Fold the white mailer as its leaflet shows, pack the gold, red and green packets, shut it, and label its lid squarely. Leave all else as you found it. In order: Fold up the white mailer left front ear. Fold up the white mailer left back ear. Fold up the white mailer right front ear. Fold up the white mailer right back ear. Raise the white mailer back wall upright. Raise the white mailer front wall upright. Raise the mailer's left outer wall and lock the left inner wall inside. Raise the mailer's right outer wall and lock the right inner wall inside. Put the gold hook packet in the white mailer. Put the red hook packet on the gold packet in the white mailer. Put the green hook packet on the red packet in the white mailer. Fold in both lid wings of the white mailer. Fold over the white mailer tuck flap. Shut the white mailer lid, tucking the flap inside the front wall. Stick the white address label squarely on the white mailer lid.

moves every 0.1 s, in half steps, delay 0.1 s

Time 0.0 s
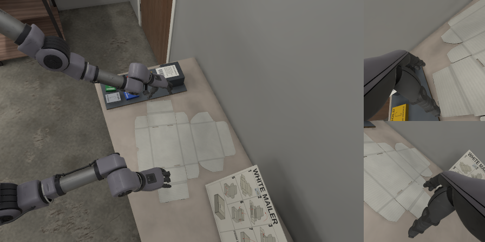C562 R504721295500600500592500539096t515488623i526605624m505606625r484606622l460602603e404667265 L507735407500600500408500461096t515512623i526395624m505394625r484394622l460398603e416648381

hold
B504499494
B515495480
B528490463
B538486449
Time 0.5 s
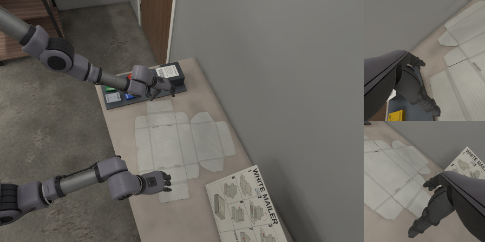C562 R506722290500600500594500535096t515488623i526605624m505606625r484606622l460602603e405667264 L513736402500600500406500465096t515512623i526395624m505394625r484394622l460398603e420648381

B543483441
B542484442
B535487451
B525491465
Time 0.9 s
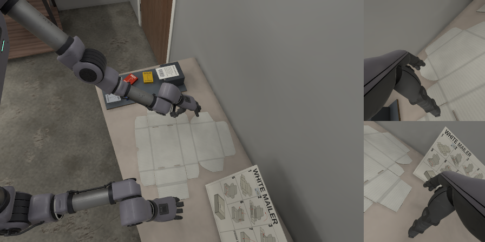C562 R519721265500600500599500517096t515488623i526605624m505606625r484606622l460602603e414667258 L547735374500600500401500483096t515512623i526395624m505394625r484394622l460398603e452648369

B512495483
hold
hold
hold
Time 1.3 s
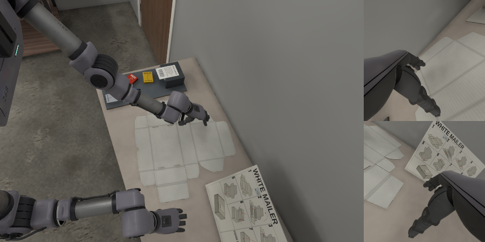C562 R519721261500600500599500514096t515488623i526605624m505606625r484606622l460602603e415667257 L551736369500600500401500486096t515512623i526395624m505394625r484394622l460398603e457648367

hold
hold
hold
R502500516498490505500 L490512514492500501500t500498501i500502501m500503500r500503500l500502501
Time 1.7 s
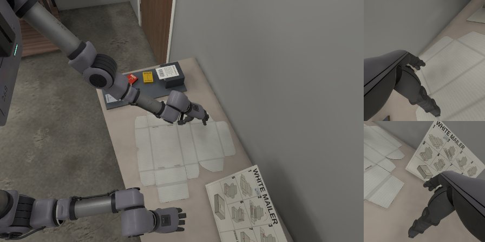C562 R519721261500600500599500514096t515488623i526605624m505606625r484606622l460602603e415667257 L551735369500600500401500486096t515512623i526395624m505394625r484394622l460398603e456648367

R504500530497480510500 L482522526481500500500t500494501i499506501m500506500r501506500l501504502
R503502537497476510500 L480522528478500497500t500491501i499509501m500509500r501509500l501507503
R502500535495476510500 L484516521477502495500t500490501i499510500m500510500r501510500l501506503
R502496535497476510500 L486510515478504491500t500490500i499510500m500511500r501511500l501505502
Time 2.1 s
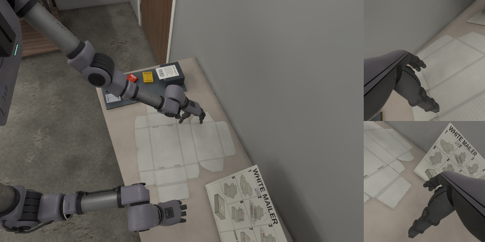C562 R520721268494600497596506528096t515488623i526605624m505606625r484606622l460602603e419668261 L547739373501599487401499486087t515504624i525403626m505401625r485401622l461403606e454651370

R505494537499474509500 L490504514479504488500t500489500i499510500m500511500r501511500l501505502
R504494535499474509500 L494500506480504486500t500489500i499510500m500511500r501511500l501507502
R503492533498474507500 L498494505479504482500t500489500i499510500m500511500r501510500l502508502
R502490535500474506500 L503486503480504480500t500490500i500504500m500502500r500505500l502509501
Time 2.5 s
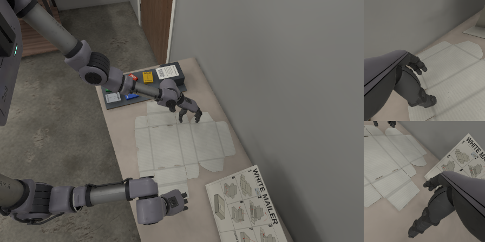C562 R520720275489599493588513546096t515488623i526605624m505606625r484606622l460602603e424668266 L546740375510595471401507489061t515491625i524416626m505415625r486415622l463411609e449655375

R502490535500476506500 L503480503481504477500t500501500i500500499m500501500r500501500l501503501
R503490533501476504500 L508472499482504474500t500501500i500502500m500502500r500502500l501503500
R501488534501474504500 L509466501484504472500t500496500i500503500m500502500l501503500
R501486532501474504500 L511456502485502469500t501479497i499511499m500505499
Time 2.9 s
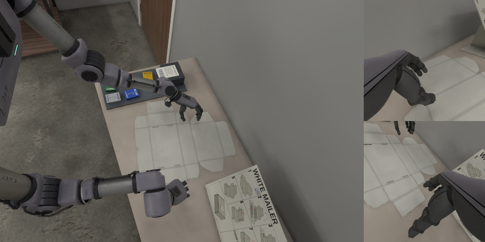C562 R520718283486599491577516562096t515488623i526605624m505606625r484606622l460602603e429668271 L548734375526587459403524490054t515488625i524419625m505419625r486419622l464417610e443659380

R503486533501474504500 L511450502487502469500t500499500i500501500m500501500l500500499
R501486534503474503500 L513442502486500467500l500501500
R501484534503474501500 L508438506489502468500
R501484532503474501500 L487438517497512473500
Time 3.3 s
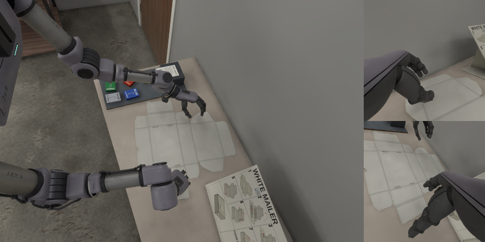C562 R521714291486599489560517578096t515488623i526605624m505606625r484606622l460602603e435667277 L551721375547573450413548488048t515485625i523422625m505421625r486421622l465420609e436662386

R501482532504474501500 L465442527503522480500
R502482529504474501500 L449450529510530486500
R502482529504474501500 L440454523513534489500
R502482529504474499500 L436456518514534491500
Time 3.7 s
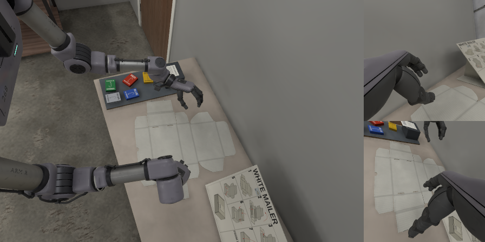C562 R521710297488599490543514589096t515488623i526605624m505606625r484606622l460602603e440666281 L541709381545571446419558509050t515486625i523421625m505420625r486421622l465421609e425665395

R499482528504474499500 L434460513514532493500
R501480527504474499500 L431464508516532497500
R501478527506474498500 L428464506516534497500
R501478527506474498500 L427466505516534498500
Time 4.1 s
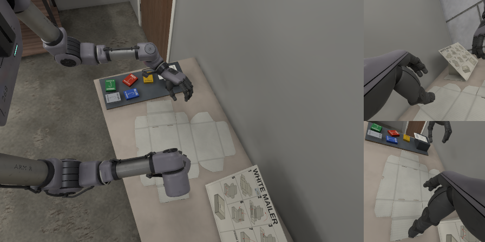C562 R521706304492599491525511596096t515488623i526605624m505606625r484606622l460602603e443665284 L526700383535576445428559535050t515486625i523421625m505420625r486421622l465421609e415666403

R500480525506476498500 L424470501516534498500
R500480525505476496500 L423474500517534500500
R499478526505474496500 L422476500518534502500
R499478526505474496500 L422476500518532502500
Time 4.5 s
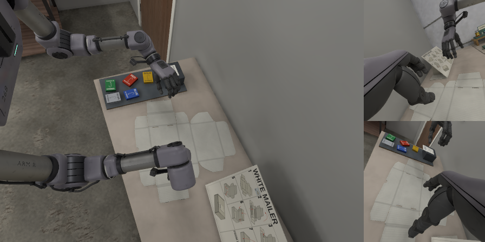C562 R522702309496600493508507599096t515488623i526605624m505606625r484606622l460602603e446663287 L511695383524582448438554557050t515486625i523421625m505420625r486421622l465421609e408665409

R500478523505474496500 L419476499518532502500
R500478523506476498500 L421478498518532502500
R501478521506478498500 L425482499518530504500
R500486513503486497500 L453490500511520502500
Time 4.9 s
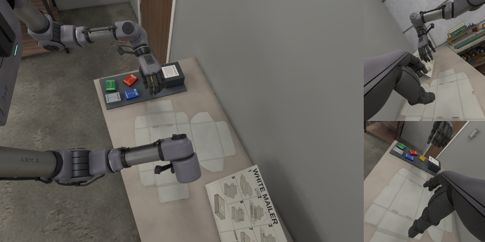C562 R522697314499600497489503599096t515488623i526605624m505606625r484606622l460602603e449661291 L493690383512589456454544577050t515486625i523421625m505420625r486421622l465421609e399663416

hold
hold
L503500501
hold
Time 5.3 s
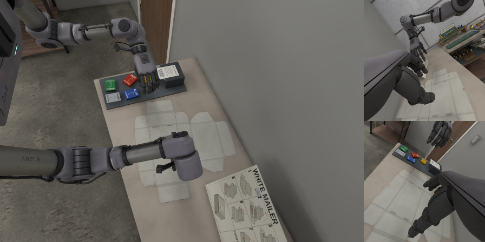C562 R522696315500600498485502599096t515488623i526605624m505606625r484606622l460602603e450661292 L489689383509590458459542581050t515486625i523421625m505420625r486421622l465421609e397662418

R500506500e501506497 L500506500e502506499
R500516500e501516497 L500516500e502518499
R500528500e501528497 L500528500e500530500
R500538500e501538497 L500538500e500538500
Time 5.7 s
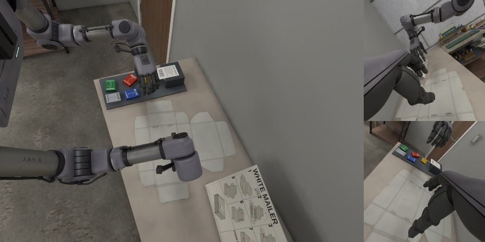C562 R522700315500600498485502599096t515488623i526605624m505606625r484606622l460602603e450664292 L489693383509590458459542581050t515486625i523421625m505420625r486421622l465421609e397665418

R500546500e499542498 L500546500e501542497
R500550500e499542496 L500552500e501542496
R500548500e499542498 L500548500e501542496
R500540500e501540497 L500538500e500540500
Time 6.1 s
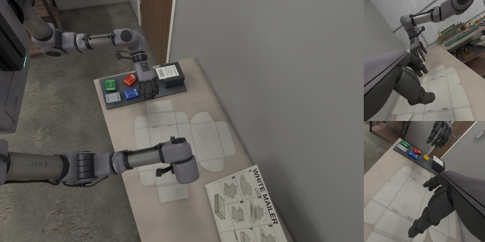C562 R522709315500600498485502599096t515488623i526605624m505606625r484606622l460602603e450671292 L489702383509590458458542581050t515486625i523421625m505420625r486421622l465421609e397673417

R500540500e501542497 L501540502e500542500
R500540500e499540498 L500540500e500540500
R500540500e500540500 L500540500e500540500
R500540500e500540500 L500538500e500540500
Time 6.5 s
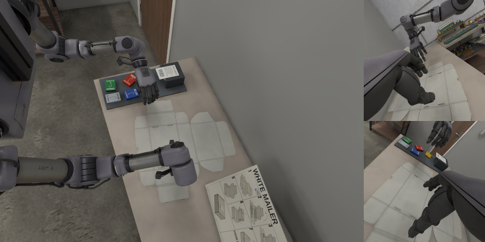C562 R522719315500600498485502599096t515488623i526605624m505606625r484606622l460602603e450682292 L489712383509590458458542581050t515486625i523421625m505420625r486421622l465421609e397684417

R500540500e499542498 L500540500e500542500
R500540500e499542498 L500542500e500542500
R500540500e500540500 L500540500e500542500
R500542500e500540500 L500540500e500540500
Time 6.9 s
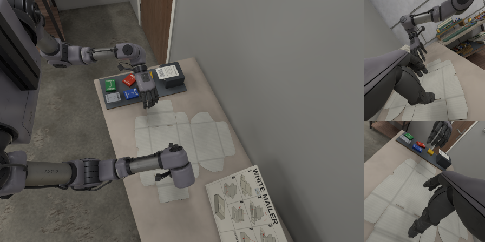C562 R522728315500600498485502599096t515488623i526605624m505606625r484606622l460602603e450691292 L489721383509590458458542581050t515486625i523421625m505420625r486421622l465421609e397693417

R501540502e500540500 L500538500e500540500
R500538500e500540500 L500538500e500540500
R500540500e499542498 L500540500e500542500
R500538500e499542498 L500538500e500542500
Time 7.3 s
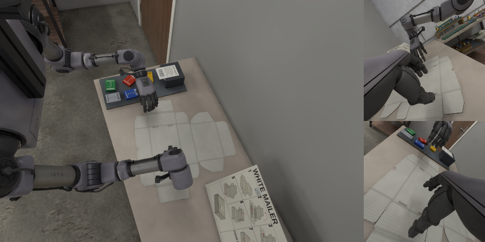C562 R522736315500600498485502599096t515488623i526605624m505606625r484606622l460602603e450698292 L489729383509590458459542581050t515486625i523421625m505420625r486421622l465421609e397699417

R500530500e502540499 L500532500e499540504
R500520500e502530499 L500520500e499530504
L500508500
hold
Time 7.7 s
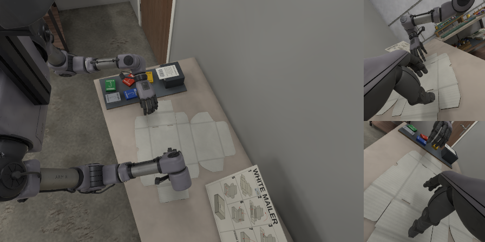C562 R522742315500600498485502599096t515488623i526605624m505606625r484606622l460602603e450706292 L489735383509590458458542581050t515486625i523421625m505420625r486421622l465421609e397708418

hold
hold
L500502500
R500504500 L500506500
R500528500502498499500 L498536501501498502500
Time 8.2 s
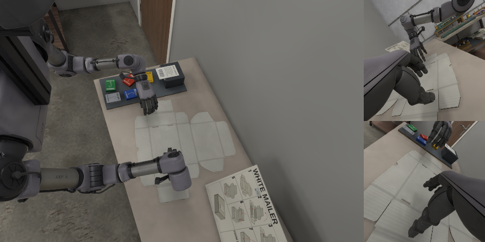C562 R522742315500600498485502599096t515488623i526605624m505606625r484606622l460602603e450706292 L489735383509590458459542581050t515486625i523421625m505420625r486421622l465421609e397708417

R500554500 L496570501
R498564501 L496580499
R500560500 L496570501
R500548500500498500500 L499552503
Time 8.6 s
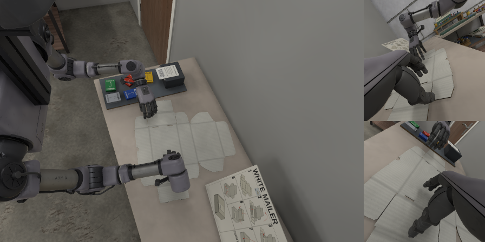C562 R522751315500600499484502599096t515488623i526605624m505606625r484606622l460602603e450707291 L488747383509590458457541581050t515486625i523421625m505420625r486421622l465421609e397710413

R500536500 L500534500
R497532499 L498520501t499502500
R492530496m500499503 L497518497500498500500t497505501
Lt496508501
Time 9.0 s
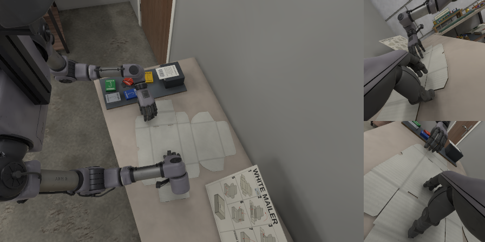C562 R523756316501600502483498598096t515487623i526606624m505607623r484606622l460602603e450707289 L489753384509591459457541581044t518479623i523421625m505420625r486421622l465421609e398710411

Rm500499504 Lt496510501
R492528496 L495512493t495512501
R492524496t499502500m500499504 L499504490t494513501
R492520496t499502501m500499504 L499496485t494514501
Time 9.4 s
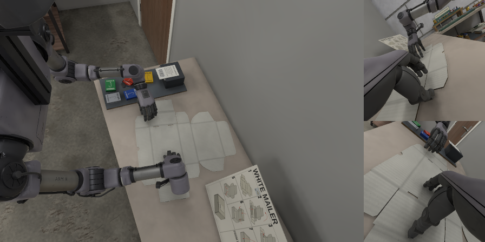C562 R523756316501600502482498598096t515487623i526606624m505607624r484606622l460602603e450707289 L489753384509591460457540581043t517479623i523421625m505420625r486421622l465421609e398710410

R493520498 L500496483t495513501
L502500482t495510501
L502504480
Rm500498503 L501508478t497503500
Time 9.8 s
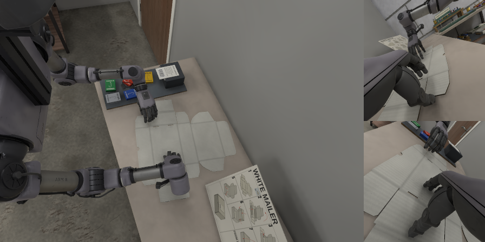C562 R523755316501600503483497598096t515488623i526606624m505607625r484606622l460602603e450707289 L489752381509591460457540581055t514491624i523421625m505420625r486421622l465421609e398711408

L500510483t498499500
L498508488t500496500
Lt500494500
Rm500498502 L497504497t501492500
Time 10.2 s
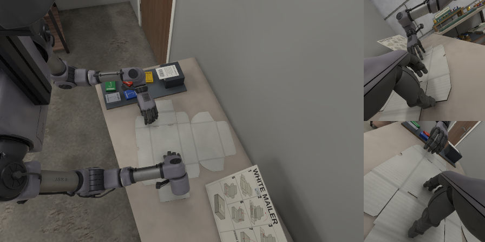C562 R523755316501600503483497598096t515488623i526606624m505607626r484606622l460602603e450707288 L490751378509591460457539581059t512495624i523421625m505420625r486421622l465421609e399712404

L497500497t502491500
Rm500498501 L499494496t503491500
L499480492t504489500
L500464487t505487500
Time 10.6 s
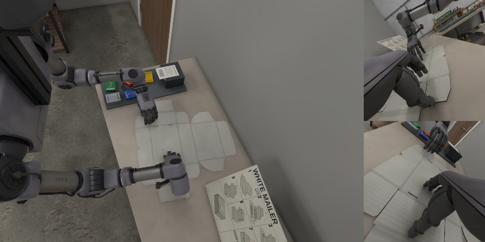C562 R523755316501600503483497598096t515488623i526606624m505607626r484606622l460602603e450707288 L490751378509591460457540581058t511494624i523421625m505420625r486421622l465421609e398712404

L502452476t505485500
L504448469t505484500
Rt501502500 L501454485t505482499
L496470508t504481499
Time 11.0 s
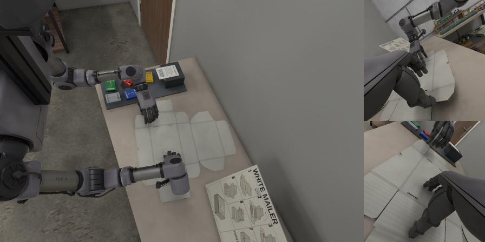C562 R523755316501600503483497598096t514487623i526606624m505606625r484606622l460602603e450707289 L490742375509591460457540581057t514493625i523421625m505420625r486421622l465421609e399713402

Rt501502500 L492508526t503487498
Rt501502500 L491546533t499504500
Rt502503501 L491564533t498509501
Rt502503501 L491562529t497510501
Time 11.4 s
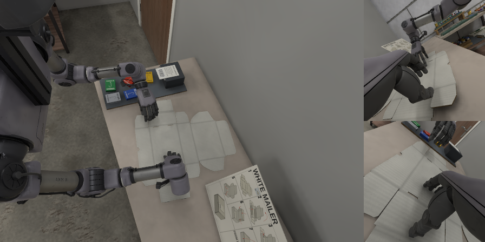C562 R523755316501600503483498598096t515489622i526606624m505607625r484606622l460602603e450707289 L490743378509591459457541580040t518476623i523421625m505420625r486421622l465421609e398711408

Rt502504501 L492540520
L495516510
Rt502503500m500497502 Lt500501500
Rm500496502 L496500501
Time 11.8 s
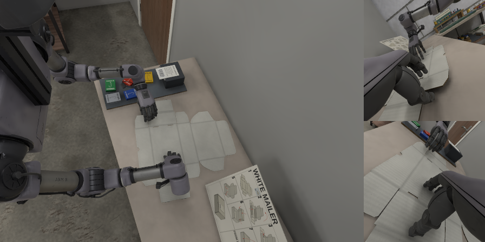C562 R523755316501600502483498598096t515490623i526606624m505608625r484606622l460602603e450707289 L489752382509591459457541580049t515485624i523421625m505420625r486421622l465421609e397710410

hold
Rt501503501
Rm500495503
hold
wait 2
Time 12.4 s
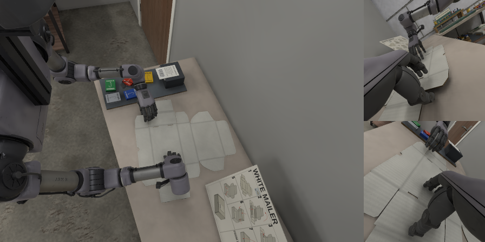C562 R523755316501600502483498598096t516490623i526606624m505607625r484606622l460602603e450707289 L489752382509591459457541580050t515486624i523421625m505420625r486421622l465421609e397710410

hold
Rt500503501m500495503
hold
Rt500502501
Rt500502500m500495502
hold
Rm500495502
Rt500503501
Rt500503501m500494502
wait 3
Rt500503500
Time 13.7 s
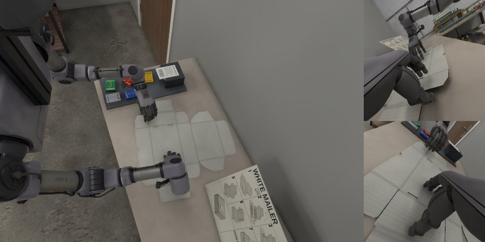C562 R523755316501600502483498599096t516490623i526606624m505607625r484606622l460602603e450707289 L489752382509591459457541580050t515486624i523421625m505420625r486421622l465421609e397711410

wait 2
R491522499492502503500t499502501
hold
Rm500494503
Rm500494503
hold
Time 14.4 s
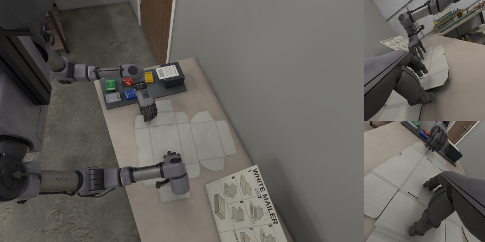C562 R523755316501600502483498599096t515490623i526606624m505607625r484606622l460602603e450707289 L489752382509591459457541580050t515486624i523421625m505420625r486421622l465421609e397710410

Rt500502500
hold
hold
hold
hold
Rm500493503
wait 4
L500502483495500498500
L502498465487498494500
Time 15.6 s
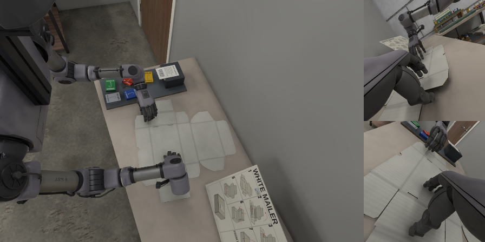C562 R523755316501600503483498599096t515490623i526606624m505606625r484606622l460602603e450707289 L489752382509590458457541580050t515486624i523421625m505420625r486421622l465421609e397711409

L502482463481496490500
L501464468480498490500
Rt501502501m500493502 L505456460485498495500
L510456444492500496500
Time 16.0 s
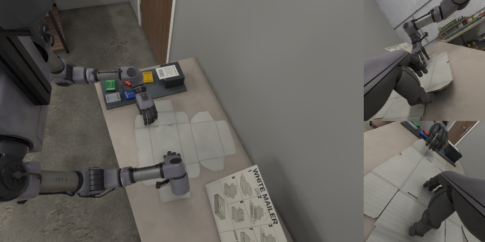C562 R523755316501600503483497599096t515490623i526606624m505606626r484606622l460602603e450707289 L490746373516583447459554573051t515487624i523421625m505420625r486421622l465421609e396712406

L511476430497500499500
Rm500495502 L513496430t500498500
R492522496 L510516437
L507530447t501497500
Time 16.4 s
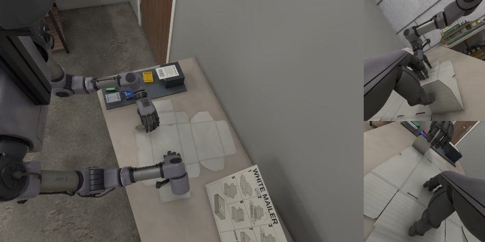C562 R523755316501600502483498599096t515490623i526606624m505606625r484606622l460602603e450707289 L493742360517582446459556572052t515487624i523421625m505420625r486421622l465421609e398714392

L506536462t501497500
L503536473t501497500
L500526489
L497510499
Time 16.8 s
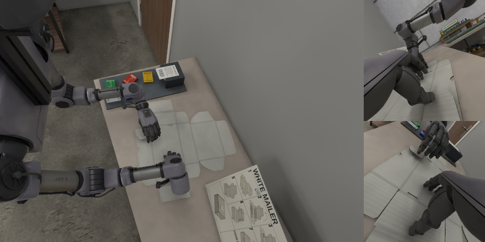C562 R523755316501600502483498599096t515490623i526606624m505606625r484606622l460602603e450707289 L495749351517582446459556572049t515485624i523421625m505420625r486421622l465421609e401715381

L492484513t499502500
L489456529
L486452556t499503501
Rt500501500m500494503 L486470573t499503501
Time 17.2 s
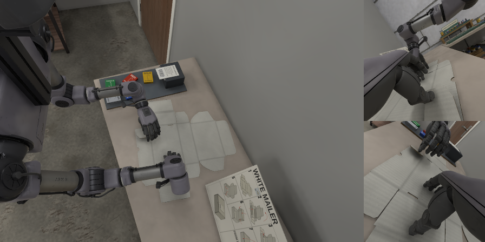C562 R523755316501600502483498599096t516491623i526606624m505607625r484606622l460602603e450707289 L494743355517582446459556572048t515484624i523421625m505420625r486421622l465421609e399715388

L497494582501498502500t500501500
L519512578503496501500
L549514565505492502500
L569510550508490504500
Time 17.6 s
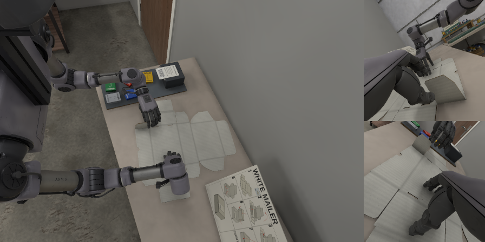C562 R523755316501600502483498599096t515491623i526606624m505607625r484606622l460602603e450707289 L495742370517583447458555572050t515486625i523421625m505420625r486421622l465421609e399712403

L578510540508488506500
L581510541510488505500
L578508540510488505500
L578508540510488505500
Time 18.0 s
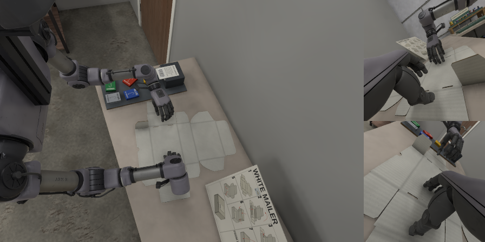C562 R523755316501600503483498599096t515491623i526606624m505606625r484606622l460602603e450707289 L512744381518586453450549571050t515485624i523421625m505420625r486421622l465421609e415711406

L581508541510488505500
L578510540510488505500
L570522537510490503500
Rm500495502 L557532529508492504500
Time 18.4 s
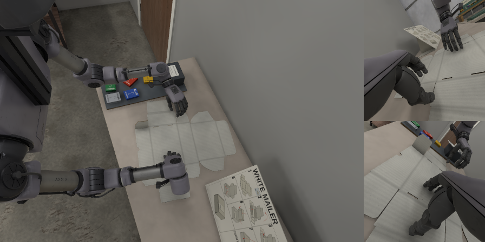C562 R523755316501600503483498599096t515491623i526606624m505606625r484606622l460602603e450707289 L530746390518590461442542570050t515485624i523421625m505420625r486421622l465421609e432706406

L533530514
L509520497
L500512487502498499500
L500504483
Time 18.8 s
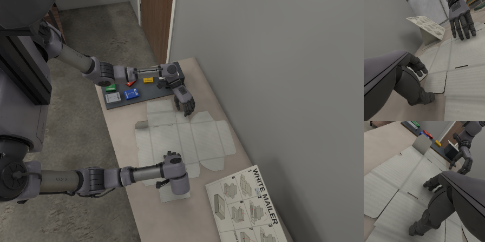C562 R523755316501600502483498599096t515490623i526606624m505606625r484606622l460602603e450707289 L539752392518592464439539569049t515485624i523421625m505420625r486421622l465421609e442702404

L500502481
L500502481
L499504485
L497504491
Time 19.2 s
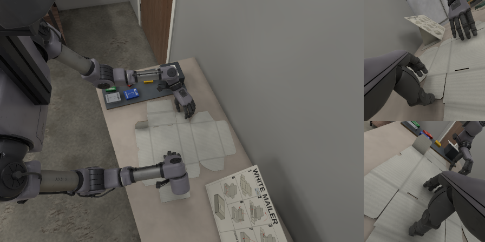C562 R523755316501600503483498599096t515490623i526606624m505606625r484606622l460602603e450707289 L540752390519592465439538569053t514489624i523421625m505420625r486421622l465421609e442703402

Rm500496502 L495502493t502495500
L496500495t503494500
L498496494t504493500
L498490494t505492500
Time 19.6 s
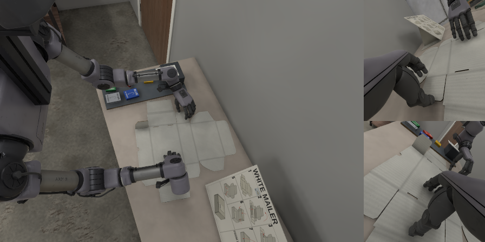C562 R523755316501600502483498599096t515490623i526606624m505606625r484606622l460602603e450707289 L540752389518592466439538569054t512490624i523421625m505420625r486421622l465421609e442703402

L499478490t505491500
Rm500497502 L499466485t505490500
L501454472t506488500
L502450465
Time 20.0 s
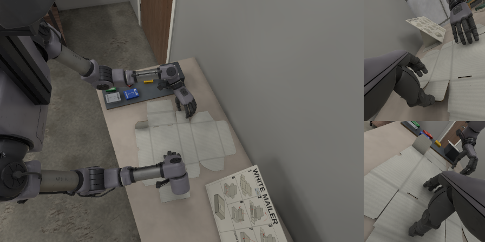C562 R523755316501600502483498599096t515490623i526606624m505605625r484606622l460602603e450707289 L540744387519592466439538569055t513491624i523421625m505420625r486421622l465421609e441704400

L498458484t507486500
L494476508t507486500
L490514527t503494500
L491550533t497504500
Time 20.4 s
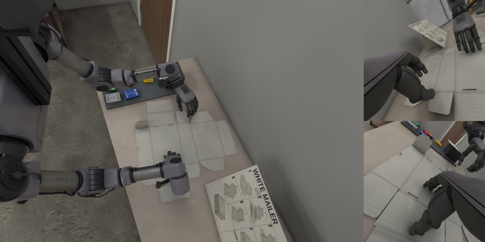C562 R523755316501600502483498599096t515491623i526606624m505607625r484606622l460602603e450707289 L540738387519592465439538569042t519478624i523421625m505420625r486421622l465421609e441704400

L490566531t496508500
Rm500496503 L492562531
L494540519t498504500
hold
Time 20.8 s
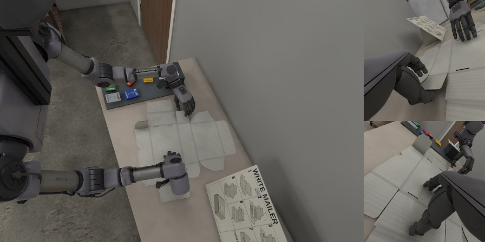C562 R523755316501600502483498599096t515491623i526606624m505607625r484606622l460602603e450707289 L539751393518592464438539569049t516485624i523421625m505420625r486421622l465421609e441703405

hold
Rt501501500
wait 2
L494502502
Rm500496502 L492502503
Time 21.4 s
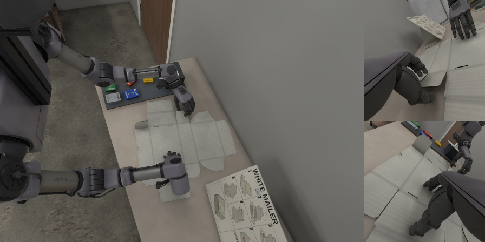C562 R523755316501600502483498599096t516491623i526606624m505607625r484606622l460602603e450707289 L539752393519592465439539569050t515485624i523421625m505420625r486421622l465421609e441703405

hold
hold
hold
hold
hold
hold
hold
hold
Rm500495502
hold
hold
hold
hold
hold
hold
hold
hold
hold
hold
Rm500495502
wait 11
Rt500502501
hold
hold
hold
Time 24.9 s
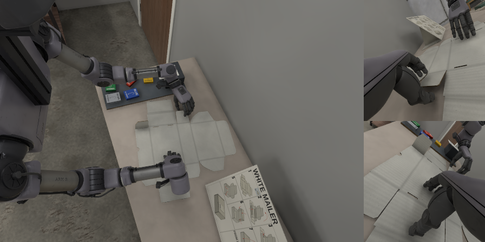C562 R523755316501600502483498599096t515490623i526606624m505606625r484606622l460602603e450707289 L538752393519592465438539569050t515485624i523421625m505420625r486421622l465421609e441703405

hold
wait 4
L500502483494500496500
L504498464488498491500
L503482461483498487500
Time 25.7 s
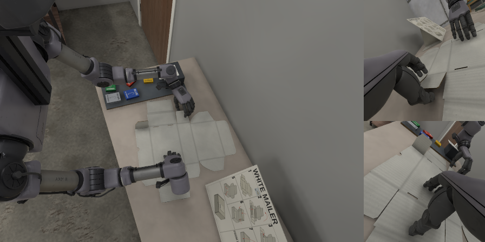C562 R523755316501600502483498599096t515491623i526606624m505606625r484606622l460602603e450707289 L539752389522589461439544566050t515485624i523421625m505420625r486421622l465421609e440704404

Rm500495503 L501464466482498485500
L504456458488498489500
L509458442
L512474432497500499500t501499500
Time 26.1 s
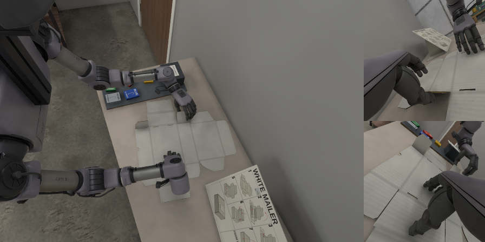C562 R523755316501600503483498599096t515491623i526606624m505606625r484606622l460602603e450707289 L540744381529584454442554562051t514487625i523421625m505420625r486421622l465421609e437705402

L511496430
Rm500495502 L511518437t501498500
L508532446t501497500
Rt501501500 L505536460
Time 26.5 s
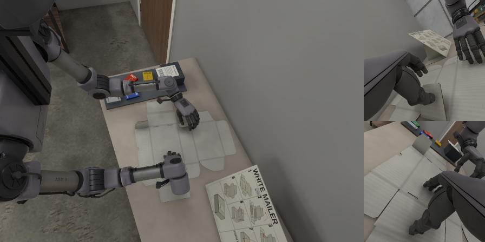C562 R523755316501600502483498599096t515491623i526606624m505607625r484606622l460602603e450707289 L544745365529583453442554561051t515487625i523421625m505420625r486421622l465421609e440706389

L501536474
L500524489
L497508499
L494484513t500501500
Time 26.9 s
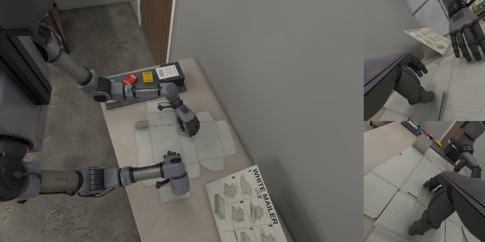C562 R523755316501600502483498599096t516491623i526606624m505606625r484606622l460602603e450707289 L545749362529584453442554561047t516483624i523421625m505420625r486421622l465421609e441705387

L490458531
L486454556t500502500
L483470572
L481492572t499501500
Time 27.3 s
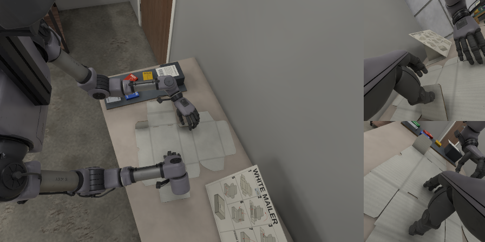C562 R523755316501600502483498599096t516491623i526606624m505607625r484606622l460602603e450707289 L543741370529584453442554561049t516485624i523421625m505420625r486421622l465421609e439706391

L484510563
L489512536
hold
L498500501
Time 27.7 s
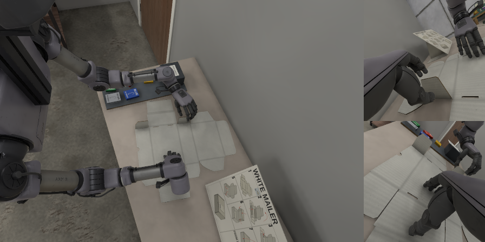C562 R523755316501600502483498599096t516490623i526606624m505606625r484606622l460602603e450707289 L541742381529583453443554561049t515485624i523421625m505420625r486421622l465421609e437706401

hold
hold
R491510499t500508503i500499501m500495502r500499500l500499501 L484494497507506502500t500502500i500499500m500499500r500499500l500499500
R491498499t500512502i500495501m500494500r500495500l501497502 L470488494515512505500t500505500i500495500m500496500r500495500l499495500
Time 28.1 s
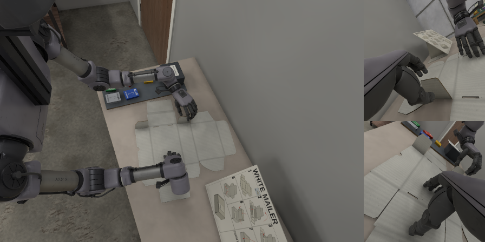C562 R523755316501600502483498599096t516491623i526606624m505607625r484606622l460602603e450707289 L540742381528584453443554562049t515485624i523421625m505420625r486421622l465421609e437706401

R490488497t499513501i499492501m500491500r501492500l501494503 L465486491520514508500t500508500i501492500m500492500r499492500l498492500
R494480496496502501500t499510499i499491500m500490499r501490500l502493504 L466486489519516506500t500511500i501490500m500490500r499490500
R497478492503504501500t500508499i499494499m500490500r501490500l502492504 L471492489517516507500t500511500i501489500m500489500r499489500l499494499
R491482486507504502500t500508500m500490500r501489500l502492503 L471502489517516507500t500512500i501489500m500489500r499489500l498491497
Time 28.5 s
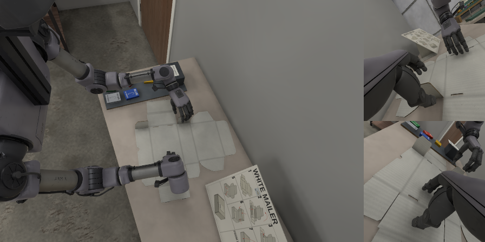C562 R521752315500600500485500599075t515505624i525594627m505596625r485596622l462595607e449707290 L532739379520591463448542575068t515495624i524412626m505411625r485411622l463412609e435707398

R484490478512506504500t500506500i500496499m500489500r501489500l502491502 L468512488517516507500t500511500i501491500m500489500r499489500l498490496
R477496472517510507500t500505500i499493499m500489500r501489500l502491501 L466518489519514506500t500511499i501493500m500489500r499489500l498492496
R476498468521510505500t500503500i499491500m500495500r500495500l501497500 L469520490519514506500t500508499i501494500m500491500l498492496
R476498468521510505500i500495500m500495500r500495500l500502498 L468520488517516507500i501494499r500495500
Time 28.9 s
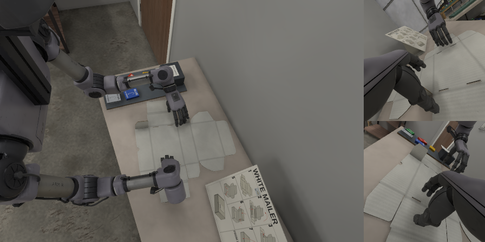C562 R517750311497599511491489599057t515513624i524587625m505583625r486583622l465580611e446710282 L525742378512596474456528585096t515509624i525400626m505397626r484397622l461403606e434708393

R477498470520510508500i500495500 L469522490518516509500
R475498471520510508500t500505500l500501498 L469522490520516508500
R476498468521510505500t501522496i499488499m500494499l500498499 L468520488519516506500
R476498468521510505500t500499500i500498500m500499500l500498500 L468522488519514506500
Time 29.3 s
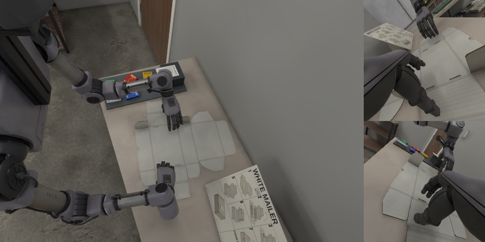C562 R512749305494596526499474596049t515516624i524581625m505580625r486580622l465582609e439712266 L518746376505599487465514593096t515512623i526395624m505394626r484394622l460398603e434709387

R475500471521510505500t500494500m500501500l500498500 L469524490519514506500
R475504473519510506500 L471526491517514507500
R484514480512506504500 L480530492510510505500
R493522492507502502500 L490532497505506502500
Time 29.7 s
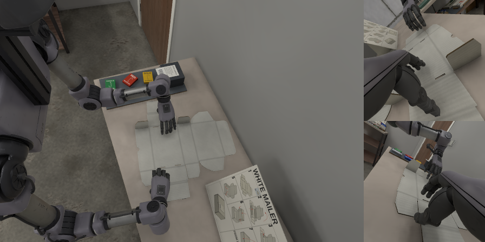C562 R506750298492591541507460591049t515515624i523579625m505579625r486580622l465580609e432710250 L511753374500600500476500597096t515512623i526395624m505394626r484394622l460398603e432709377

R498524501 L499528503
R500520500 L501524502502500499500
R499512498500500500500 L498522501
R497510499 Lm500502502
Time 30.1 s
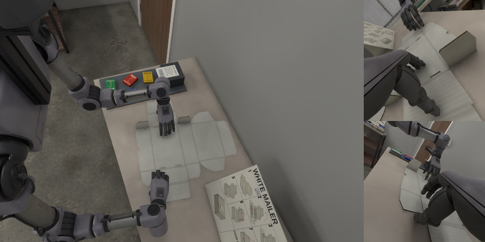C562 R506753298492590542507458591048t517517624i523579625m505579625r486580622l465580609e432710250 L511755374501600500477501597096t515512623i526395624m505392624r484394622l460398603e432709378

Rt498496501
Rt497495501 Lt501500500m500502503
Rt497494501
Lm500502503
R496504508t496493501 L494520502m500502503
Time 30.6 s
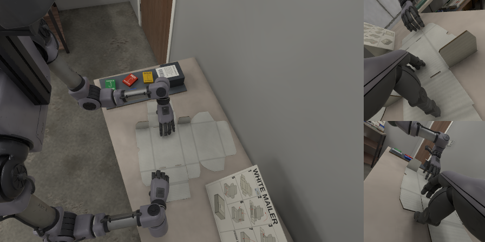C562 R507753298492591542508459591047t517518624i523579625m505579625r486580622l465580609e432710250 L511756374501600498478502597096t515513623i526395624m505393624r484394622l460398603e431709378

R494500513t496492501
R493500517t496493501
R494504519 Lm500503503
R493506522 Lt501499500
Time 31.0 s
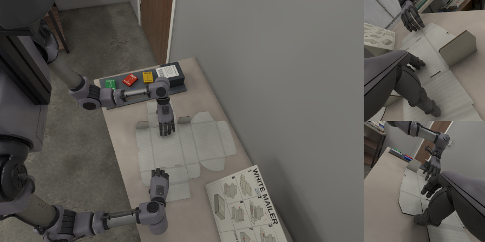C562 R506752301492591542508459591053t514511625i523579625m505579625r486580622l465580609e431711251 L511755374502600498478502597096t515513623i526395624m505393625r484394622l460398603e431710378

R493508522t499499500
R493508515t499500500
R493506509t500502500 Lt500498500
R494506506t501504500
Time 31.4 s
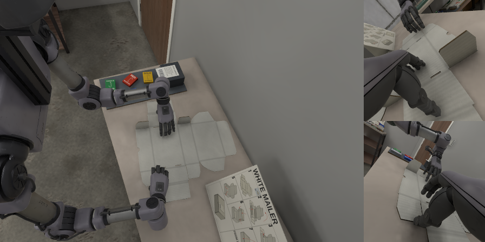C562 R506752304492591541508460591056t512508625i523579625m505579625r486580622l465580609e431712255 L511755374502600498478503597096t516512623i526395624m505393625r484394622l460398603e431710379

R495504504t502506500 Lt500498500
R495498504t503506499 Lt500497500m500503502
R496492506t503507499 Lt500496501
R496478508t504509499
R496466512t505511500
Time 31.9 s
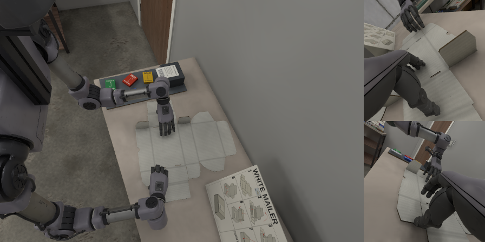C562 R505750304492591541507459591057t512507624i523579625m505579625r486580622l465580609e430712255 L511755374502600498478502597096t515511622i526395624m505393625r484394622l460398603e431710379

R492454524t505513500 Lm500504502
R490448531t506514500
R494456513t505516500
R500474489t505516499
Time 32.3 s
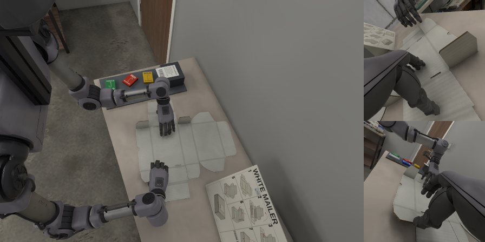C562 R505741307493591541507459591056t514508624i523579625m505579625r486580622l465580609e430712256 L511755374502600498478502597096t515510623i526395624m505394625r484394622l460398603e431710378

R503514471t501506500
R505548466t498495500
R504564469t497492501 Lm500504503
R504564471 Lt501499500
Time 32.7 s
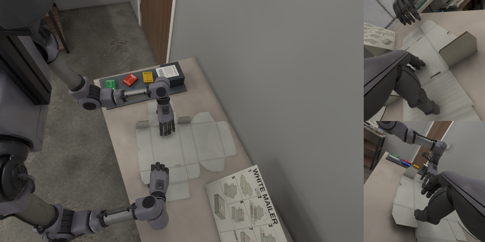C562 R506745303492590542508458591045t517520624i523579625m505579625r486580622l465580609e431711251 L511755374502600499477502597096t515509623i526395624m505393625r484394622l460398603e431710378

R502538482
R499512492 Lm500505503
Lt502499500
hold
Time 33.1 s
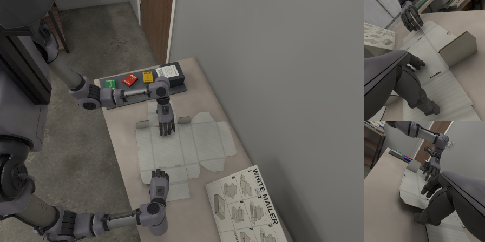C562 R506752300492590543508458590049t515515625i523579625m505579625r486579622l465580609e432710250 L511755374502600498478502597096t515509623i526395624m505393625r484394622l460398603e431710378

Lm500505502
hold
R497500497
hold
hold
Lm500505502
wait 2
Lt500499501
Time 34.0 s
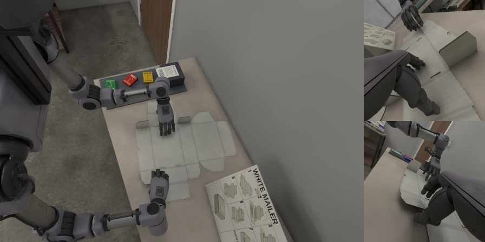C562 R506752299492590542508458591049t515515625i523579625m505579625r486580622l465580609e431710250 L511755374502600498478502597096t516509622i526395624m505393625r484394622l460398603e431710378

hold
hold
hold
hold
Lm500505503
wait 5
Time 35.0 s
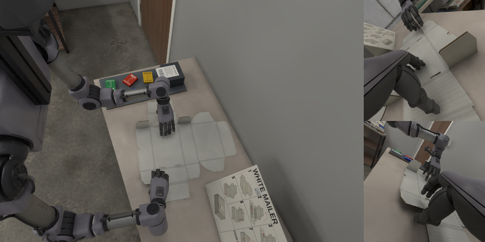C562 R506752299492590542508458591049t515515625i523579625m505579625r486579622l465580609e431710250 L511755374502600498477502597096t516508623i526395624m505393625r484394622l460398603e431710378

hold
hold
hold
hold
hold
Lm500506502
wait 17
R491502516506502500500 Lm500505503
R485498535513504500500
R484482538521504499500 Lt499499500
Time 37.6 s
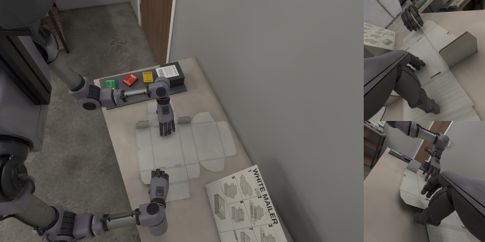C562 R505752302493589545508456589049t515515625i523579625m505579625r486579622l465580609e429711252 L511755374502600498478502597096t516509623i526395624m505394625r484394622l460398603e431710378

R488464532523504498500
R490456538516502498500
R488458555 L494522500m500506502
R484476569503500501500
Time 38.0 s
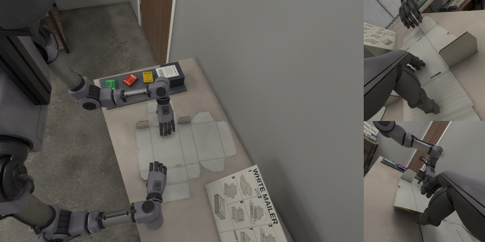C562 R503745310495583556510445583051t515513625i523579625m505579625r486579622l465580609e427712253 L511755374502600498477502597096t515508623i526395624m505394626r484394622l460398603e431710378

R482496570 Lm500505502
R484516563t500502499
R487530553 Lt501500500m500505502
R491536539
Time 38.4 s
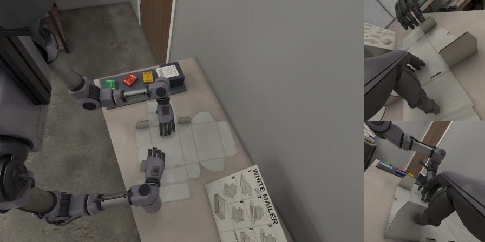C562 R500743324494582557510444582051t515513625i523579625m505579625r486579622l465580609e424714268 L511755374502600498477502597096t515508623i526395624m505394625r484394622l460398603e431710378

R492536526
R495526510 Lm500505502
R498508501
R500482487t499498501
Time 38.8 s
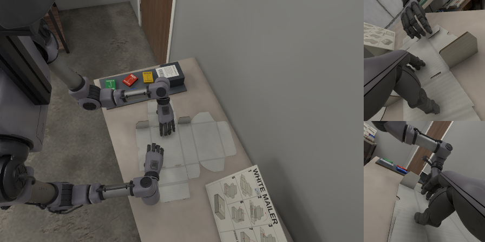C562 R499749330494582557510444582047t516517623i523579625m505579625r486579622l465580609e423714275 L511755374502600498478502597096t515509623i526395624m505394625r484394622l460398603e431709378

R502456470t499497501 Lm500504503
R507452442t499497501
R514470427t500498501
R531494427498502501500t500499500
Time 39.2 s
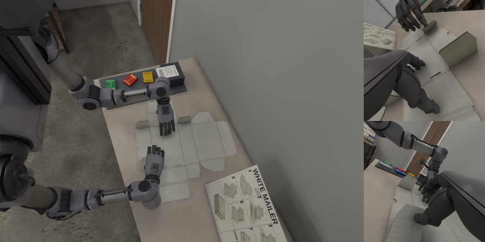C562 R500742324495582557510444582050t515515624i523579625m505579625r486579622l465580609e424714268 L511755374502600498478502597096t515508623i526395624m505393625r484394622l460398603e431709378

R547512436496506501500t500501500
R568514459494508502500
R584512481492510501500
R589510494489510500500 Lm500504502
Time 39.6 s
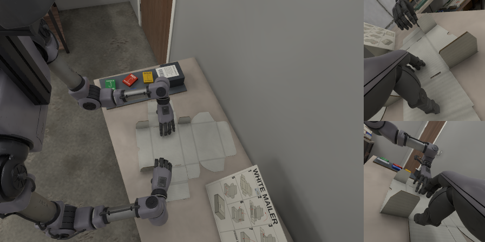C562 R511743311496584555513446583050t515514625i523579625m505579625r486579622l465580609e433711256 L511755374502600498477502597096t516508623i526395624m505394625r484394622l460398603e431710378

R587510494489512500500
R591508493490512501500
R591508493488512502500 Lm500504502
R588508492487512500500
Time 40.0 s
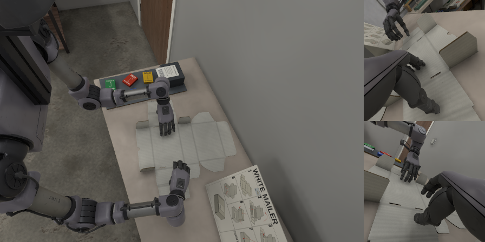C562 R531745310499587549521452585050t515515625i523579625m505579625r486579622l465580609e450708261 L511755374502600498477502597096t516508623i526395624m505394625r484394622l460398603e431710378

R588510492489512500500
R580522493489510500500
R566534496491510499500
R535530502
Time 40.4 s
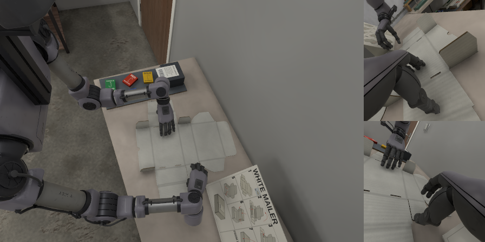C562 R551748308502591542528459587050t515515625i523579625m505579625r486579622l465580609e467699267 L511755374502600498478502597096t516508623i526395624m505394625r484394622l460398603e431710378

R505520507
R494512513
R495506515
R493506517t500499500
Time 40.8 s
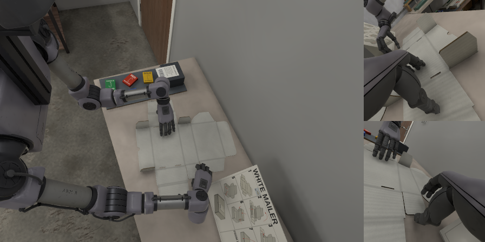C562 R556752310504591540530460587049t515515625i523579625m505579625r486579622l465580609e472696270 L511755374502600498478502597096t516508623i526395624m505394625r484394622l460398603e431709378

R491504518
R491504516
R493504509501500502500t502502500 Lt500499500m500503502
R493504505
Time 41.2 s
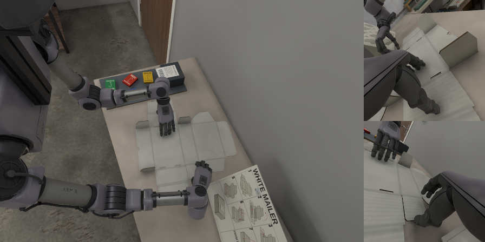C562 R556752312504592540530461587054t513511624i523579625m505579625r486579622l465580609e471696272 L511755374502600498478502597096t516509623i526395624m505394625r484394622l460398603e431709378

R493502505t504505500
R493498505t504506500
R493492505t505507500
R493478509t506508500
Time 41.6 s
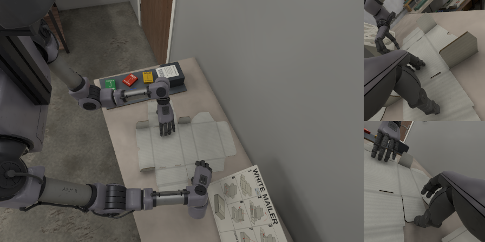C562 R555752313504592539530462587055t512510624i523579625m505579625r486579622l465580609e471697272 L511755374502600498478502597096t516509623i526395624m505394625r484394622l460398603e431710378

R492466513t506509500 Lm500502503
R490454527t504507500
R492452524t499499500
R496458506t497497500
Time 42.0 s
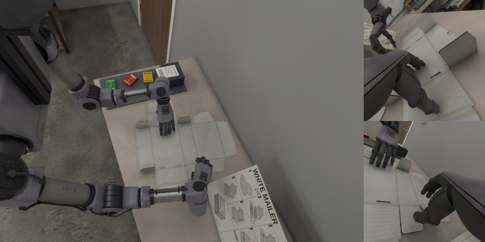C562 R554744316503592540530461587047t518518624i523579625m505579625r486579622l465580609e469699273 L511755374502600498477502597096t516508623i526395624m505393625r484394622l460398603e431709378

R501474478
R504512464 Lm500504502
R505548466 Lt500499501
R504566469
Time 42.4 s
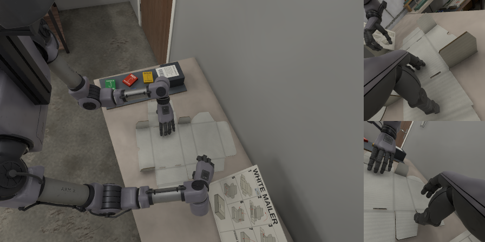C562 R555742313503592540530461587050t515515624i523579625m505579625r486579622l465580609e469698271 L511755374502600498477502597096t516508623i526395624m505393626r484394622l460398603e431710378

R504562471 Lt500499500
R502538480 Lt500500499m500504501
hold
hold
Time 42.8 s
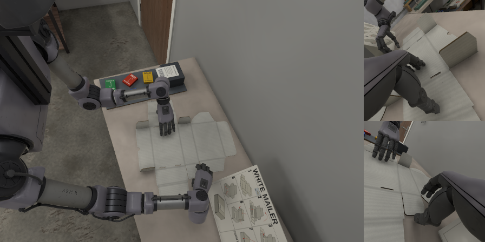C562 R556752308503591540530461587050t515515624i523579625m505579625r486579622l465580609e473695269 L511755374502600498477502597096t515508623i526395624m505393625r484394622l460398603e431710378

Lt501499501
hold
hold
R497502499 Lm500504503
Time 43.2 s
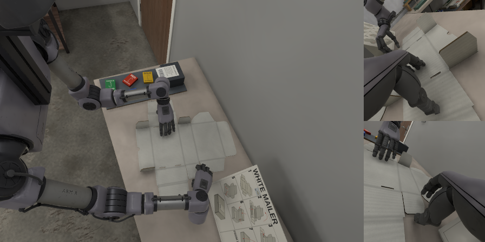C562 R556752308503592540530461587050t515515624i523579625m505579625r486579622l465580609e472696269 L511755374501600499477501597096t516508623i526395624m505393625r484394622l460398603e431709378

hold
hold
hold
hold
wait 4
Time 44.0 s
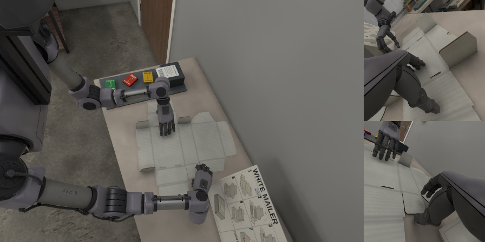C562 R556752308503592540530461587050t515515624i523579625m505579625r486579622l465580609e472696269 L511755374502600498477502597096t516508624i526395624m505393625r484394622l460398603e431709378

hold
hold
hold
Lm500505503
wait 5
Lm500504502
hold
hold
Lt500500499
hold
hold
hold
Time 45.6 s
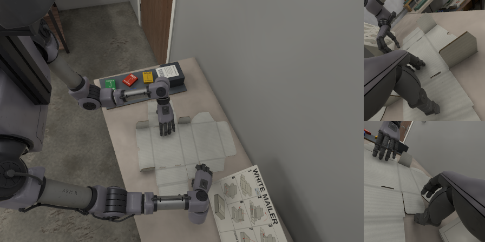C562 R556752308503592540530461587050t515515624i523579625m505579625r486579622l465580609e472696269 L511755374502600498477502597096t516509623i526395624m505393625r484394622l460398603e431710378

Lt500499501m500505502
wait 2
Lt500499500
hold
Lt500499500
hold
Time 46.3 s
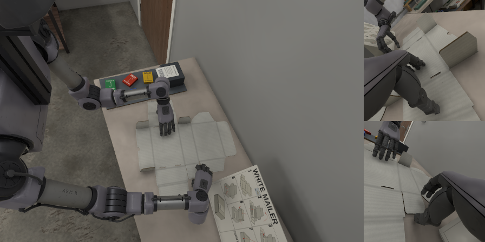C562 R556752308503592540530461587050t515515624i523579625m505579625r486579622l465580609e472696269 L511755374502600498477502597096t516508623i526395624m505394625r484394622l460398603e431710378

Lt500498501
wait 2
R496504501 Lt500499500
R497506503
R494506508
R494504513t500499500
R493504517 Lt500499500
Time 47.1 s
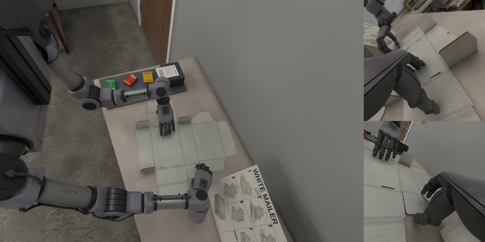C562 R556752309503592540530461587049t515515624i523579625m505579625r486579622l465580609e472696270 L511755374502600498477502597096t516509623i526395624m505394625r484394622l460398603e431709378

R492504520
R493504515
R493504509502500499500
R494504506 Lt500498501
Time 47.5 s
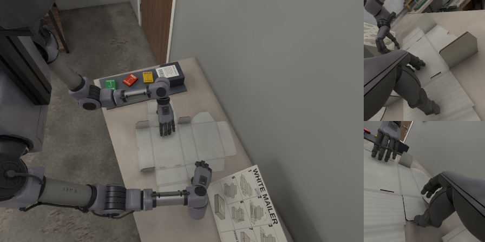C562 R555752312503592539530462587054t513511624i523579625m505579625r486579622l465580609e471696272 L511755374502600498477502597096t516509623i526395624m505394625r484394622l460398603e431709378

R494502506t503505500 Lm500504502
R494496506t504506500
R494490506t504507500 Lm500503502
R494478508t505508500 Lt500499500
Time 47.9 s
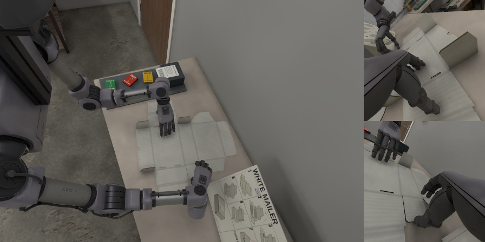C562 R555751313504592539530461587055t512510624i523579625m505579625r486579622l465580609e470697272 L511755374502600498477502597096t516509623i526395624m505394625r484394622l460398603e431710378

R494468513t506509500
R490456527t506510500 Lm500503503
R489450534t506511500
R491458518t507513500
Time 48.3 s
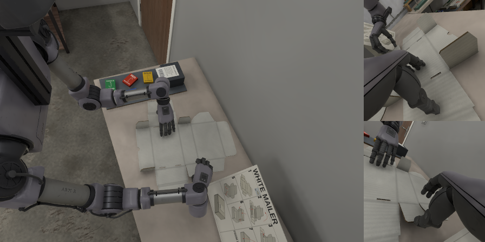C562 R555744314504592539530462587055t512509624i523579625m505579625r486579622l465580609e468699273 L511755373502600498477502597096t516509623i526395624m505395625r484394622l460398603e431710378

R497478491t507513500 Lm500502502
R503516471t504507500 Lm500503502
R504548464t498496500
R503566467t496493500
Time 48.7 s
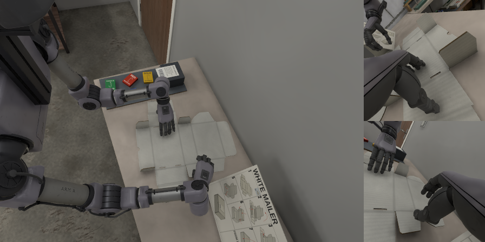C562 R555740314504592540530461587043t519522624i523579625m505579625r486579622l465580609e468699272 L511755374502600498477502597096t515508623i526395624m505393625r484394622l460398603e431710378

R504562471
R502538482
R499512492t499498500
hold
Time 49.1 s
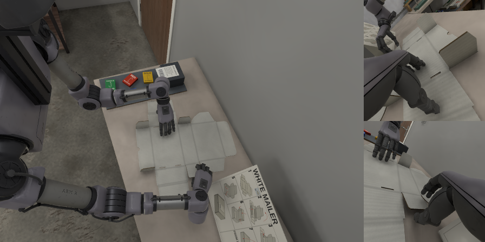C562 R556752309504591540530460587049t516515624i523579625m505579625r486579622l465580609e472696269 L511755374502600498477502597096t515508623i526395624m505393625r484394622l460398603e431710378

hold
hold
Lm500504502
hold
hold
hold
hold
hold
Lt501500500
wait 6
Lt501499500
hold
hold
Lt501499501m500504502
hold
hold
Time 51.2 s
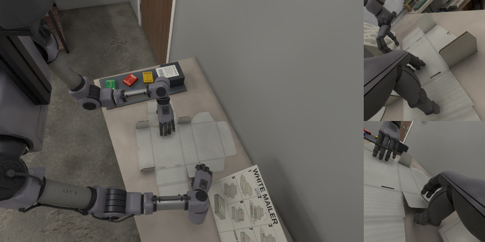C562 R556752308504591540530461587050t515514624i523579625m505579625r486579622l465580609e472696269 L511755374502600498478502597096t516508623i526395624m505393625r484394622l460398603e431709378

hold
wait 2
Lt500500499
hold
hold
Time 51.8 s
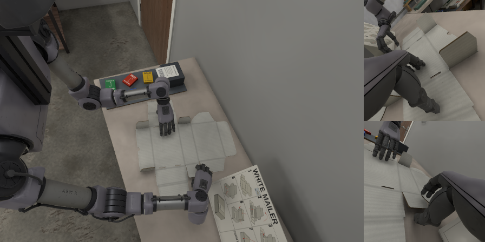C562 R556752308504591540530461587050t515514624i523579625m505579625r486579622l465580609e472696269 L511755374502600499478502597096t516508624i526395624m505393625r484394622l460398603e431709378

Lt501499501
hold
Lm500505502
hold
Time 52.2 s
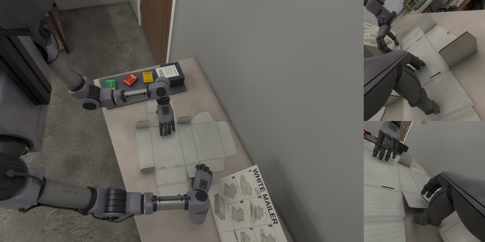C562 R556752308504591540530461587050t515514624i523579625m505579625r486579622l465580609e472696269 L511755374502600499477502597096t516508624i526395624m505393625r484394622l460398603e431709378

Lt500500499
hold
hold
R494502513504500499500 Lt500498501
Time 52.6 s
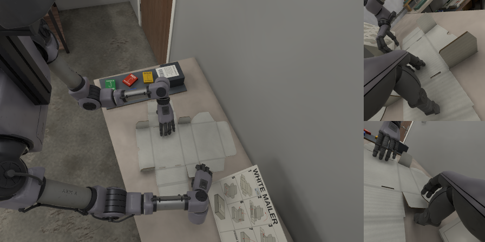C562 R556752308504591540530461587050t515514624i523579625m505579625r486579622l465580609e472696269 L511755374502600499477502597096t516509623i526395624m505393625r484394622l460398603e431709378

R490502531510502499500
R487488536518502496500
R488468532523502492500
R488458538517502494500 Lt501499500m500505503
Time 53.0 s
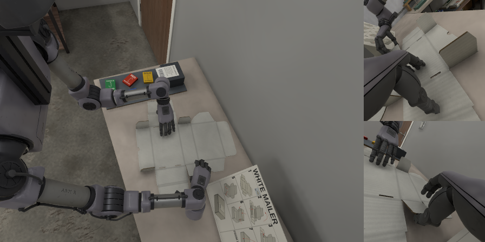C562 R554750315507587549530452582051t515514624i523579625m505579625r486579622l465580609e470698270 L511755374501600499477501597096t516508623i526395624m505393625r484394622l460398603e431709378

R485456554510500499500t500501500 Lt501500500
R485470565
R484490567
R485512565t501503500
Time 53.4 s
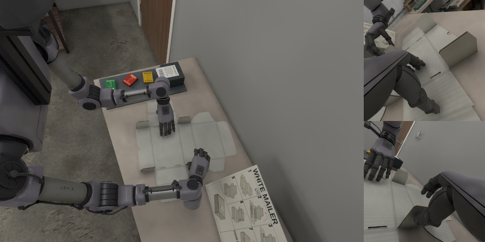C562 R551742329508584554529446579052t514513624i523579625m505579625r486579622l465580609e464702277 L511755374502600498477502597096t516508623i526395624m505394625r484394622l460398603e431709378

R487528558
R489536542
R491538529
R495530515
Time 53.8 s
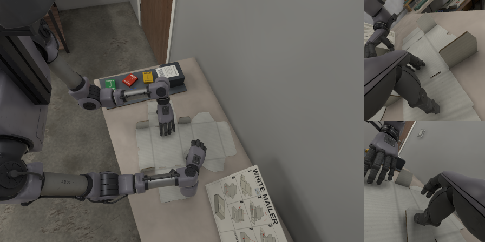C562 R549748339508584554529446579050t515515624i523579625m505579625r486579622l465580609e463701283 L511755374502600498478502597096t516508623i526395624m505393625r484394622l460398603e431709378

R496518506
hold
Lt500499500
Rt498496501 Lm500503502
hold
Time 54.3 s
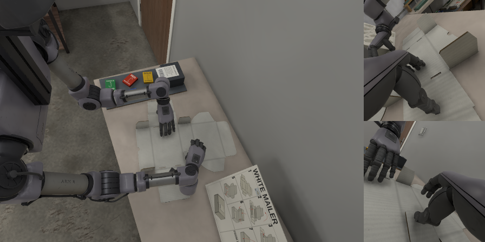C562 R550749340508584554529447579047t516518624i523579625m505579625r486579622l465580609e464701285 L511755373502600498478502597096t516509623i526395624m505394625r484394622l460398603e431709378

Rt498495501
Rt498494501 Lm500503502
Rt497494501 Lt499499500
R494504500497496499500t498500500i500497500m500497500r500497500l501496500
R495488493489486500500t499503500i500495500m500495500r500495500l501495500
R498472482484476502500t500504500r500495500l501495500 Lm500503502
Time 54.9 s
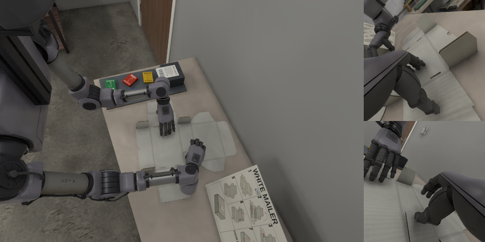C562 R549749340507585552527449581045t515518624i523578625m505578625r486578622l465578609e464701285 L511755374502600498477502597096t516508623i526395624m505393625r484394622l460398603e431710378

R502466465482472502500i500495500m500495500r500495500l501495500
R503476454480474503500t500503500i500495500m500495500r500495500l501495500
R503484448479474501500t500503500i500495500m500495500r500495500l501495500
R504492452479474501500t500504500i500495500m500495500r500495500l501495500
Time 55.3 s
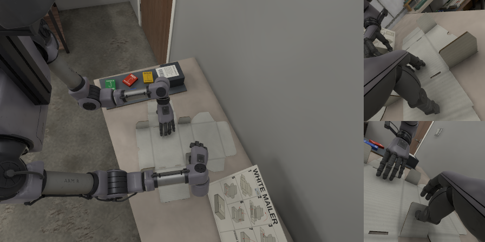C562 R549743332497592539511462592035t515522624i523571625m505571625r487572622l467571609e471696284 L511755374502600498477502597096t515508623i526395624m505393625r484394622l460398603e431710378

R504500458480474503500t500504500i500495500m500495500r500495500l501495500
R500504470480474503500t500504500i500495500m500495500r500495500l501495500
R498504484479474501500t500504500i500495500m500495500r500495500l501495500
R496504495479474501500t500504500i500495500m500495500r500495500l501495500
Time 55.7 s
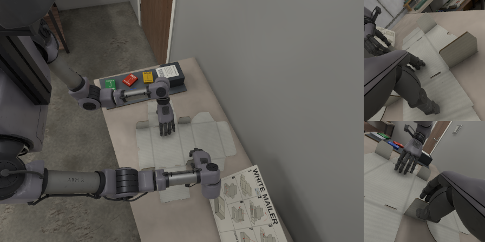C562 R550743323489597523492476597024t515526624i522565625m505565625r488565622l468565609e481687284 L511755374502600498477502597096t515508623i526395624m505393625r484394622l460398603e431710378

R495504498477474502500t500505500i500495500m500495500r500495500l501495500 Lm500504503
R494502496482478502500t500505500i500495500m500495500r500495500l501495500
Rt500505500i500495500m500495500r500494500l501495500
R497500499498498501500t500505500i500495500m500495500r500494500l501495500 Lt501500500
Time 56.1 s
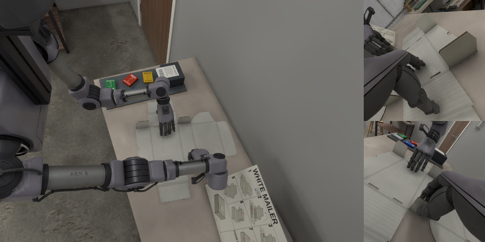C562 R549744322485599508476489596011t515533624i521558625m505558625r488558622l470558609e490674290 L511755374502600498477502597096t515508623i526395624m505393625r484394622l460398603e431710378

R497502499t500505500i499495500m500495500r501494500l501495500
Rt500505500i499494500m500495500r500495500l501495500
Rt500505500m500495500 Lm500505502
Ri500497500
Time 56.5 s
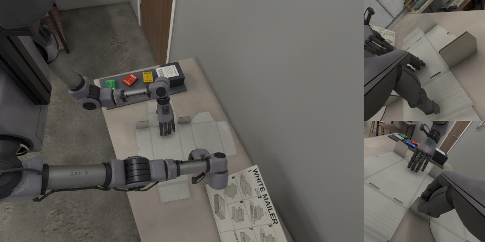C562 R549744322485599508476489596001t515537625i521553626m505553626r489552622l471552609e490673290 L511755374502600498477502597096t516508623i526395624m505393626r484394622l460398603e431710378

Rt501515494i499492496m500497498r500495500l501496500
Rt503530485i499484492m500494495
Rt506541475i498477487m500490493r501493497 Lt500499500
Rt506539477r501491495
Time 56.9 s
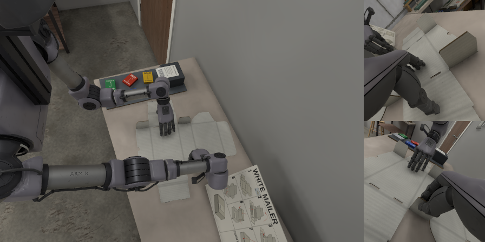C562 R549744322485599508476489596000t515540624i521552625m505552625r489551623l472549610e490673290 L511755374502600498477502597096t516509623i526395624m505393625r484394622l460398603e431710378

R497500499m500489494r501490495
R497502499i498476488r501491495 Lm500505502
R495506498
R495508498501500496500
R488508496502500487500 Lm500505502
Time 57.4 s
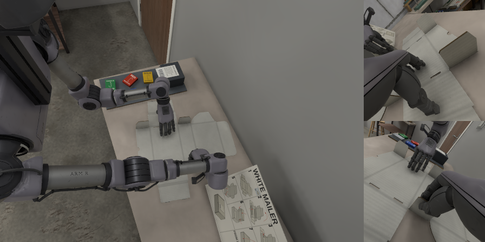C562 R549744322486599508475489596000t515541624i521552626m505552624r489551622l472548609e490674290 L511755374502600498477502597096t516509623i526395624m505393625r484394622l460398603e431710378

R482506496503500480500
R476506494506500475500
R475506494506500470500
R474506492506500468500
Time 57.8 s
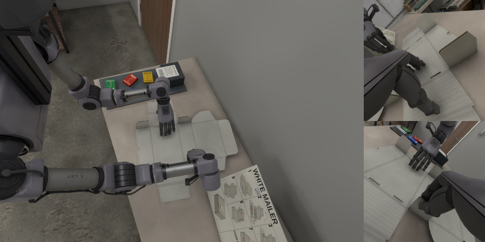C562 R547744322502599511473490596000t515541623i521552626m505552625r489551623l472548609e478688289 L511755374502600498478502597096t516509623i526395624m505393625r484394622l460398603e431709378

R472508493507500466500
R472508493506500464500
R470508494506500468500
R465510491504500482500
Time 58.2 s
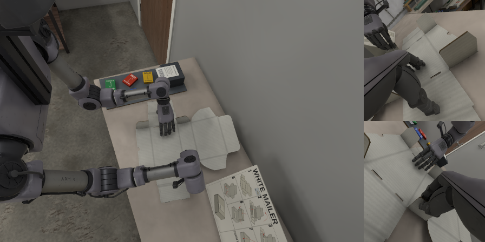C562 R543743321530594516471493595000t514541623i521553626m505552625r489551622l472548609e459703287 L511755374502600498478502597096t516509623i526395624m505393625r484394622l460398603e431709378

R461512491501500497500
R456518490498500507500
R452526491497500510500
R452536491495500510500t508537478i498475487m500490495r501493496
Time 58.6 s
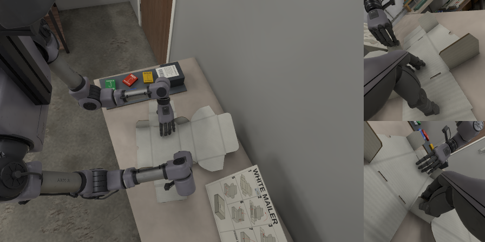C562 R538744320531594516471493595000t514541623i521553626m505552624r489550622l472549609e454706287 L511755374501600498478502598096t515509622i526395624m505393625r484394622l460398603e431709378

R454546491493502511500l500497499
R461550493493502509500 Lm500506503
R470544494493500509500 Lt502499501
R481534494i498474486r500495497 L492516501
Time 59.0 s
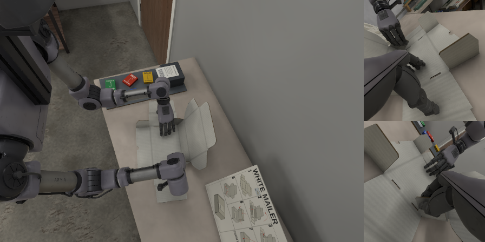C562 R530750319527595512471496596000t516542623i521554626m505552624r489549621l472548609e448708288 L511755374502600498478502598096t515509623i526395624m505393625r484394622l460398603e432709378

R487526494 L494508500
L494494500
R492514496t506536479i498473485r500496498l500498499 L494480500t499502500
L496480499t499504500m500503500
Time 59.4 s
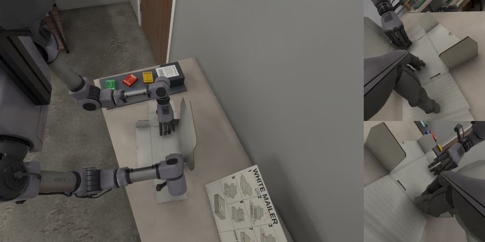C562 R529753318526596511471496596000t516542623i521554626m505552624r489549620l472547609e447709288 L511753374500600501477499597096t516508623i526395624m505398628r484394622l460398603e432709377

L500490500m500497498
Lt499502500m500495498
Rr500497499l499499500
hold
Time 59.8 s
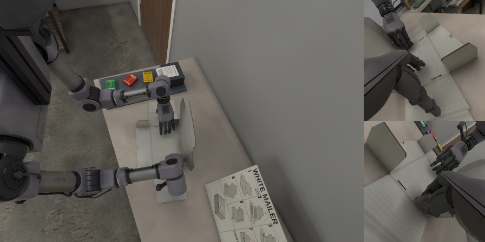C562 R529753318526596511471497596000t516542623i521554626m505552624r489549620l472547609e447709288 L511752374500600502477498597096t515512623i526395624m505395626r484394622l460398603e432709376

hold
hold
L499502498
hold
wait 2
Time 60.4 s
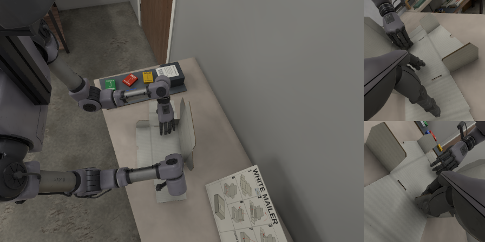C562 R529753318526596511471496596000t516542623i521554626m505552624r489550621l472548609e447708288 L511752374500600502477498597096t515512623i526395624m505394626r484394622l460398603e432709376

L494486500499500498500t500495502i500503501m500503500r500503500l501503501
L489472500500502494500t500494501i500505501m500505499r500505500l501504502
L484478497501504491500t500494501m500504500
L481490494500504489500t500495500i500505500m500505500r500504500
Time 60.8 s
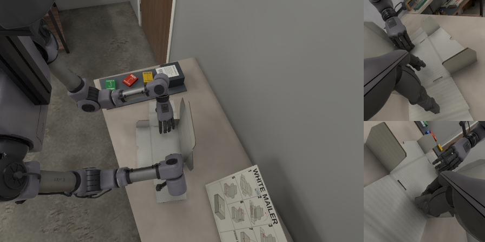C562 R529753318526596511471496596000t516542623i521554626m505552624r489550621l472547609e447708288 L510748374503600502477499597093t515507624i525399626m505398625r484398622l461401604e431709376

Rt506535480i498472485l500498499 L479494495500504487500t500495500i500505500m500506500r500504500
L480496497499504485500t500495500i500505500m500505500r500504500
L480496497499506485500t500495500i500505500m500505500r500504500l499497498
L479496495500506487500t500495500i500504500m500505500r500504500
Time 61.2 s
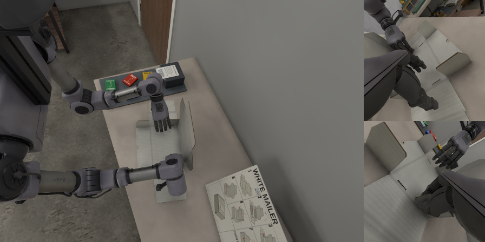C562 R529753318526596511471496596000t516542623i521554626m505552624r489550621l472547609e447708288 L506746373513599501481501598081t515501624i525405626m505404625r485402622l461401605e424711374

Ri498472484l499499500 L479496495502504487500t500495500i500504500m500505500r500504500
L480498497502504487500t500495500i500504500m500505500r500504500
L480498497500504487500t500495500i500504500m500505500r500504500
L480496497500504487500t500495500i500504500m500505500r500504500
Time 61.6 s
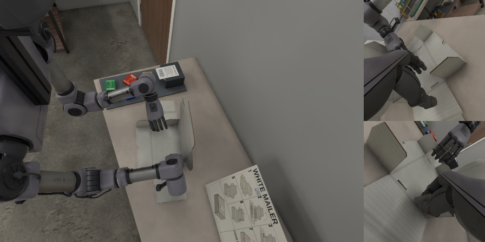C562 R529753318526596511471496596000t516542623i521554626m505552624r489550621l472547609e447708288 L502745372525597501485503599068t515494624i524411626m505411625r485408622l460398603e415713371

L480496497500506487500t500496500i500505500m500505500r500504500
L480498497502506487500t500496500i500505500m500505500r500504500
R495508498t505535480m500491496r500498499l499498499 L478498499502504487500t500496500i500505500m500505500r500504500
L480496497500504487500t500496500i500505500m500505500r500504500
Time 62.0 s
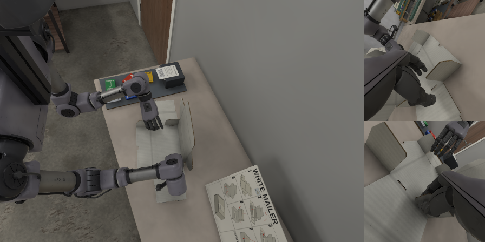C562 R529753318526596511471496596000t516542623i521554626m505552624r489550621l472547609e447708288 L499744371534594501488503599059t515490624i524416626m505416625r486412622l460398603e410713370

L480496497500504487500t500497500i500505500m500505500r500505500
L480498497499504485500t500497500i500505500m500505500r500505500
Ri498471484m500490495l499499500 L479498495499506485500t499497500i500505500m500505500r500505500
L479496495502506487500t499497500i500505500m500505500r500505500
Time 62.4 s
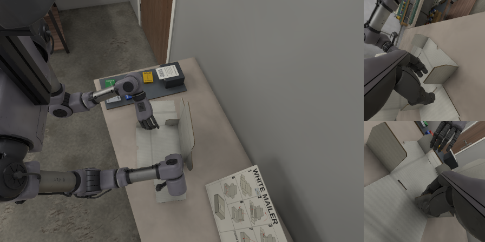C562 R529753318526596511471496596000t516542623i521554626m505552625r489550621l472547609e447709288 L494743370545589499493505600047t515485624i523423626m505423625r486419622l460398603e400713369

L481496494502504487500t500497500i500505500m500505500r500505500
L481500494500504487500t500497500i499505500m500505500r500505500
Rl499498499 L482510496498504488500t500497500i499505500m500505500r500505500
L485516499500504489500t500497500i499505500m500505500r500506500
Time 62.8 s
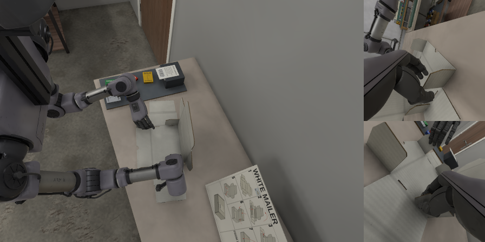C562 R529753318526596511471496596000t516542623i521554626m505552625r489550621l472548609e447709288 L491742369552585498496505600039t515482624i523428626m505429625r487424622l460398603e395713368

L489512500t500497500i499506500m500505500r500506500
L496506499499500498500t500497500i499506500m500505500r501506500
Rt505534480r500499500l499499500 L499502498t500496500i499506500m500505500r501506500
Li499506500m500505500r501506500
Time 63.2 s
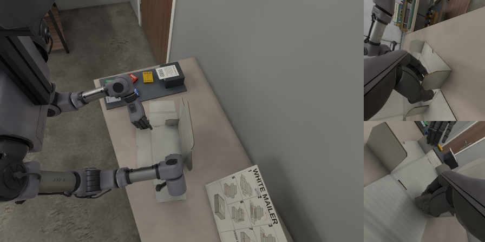C562 R529753318525596511471496596000t516542623i521554626m505552625r489550621l472548609e447709288 L490745369556583497498505600029t515479624i522435626m505435625r487431622l460398603e391712369

Lt500496500i499506500m500505500r501506500
Lt500496500i499506500m500505500r501506500
Rr500497499l499498499 Lt500496500i499506500m500505500r501506500
Lt500496500i499506500m500505500r501506500
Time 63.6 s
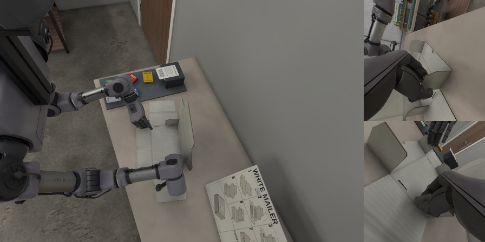C562 R529753318526596511471496596000t516542623i521554626m505552625r489550621l472548609e447709288 L490745369556583497497505600018t515475625i521442626m505441625r488439622l460398603e391712368

Lt500495500i499506500m500505500r501506500
L498500501t500495500m500505500r501506499
Rt504534481i498470483l499499500 Lt500496500i500503499m500505500r501506499
Lt500495500
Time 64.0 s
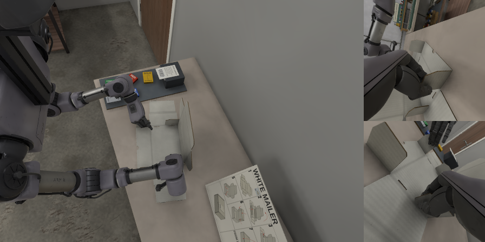C562 R529753318525596511471496596000t516542623i521554626m505552625r489550621l472548608e447709288 L490744369556583497497505600005t515469625i521449626m505448626r489447621l460398603e391712369

Lt500495500r500502500
Lt500495500
Lt500496498i500503499m500502499r500502500l504516507
Lt501487495i499509497m500504498r500504500l504517507
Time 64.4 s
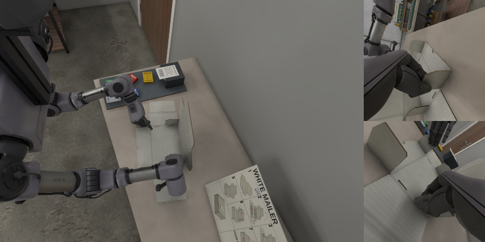C562 R529753318525596511471496596000t516542623i521554626m505552625r489550621l472548609e447709288 L490744369556583497497505600001t515465625i521449625m505450626r489450621l461401605e391712369

Rt504531484i498473486m500491496l499498499 Lt502479491i499514494m500507496
R497510499t502524489i498477488m500493497r500499500l499499500 L500504500t502482493i499512495m500505497l501504501
R497514499t501519492i498479490m500495498l499500500 L504508501501500502500t502484494r500503499
R497512499t501516494i498481491m500496498r500500501l499500500 L509504501498500513500t502486495i499509496m500504498
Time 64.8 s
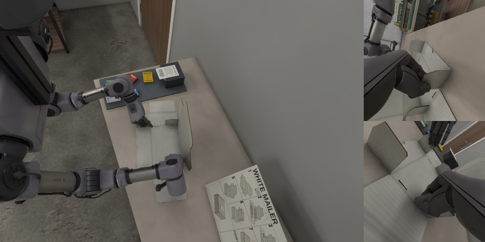C562 R528754318525596511471496596000t516541623i521554626m505552625r489550621l472548609e447709288 L490745369555583497497505600000t515464624i521451625m505451624r489452622l464415610e391712369

Rt501514495i499483493m500497499l499500500 L515502501496500525500t502487496
Rt501512496i499485494 L518502502496500531500t502488496m500503499
Rt501512496i499486494m500498499r500497498l500501500 L518502502496500536500i499508497
Rt500511496i499487494 L520500503494500536500t502488496i499507497
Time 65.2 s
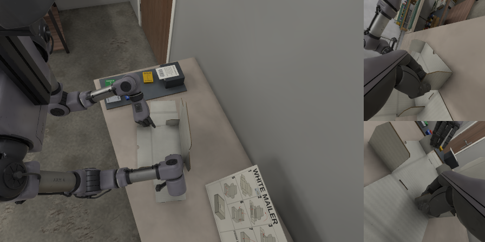C562 R528754318525596511472497596000t515539624i521553626m505551625r489550622l472548609e447709288 L492745369540592495496507600000t515464624i521451625m505451625r489452622l464414610e399713370

Ri499488495m500499500r500498499 L520500503494500536500
Rr500500501l500501500 L520500503495502540500t501489496m500503499
Rt501512496m500500501r500501500 L525500504496504542500
Ri499489495r500499500 L534502505495508540500
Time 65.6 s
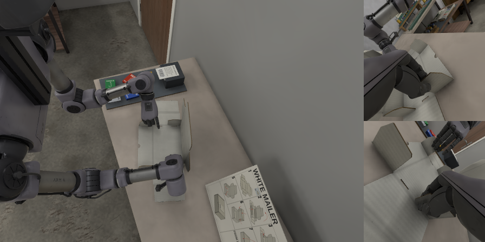C562 R529754318525596511472497596000t515538624i521552626m505551625r489549622l471549609e447709288 L496745370513599491495509599000t515464624i521451625m505450625r489453621l464414610e415713375

L541504507495512534500t501490497m500504498
Ri499490496m500498498r500499500l500501500 L538510506497514516500
Rr500499500 L534516505499514498500
Rt500511496 L530528502501510491500
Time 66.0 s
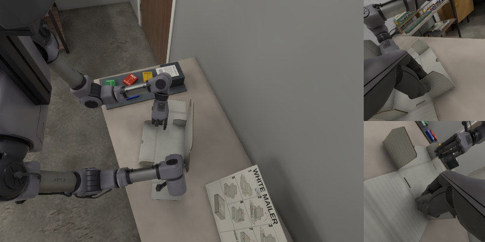C562 R529754318525596511472497596000t515538624i521553626m505551625r489548621l471550609e447709288 L503745371493599489503511599000t515464623i521450625m505450626r489454621l464414610e433709381

R494508500499500498500l500501500 L529538503500504489500
R491512499502500487500 L522542501500502487500
R487516498503500473500 L515540499500502489500
R483518495503502467500 L506534494498500494500
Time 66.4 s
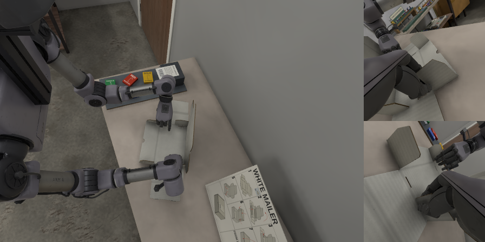C562 R529754318533594512472498596000t515537624i521552625m505550624r489547621l471551609e445709288 L509752373501600491507509599000t516465624i520452624m505454624r489454621l464414610e437707381

R483520495501502468500t501515495i499493497r500499500l500501500 L501520496t501491497i500502499m500499500r500496500
R483520495501502468500 L499506503i500503499
R483522493501502468500
R482522491501502466500
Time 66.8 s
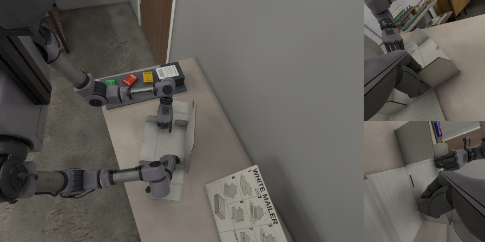C562 R527754318559580514474502597000t514537624i521552625m505550624r489547621l471552609e428713288 L511755372502599490507510599000t515460622i521451625m505452624r489451621l464414610e438707382

R482522491500502470500r500499499l500501500
R485520493498502482500
R489520493 L495504498
hold
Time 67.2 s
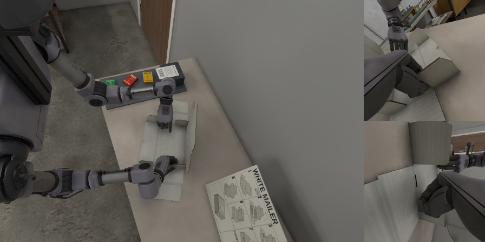C562 R527754318571570513476505597000t514537624i521552625m505550624r489547621l471553609e421713288 L511755372502599490507510599000t515460622i521451625m505452624r489451621l464414610e438707382

Rr500499500l500501500
Rt503517494i499491497m500498499 Lt501494498l500501500
Rt504525490i499487495m500496498r500498499 Lt501499499i500499499m500496500r500495501l501504500
Rt504526489i499486494r500497498 Lt500509502i501487502m500487502r499488501l502509501
Rt504526489m500495498l500501500 Lt500516502i502481501m500482502r499484501l502510500
Lt500518503m500486501r499489500
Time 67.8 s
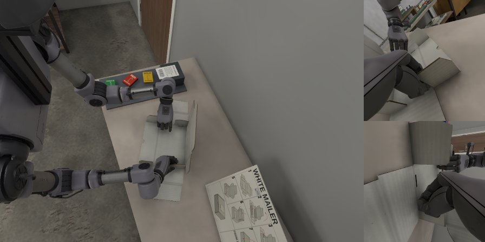C562 R527754317571570513476505597000t514538624i521552626m505550624r489547621l471553609e420713288 L511755372502599490507510599001t515461622i521445625m505444625r488443622l465421610e438707382

Lt499519502i501486499m500489500r499490500l501505499
Lt499518502i501495499l501504500
Lt499517502
Lt499518502i500501500
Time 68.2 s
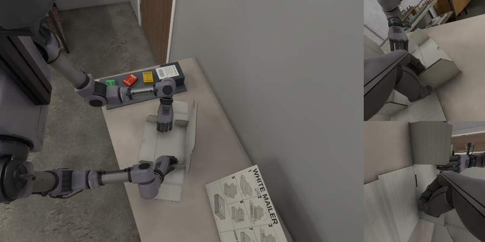C562 R527754317571570513476505597000t514538624i521552626m505550624r489547621l470554609e421713288 L511755371502599489507510599024t516469622i523429625m505430626r487431622l467428610e438707381

L493500505500496500500t499519502
L494490506498492501500t499520502
L494458506495486504500
L496422506492482503500t500498500
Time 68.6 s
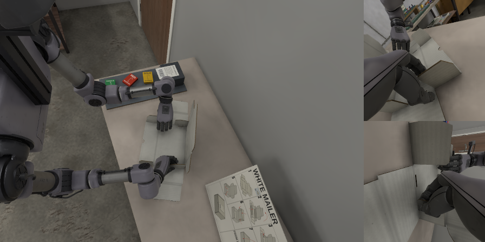C562 R527754317571570513476505597000t514538624i521552625m505550624r489547621l470554609e421713288 L511753372502599488503512599042t515487624i523430625m505430626r487430622l467429610e437708382

L496408508492480503500t500490500
L495414515491482503500t500489500
L494442543488484502500t500492500
L492472573483486500500
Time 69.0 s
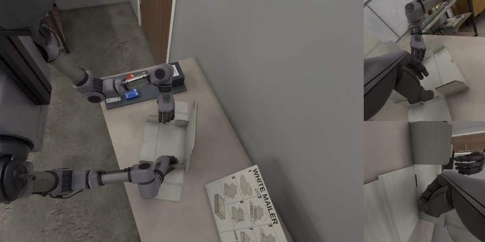C562 R527754317571570513476505597000t514538624i521552626m505550624r489547621l470554609e421713288 L511733375503598483489518598034t515479624i523430625m505430626r487430622l467429610e435708387

L490496591480488498500
L490510597480488497500
L491514594480490497500
L492514590482490496500
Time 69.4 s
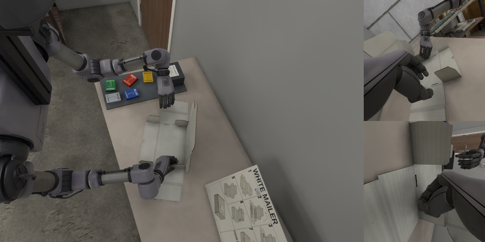C562 R527754317571570513476505597000t514538624i521552625m505550624r489547621l470554609e421713288 L510733395506595469480531593032t515477624i523430625m505430626r487430622l467429610e428706412

L493508553
L493504517
L497504497498500501500
hold
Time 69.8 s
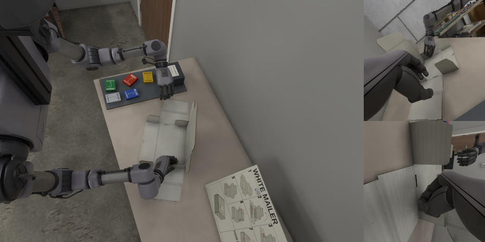C562 R527754317571570513476505597000t514538624i521552625m505550624r489547621l470554609e421713288 L509734405509593464478537590032t515477624i523430625m505430626r487430622l467429610e425701425

hold
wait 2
L495502498
L494502496
hold
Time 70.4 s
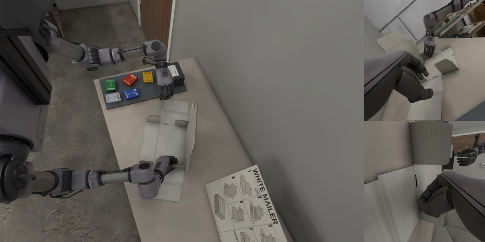C562 R527754317571570513476506597000t514538624i521552625m505550624r489547621l470554609e420713288 L509734404509593463478538590032t515477624i523430625m505430626r487430622l467429610e425701425

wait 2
Lt500501500i500498501
Lt500508501i501489502m500495500r500505497l500501499
Lt500521502i502477502m500483502r502521485l503514495
Lt500530500i503473500m500471501r502528467l505527481
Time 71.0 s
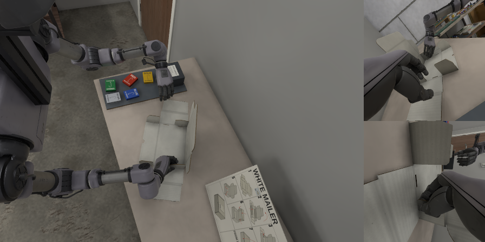C562 R527754317571570513476506597000t514538624i521552625m505550624r489547621l470554609e420713288 L509734404509593463478538590041t515481625i523423627m505427626r487433620l467431609e424701425

Lt500527497i502476497m500471499r501523454l506531460
Lm500480498r500509461l503518458
Lm500491498
Ll500500491
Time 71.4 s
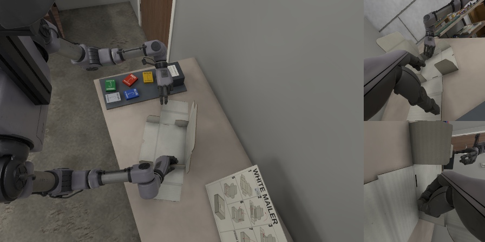C562 R527754317571570513476506597000t514538624i521552625m505550624r489547621l470554609e420713288 L509734404509593463478538590096t515511623i526395625m505394626r489460568l473463563e424701425

Lr500500498l500499496
hold
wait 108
Lr500500501
Lr500502515l501502507
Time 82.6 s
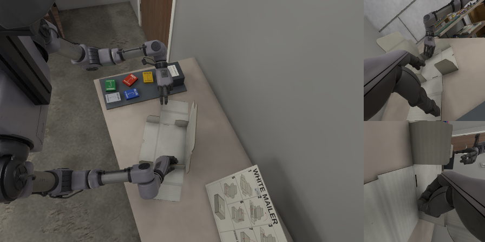C562 R527754317571570513476506597000t514538624i521552625m505550624r489547621l470554609e420713288 L509734404509593463478538590096t515512623i526395625m505394625r489460566l473462560e424701425

Lr500488540l500498529
Lr497450553l495472547
Lr495435538l488439536
Lr496447514
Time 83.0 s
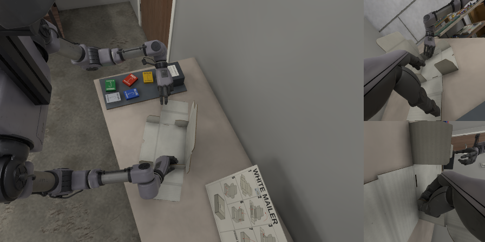C562 R527754317571570513476506597000t514538624i521552625m505550624r489547621l470554609e420713288 L509734404509593463478538590096t515512623i526395625m505394625r487434618l471450601e424701425

Lr498479500l493467498
Lr499492499l497488496
hold
Rt503524490m500496498r500498499l500501500 L495502498502500499500t500493501i500502500m500502500r500500499l503512504
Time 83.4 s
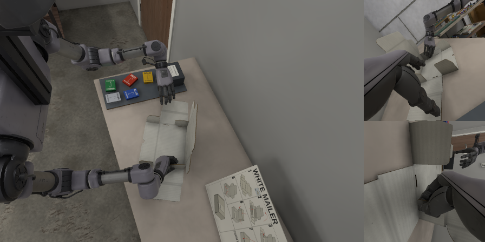C562 R527754317571570513476506597000t514538624i521552625m505550624r489547621l470554609e420713288 L509734404509593463478538590096t515512623i526395625m505394625r484395622l461401605e424701425

R492516494498500511500t503521491i499488495m500497498r500499499 L493500487504504494500t500490501i500505501m500505500r500504499l500502501
R494514496497500522500t503519493i499489496m500498499 L490500478508506487500t500491501i500505501m500505500l500501501
R494514496496500525500t502518493i499490496r500499500l500501500 L491500474509508484500t500493500i499506500m500505500r500505500l500498500
R492512496497500527500t502516494i499490496 L489500474509508484500t500493500i499505500m500505500r501506500l501503501
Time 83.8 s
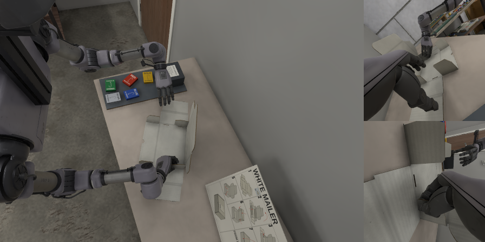C562 R527754317563577512476504597000t515538624i521552626m505550624r489548621l470555609e425713288 L508734400515593468484535593086t515501624i525401626m505399625r484399621l462405607e422703422

R493512498497500527500r500499500l500501500 L489500474509508484500t500494500i500504500m500505500l501504502
R495512498497500527500t502515495i499491497m500498499r500498499l500501500 L488500472509508484500t500493500i500505500m500505500r500505500
R495510498497500527500t502514495 L489500474510508486500t500493500i500505500m500505500r501505500l501504502
R496510499497500527500l500501500 L491500476510508486500t500493500i500505500m500505500r501506500l501507501
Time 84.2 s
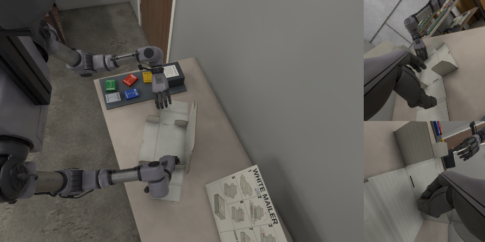C562 R527754317550586511476501597000t514538624i521552626m505550625r489547621l470556609e430713288 L507733396524593473493530595074t515494624i525407625m505404625r485406621l463409608e419706419

R496508499499500526500l500501500 L491500474509508484500t500495500i500505500m500505500r500505500l501506501
R496506499499500526500 L489500474509510484500t500495500i500505500m500505500r500505500l501503500
R497506499499500526500r500499500l500501501 L489500474510510486500i500505500m500505500r500505500l500499499
R500504500498500524500l500502501 L491500476509508484500t500496500i500505500m500505500r500505500l499498498
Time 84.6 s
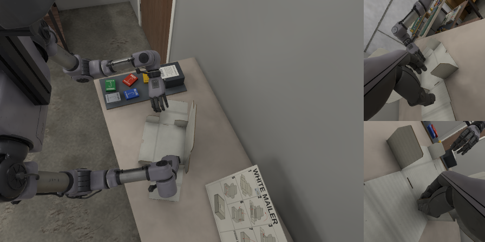C562 R526754317534593510477498597000t514538624i521552626m505550625r489547621l470557609e438711288 L505733390533592478502523597061t515487624i524413625m505411625r486412621l465419611e416709413

R499504498499500515500t502513496l500501500 L493500475509508484500t500497500i500505500m500505500r500505500
Rr500497499l500499500 L491500476510508486500t500497500i500505500m500505500r500505500
L491500474509508484500t500497500i500505500m500505500r500505500l500501499
L491500474509508484500t500497500i500505500m500505500r500505500l501505500
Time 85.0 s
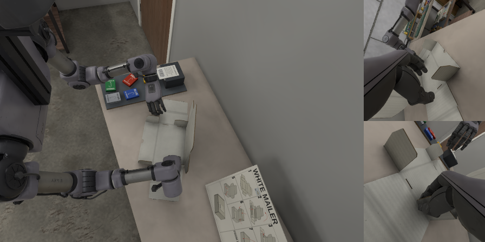C562 R526754317526596510477496597000t515538624i521553626m505551625r489548622l470558609e443710287 L504733385543589482511515598051t515484624i524419625m505417625r486419621l464417609e413711405

L491504476510508486500t500497500i500505500m500505500r500505500l501506500
L491508476508508487500t500497500i500505500m500505500r500505500l501506500
Rt501513496i499491496l500499500 L491524476506506487500t500497500i500505500m500505500r500505500l501505500
L495542479506504492500t500497500i500505500m500505500r500505500l501505500
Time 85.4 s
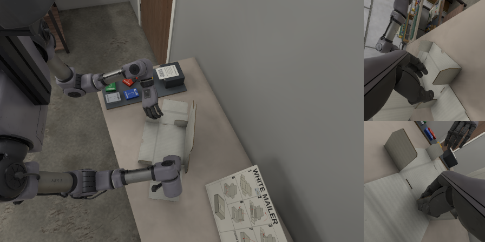C562 R526754317526596510477496597000t515538624i521553626m505551625r489548622l470557609e443710287 L503734379552584485518507598041t515480624i523425625m505423625r487425622l466424609e410714395

L498552482503502497500t500497500i500505500m500505500r500505500l501505500
L498552488t500497500i500505500m500505500r500505500l501505500
L498534494t500497500i500505500m500505500r500505500l501505500
Rm500498499l500499500 Lt500497500i500505500m500505500r500505500l501505500
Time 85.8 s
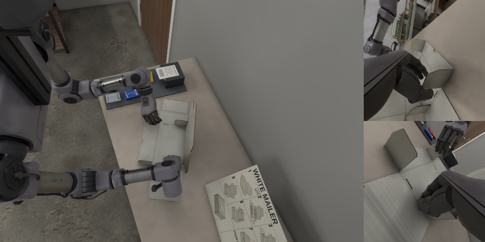C562 R526754317526596510477496597000t515539624i521553626m505551625r489548622l470556609e443710287 L502745376554583486519504598031t515477624i522432625m505430625r487432621l467431609e407714387

Lt500496500i500505500m500505500r500505500l501505500
Lt500496500i500505500m500505500r500505500l501505500
Lt500496500i500505500m500505500r500505500l501505500
Lt500496500i500505500m500505500r500505500l501505500
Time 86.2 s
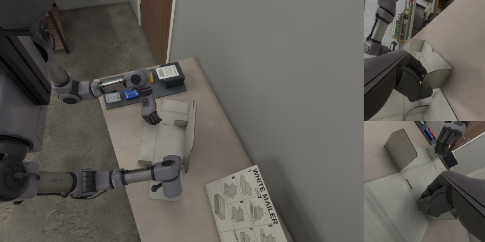C562 R526754317526596510477496597000t515539624i521553626m505551625r489548622l470556609e443710287 L502745376554583486519504598020t515472624i522438625m505436625r488438622l469437609e407714387

Lt500496500i499505500m500505500r500505500l501505500
Lt500496500i499505500m500505500r500505500l501505500
Lt500496500i499506500m500505500r500505500l501505500
Lt500496500i499506500m500505500r500505500l501505500
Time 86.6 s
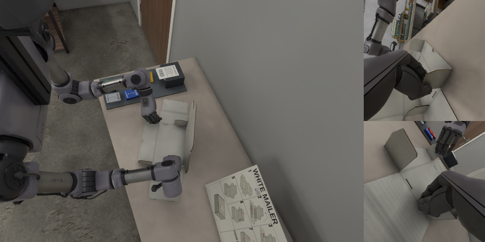C562 R526754317526596510477496597000t515539624i521553626m505551625r489548622l470556609e443710287 L502745376554583486519504598011t515468624i521443626m505442625r488443622l470442609e408714387

Lt500495500i500505500m500505500r500505500l501505500
Lt500495500m500505500
Rt501512496r500496498l500499500 Lt500495500m500504500
Lt500497499i500504499m500500499r500503500l501503500
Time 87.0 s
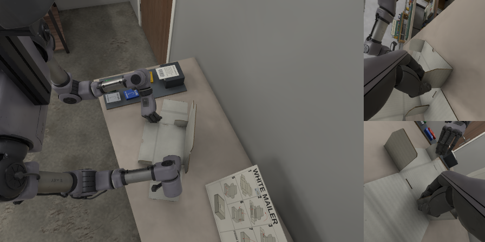C562 R526754317526596510477496597000t515539624i521553626m505551625r489548622l470556609e443710287 L502745376554583486519504598001t515464625i521448626m505448626r489448622l471448609e407714387

Lt500493497i499507497m500500498r500505500l501504500
Lt501489495i499509496m500502498
Lt501488495
Lt501488496r500503499
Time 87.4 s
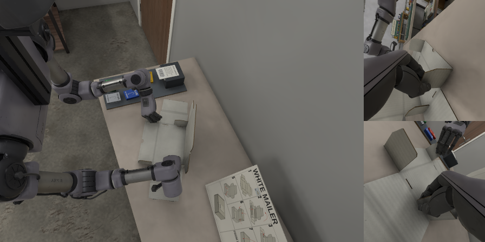C562 R526754317526596510477496597000t515539624i521553626m505551625r489547622l470555609e443710287 L502745376554583486519504598000t515463624i521449625m505449624r489452622l472452609e407714387

Li499508497
hold
L500498500
L503498501
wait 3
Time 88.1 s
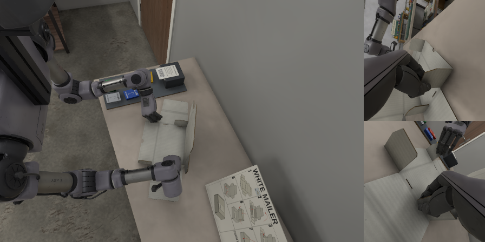C562 R526754317526596510477496597000t515539624i521553626m505551625r489547622l470555609e443710287 L503745376554583486519504598000t515463624i521449625m505449624r489452622l472452609e408714387

Lt502485495i499510496m500503499r500504498
L497500499t504472487i499517492m500506497r500505497
L485500495500494500500t506462479i498523488m500509495r501507496
L472500487500488500500t506462478
L458500477500482500500i498524488m500509495
L452500472500476500500i498525487
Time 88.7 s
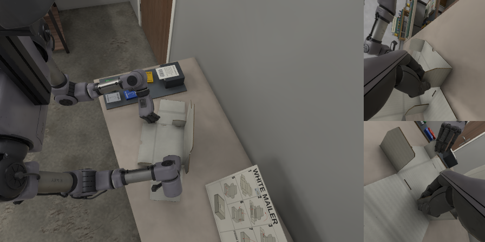C562 R526754317526596510477496597000t515539624i521553626m505551625r489547622l470555609e443710287 L499744374554583489513504599000t515461623i521449626m505450624r489453622l472452609e404715384

L456500473500476500500t505464480m500510495
L467500478501482502500
L488498489500490511500
L506498500498496524500
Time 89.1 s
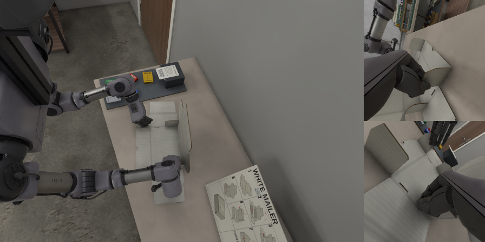C562 R526754317526596510477496597000t515539624i521553626m505551625r489548622l470555609e443710287 L490745369554584497498505600000t516461623i521449626m505450624r489454621l472452609e393713370

L518496504496500531500
R500504500 L520496503495500534500t505463479r500503498
L520496503494500536500
L520496503496500536500
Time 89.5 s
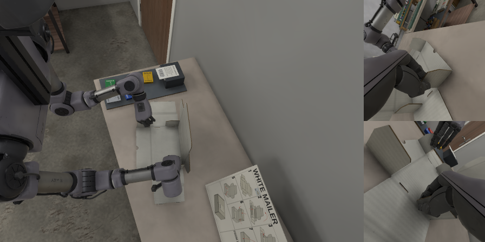C562 R526754317526596510477496597000t514539624i521553626m505551625r489548622l470555609e443710287 L493744370530595494496508600000t515461623i521449626m505450624r489456620l472452609e407714373

L522498503494502538500t506463479m500510494r500501500
L522500503494504538500
L523502505497504533500
L522502503498506524500t506465480r500502499
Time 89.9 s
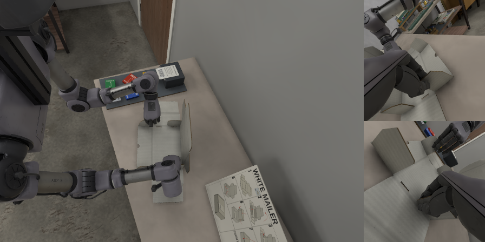C562 R526754317526596510477496597000t514539624i521553626m505551625r489548622l470555609e443710287 L497744370506599491495510599000t515460623i521449626m505448624r490457620l472452609e419713377

L518504502496506518500
L518506502497506516500
L511506502498504511500m500513493
hold
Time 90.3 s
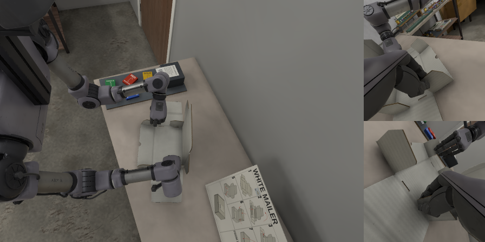C562 R526754317526596510477496597000t515539624i521553626m505551625r489547621l470555609e443710287 L501744371492599489499511599000t514460623i521449626m505448624r490458619l472452609e431710380

hold
L501510508492500501500
Rt500512496i499490496m500499499l500499500 L503514516484500503500
L508516516484498514500t507467481i498526486m500514492
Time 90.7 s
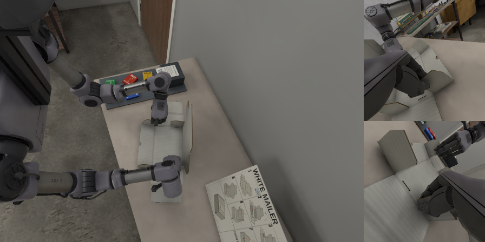C562 R526754316526596510477496597000t515539624i521553626m505551625r489547621l470555609e443710287 L501745372491598485499515599000t515459623i521449626m505448624r490458619l472452609e432709383

L513516508486496526500
L518516502487496530500t506465480i498526487m500511495
L519516500490496531500
L518518498492494531500
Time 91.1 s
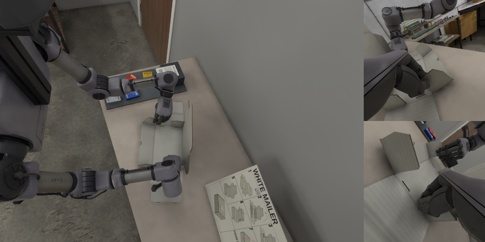C562 R526754317526596510477496597000t515538624i521553626m505551624r489546621l471554609e443710287 L505745374470592474492525596000t516458622i521447626m505446625r490458619l472452609e443704391

L516518497492494526500
L509516495493496517500
hold
hold
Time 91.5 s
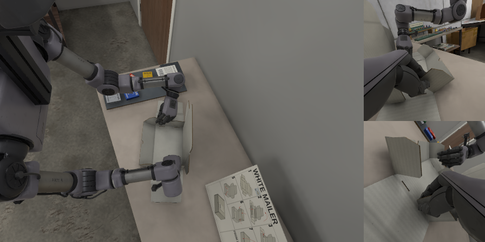C562 R526754317526596510477496597000t515538624i521553626m505551624r489546621l471554609e443710287 L507745374459586469486527595000t516458622i521447626m505446626r490458619l472452609e450700393

hold
Lt506467480m500513493r499492501l499494501
hold
Lr499492500l499494500
Lr499491501l499494500
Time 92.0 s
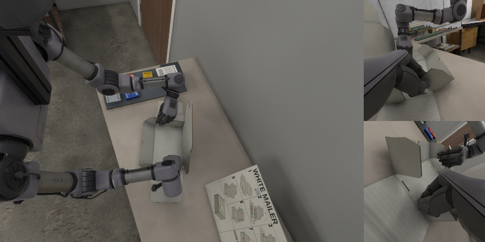C562 R526754317526596510477496597000t515538624i521553626m505551624r489546621l471554609e443710287 L507745374459586470486527595000t516458622i521447626m505446626r489452620l471447610e449700393

L495512493r499490501l499494500
Lr499488502l499494500
Ll499494499
hold
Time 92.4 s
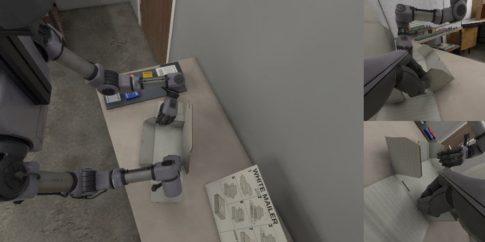C562 R526754317526596510477496597000t515538624i521553626m505551624r489546621l471554609e443710287 L507745374459586470486527595000t516458622i521447626m505446626r488441621l469441610e450700393

hold
L504514492505508483500
L509516490509516471500
L509516490509518467500
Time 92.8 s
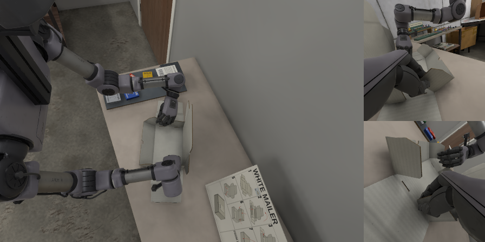C562 R526754317526596510477496597000t515538624i521553626m505551624r489546621l471554609e443710287 L508745374462588472490526596000t517457622i521447627m505446626r488437621l469437609e450700392

Ri499489496m500500501l500499500 L506516494511516466500
L509520495511512466500
L513524493510510469500
L506528494511504473500
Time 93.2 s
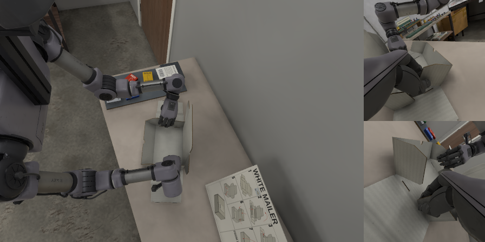C562 R526754317526596510477496597000t514538624i521553626m505551625r489546621l471553609e443710287 L511747373481597483507519598000t519456621i521445627m505446626r488437621l469437609e448702387

Rt500511496m500498499l500499500 L495530491511496477500
L480534490508490480500
L469538490504484486500
L464536489501484491500
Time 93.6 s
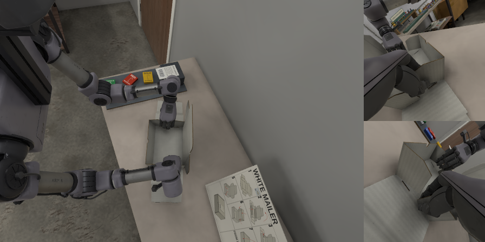C562 R526754317526596510477496597000t514538624i521553626m505551625r489547621l471552609e443710287 L512750372498599490508510599000t517456621i521445627m505445627r488437621l469437609e441706382

L471528491501486496500
L483520493
Ri499492496m500499499r500494497l500499500
L491512499
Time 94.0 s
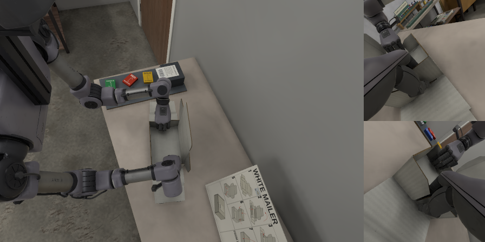C562 R526754317526596510477496597000t514538624i521552626m505551625r489548622l471552609e443710287 L508754370503599490498510599000t515456621i521446627m505445627r488437621l469437609e433709380

hold
R497506497499500498500
R494508496500500487500
R490510495501502474500
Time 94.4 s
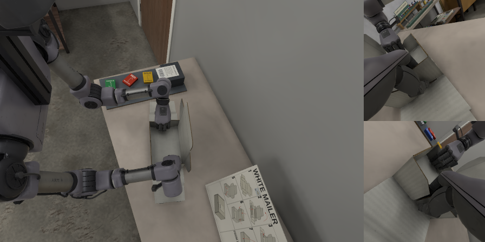C562 R526754317528596510476497597000t514538624i521552625m505551625r489548622l471551609e441710288 L508754370503599490499510599000t515456621i521446627m505444627r488437621l469437609e432709380

R489510493501502468500
R488514491501500466500
R488516489500500464500
R488518489501502466500i499493498l500499500
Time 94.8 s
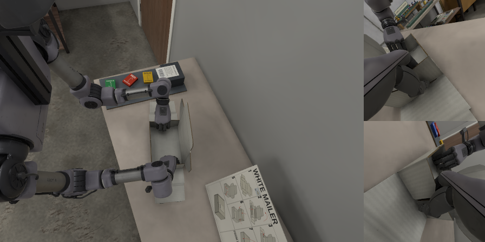C562 R526754317547587511476500597000t513537624i521551625m505551625r489549622l471551609e432712288 L508754370503599490498510599000t515456621i521445627m505445627r488437621l469437609e432709380

R489520487501502466500t503515495m500498499r500497499
R490522484499500468500
R493522486497500480500
hold
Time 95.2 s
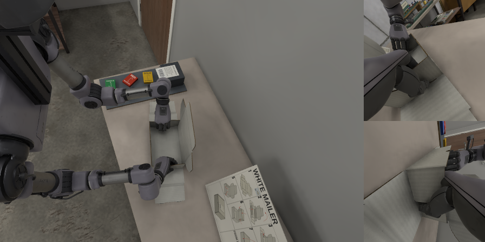C562 R525754316568572513477504597000t513538624i521552626m505552625r489550623l471550609e420714287 L508754371503599490498510599000t515456621i521445627m505445627r488437621l469437609e432709380

hold
R492520494
hold
Rt503517494i499492496m500497498r500495498l500499500 Lt505475487i498522491m500511494l499497500
Rt505525490i499488495m500495498r500494497l500498499 Lt501491496i499507497m500504498l500499500
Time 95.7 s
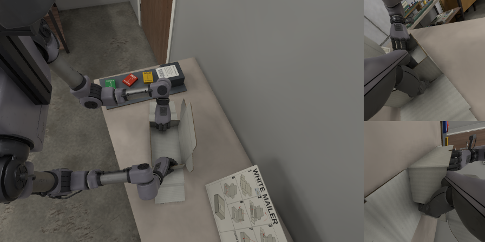C562 R525754315569572511479506598000t513538624i521551625m505551625r489550623l471550609e420714288 L508755370503599490498510599000t515456621i521445627m505445627r488437621l468436609e432709380

Rt505526489i499487494m500494497 Lt500501500i500499500m500499500
Lr500499500
Rt505526489 Li500499500r500498500
Lt500499499i500497500m500498500r500498500l500499500
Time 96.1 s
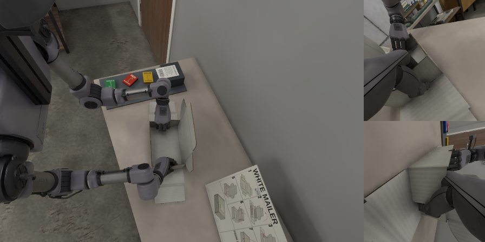C562 R525754315568572511479506597000t513538624i521551625m505551624r489550623l472549609e420714288 L508755370503599490498510599000t515460622i521445627m505444626r488436621l468436609e432709380

Lt500501499i500495500m500496500r500496500l499497500
Lt500507501i501495498m500490500r499493500l499493500
Lt500514502i502484498m500487500r499491500l498490500
Lt500518502i502478495m500489499r499489500l498489500
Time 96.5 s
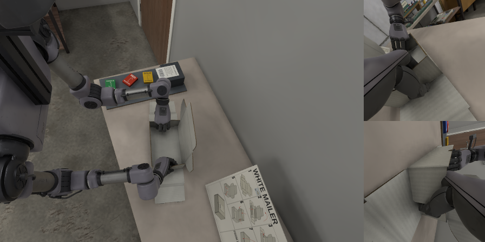C562 R525754315568572511479506597000t513538624i521551625m505551624r489550623l472549609e420714288 L508755370503599490498510599008t515463622i521443627m505438626r487430621l467431609e432709380

Lt500517502i502480497l498492500
Lt500517502i500496500r500496500l499496500
L494506500500498500500t500517502i500504502m500499500r500500501l500500501
L494502500t500517502i499507502m500501500r500502500l500502500
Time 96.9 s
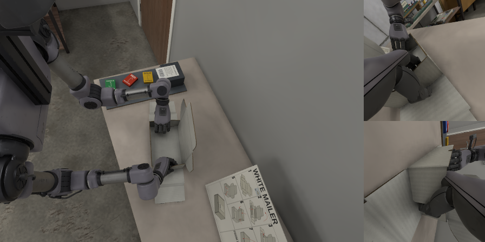C562 R525754315568572510479506597000t513538624i521551625m505551624r489550623l472549609e420714288 L508755370503599490498510600031t515473622i523424624m505429625r486421621l465421609e432709379

L492492501498496501500t500515502m500501500l501503500
L492460503494494502500t500511502r500503500
L496424506492492503500i500501500r500503500l500502500
Rl500501500 L498406507492490503500t500494500r500503500l501503500
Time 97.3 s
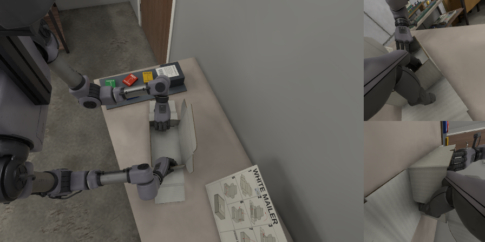C562 R525754315569572511478506597000t513538624i521551625m505551624r489549622l472549608e420714287 L507745371502599487494513599045t515490625i523430625m505430625r487425622l466424609e431710381

L498412513491490503500t500489499r500503500
L498440543485490501500t500489499r500503500l501503500
L501470574482488498500t500492499r500503500
L501496593480488498500l500502500
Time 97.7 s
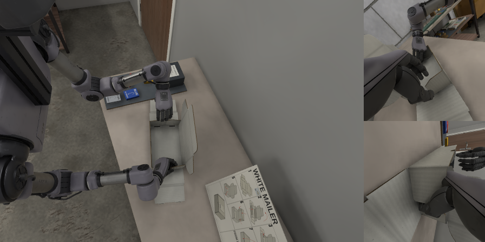C562 R525754315569572511478506597000t513538624i521551625m505551624r489549622l471549608e420714287 L508731380504598479486522597033t515478624i523430625m505430625r487428622l467428609e430709397

L503510597480490498500
L503514597482492496500
L502514590482492496500
L500510555489494498500
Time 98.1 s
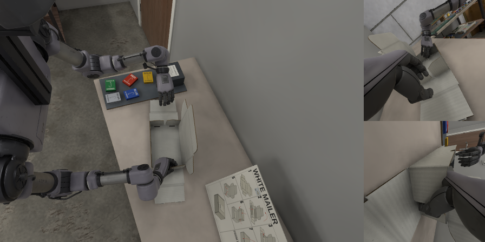C562 R525754315569572511478506597000t513538624i521551625m505551624r489549622l471550609e420714287 L509733398507594467480534592031t516476624i523430625m505430625r487429622l467429609e427705417

hold
L497502497
hold
hold
hold
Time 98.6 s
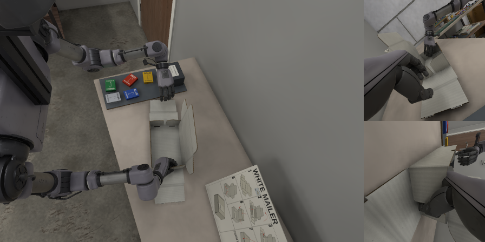C562 R525754315569572511478506597000t513538624i521551625m505550624r489549622l471550609e420714287 L510733403508593464479537590031t516476624i523430625m505430625r487429622l467429609e426702423

L495504498
hold
L495504498
L495502498
hold
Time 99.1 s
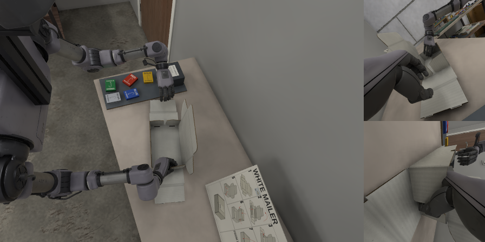C562 R525754315569572511478506597000t513538624i521551625m505550624r489549622l471550609e420714287 L509734402508593464479537591031t516476624i523430625m505430625r487429622l467429609e426702423

hold
Lt499501501i500498501
Lt499508502i501490502m500494501r500506498l500501500
Lt499521502i502481502m500482502r501519486l503514495
Lt500530499i503471499m500471501r502530466l506531480
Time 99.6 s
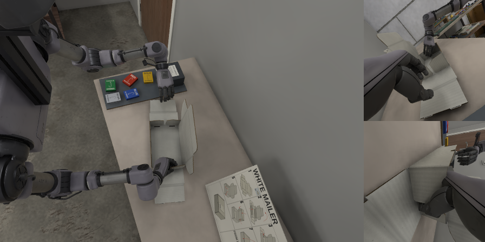C562 R525754315569572511478506597000t513538624i521551625m505550624r489549622l471550609e420714287 L509734402508593464479537591048t514485626i523420627m505423626r488437618l468433609e425702423

Lt501528497i502475497m500471499r501523456l506531462
Lm500480498r500511464l503517460
Li501494498r500500481l500504474
Lr500501493l500499487
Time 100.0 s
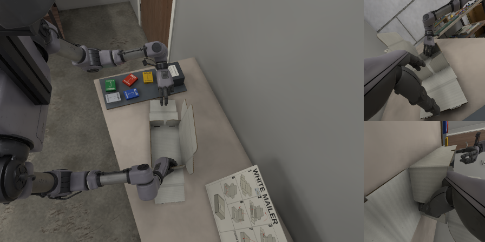C562 R525754315569572511478506597000t513538624i521551625m505550624r489549622l471550609e420714287 L509734402508593464479537591096t515511623i526396625m505395626r489461573l473463568e425702423

Lr500500495
L498504501t500497501i499507501m500504500r500500496
L499508504497498503500t500493501i499510501m500507500l500500499
L500512506495496504500t500490501i499512501m500510500
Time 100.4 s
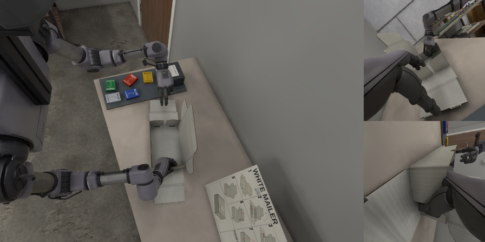C562 R525754315569572511478506597000t513538624i521551625m505550624r489549622l471550609e420714287 L510734403508593464479537590096t515511623i525399625m505396625r489460567l473462560e426702423

L500512506495496504500t500489500i499511500m500511500
L500512506497498503500t499490500i499511500m500511500
L500512506497498503500t499490500i499511500m500511500
L500512506497496503500t500489500i500505500m500511500
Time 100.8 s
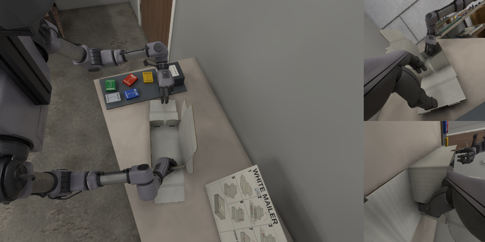C562 R525754315569572511478506597000t513538624i521551625m505550624r489549622l471550609e420714287 L510737404506592461476540589071t515498624i524414625m505409625r489460566l473463560e427701423

L502512506497496503500t500494500i500505500m500506500
L502514506495498504500t500495500i500503500m500505500
L500514506495498504500t500496500m500504500
L500516506497498503500t500494500i500502500r500500499l500500499
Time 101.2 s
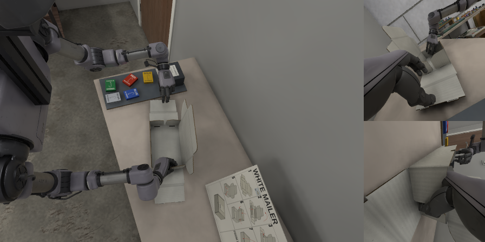C562 R525754315569572511478506597000t513538624i521551625m505550624r489549622l471550609e420714287 L511739405505590458473542587055t515489624i524420625m505418625r489460566l473463560e429701424

L499516504497498503500t500499500i500501500m500501500r500499500l500500499
L499518503497498503500t500499500i500501500m500501500r500500501
L499518503499498503500r500500501l500500501
L499518503l500500501
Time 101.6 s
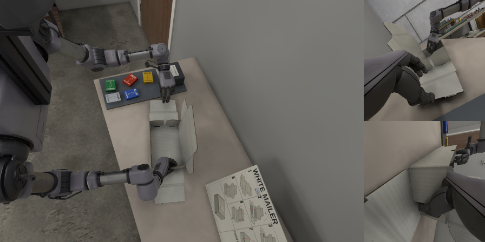C562 R525754315569572511478506597000t513538624i521551625m505550624r489549622l471550609e420714287 L512743407503590456470543585050t515486624i523421625m505420625r489460566l473463559e431700423

L498518501
L496520499
L495518498
L497518497
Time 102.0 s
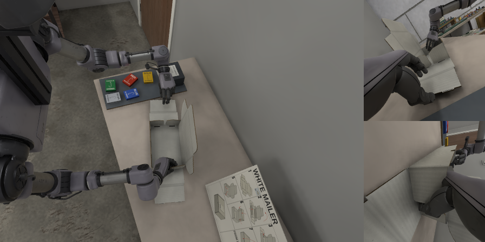C562 R525754315569572511478506597000t513538624i521551625m505550624r489549622l471550609e420714287 L512746407503590456470543585050t515486624i523421625m505421625r489460567l473463560e432700422

L497520492
L497516486
L498508484
L500502481
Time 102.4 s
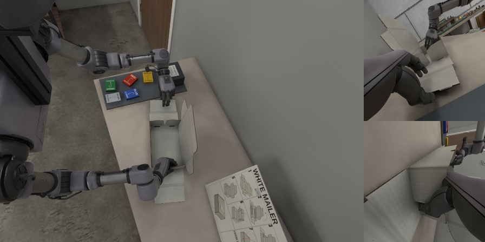C562 R525754315569572511478506597000t513538624i521551625m505550624r489549622l471550609e420714287 L512750405503590456470543585050t515486624i523421625m505421625r489460567l473463560e433701421

L499500479
L497500480498498501500
L499496485t501492500
L500490487t502489500
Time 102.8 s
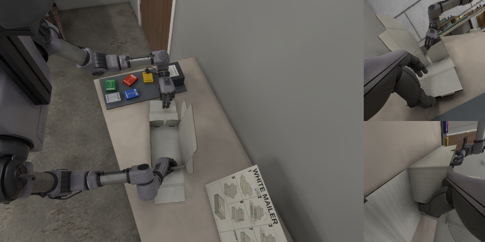C562 R525754315569572511478506597000t513538624i521551625m505550624r489549622l471550609e420714287 L512749402503590456469543585058t514495624i523421625m505421625r489460567l473463560e432702419

L499482485t502486500
L499476479t503484500
L499472473t503482500
L501468468t503482500
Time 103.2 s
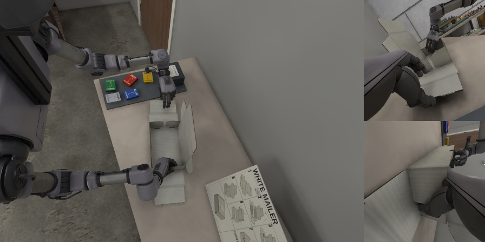C562 R525754315569572511479506597000t513538624i521550625m505550624r489548622l471550609e420714287 L513744400503590456469542585055t514492624i523421625m505421625r489460567l473463560e430703418

L502466463t503483499
L502472457t503484499
L502474457
L501474478t501497499
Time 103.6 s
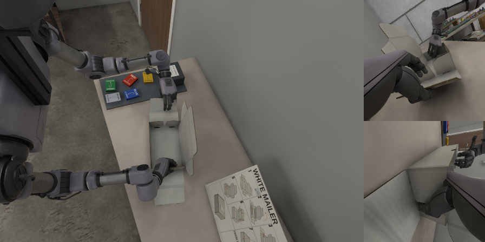C562 R525754314570571511478506597000t514538624i521551625m505550624r489547622l471550609e419714287 L514738392503590456469543585041t516477624i523421625m505421625r489460567l473463560e430704416

L498470505t500500499
L493484541t500502500
L489520572t500504500
L488554574t499504501
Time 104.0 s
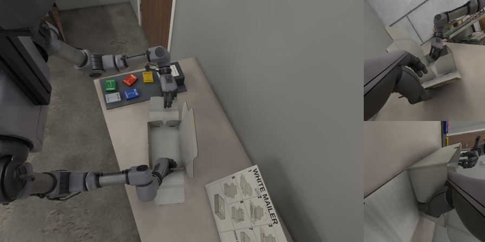C562 R525754314570570512478506597000t514537625i521551625m505549624r489546621l471550609e419714286 L513734396504589455469543585042t516478624i523421625m505421625r489460567l473463560e429703418

L491580552t499505501
L494574524t499505501
L496540506t499504500
hold
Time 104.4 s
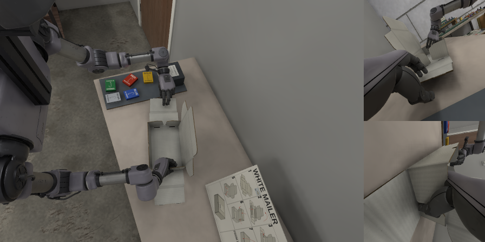C562 R525754315570571511479506597000t514537625i521551625m505549624r489547621l471550609e419714287 L512748406503589455469544584048t515484625i523421625m505421625r489460567l473463560e432700422

hold
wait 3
L499500503
hold
hold
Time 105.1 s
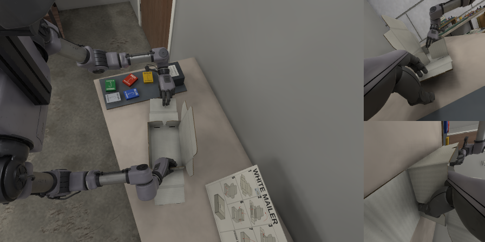C562 R525754315570571511479506597000t514537624i521551625m505549624r489547621l471550609e419714287 L512748406504589455469544585050t515486624i523421625m505421625r489460567l473463560e432700421

hold
L496500465495504498500
L496498434488508496500
L498492439483506495500
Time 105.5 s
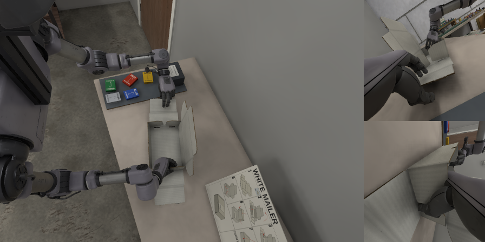C562 R525754315570571511479507597000t514537625i521550625m505549624r489547621l471550609e419714287 L512748401504588453472546584050t515486624i523421625m505421625r489460567l473463560e432701420

L499478466479500495500
L499452479474498492500
L499430473472496493500
L501428461479498495500
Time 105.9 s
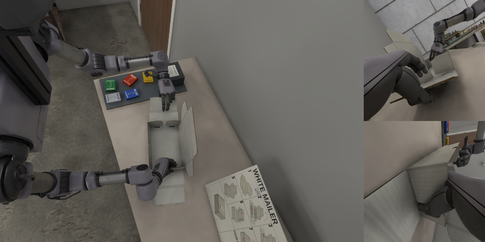C562 R525754315570570511478506597000t514537625i521551625m505549624r489546621l471550609e419714287 L513737391509577437475563573050t515486624i523421625m505421625r489460567l473463560e429703419

L503436450486500496500
L506444439
L505456430t501497500
L506468421t501494500
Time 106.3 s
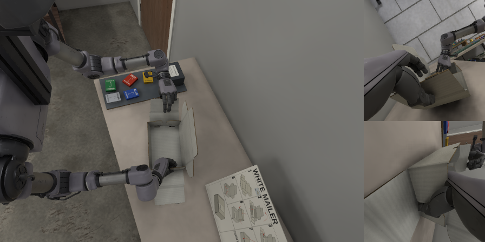C562 R525754315570570511478506597000t514537625i521550625m505549624r489546621l471550609e419714287 L514725379510573433476567570055t514491624i523421625m505421625r489460567l473462560e427706414

L506478415t502492500l500500499
L506488411t502491500
L506500411t502489500
L508522421t503485500r500501499
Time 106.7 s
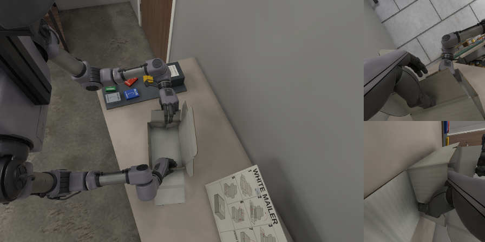C562 R525754314570570511478507597000t514537625i521550625m505549624r489546621l471550609e419714287 L516721361510573433476567570057t513493624i523421625m505421625r489459567l473462559e429709398

L505542437t503485500
L501550461t502489499
L498546484
L496528495t501499500
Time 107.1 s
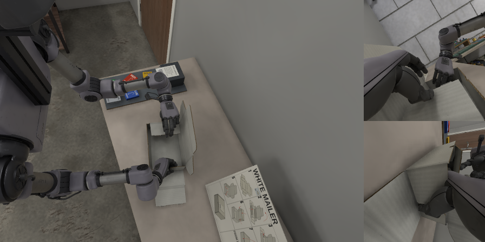C562 R525754314570571510479507597000t513537625i521550625m505549624r489547621l471550609e419714287 L517729351510573432476568569041t516478624i523421625m505421625r489460566l473462559e430710389

Lt500503501
Lt499506501
Lt499507501
Lt499509501
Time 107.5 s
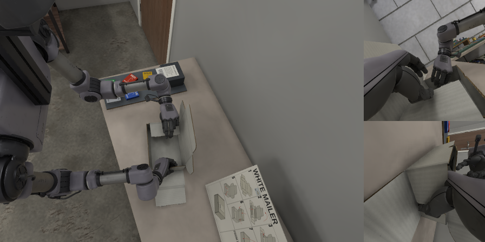C562 R525754314570571510479507597000t513537625i521550625m505549624r489547621l471550609e419714287 L517731351510573432476568569041t517477624i523421625m505421625r489460566l473462559e430710389

Lt499510501
Lt498511501
Lt498510500
Lt498509500
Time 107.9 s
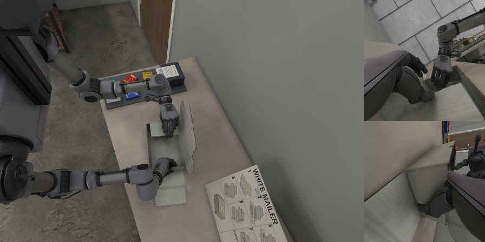C562 R525754314570571510479507597000t513537625i521550625m505549624r489547621l471550609e419714287 L517731351510573432476568569046t516483625i523421625m505421625r489460566l473462559e430710389

Lt499508500
hold
Lt499507500
hold
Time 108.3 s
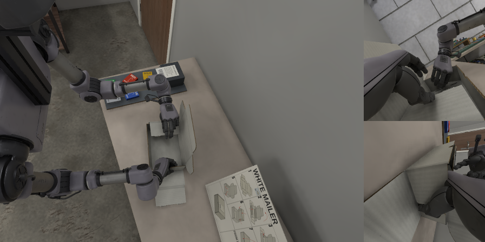C562 R525754314570571510479507597000t513537625i521550625m505549624r489547621l471550609e419714287 L517731351510573432476568569049t515485625i523421625m505421625r489460566l473462559e430710389

hold
hold
R491520499503498490500 L493478511t499501500i500502500m500502500
R491520499505498485500 L488454521500502500500t499500500i500501500m500501500
R489520500504496486500 L486462537500504500500t500492499i500503499m500503499r500500499
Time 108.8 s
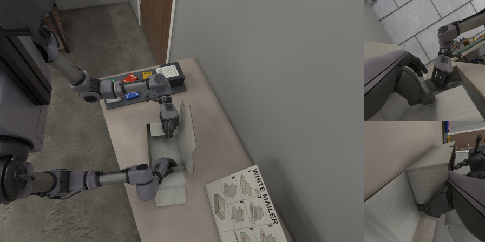C562 R525754314571569510479507598000t513537624i521550625m505550624r489548622l471550609e418714287 L517729351510573432476568569051t515487624i523421625m505421625r489460566l473462559e429710389

R490522497504496488500 L488482549501504502500t502483498i499508499m500507498r500500497l500500498
R489524498504498488500 L488490555501504502500t502475495i499512498m500512497
R489524498504498486500 L488492555501506502500t502479495i499512498m500512497r500500497l500500497
L486500556t499513502i500495501m500496502r500500502l500500502
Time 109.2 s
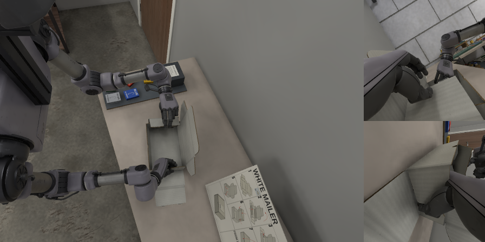C562 R525754314574567510480508598000t514538624i521551625m505550624r489547622l471550609e417714287 L515722363507573432478568570019t516466621i522432624m505431623r489460563l473462557e429709402

L487508558502504499500t498524505r500500503
L487512558503506501500t498524505m500491503
L487512558502506499500t500507501m500496501
L481502571506504487500t500499499
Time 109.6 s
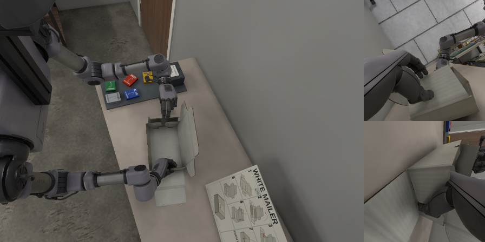C562 R525754314574567510480508598000t514538624i521551625m505550624r489547622l471550609e416714287 L513724375504574433480567572045t515485625i523425625m505424626r489460566l473462560e429705413

L475498585511504477500
L476512587509502482500
L483534578t500499500m500501499
R489522500504496488500 L488564549497498497500
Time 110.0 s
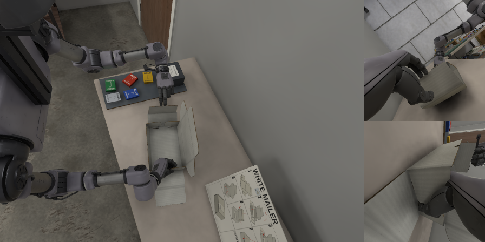C562 R525754314574567510480508598000t514538624i521551625m505550624r489547622l471550609e417714287 L510724391512577437490564576043t515482624i523425625m505423626r489460566l473462560e426702424

L493580509494496494500m500502499
L496558465497492491500
L502524434500488489500
L503506425500488489500m500500501
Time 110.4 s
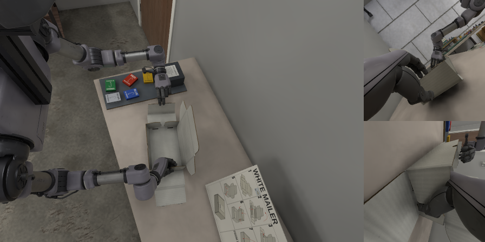C562 R525754315574566510480508598000t514538624i521551625m505550624r489547622l471550609e416714287 L509737395519574435491567573042t515481624i523425625m505425625r489460566l473462560e425702423

L502506429499490490500
L501510432497490491500
L502510434499492490500
L502510440504496494500
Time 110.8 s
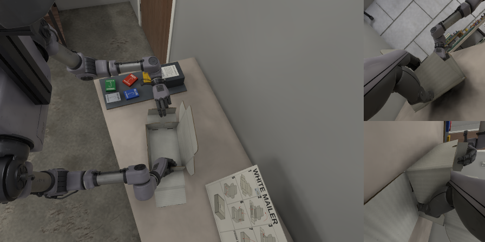C562 R525754315574566509481508598000t514538624i521551625m505550624r489547622l471550609e416714287 L511739380530571436490569572042t515482624i523425625m505425626r489460566l473462560e419708413

L504510446511498500500
L502514446518500502500t502489500i500503500m500503499l500500499
L500514451522500503500t503482499m500504499r500500498l500500498
L498508471516500503500t503477499i499506500m500504499r500500497l500500497
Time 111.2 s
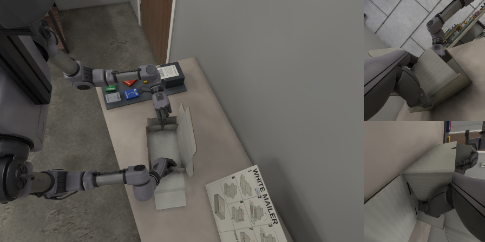C562 R525754314575565510480507598000t514538624i521553626m505550624r489546621l471550609e416714287 L512740370532576444489562578058t513495624i524420625m505425625r489460566l473462560e418711402

L495508487504502501500t504475498m500503499
L495508491t504474498i499507500r500500497l500500498
Lt504473498i499508500m500502500r500499498l500499498
Lt504472498i499509500m500502500r500499498
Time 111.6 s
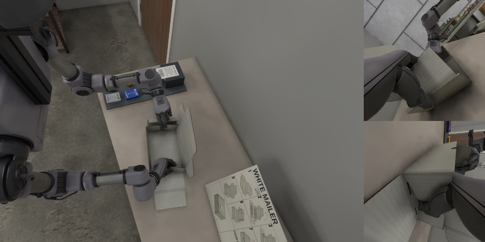C562 R525754314575565511480507598000t514538624i521552626m505550624r489546621l471550609e416714286 L513740367532581451488555583056t513496624i524419625m505430624r489460563l473462557e419712397

L494502496496502499500t505471497r500499498l500499498
L492480520489506506500t505470497i499510499m500502499r500499498
L491456548484512514500t505469496i499511499m500502499
L488438562485514516500
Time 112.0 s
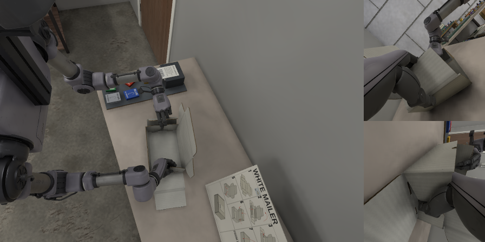C562 R525754314575565510480508598000t514539624i521553626m505550624r489547621l471550609e416714287 L512735372525580445488559580035t516479624i523425625m505432623r488458560l473461554e421710404

L483438561486514514500t500486498i499508500m500503500r500500499l500500499
L480450564489510510500t498513503i500496501m500492502r500502507l500501506
L483466572492506507500
L487486547r500501505l500501505
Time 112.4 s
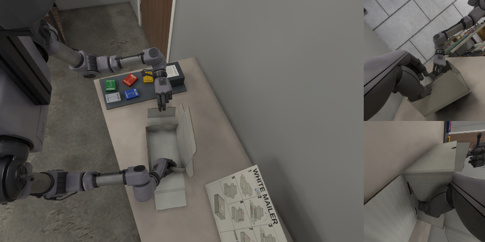C562 R525754314575565511480507598000t514539624i521553626m505550624r489547621l471550609e416714287 L509724384515577438489564576028t516473623i523429625m505430624r489460563l473462557e423705417

L493498515r500500501
hold
L497504499501500502500
hold
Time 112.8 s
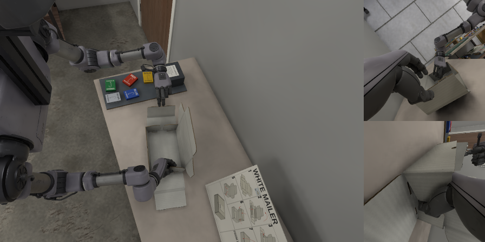C562 R525754314575565510480507598000t514539624i521553626m505550624r489547621l471550609e416714287 L508723388514577437489564576041t515481624i523425625m505425625r489460566l473462560e423703423

hold
R496502499500500500500
hold
hold
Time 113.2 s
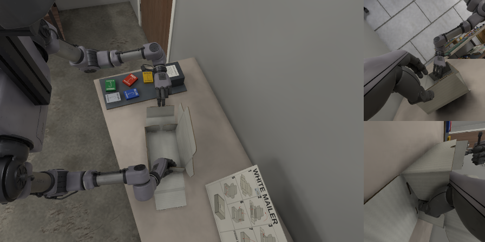C562 R525754314573567509480508598000t514539624i521553626m505550624r489547621l471550609e416714287 L508724388513577437488564576041t515481624i523425625m505425625r489460566l473462560e423703423

R498504501
hold
hold
R498510501502498495500 L496504518
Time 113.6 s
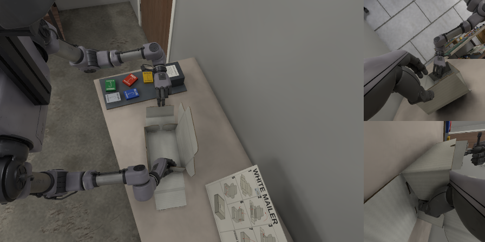C562 R525754314574566510480508598000t514539624i521553626m505550624r489547622l471550609e416714287 L508723388513577437488564576041t515481624i523425625m505425625r489460566l473462560e423703423

R498516501504498492500 L496508536
R496522501503498490500 L494508543
R496526499503496490500 L494508538
R496526499 L495506523
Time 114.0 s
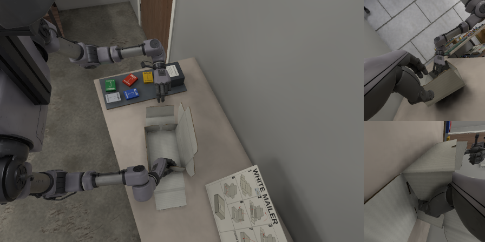C562 R525754315576564511480507598000t514539624i521553626m505550624r489547622l471550609e415714286 L507725395514577437488564576041t515481624i523425625m505425625r489460566l473462560e422701427

hold
hold
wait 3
L499500498
hold
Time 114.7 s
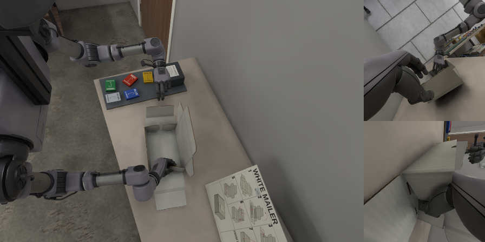C562 R525754315575565511479507598000t515539624i521553626m505550624r489547621l471550609e416714287 L507725397514577437488564576041t515481624i523425625m505425625r489460566l473462560e422700428

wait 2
R497524499 L498502501 B499500500
R501524502 L503502503 B497499500
R506524506 L508500506 B494498500
R512524509 L513500506 B492496500
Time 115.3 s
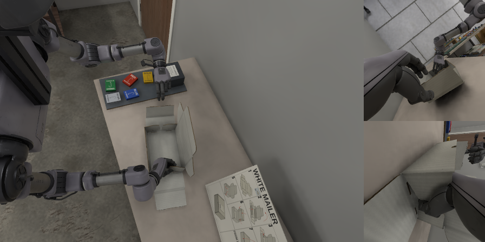C562 R525754315575565511479507598000t515539624i521553626m505550624r489547621l471550609e416714287 L507725397514577437488564576041t515481624i523425625m505425625r489460566l473462560e423700428

R517524511 L517502511 B489495500
R519524512 L519502512 B488495500
R519524512 L521500512 B487495500
R519524512 L521500512 B488495500
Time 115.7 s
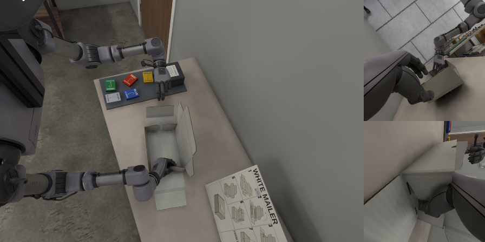C562 R525754315575565511479507598000t515539624i521553626m505550624r489547621l471550609e416713286 L507725397513577437488564576041t515481624i523425625m505425625r489460566l473462560e424698424

R516524509 L517500511 B489496500
R513524508 L514502510 B491497500
R508524506 L511502507 B493497500
R503524503 L505500502 B496498500
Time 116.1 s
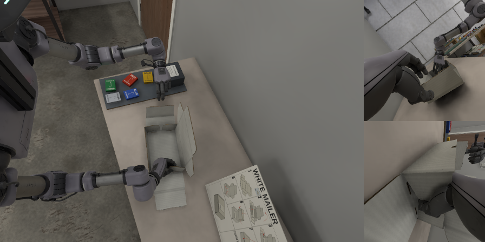C562 R525754315575565511479507598000t515539624i521553626m505550624r489547621l471550609e416713285 L507725397513577437488564576041t515481624i523425625m505425625r489460566l473462560e425696422

hold
hold
hold
hold
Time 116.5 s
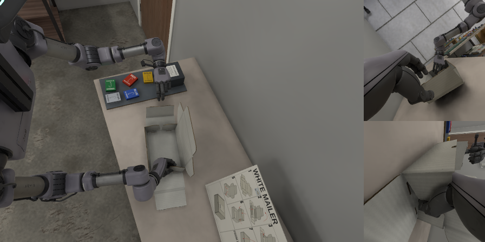C562 R525754315575565511479507598000t515539624i521553626m505550624r489547621l471550609e416713285 L507725397514577437488564576041t515481624i523425625m505425625r489460566l473462560e425696421

R495508498501500497500 L490540491497496499500
R495516498502498495500 L485574476494492496500
R495520498505496490500 L488566449497488491500
R494520496503498490500 L499536432499486485500
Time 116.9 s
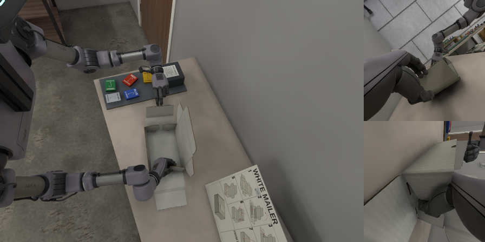C562 R525754314575565511479507598000t515539624i521553626m505550624r489547622l471550609e416713285 L505735393518575436487566574041t515481624i523425625m505425625r489460566l473462560e423698419

L504520427499488485500
R493522498 L505512426498490488500
L508508432499490490500
L506510439499490490500
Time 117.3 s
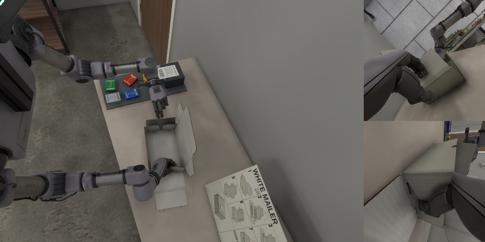C562 R525754314575565510480508598000t515539624i521553626m505550624r489547622l471550609e416713285 L508738378531572437487568572041t515481624i523425625m505425625r489460566l473462560e416705409

L504510446504494494500
L505510447511498500500
L505508454521500505500
L503510461525500506500
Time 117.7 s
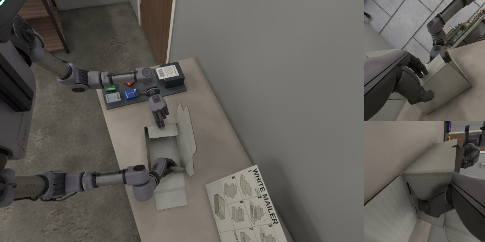C562 R525754314575565510480508598000t515539624i521553626m505550624r489547622l471550609e416713285 L510740366535574442487565575041t515481624i523425625m505425625r489460566l473462560e414709399

L501520478518500504500
L496532495
L494536502
L494536500i500502500
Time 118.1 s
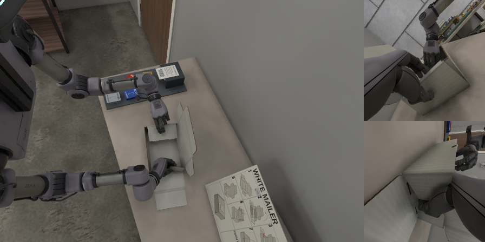C562 R525754315575565510480508598000t515539624i521553626m505550624r489547622l471550609e416713285 L510744363533580450485556581043t515481624i523423625m505424625r489460566l473462560e415711392

L496532495i500503500
L497526492i500504500
L497522491t500499500m500502500
L497524486i500505500r500500501
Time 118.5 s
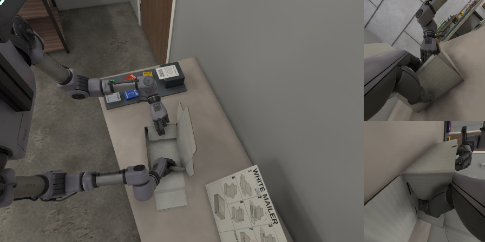C562 R525754315575565511480508598000t515539624i521553626m505550624r489547622l471550609e416712285 L511748362534580450486556581045t515483625i523422626m505423625r489460565l473462560e416710391

L497526484m500503500r500500502
L496526482i499506500
Lt500496500
Lr500500504
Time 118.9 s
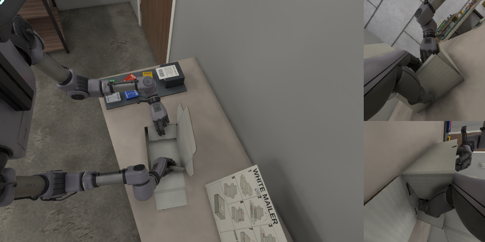C562 R525754315575565511480507598000t515539624i521553626m505550624r489547621l471550609e416713285 L511748362535580451486556582046t515484625i523423626m505424626r489460563l473462560e415711390

Lt500494499i499506499
Lr500500505
L495526485502502506500t500490499i499508499m500505499r500500504
L493518486515500507500t501491499i499507499r500500502l500500499
L492510488529500511500i499506499m500504499r500500501l500500498
L492504488534500513500
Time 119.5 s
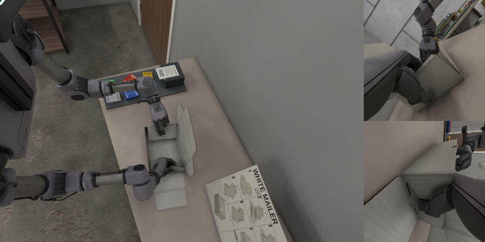C562 R525754315575565511480507598000t515539624i521553626m505550624r489547621l471550609e416713285 L511748362535582455485552584042t515482624i523424626m505425625r489460563l473462559e415711388

L492502490536500513500
L494498494536502511500
L495498498532502508500
L496500499525500506500r500500499l500500499
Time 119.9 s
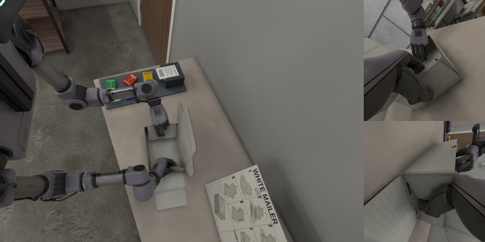C562 R525754315575565511480507598000t515539624i521553626m505550624r489547622l471550609e416713285 L510747361529593478482528594038t515480624i523426625m505427625r489460564l473462558e417711377

L494500502517500505500t500495500i500506500m500503500
L493504505510500503500
L494506506i499507499m500503499
L494508506m500503499
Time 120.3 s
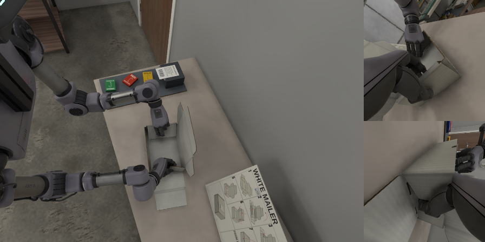C562 R525754315575565511480507598000t515539624i521553626m505550624r489547622l471550609e416713285 L510747362526596491481514597034t515477624i523427626m505429625r489460563l473462557e419710371

L494508506t499498499
L494508506
hold
L494508506
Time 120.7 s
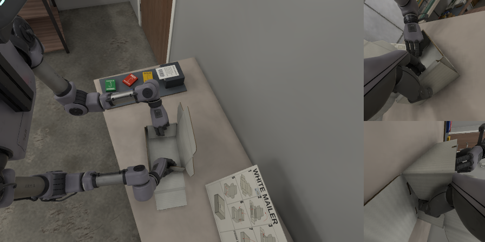C562 R525754314575565511480507598000t515539624i521553626m505550624r489547622l471550609e416713285 L510747363526596491481514597031t515475623i523427626m505429625r489460563l473462557e419710371

Lt501498500i500506499
L494510506
L494512506t501499500
L493512505
L493514505
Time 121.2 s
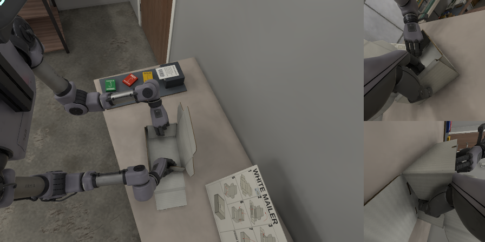C562 R525754314575565511480507598000t515539624i521553626m505550624r489547622l471550609e416713285 L510748363526596491482515597030t515473623i523427625m505429625r489460563l473462557e419710372

L493516505
L493518505t500499500
hold
hold
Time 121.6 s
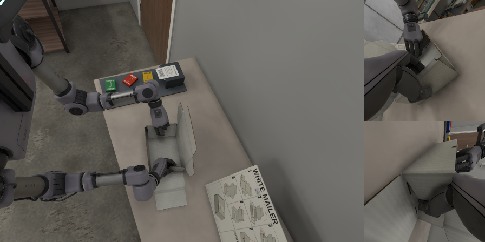C562 R525754314575565511480507598000t515539624i521553626m505550624r489547622l471550609e416713285 L510748363527596490482515597031t515474623i523428625m505429624r489459562l473462557e419710372

L493510505487500498500i500504500m500502500
L493506505471500496500t500499500i500501500m500501500
L492504507464500496500t500499500i500499500m500499500r500500501
R493520498504496494500 L493504505460500495500t500500499m500499500r500500499
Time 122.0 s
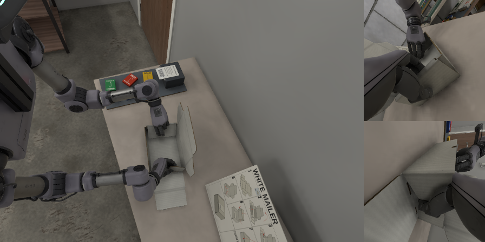C562 R525754314575565511480507598000t515539624i521553626m505550624r489547622l471550609e416713285 L510748363529594481482525595032t515475624i523427626m505429625r489459562l473462557e417711377

R493520498503496501500 L493504505457500494500t500501500i500499500m500499500r500500499
R495518498500498511500 L494508502459500493500i500499500m500499500
R497516499498498518500 L497512497473500495500t501501500i500497499m500497499
R497516499497498520500 L497518492t501500500i500498500r500501501
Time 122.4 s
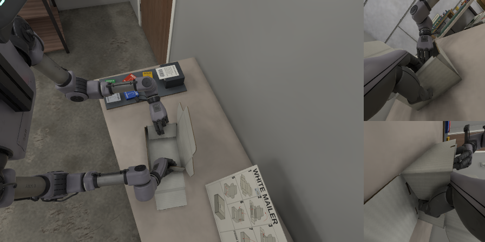C562 R525754315572568511479507598000t515539624i521553626m505550624r489547621l471550609e418712285 L510748363533583455485551584038t514478624i523425626m505426625r489459561l473462557e415711389

R495518498498498513500 L498522488
R495518498 L497524486t502497500
L497526486
L498526484t502495499
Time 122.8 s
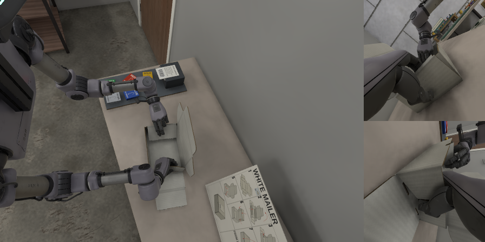C562 R525754315566574511478505597000t515539624i521553626m505550624r489546621l471550609e421712285 L510748362535580452486555582045t515482624i523422626m505423624r488459562l473462557e415711390

Lt502494499m500501500
Lt501497500m500499501r500502505l500500503
Lt501492500i500504500m500501501r500501504l500500502
Li500505499m500502500r500501502l500499500
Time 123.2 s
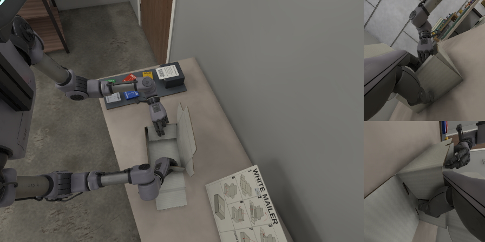C562 R525754315567574511478505597000t515539624i521552626m505550624r489546621l471550609e421712285 L510748362536580452486555582046t515483624i523422626m505423625r489459561l473463558e415711389

R495516498t502519492i499489495m500497498r500498499l500501500 L497526486496500508500r500500501l500500498
R495508498t501507498i500496499m500499500r500499500 Ll500500498
R496500495498498505500t500499500i500501500m500501500r500501500 Lr500501500l500500498
R500492487497496516500 Li500503500
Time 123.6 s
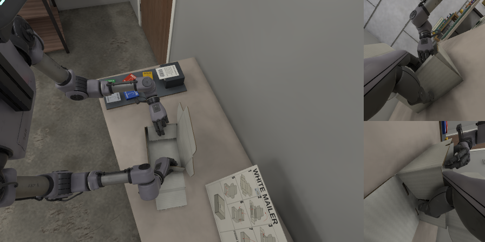C562 R525754315566574511478506597000t515538624i521553626m505550624r489547621l471550608e421712285 L510748362536580452486555582044t514483624i523423625m505424625r488458561l473462557e415711389

R505486477497492529500m500501500r500501500l500501500 Lr500500499l500499498
R504484469499490532500t500500499i500500499m500501500r500502500 L497526486
R495488468499492532500t500498500i500503500m500503500r500503500l499503500
R477492476499492532500t500494499i501509499m500508500r499508500l499505500 Ll500500499
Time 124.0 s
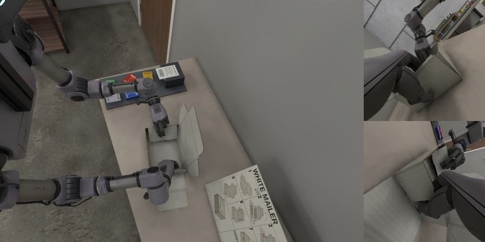C562 R525751310547587513471501596003t515536624i521555625m505552624r489549621l471552608e432710279 L511748360536580452486555582043t514482624i523423625m505424625r488457561l473461555e415711389

R464494483497490533500t500491500i501511500m500512501r498517500l498510501 Lr500501499
R462498490497490533500t500494500i501508500r499514500 Lt501495499l500499499
R468500494499492532500t500498501l498508501 Li500502499m500500501
R480500497498496520500l499506500 Lt501497500i500501500
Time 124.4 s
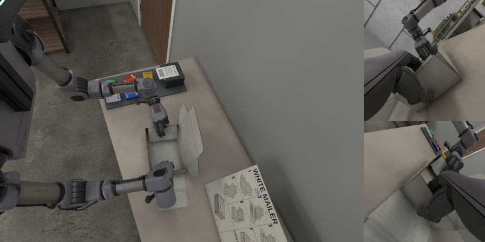C562 R517751308523596514465495593021t514528624i522565625m505564625r488565621l469562609e438709277 L511748361535580452486555582043t514482624i523423625m505424625r488456561l472461553e415711389

Rm500501500 Lr500502500l500501501
R496502499501500502500 Lm500500499
hold
Lr500503500
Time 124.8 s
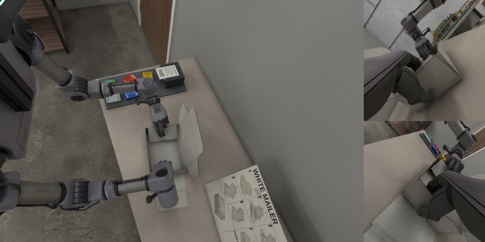C562 R516751308520597514465494593021t514529625i522565625m505565625r488565621l468566609e439709277 L511748361535580452486555582044t514482624i523423626m505423625r488456561l473461554e415711389

Lt501496500i500502500m500501500
Lt501494499i500503499m500502500r500502500
R496504495 Lt501493499i500504499r500501499l500499499
hold
Lt501494500i500503500r500500499l500499498
R497502497 Lr500501499l500500499
Lt501495500i500502500
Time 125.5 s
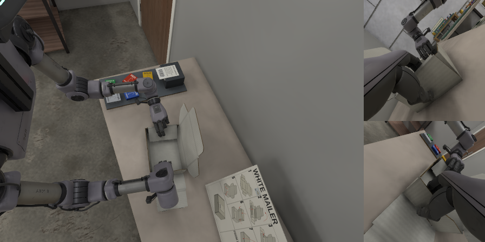C562 R516751308520597514465494593021t514529625i522565625m505565625r488565621l468566609e439709277 L511748361535580452486555582043t514482624i523423625m505424625r488455561l472460553e415711389

Lt501496500m500501500
Rt500505500i500497500m500497500r500497500l501497500 Lt501498500i500501500m500499500r500503500l500501501
Rt500507500i500495500m500495500r500496500l501495500 Ll500501502
Rm500495500r500496500 Lt501499500r500504501l500501503
Rt501507499i500495500m500495500r500496500l501495500 Lt501498500i500501500
Rt501506499i500495500m500495500r500496500l501495500 Lt501496500i500502500m500501500
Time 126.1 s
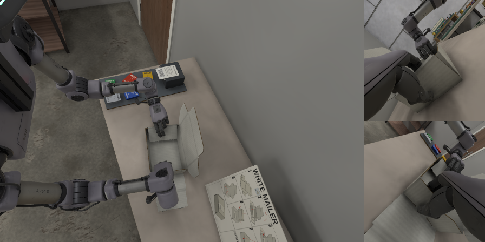C562 R516751308520597514465494593012t514534625i522561625m505561625r488562621l469561609e439709277 L511748361535580452486556582044t514482624i523423625m505423625r488456561l473462555e415711389

Rt500506500i500495500m500495500r500496500l501495500 Lt501494500i500503500m500502500r500502499
Rt500504500i499495500m500495500r500496500l501495500 Lt501494499r500501499l500499498
Ri499494500m500495500r500495500l501495500
Rt501509497i500495498m500498499r501494500l501495500 Lt501496500i500502500
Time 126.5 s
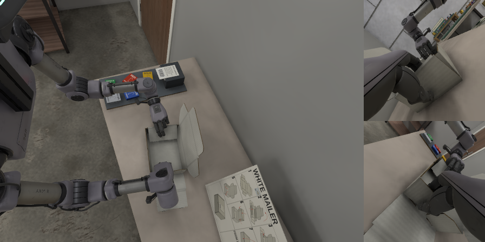C562 R516751308520597514465494593001t515540625i521556626m505555626r488557621l470556609e439709277 L511748361536580452486556582044t514482625i523423626m505424625r488457562l473462555e415711389

Rt503525488i499488494m500495496r501494500 Lt501497500i500501500m500499500
Rt506539478i499481490m500492494 Lt501498500l500501501
Rt506539476i498478489m500489494 Lr500502500l500501502
Rt507537477i498477488m500487493 Lt501499500r500503501
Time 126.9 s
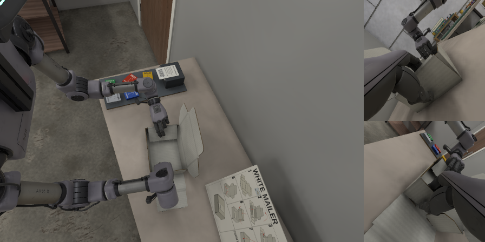C562 R516751308520597514465494593000t515543623i521556626m505556625r489550622l471551609e439709277 L511748361535580452486556582044t514482624i523423626m505423625r488457561l473461554e415711389

Rt507536478 Lt501497500
R499504496 Lt501496500i500502500m500501500r500502500
R501512497 Lt501495500m500502500r500501499l500500499
R501516497
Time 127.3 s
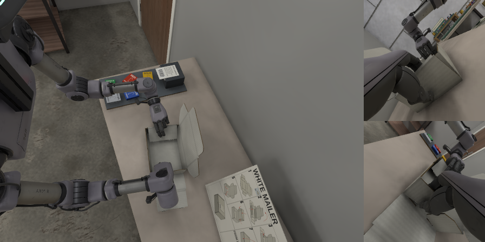C562 R516751308520597514465493593000t514544623i521556625m505556625r489549621l471551609e439709277 L511748361536580452486556582045t514482624i523422626m505423625r488458562l473462556e415711389

R501518497 Lm500501500l500499499
R499516496 Lt501497500
Lt501498500m500499500l500500501
Lt501499500i500501500r500502500
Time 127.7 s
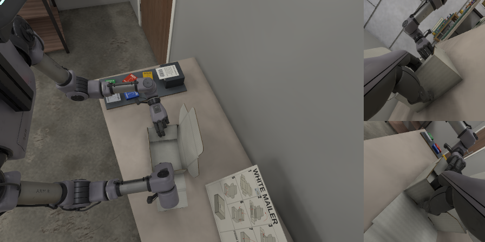C562 R517753308520597515465493593000t514544623i521555625m505556625r489549622l471551609e439708277 L511748361535580452486556582044t514482625i523423626m505424625r488457562l473461555e415711389

Lr500502501l500501502
hold
Lt501499500r500503502
R496506495499500492500t504519491i499488495m500493496 Ll500500501
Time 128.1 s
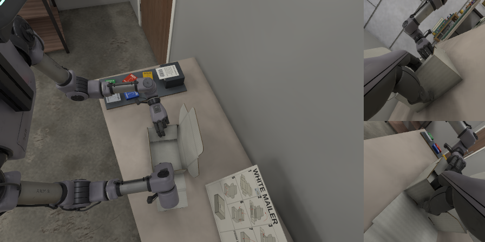C562 R517753308520597515465493593000t514544623i521556625m505556625r489550622l471551609e439708277 L511748361536580452486556582045t514482625i523423626m505423625r488457562l473462557e415711389

R494504496502502480500t500501500i500499500m500499500 Li500501500
R498500494503504471500t500499500i500501500m500501500r500501500l500501500
R508496493502506465500
R525494493504506463500t500500499i500500499m500501499r500502500l500502500 Lt501498500
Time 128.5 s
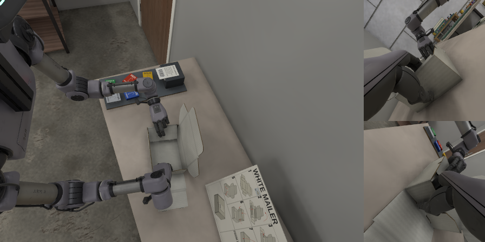C562 R519753307539591515466498594001t514542624i521558626m505557626r489550622l471551609e431711277 L511748361536580451486556582045t515483625i523422626m505423625r488458563l473462557e415711389

R538496499504504464500t500500499i500500499r500502500l500502500 Lr500501500
R536500504504504464500t500495500i500504500m500505500r500505500l499505500
R517504511504506463500t500488500i501508500m500508500r499511500l498508500 Ll500500499
R500508513504504464500t500485501i501506500m500506500r499511500l498512500
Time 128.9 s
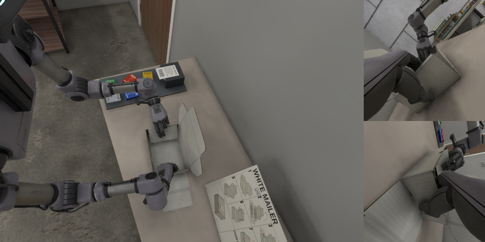C562 R526752308559579516469503595005t515540623i522560625m505560625r489554621l470555609e429712276 L511748360536580451486556582045t515482625i523421626m505422625r488458563l473462557e415711389

R494508506504502469500t499487501m500502500r499508500l498509500
R493506498503500473500t500495501i500500501l499505500
R493506498504500475500t500501500i500499500 Lt500500499l500500501
R493506498504500482500t500503500i500499500 Lr500502500
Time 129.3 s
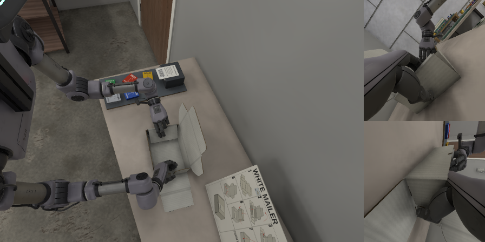C562 R527752310577561518472507596022t515527624i522564626m505564625r488564621l468565609e418714277 L511748360536580451486556582044t515481625i523421626m505422625r488458564l473462557e416711389

Lt500501500
Lt500498500i500503499m500501500
Lt500501500m500502500r500502503l500500502
Lt500501500i500504499r500503503
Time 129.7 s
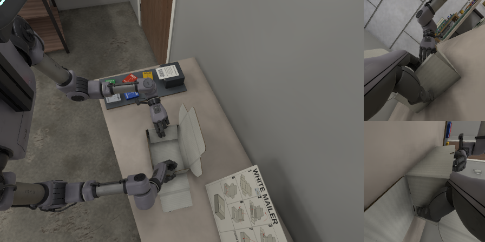C562 R527752310579559518473508596020t515529624i522563625m505564625r488564621l468565609e417714277 L511749360536580451486556582044t515481624i523421625m505423625r489458564l473462558e415711389

R495508498t500503500i500497500m500497500r500497500l501497500 Lm500502500
R502508499t500504500i500496500m500495500r500495500l501495500 Li500504500m500502500
R508508499t500504500i500495500l501495500 Li500504500m500502500
R513506500501500496500t500499500i500495500m500495500r500495500l501495500 Li500504500r500502501
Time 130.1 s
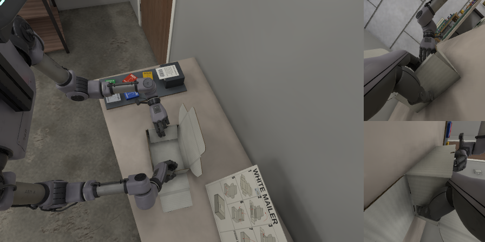C562 R528752310579559518473508596014t515532624i522561625m505560625r488560622l469561609e418714277 L511749360536580451486556581044t515482624i523422625m505423626r489459566l473462559e415711389

R510506499i500495500m500495500r500495500l501495500 Li500504500
Ri500495500m500495500r500495500l501495500
R501506497i500495500m500495500r500495500l501495500 Li500504499r500502501
R499506496502498499500t500501500m500498500r500495500l501496500 Li500504499
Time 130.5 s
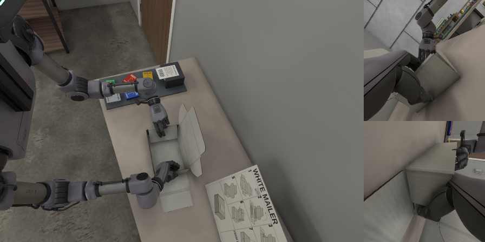C562 R530752311580558517473508596010t515530624i521555625m505554625r489555622l470555609e420713277 L511748360536580451486556581043t515482624i523423626m505424626r489460566l473462559e415711389

R497510497501498502500t501507499i500498499r500496500l501496500 Lr500502501
R494518496501498508500t502514496i500495497m500499498 Li500504500m500501499
R492524496498498511500t502521493i499492496m500497498 Lr500502500
R492528494498498513500t502519493i499492496m500496498
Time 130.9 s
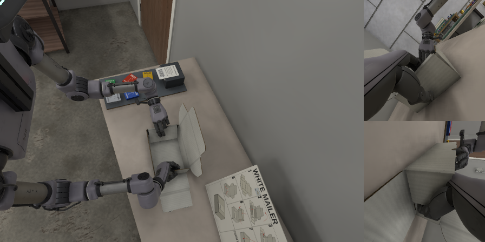C562 R530753311577562517473508596000t514537623i521551624m505552624r489550622l471551610e421713278 L511748360536580451486556582043t515482624i523424625m505425625r489460566l473462559e415711389

R490526495500498511500i499490496m500496499r500498500l500499500 Lr500502500
R489522493t503517494l500498500 Lm500499500
hold
hold
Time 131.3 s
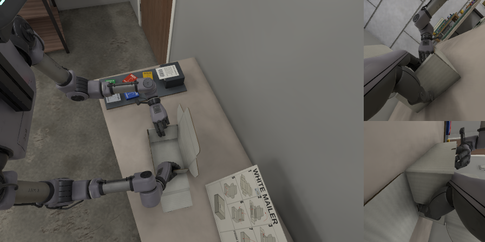C562 R530754311573566515473507596000t514538623i521552625m505550624r489549622l471549610e423713279 L511748360536580451486556582042t515482624i523425625m505424625r489460566l473462559e415711389

Rr500496498 Li500502499
L493524492500498506500i500501499
L495524487500494506500
L496522482498492507500
L499522479498492505500i500500501
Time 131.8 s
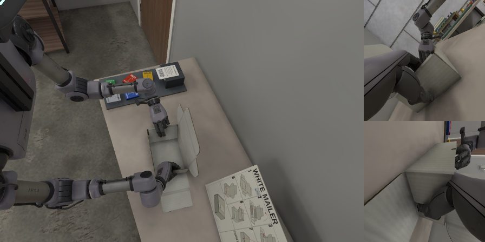C562 R530754311573566515473507596000t514538623i521551624m505550624r489548621l472549609e423713278 L511748360537580453484555582043t515482624i523425625m505424625r489461565l473462559e414711388

L499524479m500500501
L498524482498498507500r500501503
hold
L493524487
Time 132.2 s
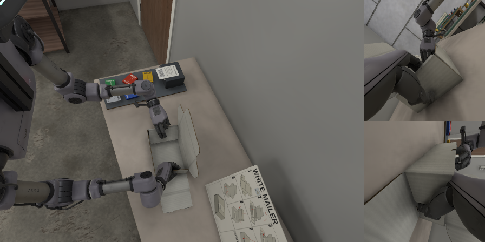C562 R530754311573566516473507596000t514538623i521551624m505550624r489547621l472549609e423713278 L512748358539580454481555581045t515484624i523424626m505424626r489462563l473462559e413712385

Lr500501504
L492520490505502509500t500499500m500504500r500499504
L493512492519502512500m500506500r500498504
L493504492530500513500r500498503
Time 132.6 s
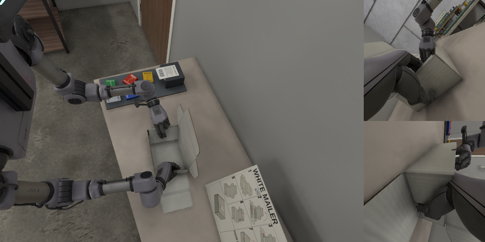C562 R530754311573566516473507596000t514538623i521551624m505550624r489547621l472549609e423713278 L512748359536584460479549585043t515484624i523425626m505426626r489461563l473462559e414712383

L493498492534500513500t500492499i500505499m500504498
L495496493534500513500t502475495i499513498m500510496r500499500l500500498
L496494495533500509500t504462487i498519495m500517493r500500497
L497494499529500509500t504464485i499519494m500517493r500500497l500500497
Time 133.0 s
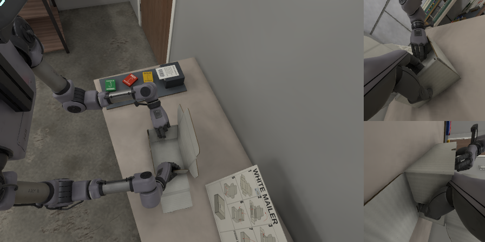C562 R530754311573566516473507596000t514538623i521551625m505550624r489548621l472549609e423713278 L511748359530593480476527593026t515473623i522432625m505433624r489460564l473462558e416712374

L497496499519500506500t504465484i499517494m500516494r500500497
L500498500511500502500t503470486m500512496r500500497l500500498
L498502501t503470486i499512497m500512497r500499497l500500498
L498502501t503469484i499511497m500512496l500500498
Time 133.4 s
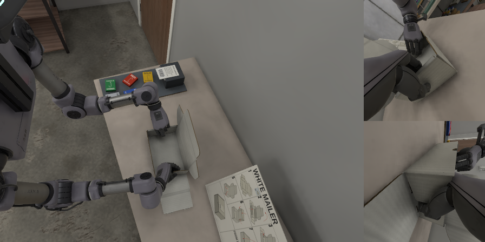C562 R530754310574566516473507596000t514537623i521551624m505550624r489547621l472549609e423713278 L511748360527596493476513596004t516463621i521444621m505443621r488459560l473462556e418710367

L498502501498500501500t503469484i499513496m500514495r500499497l500499498
L499504503t503468484i499515495m500516494l500499498
Lt504467482i499515494m500516493r500499498l500499498
L499504503t504466482i499516494m500517492l500499498
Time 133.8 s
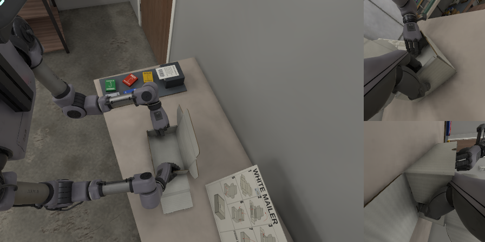C562 R530754310573566516473507596000t514538623i521551624m505550624r489547621l472549609e423713278 L510748361526596493476514596003t516462622i521444623m505444623r488458557l473461553e418710367

hold
L497504503
L497506503
L497508503
L497510503
L497512503
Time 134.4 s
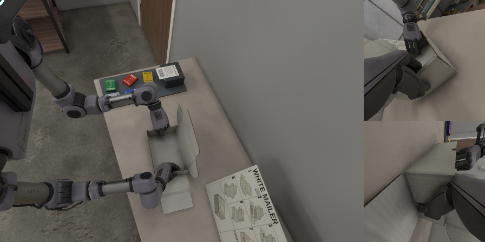C562 R530754310573566516473507596000t514538623i521551624m505550624r489547621l472549609e423713278 L511748361527596492476514596003t515462622i521444624m505443623r488457556l472460551e418710368

L497514503
L497516503
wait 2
Lt501485493i499512494m500513492
Lt497520500i499516492m500515491
hold
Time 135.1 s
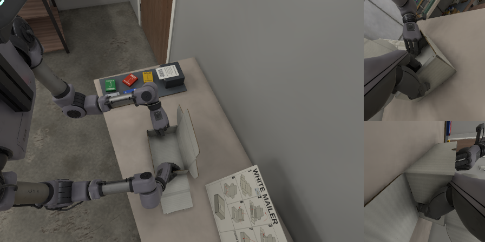C562 R530754310573566516473507596000t514538623i521551624m505550624r489547621l472549609e423713278 L511749360527596492476515596005t515465622i521446623m505445622r488457556l472460551e418710368

L496512506t497517499
Lt498509500i499511495m500510494
Lt500498500i499511494m500510493
Lt501493501i499512493m500511492r500501501
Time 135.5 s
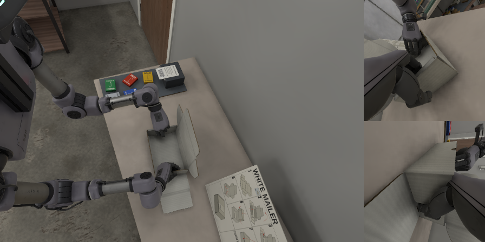C562 R530754310573566516473507596000t514538623i521552625m505550624r489548621l472549609e423713278 L511749359527596492476515596016t512482622i521451621m505450619r488457556l472460551e418710367

Lt502492501i499512493
Li499512493m500511492
Lt501497500i499512493
Lm500511492
Lt500498500i499512493
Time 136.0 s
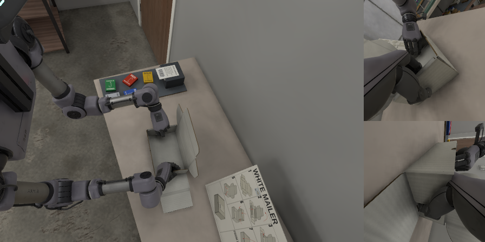C562 R529754310573566515474507596000t514538623i521552625m505550624r489548621l472549609e422713279 L511749359527596492476515596007t513474623i521453620m505452618r488458556l472460551e418710367

L494508513503500501500t500497500i499513492
L494514513505500502500t501496499m500511491
L493520511508500504500t501495499m500511491
L491526512508500504500t501493498i499513491m500512490r500499501
L491530512t501492498i499513491m500512490
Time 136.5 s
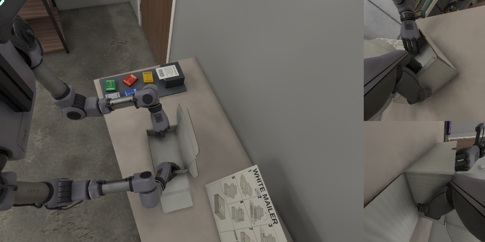C562 R529754310573566515474507596000t514538623i521551625m505550624r489548621l472549609e422713279 L511750359527596495476512596005t513474623i520454619m505453616r488458554l472460551e418710366

L490536514503500503500
L490540514t500498500
Lt500495500m500511491
Lt501492499i499512492m500511490
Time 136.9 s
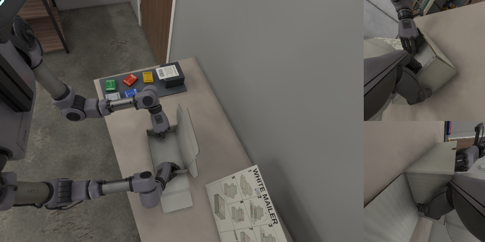C562 R530754310573566515474507596000t514538623i521552625m505550624r489548621l472549609e422713279 L512751359528596497476510597006t513477623i520456617m505455614r488458552l472460551e418709364

L487536517t501488498
Lt502485497i499512491m500511490
L487532517500500506500t502488498i499509494m500509493r500500502
L486522520t501496499i500503498m500503497r500500501
L487510522502500506500t500501500i500500501m500501500
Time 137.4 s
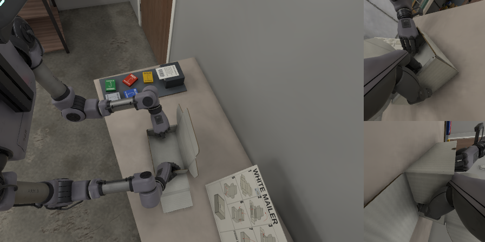C562 R530754310573566515474507596000t514538623i521551625m505550624r489548621l472549609e422713279 L512751359528596498476509597005t513476624i520456616m505455614r488458552l472460551e418709364

L488506519499500504500t500502500m500499500
L492506513494500502500i500501499r500500499
L492512513497498503500t500503500
L492520513501498504500t500503500i500497500m500497500r500501500l500500501
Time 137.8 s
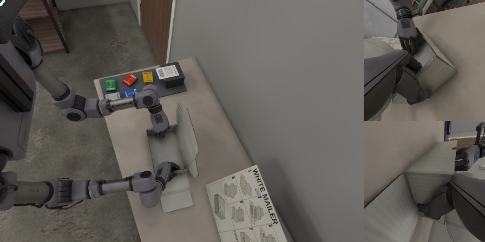C562 R530754310573566515474507596000t514538623i521551625m505550624r489548621l472549609e422713279 L511751360526596498476509597010t513477623i521452619m505451616r488457553l472460551e419710364

L492524513t500503500i500495500m500495501
L491526512r500501501
L491528512t501500500r500502502
Lt500499500i500500501m500501500
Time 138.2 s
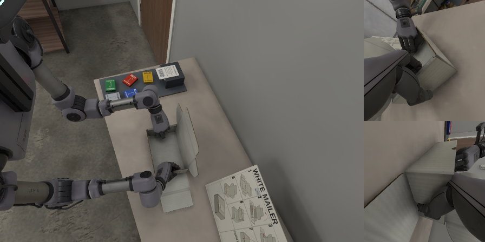C562 R530754310573566515474507596000t514538623i521551625m505550624r489548621l472549609e422713279 L511751360527596500476507597017t513480623i521448619m505447617r488458552l472460552e419709363

L489526512m500501500
Li500501500r500501503
Rt502513495i499493497m500498499r500498499
Rt501505499i500498499m500499500r500499500 L489520517498498505500
Rt500499500i500501500m500501500r500501500 L490514520500498506500
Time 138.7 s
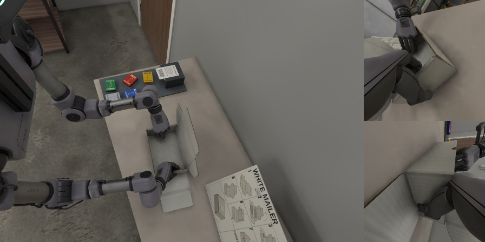C562 R530754310573566515474507596000t514537623i521552625m505550624r489548622l472549609e422713279 L511751360528596501476506597016t513479623i521448619m505448617r488458553l472460552e418709363

R492514496503494508500l500501500 L492514520r500502502
R494510496503494516500i500501500m500501500r500501500l500502500
R495506493503496520500t500500499i500501500m500502500r500501500 Lm500501499
R495500493500498523500t500498500i500502500m500503500r500503500l499504500
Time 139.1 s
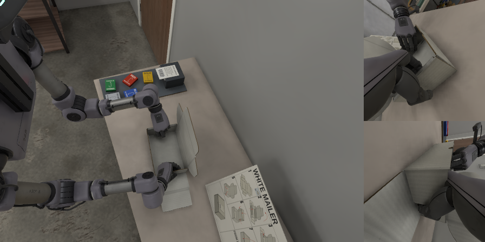C562 R529754310567573517472504596003t514535623i521554625m505552624r489550622l471550609e426712278 L511751362526596502476505597017t513479623i521447619m505447617r488458554l472460552e419709364

R495484491500498530500t500492500i501509499m500509500r500504498l498508500 L491516510i500501500
R492464490499498534500t501488501i501515500m500514501r499516499l497512501 Lr500502501
R492454490501498538500t501488501i502519499m500514501r498518500l497513500
R490456491501500540500t500493501i501510501r499513501
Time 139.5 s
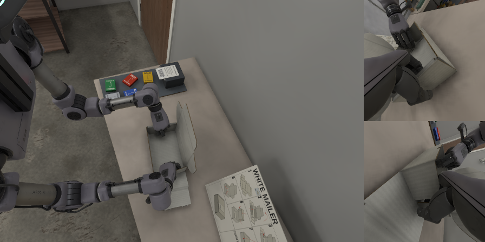C562 R528749308550585517471498596023t515527624i522565624m505563625r488560621l469560610e432711276 L511751363526597501475505597016t513479623i521448619m505448616r488459553l472460552e419709365

R492456488499500539500t500498501i500502501r499506501l499506499
R492456490499498539500t500501500m500502500l499506500
R494458489499498539500t500502500 Lr500500502
R493458487501500538500
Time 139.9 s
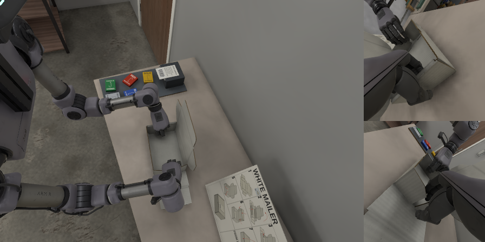C562 R525740306524596517472490595032t515523624i523570625m505570625r487570622l467569609e443707274 L511751363526597501475505597016t513479623i521448619m505448616r488459552l472460552e419710365

R495460480503502539500
R502466465505502537500 L495508498r500500503
R516486437513504525500 L494506496496502501500
R527506410522510513500
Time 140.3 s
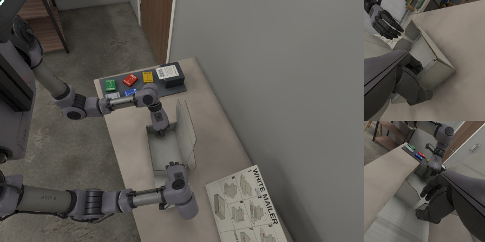C562 R525732298496598522478478595032t515524624i523570625m505570625r487570622l467571610e456700264 L511751363526597500475506597016t513479623i521448619m505448616r488459553l472460552e419710365

R534516392524512506500 L492508503496500501500r500500502
R534516399523512505500 L491508510
R519510440515508501500 L491508512
R506506481506504500500
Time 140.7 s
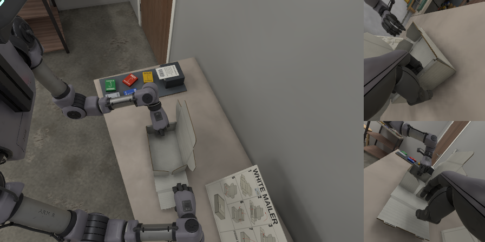C562 R532734279494593537487463592032t515524624i523570625m505570625r487570622l467571610e461693246 L510751363526597499476508597016t513479623i521448619m505448616r488458554l472460552e418710367

hold
hold
Lr500500501
hold
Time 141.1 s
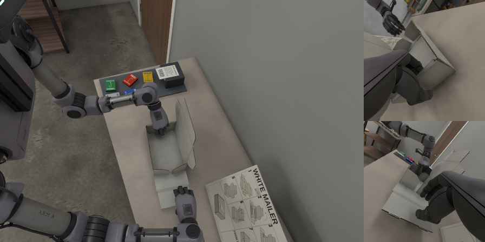C562 R532734279495593538487462592032t515524624i523570625m505570625r487570622l467571610e461693246 L510751364526597499475508597016t513479623i521448619m505448616r488458554l472460552e418710367

R497502503 Li500501499
R498502505 Lr500501500
R499502503
hold
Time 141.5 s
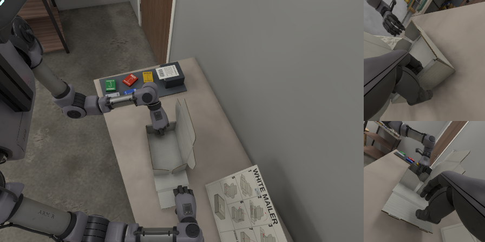C562 R531734280495593537487462592032t515524624i523570625m505570625r487570622l467571610e461693247 L510751364525597499475508597016t513479623i521448619m505448616r488458553l472460552e418710367

hold
hold
Rt500496501i500505501m500502500r500499499
Rt500485502i501516502m500511502r501488493l501494498
Rt500473501i503528501m500524502r502474476l505476488 L496506501
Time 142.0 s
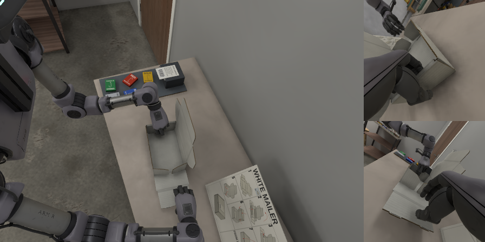C562 R532734280495593537487462592033t515523624i523571626m505570625r487570622l467571610e461693247 L510751364525597499475508597016t513479623i521448619m505448616r488458553l472460552e418710367

Rt500470498i503528498m500531500r502471456l506467469 Lr500501502
Rt500478496m500525498r501483458l504476459
Rt500489497i501508497r500496470l501490466
Rr500500489
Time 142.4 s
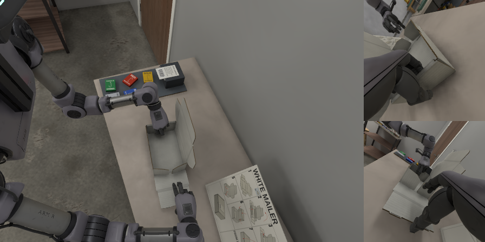C562 R532734279495593537487462592094t515492624i525601626m505601626r489539580l473538580e461693247 L510751364525597499475508597016t513479623i521448619m505448616r488459553l472460552e418710367

Rr500501495l500499494 Li500500501r500500501
Rr500501498l500501496
Rr500501498
hold
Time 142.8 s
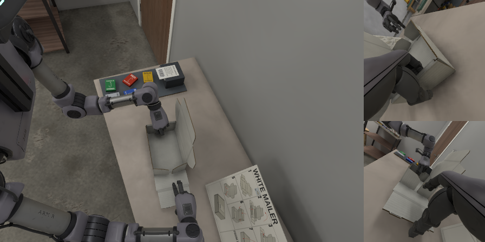C562 R532734279495593537487462592096t515488623i525601626m505606625r489540567l473537561e461693247 L510751364525597499475507597016t513479623i521448620m505448616r488458553l472460552e418710367

Li500501499
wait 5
Lr500500502
hold
hold
hold
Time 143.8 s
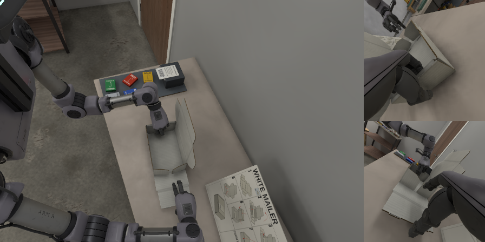C562 R532734279495593537487462592096t515488623i525601626m505606625r489540566l473538560e461693247 L510751364526597499475508597016t513479623i521448619m505448616r488458553l472460552e418710367

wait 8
Lr500501501
Li500501499
hold
hold
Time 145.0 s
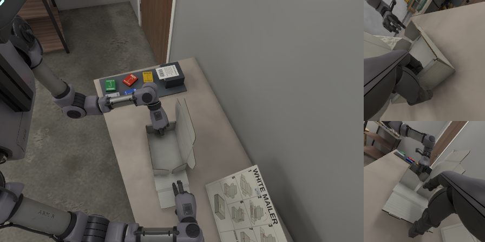C562 R532734279495593537487462592096t515488623i525601626m505606625r489540566l473538560e461693247 L510751364526597499475508597016t513479623i521448619m505448616r488458553l472460552e418710367

hold
Li500501500r500500501
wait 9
Lr500501502
hold
L497506499t500501500i500494502m500494503r500501503l500501501
L498506494t501501500i501484505m500486506r500502508l500501504
L499504492t501500501i502481506m500484507r500501513l500502505
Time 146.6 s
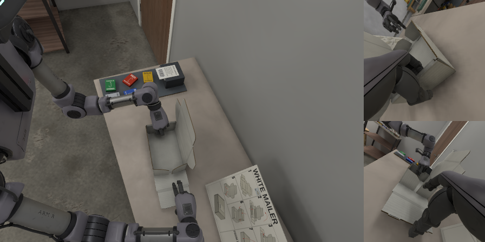C562 R531734280495593537487462592096t515488623i526601626m505606625r489540566l473538560e461693247 L510751363526597499475507597023t513480623i521442621m505442619r488459554l473461554e418710367

L501504496501500502500m500488505r500501512l500501505
L498502501t501499501m500493503r500500515
L494494506i500498500m500496501r500499513l500500502
L494476506i500499500m500497501r500499511
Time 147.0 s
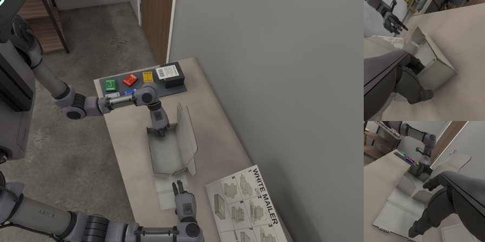C562 R531734280495593537487462592096t515488623i526602626m505606625r489540566l473538560e461693247 L510749363526597500475507597035t514479625i523429625m505430625r489461565l473462558e418710366

L497442503496500501500i500499500r500498507
L502418495490502501500r500500499
L508434476481504507500r500501495
L512462457474504511500r500501494
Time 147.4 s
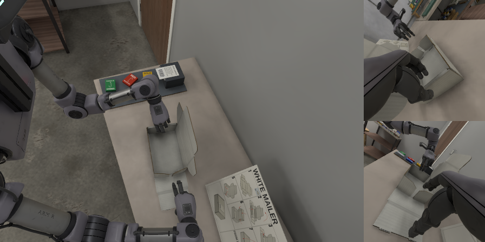C562 R531734279495593537487462592096t515488623i526602626m505606625r489540566l473538560e461693247 L510736363525597495476512596036t515479625i523428625m505427625r489459572l473462559e420709367

L514482444471504513500r500500495
L515496440469506515500
L515502440467506516500
L513502447471504513500
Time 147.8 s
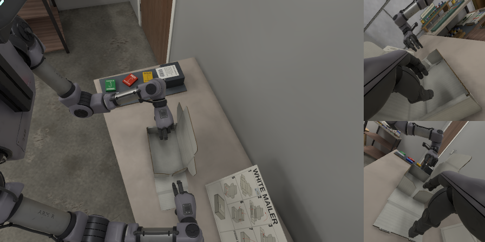C562 R531734279495593537487462592096t515488623i526602626m505606625r489540566l473538560e461693247 L513733348512595470478532592036t515479625i523428625m505427625r489460566l473462559e428706368

L507500472485502505500
L501500491
hold
hold
hold
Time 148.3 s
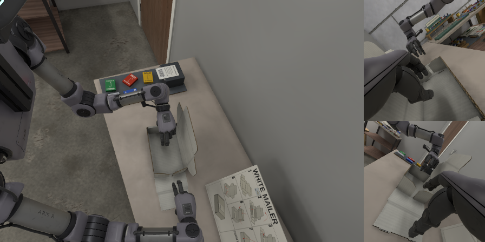C562 R531734280495593537487462592096t515488623i526602626m505606625r489540566l473538560e461693247 L514733344509593463478538590036t515479625i523428625m505427625r489460566l473462559e429706368

hold
L503500501
hold
hold
hold
R500500500
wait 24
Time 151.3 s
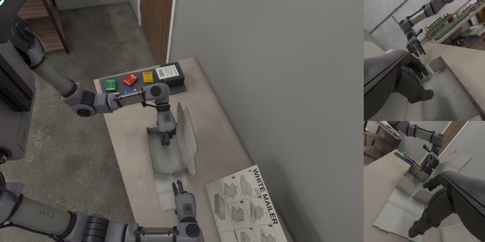C562 R531734280495593537487462592096t515488623i526603625m505606625r489540566l473538560e461693247 L514733344509593463478538590036t515479625i523428625m505427625r489460566l473462559e429706368

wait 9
R498500501 L498500501
R492500503 L492500503 B503498500
R485500505 L485502505 B507497500
R482498504 L483500506 B510496500
R479500507 L479500507 B511495500
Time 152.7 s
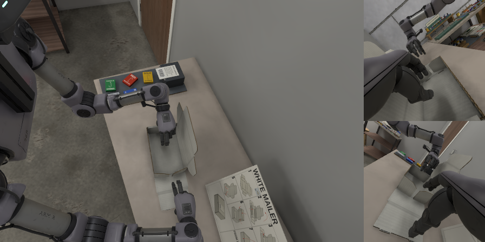C562 R531734280495593537487462592096t515488623i526603625m505606625r489540566l473538560e461694246 L514733344509593463477538590036t515479625i523428625m505427625r489460566l473462559e429706368

R477500508 L477500508 B511494500
R477500506 L477502506 B510495500
R482500504 L483500506 B509496500
R487502507 L487500507 B506497500
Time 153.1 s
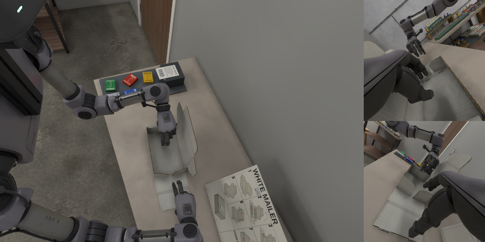C562 R531734279495593537487463592096t515488623i526603625m505606625r489540566l473538560e460698243 L514733344510593463477538590036t515479625i523428625m505427625r489460566l473462559e430708367

L494500502
hold
hold
R500498500
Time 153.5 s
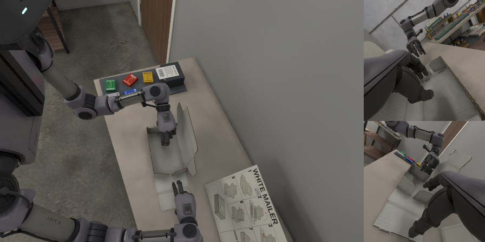C562 R531735280495593537487462592096t515488623i526603625m505606625r489540566l473538560e460699242 L514733344509593463477538590036t515479625i523428625m505427625r489460566l473462559e430709366

hold
hold
hold
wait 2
R499506504502498499500t500507501i500498500m500497500 L501518497
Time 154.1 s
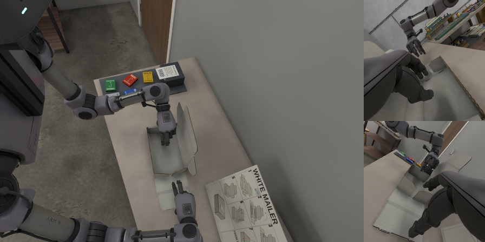C562 R531734280495593537487462592096t515488623i526604625m505606625r489540566l473538560e460699242 L514733344509593463477538590036t515479625i523428625m505427625r489460566l473462559e430709366

R497512510503498501500t500511501i499495500m500494500 L500538494
R496516514503496501500t500513501i499492500m500491500 L500544494
R496516512503496501500t500512500i499492499m500490500 L502542493500502500500
R498514511504496501500t500511500i499492499m500489500 L502542495
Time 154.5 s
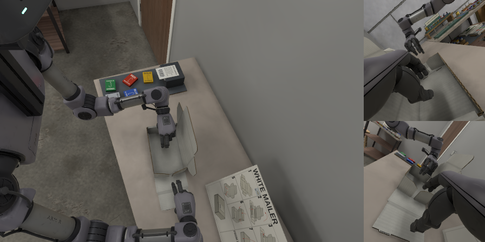C562 R531737282493592539485460591082t515500624i525596626m505599625r489540566l473538560e461699244 L514740343509592463478538590036t515479625i523428625m505427625r489460566l473462559e430709366

R500516511t500511500i499491500m500489500 L502542493
R498516513503498501500i499490500m500489500 L502544493
R496516514503496501500t500506500i499494500m500489500 L501540496500502500500
R496516514502496499500i500495500m500495500 L500530500
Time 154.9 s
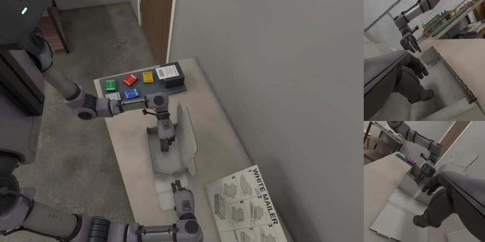C562 R530740284492591541484458589060t515511624i524586625m505587625r489540566l473538560e462699246 L514749341509592463478538590036t515479625i523428625m505427625r489460566l473462559e430709366

R496516514502498499500t500499500i500499500m500501500 L501516502
R496516512503498501500t500506500i500496500m500498500r500500499l500500499 L499510503
R498514511t500500501i500499500m500498500r500500499l500499500 L497512503
R498512511502498499500t500504500i500498500 L496514501t499504500
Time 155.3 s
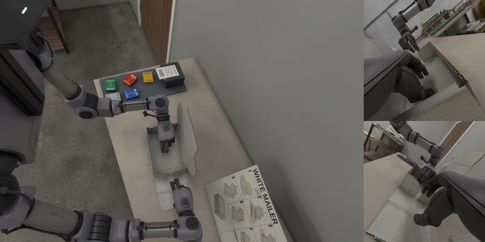C562 R529744288490590543482456588051t515515624i524581625m505581625r489540566l473538559e463699250 L515753342509593463479538590033t516475624i523428625m505427625r489460566l473462559e431709367

R497512510t500498500m500499500r500500501 L496516501
R497512510r500500501 L496518499t498508501
R497514510502498499500l500501500 L496520499t498510502
R495514510503498501500 L496522499t497512502
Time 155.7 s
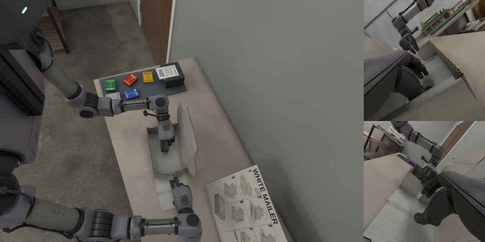C562 R529746290491590543481456588050t515515624i523580625m505580625r489540566l473537560e463699251 L515754343509593463479538590029t517472622i523428625m505427625r489460566l473462559e431709368

R494512513 L493522498t497515503
R490508527 L492522496t496518503
R488506543 Lt495520504
R486504552 Lt494522504
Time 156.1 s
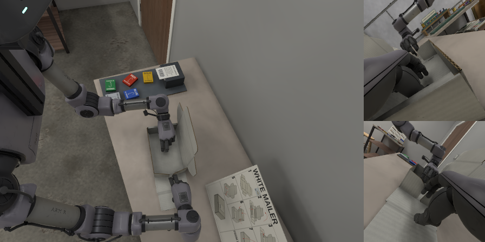C562 R528749296490589544480455587051t515514624i523580625m505579625r489540566l473538560e462701256 L515754343509593464479537590027t518469622i523428625m505427625r489460566l473462559e431709368

R488502543 Lt494524504
R500500487 Lt493527503
R515496429501502502500 Lt493529502
R524492400498510507500 Lt493531502
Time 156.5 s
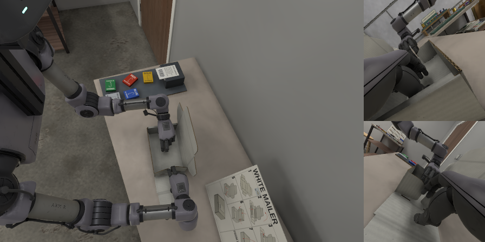C562 R526750301490589544480455587050t515514624i523579625m505579625r489540566l473538560e461702258 L515754344508593463479538590026t517469623i523428625m505427625r489460566l473462559e431709368

R525494402495520510500 Lt492532501
R523506409496522512500 Lt492532501
R520516419498518511500 Lt491534500
R512512449498512507500 Lt491534500
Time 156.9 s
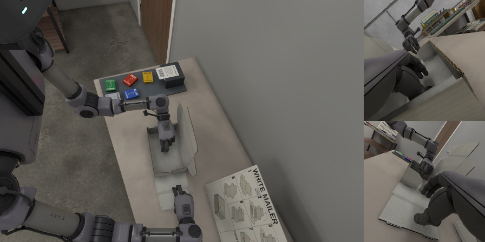C562 R532749280489589544494456589050t515514624i523579625m505579625r489540566l473538560e465697246 L515753343509593463479538590029t517472623i523428625m505427625r489460566l473462559e431709368

R503504484 Lt491535499
Lt490535499
hold
Lt491535499
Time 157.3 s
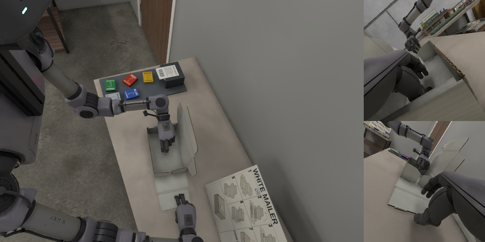C562 R534750273488589544500456590050t515514624i523579625m505579625r489540566l473538560e468694243 L515753343508593463479538590031t516474623i523428625m505427625r489460566l473462559e431709368

R498502501
hold
R498500501
Lt491532500
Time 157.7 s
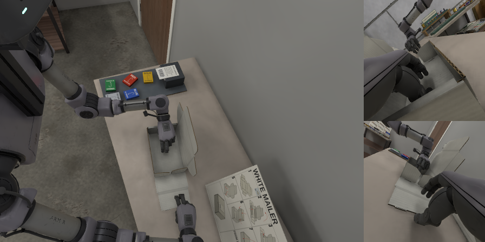C562 R534751273488589544500456590050t515514624i523579625m505579625r489540566l473538560e468694243 L515753342508593463479538590033t516475622i523428625m505427625r489460566l473462559e431709368

Lt491530500
Lt491529500
Lt491527500
Lt491526500
Lt492525501
Lt492524501
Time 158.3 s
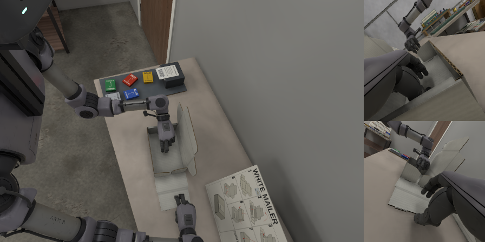C562 R534751273488589544500456590050t515514624i523579625m505579625r489540566l473538560e468694243 L515754343508593463479538590031t515474621i523428625m505427625r489460566l473462559e431709368

Lt493523502
Lt493523502
Lt493523502
Lt494523502
hold
hold
Lt494522503
hold
hold
Lt495521503
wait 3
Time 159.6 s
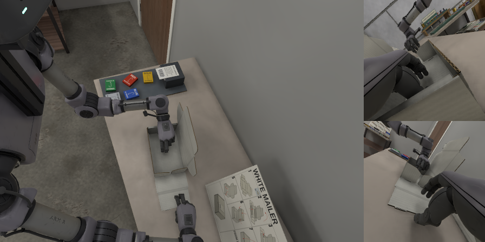C562 R534751273488589544500456590050t515514624i523579625m505579625r489540566l473538560e468694243 L515754343508593463479538590030t516472620i523428625m505427625r489460566l473462559e431709368

R496508506498500501500
R494514513
R491510518
R493504517 Lt495521504
R494504519 Lt495521504
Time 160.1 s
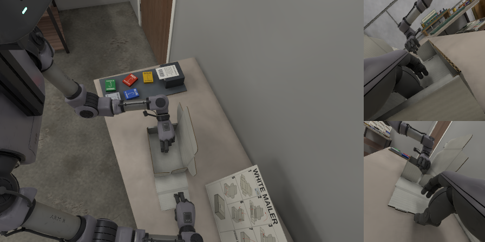C562 R533752276488590543500457590050t515515624i523579625m505579625r489540566l473538560e467695244 L515754343508593463479538590030t516473620i523428625m505427625r489460566l473462559e431709368

R494504519
R494504513500502500500 Lt495522503
R493504509 Lt495523503
R494502506t500503500 Lt494523503
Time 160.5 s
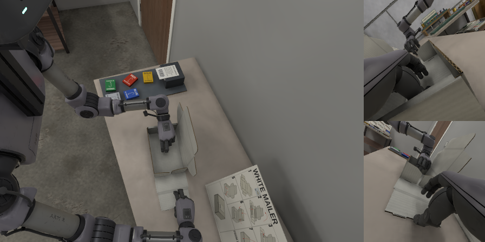C562 R533752278489590542500458591053t515512624i523579625m505579625r489540566l473538560e465697245 L515754343508593463479538590030t517472621i523428625m505427625r489460566l473462559e431709368

R496500506t501504500 Lt494524503
R496498506t501504500
R496492506t501505500 Lt494525503
R496484506t502506500 Lt494525503
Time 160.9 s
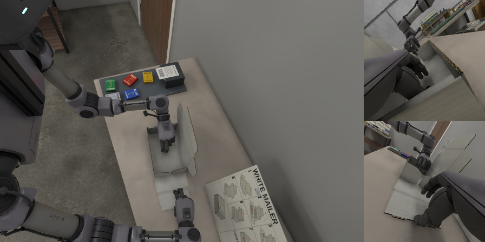C562 R532751279489590542500458591054t514511624i523579625m505579625r489540566l473538560e464697245 L515754343509593463479538590030t517473621i523428625m505427625r489460566l473462559e431709368

R495476510t502508500 Lt493526503
R493468517
R492460524t503510500 Lt493526503
R489460534t504512499 Lt493527503
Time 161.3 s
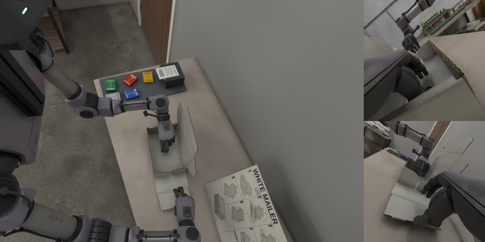C562 R532746280489590542500458591056t513508625i523579625m505579625r489540566l473538560e462699244 L515754343508593463479538590031t517473621i523428625m505427625r489460566l473462559e431709368

R487464541t504514499
R487472547t504516499
R486480543t504517499 Lt492528502
R490480520t504518499 Lt491528501
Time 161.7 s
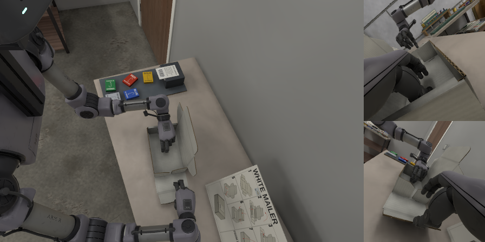C562 R531737286489591541500459591057t514508624i523579625m505579625r489540566l473538560e459701246 L515753342508593463479538590031t517474623i523428625m505427625r489460566l473462559e431709368

R497482491t503514499 Lt490529501
R510504445t499498500 Lt491532501
R518536419t498491501 Lt491534500
R513556440t497490501 Lt491534500
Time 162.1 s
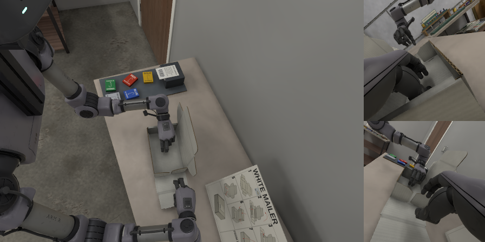C562 R531736282489590542500457590042t517523624i523579625m505579625r489540566l473538560e461698241 L515753343508593463479538590030t516472624i523428625m505427625r489460566l473462559e431709368

R504562471 Lt490534499
R500560489t499497500 Lt490534499
R501558491 Lt490535499
R500534494
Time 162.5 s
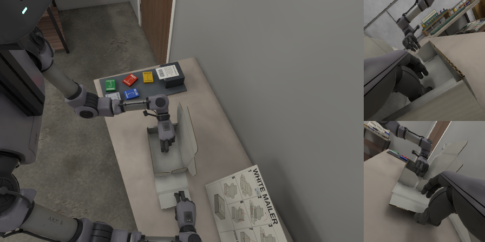C562 R533747275488589543501457590050t515515624i523579625m505579625r489540566l473538560e464696242 L515753343508593463479538590030t516473624i523428625m505427625r489460566l473462559e431709368

R499510498 Lt490536498
Lt490537498
Lt490536498
Lt490533499
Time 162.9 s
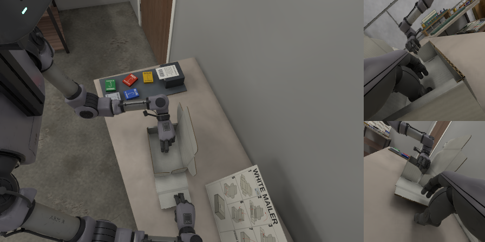C562 R533752274489590543500457590050t515514624i523579625m505579625r489540566l473538560e467695243 L515753342508593463479538590032t516475623i523428625m505427625r489460566l473462559e431709368

Lt491531499
Lt491529499
Lt491528500
Lt491527500
Lt492526501
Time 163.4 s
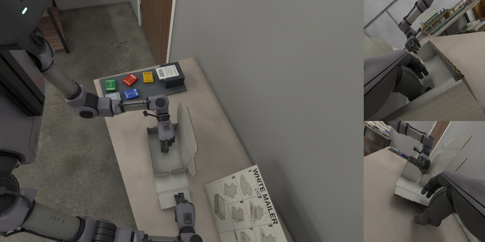C562 R533752274489590543500457590050t515514624i523579625m505579625r489540566l473538560e466695243 L515754343508593463479538590031t516474621i523428625m505427625r489460566l473462559e431709368

R500500500 Lt492525501
Lt493524501
Lt493523502
hold
Lt494522502
hold
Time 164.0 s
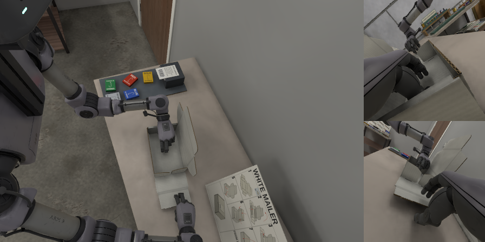C562 R533752274489590543500457590050t515514624i523579625m505579625r489540566l473538560e467695243 L515754343508593463479538590030t515473620i523428625m505427625r489460566l473462559e431709368

hold
hold
Lt494522503
hold
Lt495521503
hold
hold
hold
Lt495521503
hold
Lt496521503
hold
Lt496521504
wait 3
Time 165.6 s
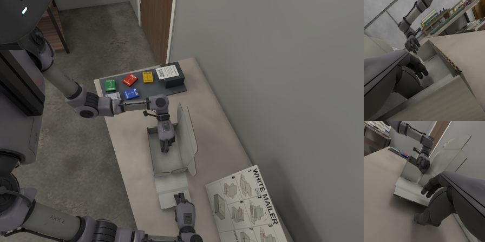C562 R533752275489590543500457590050t515514624i523579625m505579625r489540566l473538560e467695243 L515754343509593463479538590029t516472620i523428625m505427625r489460566l473462559e431709368

R494502513504496501500 Lt495523503
R488502526508492499500 Lt495524503
R487498534508494499500 Lt495525503
R489496536509498501500
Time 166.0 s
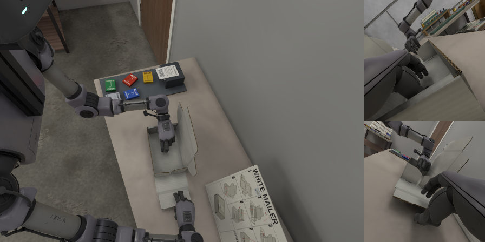C562 R532752279487588546497454588050t515514624i523579625m505579625r489540566l473538560e466696246 L515754343509593463479538590029t517472620i523428625m505427625r489460566l473462559e431709368

R490490531513502502500 Lt494526503
R492478524520504503500
R490454520527502503500 Lt494526503
R490428527529502503500 Lt494527503
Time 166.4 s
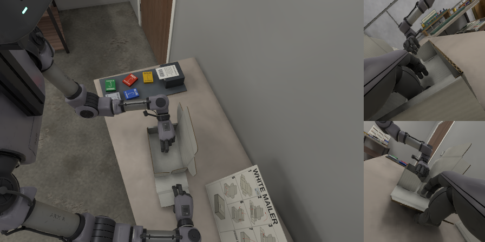C562 R530749285487583554499445584051t515514624i523579625m505579625r489540566l473538560e465697246 L515754343509593463479538590030t516473621i523428625m505427625r489460566l473462559e431709368

R488422538522502503500
R486430550515502501500 Lt493528503
R483438561t501503500
R482448568 Lt493529502
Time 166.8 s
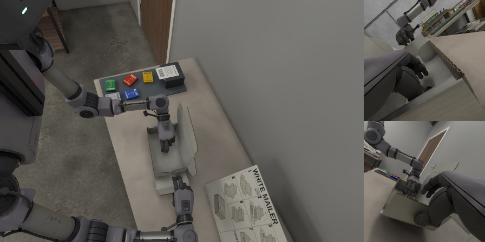C562 R529733293487573567500433574052t515512624i523579625m505579625r489540566l473538560e459700244 L515754343509593463479538590030t517473622i523428625m505427625r489460566l473462559e431709368

R480460575
R479472579t501503500 Lt492531501
R479484584 Lt492532501
R478498582t500503500
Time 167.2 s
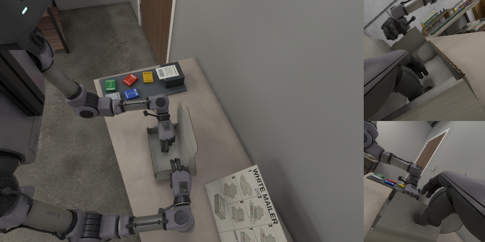C562 R525723309487573567500432573051t515514624i523579625m505579625r489540566l473538560e454705252 L515753343508593463479538590030t517473623i523428625m505427625r489460566l473462559e431709368

R480518575 Lt491533500
R485538558 Lt491533500
R489548536 Lt491534499
R493544515
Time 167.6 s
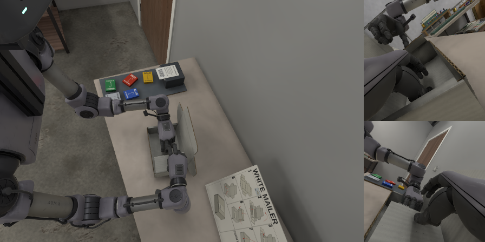C562 R521726325487573568500432573049t515516624i523579625m505579625r489540566l473538560e450708265 L515753343508593463479538590031t517474623i523428625m505427625r489460566l473462559e431709368

R498526505t500499500 Lt490535499
R499510503 Lt490533500
R498502501t500497500 Lt491532500
hold
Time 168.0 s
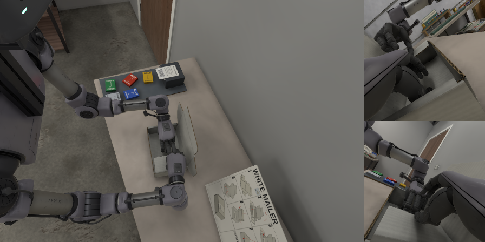C562 R521732327487572568500432573047t516518624i523579625m505579625r489540566l473538560e450708268 L515753342508593463479538590032t516475623i523428625m505427625r489460566l473462559e431709368

Rt499496500
Rt499495500 Lt491531499
Lt491530499
Rt499495501 Lt491529500
Lt491528500
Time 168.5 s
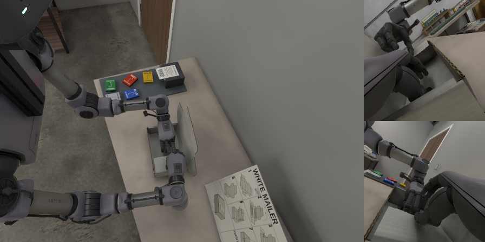C562 R520732327487573568500432573049t515516624i523579625m505579625r489540566l473538560e450708267 L515754342508593463479538590032t516474622i523428625m505427625r489460566l473462559e431709368

Rt500495501 Lt491527501
Rt500496500 Lt492526501
Lt492525501
Lt493524501
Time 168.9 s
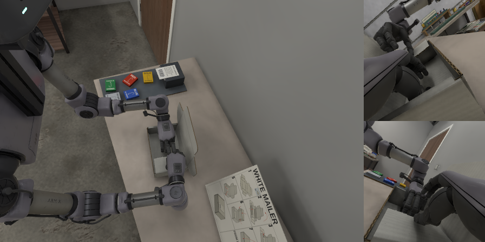C562 R520732327487573568500432573051t515514625i523579625m505579625r489540566l473538560e450708267 L515754343508593463479538590031t516474621i523428625m505427625r489460566l473462559e431709368

Lt493523501
hold
Lt493522502
Rt501498500 Lt494521503
Lt494520503
hold
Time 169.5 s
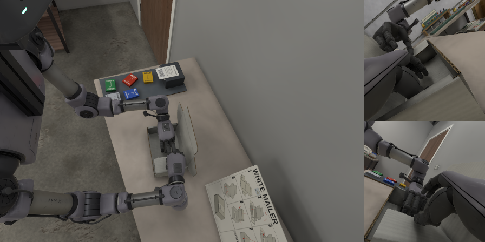C562 R520732327487573568500432573051t515514625i523579625m505579625r489540566l473538560e450708267 L515754343508593463479538590030t515473620i523428625m505427625r489460566l473462559e431709368

Lt495520503
Rt500498500
hold
Lt495521503
Rt500499499
hold
Lt496521504
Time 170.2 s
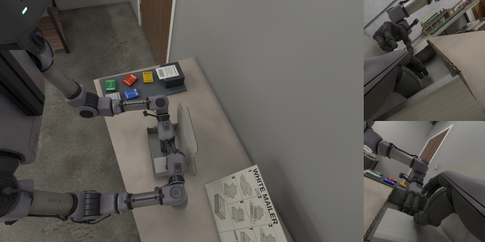C562 R520732327487573568500432573050t515514624i523579625m505579625r489540566l473538560e450708267 L515754343508593463479538590030t516472619i523428625m505427625r489460566l473462559e431709368

Rt500498500
Rt500498501
hold
Lt495522503
R497498499t499500500i500499500m500499500 Lt495523503
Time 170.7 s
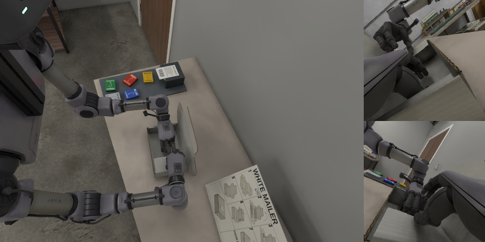C562 R520732327487573568500432573050t515515624i523579625m505579625r489540566l473538560e450708267 L515754343509593463479538590029t516472620i523428625m505427625r489460566l473462559e431709368

R498476488500496500500 Lt495523504
R501450472501494502500t500506500i500497500m500497500r500500499l500500499 Lt495524504
R506456457500494500500t501515498i499492499m500493498r500500497l500500497
R507476449500494500500t502524495i499488498m500488497 Lt494526503
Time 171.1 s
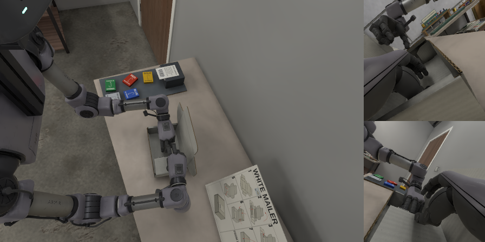C562 R521724322485573567498432573041t515521624i523576625m505576625r489540565l473538559e452707263 L515754343509593463479538590030t517472621i523428625m505427625r489460566l473462559e431709368

R510486445500494500500t502522494i499488498m500488497r500500497 Lt494526503
R510490445498494501500t499489502i500504501m500503502r500500502l500500502 Lt494527503
R510498444t499479505 Lt493528502
R510508445498496501500t499481504 Lt493529502
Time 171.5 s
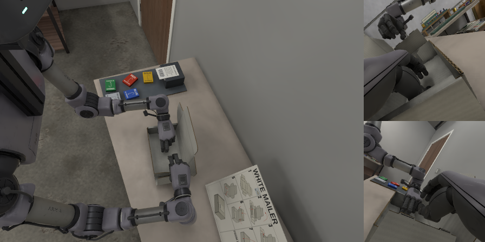C562 R523722311482573566495433574025t516530622i523570625m505570624r489540564l473538558e455705256 L515754343509593463479538590030t517472622i523428625m505427625r489460566l473462559e431709368

R510512445498494501500 Lt493530502
R510512445499494498500t500499500m500501500 Lt493531502
R511502428497496486500
R510494414497496473500 Lt492532501
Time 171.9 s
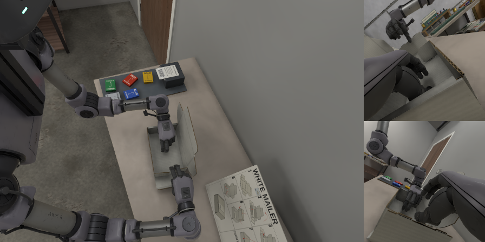C562 R526724299481574565492433574042t515518625i523575625m505575626r489540566l473538559e460701248 L515753343509593463479538590030t517473623i523428625m505427625r489460566l473462559e431709368

R509498418499498479500 Lt491533500
R510510437 Lt491534500
R510514450 Lt491534499
R510520452500500500500
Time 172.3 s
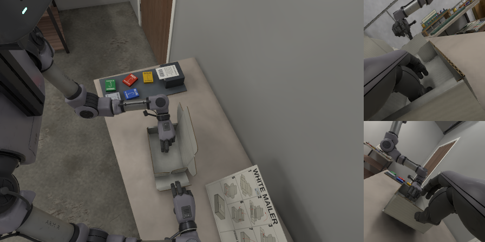C562 R529725282489576564483435574043t515518625i523575625m505575625r489540566l473538559e461697237 L515753343509593463479538590031t516473623i523428625m505427625r489460566l473462559e431709368

R504552469503502497500 Lt491535499
R499582496507504495500
R486564539506508494500
R479526573504512488500 Lt491533499
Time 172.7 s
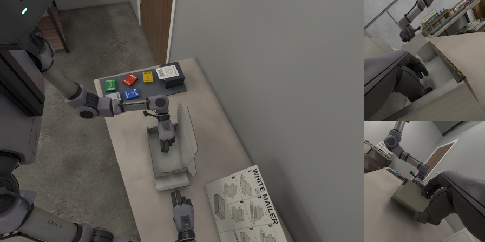C562 R530737278492574567483433572043t515518625i523575625m505575625r489540566l473538559e465694237 L515753342508593463479538590032t516475623i523428625m505427625r489460566l473462559e431709368

R474506581504512488500 Lt490532499
R476504576506510492500 Lt490530499
R482506564507510491500 Lt491530500
R483508559506508492500 Lt492528500
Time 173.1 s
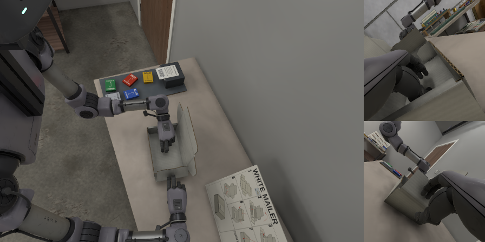C562 R526738295504572570484432571043t515518625i523575625m505575625r489540566l473538559e454703243 L515753342508593463479538590032t516474622i523428625m505427625r489460566l473462559e431709368

R483510555498506494500 Lt492527500
R486508552490502495500i500499500 Lt492526501
R488508545481500494500 Lt493525501
R490510538475500494500i500499500 Lt493524502
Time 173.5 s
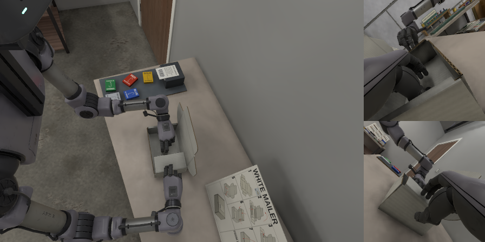C562 R523740307510574567483435574043t515518625i523576625m505575625r489540566l473538559e447707250 L515754343508593463479538590031t515474621i523428625m505427625r489460566l473462559e431709368

R493518522482500496500t500501500i500498500 Lt493523502
R498530507 Lt494523502
R497534499 Lt494523502
R499530496
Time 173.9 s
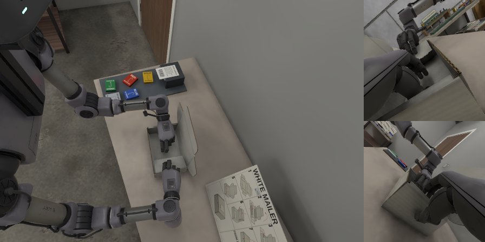C562 R522744310512580559481444580043t515518625i523576625m505575625r489540566l473538559e445709257 L515754343508593463479538590030t516473620i523428625m505427625r489460566l473462559e431709368

R498528501i500497500
R496524508
R493526511 Lt495521502
R493528511
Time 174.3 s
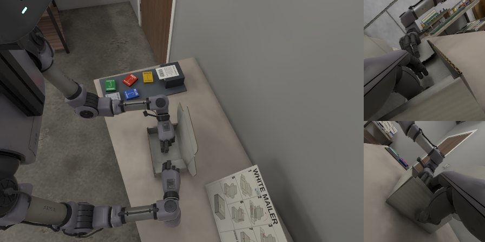C562 R522747311513579559480444580043t515518625i523576626m505575625r489542565l473538559e445709258 L515754343508593463479538590031t516474620i523428625m505427625r489460566l473462559e431709368

R491528512 Lt495520503
R490528514t500501499i500497499 Lt495519503
Rr500498502 Lt495518503
R491528512 Lt495518503
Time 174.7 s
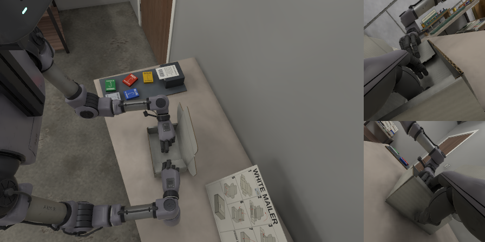C562 R522748312515580559480444581044t515516624i523574625m505575625r488542564l473538559e444710259 L515754342508593463479538590032t516474619i523428625m505427625r489460566l473462559e431709368

Rr500497502 L492520503t495517503
Rt501505500m500498499
Rt501509500i500498500m500496499r500498501l500500499 Lt494517504
Rr500499499l500500498
R493518505491500505500 Lt494517504
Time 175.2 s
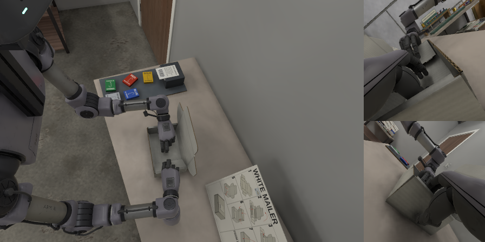C562 R522748312515580558480445581044t514515624i523573625m505574625r488542564l473538559e444710259 L515754343508593463479538590030t517473619i523428625m505427625r489460566l473462559e431709368

R492510501477500502500
R494502500468500499500l500500499 Lt494520504
R494498502465500498500t501507499i500496500m500498500
R494494502466500495500i500495500m500497500 Lt493522504
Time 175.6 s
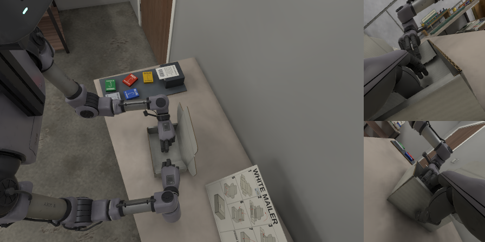C562 R522748312516588545479458588037t515520624i523572625m505572625r488541562l473538557e443711263 L515754343508593463479538590029t517471620i523428625m505427625r489460566l473462559e431709368

R496492501468500494500t500505499i500494499 Lt493523504
R497492499473500495500t500506499m500497499 Lt493525504
R499496498480500497500t500507499i500495499m500496499 Lt493526504
R501500496489500498500t500508499 Lt493527504
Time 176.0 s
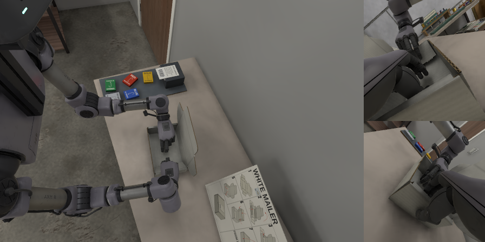C562 R522747311520595524478480596030t515523624i522569625m505569624r489541562l473538557e441711274 L515754343508593463479538590028t516471621i523428625m505427625r489460566l473462559e431709368

R500502494496500499500t500507499i500494499m500497500r500500499l500500499 Lt493528503
R499504492t500508498i500493499m500496499r500500498l500501498 Lt493529502
R500504494t500509498i499492499m500495499r500500497 Lt493531501
R500504494t501508498i499492498m500494498r500501498l500501498 Lt492532501
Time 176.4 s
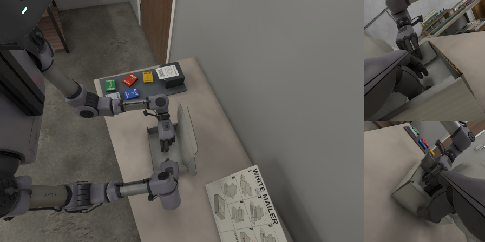C562 R522747310521596519478486597022t515529623i522566624m505565624r489541562l473538556e441710276 L515753343508593463479538590028t516471623i523428625m505427625r489460566l473462559e431709368

Rt501509498i500492498m500494498 Lt492533501
R499502496t501509498i500493498m500494498 Lt492534500
R499504498t501509498i500493499m500494499 Lt492534500
R497504499t501510498i500494499m500494499r500500499 Lt491535499
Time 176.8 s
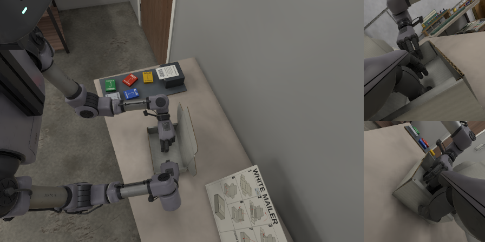C562 R522748309521596519478486597011t515535622i522560623m505560623r488542560l473539554e441710275 L515753343508593463479538590030t517473623i523428625m505427625r489460566l473462559e431709368

R498504501t501510497i500494498m500494498
R496506501t501512496i500493498m500493498l500500499 Lt491535499
R496508501t501513496i499492498m500492498
R496510501t501514495m500492497
R496512501t502516495i499491497m500490496 Lt491533499
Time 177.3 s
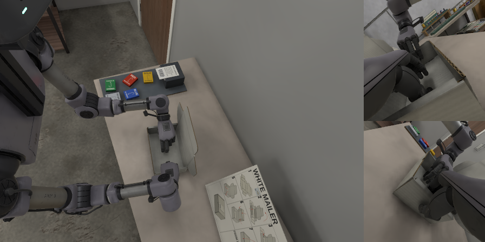C562 R523748309521596519478486597005t514537622i521556624m505557623r488542559l473539553e441710275 L515753342508593463479538590032t516475623i523428625m505427625r489460566l473462559e431709368

R496514501t502517494i499490496m500489495 Lt491532499
Rt502518493i499489496 Lt491531499
Rt502519493m500488495 Lt491530500
Rt503520492i499488496 Lt491528500
Rt503521491i499488495m500488494 Lt491527501
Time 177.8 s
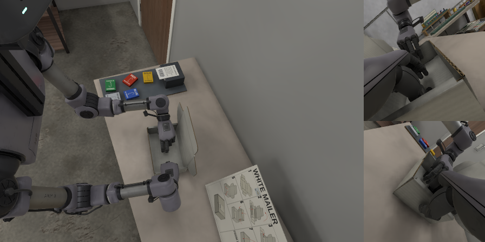C562 R522749309521596519478486597004t514537622i521556624m505556623r488542558l473539553e441710275 L515754342508593463479538590032t516475622i523428625m505427625r489460566l473462559e431709368

Rt503523490m500487493 Lt491526501
Rt498486500i499486493m500485490 Lt492525501
Rt496479499i499485493m500485491 Lt492524501
Rt496479500 Lt492524501
R499510492t498487499i499491495m500491494 Lt493524502
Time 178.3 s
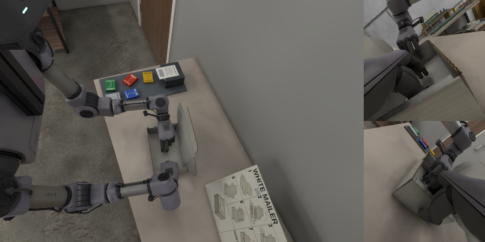C562 R522749311521596520478485596014t511520622i521549621m505550620r488542557l473539553e441711275 L515754343508593463479538590029t515472620i523428625m505427625r489460566l473462559e431709368

Rt500500501i499492495m500491494
Rt501508501i499493496
Rt502509501i499492496m500492494r500499502 Lt496524503
Rt501507500i499492496 Lt498524503
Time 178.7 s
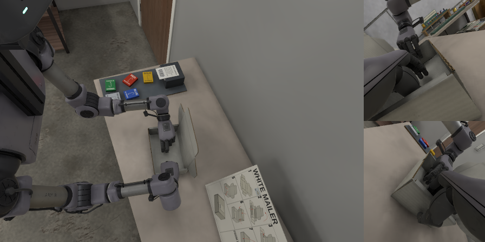C562 R523749310521596519478485596008t511523623i520545619m505546617r488542557l473539553e441710275 L515754343509592463479538590029t512471620i523428625m505427625r489460566l473462559e431709368

Ri499493495m500492494 Lt499524503
Rt501506499i499492495m500492494 Lt500525503
Rt502509498i499492494m500492493r500499502 Lt501524503
Rt502512497i499492494m500492493 Lt501525503
Rt503515497i499491494m500491493 Lt501524503
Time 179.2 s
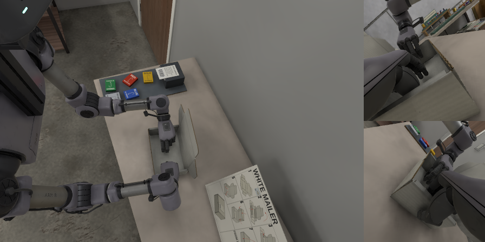C562 R523749310521596519478486597006t511523623i520544618m505544616r488541557l473539553e441710275 L515754343509592463479538590030t515472620i523428625m505427625r489460566l473462559e431709368

Rt503516497i499491494m500491493 Lt501524503
R496508495498500501500t503517498i499490493m500491492r500498502
R496514495494500500500 Lt500524503
R496520495492500501500 Lt500524503
R494526496492500501500t500503498
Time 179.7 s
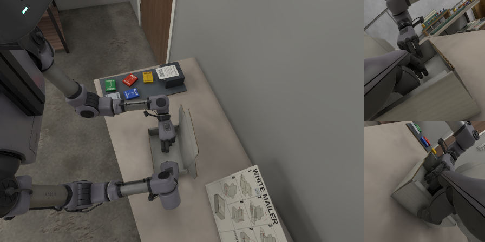C562 R523750310523596516478489597005t512524624i520544618m505544615r488540557l473539553e441710276 L516754343509592463479538590030t516473620i523428625m505427625r489460566l473462559e431709368

R494532496492500501500
R495536493492500503500m500491493
R494536489494500502500t501508498m500491493 Lt499525503
Rt502511498m500491492
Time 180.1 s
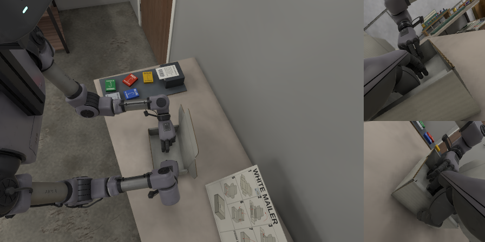C562 R523751311524596511478494597006t511521623i520541615m505542612r488541553l473539553e440710280 L516754343509592463479538590029t517472620i523428625m505427625r489460566l473462559e431709368

R493530487498500505500t502515498
hold
hold
hold
R493514486t500504500i500495497m500493495r500499503 Lt498525503
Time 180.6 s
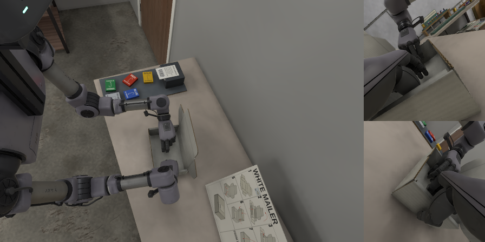C562 R523752311525596509478496597005t511521623i520541615m505542612r488541552l473539553e440710281 L516754343509592463479538590030t517472620i523428625m505427625r489460566l473462559e431709368

R493502486502500506500t500501500i500498499m500498498r500500502 Lt498526503
R495500487t500499500i500500499m500500499r500500501
Ri500500499r500500499
R497508491i500500499m500500499r500500499 Lt498526503
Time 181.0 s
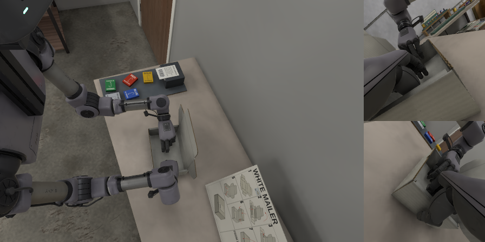C562 R523751310524597510478495597008t511520624i520543617m505543613r488541554l473539553e440710281 L516754343509592463479538590029t517472620i523428625m505427625r489460566l473462559e431709368

R495514491t500498500m500500499
R495518491t500496500i500501500m500502500
R495520491i500503500m500503500r500499501
hold
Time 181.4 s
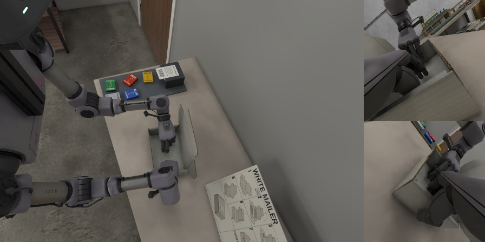C562 R523752310524597510478495597011t511519623i520544616m505544613r488542552l473539553e440710280 L516754343509592463479538590030t516472620i523428625m505427625r489460566l473462559e431709368

R494518489t500500499r500499502
Rt500502499r500499503
Rt500502500r500498503 Lt498526503
Ri500499500
Rr500498504
Lt497527503
hold
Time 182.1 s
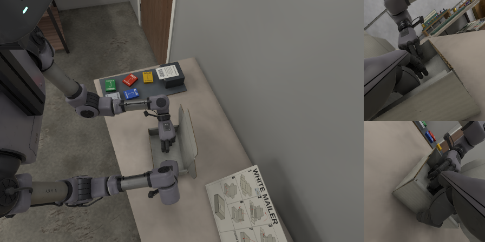C562 R523752310525596510478496597013t511519623i521546616m505547613r488542552l473539553e440710281 L516754343509592463479538590030t516473621i523428625m505427625r489460566l473462559e431709368

Rr500498505
hold
Rt500502500i500499500m500498500
R493504492t501500500i501509504m500508505r500497507l500499502 L489514498
R493482492t502498501i502520507m500519509r500497511l500499504 L488502489
R495456493t503499501i502523507m500522510r500499515l500499505 L490470489
R499436496i502517505m500517507r500500509 L492432496
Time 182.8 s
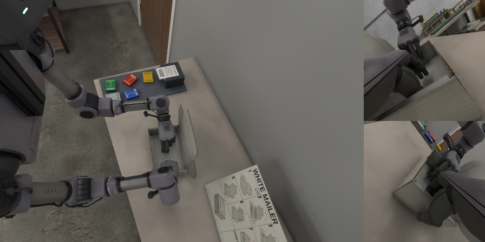C562 R523750309524597509478496597021t512519623i521554620m505554618r489539559l473538555e440710280 L515753341509592463479538590036t515478622i523428625m505427625r489460566l473462559e431709367

R500428494503502503500t502501500i501510502m500510503r500502503l500500503 L498402505500500500500t500502500
R501430485503504503500t501501500m500505501r500501499 L496400514504500501500t501486501
R492442471503510509500i500503500m500503501 L483424536512496504500t501483501
R480464456506518517500 L467460567522490509500t501486500
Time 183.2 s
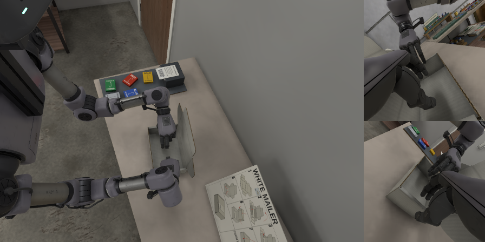C562 R522733306522597511481493598039t515519624i523573625m505573625r489540566l473538559e443710277 L513732343509594466478535591047t514489624i523428625m505427625r489460566l473462559e430709365

R476476449509524520500 L457482588527486511500
R476480445509526520500 L456490592529486511500
R475478443510526522500 L457490594531486510500
R477478447509524520500 L459490589531488510500
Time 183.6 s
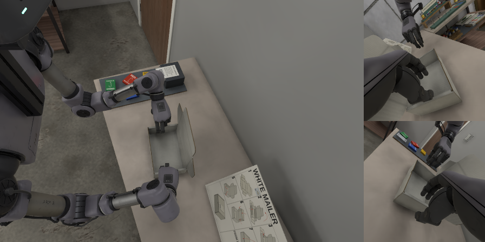C562 R517727296511599513498487599040t515519624i523574625m505574625r489540566l473538559e441711263 L505728361505599484468517593037t515479624i523428625m505427625r489460566l473462559e426711371

R481484460507518514500 L468492566522490509500
R491496482505508507500 L485496531
R499500498 L499500509
hold
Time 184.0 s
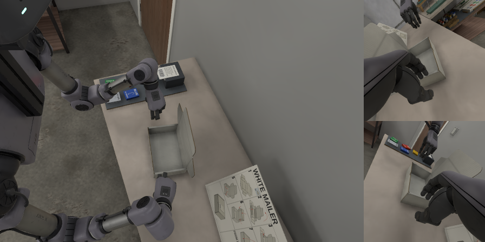C562 R513724288503598518512482598040t515519624i523574625m505574625r489540566l473538559e438710246 L499726375500600499461501592036t515479624i523428625m505427625r489460566l473462559e423712378

L500502500502500499500
hold
hold
R502502499
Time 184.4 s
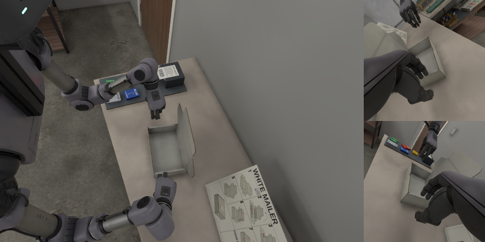C562 R513724288503598518512482598040t515519624i523574625m505574625r489540566l473538559e438710246 L499726375500600500461500592036t515479624i523428625m505427625r489460566l473462559e423712378

hold
hold
hold
B495500498
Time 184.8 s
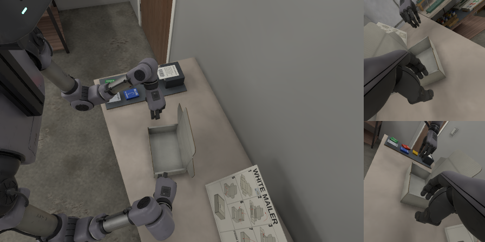C562 R513724288503598518512482598040t515519624i523574625m505574625r489540566l473538559e438710246 L499726375500600500461500592036t515479624i523428625m505427625r489460566l473462559e423712378

B483499492
B468497485
L490504497 B455496480
B446496477
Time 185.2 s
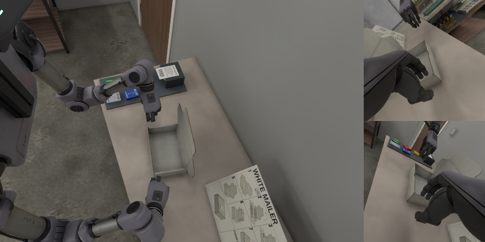C562 R500724281503598518516482597040t515519624i523574625m505574625r489540566l473538559e423710242 L489726368500600500465500594036t515479624i523428625m505427625r489460566l473462559e413712374

B447496477
B452497478
B462498482
B477498489
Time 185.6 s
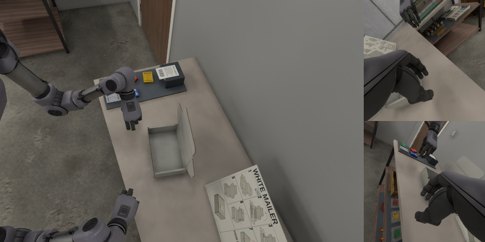C562 R475724270504598517522482596040t515519624i523574625m505574625r489540566l473538559e397710236 L470727358500600500471500596036t515479624i523428625m505427625r489460566l473462559e396712369

hold
hold
hold
hold
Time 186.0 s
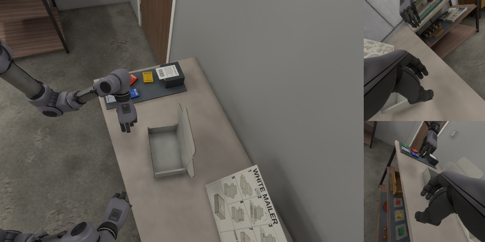C562 R474724269505598517523482596040t515519624i523574625m505574625r489540566l473538559e394710235 L470726357501600500472500596036t515479624i523428625m505427625r489460566l473462559e394712368

hold
hold
hold
L507504542501502497500t500503500i500496500m500496500
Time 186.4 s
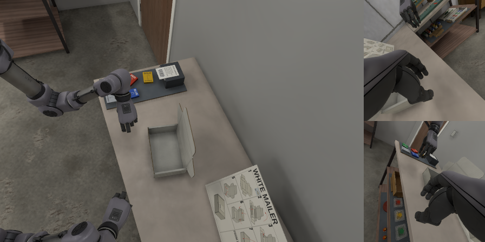C562 R474724269505598517523482596040t515519624i523574625m505574625r489540566l473538559e394710236 L470726357500600500472500596036t515479624i523428625m505427625r489460566l473462559e395712368

L513510585502504493500t500507500i501493500m500493500
L518512604502504493500t500510500i501490500m500490500
L518512604500504494500t500511500i501489500m500490500
L517512596499504492500t500511500i501489500m500489500
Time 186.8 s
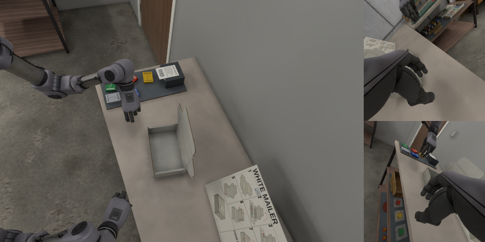C562 R474724270505598517523482596040t515519624i523574625m505574625r489540566l473538559e394710236 L473728375504600501475500597052t515487624i524419625m505419625r489460566l473462559e393710389

L518512598501504491500t500512500i501489500m500489500
L517512600502504493500t500512500i501489500m500489500
L518512598502504493500t500511500i501490500m500489500
L518512598504504492500m500493500
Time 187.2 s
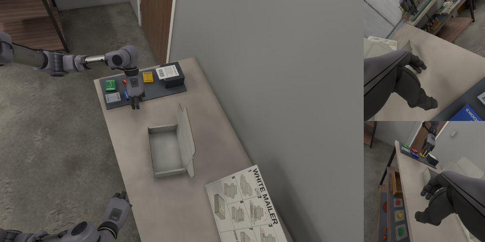C562 R474724269505598517523482596040t515519624i523574625m505574625r489540566l473538559e394710236 L477731396509600502478501597081t515501624i525405625m505405625r489460566l473462559e392701412

L516512598504504492500i500497500
L516512598501504491500
L518512598501504491500
L518512598502504493500
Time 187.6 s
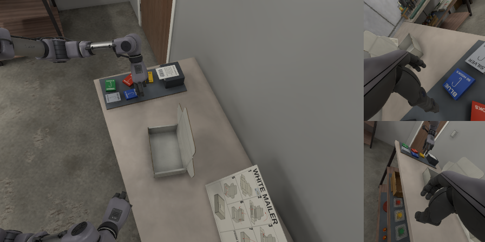C562 R474724269505598517523482596040t515519624i523574625m505574625r489540566l473538559e394710236 L481734418516599502481501598091t515506624i525400625m505400625r489460566l473462559e393692423

L518512598502504493500
L518512598504502492500
L516512592504502492500
L509508556
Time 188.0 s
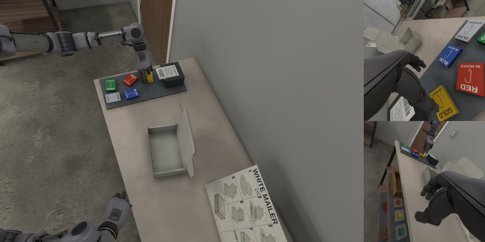C562 R474724269505598517523482596040t515519624i523574625m505574625r489540566l473538559e394710236 L485736442522598503484501599091t515506624i525400625m505400625r489460566l473462559e404683428

L502502518502502499500
hold
hold
L499540504503496501500
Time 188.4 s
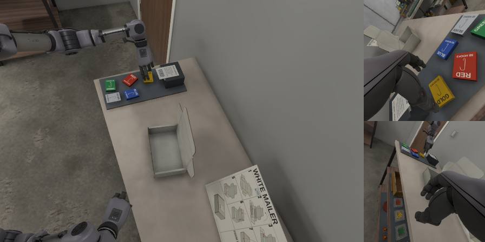C562 R474724269505598517523482596040t515519624i523574625m505574625r489540566l473538559e394710236 L485737444522597503485501599091t515506624i525400625m505400625r489460566l473462559e406682428

L501578508503492501500
L501580502
L500558500
L501532502
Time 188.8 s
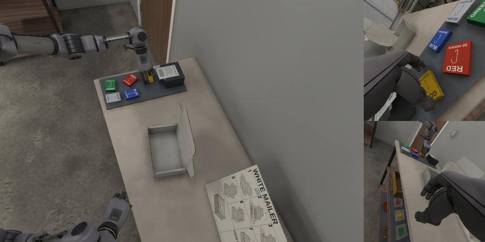C562 R474724269505598517523482596040t515519624i523574625m505574625r489540566l473538559e394710236 L485751445522598504481500598091t515506624i525400625m505400625r489460566l473462559e410683424

hold
L498502501500498500500
hold
hold
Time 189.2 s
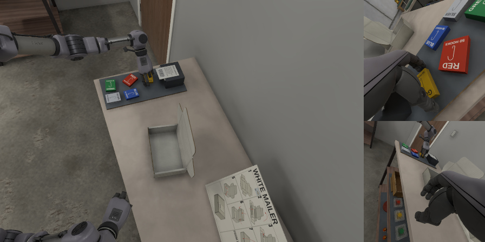C562 R474724269505598517523482596040t515519624i523574625m505574625r489540566l473538559e394710236 L485753446522597505480500598091t515506624i525400625m505400625r489460566l473462559e412683422

Lt500497500i500502500m500501500
Lt500494500i499506500m500505500
hold
L500500500t500495500i499507500m500505500
Lt500495500i499507501m500505500
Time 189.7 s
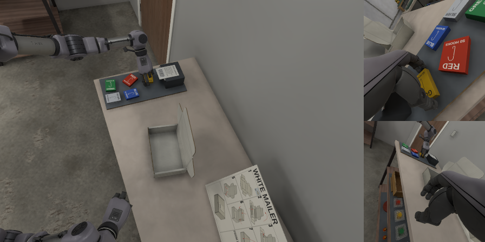C562 R474724269505598517523482596040t515519624i523574625m505574625r489540566l473538559e394710236 L485753445522597504480500598080t515500624i525404625m505405625r489460566l473462559e412683422

Lt500494500i499507501m500505500
Lt500495500i499507501m500505500
Lt500495500m500505500
Lt500499500m500500499
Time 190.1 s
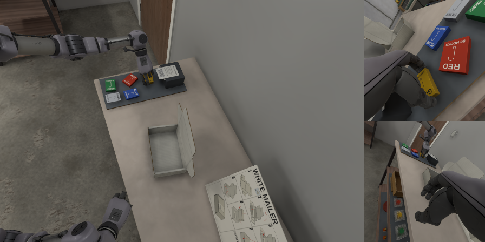C562 R474724269505598517523482596040t515519624i523574625m505574625r489540566l473538559e394710236 L486753445522598504480500598072t515495624i525407625m505410625r489460566l473462559e412683422

hold
Lm500499500
hold
hold
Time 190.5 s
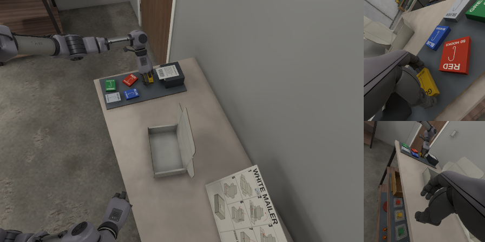C562 R474724269505598517523482596040t515519624i523574625m505574625r489540566l473538559e394710236 L486753445522598504480500598072t515495624i525408626m505408625r489460566l473462559e412683422

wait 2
Lt500497500i500501500m500501500
Lt500492500i500503500m500504500r500500499l500500499
Lt501486500i500506501m500507500r500500497l500500497
Lt501485500i499508501m500508500
Li499510500m500509499r500500497
Lt500487499r500500497l500500498
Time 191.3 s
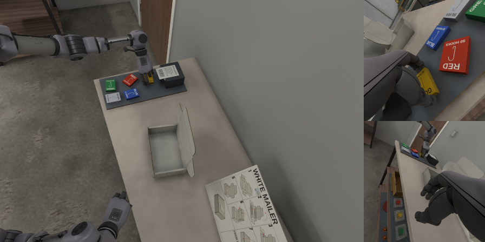C562 R474724269505598517523482596040t515519624i523574625m505574625r489540566l473538559e394710236 L486753445522597504480500598068t515491624i525408626m505409626r489460564l473462557e412683422

Ll500500498
Lr500500497l500500498
Ll500499498
Lr500499497l500499498
hold
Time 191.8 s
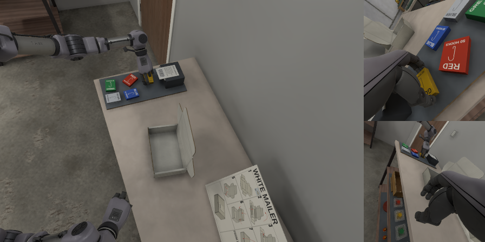C562 R474724269505598517523482596040t515519624i523574625m505574625r489540566l473538559e394710236 L486753445522597504480500598067t515492624i524409625m505410625r489460559l473462554e412683422

Lt501486499r500499498l500499498
hold
Lr500499498
L498496501
L497470499
L496440495
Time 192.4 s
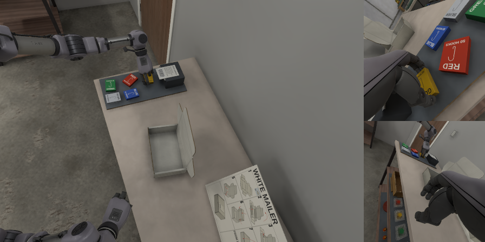C562 R474724269505598517523482596040t515519624i523574625m505574625r489540566l473538559e394710236 L485752445522598504480500598067t515492624i524410625m505410625r488458556l472460551e410683423

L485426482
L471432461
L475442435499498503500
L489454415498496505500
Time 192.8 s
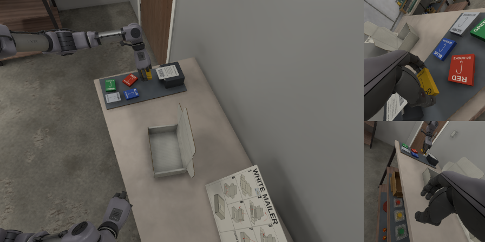C562 R474724269505598517523482596040t515519624i523574625m505574625r489540566l473538559e394710236 L482738441522597506480499598067t515492624i524410625m505410625r488458556l472460551e398684429

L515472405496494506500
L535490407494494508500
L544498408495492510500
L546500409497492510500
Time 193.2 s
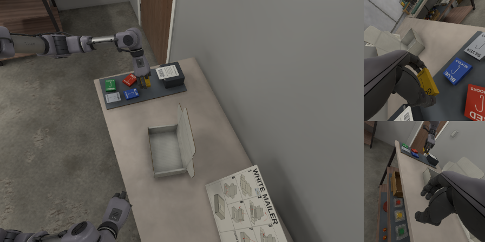C562 R474724269504598517523482596040t515519624i523574625m505574625r489540566l473538559e394710236 L484732422517599504476500597067t515492624i524410625m505410625r488458556l472460551e396690425

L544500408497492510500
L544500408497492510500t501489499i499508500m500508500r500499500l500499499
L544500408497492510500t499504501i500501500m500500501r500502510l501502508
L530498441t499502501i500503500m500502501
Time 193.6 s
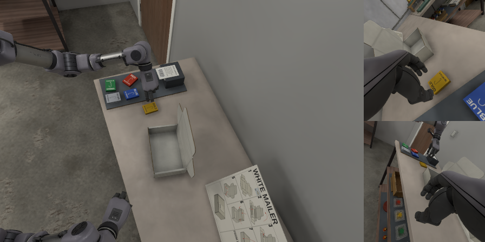C562 R474724269505598517523482596040t515519624i523574625m505574625r489540566l473538559e394710236 L494732399508600503469500595040t516475623i523421625m505421625r488457556l472460551e411698402

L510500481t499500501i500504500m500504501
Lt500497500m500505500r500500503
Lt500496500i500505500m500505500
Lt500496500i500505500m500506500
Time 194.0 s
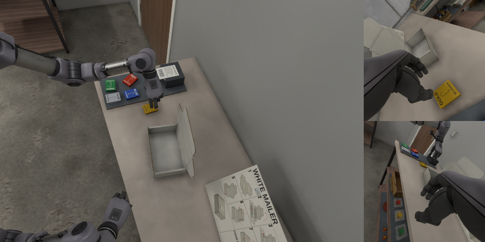C562 R474724269504598517523482596040t515519624i523574625m505574625r489540566l473538559e394710236 L497732394506600502468500595038t515477624i523424625m505424626r489460565l473463559e413698399

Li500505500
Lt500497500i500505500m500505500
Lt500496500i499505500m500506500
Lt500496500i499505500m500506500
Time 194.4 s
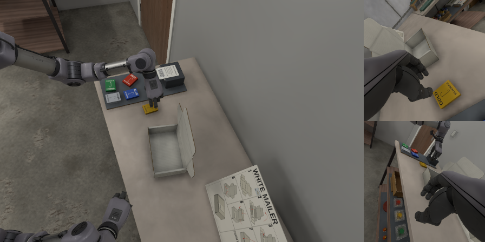C562 R474724269505598517523482596040t515519624i523574625m505574625r489540566l473538559e394710236 L497732394507600502468500595029t515473624i523430625m505430626r489460566l473463559e412698400

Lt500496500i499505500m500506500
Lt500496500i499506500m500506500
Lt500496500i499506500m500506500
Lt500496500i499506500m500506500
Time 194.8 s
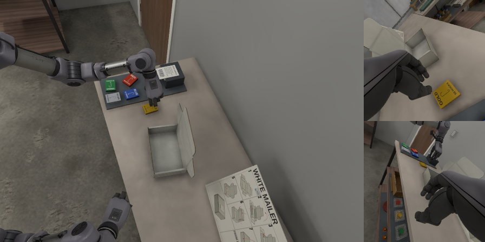C562 R474724269505598517523482596040t515519624i523574625m505574625r489540566l473538559e394710236 L497732394507600502468500595015t515468624i522437626m505438626r489460566l473463559e412698400

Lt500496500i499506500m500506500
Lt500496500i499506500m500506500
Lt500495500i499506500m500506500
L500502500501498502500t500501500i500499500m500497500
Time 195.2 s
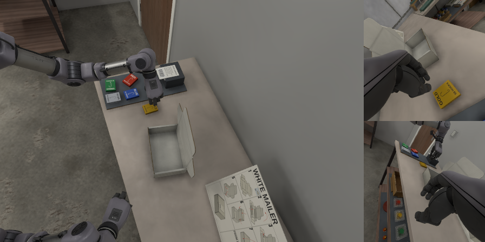C562 R474724269505598517523482596040t515519624i523574625m505574625r489540566l473538559e394710236 L497732394507600502468500595003t515463624i521444626m505445626r489460566l473463559e412698400

L496526501498490507500t500505500i501493500m500492500
L492550503493482511500t500510500i501488500m500488500
L492542503494486508500t500511500i501488500m500489500
L499514503499494503500t500512500i501489500m500489500
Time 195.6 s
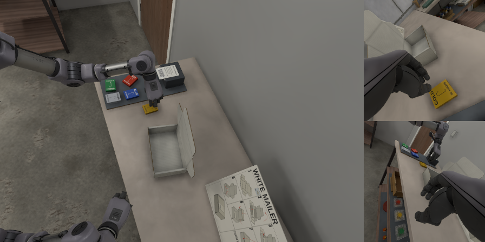C562 R474724269505598517523482596040t515519624i523574625m505574625r489540566l473538559e394710236 L496739394501600500460500592016t515469625i522437626m505437626r489460566l473463559e411699399

Lt500511500i501489500m500489500
Lt500511500i501489500m500489500
Lt500512500i501489500m500489500
Lt500512500i501489500m500489500
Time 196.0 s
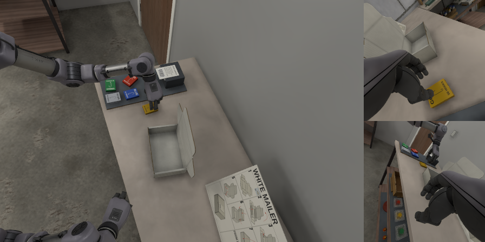C562 R474724269505598517523482596040t515519624i523574625m505574625r489540566l473538559e394710236 L496739394500600500459500591040t515481625i523425626m505425626r489460566l473463559e411699399

Lt500512500i501489500m500489500
L499506503i501492500m500491500
L499514504t500505500
L498518505
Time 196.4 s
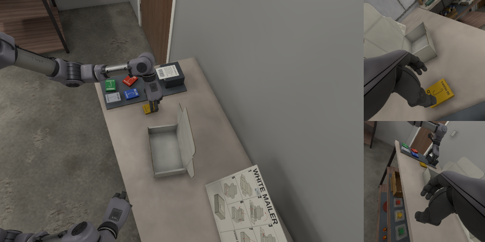C562 R474724269505598517523482596040t515519624i523574625m505574625r489540566l473538559e394710236 L496740395500600500459500591069t515495625i524411626m505411626r489460566l473463559e411699399

L499518504
L499518504
L499520504503498501500
L498520505
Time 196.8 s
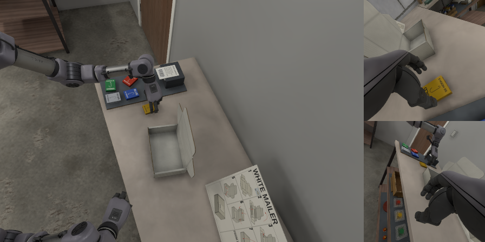C562 R474724269505598517523482596040t515519624i523574625m505574625r489540566l473538559e394710236 L495744396500600500459500591072t515497625i524410626m505409626r489460566l473463559e411699399

L498518505500500500500
L499518504
L501516504
L501516502
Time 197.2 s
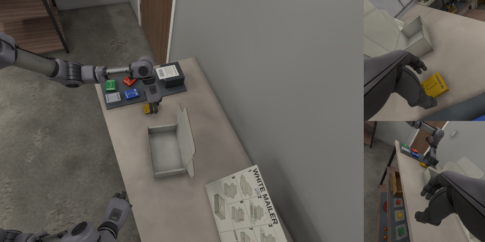C562 R474724269505598517523482596040t515519624i523574625m505574625r489540566l473538559e394710236 L495748397500600500459500591072t515497625i524410626m505409626r489460566l473463559e411699398

L500514500
L498514501
L498512501
L500510500
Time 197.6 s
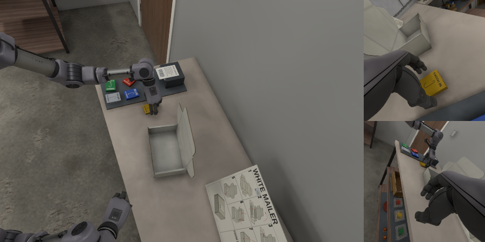C562 R474724269505598517523482596040t515519624i523574625m505574625r489540566l473538559e394710236 L495752397500600500459500591072t515497625i524410626m505409626r489460566l473463559e411699398

L502510499
L500510500
L500510500
L500510500
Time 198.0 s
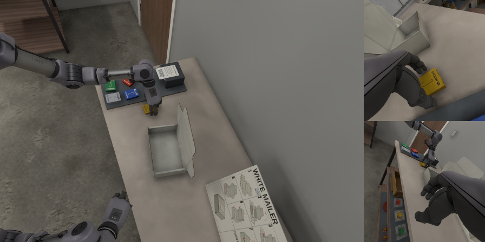C562 R474724269505598517523482596040t515519624i523574625m505574625r489540566l473538559e394710236 L495754397500600500459500591072t515497625i524410626m505409626r489460566l473463559e412699397

L500508500
L500506500
hold
hold
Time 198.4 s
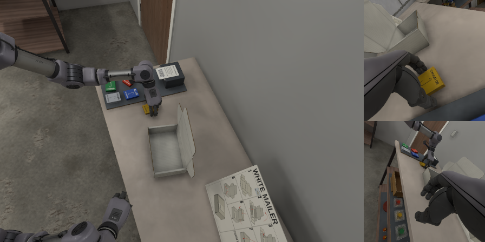C562 R474724269505598517523482596040t515519624i523574625m505574625r489540566l473538559e394710236 L495755397500600500459500591072t515497625i524410626m505410626r489460566l473463559e412699397

Lt500499500m500502500
Lt500496500i500503500m500505500
hold
Lt500496500m500505500
Lt500496500i500503500m500505500
Lm500505500
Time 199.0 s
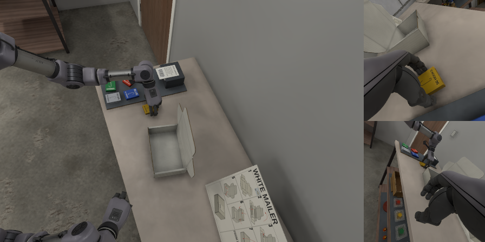C562 R474724269505598517523482596040t515519624i523574625m505574625r489540566l473538559e394710236 L495756397500600500459500591063t515492625i524414626m505414625r489460566l473463559e412699397

Lt500497500i500503500m500505500
Lt500496500i500503500m500505500
Li500503500m500505500
Lt500496500i500504500m500505500
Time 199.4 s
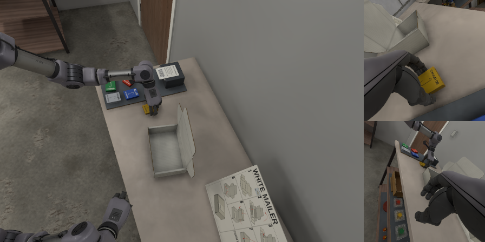C562 R474724269505598517523482596040t515519624i523574625m505574625r489540566l473538559e394710236 L495756397500600500459500591056t515488625i524416626m505419625r489460566l473463559e412699397

Lt500496500m500505500
Lt500501500i500504500m500501500
Li500504500m500499500
Li500505500
Li499505500
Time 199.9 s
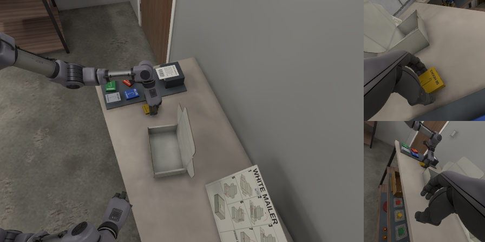C562 R474724269505598517523482596040t515519624i523574625m505574625r489540566l473538559e394710236 L495755397500600500459500591053t515489625i523420626m505421625r489460566l473463559e412699397

Li499506500
Li499506500
Lt500497500i500502500m500501500
Lt500491499i500503499m500504499r500500499l500500499
Lt501485498i500506498m500507498r500500497l500500497
Lt501485498i499508498
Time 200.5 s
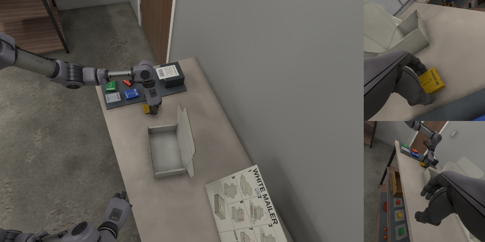C562 R474724269505598517523482596040t515519624i523574625m505574625r489540566l473538559e394710236 L495756397500600500459500591050t515487624i523422626m505422625r489460565l473463559e412699397

Lt501486499i499510499m500508499r500500497
Lt501486498r500500497l500500498
Ll500500498
Lr500500497l500500498
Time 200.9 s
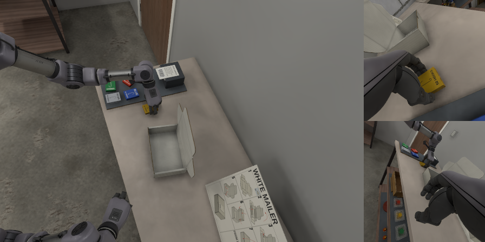C562 R474724269505598517523482596040t515519624i523574625m505574625r489540566l473538559e394710236 L495756397500600500459500591048t515486624i523424626m505423625r489460561l473463556e412699397

Ll500499498
Lr500499497l500499498
hold
Lr500499498l500499498
hold
Lr500499498
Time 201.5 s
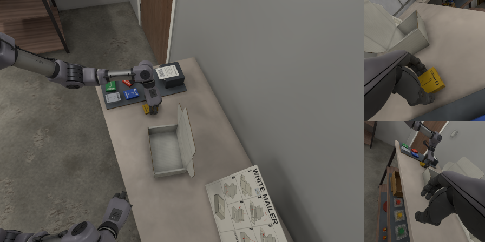C562 R474724269505598517523482596040t515519624i523574625m505574625r489540566l473538559e394710236 L495756397500600500459500591048t515486624i523424626m505423625r488458557l473461552e412699397

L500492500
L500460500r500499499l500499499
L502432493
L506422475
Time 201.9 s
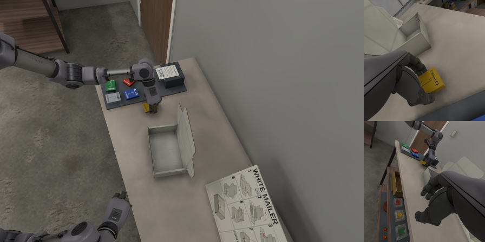C562 R474724269504598517523482596040t515519624i523574625m505574625r489540566l473538559e394710236 L495750397500600501458500591048t515487624i523424626m505424625r488457556l472460551e411699398

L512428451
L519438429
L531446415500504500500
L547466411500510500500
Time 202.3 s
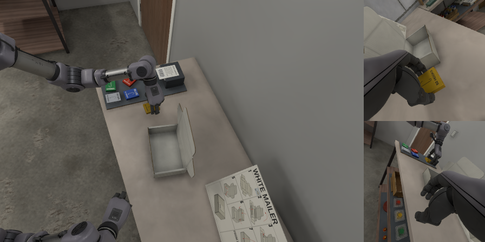C562 R474724269504598517523482596040t515519624i523574625m505574625r489540566l473538559e394710236 L498735385500600501459500591048t515487624i523424626m505424625r488457556l472460551e413700393

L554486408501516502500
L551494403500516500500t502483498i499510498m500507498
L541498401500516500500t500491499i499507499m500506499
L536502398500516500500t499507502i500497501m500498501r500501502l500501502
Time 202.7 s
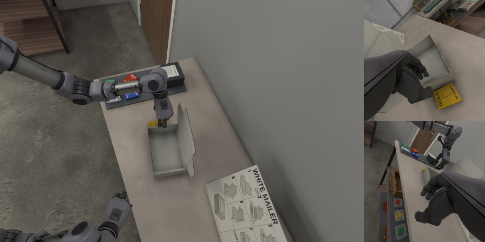C562 R474724269505598517523482596040t515519624i523574625m505574625r489540566l473538559e394710236 L509731364500600501469499595025t516472622i522433624m505430624r488457556l472460551e426695376

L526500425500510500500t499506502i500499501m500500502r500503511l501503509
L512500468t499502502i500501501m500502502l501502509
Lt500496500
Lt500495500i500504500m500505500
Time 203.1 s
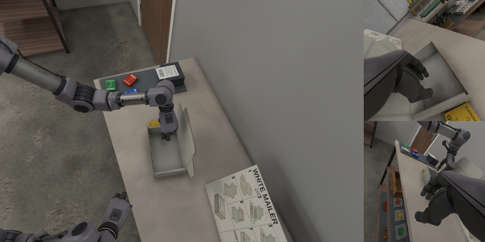C562 R474724269505598517523482596040t515519624i523574625m505574625r489540566l473538559e394710236 L514732352499600501475499597026t515475624i522434625m505432626r489460565l473463559e432690365

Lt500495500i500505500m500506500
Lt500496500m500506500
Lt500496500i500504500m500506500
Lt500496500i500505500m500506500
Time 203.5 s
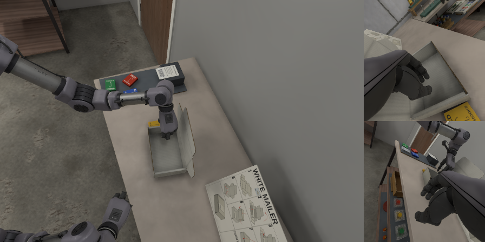C562 R474724269505598517523482596040t515519624i523574625m505574625r489540566l473538559e394710236 L513732352500600501475499597015t515469624i522439625m505439626r489460566l473462560e432690365

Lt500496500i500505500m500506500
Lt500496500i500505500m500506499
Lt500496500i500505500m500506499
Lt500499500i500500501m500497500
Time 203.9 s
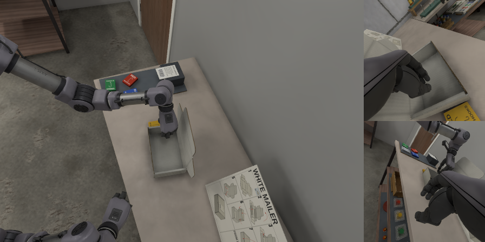C562 R474724269505598517523482596040t515519624i523574625m505574625r489540566l473538559e394710236 L513732352500600501475499597004t515464624i521445625m505446625r489460566l473462560e432690365

L496500508500488500500t500504500i501493500m500491500
L493498517500472500500t500508500i501488500m500487500
L491498522500466500500t500511500i501487499m500488500
L490498525500464500500t500512500i501488500m500488500
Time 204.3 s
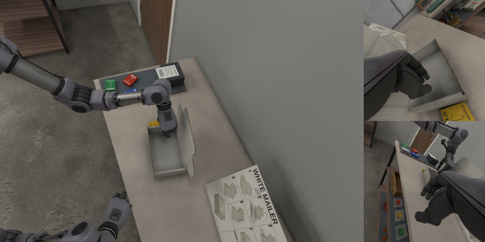C562 R474724269504598517523482596040t515519624i523574625m505574625r489540566l473538559e394710236 L513731354499600501462499592016t515468624i522438626m505437625r489460566l473462560e429693366

L492498524500464500500t500512500i501489500m500489500
L492500524500464500500t500512500i501489500m500489500
L492500524500464500500t500512500i501489500m500489500
L492500524500464500500t500511500i501489500m500489500
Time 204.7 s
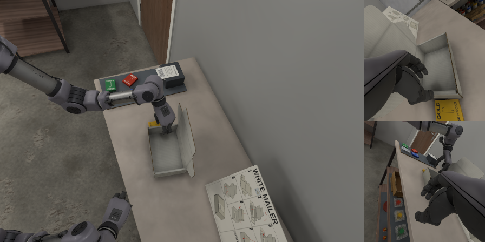C562 R474724269504598517523482596040t515519624i523574625m505574625r489540566l473538559e394710236 L511731360499600500438499579045t515483624i523423625m505423625r489460566l473462560e422698367

L491500522502464499500t500511500i501489500m500489500
L492500520502464499500t500511500i501489500m500489500
L491502518500464500500t500512500i501489500m500489500
L491504518500464500500t500512500i501489500m500489500
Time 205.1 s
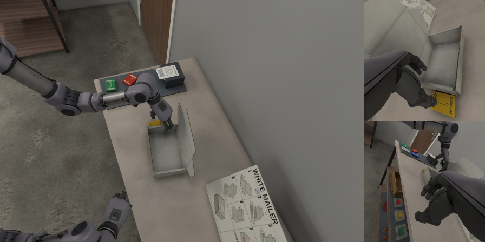C562 R474724269504598517523482596040t515519624i523574625m505574625r489540566l473538559e394710236 L509731364500600500419499559072t515497625i525409626m505409625r489460566l473462560e416703366

L492504513500464500500t500508500
L493506511500466500500
L495508510502466499500
L495510510502464499500
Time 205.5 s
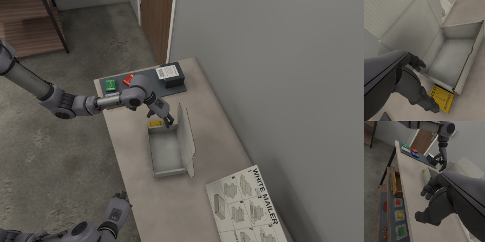C562 R474724269505598517523482596040t515519624i523574625m505574625r489540566l473538559e394710236 L507732368500600500406500535091t515507625i525400626m505400625r489460566l473462560e410705364

L494508508500464500500
L494510508500464500500
L494510508502464499500
L494510506502466499500
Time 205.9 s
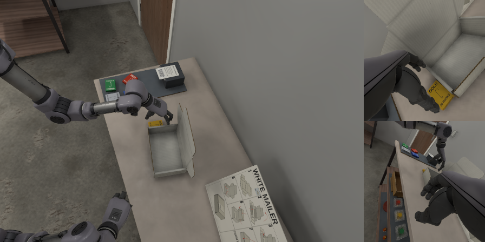C562 R474724269505598517523482596040t515519624i523574625m505574625r489540566l473538559e394710236 L506734370500600500400500504092t515507625i525400626m505400625r489460566l473462560e406707357

L494514506500464500500
L494516508500466500500
L494538508502472499500
L497562503500482500500
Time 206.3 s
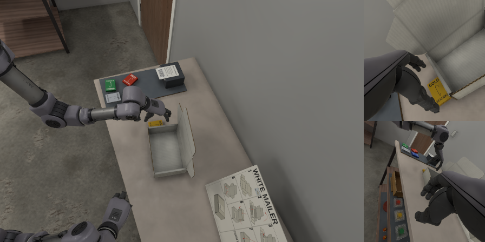C562 R474724269505598517523482596040t515519624i523574625m505574625r489540566l473538559e394710236 L505738372500600500402500481092t515507625i525400626m505400625r489460566l473462560e404707354

L497552499500490500500
hold
hold
hold
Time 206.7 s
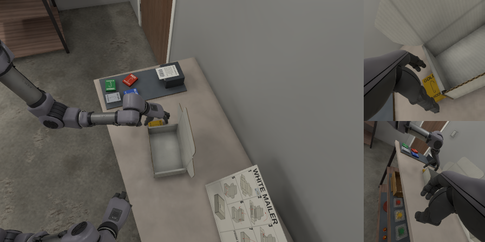C562 R474724269505598517523482596040t515519624i523574625m505574625r489540566l473538559e394710236 L505746372500600500403500474092t515507625i525400626m505400625r489460566l473462560e402708353

L499520503
L499540503
L498548501
L498542501
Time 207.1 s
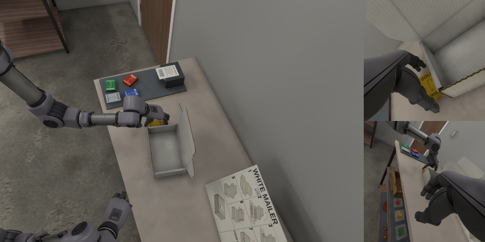C562 R474724269505598517523482596040t515519624i523574625m505574625r489540566l473538559e394710236 L504751372500600500403500475092t515507625i525400626m505400625r489460566l473462560e401708354

L498526501
hold
hold
L500502500499500503500t500499500i500501500m500502500
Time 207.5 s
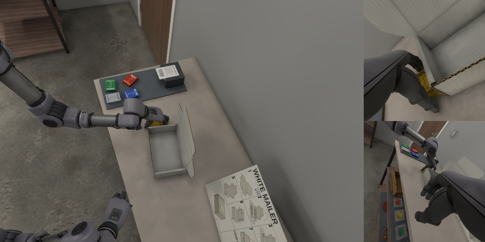C562 R474724269505598517523482596040t515519624i523574625m505574625r489540566l473538559e394710236 L504756372501600500403501475091t515507625i525400626m505401625r489460566l473462560e400709355

Lt500496500i500505500m500506500
hold
Lt500496500i500504500m500506501
Lt500496500i500504500m500506501
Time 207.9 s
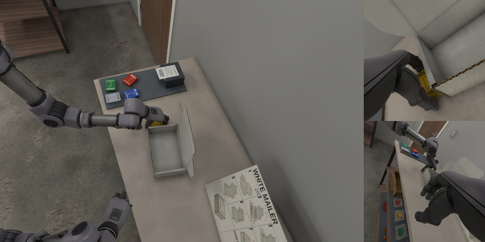C562 R474724269505598517523482596040t515519624i523574625m505574625r489540566l473538559e394710236 L505756372500600500403500475083t515502625i525405626m505404625r489460566l473462560e401708355

Lt500496500i500504500
Lt500497500i500504500m500505500
Lt500497500i500504500m500505500
Lt500497500i500504500m500505500
Lt500497500i500504500m500505500
Lt500502500i500499500m500505500
Li500499500m500505500
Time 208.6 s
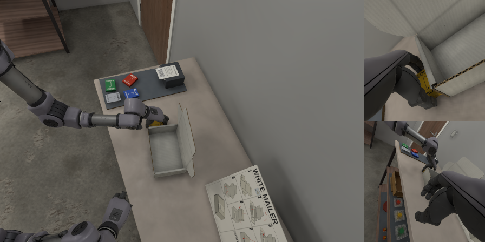C562 R474724269505598517523482596040t515519624i523574625m505574625r489540566l473538559e394710236 L505756372500600500403500475071t515497625i524411626m505411625r489460566l473462560e401708355

Lm500505501
Lt500501500m500505501
Lt500501500m500505500
Lm500505500
Lt500498500i500501500m500501500
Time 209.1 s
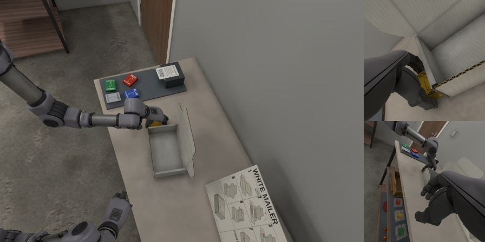C562 R474724269505598517523482596040t515519624i523574625m505574625r489540566l473538559e394710236 L505756372500600500403500475073t515500625i524411626m505414625r489460566l473462560e401708355

Lt500491501i500504500m500502500r500500498l500500498
Lt500485500i500506500m500505499r500500497
Lt500485500i500506500m500506499l500500497
Li500506500m500509499r500500497
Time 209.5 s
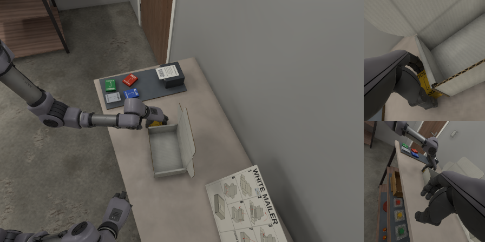C562 R474724269505598517523482596040t515519624i523574625m505574625r489540566l473538559e394710236 L504756372500600500403500475069t515497625i524413625m505414625r489460565l473462558e401708355

Lt501487500i499507500m500510499r500500497l500500498
Ll500500498
Lr500500497l500500498
hold
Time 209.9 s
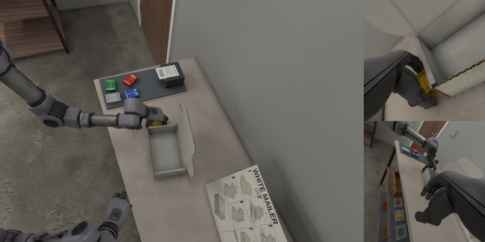C562 R474724269505598517523482596040t515519624i523574625m505574625r489540566l473538559e394710236 L505756372500600500403500475067t515496625i524414625m505414625r489460561l473462555e401708355

Lr500499497l500499498
hold
hold
L498484505500502500500r500499498l500499498
L495466510500506500500
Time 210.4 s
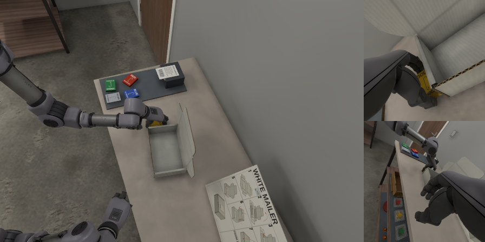C562 R474724269505598517523482596040t515519624i523574625m505574625r489540566l473538559e394710236 L505756372500600500403500475067t515497625i524414625m505414625r488459558l473461553e401708355

L499458515500518500500
L502462516501528502500t500486500r500498499l500499499
L501466515500532500500
L500470513500530500500
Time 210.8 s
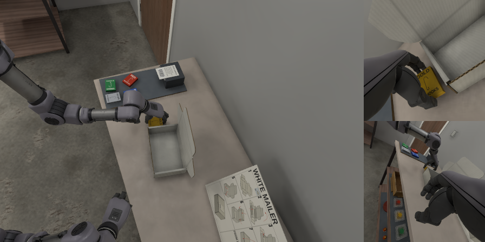C562 R474724269505598517523482596040t515519624i523574625m505574625r489540566l473538559e394710236 L504748375500600500401500487067t515497625i524414626m505415625r488458556l472460551e401709359

L498482507500518500500
L501494502
L500500500498500501500
L500500500
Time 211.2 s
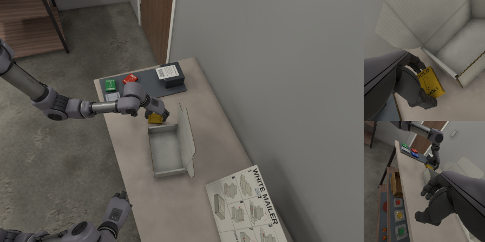C562 R474724269505598517523482596040t515519624i523574625m505574625r489540566l473538559e394710236 L504744376500600500400500501067t515497625i524415626m505415625r488457555l472460551e402709363

hold
L500496500500502500500
L501476502500514500500
L502454506500528500500
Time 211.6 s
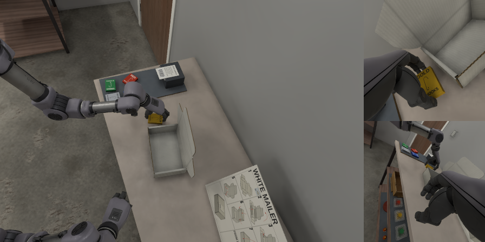C562 R474724269505598517523482596040t515519624i523574625m505574625r489540566l473538559e394710236 L504743376500600500400500503067t515497625i524415626m505415625r488457555l472460551e403709364

L506452504500536500500
L506464498500536500500
L505476490498536501500
L506486487498536501500
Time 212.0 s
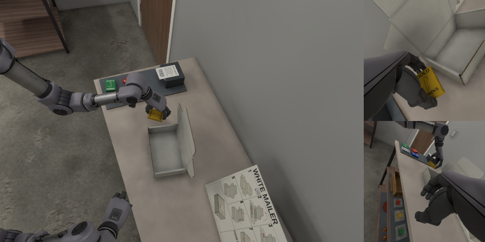C562 R474724269505598517523482596040t515519624i523574625m505574625r489540566l473538559e394710236 L505734377500600500403500526067t515497625i524415626m505415625r488457555l472460551e406708369

L508490487500536500500
L510492486500536500500
L509496484498536501500
L509496482498536501500
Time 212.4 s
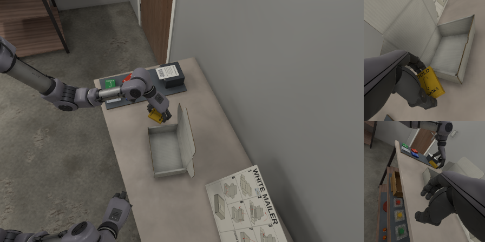C562 R474724269505598517523482596040t515519624i523574625m505574625r489540566l473538559e394710236 L506732374500600500414500551067t515497625i524415626m505415625r488457555l472460551e411705373

L509496482500534500500
L510498480500536500500
L510498475500536500500
L511496471500534500500
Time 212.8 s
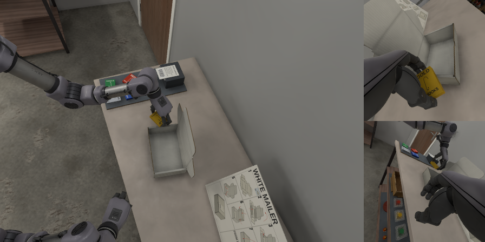C562 R474724269505598517523482596040t515519624i523574625m505574625r489540566l473538559e394710236 L508731370500600500432500573067t515497625i524415626m505415625r488457555l472460551e418701374

L514498461498536501500
L517500452498536501500
L520500438500534500500
L522502424500532500500
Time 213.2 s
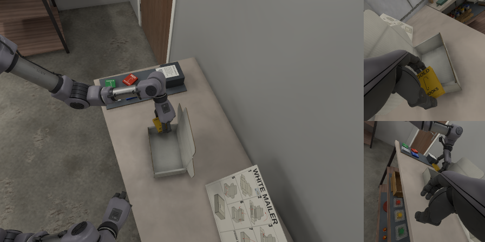C562 R474724269505598517523482596040t515519624i523574625m505574625r489540566l473538559e394710236 L511731361500600500454500589067t515497625i524415626m505415625r488457555l472460551e426696371

L524508417500532500500
L522518424500528500500
L515544452500518500500
L505570479500508500500
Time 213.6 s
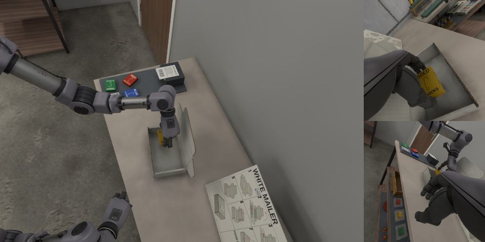C562 R474724269505598517523482596040t515519624i523574625m505574625r489540566l473538559e394710236 L516733344499600500477500597067t515497625i524415626m505415625r488457555l472460551e435687361

L501582496
L500580500
L501560502
L501542502
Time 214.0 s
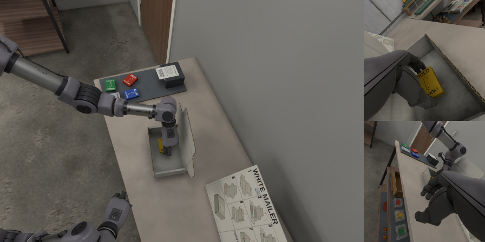C562 R474724269505598517523482596040t515519624i523574625m505574625r489540566l473538559e394710236 L517750342499600500481500598067t515497625i524415626m505415625r488457555l472460551e439682360

L500520500
L500506500
hold
hold
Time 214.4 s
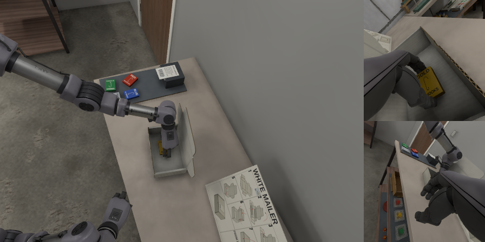C562 R474724269505598517523482596040t515519624i523574625m505574625r489540566l473538559e394710236 L517755342499600500480500598067t515497625i524415626m505415625r488457555l472460551e441679361

Lt501493500i500503500m500504500
Lt500501500i500501500m500501500
Li500499500m500499500
hold
Lt500499500i500498500m500498500
Lt500500501i500498500m500498500
Lt500504500i501494500m500494500
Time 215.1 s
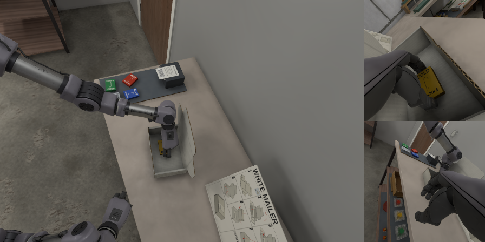C562 R474724269505598517523482596040t515519624i523574625m505574625r489540566l473538559e394710236 L517755342500600500480500598071t515500624i524413625m505413625r488457555l472460551e441679361

Lt500507500i501489500m500488500r500502504l500501504
Lt500505499i501488499m500487500r500503506l501503505
Lt500502500i501493500m500488501r500502507l501502506
Li500499500r500501506l500501504
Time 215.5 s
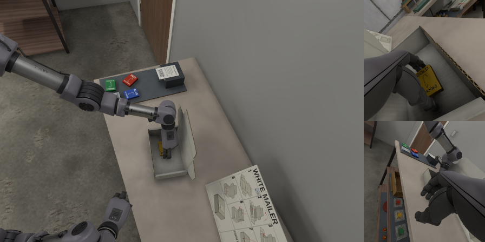C562 R474724269505598517523482596040t515519624i523574625m505574625r489540566l473538559e394710236 L517755342500600500480500598088t515506624i525402625m505403625r488459560l473462555e441679361

Lt500498500i500503500r500501505l500500503
Lm500498500l500500502
Lt500498500m500499500
Lm500501500
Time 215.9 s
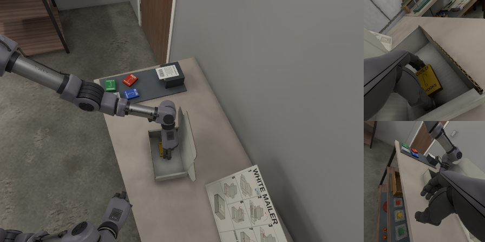C562 R474724269505598517523482596040t515519624i523574625m505574625r489540566l473538559e394710236 L517755342500600499480500598088t515504624i525404625m505398625r489460566l473462559e441680361

Lm500503500
Lm500504500
L499478498t500497500i500505500
L502438493t500495500i499506500m500506500
L501408491m500506500
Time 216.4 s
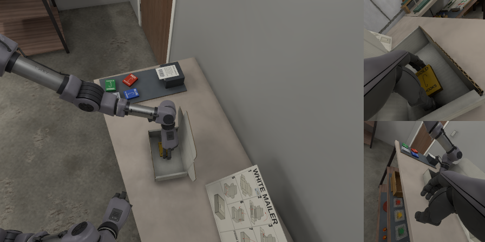C562 R474724269504598517523482596040t515519624i523574625m505574625r489540566l473538559e394710236 L517751341499600500480500598083t515502625i525406625m505401625r489460566l473462559e438682360

L496402495t500496500m500506500
L481422517500496500500t500499500m500501500
L459458553500490500500t500494500i500503500m500503500r500500499
L443486578501486502500t500499500i500500501r500499500
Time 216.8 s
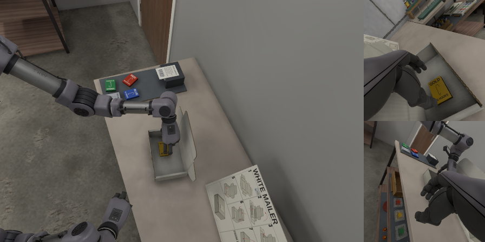C562 R474724269505598517523482596040t515519624i523574625m505574625r489540566l473538559e394710236 L515733343501600500478500598074t515497625i524410625m505407625r489460566l473462559e431690361

L437496586501486502500
L439498585499486503500t500502500i500499500r500500501
L441498585499486503500
L444502588501484502500
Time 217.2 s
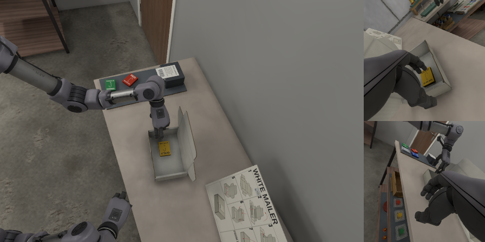C562 R474724269504598517523482596040t515519624i523574625m505574625r489540566l473538559e394710236 L503732359500600500469500595072t515496625i524410626m505409625r489460566l473462559e421699370

L447504589500482500500
L453504589500480500500
L456506592501478502500
L457508594500476500500
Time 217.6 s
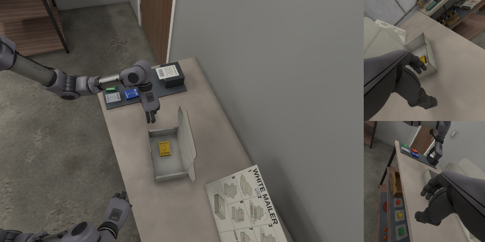C562 R474724269504598517523482596040t515519624i523574625m505574625r489540566l473538559e394710236 L490732381500600500454500589072t515496625i524410625m505409625r489460566l473462559e404704394

L457508594500476500500
L458508591498476501500
L459508593498476501500
L459508593500476500500
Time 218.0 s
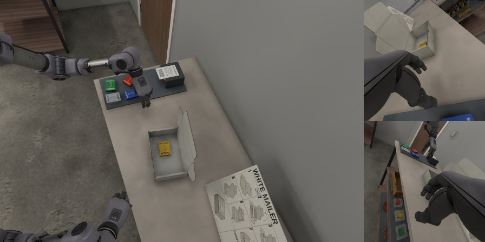C562 R474724269504598517523482596040t515519624i523574625m505574625r489540566l473538559e394710236 L482734399500600500441500580072t515496625i524410625m505409625r489460566l473462559e392701411

L460508591500476500500
L459510593500476500500
L459508593500476500500
L457508594502474499500
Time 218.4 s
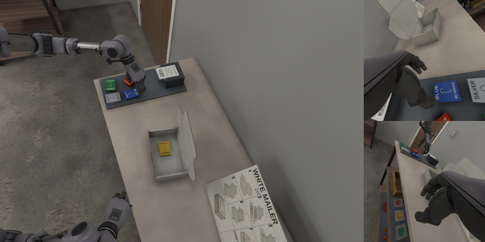C562 R474724269504598517523482596040t515519624i523574625m505574625r489540566l473538559e394710236 L473736419499600500427500568072t515496625i524410625m505409625r489460566l473462559e377688431

L458508591502476499500
L470506570500482500500
L488502532
L498500505500498500500
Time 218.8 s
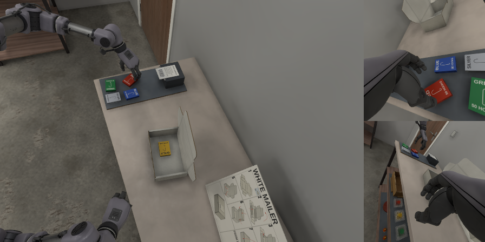C562 R474724269504598517523482596040t515519624i523574625m505574625r489540566l473538559e394710236 L465737438499600500416499555072t515496625i524410625m505409625r489460566l473462559e368669445

hold
L500500500
L501522502
L500560500499502498500
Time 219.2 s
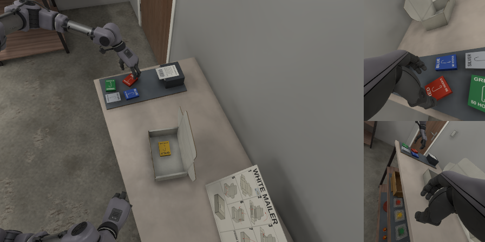C562 R474724269505598517523482596040t515519624i523574625m505574625r489540566l473538559e394710236 L464737439499600500416499554072t515496625i524410625m505409625r489460566l473462559e367667446

L497580499499504498500
L499570498
L500548500i500499500
L500520500
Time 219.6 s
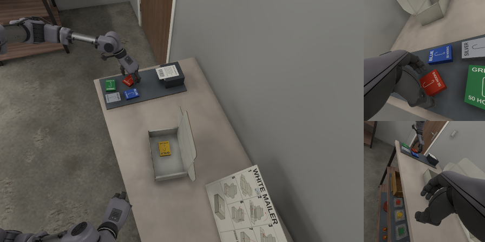C562 R474724269505598517523482596040t515519624i523574625m505574625r489540566l473538559e394710236 L464752439500600499417501555072t515496625i524410625m505409625r489460566l473462559e370683435

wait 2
Lt500499500i500502500m500502501
Lt500496500i500505500m500505501
hold
Lt500496500i500505500m500505500
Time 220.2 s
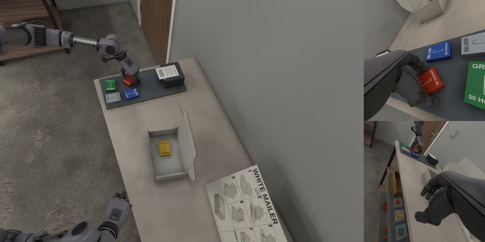C562 R474724269505598517523482596040t515519624i523574625m505574625r489540566l473538559e394710236 L464753439501600500417501555069t515495625i524412625m505410625r489460566l473462559e370683435

Lt500496500i500505500m500505500
Lt500496500i500505500m500505500
Lt499495500i500505500m500505500
Li500505500
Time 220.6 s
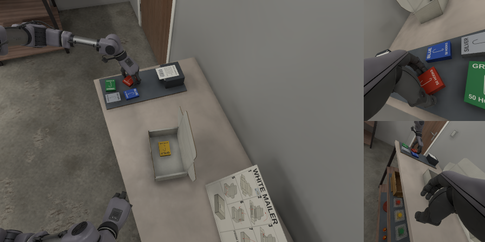C562 R474724269505598517523482596040t515519624i523574625m505574625r489540566l473538559e394710236 L464753439501600500417501555061t515492624i524419625m505413625r489460566l473462559e370683435

Lt500495500i500505500m500505500
Li500505500m500505500
Lt500495500i500505500m500505500
Lt500495500i500505500m500505500
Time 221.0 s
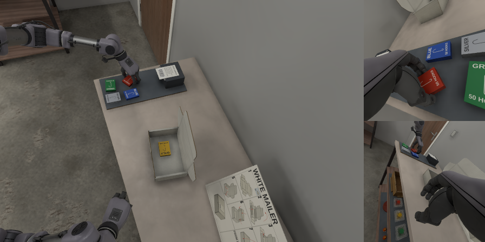C562 R474724269505598517523482596040t515519624i523574625m505574625r489540566l473538559e394710236 L464753439500600500417500555054t515490624i523423625m505418625r489460566l473462559e370683435

Li500505500m500505500
Lt500501500i500501500m500505500
Lt500501500m500505500
Lt500499500i500502500m500501500
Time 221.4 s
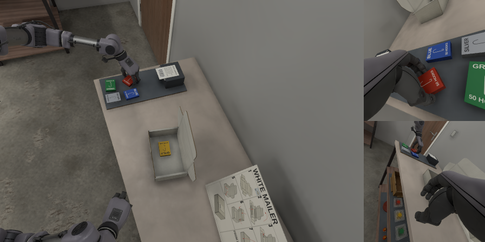C562 R474724269505598517523482596040t515519624i523574625m505574625r489540566l473538559e394710236 L465753439501600500417501555052t515490624i523424626m505424625r489460566l473462559e370683435

Lt500492499i500504499m500501499r500500499
Lt501486499i499507499m500504499r500500497l500500497
Lt501483498i499508498m500506498
Li499508499r500500497
Li499509499m500507499r500500497l500500498
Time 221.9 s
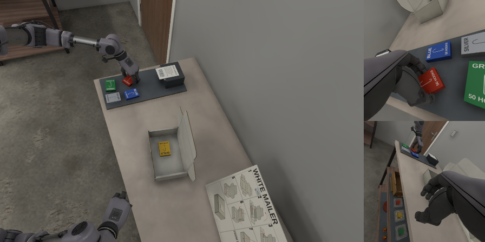C562 R474724269505598517523482596040t515519624i523574625m505574625r489540566l473538559e394710236 L464753439500600500417500555048t515488624i523424625m505424625r489460564l473462557e370683435

Lm500507499r500500497l500500498
Lr500500497l500500498
hold
Lr500499497l500499498
hold
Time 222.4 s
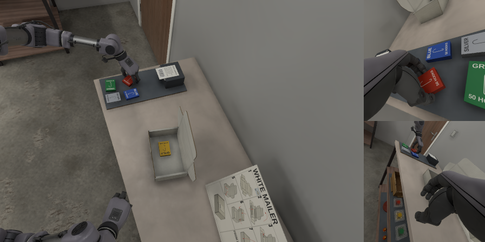C562 R474724269505598517523482596040t515519624i523574625m505574625r489540566l473538559e394710236 L464753439500600500417500555048t515488624i523425625m505424625r489460560l473462554e370683435

hold
L497492499r500499498l500499498
L497478499
L501466497
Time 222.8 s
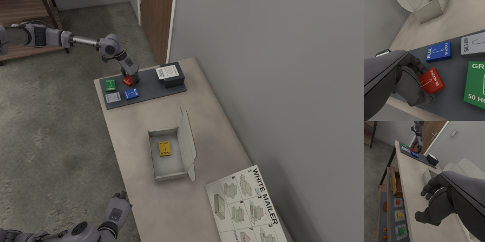C562 R474724269505598517523482596040t515519624i523574625m505574625r489540566l473538559e394710236 L464752439500600500417500555048t515488624i523425625m505424625r488459557l472461552e369682437

L503458497
L502456495
L501460496
L499474496
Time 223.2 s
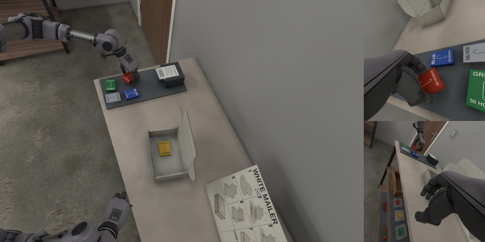C562 R474724269505598517523482596040t515519624i523574625m505574625r489540566l473538559e394710236 L464743438500600500417500555048t515488624i523425625m505424625r488458556l472461551e368674442

L499492498
hold
hold
L506482470
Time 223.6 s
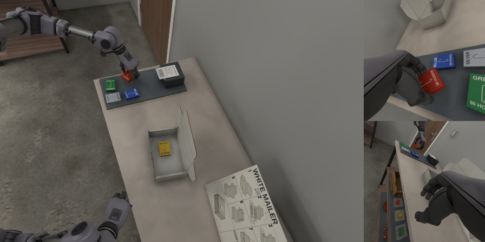C562 R474724269505598517523482596040t515519624i523574625m505574625r489540566l473538559e394710236 L464741437500600500417500555048t515488624i523425625m505424625r488458556l472461551e367673443

L515464440
L519460423500504500500
L525468421500510500500
L531480421500516500500
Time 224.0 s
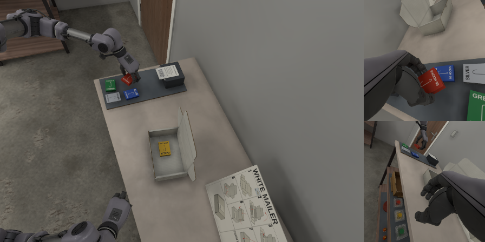C562 R474724269505598517523482596040t515519624i523574625m505574625r489540566l473538559e394710236 L467735427500600500417500556048t515488624i523425625m505424625r488458556l472461551e368675441

L538488416500522500500
L544494410500526500500
L550498408500528500500
L550498408500530500500
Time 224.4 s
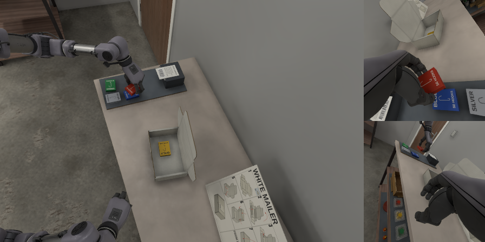C562 R474724269505598517523482596040t515519624i523574625m505574625r489540566l473538559e394710236 L475732409500600500427500568048t515488624i523425625m505424625r488458556l472461551e378694425

L547498407500532500500
L546498409501530502500
L547500411501530502500
L551500410500528500500
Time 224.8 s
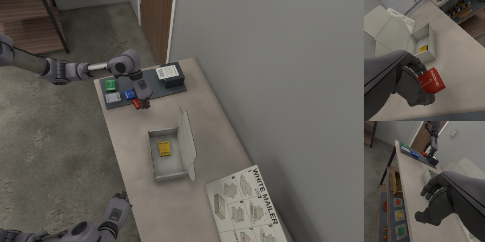C562 R474724269505598517523482596040t515519624i523574625m505574625r489540566l473538559e394710236 L485732388500600500444500583048t515488624i523425625m505424625r488458556l472461551e397704400

L551498410500526500500
L553498411500524500500
L555500417500520500500
L557500416500516500500
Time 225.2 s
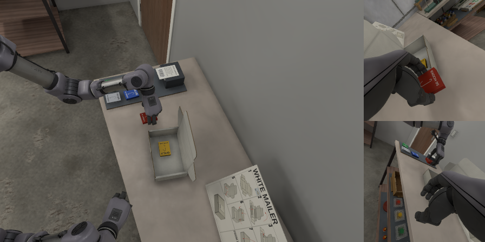C562 R474724269505598517523482596040t515519624i523574625m505574625r489540566l473538559e394710236 L498732366500600500465500594048t515488624i523425625m505424625r488458556l472461551e418701374

L558498418500514500500
L562498417499514498500
L559504422501512497500
L546526437501510497500
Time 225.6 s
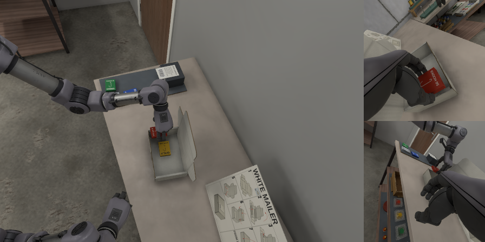C562 R474724269505598517523482596040t515519624i523574625m505574625r489540566l473538559e394710236 L510732350499600500474500597048t515488624i523425625m505424625r488458556l472461551e429693364

L533552456499506498500
L516572479500502500500
L505574496
L499564503
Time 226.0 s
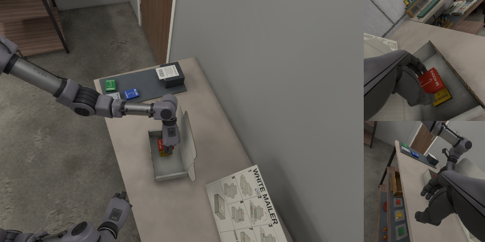C562 R474724269505598517523482596040t515519624i523574625m505574625r489540566l473538559e394710236 L517744339499600500480500598048t515488624i523425625m505424625r488458556l472461551e438683359

L499542504
L501520502499500498500
hold
hold
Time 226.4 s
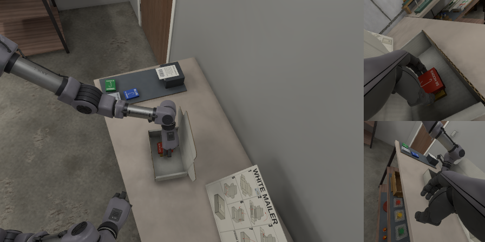C562 R474724269505598517523482596040t515519624i523574625m505574625r489540566l473538559e394710236 L517751340500600500480500598048t515488624i523425625m505424625r488458556l472461551e439682359

Lt501488499i500506499m500505499r500499500l500499500
Lt500496500i500502500m500502500
Lt500501500i500499500m500499500r500501500l500501500
Lr500501500l500501500
Li500499500m500499500
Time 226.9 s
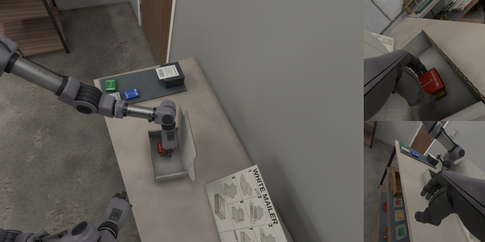C562 R474724269505598517523482596040t515519624i523574625m505574625r489540566l473538559e394710236 L517751340500600500480500598051t514490624i523424625m505424625r488458556l472460551e439682359

L500502500t501500500i500498500m500499500
Lt500502500i500496500m500496500
Lt500506500i501490500m500490500r500501503l500501502
Lt500506500i501487500m500488500r500501505l500501504
Lt500503500i501488500m500489500r500501507l500501506
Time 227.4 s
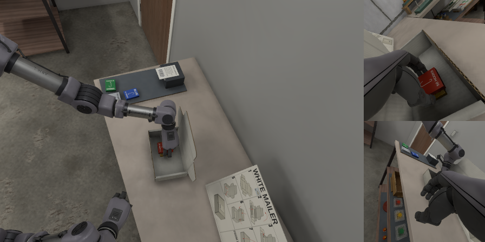C562 R474724269505598517523482596040t515519624i523574625m505574625r489540566l473538559e394710236 L518751340500600500480500598057t515492624i523421625m505420625r488459557l473461551e439682360

Lt500499500i500497500m500496500r500501506l500501505
L500500500t500497500i500502500m500501500r500500505l500501504
Lm500503500
Li500502500m500503500l500500502
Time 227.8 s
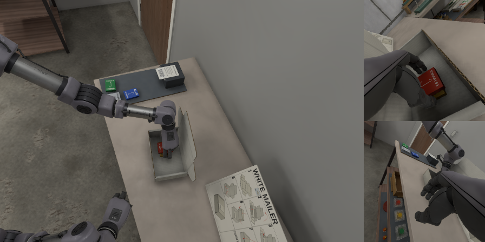C562 R474724269505598517523482596040t515519624i523574625m505574625r489540566l473538559e394710236 L517751340500600500480500598067t515494624i524412625m505411625r489460565l473463558e439682360

hold
L500498500
hold
L500498500
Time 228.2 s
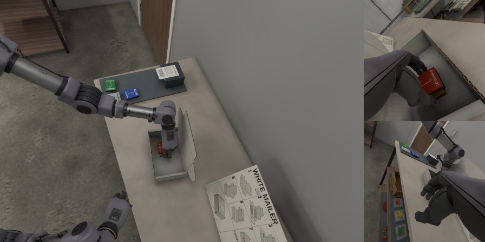C562 R474724269505598517523482596040t515519624i523574625m505574625r489540566l473538559e394710236 L517751340500600500480500598064t515493624i524413625m505414625r489460566l473463560e439682360

hold
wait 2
L500460500
L500420500
L491414512500498500500
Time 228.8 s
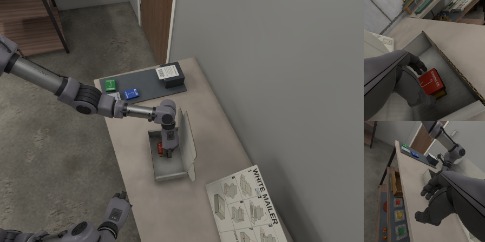C562 R474724269505598517523482596040t515519624i523574625m505574625r489540566l473538559e394710236 L517747340500600500480500598064t515493624i524413625m505414625r489460566l473463560e438683359

L482424528500496500500
L465446551501494502500
L452466568501492502500
L446476574501490502500
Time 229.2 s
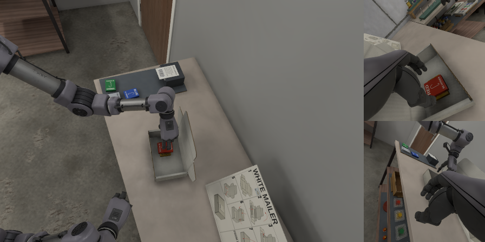C562 R474724269504598517523482596040t515519624i523574625m505574625r489540566l473538559e394710236 L513731346501600500477500597064t515493624i524413625m505414625r489460566l473463560e432690361

L451480571501492502500
L470488542498496501500
L490496514498498501500
hold
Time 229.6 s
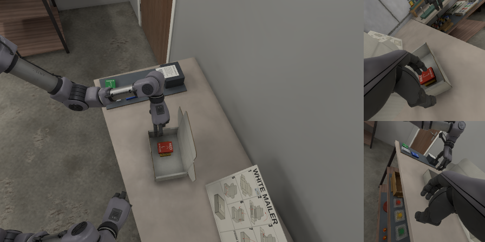C562 R474724269504598517523482596040t515519624i523574625m505574625r489540566l473538559e394710236 L504727359501600500472500596064t515493624i524413625m505414625r489460566l473463560e423697370

hold
B500501500
B500509497
B500523492
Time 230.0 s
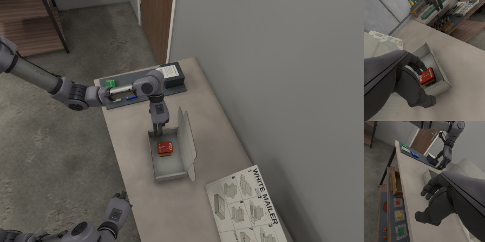C562 R474724269505598517523482596040t515519624i523574625m505574625r489540566l473538559e394710236 L504727359500600500471500596064t515493624i524413625m505414625r489460566l473463560e423698371

B501538486
B501549483
B501553481
L501500502 B501550482
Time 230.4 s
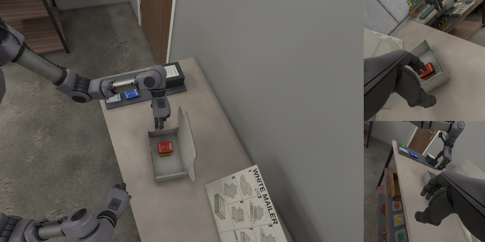C562 R472724280505598517526482595040t515519624i523574625m505574625r489540566l473538559e391710249 L505727369500600500475500597064t515493624i524413625m505414625r489460566l473463560e425698383

B501542485
B500526491
L500500494500500500500 B500511496
hold
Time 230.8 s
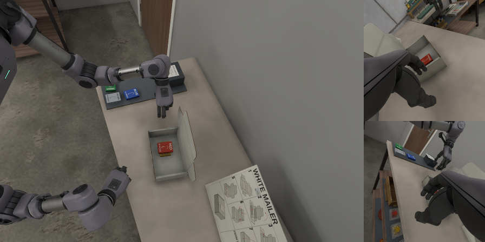C562 R471724294506598517530482594040t515519624i523574625m505574625r489540566l473538559e388710267 L508726382500600500479500598064t515493624i524413625m505414625r489460566l473463560e428697399

hold
hold
hold
hold
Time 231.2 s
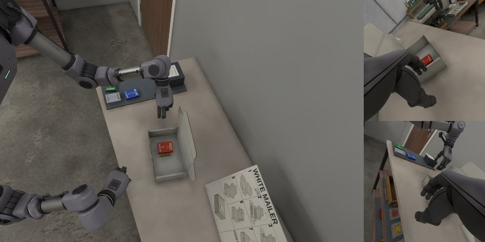C562 R470724293506598517530482594040t515519624i523574625m505574625r489540566l473538559e388710266 L507727381500600500479500598064t515493624i524413625m505414625r489460566l473463560e429697398

hold
L476504515500484500500t500502500i500498500m500498500
L452508532500468500500t500504500i500496500m500496500
L439512537500464500500
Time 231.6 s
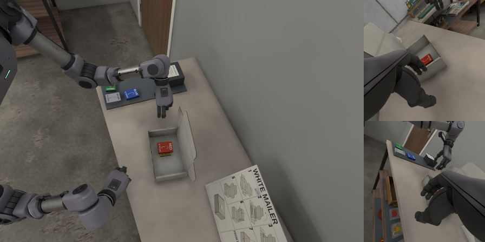C562 R471724293506598517530482594040t515519624i523574625m505574625r489540566l473538559e388710266 L506726382501600500475500597065t515493624i524413625m505413625r489460566l473463560e426699399

L441510536500464500500
L447508536500464500500
L445510537501462502500
L442510535499464503500
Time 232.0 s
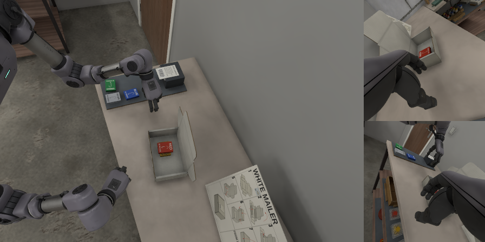C562 R471724293506598517530482594040t515519624i523574625m505574625r489540566l473538559e388710266 L493729390501600500449500586072t515496624i524410625m505410625r489460566l473463560e408709406

L444510535500464500500
L445510537500464500500
L443510537500464500500
L443510537500464500500
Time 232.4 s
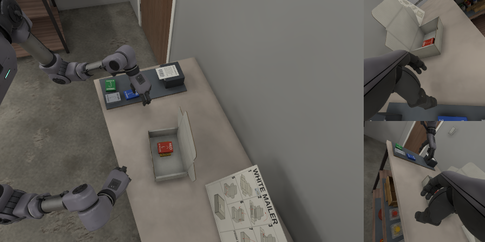C562 R470724293506598517530482594040t515519624i523574625m505574625r489540566l473538559e388710267 L481731398500600500427500568072t515496624i524410625m505410625r489460566l473463560e391713412

L444510535501464502500
L444510535501464502500
L445510537500464500500
L443510537500464500500
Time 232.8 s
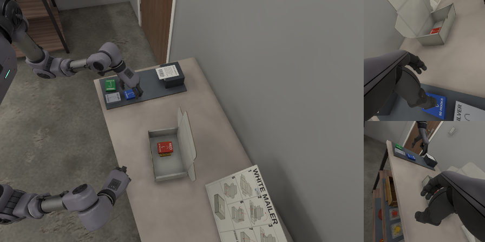C562 R470724293506598517530482594040t515519624i523574625m505574625r489540566l473538559e388710266 L468733406500600500411500545072t515496624i524410625m505410625r489460566l473463560e372713418

L444508535500464500500
L444508535500464500500
L445510537501464502500
L445510537501464502500
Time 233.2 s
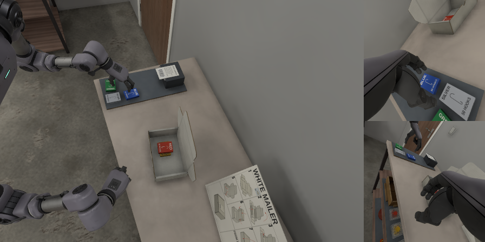C562 R470724293506598517530482594040t515519624i523574625m505574625r489540566l473538559e388710267 L456734414500600499402500518072t515496624i524410625m505410625r489460566l473463560e354709423

L444510535500464500500
L442510535502464499500
L448508533502466499500
L469506520500480500500
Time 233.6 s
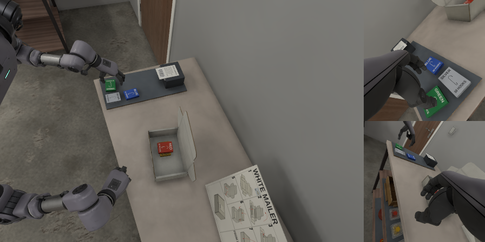C562 R470724293506598517530482594040t515519624i523574625m505574625r489540566l473538559e388710266 L443737422500600500400500491072t515496624i524410625m505410625r489460566l473463560e339702426

hold
hold
hold
hold
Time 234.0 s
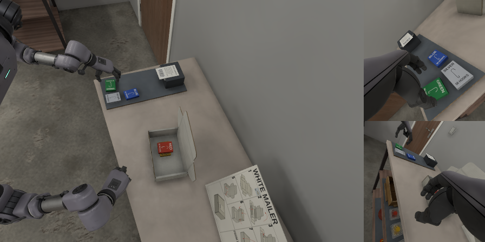C562 R471724293506598517531482594040t515519624i523574625m505574625r489540566l473538559e388710267 L439737424500600500402500482072t515497624i524410625m505410625r489460566l473463560e335699427

hold
L498538511501502502500
L497576520501504502500
L497576516500504500500
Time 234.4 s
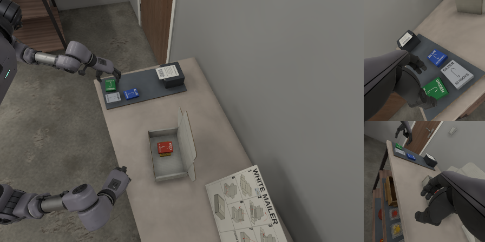C562 R471724293506598517530482594040t515519624i523574625m505574625r489540566l473538559e388710267 L439741425499600500402499483072t515497624i524410625m505410625r489460566l473463560e334698428

L498560507
L500532500
hold
hold
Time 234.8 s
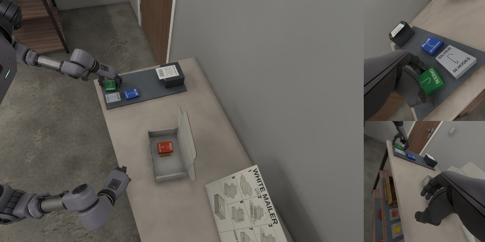C562 R470724293506598517530482594040t515519624i523574625m505574625r489540566l473538559e388710267 L439753427500600500401500484071t515497624i524410625m505410625r489460566l473463560e334698427

hold
Lt500497500i500502500m500502501
Lt500494500i500505500m500505501
hold
Lt500495500i500505500m500505500
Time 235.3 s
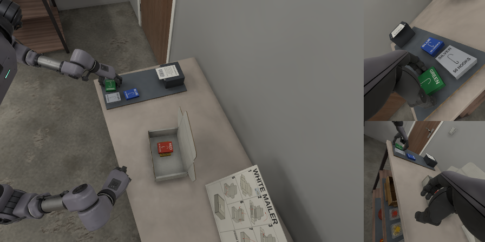C562 R471724293506598517531482594040t515519624i523574625m505574625r489540566l473538559e388710267 L439753427500600500401500485064t515492624i524414625m505412625r489460566l473463560e334698427

Lt500495500i500505500m500505500
Lt500495500i500505500m500505500
Lt500496500i500505500m500505500
Lt500496500i500505500m500505500
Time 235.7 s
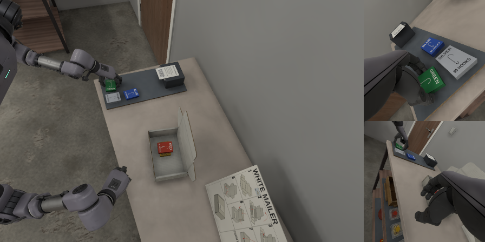C562 R471724293506598517530482594040t515519624i523574625m505574625r489540566l473538559e388710267 L439753427500600500401500485056t515487624i524419625m505414625r489460566l473463560e334698427

Lt500496500i500505500m500505500
Lt500501500i500499500m500505500
Li500499500m500505500
Lm500505500
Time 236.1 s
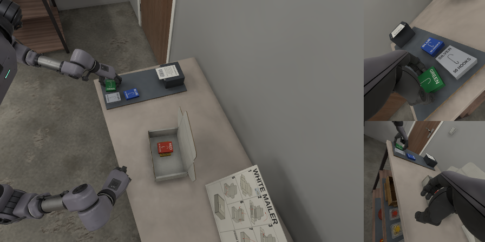C562 R471724293506598517530482594040t515519624i523574625m505574625r489540566l473538559e388710267 L439753427500600500401500484053t515487624i523420625m505418625r489460566l473463560e334698427

Lm500505500
Lm500505500
Lm500505500
Lm500505500
Lm500501500
Lt501493500i500503500m500502500l500500499
Lt501487499i500506500m500505499r500500497l500500497
Lt501484498i499508499m500507498
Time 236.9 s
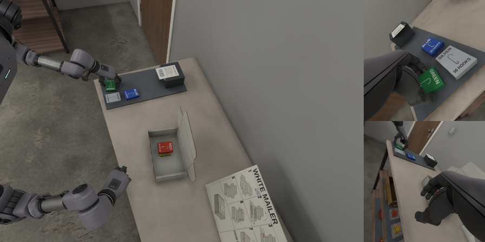C562 R470724293506598517530482594040t515519624i523574625m505574625r489540566l473538559e388710267 L439753427500600500401500485051t515486624i523420626m505421625r489460566l473463559e334698427

Lt500487498m500508498r500500497
Lt500486498i499509499m500510498r500500497l500500498
Ll500500498
Lr500500497l500500498
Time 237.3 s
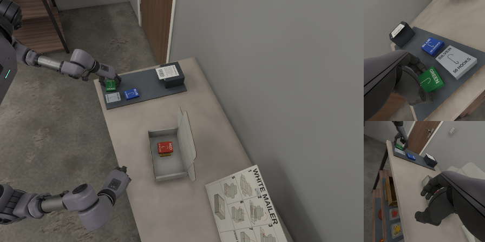C562 R471724293506598517530482594040t515519624i523574625m505574625r489540566l473538559e388710267 L439753427500600500401500484048t515485624i523421625m505422625r489460562l473463556e334698427

Lt501486498r500499497l500500498
hold
Lm500509498r500499497l500499498
hold
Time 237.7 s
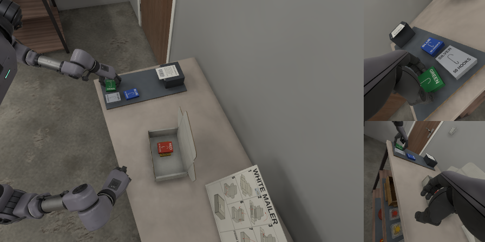C562 R471724293506598517530482594040t515519624i523574625m505574625r489540566l473538559e388710267 L439753427500600500401500484048t515485624i523421625m505422625r488459558l473462553e334698427

hold
L497492499r500499499l500499499
L497478499
L499464498
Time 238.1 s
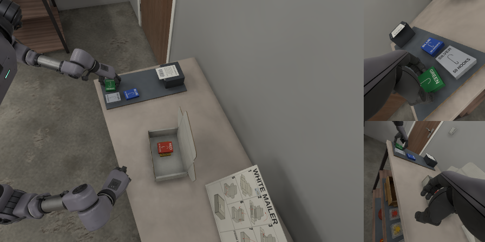C562 R470724293506598517531482594040t515519624i523574625m505574625r489540566l473538559e388710267 L439752427500600500401500484048t515485624i523422625m505423625r488458556l473461552e334698428

L501460497l500499499
L502456495
L502460493
L501474496
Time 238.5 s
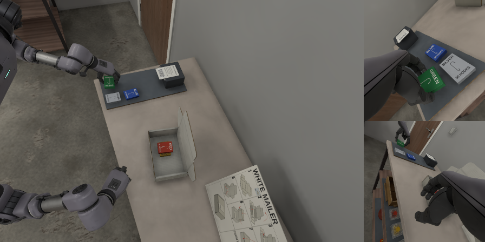C562 R470724293506598517531482594040t515519624i523574625m505574625r489540566l473538559e388710267 L439743426500600500401500484048t515485624i523422625m505423625r488457556l472460551e334697431

hold
hold
hold
L508480469
L516462437500502500500
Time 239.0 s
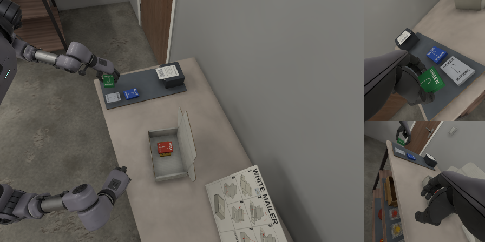C562 R470724293506598517531482594040t515519624i523574625m505574625r489540566l473538559e388710267 L439741426499600500401499484048t515485624i523422625m505423625r488457556l472460551e334697431

L526462419500510500500
L533470425500520500500
L536478440500528500500
L539488448500534500500
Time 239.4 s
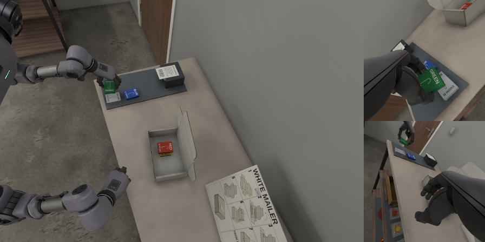C562 R470724293506598517531482594040t515519624i523574625m505574625r489540566l473538559e388710267 L445733409500600500400500494048t515485624i523422625m505423625r488457556l472460551e347709394

L539494450500536500500
L539498454500536500500
L538500459498538501500
L535500462498536501500
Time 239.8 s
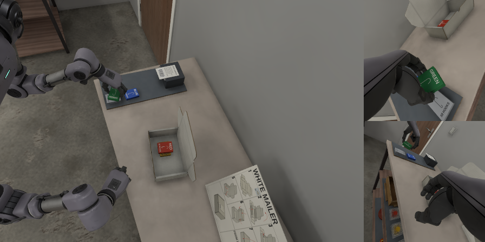C562 R470724293506598517531482594040t515519624i523574625m505574625r489540566l473538559e388710267 L453732400500600501402500518048t515485624i523422625m505423625r488457556l472460551e357711388

L535500462500536500500
L538500459500536500500
L539500461500536500500
L538498463500536500500
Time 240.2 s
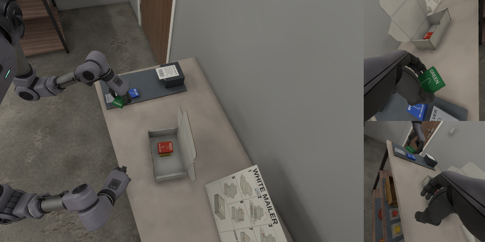C562 R470724293506598517531482594040t515519624i523574625m505574625r489540566l473538559e388710267 L462732390499600501412499548048t515485624i523422625m505423625r488457556l472460551e372713386

L537500466500536500500
L537502468500536500500
L538502470503536501500
L541500471503536501500
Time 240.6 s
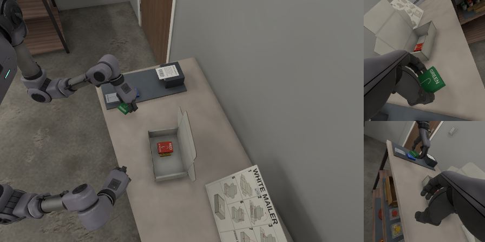C562 R470724293506598517531482594040t515519624i523574625m505574625r489540566l473538559e388710267 L470732383499600502429498570048t515485624i523422625m505423625r488457556l472460551e384713385

L543500472502536499500
L546502473503536501500
L559504468503534501500
L575504461503532501500
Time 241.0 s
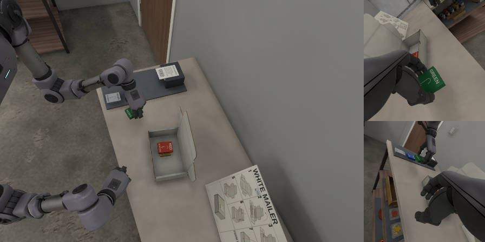C562 R470724293506598517531482594040t515519624i523574625m505574625r489540566l473538559e388710267 L478733377499600504448496585048t515485624i523422625m505423625r488457556l472460551e395711385

L583504453503526501500
L587502446500518500500
L579500436497512499500
L572498428497510499500
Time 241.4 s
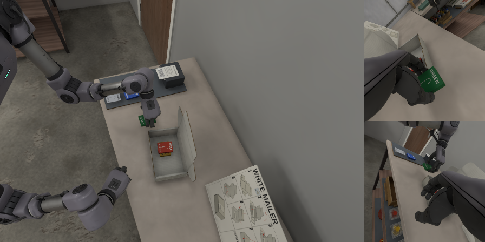C562 R471724293506598517531482594040t515519624i523574625m505574625r489540566l473538559e388710267 L496734367499600505466494594048t515485624i523422625m505423625r488457556l472460551e415703382

L565496420496510499500
L559496415493510498500
L556504419493510498500
L549518429496508499500
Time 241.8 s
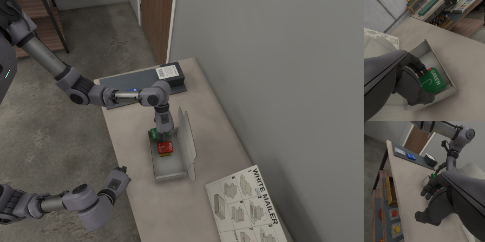C562 R470724293506598517531482594040t515519624i523574625m505574625r489540566l473538559e388710267 L511733350499600502475497597048t515485624i523422625m505423625r488457556l472460551e429692375

L531544457497506499500
L512568485
L500564500
L499546503
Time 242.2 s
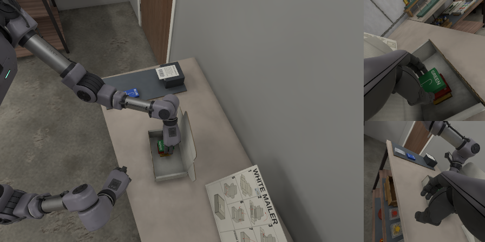C562 R470724293506598517531482594040t515519624i523574625m505574625r489540566l473538559e388710267 L518744340498600501480499598048t515485624i523422625m505423625r488457556l472460551e439682374

L502522499
hold
hold
L496504501
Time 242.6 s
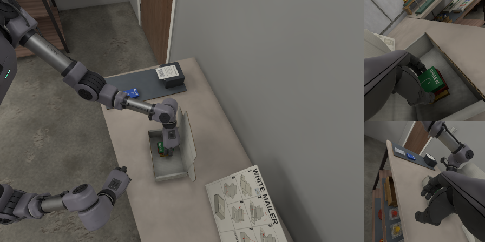C562 R470724293506598517531482594040t515519624i523574625m505574625r489540566l473538559e388710267 L518747340499600500480500598048t515485624i523422625m505423625r488457556l472460551e439682374

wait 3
L498506501t501487498i500506499m500506499
Lt500495500i500502500m500503500
Lt500501500i500499500m500499500
hold
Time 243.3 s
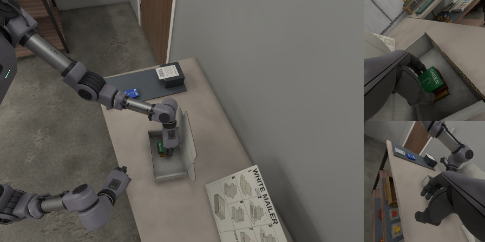C562 R471724293506598517530482594040t515519624i523574625m505574625r489540566l473538559e388710267 L518747340499600500480500598048t515486624i523422625m505423625r488457556l472460551e439682374

Li500499500m500499500
Lt500501500i500499500m500499500
Lt500502500i500498500m500498500
Lt500506500i501494500m500493500r500501502l500501502
Lt501505500i501494500r500501505l500501504
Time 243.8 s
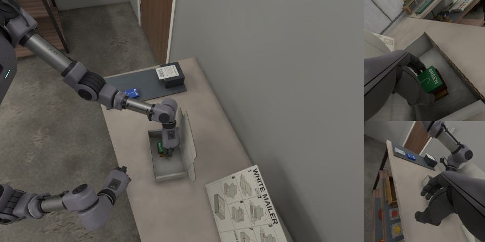C562 R470724293506598517531482594040t515519624i523574625m505574625r489540566l473538559e388710267 L518748340499600500479500598053t514488624i523420625m505420625r488457556l472460551e439682374

Lt501503500r500503506l501502505
Lr500502506l500501505
Lr500501505l500501504
hold
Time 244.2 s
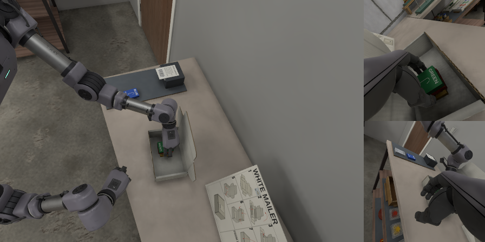C562 R470724293506598517530482594040t515519624i523574625m505574625r489540566l473538559e388710267 L518748340499600500479499598063t515493624i524414625m505414625r489460562l473462556e439682374

L500498500r500500502l500500502
L500496500r500500501l500500501
hold
hold
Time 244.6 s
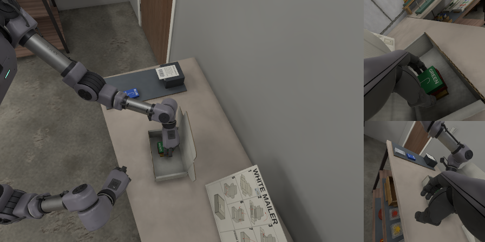C562 R470724293506598517531482594040t515519624i523574625m505574625r489540566l473538559e388710267 L518748340499600500479500598064t515493624i524414625m505414625r489460566l473462559e439682374

L500458500
R502500499 L499418503499500498500
R511496500501492497500 L487416524494508496500
R520492503504484492500 L472434548490516495500
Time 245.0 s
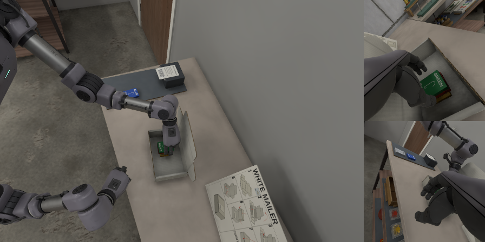C562 R471724293506598517531482594040t515519624i523574625m505574625r489540566l473538559e388710267 L518739340500600500479500598064t515493624i524414625m505414625r489460566l473462559e437684373

R531488508507480489500 L463454570485520495500
R534486507507476489500 L455464584482526491500
R536484506507474489500 L453472589481528490500
R539484507507472489500 L454472591481528490500
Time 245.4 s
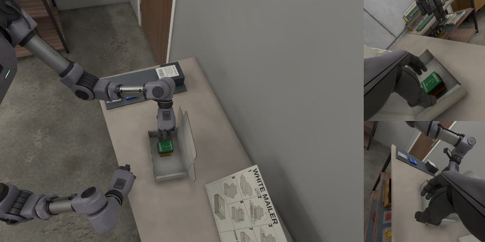C562 R477722295510597522515477596040t515519624i523574625m505574625r489540566l473538559e396707266 L510727353505599490494511599064t515493624i524414625m505414625r489460566l473462559e431693382

R537486508507474489500 L453472589482528491500
R539486507506474487500 L454472591480528492500
R536486506506474487500 L453474589480528492500
R536486504507476489500 L455474584482526491500
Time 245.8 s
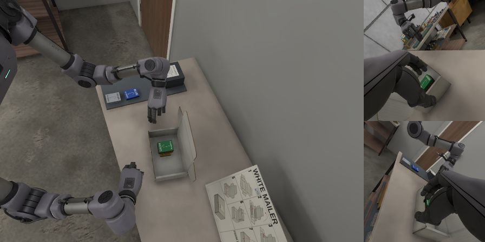C562 R486718297513594530490471595040t515519624i523574625m505574625r489540566l473538559e411702268 L499720374510596473518525595064t515493624i524414625m505414625r489460566l473462559e425700409

R522492503504486494500 L472482552487516494500
R507498502501496497500
R499500498
hold
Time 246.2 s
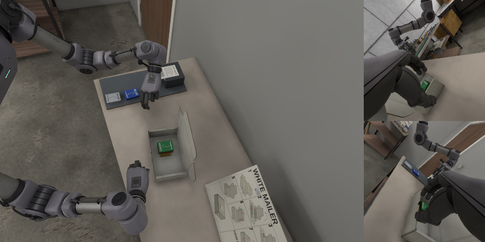C562 R490716297514593534480469593040t515519624i523574625m505574625r489540566l473538559e415700269 L494717383511593465528531591064t515493624i524414625m505414625r489460566l473462559e423700418

B500499501
B503492506
B509481516
B516468527
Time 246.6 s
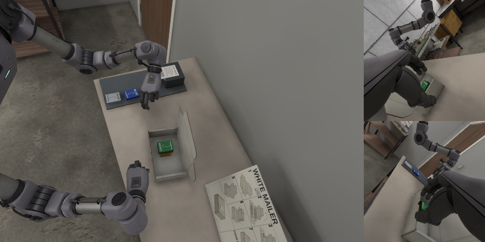C562 R491717297514593534479469593040t515519624i523574625m505574625r489540566l473538559e418700267 L494717383511593465527531591064t515493624i524414625m505414625r489460566l473462559e422699416

B521457537
L503500497 B524451542
B526448545
B526449544
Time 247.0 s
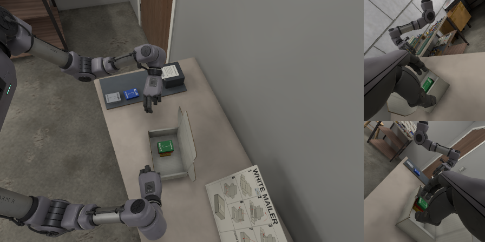C562 R503716293511593535470469590040t515519624i523574625m505574625r489540566l473538559e431700257 L498717378514593466518531593064t515493624i524414625m505414625r489460566l473462559e423699406

B523454540
B519461534
B513473524
B508485513
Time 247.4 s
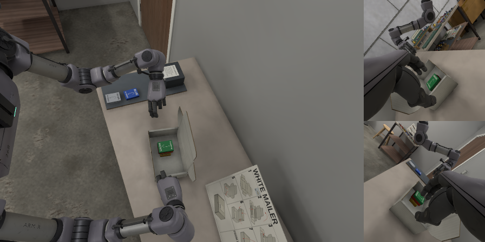C562 R518716289506593536459469586040t515519624i523574625m505574625r489540566l473538559e452700245 L503717373519593468506531595064t515493624i524414625m505414625r489460566l473462559e424699392

hold
hold
hold
hold
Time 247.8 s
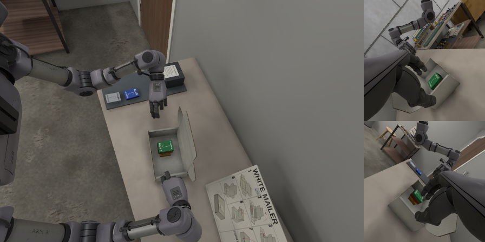C562 R521716289505593536457469585040t515519624i523574625m505574625r489540566l473538559e456700243 L504717373519593469504531595064t515493624i524414625m505414625r489460566l473462559e425699389

hold
hold
hold
R522494501505490496500 L520494503496510495500t500496500i500503500m500503500
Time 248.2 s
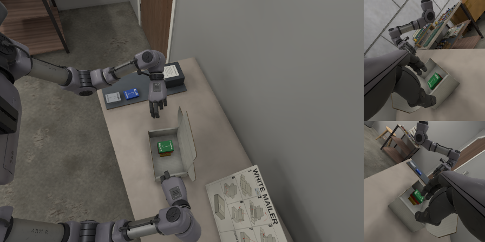C562 R521716289505593536457469585040t515519624i523574625m505574625r489540566l473538559e455700243 L504717373519593469504531595064t515493624i524414625m505414625r489460566l473462559e425699389

R544488504510480492500 L541488509493520487500t500492500i499507500m500507500
R557484505514478491500 L555482510493522486500t500490500i499510500m500510500
R554486504514478491500 L552484509491522486500t500498500i500501500m500501500
R554486504514478491500 L551486507491522486500t500494500i500502500m500502500r500500499l500500499
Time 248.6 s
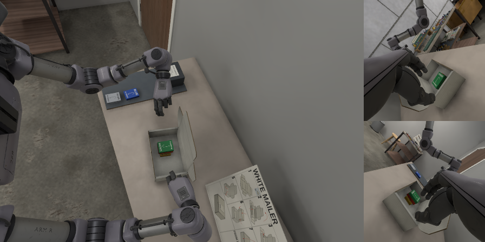C562 R529714290505590543446466577040t515519624i523574625m505574625r489540566l473538559e464693245 L511714374522590463518534592051t515486624i523420625m505420625r489460566l473462559e434693390

R560486508512482492500 L556484510493520486500t500499500i500502500m500502500r500500501l500500501
R557488516508486493500 L557486505495514491500t500496500i500505500m500505500l500500501
R547494519503492497500 L552494498499508496500t500499500i500501500m500501500r500500501
R535500521499494498500 L542500493501506497500t500492499i500503499m500503499r500500498l500500498
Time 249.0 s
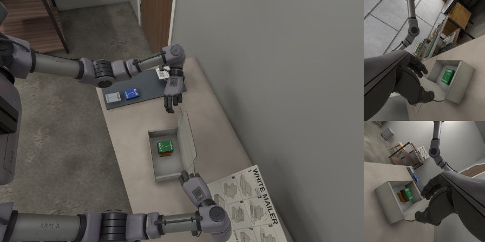C562 R542711293503585552433463564040t515519624i523574625m505574625r489540566l473538559e482673253 L525711375523585453535538586043t515482624i523424626m505424625r489460566l473462560e453674389

R518500532 L530500477t500499500i500502500m500502500r500500499l500500499
R500502540495502498500 L517500464504498501500t500497500i500503500m500503500
R487506528489514500500 L500506470510486503500t500502500i500500501m500500501r500500501l500500501
R485506512485526501500 L492506484514474504500
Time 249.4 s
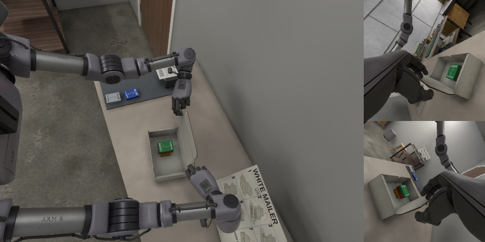C562 R546711299503586551432464564040t515519624i523574625m505574625r489540566l473538559e484668258 L531711371523586454536536586038t515479624i523426625m505426625r489460565l473462559e457669385

R487504505485532499500 L490504489515468505500t500502500
R489502504485532501500 L490502491513466508500
R487500505487534505500t501501500 L490500491510466509500i500500499
R486500503489534506500 L488500491506468511500m500501499
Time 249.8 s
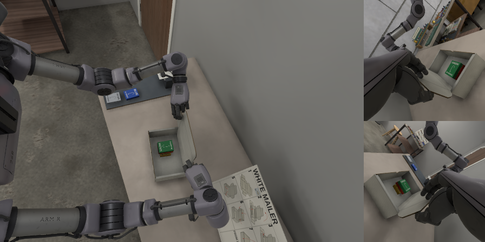C562 R543712301513591539448473581041t514519624i523574625m505574625r489540566l473538559e474683258 L529712369528591470515527595040t515481624i523425626m505425626r489460566l473462560e448684381

R486502503494534508500 L488502491502466512500
R487502505497534510500 L490502491500466511500
R487500505500534511500t502502500 L490500491497466510500t502498500
R487500507502534512500t502503500 L490500491495466510500t502494500i500502500m500502500r500500499l500500499
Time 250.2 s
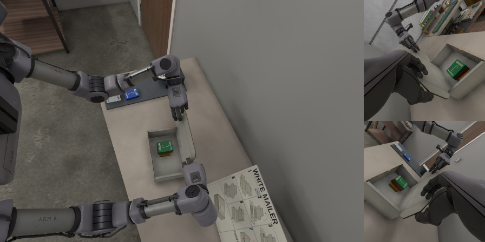C562 R541712301516594530473475593041t514518624i523574625m505574625r489540566l473538559e466692258 L527712367527594479488525596041t514482624i523426625m505426625r489460566l473462560e441692377

R490502508503534514500t503503500 L494502489493466509500t502489499i500504500m500504500r500500497l500500497
R490500508505532513500 L493500487489468510500t502486498i500506500m500506499
R488500508507530513500t503503500 L493500486487468511500t502489498r500500497
R487500511511532513500 L492498484484468508500t502496499i500501500m500502500r500500497l500500498
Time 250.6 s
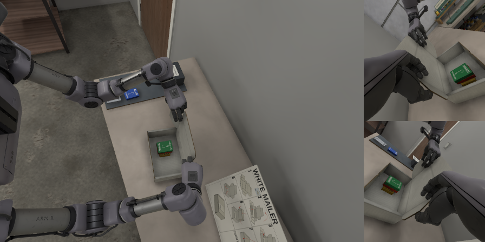C562 R538712302514595528499472596041t514518624i523574625m505574625r489540566l473538559e459698258 L525712365524595480462528588032t514476624i523429625m505428625r489460564l473462557e435698374

R484498514515530514500t502504500 L491498482480472505500t501497500i500501500m500502500l500500498
R480498522519526512500 L491498474478474504500t501499500m500500501r500500497l500500498
R475500538521518505500m500501499 L495500455480482497500t501499500i500499500r500499499l500499498
R474502552519510500500m500501500 L498502441484488491500t501499500l500499500
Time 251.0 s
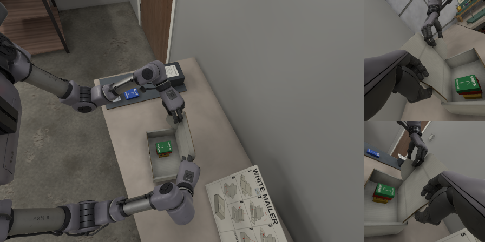C562 R534711307512592537525461589040t515519625i523574625m505573625r489540566l473538559e448704260 L523711359526592471441539571029t514475624i522432625m505431625r489460560l473462555e426704368

R483502536512506498500 L498502458489494493500t501502500i500497500m500497500r500500506l500501505
R495500510504500499500 L500500487497502497500t502506500i500495500m500495500l500501505
R504500494498492501500t501503500 L501498508502508499500t502506500
R506498492498492501500 L501500510503508501500r500500502
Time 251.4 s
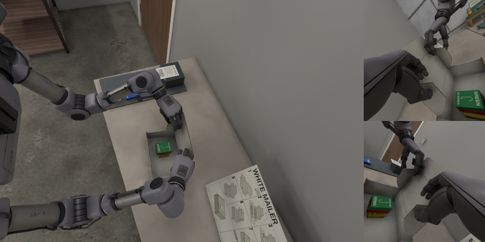C562 R531711313514589543527455585040t516520625i523574625m505574625r489540566l473538559e446705263 L523711353530589466441545567038t514480624i523427625m505428625r489460565l473463559e424705365

Ll500500501
Lt502500500
Rt500502499 Lt502499501
hold
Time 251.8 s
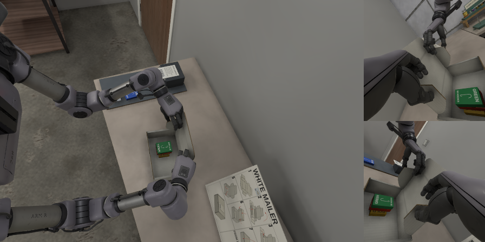C562 R531711312512590543525456586039t516520625i523574625m505574625r489540566l473538559e447705262 L522711354528590466443544569042t515483624i523426625m505426625r489460566l473463560e425705366

R501500496498496501500 L499500504501504502500t501498500
R502500489496492501500 L498500511503508501500t500497500
R505498485496490501500t500501500 L499498515503510501500t500497500
R503498484496488501500 L497498516503512503500t500497500
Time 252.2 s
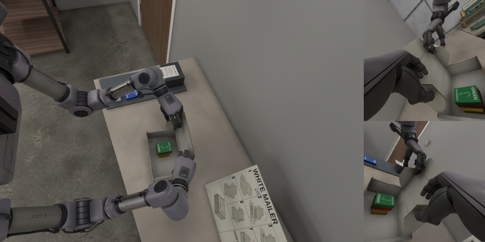C562 R532711310510590541521457588039t515521624i523574625m505574625r489540566l473538559e449704260 L522711355527590466446543572042t516483625i523426625m505426625r489460566l473463560e426704369

R507500483493484498500 L500500517507516502500t500497500
R512502481489476493500 L504502522513524500500t500497500
R516500479486470490500 L507500527516530498500
R517500481486470490500t501500500 L507500525518530496500
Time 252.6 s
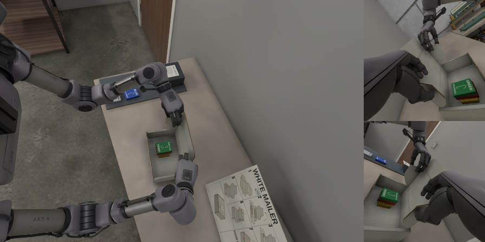C562 R533712307507592538509462592039t515521624i523574625m505574625r489540566l473538559e454701257 L522712359522592469455538580040t516480625i523426625m505426625r489460566l473463560e430701373

R512502485489480493500t500499500 L504500518514520497500t499500499
R504502492495492498500
hold
L498502501500500500500t500501500
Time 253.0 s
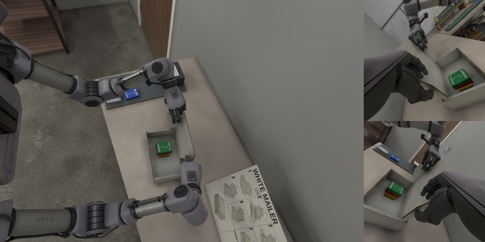C562 R535712303507595532493469595039t515520624i523574625m505574625r489540566l473538559e461697257 L523712363519595474468531589038t515479624i523426625m505426625r489460566l473463560e436697375

L500500500
hold
hold
R492496477t500502500i500498500m500498500 L498482513486496503500t500503500i500497500m500497500
R481494458497500497500t500503500i500499500 L496464525470492506500t500504500i500496500m500496500
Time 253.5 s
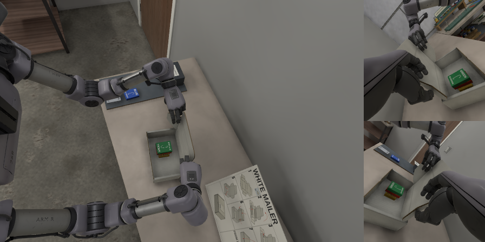C562 R535712303507595532493469595039t515520624i523574625m505574625r489540566l473538559e460697256 L523711363519594473467532589039t515480624i523426625m505426625r489460566l473463560e435697378

R462498465492498490500t500511498i500495499m500494498r500501498l500500498 L496456525465490508500m500496500
R447504483488494485500t499500500i500501500m500499500r500501500l500499500 L500456517465488508500
R447514493488494483500t500498500i500500501r500500501 L503462514464488506500
R456520501488494485500t500495501i500501501l500500501 L506472511464490506500
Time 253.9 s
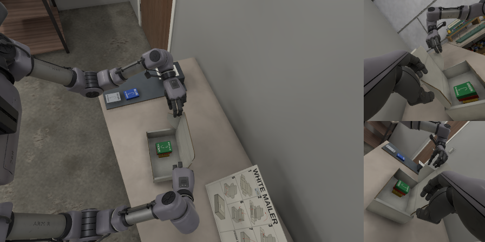C562 R526712296514596526488476596031t515525624i523572625m505571625r489541565l473537559e451703253 L522701367517586451458551575047t515484624i523422625m505422625r489460566l473463560e432695389

R469524507490496489500 L510482509467490508500
R477526508490496491500 L512488511464488506500
R480530509492496490500 L512494511464488506500
R483532512493496492500 L512496509467490508500
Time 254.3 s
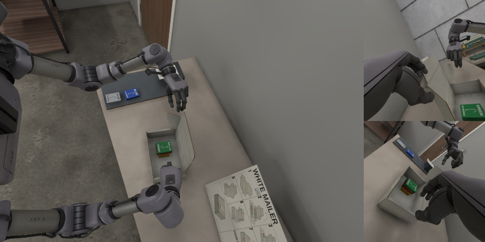C562 R521716297522596520484484597035t515522624i523572626m505572625r489540566l473538559e444706258 L524697368517573433451565558047t515484624i523422625m505422625r489460566l473463560e431694393

R485532512493498492500 L513496508467490508500
R487532511493498492500 L515496507466488506500
R484534510493498492500 L513498506464488506500
R482542510493496492500 L512500504467490508500
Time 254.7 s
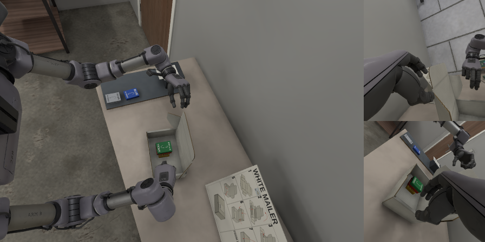C562 R517723299528595515481490598035t515522624i523572626m505572625r489540566l473538559e438708264 L527695369520554418443574535047t515484624i523422625m505422625r489460566l473463560e429694395

R486558509495498493500 L513502493474492505500
R492578507496498495500 L512506479482494502500
R497586503 L510510469490496501500
R500580500 L508510468
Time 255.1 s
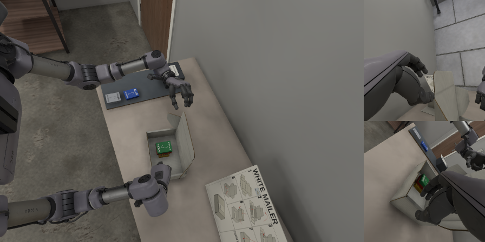C562 R515736301532594512479495598035t515522624i523572626m505572625r489540566l473538559e430710268 L530695368523537410438577516047t515484624i523422625m505422625r489460566l473463560e429695394

R499548498 L505506479
R498516501
hold
hold
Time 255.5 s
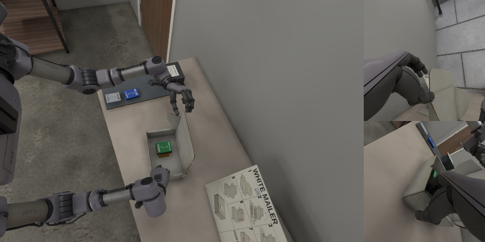C562 R514748301532594512478495598035t515522624i523572626m505572625r489540566l473538559e428711267 L531697363524536410438577514047t515484624i523422625m505422625r489460566l473463560e429697390

hold
hold
R502498499
hold
hold
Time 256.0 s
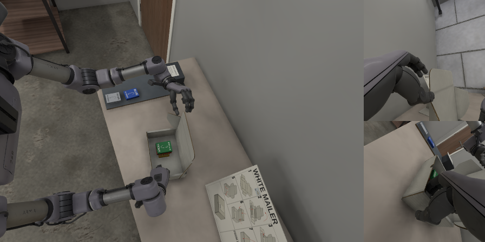C562 R514747301532594512478495598035t515522624i523572626m505572625r489540566l473538559e428711267 L531697363524536410438577515047t515484624i523422625m505422625r489460566l473463560e429697391

hold
Rt500504500i500496500m500497500 L501500496
Rt500505500i499494500m500495500 L502502489
Rt500505500i499494500m500495500 L504504486
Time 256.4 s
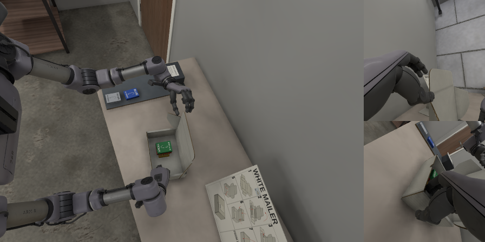C562 R515747301532594512478495598032t515523624i523570626m505570625r489540566l473538559e429711267 L531697363524536410438577515047t515484624i523422625m505422625r489460566l473463560e429697390

Rt500504500i499494500m500495500 L504504486
Rt500504500i499494500m500495500 L502502487
Rt500504500i499494500m500495500 L502502487
Rt500504500i499494500m500495500 L504504488
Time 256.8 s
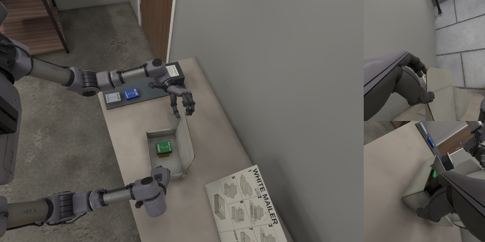C562 R515747301532594512478495598020t515529624i522562626m505564625r489540566l473538559e429711267 L532697359524536410438577515047t515484624i523422625m505422625r489460566l473463560e429698388

Rt500504500i499493500m500495500 L504504488
Rt500504500i499493499m500495500 L504502486
Rt500504500i499493499m500495500 L502502487
R500510500t500499500i500498499m500495500 L501502491
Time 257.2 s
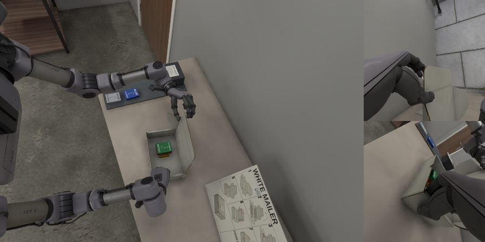C562 R515747301532594512478495598009t515533624i521556626m505558625r489540566l473538559e429711267 L533698357524536410438577515047t515484624i523422625m505422625r489460566l473463560e430698386

R500522500t500499500m500495500
R497526499t500503499i500497499m500499499
R497524497t501510498i500496499m500499499r500500499l500500499
R497524497t501515496i499493498m500498498r500500498l500500497
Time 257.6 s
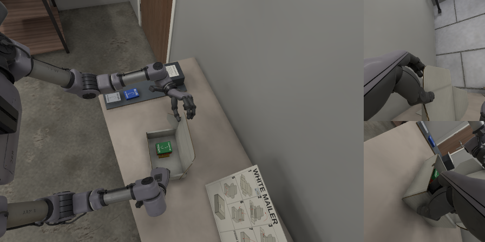C562 R515750302534593512478495597007t515532625i521553625m505554625r489541562l473538559e428711267 L533698356524536410438577515047t515484624i523422625m505422625r489460566l473463560e430698385

Rt501516495i499493497m500495497r500501498
Rr500501498 Lt500501500
Rr500501498l500500498
R494518496m500497499l500500498
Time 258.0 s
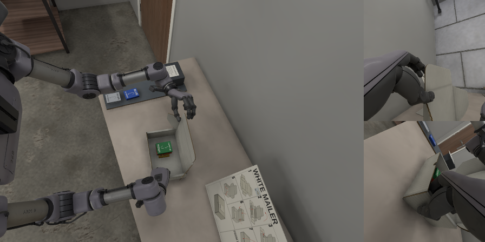C562 R515750302534593511478496598005t514532624i521552624m505552623r488544559l473538556e428711267 L533698356524536410438577515047t515484624i523422625m505422625r489460566l473463560e430698385

Rr500499499l500500498
Rr500499499l500501498 Lt500502500
L495502498
Rl500501498 Lt499502501
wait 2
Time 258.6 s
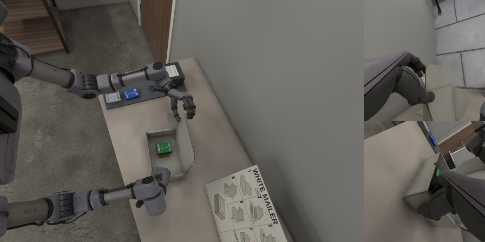C562 R515750302533594511478496598005t514532624i521552624m505552624r488545558l473539553e428711267 L533698356524536410438577515048t515485625i523422625m505422625r489460566l473463560e429698385

Rt504525491i499489496m500492496r500498499l500501499 L490500495506504487500
Rt506538482i499483492m500486492 L480500492511506473500
Rt507543478i498480490m500484490 L478500491514508467500
Rt507543477 L476500492514508467500
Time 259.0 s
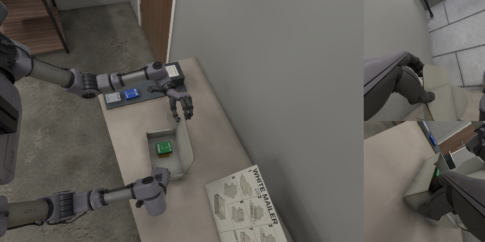C562 R515751302533594511478496598004t514533624i521551625m505552623r488544557l472540552e428711267 L530698355526538411449583521048t515485625i523422625m505422625r489460566l473463560e429698386

Rr500499499 L478500493512508468500t499501499
L476504492511508466500
Ri498480489l500500499 L474504492509508467500
L472506493507508466500
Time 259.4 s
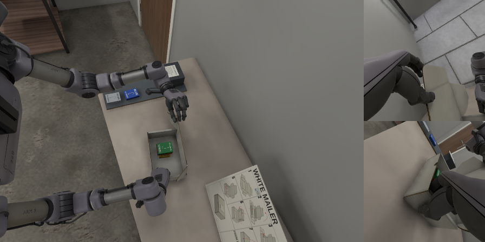C562 R515751301533594511478496598003t514533624i521551625m505552623r488544556l472540552e428711267 L526698354531540414473591532048t516485624i523422625m505422625r489460566l473463560e429698386

L472506493507508466500i500500501
L475508494509508465500t498500500
L479508495509508465500
L482508496509508465500t497500500
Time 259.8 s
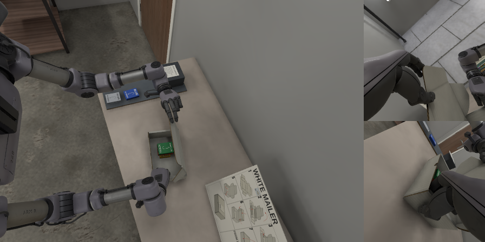C562 R515751301533594511479496598003t514533624i521551625m505551623r488544556l472540551e428711267 L520699352537536414502592539048t516485624i523422626m505422625r489460566l473463560e428699387

L483508495509506465500
L483508495511506464500t496501500
L485508495513504466500
L487508494516500467500t495501500i500500499
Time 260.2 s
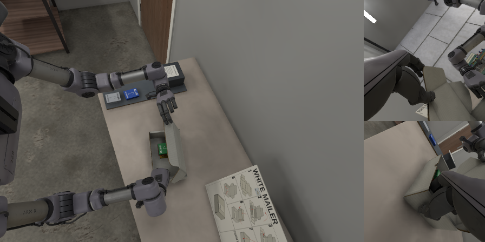C562 R515751301533594511479496598003t514534624i521551625m505551623r488544556l472540551e428711267 L517701352544532416526585546047t517484624i523422626m505422625r489460566l473463560e428699387

L487510494516500469500
L487510494518500468500t495502500
L487510494518498466500t495502500i500499500
L487512494518498468500
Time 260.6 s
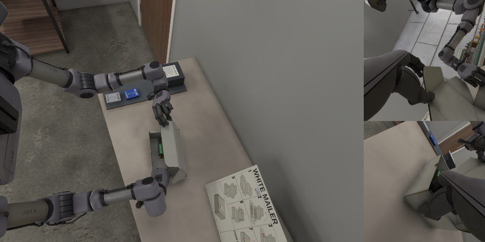C562 R515751301533594511479496598003t514534624i521551625m505551623r488544556l472540551e428711267 L516702351551531420542572555047t515484624i523423625m505422625r489460566l473463560e426700387

L487512494518498468500
L490512495518498468500
L490514495518496468500
L492512494518496468500
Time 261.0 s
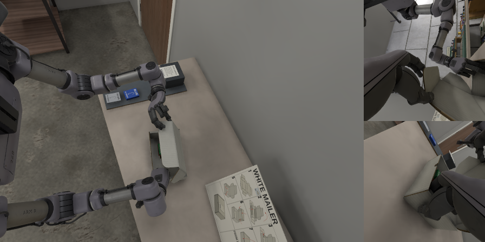C562 R515751301534594511479496598003t514534624i521551625m505551623r488544556l472540551e428711267 L514704350560528425556552565047t514484625i523422625m505422625r489460566l473463560e423702386

L494514496516496469500t498502499
L494516496518496468500
L495518498519496470500t499502499i500498500
L496518499520496472500t500502500i500498501
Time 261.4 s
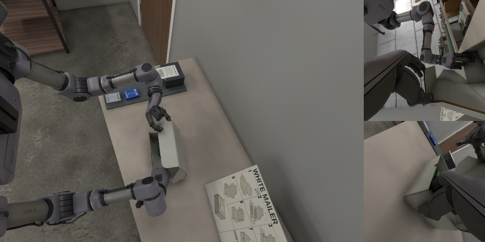C562 R515751301534594511479496598003t514533624i521551625m505551623r488544556l472540551e428711267 L513707349569522431563528572048t513485624i523422625m505422625r489460566l473463560e419704384

L498518501522492473500
R494516500503500503500 L500518500524488477500
L500518500524486479500t501502501
L502518499525486481500
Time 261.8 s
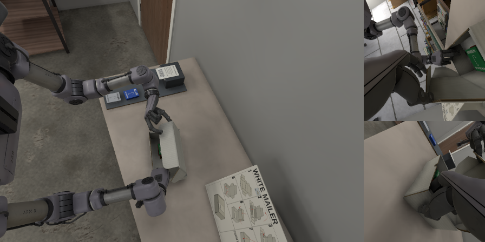C562 R515751301534594511479496598003t514533624i521551625m505551623r488544556l472540551e428711267 L514711350578518440561500580048t513485624i523421626m505422625r489460566l473463560e414707381

L500512500515490488500t502502501i500501500
L500504500504496499500
L501496504492502513500t501499500
L504488505483504525500i500501499
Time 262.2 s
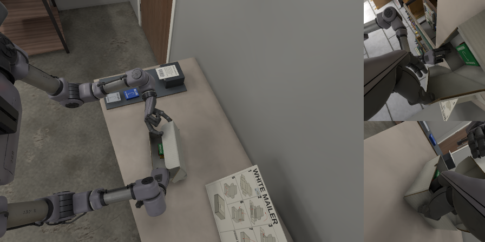C562 R515751301534594511479496598003t514533624i521551625m505551623r488544556l472540551e428711267 L514712350581518444558494582050t515486625i523421626m505422625r489460566l473463560e412709379

L505484507479504531500
L504484505478506533500i500502499
L506482504477506531500i500501500
Ri498478489m500485491 L506482506479504531500
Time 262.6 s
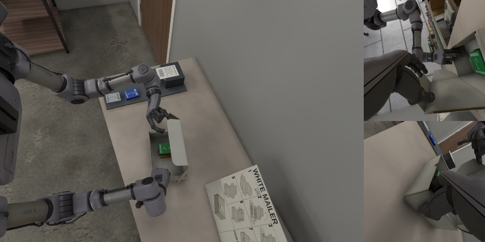C562 R515751301534594511479496598003t514534624i521551625m505551623r488544556l472540551e428711267 L515708350574526438559520578048t515485625i523422625m505422625r489460566l473463560e417706382

L507484508479504531500
L507486508479502531500
L508486510480502533500
L510486509480500535500
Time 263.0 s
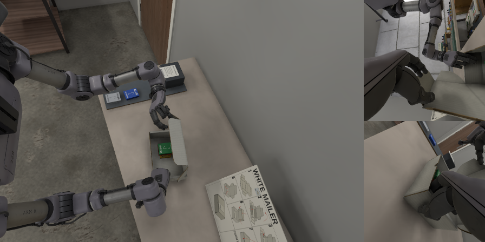C562 R515751301533594511479496598003t514534624i521551625m505551623r488544556l472540551e428711267 L517705352564533430552549571048t515485625i523422625m505422625r489460566l473463560e423702386

L512486511480500535500
L510488511482500532500
L511488513484498531500
L509488514484496533500
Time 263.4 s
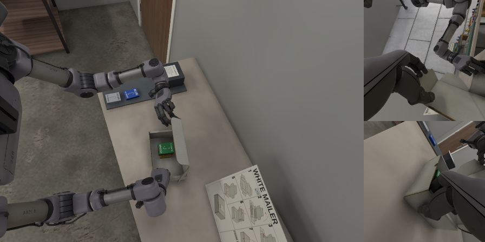C562 R515751301533594511479496598003t514533624i521551625m505551623r488544556l472540551e428711267 L520702354555538426536569562048t515485625i523422625m505422625r489460566l473463560e427699388

L504488518491494535500
L502488523500490536500
L500490525504488535500
L500492525503488533500
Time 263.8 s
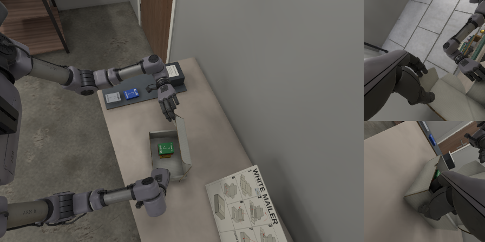C562 R515751301533594512479495598003t514534624i521551625m505551623r488544556l472540551e428711267 L521700358549549427515577562048t515485625i523422625m505422625r489460566l473463560e426698390

L501496515501492521500
L499500504
hold
Lm500500501
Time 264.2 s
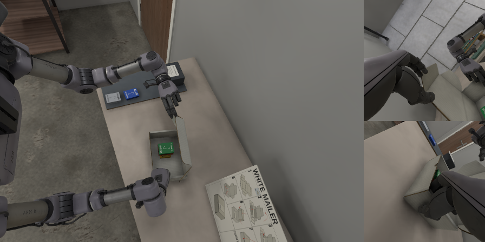C562 R515751301533594512479495598003t514534624i521551625m505551623r488544556l472540551e428711267 L521699361545555430503578563048t515485625i523422625m505422625r489460566l473463560e425698392

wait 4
Rt508541478i498477488
hold
Lm500500499
hold
R494512500t504523492i499488495m500493496 L497496510t500503499i500496500m500496499
R494502500t499500500i500499500m500499500 L494486524t500506500i501493500m500491500
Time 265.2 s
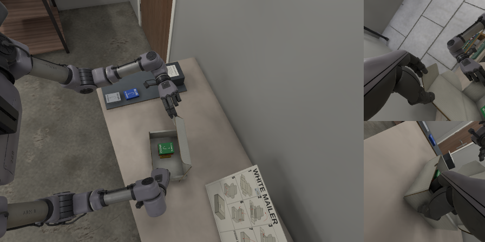C562 R515750301533594512479495598004t514533624i521552625m505552624r488544556l472540551e428711267 L521699361545555430503578563049t515486624i523421625m505421625r489460566l473463560e425698392

R494494500t500499500i500501500m500501500 L491480533t500510500i501490500m500490500
R496486501 L491478533t500510500i501491500m500491500
R502482499t500500499i500500499m500501499r500501500 L494480530
R503484501i500501499 L496484525t500503500
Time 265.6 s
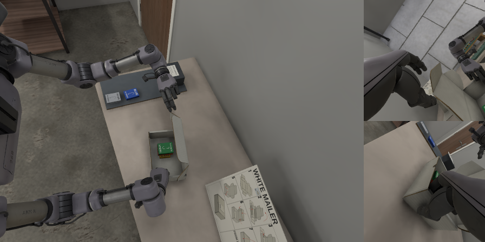C562 R514749301532594512479495598008t514531625i521554626m505553624r488543556l472540551e428711267 L519695368545555430503578563069t515495624i524411625m505411625r489460566l473463560e424697397

R500480500t500496499i500505499m500505499r500500501 L500488519503498508500
R500464500t501494500i501513500m500510501r500498504l500499504 L509492514507496521500
R502452499t501492500i501515500m500513501r500499505l500499505 L519494512510494528500
R502448499t501492501i501514501m500513502r500499505l500499505 L523492511510492533500
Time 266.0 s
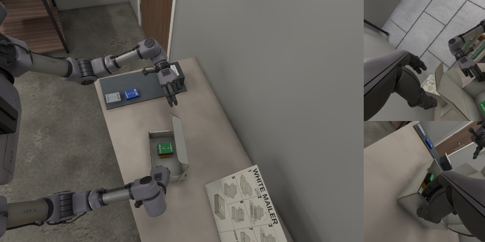C562 R515742301532594512479495598020t515526624i522562625m505561624r488543558l473539553e429711267 L520693372541562433494575566073t515497624i524410625m505409625r489460566l473463560e425694400

R501444497503500503500t500491500i501511500m500512501r500499505l500499505 L520494510510492533500
R506440494508500506500t500490500i501510500m500512500r500498504 L518496509511492530500
R516440486514502510500t500489500i501510500m500512500r500498503l500499503 L515500505508494523500
R522442477522502515500t500489500i501511500m500511500r500499502 L510504503
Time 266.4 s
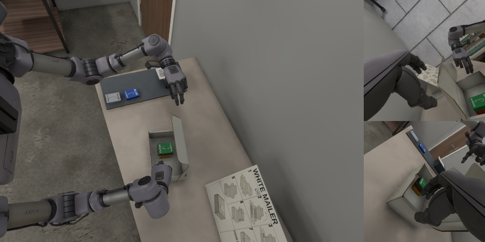C562 R515729300530594516479490597046t515515624i523577625m505576625r489541564l473538558e433710266 L524692374529575440473566570073t515497624i524410625m505409625r489460566l473463560e431691398

R525448474528502520500t500489500i501511500m500511500 L502508499501500504500
R524452472530502519500t500491500i501509500m500509500 L499510498
R525454474530502519500t500496500 L500510500
R527452474530502519500 L500510500
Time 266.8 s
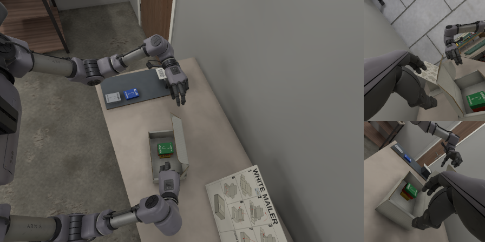C562 R520718296518592534484468593072t515503624i524589625m505589625r489540566l473537559e443707249 L524694374526576441470565570073t515497624i524410625m505409625r489460566l473463560e433690398

R527454474530502519500 L500508500
R525454476530504519500 L500508500
R535454485530504519500 L501510496
R551454499529502517500 L503514490
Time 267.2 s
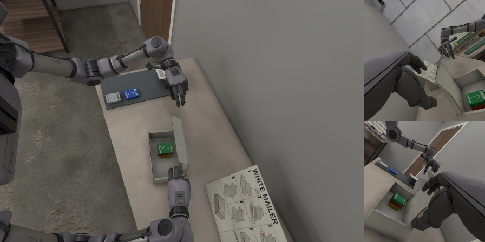C562 R527706291504582557494444582073t515503624i524590625m505591625r489540566l473537559e453699232 L524696374526576441470565570073t515497624i524410625m505409625r489460566l473463560e433691397

R564460520521502512500 L505514483
R572470542511500507500 L505514477
R556484544 L504512482
R528492524 L503506490
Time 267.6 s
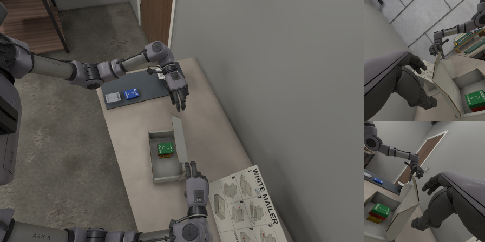C562 R540699297499576565497435576073t515503624i524590625m505591625r489540566l473537559e463693238 L525699370526576441471565570073t515497624i524410625m505409625r489460566l473463560e433692394

R504500505
R497504499500502500500
hold
hold
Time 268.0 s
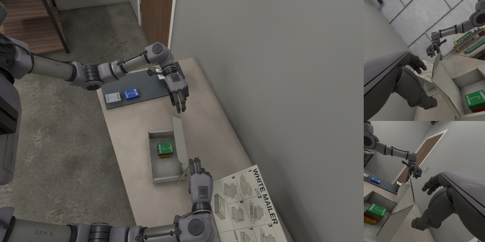C562 R541698299500576565498435576073t515503624i524590625m505591625r489540566l473537559e466691241 L526699369526576441471565570073t515497624i524410625m505409625r489460566l473463560e433693393

hold
hold
R499502498
L502500499
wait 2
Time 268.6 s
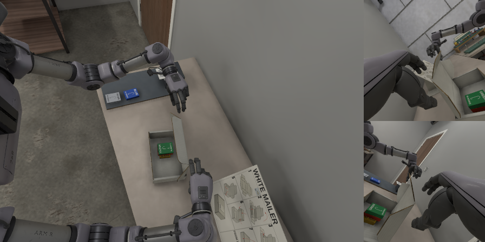C562 R541699298500576565498435576073t515503624i524590625m505591625r489540566l473537559e466691241 L526699369526576441471565570073t515497624i524410625m505409625r489460566l473463560e433692393

hold
R494512508500510506500 L507512485499498503500
R490524514502522512500 L516524467496496506500
R485530516503524516500 L518530462496496508500
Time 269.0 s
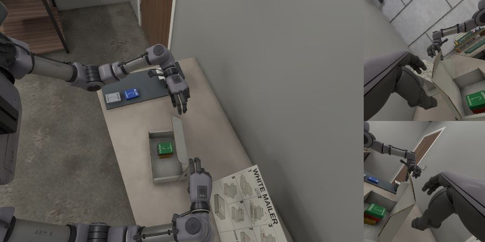C562 R541700300501576565504435576073t515503624i524590625m505591625r489540566l473537559e465692241 L527700367526576440469565570073t515497624i524410625m505409625r489460566l473463560e434693392

R483530517501522515500 L514526463498496507500
R477522519496514506500 L497520469504498505500
R466516518492502496500 L478516474509500501500
R463516515499498498500 L469516477501500502500
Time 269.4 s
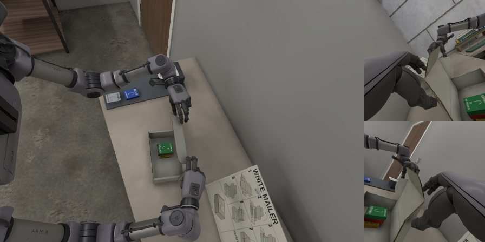C562 R535706304504577563518437576073t515503624i524591625m505591625r489540566l473537559e453701244 L527706359524578442465562570073t515497624i524410625m505409625r489460566l473463560e434696383

R467516510510500503500 L470516481489496504500
R472514510515502505500 L475514483484496502500
R475512513517500505500 L479512482482496502500
R481510519512500504500 L484510480484496503500
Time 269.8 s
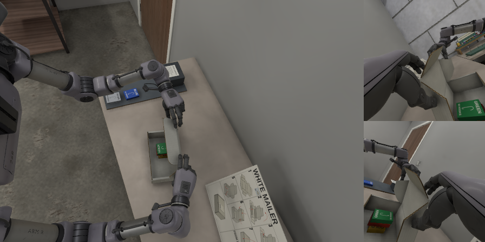C562 R529709306503573569520432571073t515503624i524591625m505591625r489540566l473537559e448704243 L522709355524573436462567564073t515498624i524410625m505409625r489460566l473463560e428700383

R487506522508500504500 L490508478491498503500
R490504519504498501500t501501500 L495506474494500500500t501499500
R491504512503496497500 L497504473
R487508505504494494500 L491508482496504495500t502498500
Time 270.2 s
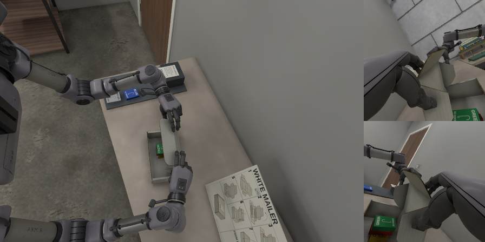C562 R526710310501569573520429567074t514502624i524591625m505591625r489540566l473537559e445706244 L520710350524569432461571558074t514498624i524410625m505409625r489460566l473463560e424703380

R480514498506492494500t501502501 L480514492495510491500
R471522496509484488500t501502501 L469522496495516485500
R466528493510480481500 L466526495495518480500t502497500
R477520495t501503500 L477518495497512486500
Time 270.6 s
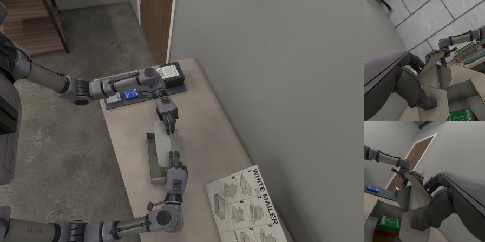C562 R521713310500565576508424565075t515502625i525592625m505591625r489540566l473537559e444706243 L515713348523565428472576559075t515498624i525408625m505409625r489460566l473463560e422704380

R491508499503496497500t501503500 Lt501497501
Ri500496500m500498500 Lt500496501
Rt500507501i500494501m500496500r500500498l500500498 Li500502501
Rr500500497
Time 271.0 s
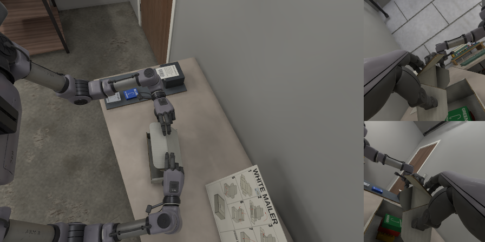C562 R519715309499563577503423563074t515502624i525592625m505590625r489540566l473537559e443706242 L513715348523564426478577559074t516498624i525408625m505409625r489460566l473463560e421704381

Rt500506500m500497500l500500497
Rt500503500m500499500r500500497
Rt500502500i500496500r500500497l500500498 Li500503500
R498502501499500498500t501500500i500497500m500501500l500501499 L497502499499502498500
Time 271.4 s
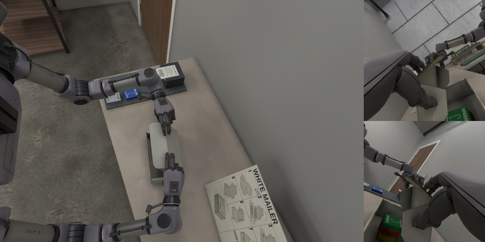C562 R519715309499563577503423563070t515504625i525591626m505586625r489541561l473537556e443706242 L513715348523564426477577559073t516497625i525409626m505409625r489460566l473463560e421704381

R483516495502490489500r500501500 L480518498500508489500
R464536489505478477500m500502500r500500502 L460538500503518478500t499497500
R457550486504472471500t500501500l500500501 L453550500506524470500
R463552486499472468500t499501500i500498500r500499502l500500502 L461550503510526469500i500503500
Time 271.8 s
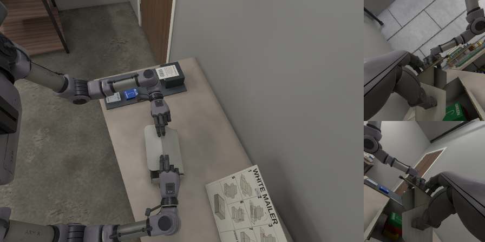C562 R514720308498562579487422561072t515503624i524591625m505588625r489541562l473538556e443707241 L508720348524562425492578562073t515497625i525409626m505409625r489460566l473463560e420705382

R478530491478482474500 L475530502528518484500
R488504496455496482500r500500501 L487502500550504497500t501498500i500503500
R493492498460502489500t500501500r500500501 L493492498541498502500
Ri500501500m500502500r500500503l500499502 L498496501516498503500t501499500
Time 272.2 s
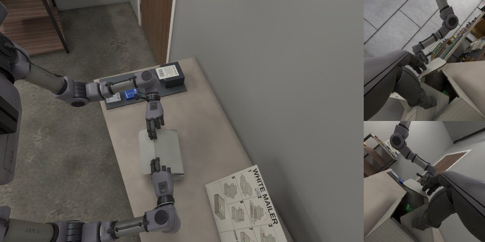C562 R510725305503576565468439573071t514503624i524590625m505588625r489540563l473538557e441707243 L503725349524576440506560580071t515495624i524410625m505409625r489460566l473463560e418706379

Lt500502500
Rm500502500
hold
R500500500i500499500 Li500501500
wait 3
R514480491499500498500t500497500i500502500m500503500 Li500501500
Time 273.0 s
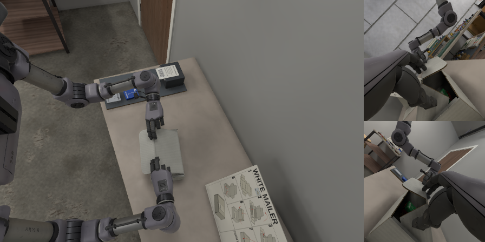C562 R510725305503579562468442575072t515504624i525591625m505590625r489540566l473537559e441708245 L503725349524579443505558581072t515497624i524410625m505409625r489460566l473463560e418706378

R529466487500500494500t500493500i501506500m500506500
R547478507500498487500t500490500i501509500m500509500
R556500533500496481500t501490499i501507501m500510500
R562510548500494477500t501491498i501509499m500510500 Li500500501
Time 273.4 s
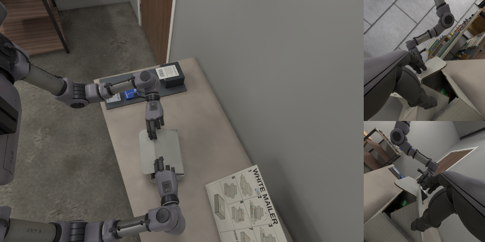C562 R516720304507578562465444575085t514497625i525597625m505596625r489540566l473537559e446705245 L503725349524579443505558581072t515497624i524410625m505409625r489460566l473463560e418706378

R559512547500494477500
R551520548500496477500 L499502498i500501500
R540532552500496475500
R530542555500496477500
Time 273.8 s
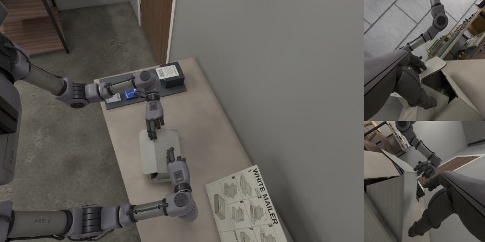C562 R530724317519575563451452573096t515488623i526603625m505606625r489540566l473537559e458698259 L503725349524579443505558581072t515497624i524409626m505409625r489460566l473463560e418706378

R525546553499498479500
R516542533501504496500
R504534511500508511500
R496524499494506513500 L499500498
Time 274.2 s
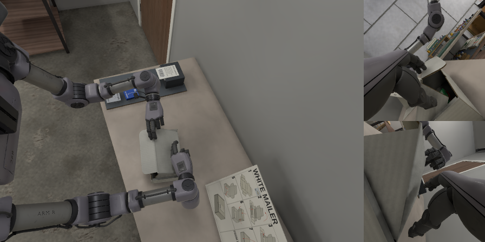C562 R535733326526573563446457572096t515488623i526603625m505606625r489540566l473537559e461695265 L503725349524579443505558581073t515497624i525409625m505409625r489460566l473463560e418706378

R490514501490500508500 L494496500
R492506503492498503500 L465478502497500497500
L436456499493500492500
R496504499498500501500 L436438487486500486500
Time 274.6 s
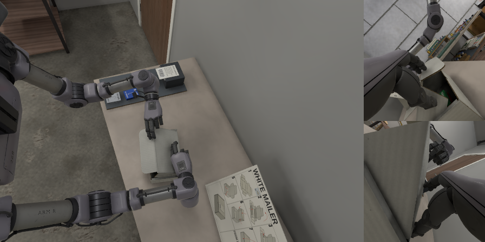C562 R534736326522578559450457575096t515488623i526604625m505606625r489540566l473537559e461695266 L500723349525578442505558581072t515497624i524410625m505409625r489460566l473463560e415707379

Ri500502499 L454426472480500480500i500499500
L471428459480500480500
L480440450483500483500
L494470430488500489500
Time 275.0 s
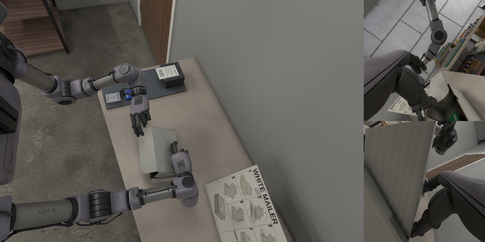C562 R534736326522578559450457575096t515488623i526605625m505606625r489540566l473537559e461695267 L489708344535567434513566574072t515497624i524410625m505409625r489460566l473463560e402710382

L509496412
Ri500503499 L516510403
L515510412
Ri500503499 L508504446
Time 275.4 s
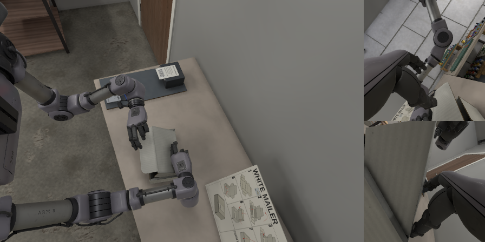C562 R534737326522578559450457575096t515488623i526604625m505606625r489540566l473537559e461695266 L491705326538562431516569571072t515497624i524409625m505409625r489460566l473463560e404713361

L503500484
hold
hold
Ri500499500
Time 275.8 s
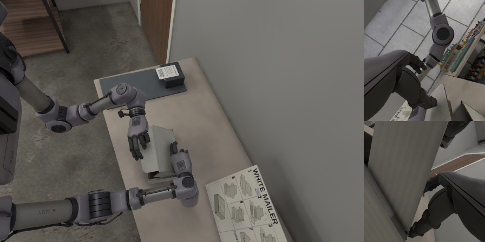C562 R534737326522578559450457575096t515488623i526608624m505606625r489540566l473537559e461695266 L492705319538562431516569571072t515497624i524409625m505409625r489460566l473463560e406712351

hold
Ri500498501
hold
Ri500498501
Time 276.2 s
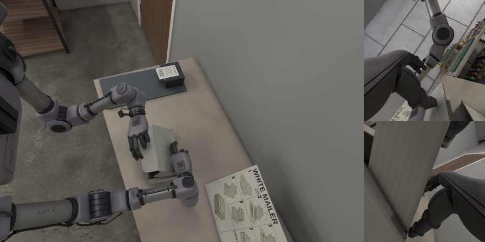C562 R534737326522578559450457575096t515488623i526607624m505606625r489540566l473537559e461695267 L492705319538562431516569571072t515497624i525409625m505409625r489460566l473463560e406712351

hold
Ri500497501
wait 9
Ri500499500
Ri500499500
Ri500501500
hold
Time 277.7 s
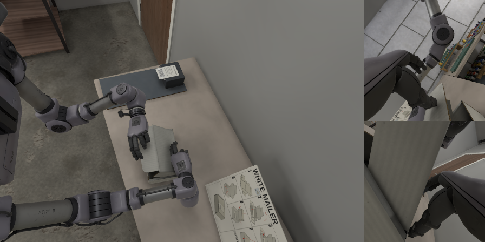C562 R534737326522578559450457575096t515488623i526605624m505606625r489540566l473537559e461695267 L492705319537562431516569571072t515497624i524409625m505409625r489460566l473463560e406712351

hold
Ri500499500
hold
hold
hold
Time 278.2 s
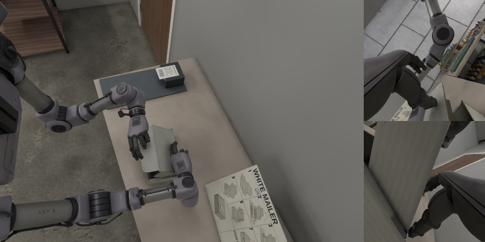C562 R534737326522578559450457575096t515488623i526604624m505606625r489540566l473537559e461695267 L492705319538562431516569571072t515497624i525409625m505409625r489460566l473463560e406712351

Ri500499500
Ri500498500
Ri500496501
Ri499494502
hold
Ri499495502
Ri500495501
hold
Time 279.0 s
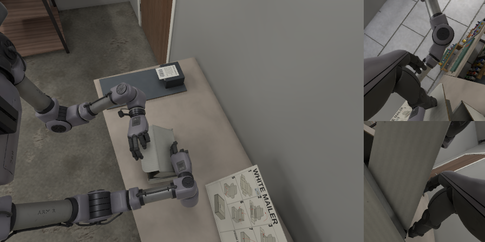C562 R534737326522578559450457575096t515488623i525599626m505606625r489540566l473537559e461695267 L492705319538562431516569571072t515497624i524409625m505409625r489460566l473463560e406712351

hold
Ri500498501
Ri500499500
Ri500498500
Ri500499500
hold
hold
Lt500501500
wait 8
Ri500501500
hold
hold
hold
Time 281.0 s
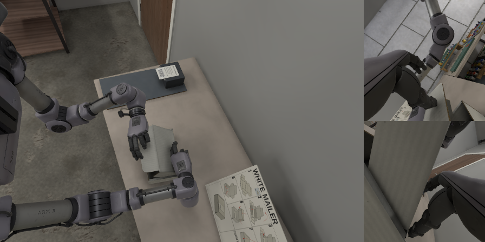C562 R534737326522578559450457575096t515488623i525597627m505606625r489540566l473537559e461695267 L492705319538562431516569571073t515497624i524409625m505409625r489460566l473463560e406712351

Ri500501499
Ri500502499
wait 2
Ri500501500 Lt500502499
Ri500500501
Ri500499500
Ri500498500 Lt500501500
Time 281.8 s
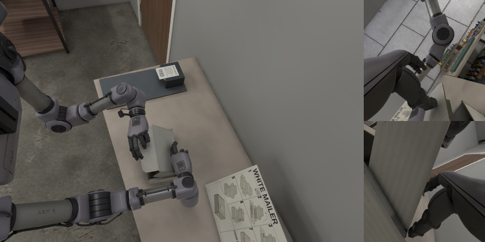C562 R534737326522578559450457575096t515488623i525598626m505606625r489540566l473537559e461695267 L492705319538562431516569571073t515497624i524409625m505409625r489460566l473463560e406712351

Ri500499500
hold
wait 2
Lt500500501
R496500499 L496508499
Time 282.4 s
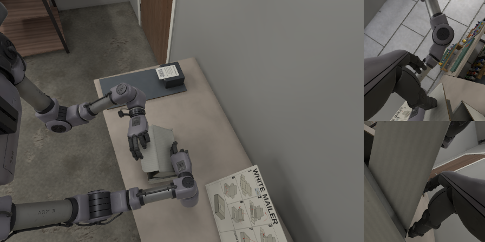C562 R534737326522578559450457575096t515488623i525597627m505606625r489540566l473537559e461695267 L492705319537562431516569571073t515497624i524409625m505409625r489460566l473463560e406712351

R482500496501496497500 L483534495500498500500
R471502496501492496500 L473558490
R477502495i500501499 L485560488500498500500
L510548492
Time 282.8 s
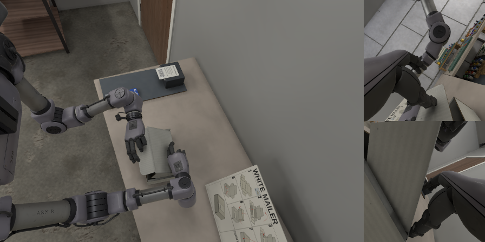C562 R529737325521577560447458574096t515488623i525596627m505606625r489540566l473537559e457698266 L488715317538562431515569571071t516495625i524409625m505409625r489460566l473463560e400713349

R503500501500498500500i500501500 L528540496t499503499
Ri500499501 L531536497t499504499
R498502501499498498500i500498501 L527530497t498505499
Ri500500499 L521520495
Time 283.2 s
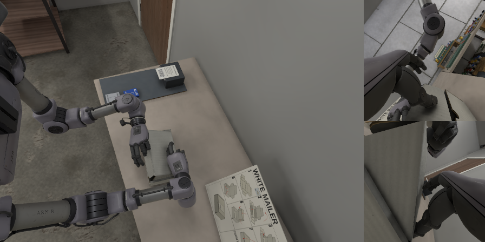C562 R530737325521577560445459573096t513488622i525597627m505606625r489540566l473537559e458697266 L494723317538562432515569571070t518495625i524409625m505409625r489460566l473463560e404712350

R496504499497498499500i500501499 L518516496t496506499
R496504499495498498500t503500500 L512512498
Rt503501500 L506506500t495506499
L502502499
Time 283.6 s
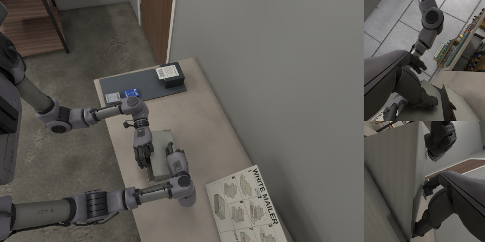C562 R530737325522578558444461573096t515488622i525597626m505606625r489540566l473537559e458697267 L496725316538562432515569571072t517496624i524409625m505409625r489460566l473463560e406711350

Rt502501500i500499501 Lt494506499
Rt502502501 L500500500500500500500
Rt502502501i500498501
Rt502503501
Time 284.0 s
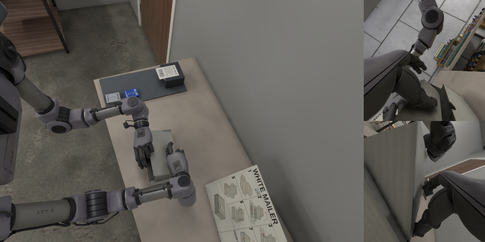C562 R530737325522578558444461573096t515489623i525597627m505606625r489540566l473537559e458697267 L496726316538562432515569571073t515497624i525409625m505409625r489460566l473463560e406711350

hold
Ri500499500
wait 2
Rt502500500i500499500
hold
Lt496504500
Rt503500500 L501502502
R496508499497498497500 L496516499
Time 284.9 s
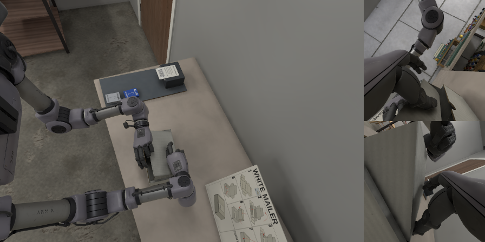C562 R530737325522578558444461573095t515491623i525597626m505606625r489540566l473537559e458697267 L496726316538562432515569571073t515498625i524409625m505409625r489460566l473463560e406711350

R494508500492496494500 L489528500
R492510501489494493500t502500500 L487526498t497503499
R490512501489494493500i500497501 L491512499t498502499
L496502499
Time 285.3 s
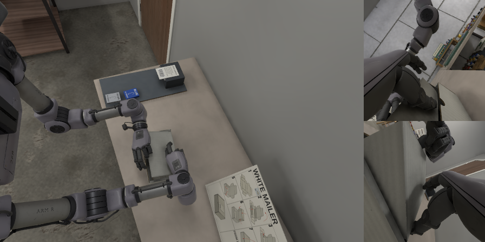C562 R529737325523580555440468573096t518492623i525598626m505606625r489540566l473537559e457697269 L494731315538562432515569571076t514500624i524409625m505409625r489460566l473463560e404712350

Rt498497500 Lt498500499
R494512500496498499500
Rt498497500i500498500 Lt498499500
Lt498499500
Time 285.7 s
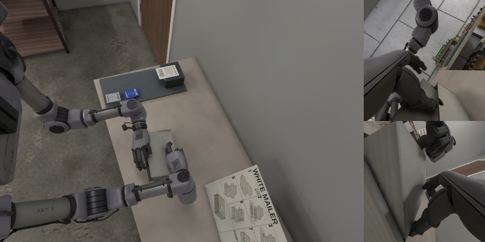C562 R529737325523581554440468573096t516489623i525598626m505606625r489540566l473537559e457697269 L494731315538562432515569571075t514499624i524409625m505409625r489460566l473463560e404712350

Lt498498500
Ri500497501 Lt498498500
Lt498498500
R491512499493496498500i500496501 L487488500
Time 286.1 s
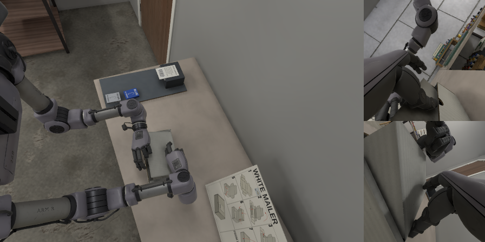C562 R529737325523581554440468573096t516488623i525598626m505606625r489540566l473537559e457697269 L494731316538562432515569571074t515498624i525409625m505409625r489460566l473463560e404712350

R489514500489492498500i500497501 L475472500t498498500
R488516502486490496500 L470450511
R490514501488494496500 L477432525
R494514500490496495500i500496501 L506432530
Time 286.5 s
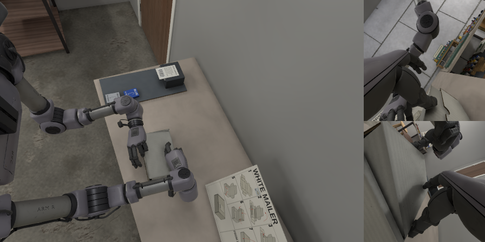C562 R528738326521583551436472572096t516488623i525599626m505606625r489540566l473537559e458696271 L490723317539562432514569571071t515496624i525409625m505409625r489460566l473463560e400713349

R496510501490496495500i500497500 L541448519t500501500
R498506501492498496500i500499500 L557482505t501501500
R499506498 L546518498t502501500
L519540493
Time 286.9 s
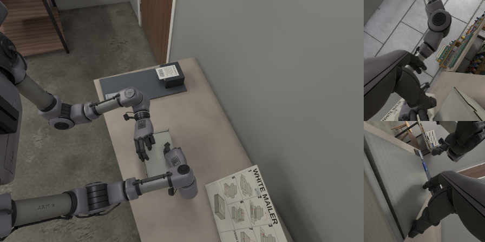C562 R528739326522585547435477572096t515488623i525600626m505606625r489540566l473537559e458696273 L499717321538562432515569571072t514497624i525409625m505409625r489460566l473463560e410711354

L496550489
L488548485
L491540486
L495532491
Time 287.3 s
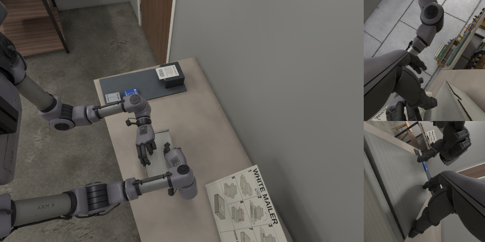C562 R528739326522585547435477572096t515488623i525600626m505606625r489540566l473537559e458696273 L498726318538562431515569571073t515497624i525409625m505409625r489460566l473463560e409711353

L494526496
L496520499
L496520499
R498502501 L497512499
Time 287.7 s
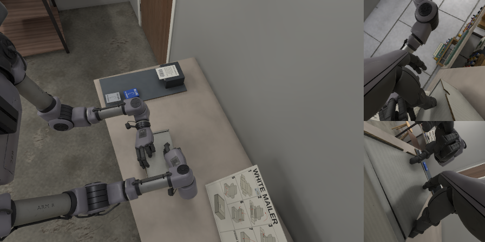C562 R528739325522585547435477572096t515488623i525599626m505606625r489540566l473537559e458696273 L498731318539562432515569571071t514495624i525409625m505409625r489460566l473463560e408711353

Lt502504501
Lt502506501
Lt503508500
Rt500501500i500497501m500499500 Lt503505500i500501500m500501501
R505482496t500504501i500497500m500496500 L497478503t502500500i500504500m500505501
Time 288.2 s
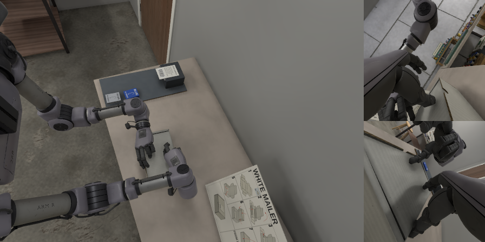C562 R528739326522585547435477572096t515488623i525599626m505606625r489540566l473537559e457696273 L498731318539562432515568571067t513492625i524409625m505409625r489460566l473463560e407711353

R512456492t500507501i500495499m500492500 L496438512t502496500i499508500m500508500
R512446485501504504500t500509501i499493499m500490500 L506426536496490501500t500491500i499510500m500510500
R506454481505508509500t500511501i499493499m500489500 L518446564492480503500t500491500i499511500m500511500
R493470481507512513500t500511500i499491499m500489500 L522474581491474503500t500491500i499511500m500511500
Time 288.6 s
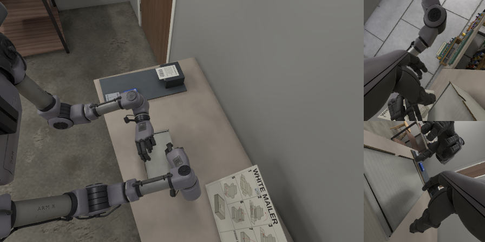C562 R530731323522585547437476573083t515496624i525591626m505597625r489540566l473537559e459695272 L499720323542562433511570571054t515487625i524418625m505418625r489460566l473463560e406712355

R487482481508514516500t500511500i499490500m500489500 L530494589489468506500t500491500i499511500m500511500
R484488480508514516500t500511500i499489500m500489500 L532504590489466506500t500491500i500505500m500505500
R486488478508514516500t500511500i499489500m500489500 L531506589489466504500t500497500i500505500m500505500
R486490479508514516500t500511500i499489500m500489500 L531506589489466504500t500496500i500504500m500504500
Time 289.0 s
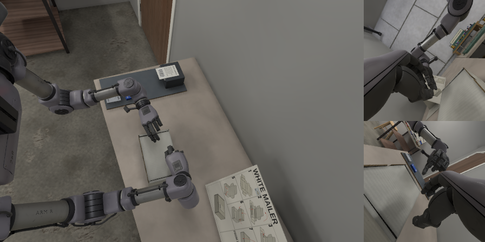C562 R526726318516585550450464578053t515511625i523577625m505581625r489540566l473537559e455700265 L506718345555558441490575565032t515477625i523430625m505430625r489460566l473463560e401712375

R486490479508514516500t500510500i499489500m500489500 L532508590491466505500t500494498i500504499m500503499
R484490480507514514500t500510500i499489500m500489500 L533506588491466505500t500499500i500501500m500501500
R486488478509514514500t500510500i500495500m500489500 L534506590489466504500t500499500
R486490478510514516500t500510500i500495500m500495500 L531506587491466503500i500500501
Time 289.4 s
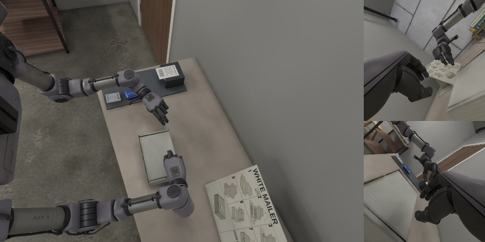C562 R523724314513584553462455581030t515522625i522565626m505569625r489540566l473537559e452702259 L513719363565557450473579555026t515473624i522433625m505433625r489460566l473463560e399710385

R486490479508514516500t500504500m500495500 L533506586491466505500i500501500
R484488480508514516500t500504500i500498500 L533506588491466505500
R484488480508514516500t500510497i500494498m500494498r500500499 L534506590491466503500
R484490480507514514500t499500500i500500499m500499500r500499500 L533506586491466503500
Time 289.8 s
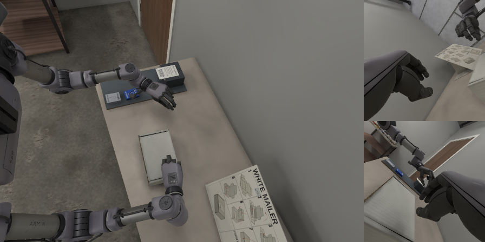C562 R520721310509582557477446581018t515529625i522562625m505563625r489540566l473537559e447705252 L521720383574557463458581541026t515474625i522434625m505433625r489460566l473463560e398707394

R486490479507514514500t499500500i500501500r500500501 L533506586491466505500
R486490478508512516500t500497501r500500501 L533506588491466505500
R486490478508512516500 L533506588491466505500
R484488480510514516500 L535504587491466505500
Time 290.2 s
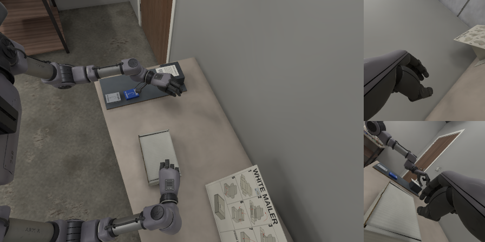C562 R516718305505579561492440579016t515531624i522562625m505562625r489540567l473537559e442707244 L528721403579557478447582523026t515474625i522434625m505433625r489460566l473463560e400704399

R484488480509514514500 L534504583491466505500
R488492485506510511500 L526504561492476503500
L511502524498490501500
hold
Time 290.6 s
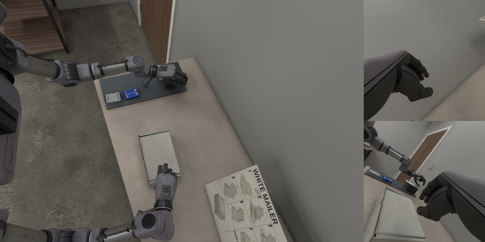C562 R513716302504577564504436576016t515531624i522562625m505562625r489540567l473537559e436709237 L534722418580559490442581507026t515474625i522434625m505433625r489460566l473463560e405702401

hold
hold
hold
B500499502
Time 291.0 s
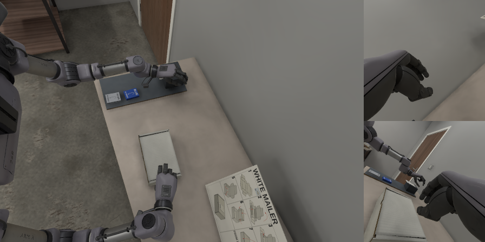C562 R514716302504576564504436576016t515531624i522562625m505562625r489540567l473537559e436709236 L534722418580559491442581507026t515474625i522434625m505433625r489460566l473463560e405702401

B501494510
B504485524
B506475540
B508468553
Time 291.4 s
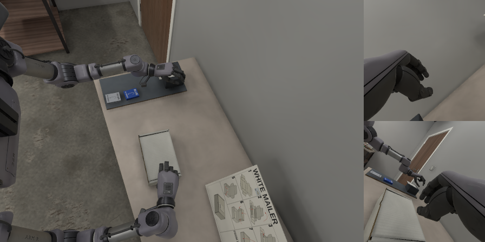C562 R516716305499576565499435576016t515531624i522562625m505562625r489540567l473537559e443709235 L528722423581559496441581503026t515474625i522434625m505433625r489460566l473463560e401702396

B510463562
B511460567
B511458569
B511459568
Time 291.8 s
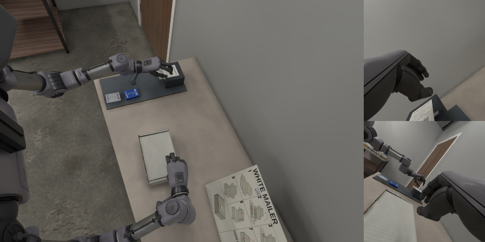C562 R521716314488576563485436575016t515531624i522562625m505562625r489540567l473537559e459709232 L513722432580559511442581493026t515474625i522434625m505433625r489460566l473463560e394702386

B510463562
B509468554
B507474543
B504482529
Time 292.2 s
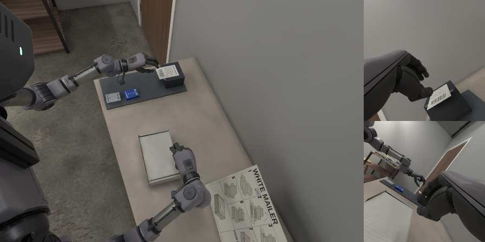C562 R526716325476577560471436571016t515531624i522562625m505562625r489540567l473537559e484709233 L494722438577559526444581481026t515474625i522434625m505433625r489460566l473463560e385702368

B502492514
hold
hold
hold
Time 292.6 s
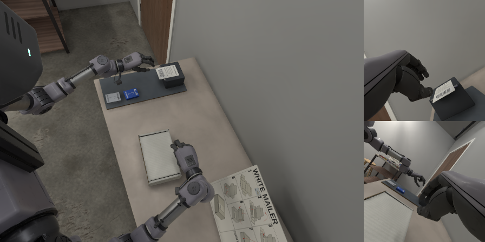C562 R526716326474576559469436570016t515531624i522562625m505562625r489540567l473537559e486709233 L491722439576559528445581480026t515474625i522434625m505433625r489460566l473463560e385702365

hold
hold
hold
hold
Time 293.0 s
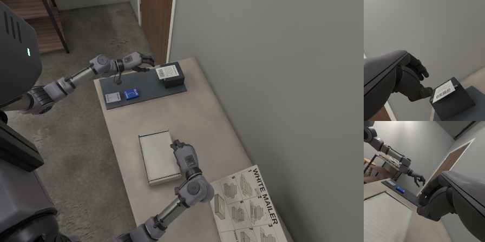C562 R526716326474576559469436570016t515531624i522562625m505562625r489540567l473537559e486709233 L492722439576559528445581480026t515474625i522434625m505433625r489460566l473463560e385702366

hold
L508532499502500495500
L514564497503500490500
L522566503504500488500
L535558509504500488500
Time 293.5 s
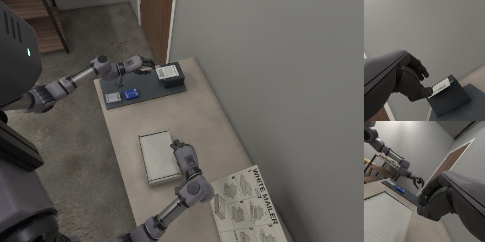C562 R526716326474576559469436570016t515531624i522562625m505562625r489540567l473537559e486709233 L494731439578555529448584481026t515474625i522433625m505433625r489460566l473463560e390700369

L543538514503500490500
L544516516
L532506512
hold
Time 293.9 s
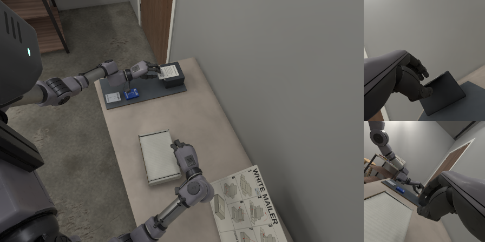C562 R526716326474576559469436570016t515531624i522562625m505562625r489540567l473537559e486709233 L502737441582549530454587483026t515474625i522434625m505433625r489460566l473463560e404693374

L500504500
hold
hold
L501500502
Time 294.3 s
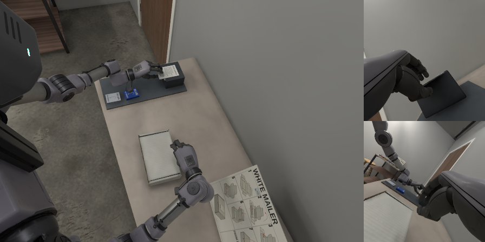C562 R526716326474576559469436570016t515531624i522562625m505562625r489540567l473537559e486709233 L504737442581550530453587483026t515474625i522433625m505433625r489460566l473463560e407691376

Lt500497500i500502500m500502500
Lt500494500i500505500m500505500
Lm500505500
Lt500495500i500505500m500505500
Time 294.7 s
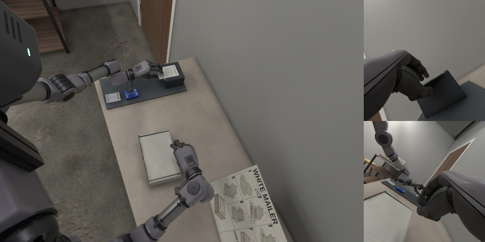C562 R526716326474576559469436570016t515531624i522562625m505562625r489540567l473537559e486709233 L504737442581550530453587483021t515471625i522435625m505435626r489460566l473463560e408691376

Lt500495500i500505500m500505500
Lt500495500i500505500m500505500
Lt500495500i499505500m500506500
Lt500495500i499505500m500506500
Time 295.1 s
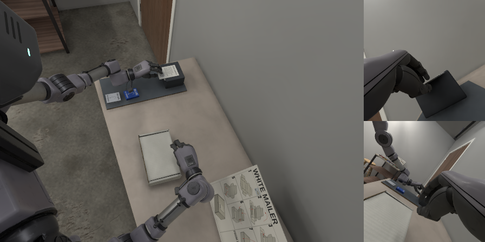C562 R526716326474576559469436570016t515531624i522562625m505562625r489540567l473537559e486709233 L504737442581550530453587483008t515465625i521442625m505441626r489460566l473463560e408691376

Lt499495500i499506500m500506500
Lm500501499
Lt500493497i500503498m500503497r500500499l500500499
Lt501488495i500505497m500506496r500500497l500500497
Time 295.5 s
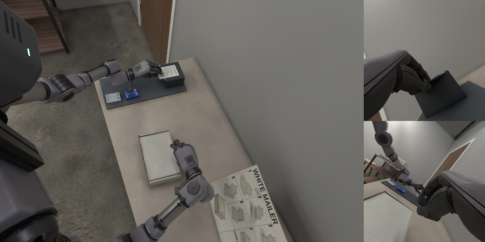C562 R526716326474576559469436570016t515531624i522562625m505562625r489540567l473537559e486708233 L504737442581550530453587483002t515462626i521445627m505445627r489460566l473463560e407691376

Lt502485494i499508496m500507497
Lt502488495m500507497r500500497
Lt502489496r500500497l500500498
Ll500500498
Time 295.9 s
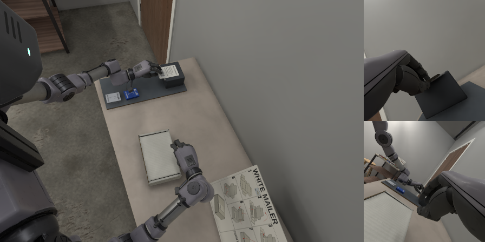C562 R526716326474576559469436570016t515531624i522562625m505562625r489540567l473537559e486709233 L504737442581550530453587483000t515458624i521445625m505445625r489460563l473463557e408691376

Lm500507497r500500497l500500498
Lr500499497l500500498
Ll500499498
Li499508497r500499497l500499498
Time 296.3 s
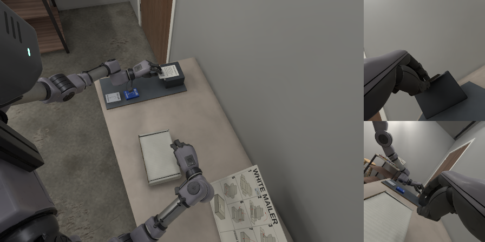C562 R526716326474576559469436570016t515531624i522562625m505562625r489540567l473537559e486709233 L504737442581550530453587483000t515458624i521446625m505446625r489460559l473463555e408691376

hold
Lr500499498l500499498
hold
L499502498
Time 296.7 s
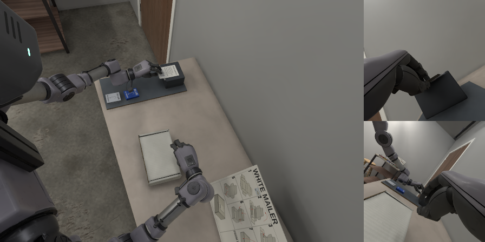C562 R526716326474576559469436570016t515531624i522562625m505562625r489540567l473537559e486709233 L504737442581550530453587483000t515458624i521446625m505446625r488459556l473461552e408691376

L502486499
L505466502r500499500l500499499
L510452505
L515444505
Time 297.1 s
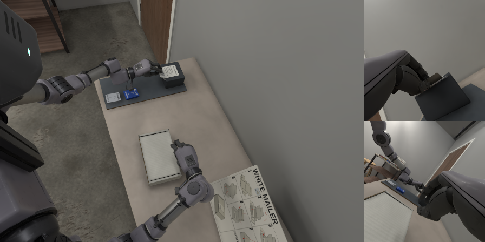C562 R526716326474576559469436570016t515531624i522562625m505562625r489540567l473537559e486709233 L505733442581550530453587483000t515458623i521447625m505447624r488458556l472461551e405694374

L522438507
L522434507
L508428499
R503500503500502500500 L492426484
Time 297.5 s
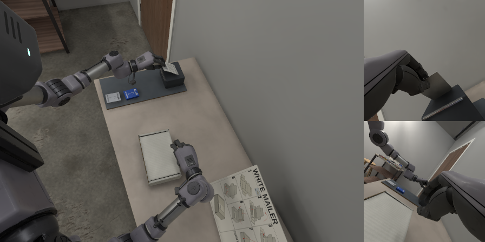C562 R526716326474576559469436570016t515531624i522562625m505562625r489540567l473537559e486709233 L509720444581550530453586483000t515458623i521447625m505447624r488457556l472460550e403696372

R512504511498506501500 L497450450499506498500
R524506521497508499500 L516478420501514497500
R532504525497510497500 L530496406501516497500
R533504527496512499500 L535502403501518496500
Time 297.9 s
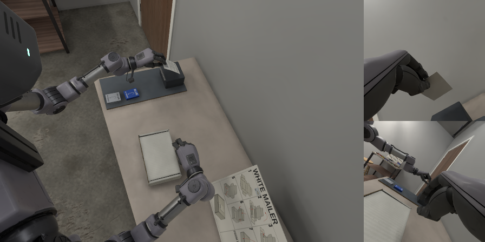C562 R529717329476577559472436572016t515531624i522562625m505562625r489540567l473537559e487708236 L509709434583550526452587485000t515458623i521447625m505447624r488457556l472460550e398702364

R530506525496514499500 L535506401499518496500
R531506527495512498500 L534506403499518498500
R531506527495512498500 L534506403501518497500t502489496i499507497m500504498
R532504525497512499500 L535506407501518496500
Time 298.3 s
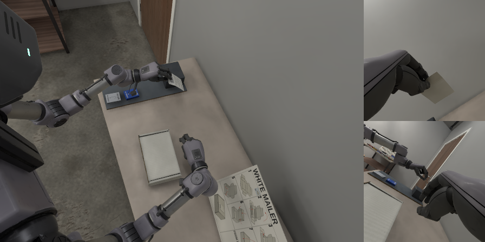C562 R537718335483580558478439577016t515531624i522562625m505562625r489540567l473537559e488707244 L518710409587548514453588492000t515458623i521447625m505447624r488457556l472460550e403708350

R531506527497512499500 L534508403499520496500
R530506525495512498500 L534506403499518498500
R531504527495514498500 L534504405501518497500
R531504527497512499500 L534506405501518497500
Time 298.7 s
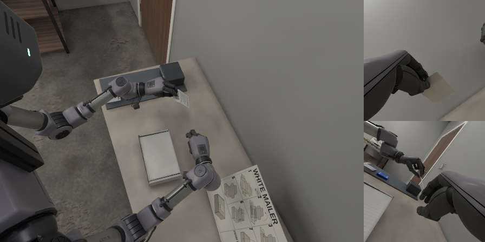C562 R543720340488581557484441579016t515531624i522562625m505562625r489540567l473537559e490705249 L524711390589546503454589498000t515458623i521447625m505447624r488457556l472460550e407709341

R531506527497512499500 L532508406499518498500
R530506523496512499500 L532506410499518498500
R518504515497508499500 L520502444499512498500
hold
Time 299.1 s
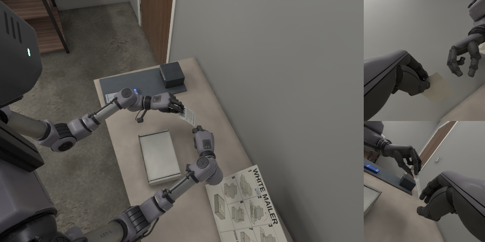C562 R550721346493583556491444582016t515531624i522562625m505562625r489540567l473537559e491703255 L532713369589544492456590504000t515458623i521447625m505447624r488457556l472460550e413709329

L498502501
hold
hold
B496496503
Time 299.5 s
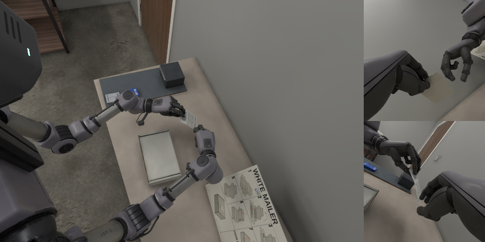C562 R551721347495583556492444582016t515531624i522562625m505562625r489540567l473537559e491703256 L532713367589544490456590505000t515458623i521447625m505447624r488457556l472460550e414709328

B490488509
B484480517
B478472523
B472464529
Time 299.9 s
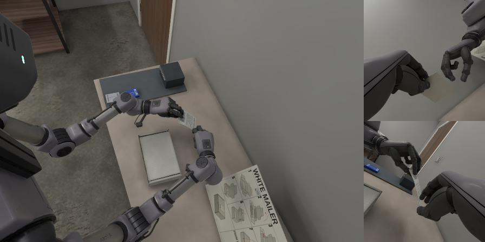C562 R548721344493583556489444582016t515531624i522562625m505562625r489540567l473537559e492703249 L529713363590544493456590503000t515458623i521447625m505447624r488457556l472460550e411709318

B467458533
R501500496 B464454536
B461450540
B460448541
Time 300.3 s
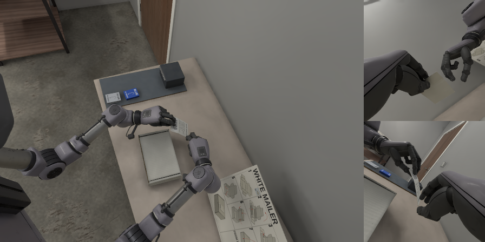C562 R542721335488583555482444581016t515531624i522562625m505562625r489540567l473537559e494703238 L521713353590544501456590499000t515458623i521447625m505447624r488457556l472460550e408709300

B460447542
B461449540
B462451539
Li499508497m500503499 B466456536
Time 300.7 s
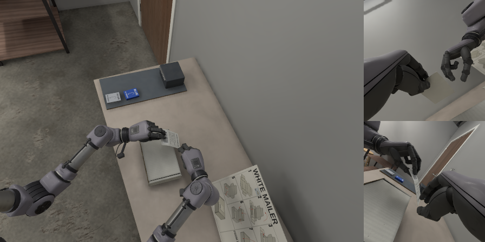C562 R534721322481583553472444578016t515531624i522562625m505562625r489540567l473537559e499703219 L511713337589544512457590494000t515458623i521447625m505447624r488457556l472460550e405709270

B470461532
B474467527
B478473522
B484480516
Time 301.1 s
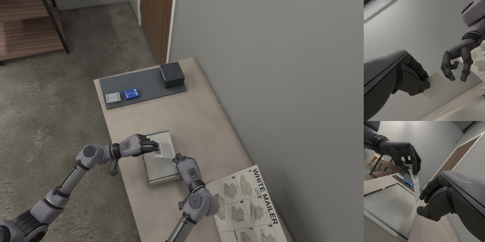C562 R528721310475583550463444574016t515531624i522562625m505562625r489540567l473537559e505703203 L504713323587544522458590489000t515458623i521447625m505447625r488457556l472460550e406709243

B492489508
hold
hold
hold
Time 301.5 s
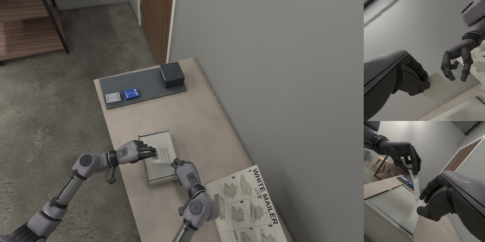C562 R528721307474583550462444573016t515531624i522562625m505562625r489540567l473537559e506703201 L503713319587544524458590488000t515458623i521447625m505447625r488457556l472460550e407709239

hold
hold
hold
hold
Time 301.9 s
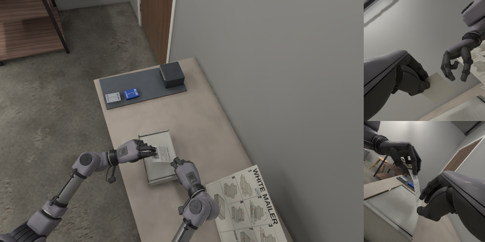C562 R527721308474583550462444573016t515531624i522562625m505562625r489540567l473537559e506703202 L503713320587544524458590488000t515458623i521447625m505447625r488457556l472460550e407709240

R499502503 L510540505502500495500
R496504508 L516574509503498490500
R492508524 L506570511
R486514537500498500500 L495546504
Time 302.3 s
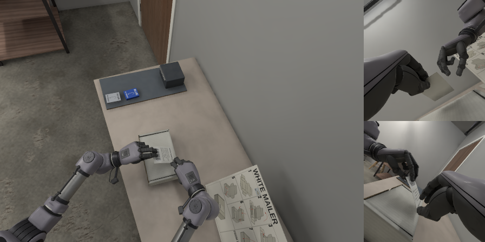C562 R527721309474583550462444573016t515531624i522562625m505562625r489540567l473537559e506703202 L505721320588540525461592489000t515458623i521447625m505447625r488457556l472460550e406708244

R483518542 L491536499
R486516539 L495530498499500503500
R492510524 L497518499
hold
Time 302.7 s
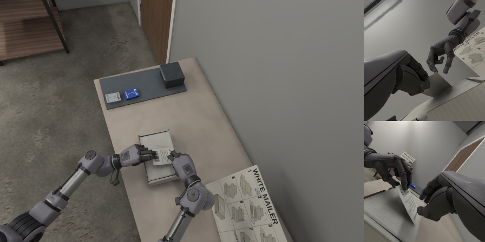C562 R524725317473583550461444573016t515531624i522562625m505562625r489540567l473537559e504699210 L504729321588540526461592489000t515458623i521447625m505447625r488457556l472460550e405708247

hold
hold
R489516536 L500500500
R481534566 L502500499500498500500
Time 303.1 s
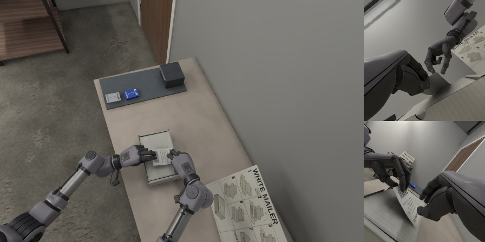C562 R524726319474583550461444573016t515531624i522562625m505562625r489540567l473537559e504697213 L504730321588541525461591489000t515458623i521447625m505447625r488457556l472460550e405708247

R486538552
R497538516 L500500500
R501542496
R501536496
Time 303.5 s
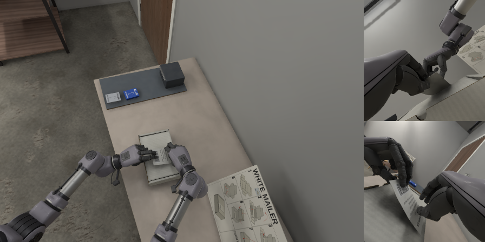C562 R521733328473583549461444573016t515531624i522562625m505562625r489540567l473537559e505692220 L504730321588541526461591488000t515458623i521447625m505447625r488457556l472460550e405708247

R501524497
Rt498493502
Rt497489503
Rt497487504
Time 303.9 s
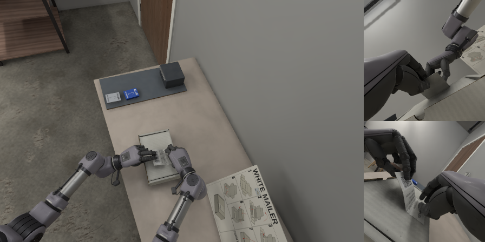C562 R522737327474583550461444573007t517540621i522562625m505562625r489540567l473537559e506691220 L504730321588541526461591488000t515458624i521447625m505447625r488457556l472460550e405708247

Rt497485504 Lt502492498i500506498
Rt497483504 Lt501497499i500502499m500501499
Rt496482504 Lt500501500i500499500m500499500
Rt496480504
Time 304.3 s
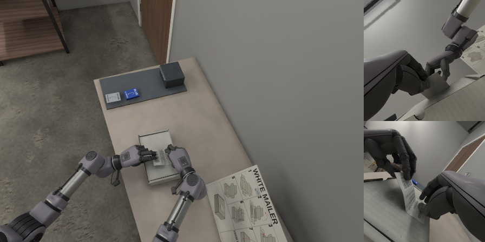C562 R522736327474583550461444573008t517540622i522562625m505562625r489540567l473537559e506691220 L504730321588541526461591488000t515459624i521447625m505447625r488457556l472460550e405708247

R497514497t496479504 Lt500501500i500499500m500499500
Rt496477504 Lt500501500i500499500m500498500
Rt495476504 Lt500503500i500497500m500497500
Rt495475504 Lt500508500i501493500m500493500r500501503l500501503
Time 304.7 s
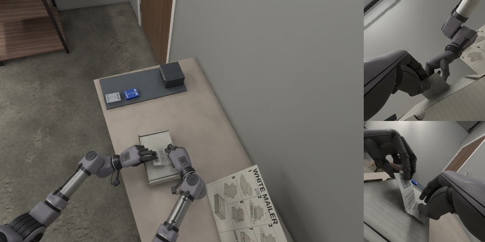C562 R521736328474582550461443573010t517538622i522562625m505562625r489540567l473537559e506691220 L504730321588541526461591488000t515460624i521446625m505445625r488457556l472460550e405708247

Rt494475504 Lt500511500i501492500m500493500r500501505l500501504
Rt494474504 Lt500511500r500501505l500501504
Rt494473503 Lt500508500r500501505l500501505
Rt494472503 Lr500501505l500501504
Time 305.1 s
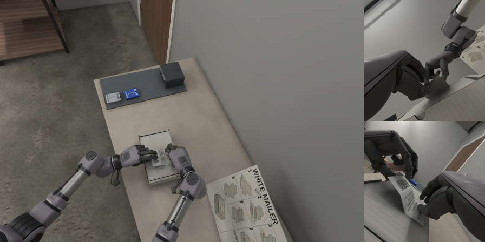C562 R521736328473582550461443573011t516536624i522562625m505562625r489540567l473537559e506691220 L504730321588541526461591488017t515470624i522438625m505438625r488458560l473461554e405708247

Lr500501504l500501504
Rt493471502
Rt493470502 Lt499499501r500501501
Lt499498501
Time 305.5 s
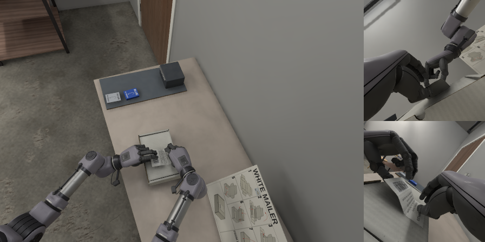C562 R521735328473582550461443573012t516535624i522562625m505562625r489540567l473537559e506691220 L504730321588541526461591488022t515474624i522437625m505437625r489459565l473462559e405708247

Rt493469502 Lt499497501
Rt493469501 L492500496t499497500
Rt493468501 L483500493
L466500489t499498500
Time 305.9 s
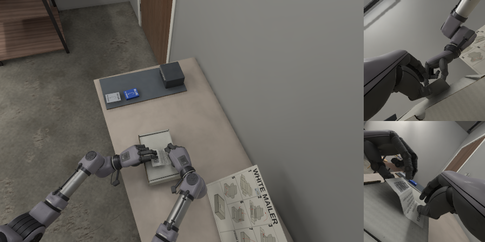C562 R521735328473582550461443573013t516534624i522562625m505562625r489540567l473537559e505691220 L503730321588541526461591488019t515471625i522437625m505437625r489460566l473462559e405708246

L452494483t500498500
L439488479
R500520489t493470501 L432482475
R499498492 L432478477
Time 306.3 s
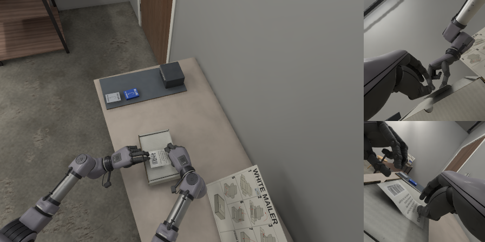C562 R521735328473582550461443573014t516533624i522562625m505562625r489540567l473537559e505691220 L494728318587541526461591488017t514469625i522437625m505437625r489460566l473462559e397711241

R495476491t493470501 L446476481
R465480479t496478501 L472484487
R440494468t499490500
R453518474t502502501
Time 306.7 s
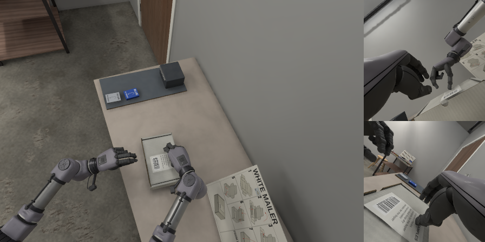C562 R518731326474583550461444573040t509508625i522562625m505562625r489540567l473537559e501695217 L482724314587541526461591488017t515469625i522437625m505437625r489460566l473462559e386714235

R481536490t504509501
R497546492t506510501
R495542491t505506500
R489508493t504499501 L495502498
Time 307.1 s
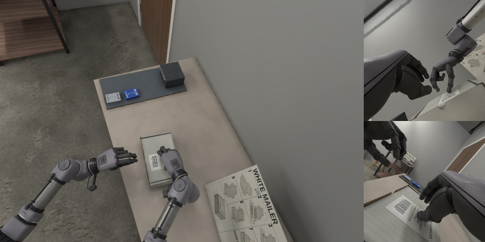C562 R514735323475583550461444573018t512530624i522562625m505562625r489540567l473537559e496699214 L483724314588541526461591488017t515469625i522437625m505437625r489460566l473462559e386714235

R486476496t503493502
R466472487t503494501
R448488474t501502499
R458518477t500505499
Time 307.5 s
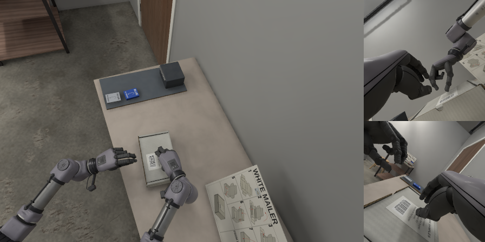C562 R509731322474583550461444573021t516526626i522562625m505562625r489540567l473537559e493701212 L482724314588541526461591488017t515469625i522437625m505437625r489460566l473462559e386714235

R486536490
R503534497t499503500
R505528496t499500500
R500522494t498495501
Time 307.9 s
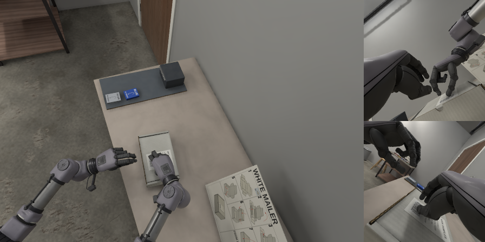C562 R505737319474583550461444573009t517538623i522562625m505562625r489540567l473537559e489703209 L482724314588541526461591488017t515469625i522437625m505437625r489460566l473462559e386714235

Rt497490502
Rt498486504
Rt498484504
Rt498481505
Rt497480505
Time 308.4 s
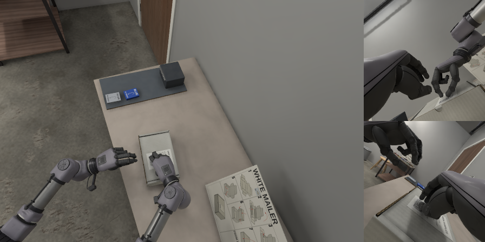C562 R505737318474582550461443573006t516541621i522562625m505562625r489540567l473537559e489703209 L482724314588541526461591488017t515469625i522437625m505437625r489460566l473462559e386714235

Rt497478505 L497502499
Rt497477504
Rt497475504
Rt497474504
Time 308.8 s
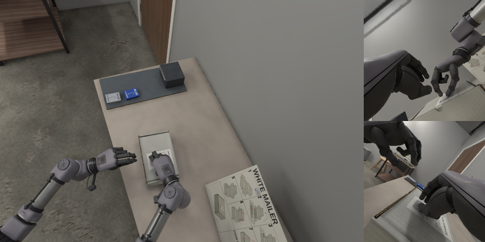C562 R505737319473582550461443573009t516539622i522562625m505562625r489540567l473537559e489703209 L482724314588541526461591488017t515469625i522437625m505437625r489460566l473462559e386714235

Rt496473504
Rt496472504
R499504496t496471504 L496498501t500504499i500496500m500497500
R503478501t496470504 L491494505499500503500t500507499i501493500m500493500
R521468512t496472502 L487490507498500505500t500510500i501490501m500490501
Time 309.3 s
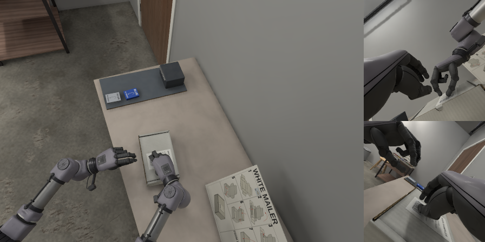C562 R504736319473582550461443573013t515534624i522562625m505562625r489540567l473537559e488703209 L482724315588541526461591488018t515470625i522437625m505437625r489460566l473462559e386714235

R550476527 L488490508498500507500t500510500i501491500m500490500
R573488538t499494500 L491490512m500494500
R579500542t501509500 L491490512499500504500
R560514532t503520499 L489490510498502505500i500499500
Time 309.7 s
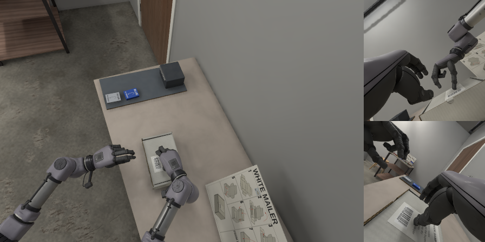C562 R514731324473583549461444573040t512508626i522562625m505562625r489540567l473537559e497698215 L479722317586544526458590487040t515481624i523426625m505426625r489460566l473462559e384714236

R527526511t503521498 L487492511498502505500
R506532498t502515498 L486492509500500506500
R501530496 L486490509500500506500
L492494507
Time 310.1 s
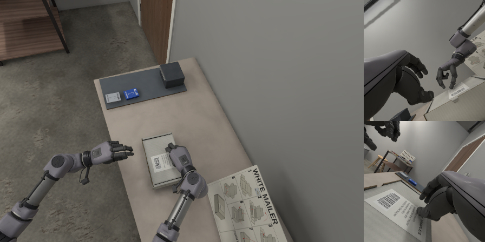C562 R522736328474583550461444573012t516536623i522562625m505562625r489540567l473537559e507690221 L476719319584549525453587487042t514482624i523425625m505425625r489460566l473462559e382713238

R496500499 L495496504499500503500
R494482502t498492502
R496468501t498492502
R498470501t499496501
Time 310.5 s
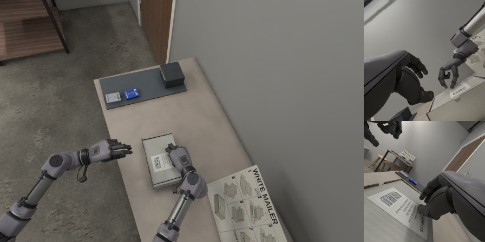C562 R522735328474583549461444573013t515534624i522562625m505562625r489540567l473537559e506691221 L475719320583550524452586486042t514482624i523425625m505425625r489460566l473462559e382713238

Rt500499500 L501500502
hold
hold
hold
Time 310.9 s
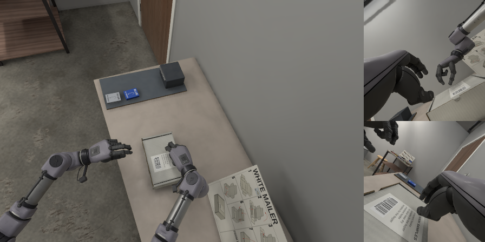C562 R522731328474583550461444573016t515531624i522562625m505562625r489540567l473537559e505692220 L475719320583550524452587486042t514482624i523425625m505425625r489460566l473462559e382713238

hold
hold
hold
L502500499
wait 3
R498472471t500497500i500504500m500504500
R494448441t500493500i501507500m500507500
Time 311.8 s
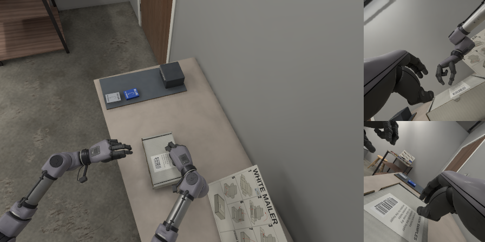C562 R522728326474583550461444573018t515531624i522563625m505563625r489540567l473537559e504694217 L476719320583550524452587486042t514482624i523425625m505425625r489460566l473462559e382713238

R489450421t500490500i501510500m500510500 L499502498
R487460415t500490500i501510500m500510500
R486462412
R486466418i500503500m500503500
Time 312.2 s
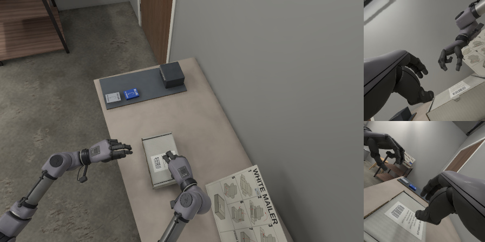C562 R520719310474583550461444573038t515521624i523574625m505573625r489540567l473537559e500703206 L475719320583550524452587486042t514482624i523425625m505425625r489460566l473462559e382713238

R490480448
R497494484
hold
hold
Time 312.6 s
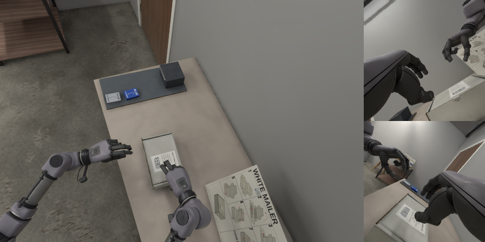C562 R518716301474583550461444573042t515519624i523575625m505575625r489540567l473537559e498708196 L475719320583550524452587486042t514482624i523425625m505425625r489460566l473462559e382713238

R511520532500498500500t500503500i500499500m500498500
R523538564t500506500i500495500m500495500
R528540579t500509500i499492500m500491500
R527540577t500510500i499490500m500490500
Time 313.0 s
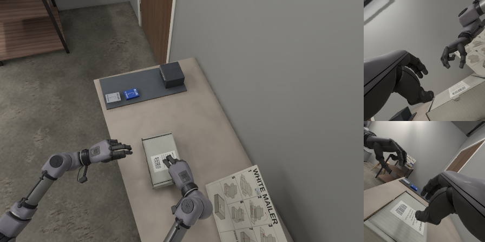C562 R522722313473583549461444573032t515524624i523571625m505570625r489540567l473537559e502702206 L476719320583550524452587486042t514482624i523425625m505425625r489460566l473462559e382713238

R524546572499500498500t500504500i500496500m500495500
R520548563t500503500i500495500m500495500
R513546538t500503499i500498500m500498499r500500499
R504540511t501514496i499493498m500493497r500500497l500500498
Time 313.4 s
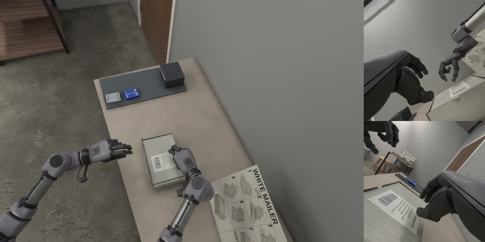C562 R526731325473583549460444573020t515529624i522565625m505563625r489540567l473537559e508693217 L476719320583550524452587486042t514482624i523425625m505425625r489460566l473462559e382713238

R499532498500500500500t500501500i500498500m500499500r500500499l500500501
R499516498t501504499i500497499m500498499l500501500
R502510499t501511496i499493498m500494498r500501498l500501498
R501514497t501516494i499490497m500490496r500500497l500500497
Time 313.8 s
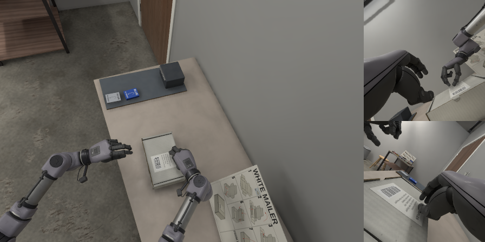C562 R527736325473583549460444572007t516539622i522560624m505560624r489540565l473538559e510689220 L476719320583550524452587486042t514482624i523425625m505425625r489460566l473462559e382713238

Rt501510496i499493498m500493498r500500497l500500498
Rt499486505i501507502m500507503r500499503l500499502
Rm500509504r500500504l500500503
Rt499485505
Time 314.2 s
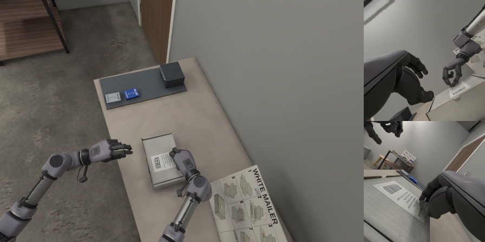C562 R527737325473583549460444572000t517544620i522559624m505557623r489540564l473537558e510689220 L475719320583550524452587486042t514482624i523425625m505425625r489460566l473462559e382713238

R499504496t498484504m500503501
R499496496t497479504i500504501m500505500
R499486498t497473503i501507500m500508500
R497478499t497470502i501510500m500510500
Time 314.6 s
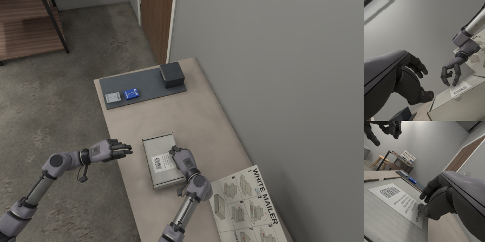C562 R527735326473583549460444572015t516534623i522564625m505564625r489540566l473538560e510690220 L476719320583550524452587486042t514482624i523425625m505425625r489460566l473462559e382713238

R498468494t498471500i501509500m500509500
R496454470t499478499m500506500
R494444441t501498499
R489450421t501511500i500501500
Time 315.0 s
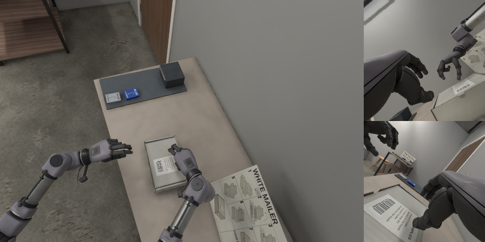C562 R526727321473583549460444573056t514503624i523574625m505574625r489540566l473538560e507694216 L476719320583550524452587486042t514482624i523425625m505425625r489460566l473462559e382713238

R486460414t501514501
R487464411t501510501
R487466415
R492478448t500502500
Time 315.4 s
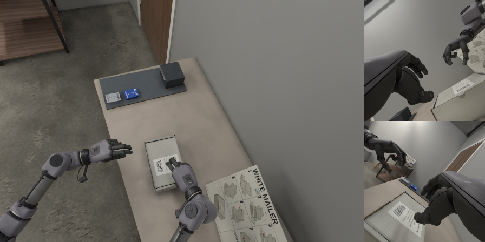C562 R523718303474583549460444573043t515517625i523575625m505575625r489540566l473538560e504705199 L475719320583550524452587486042t514482624i523425625m505425625r489460566l473462559e382713238

R495492480
hold
hold
hold
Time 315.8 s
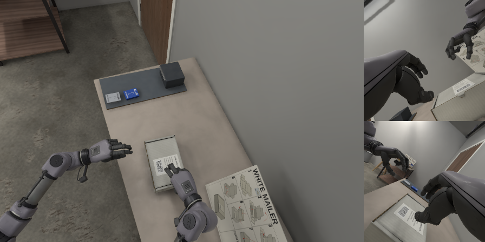C562 R522716298473583549460444573042t515518625i523575625m505575625r489540566l473538560e503707193 L475719320583550524452587486042t514482624i523425625m505425625r489460566l473462559e382713238

hold
hold
hold
hold
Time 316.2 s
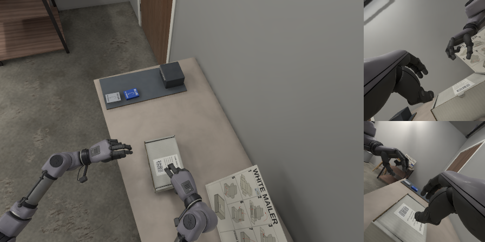C562 R522716298473583549460444573042t515518625i523575625m505575625r489540566l473538560e503707193 L476719320583550524452587486042t514482624i523425625m505425625r489460566l473462559e382713238

hold
hold
hold
hold
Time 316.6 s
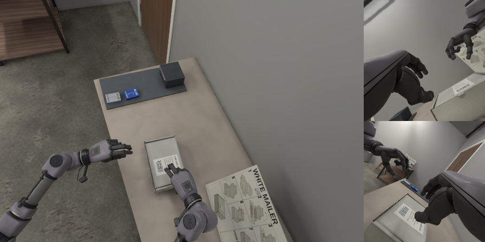C562 R522716298473583549460444573042t515518625i523575625m505575625r489540566l473538560e503707193 L476719320583550524452587486042t514482624i523425625m505425625r489460566l473462559e382713238

done
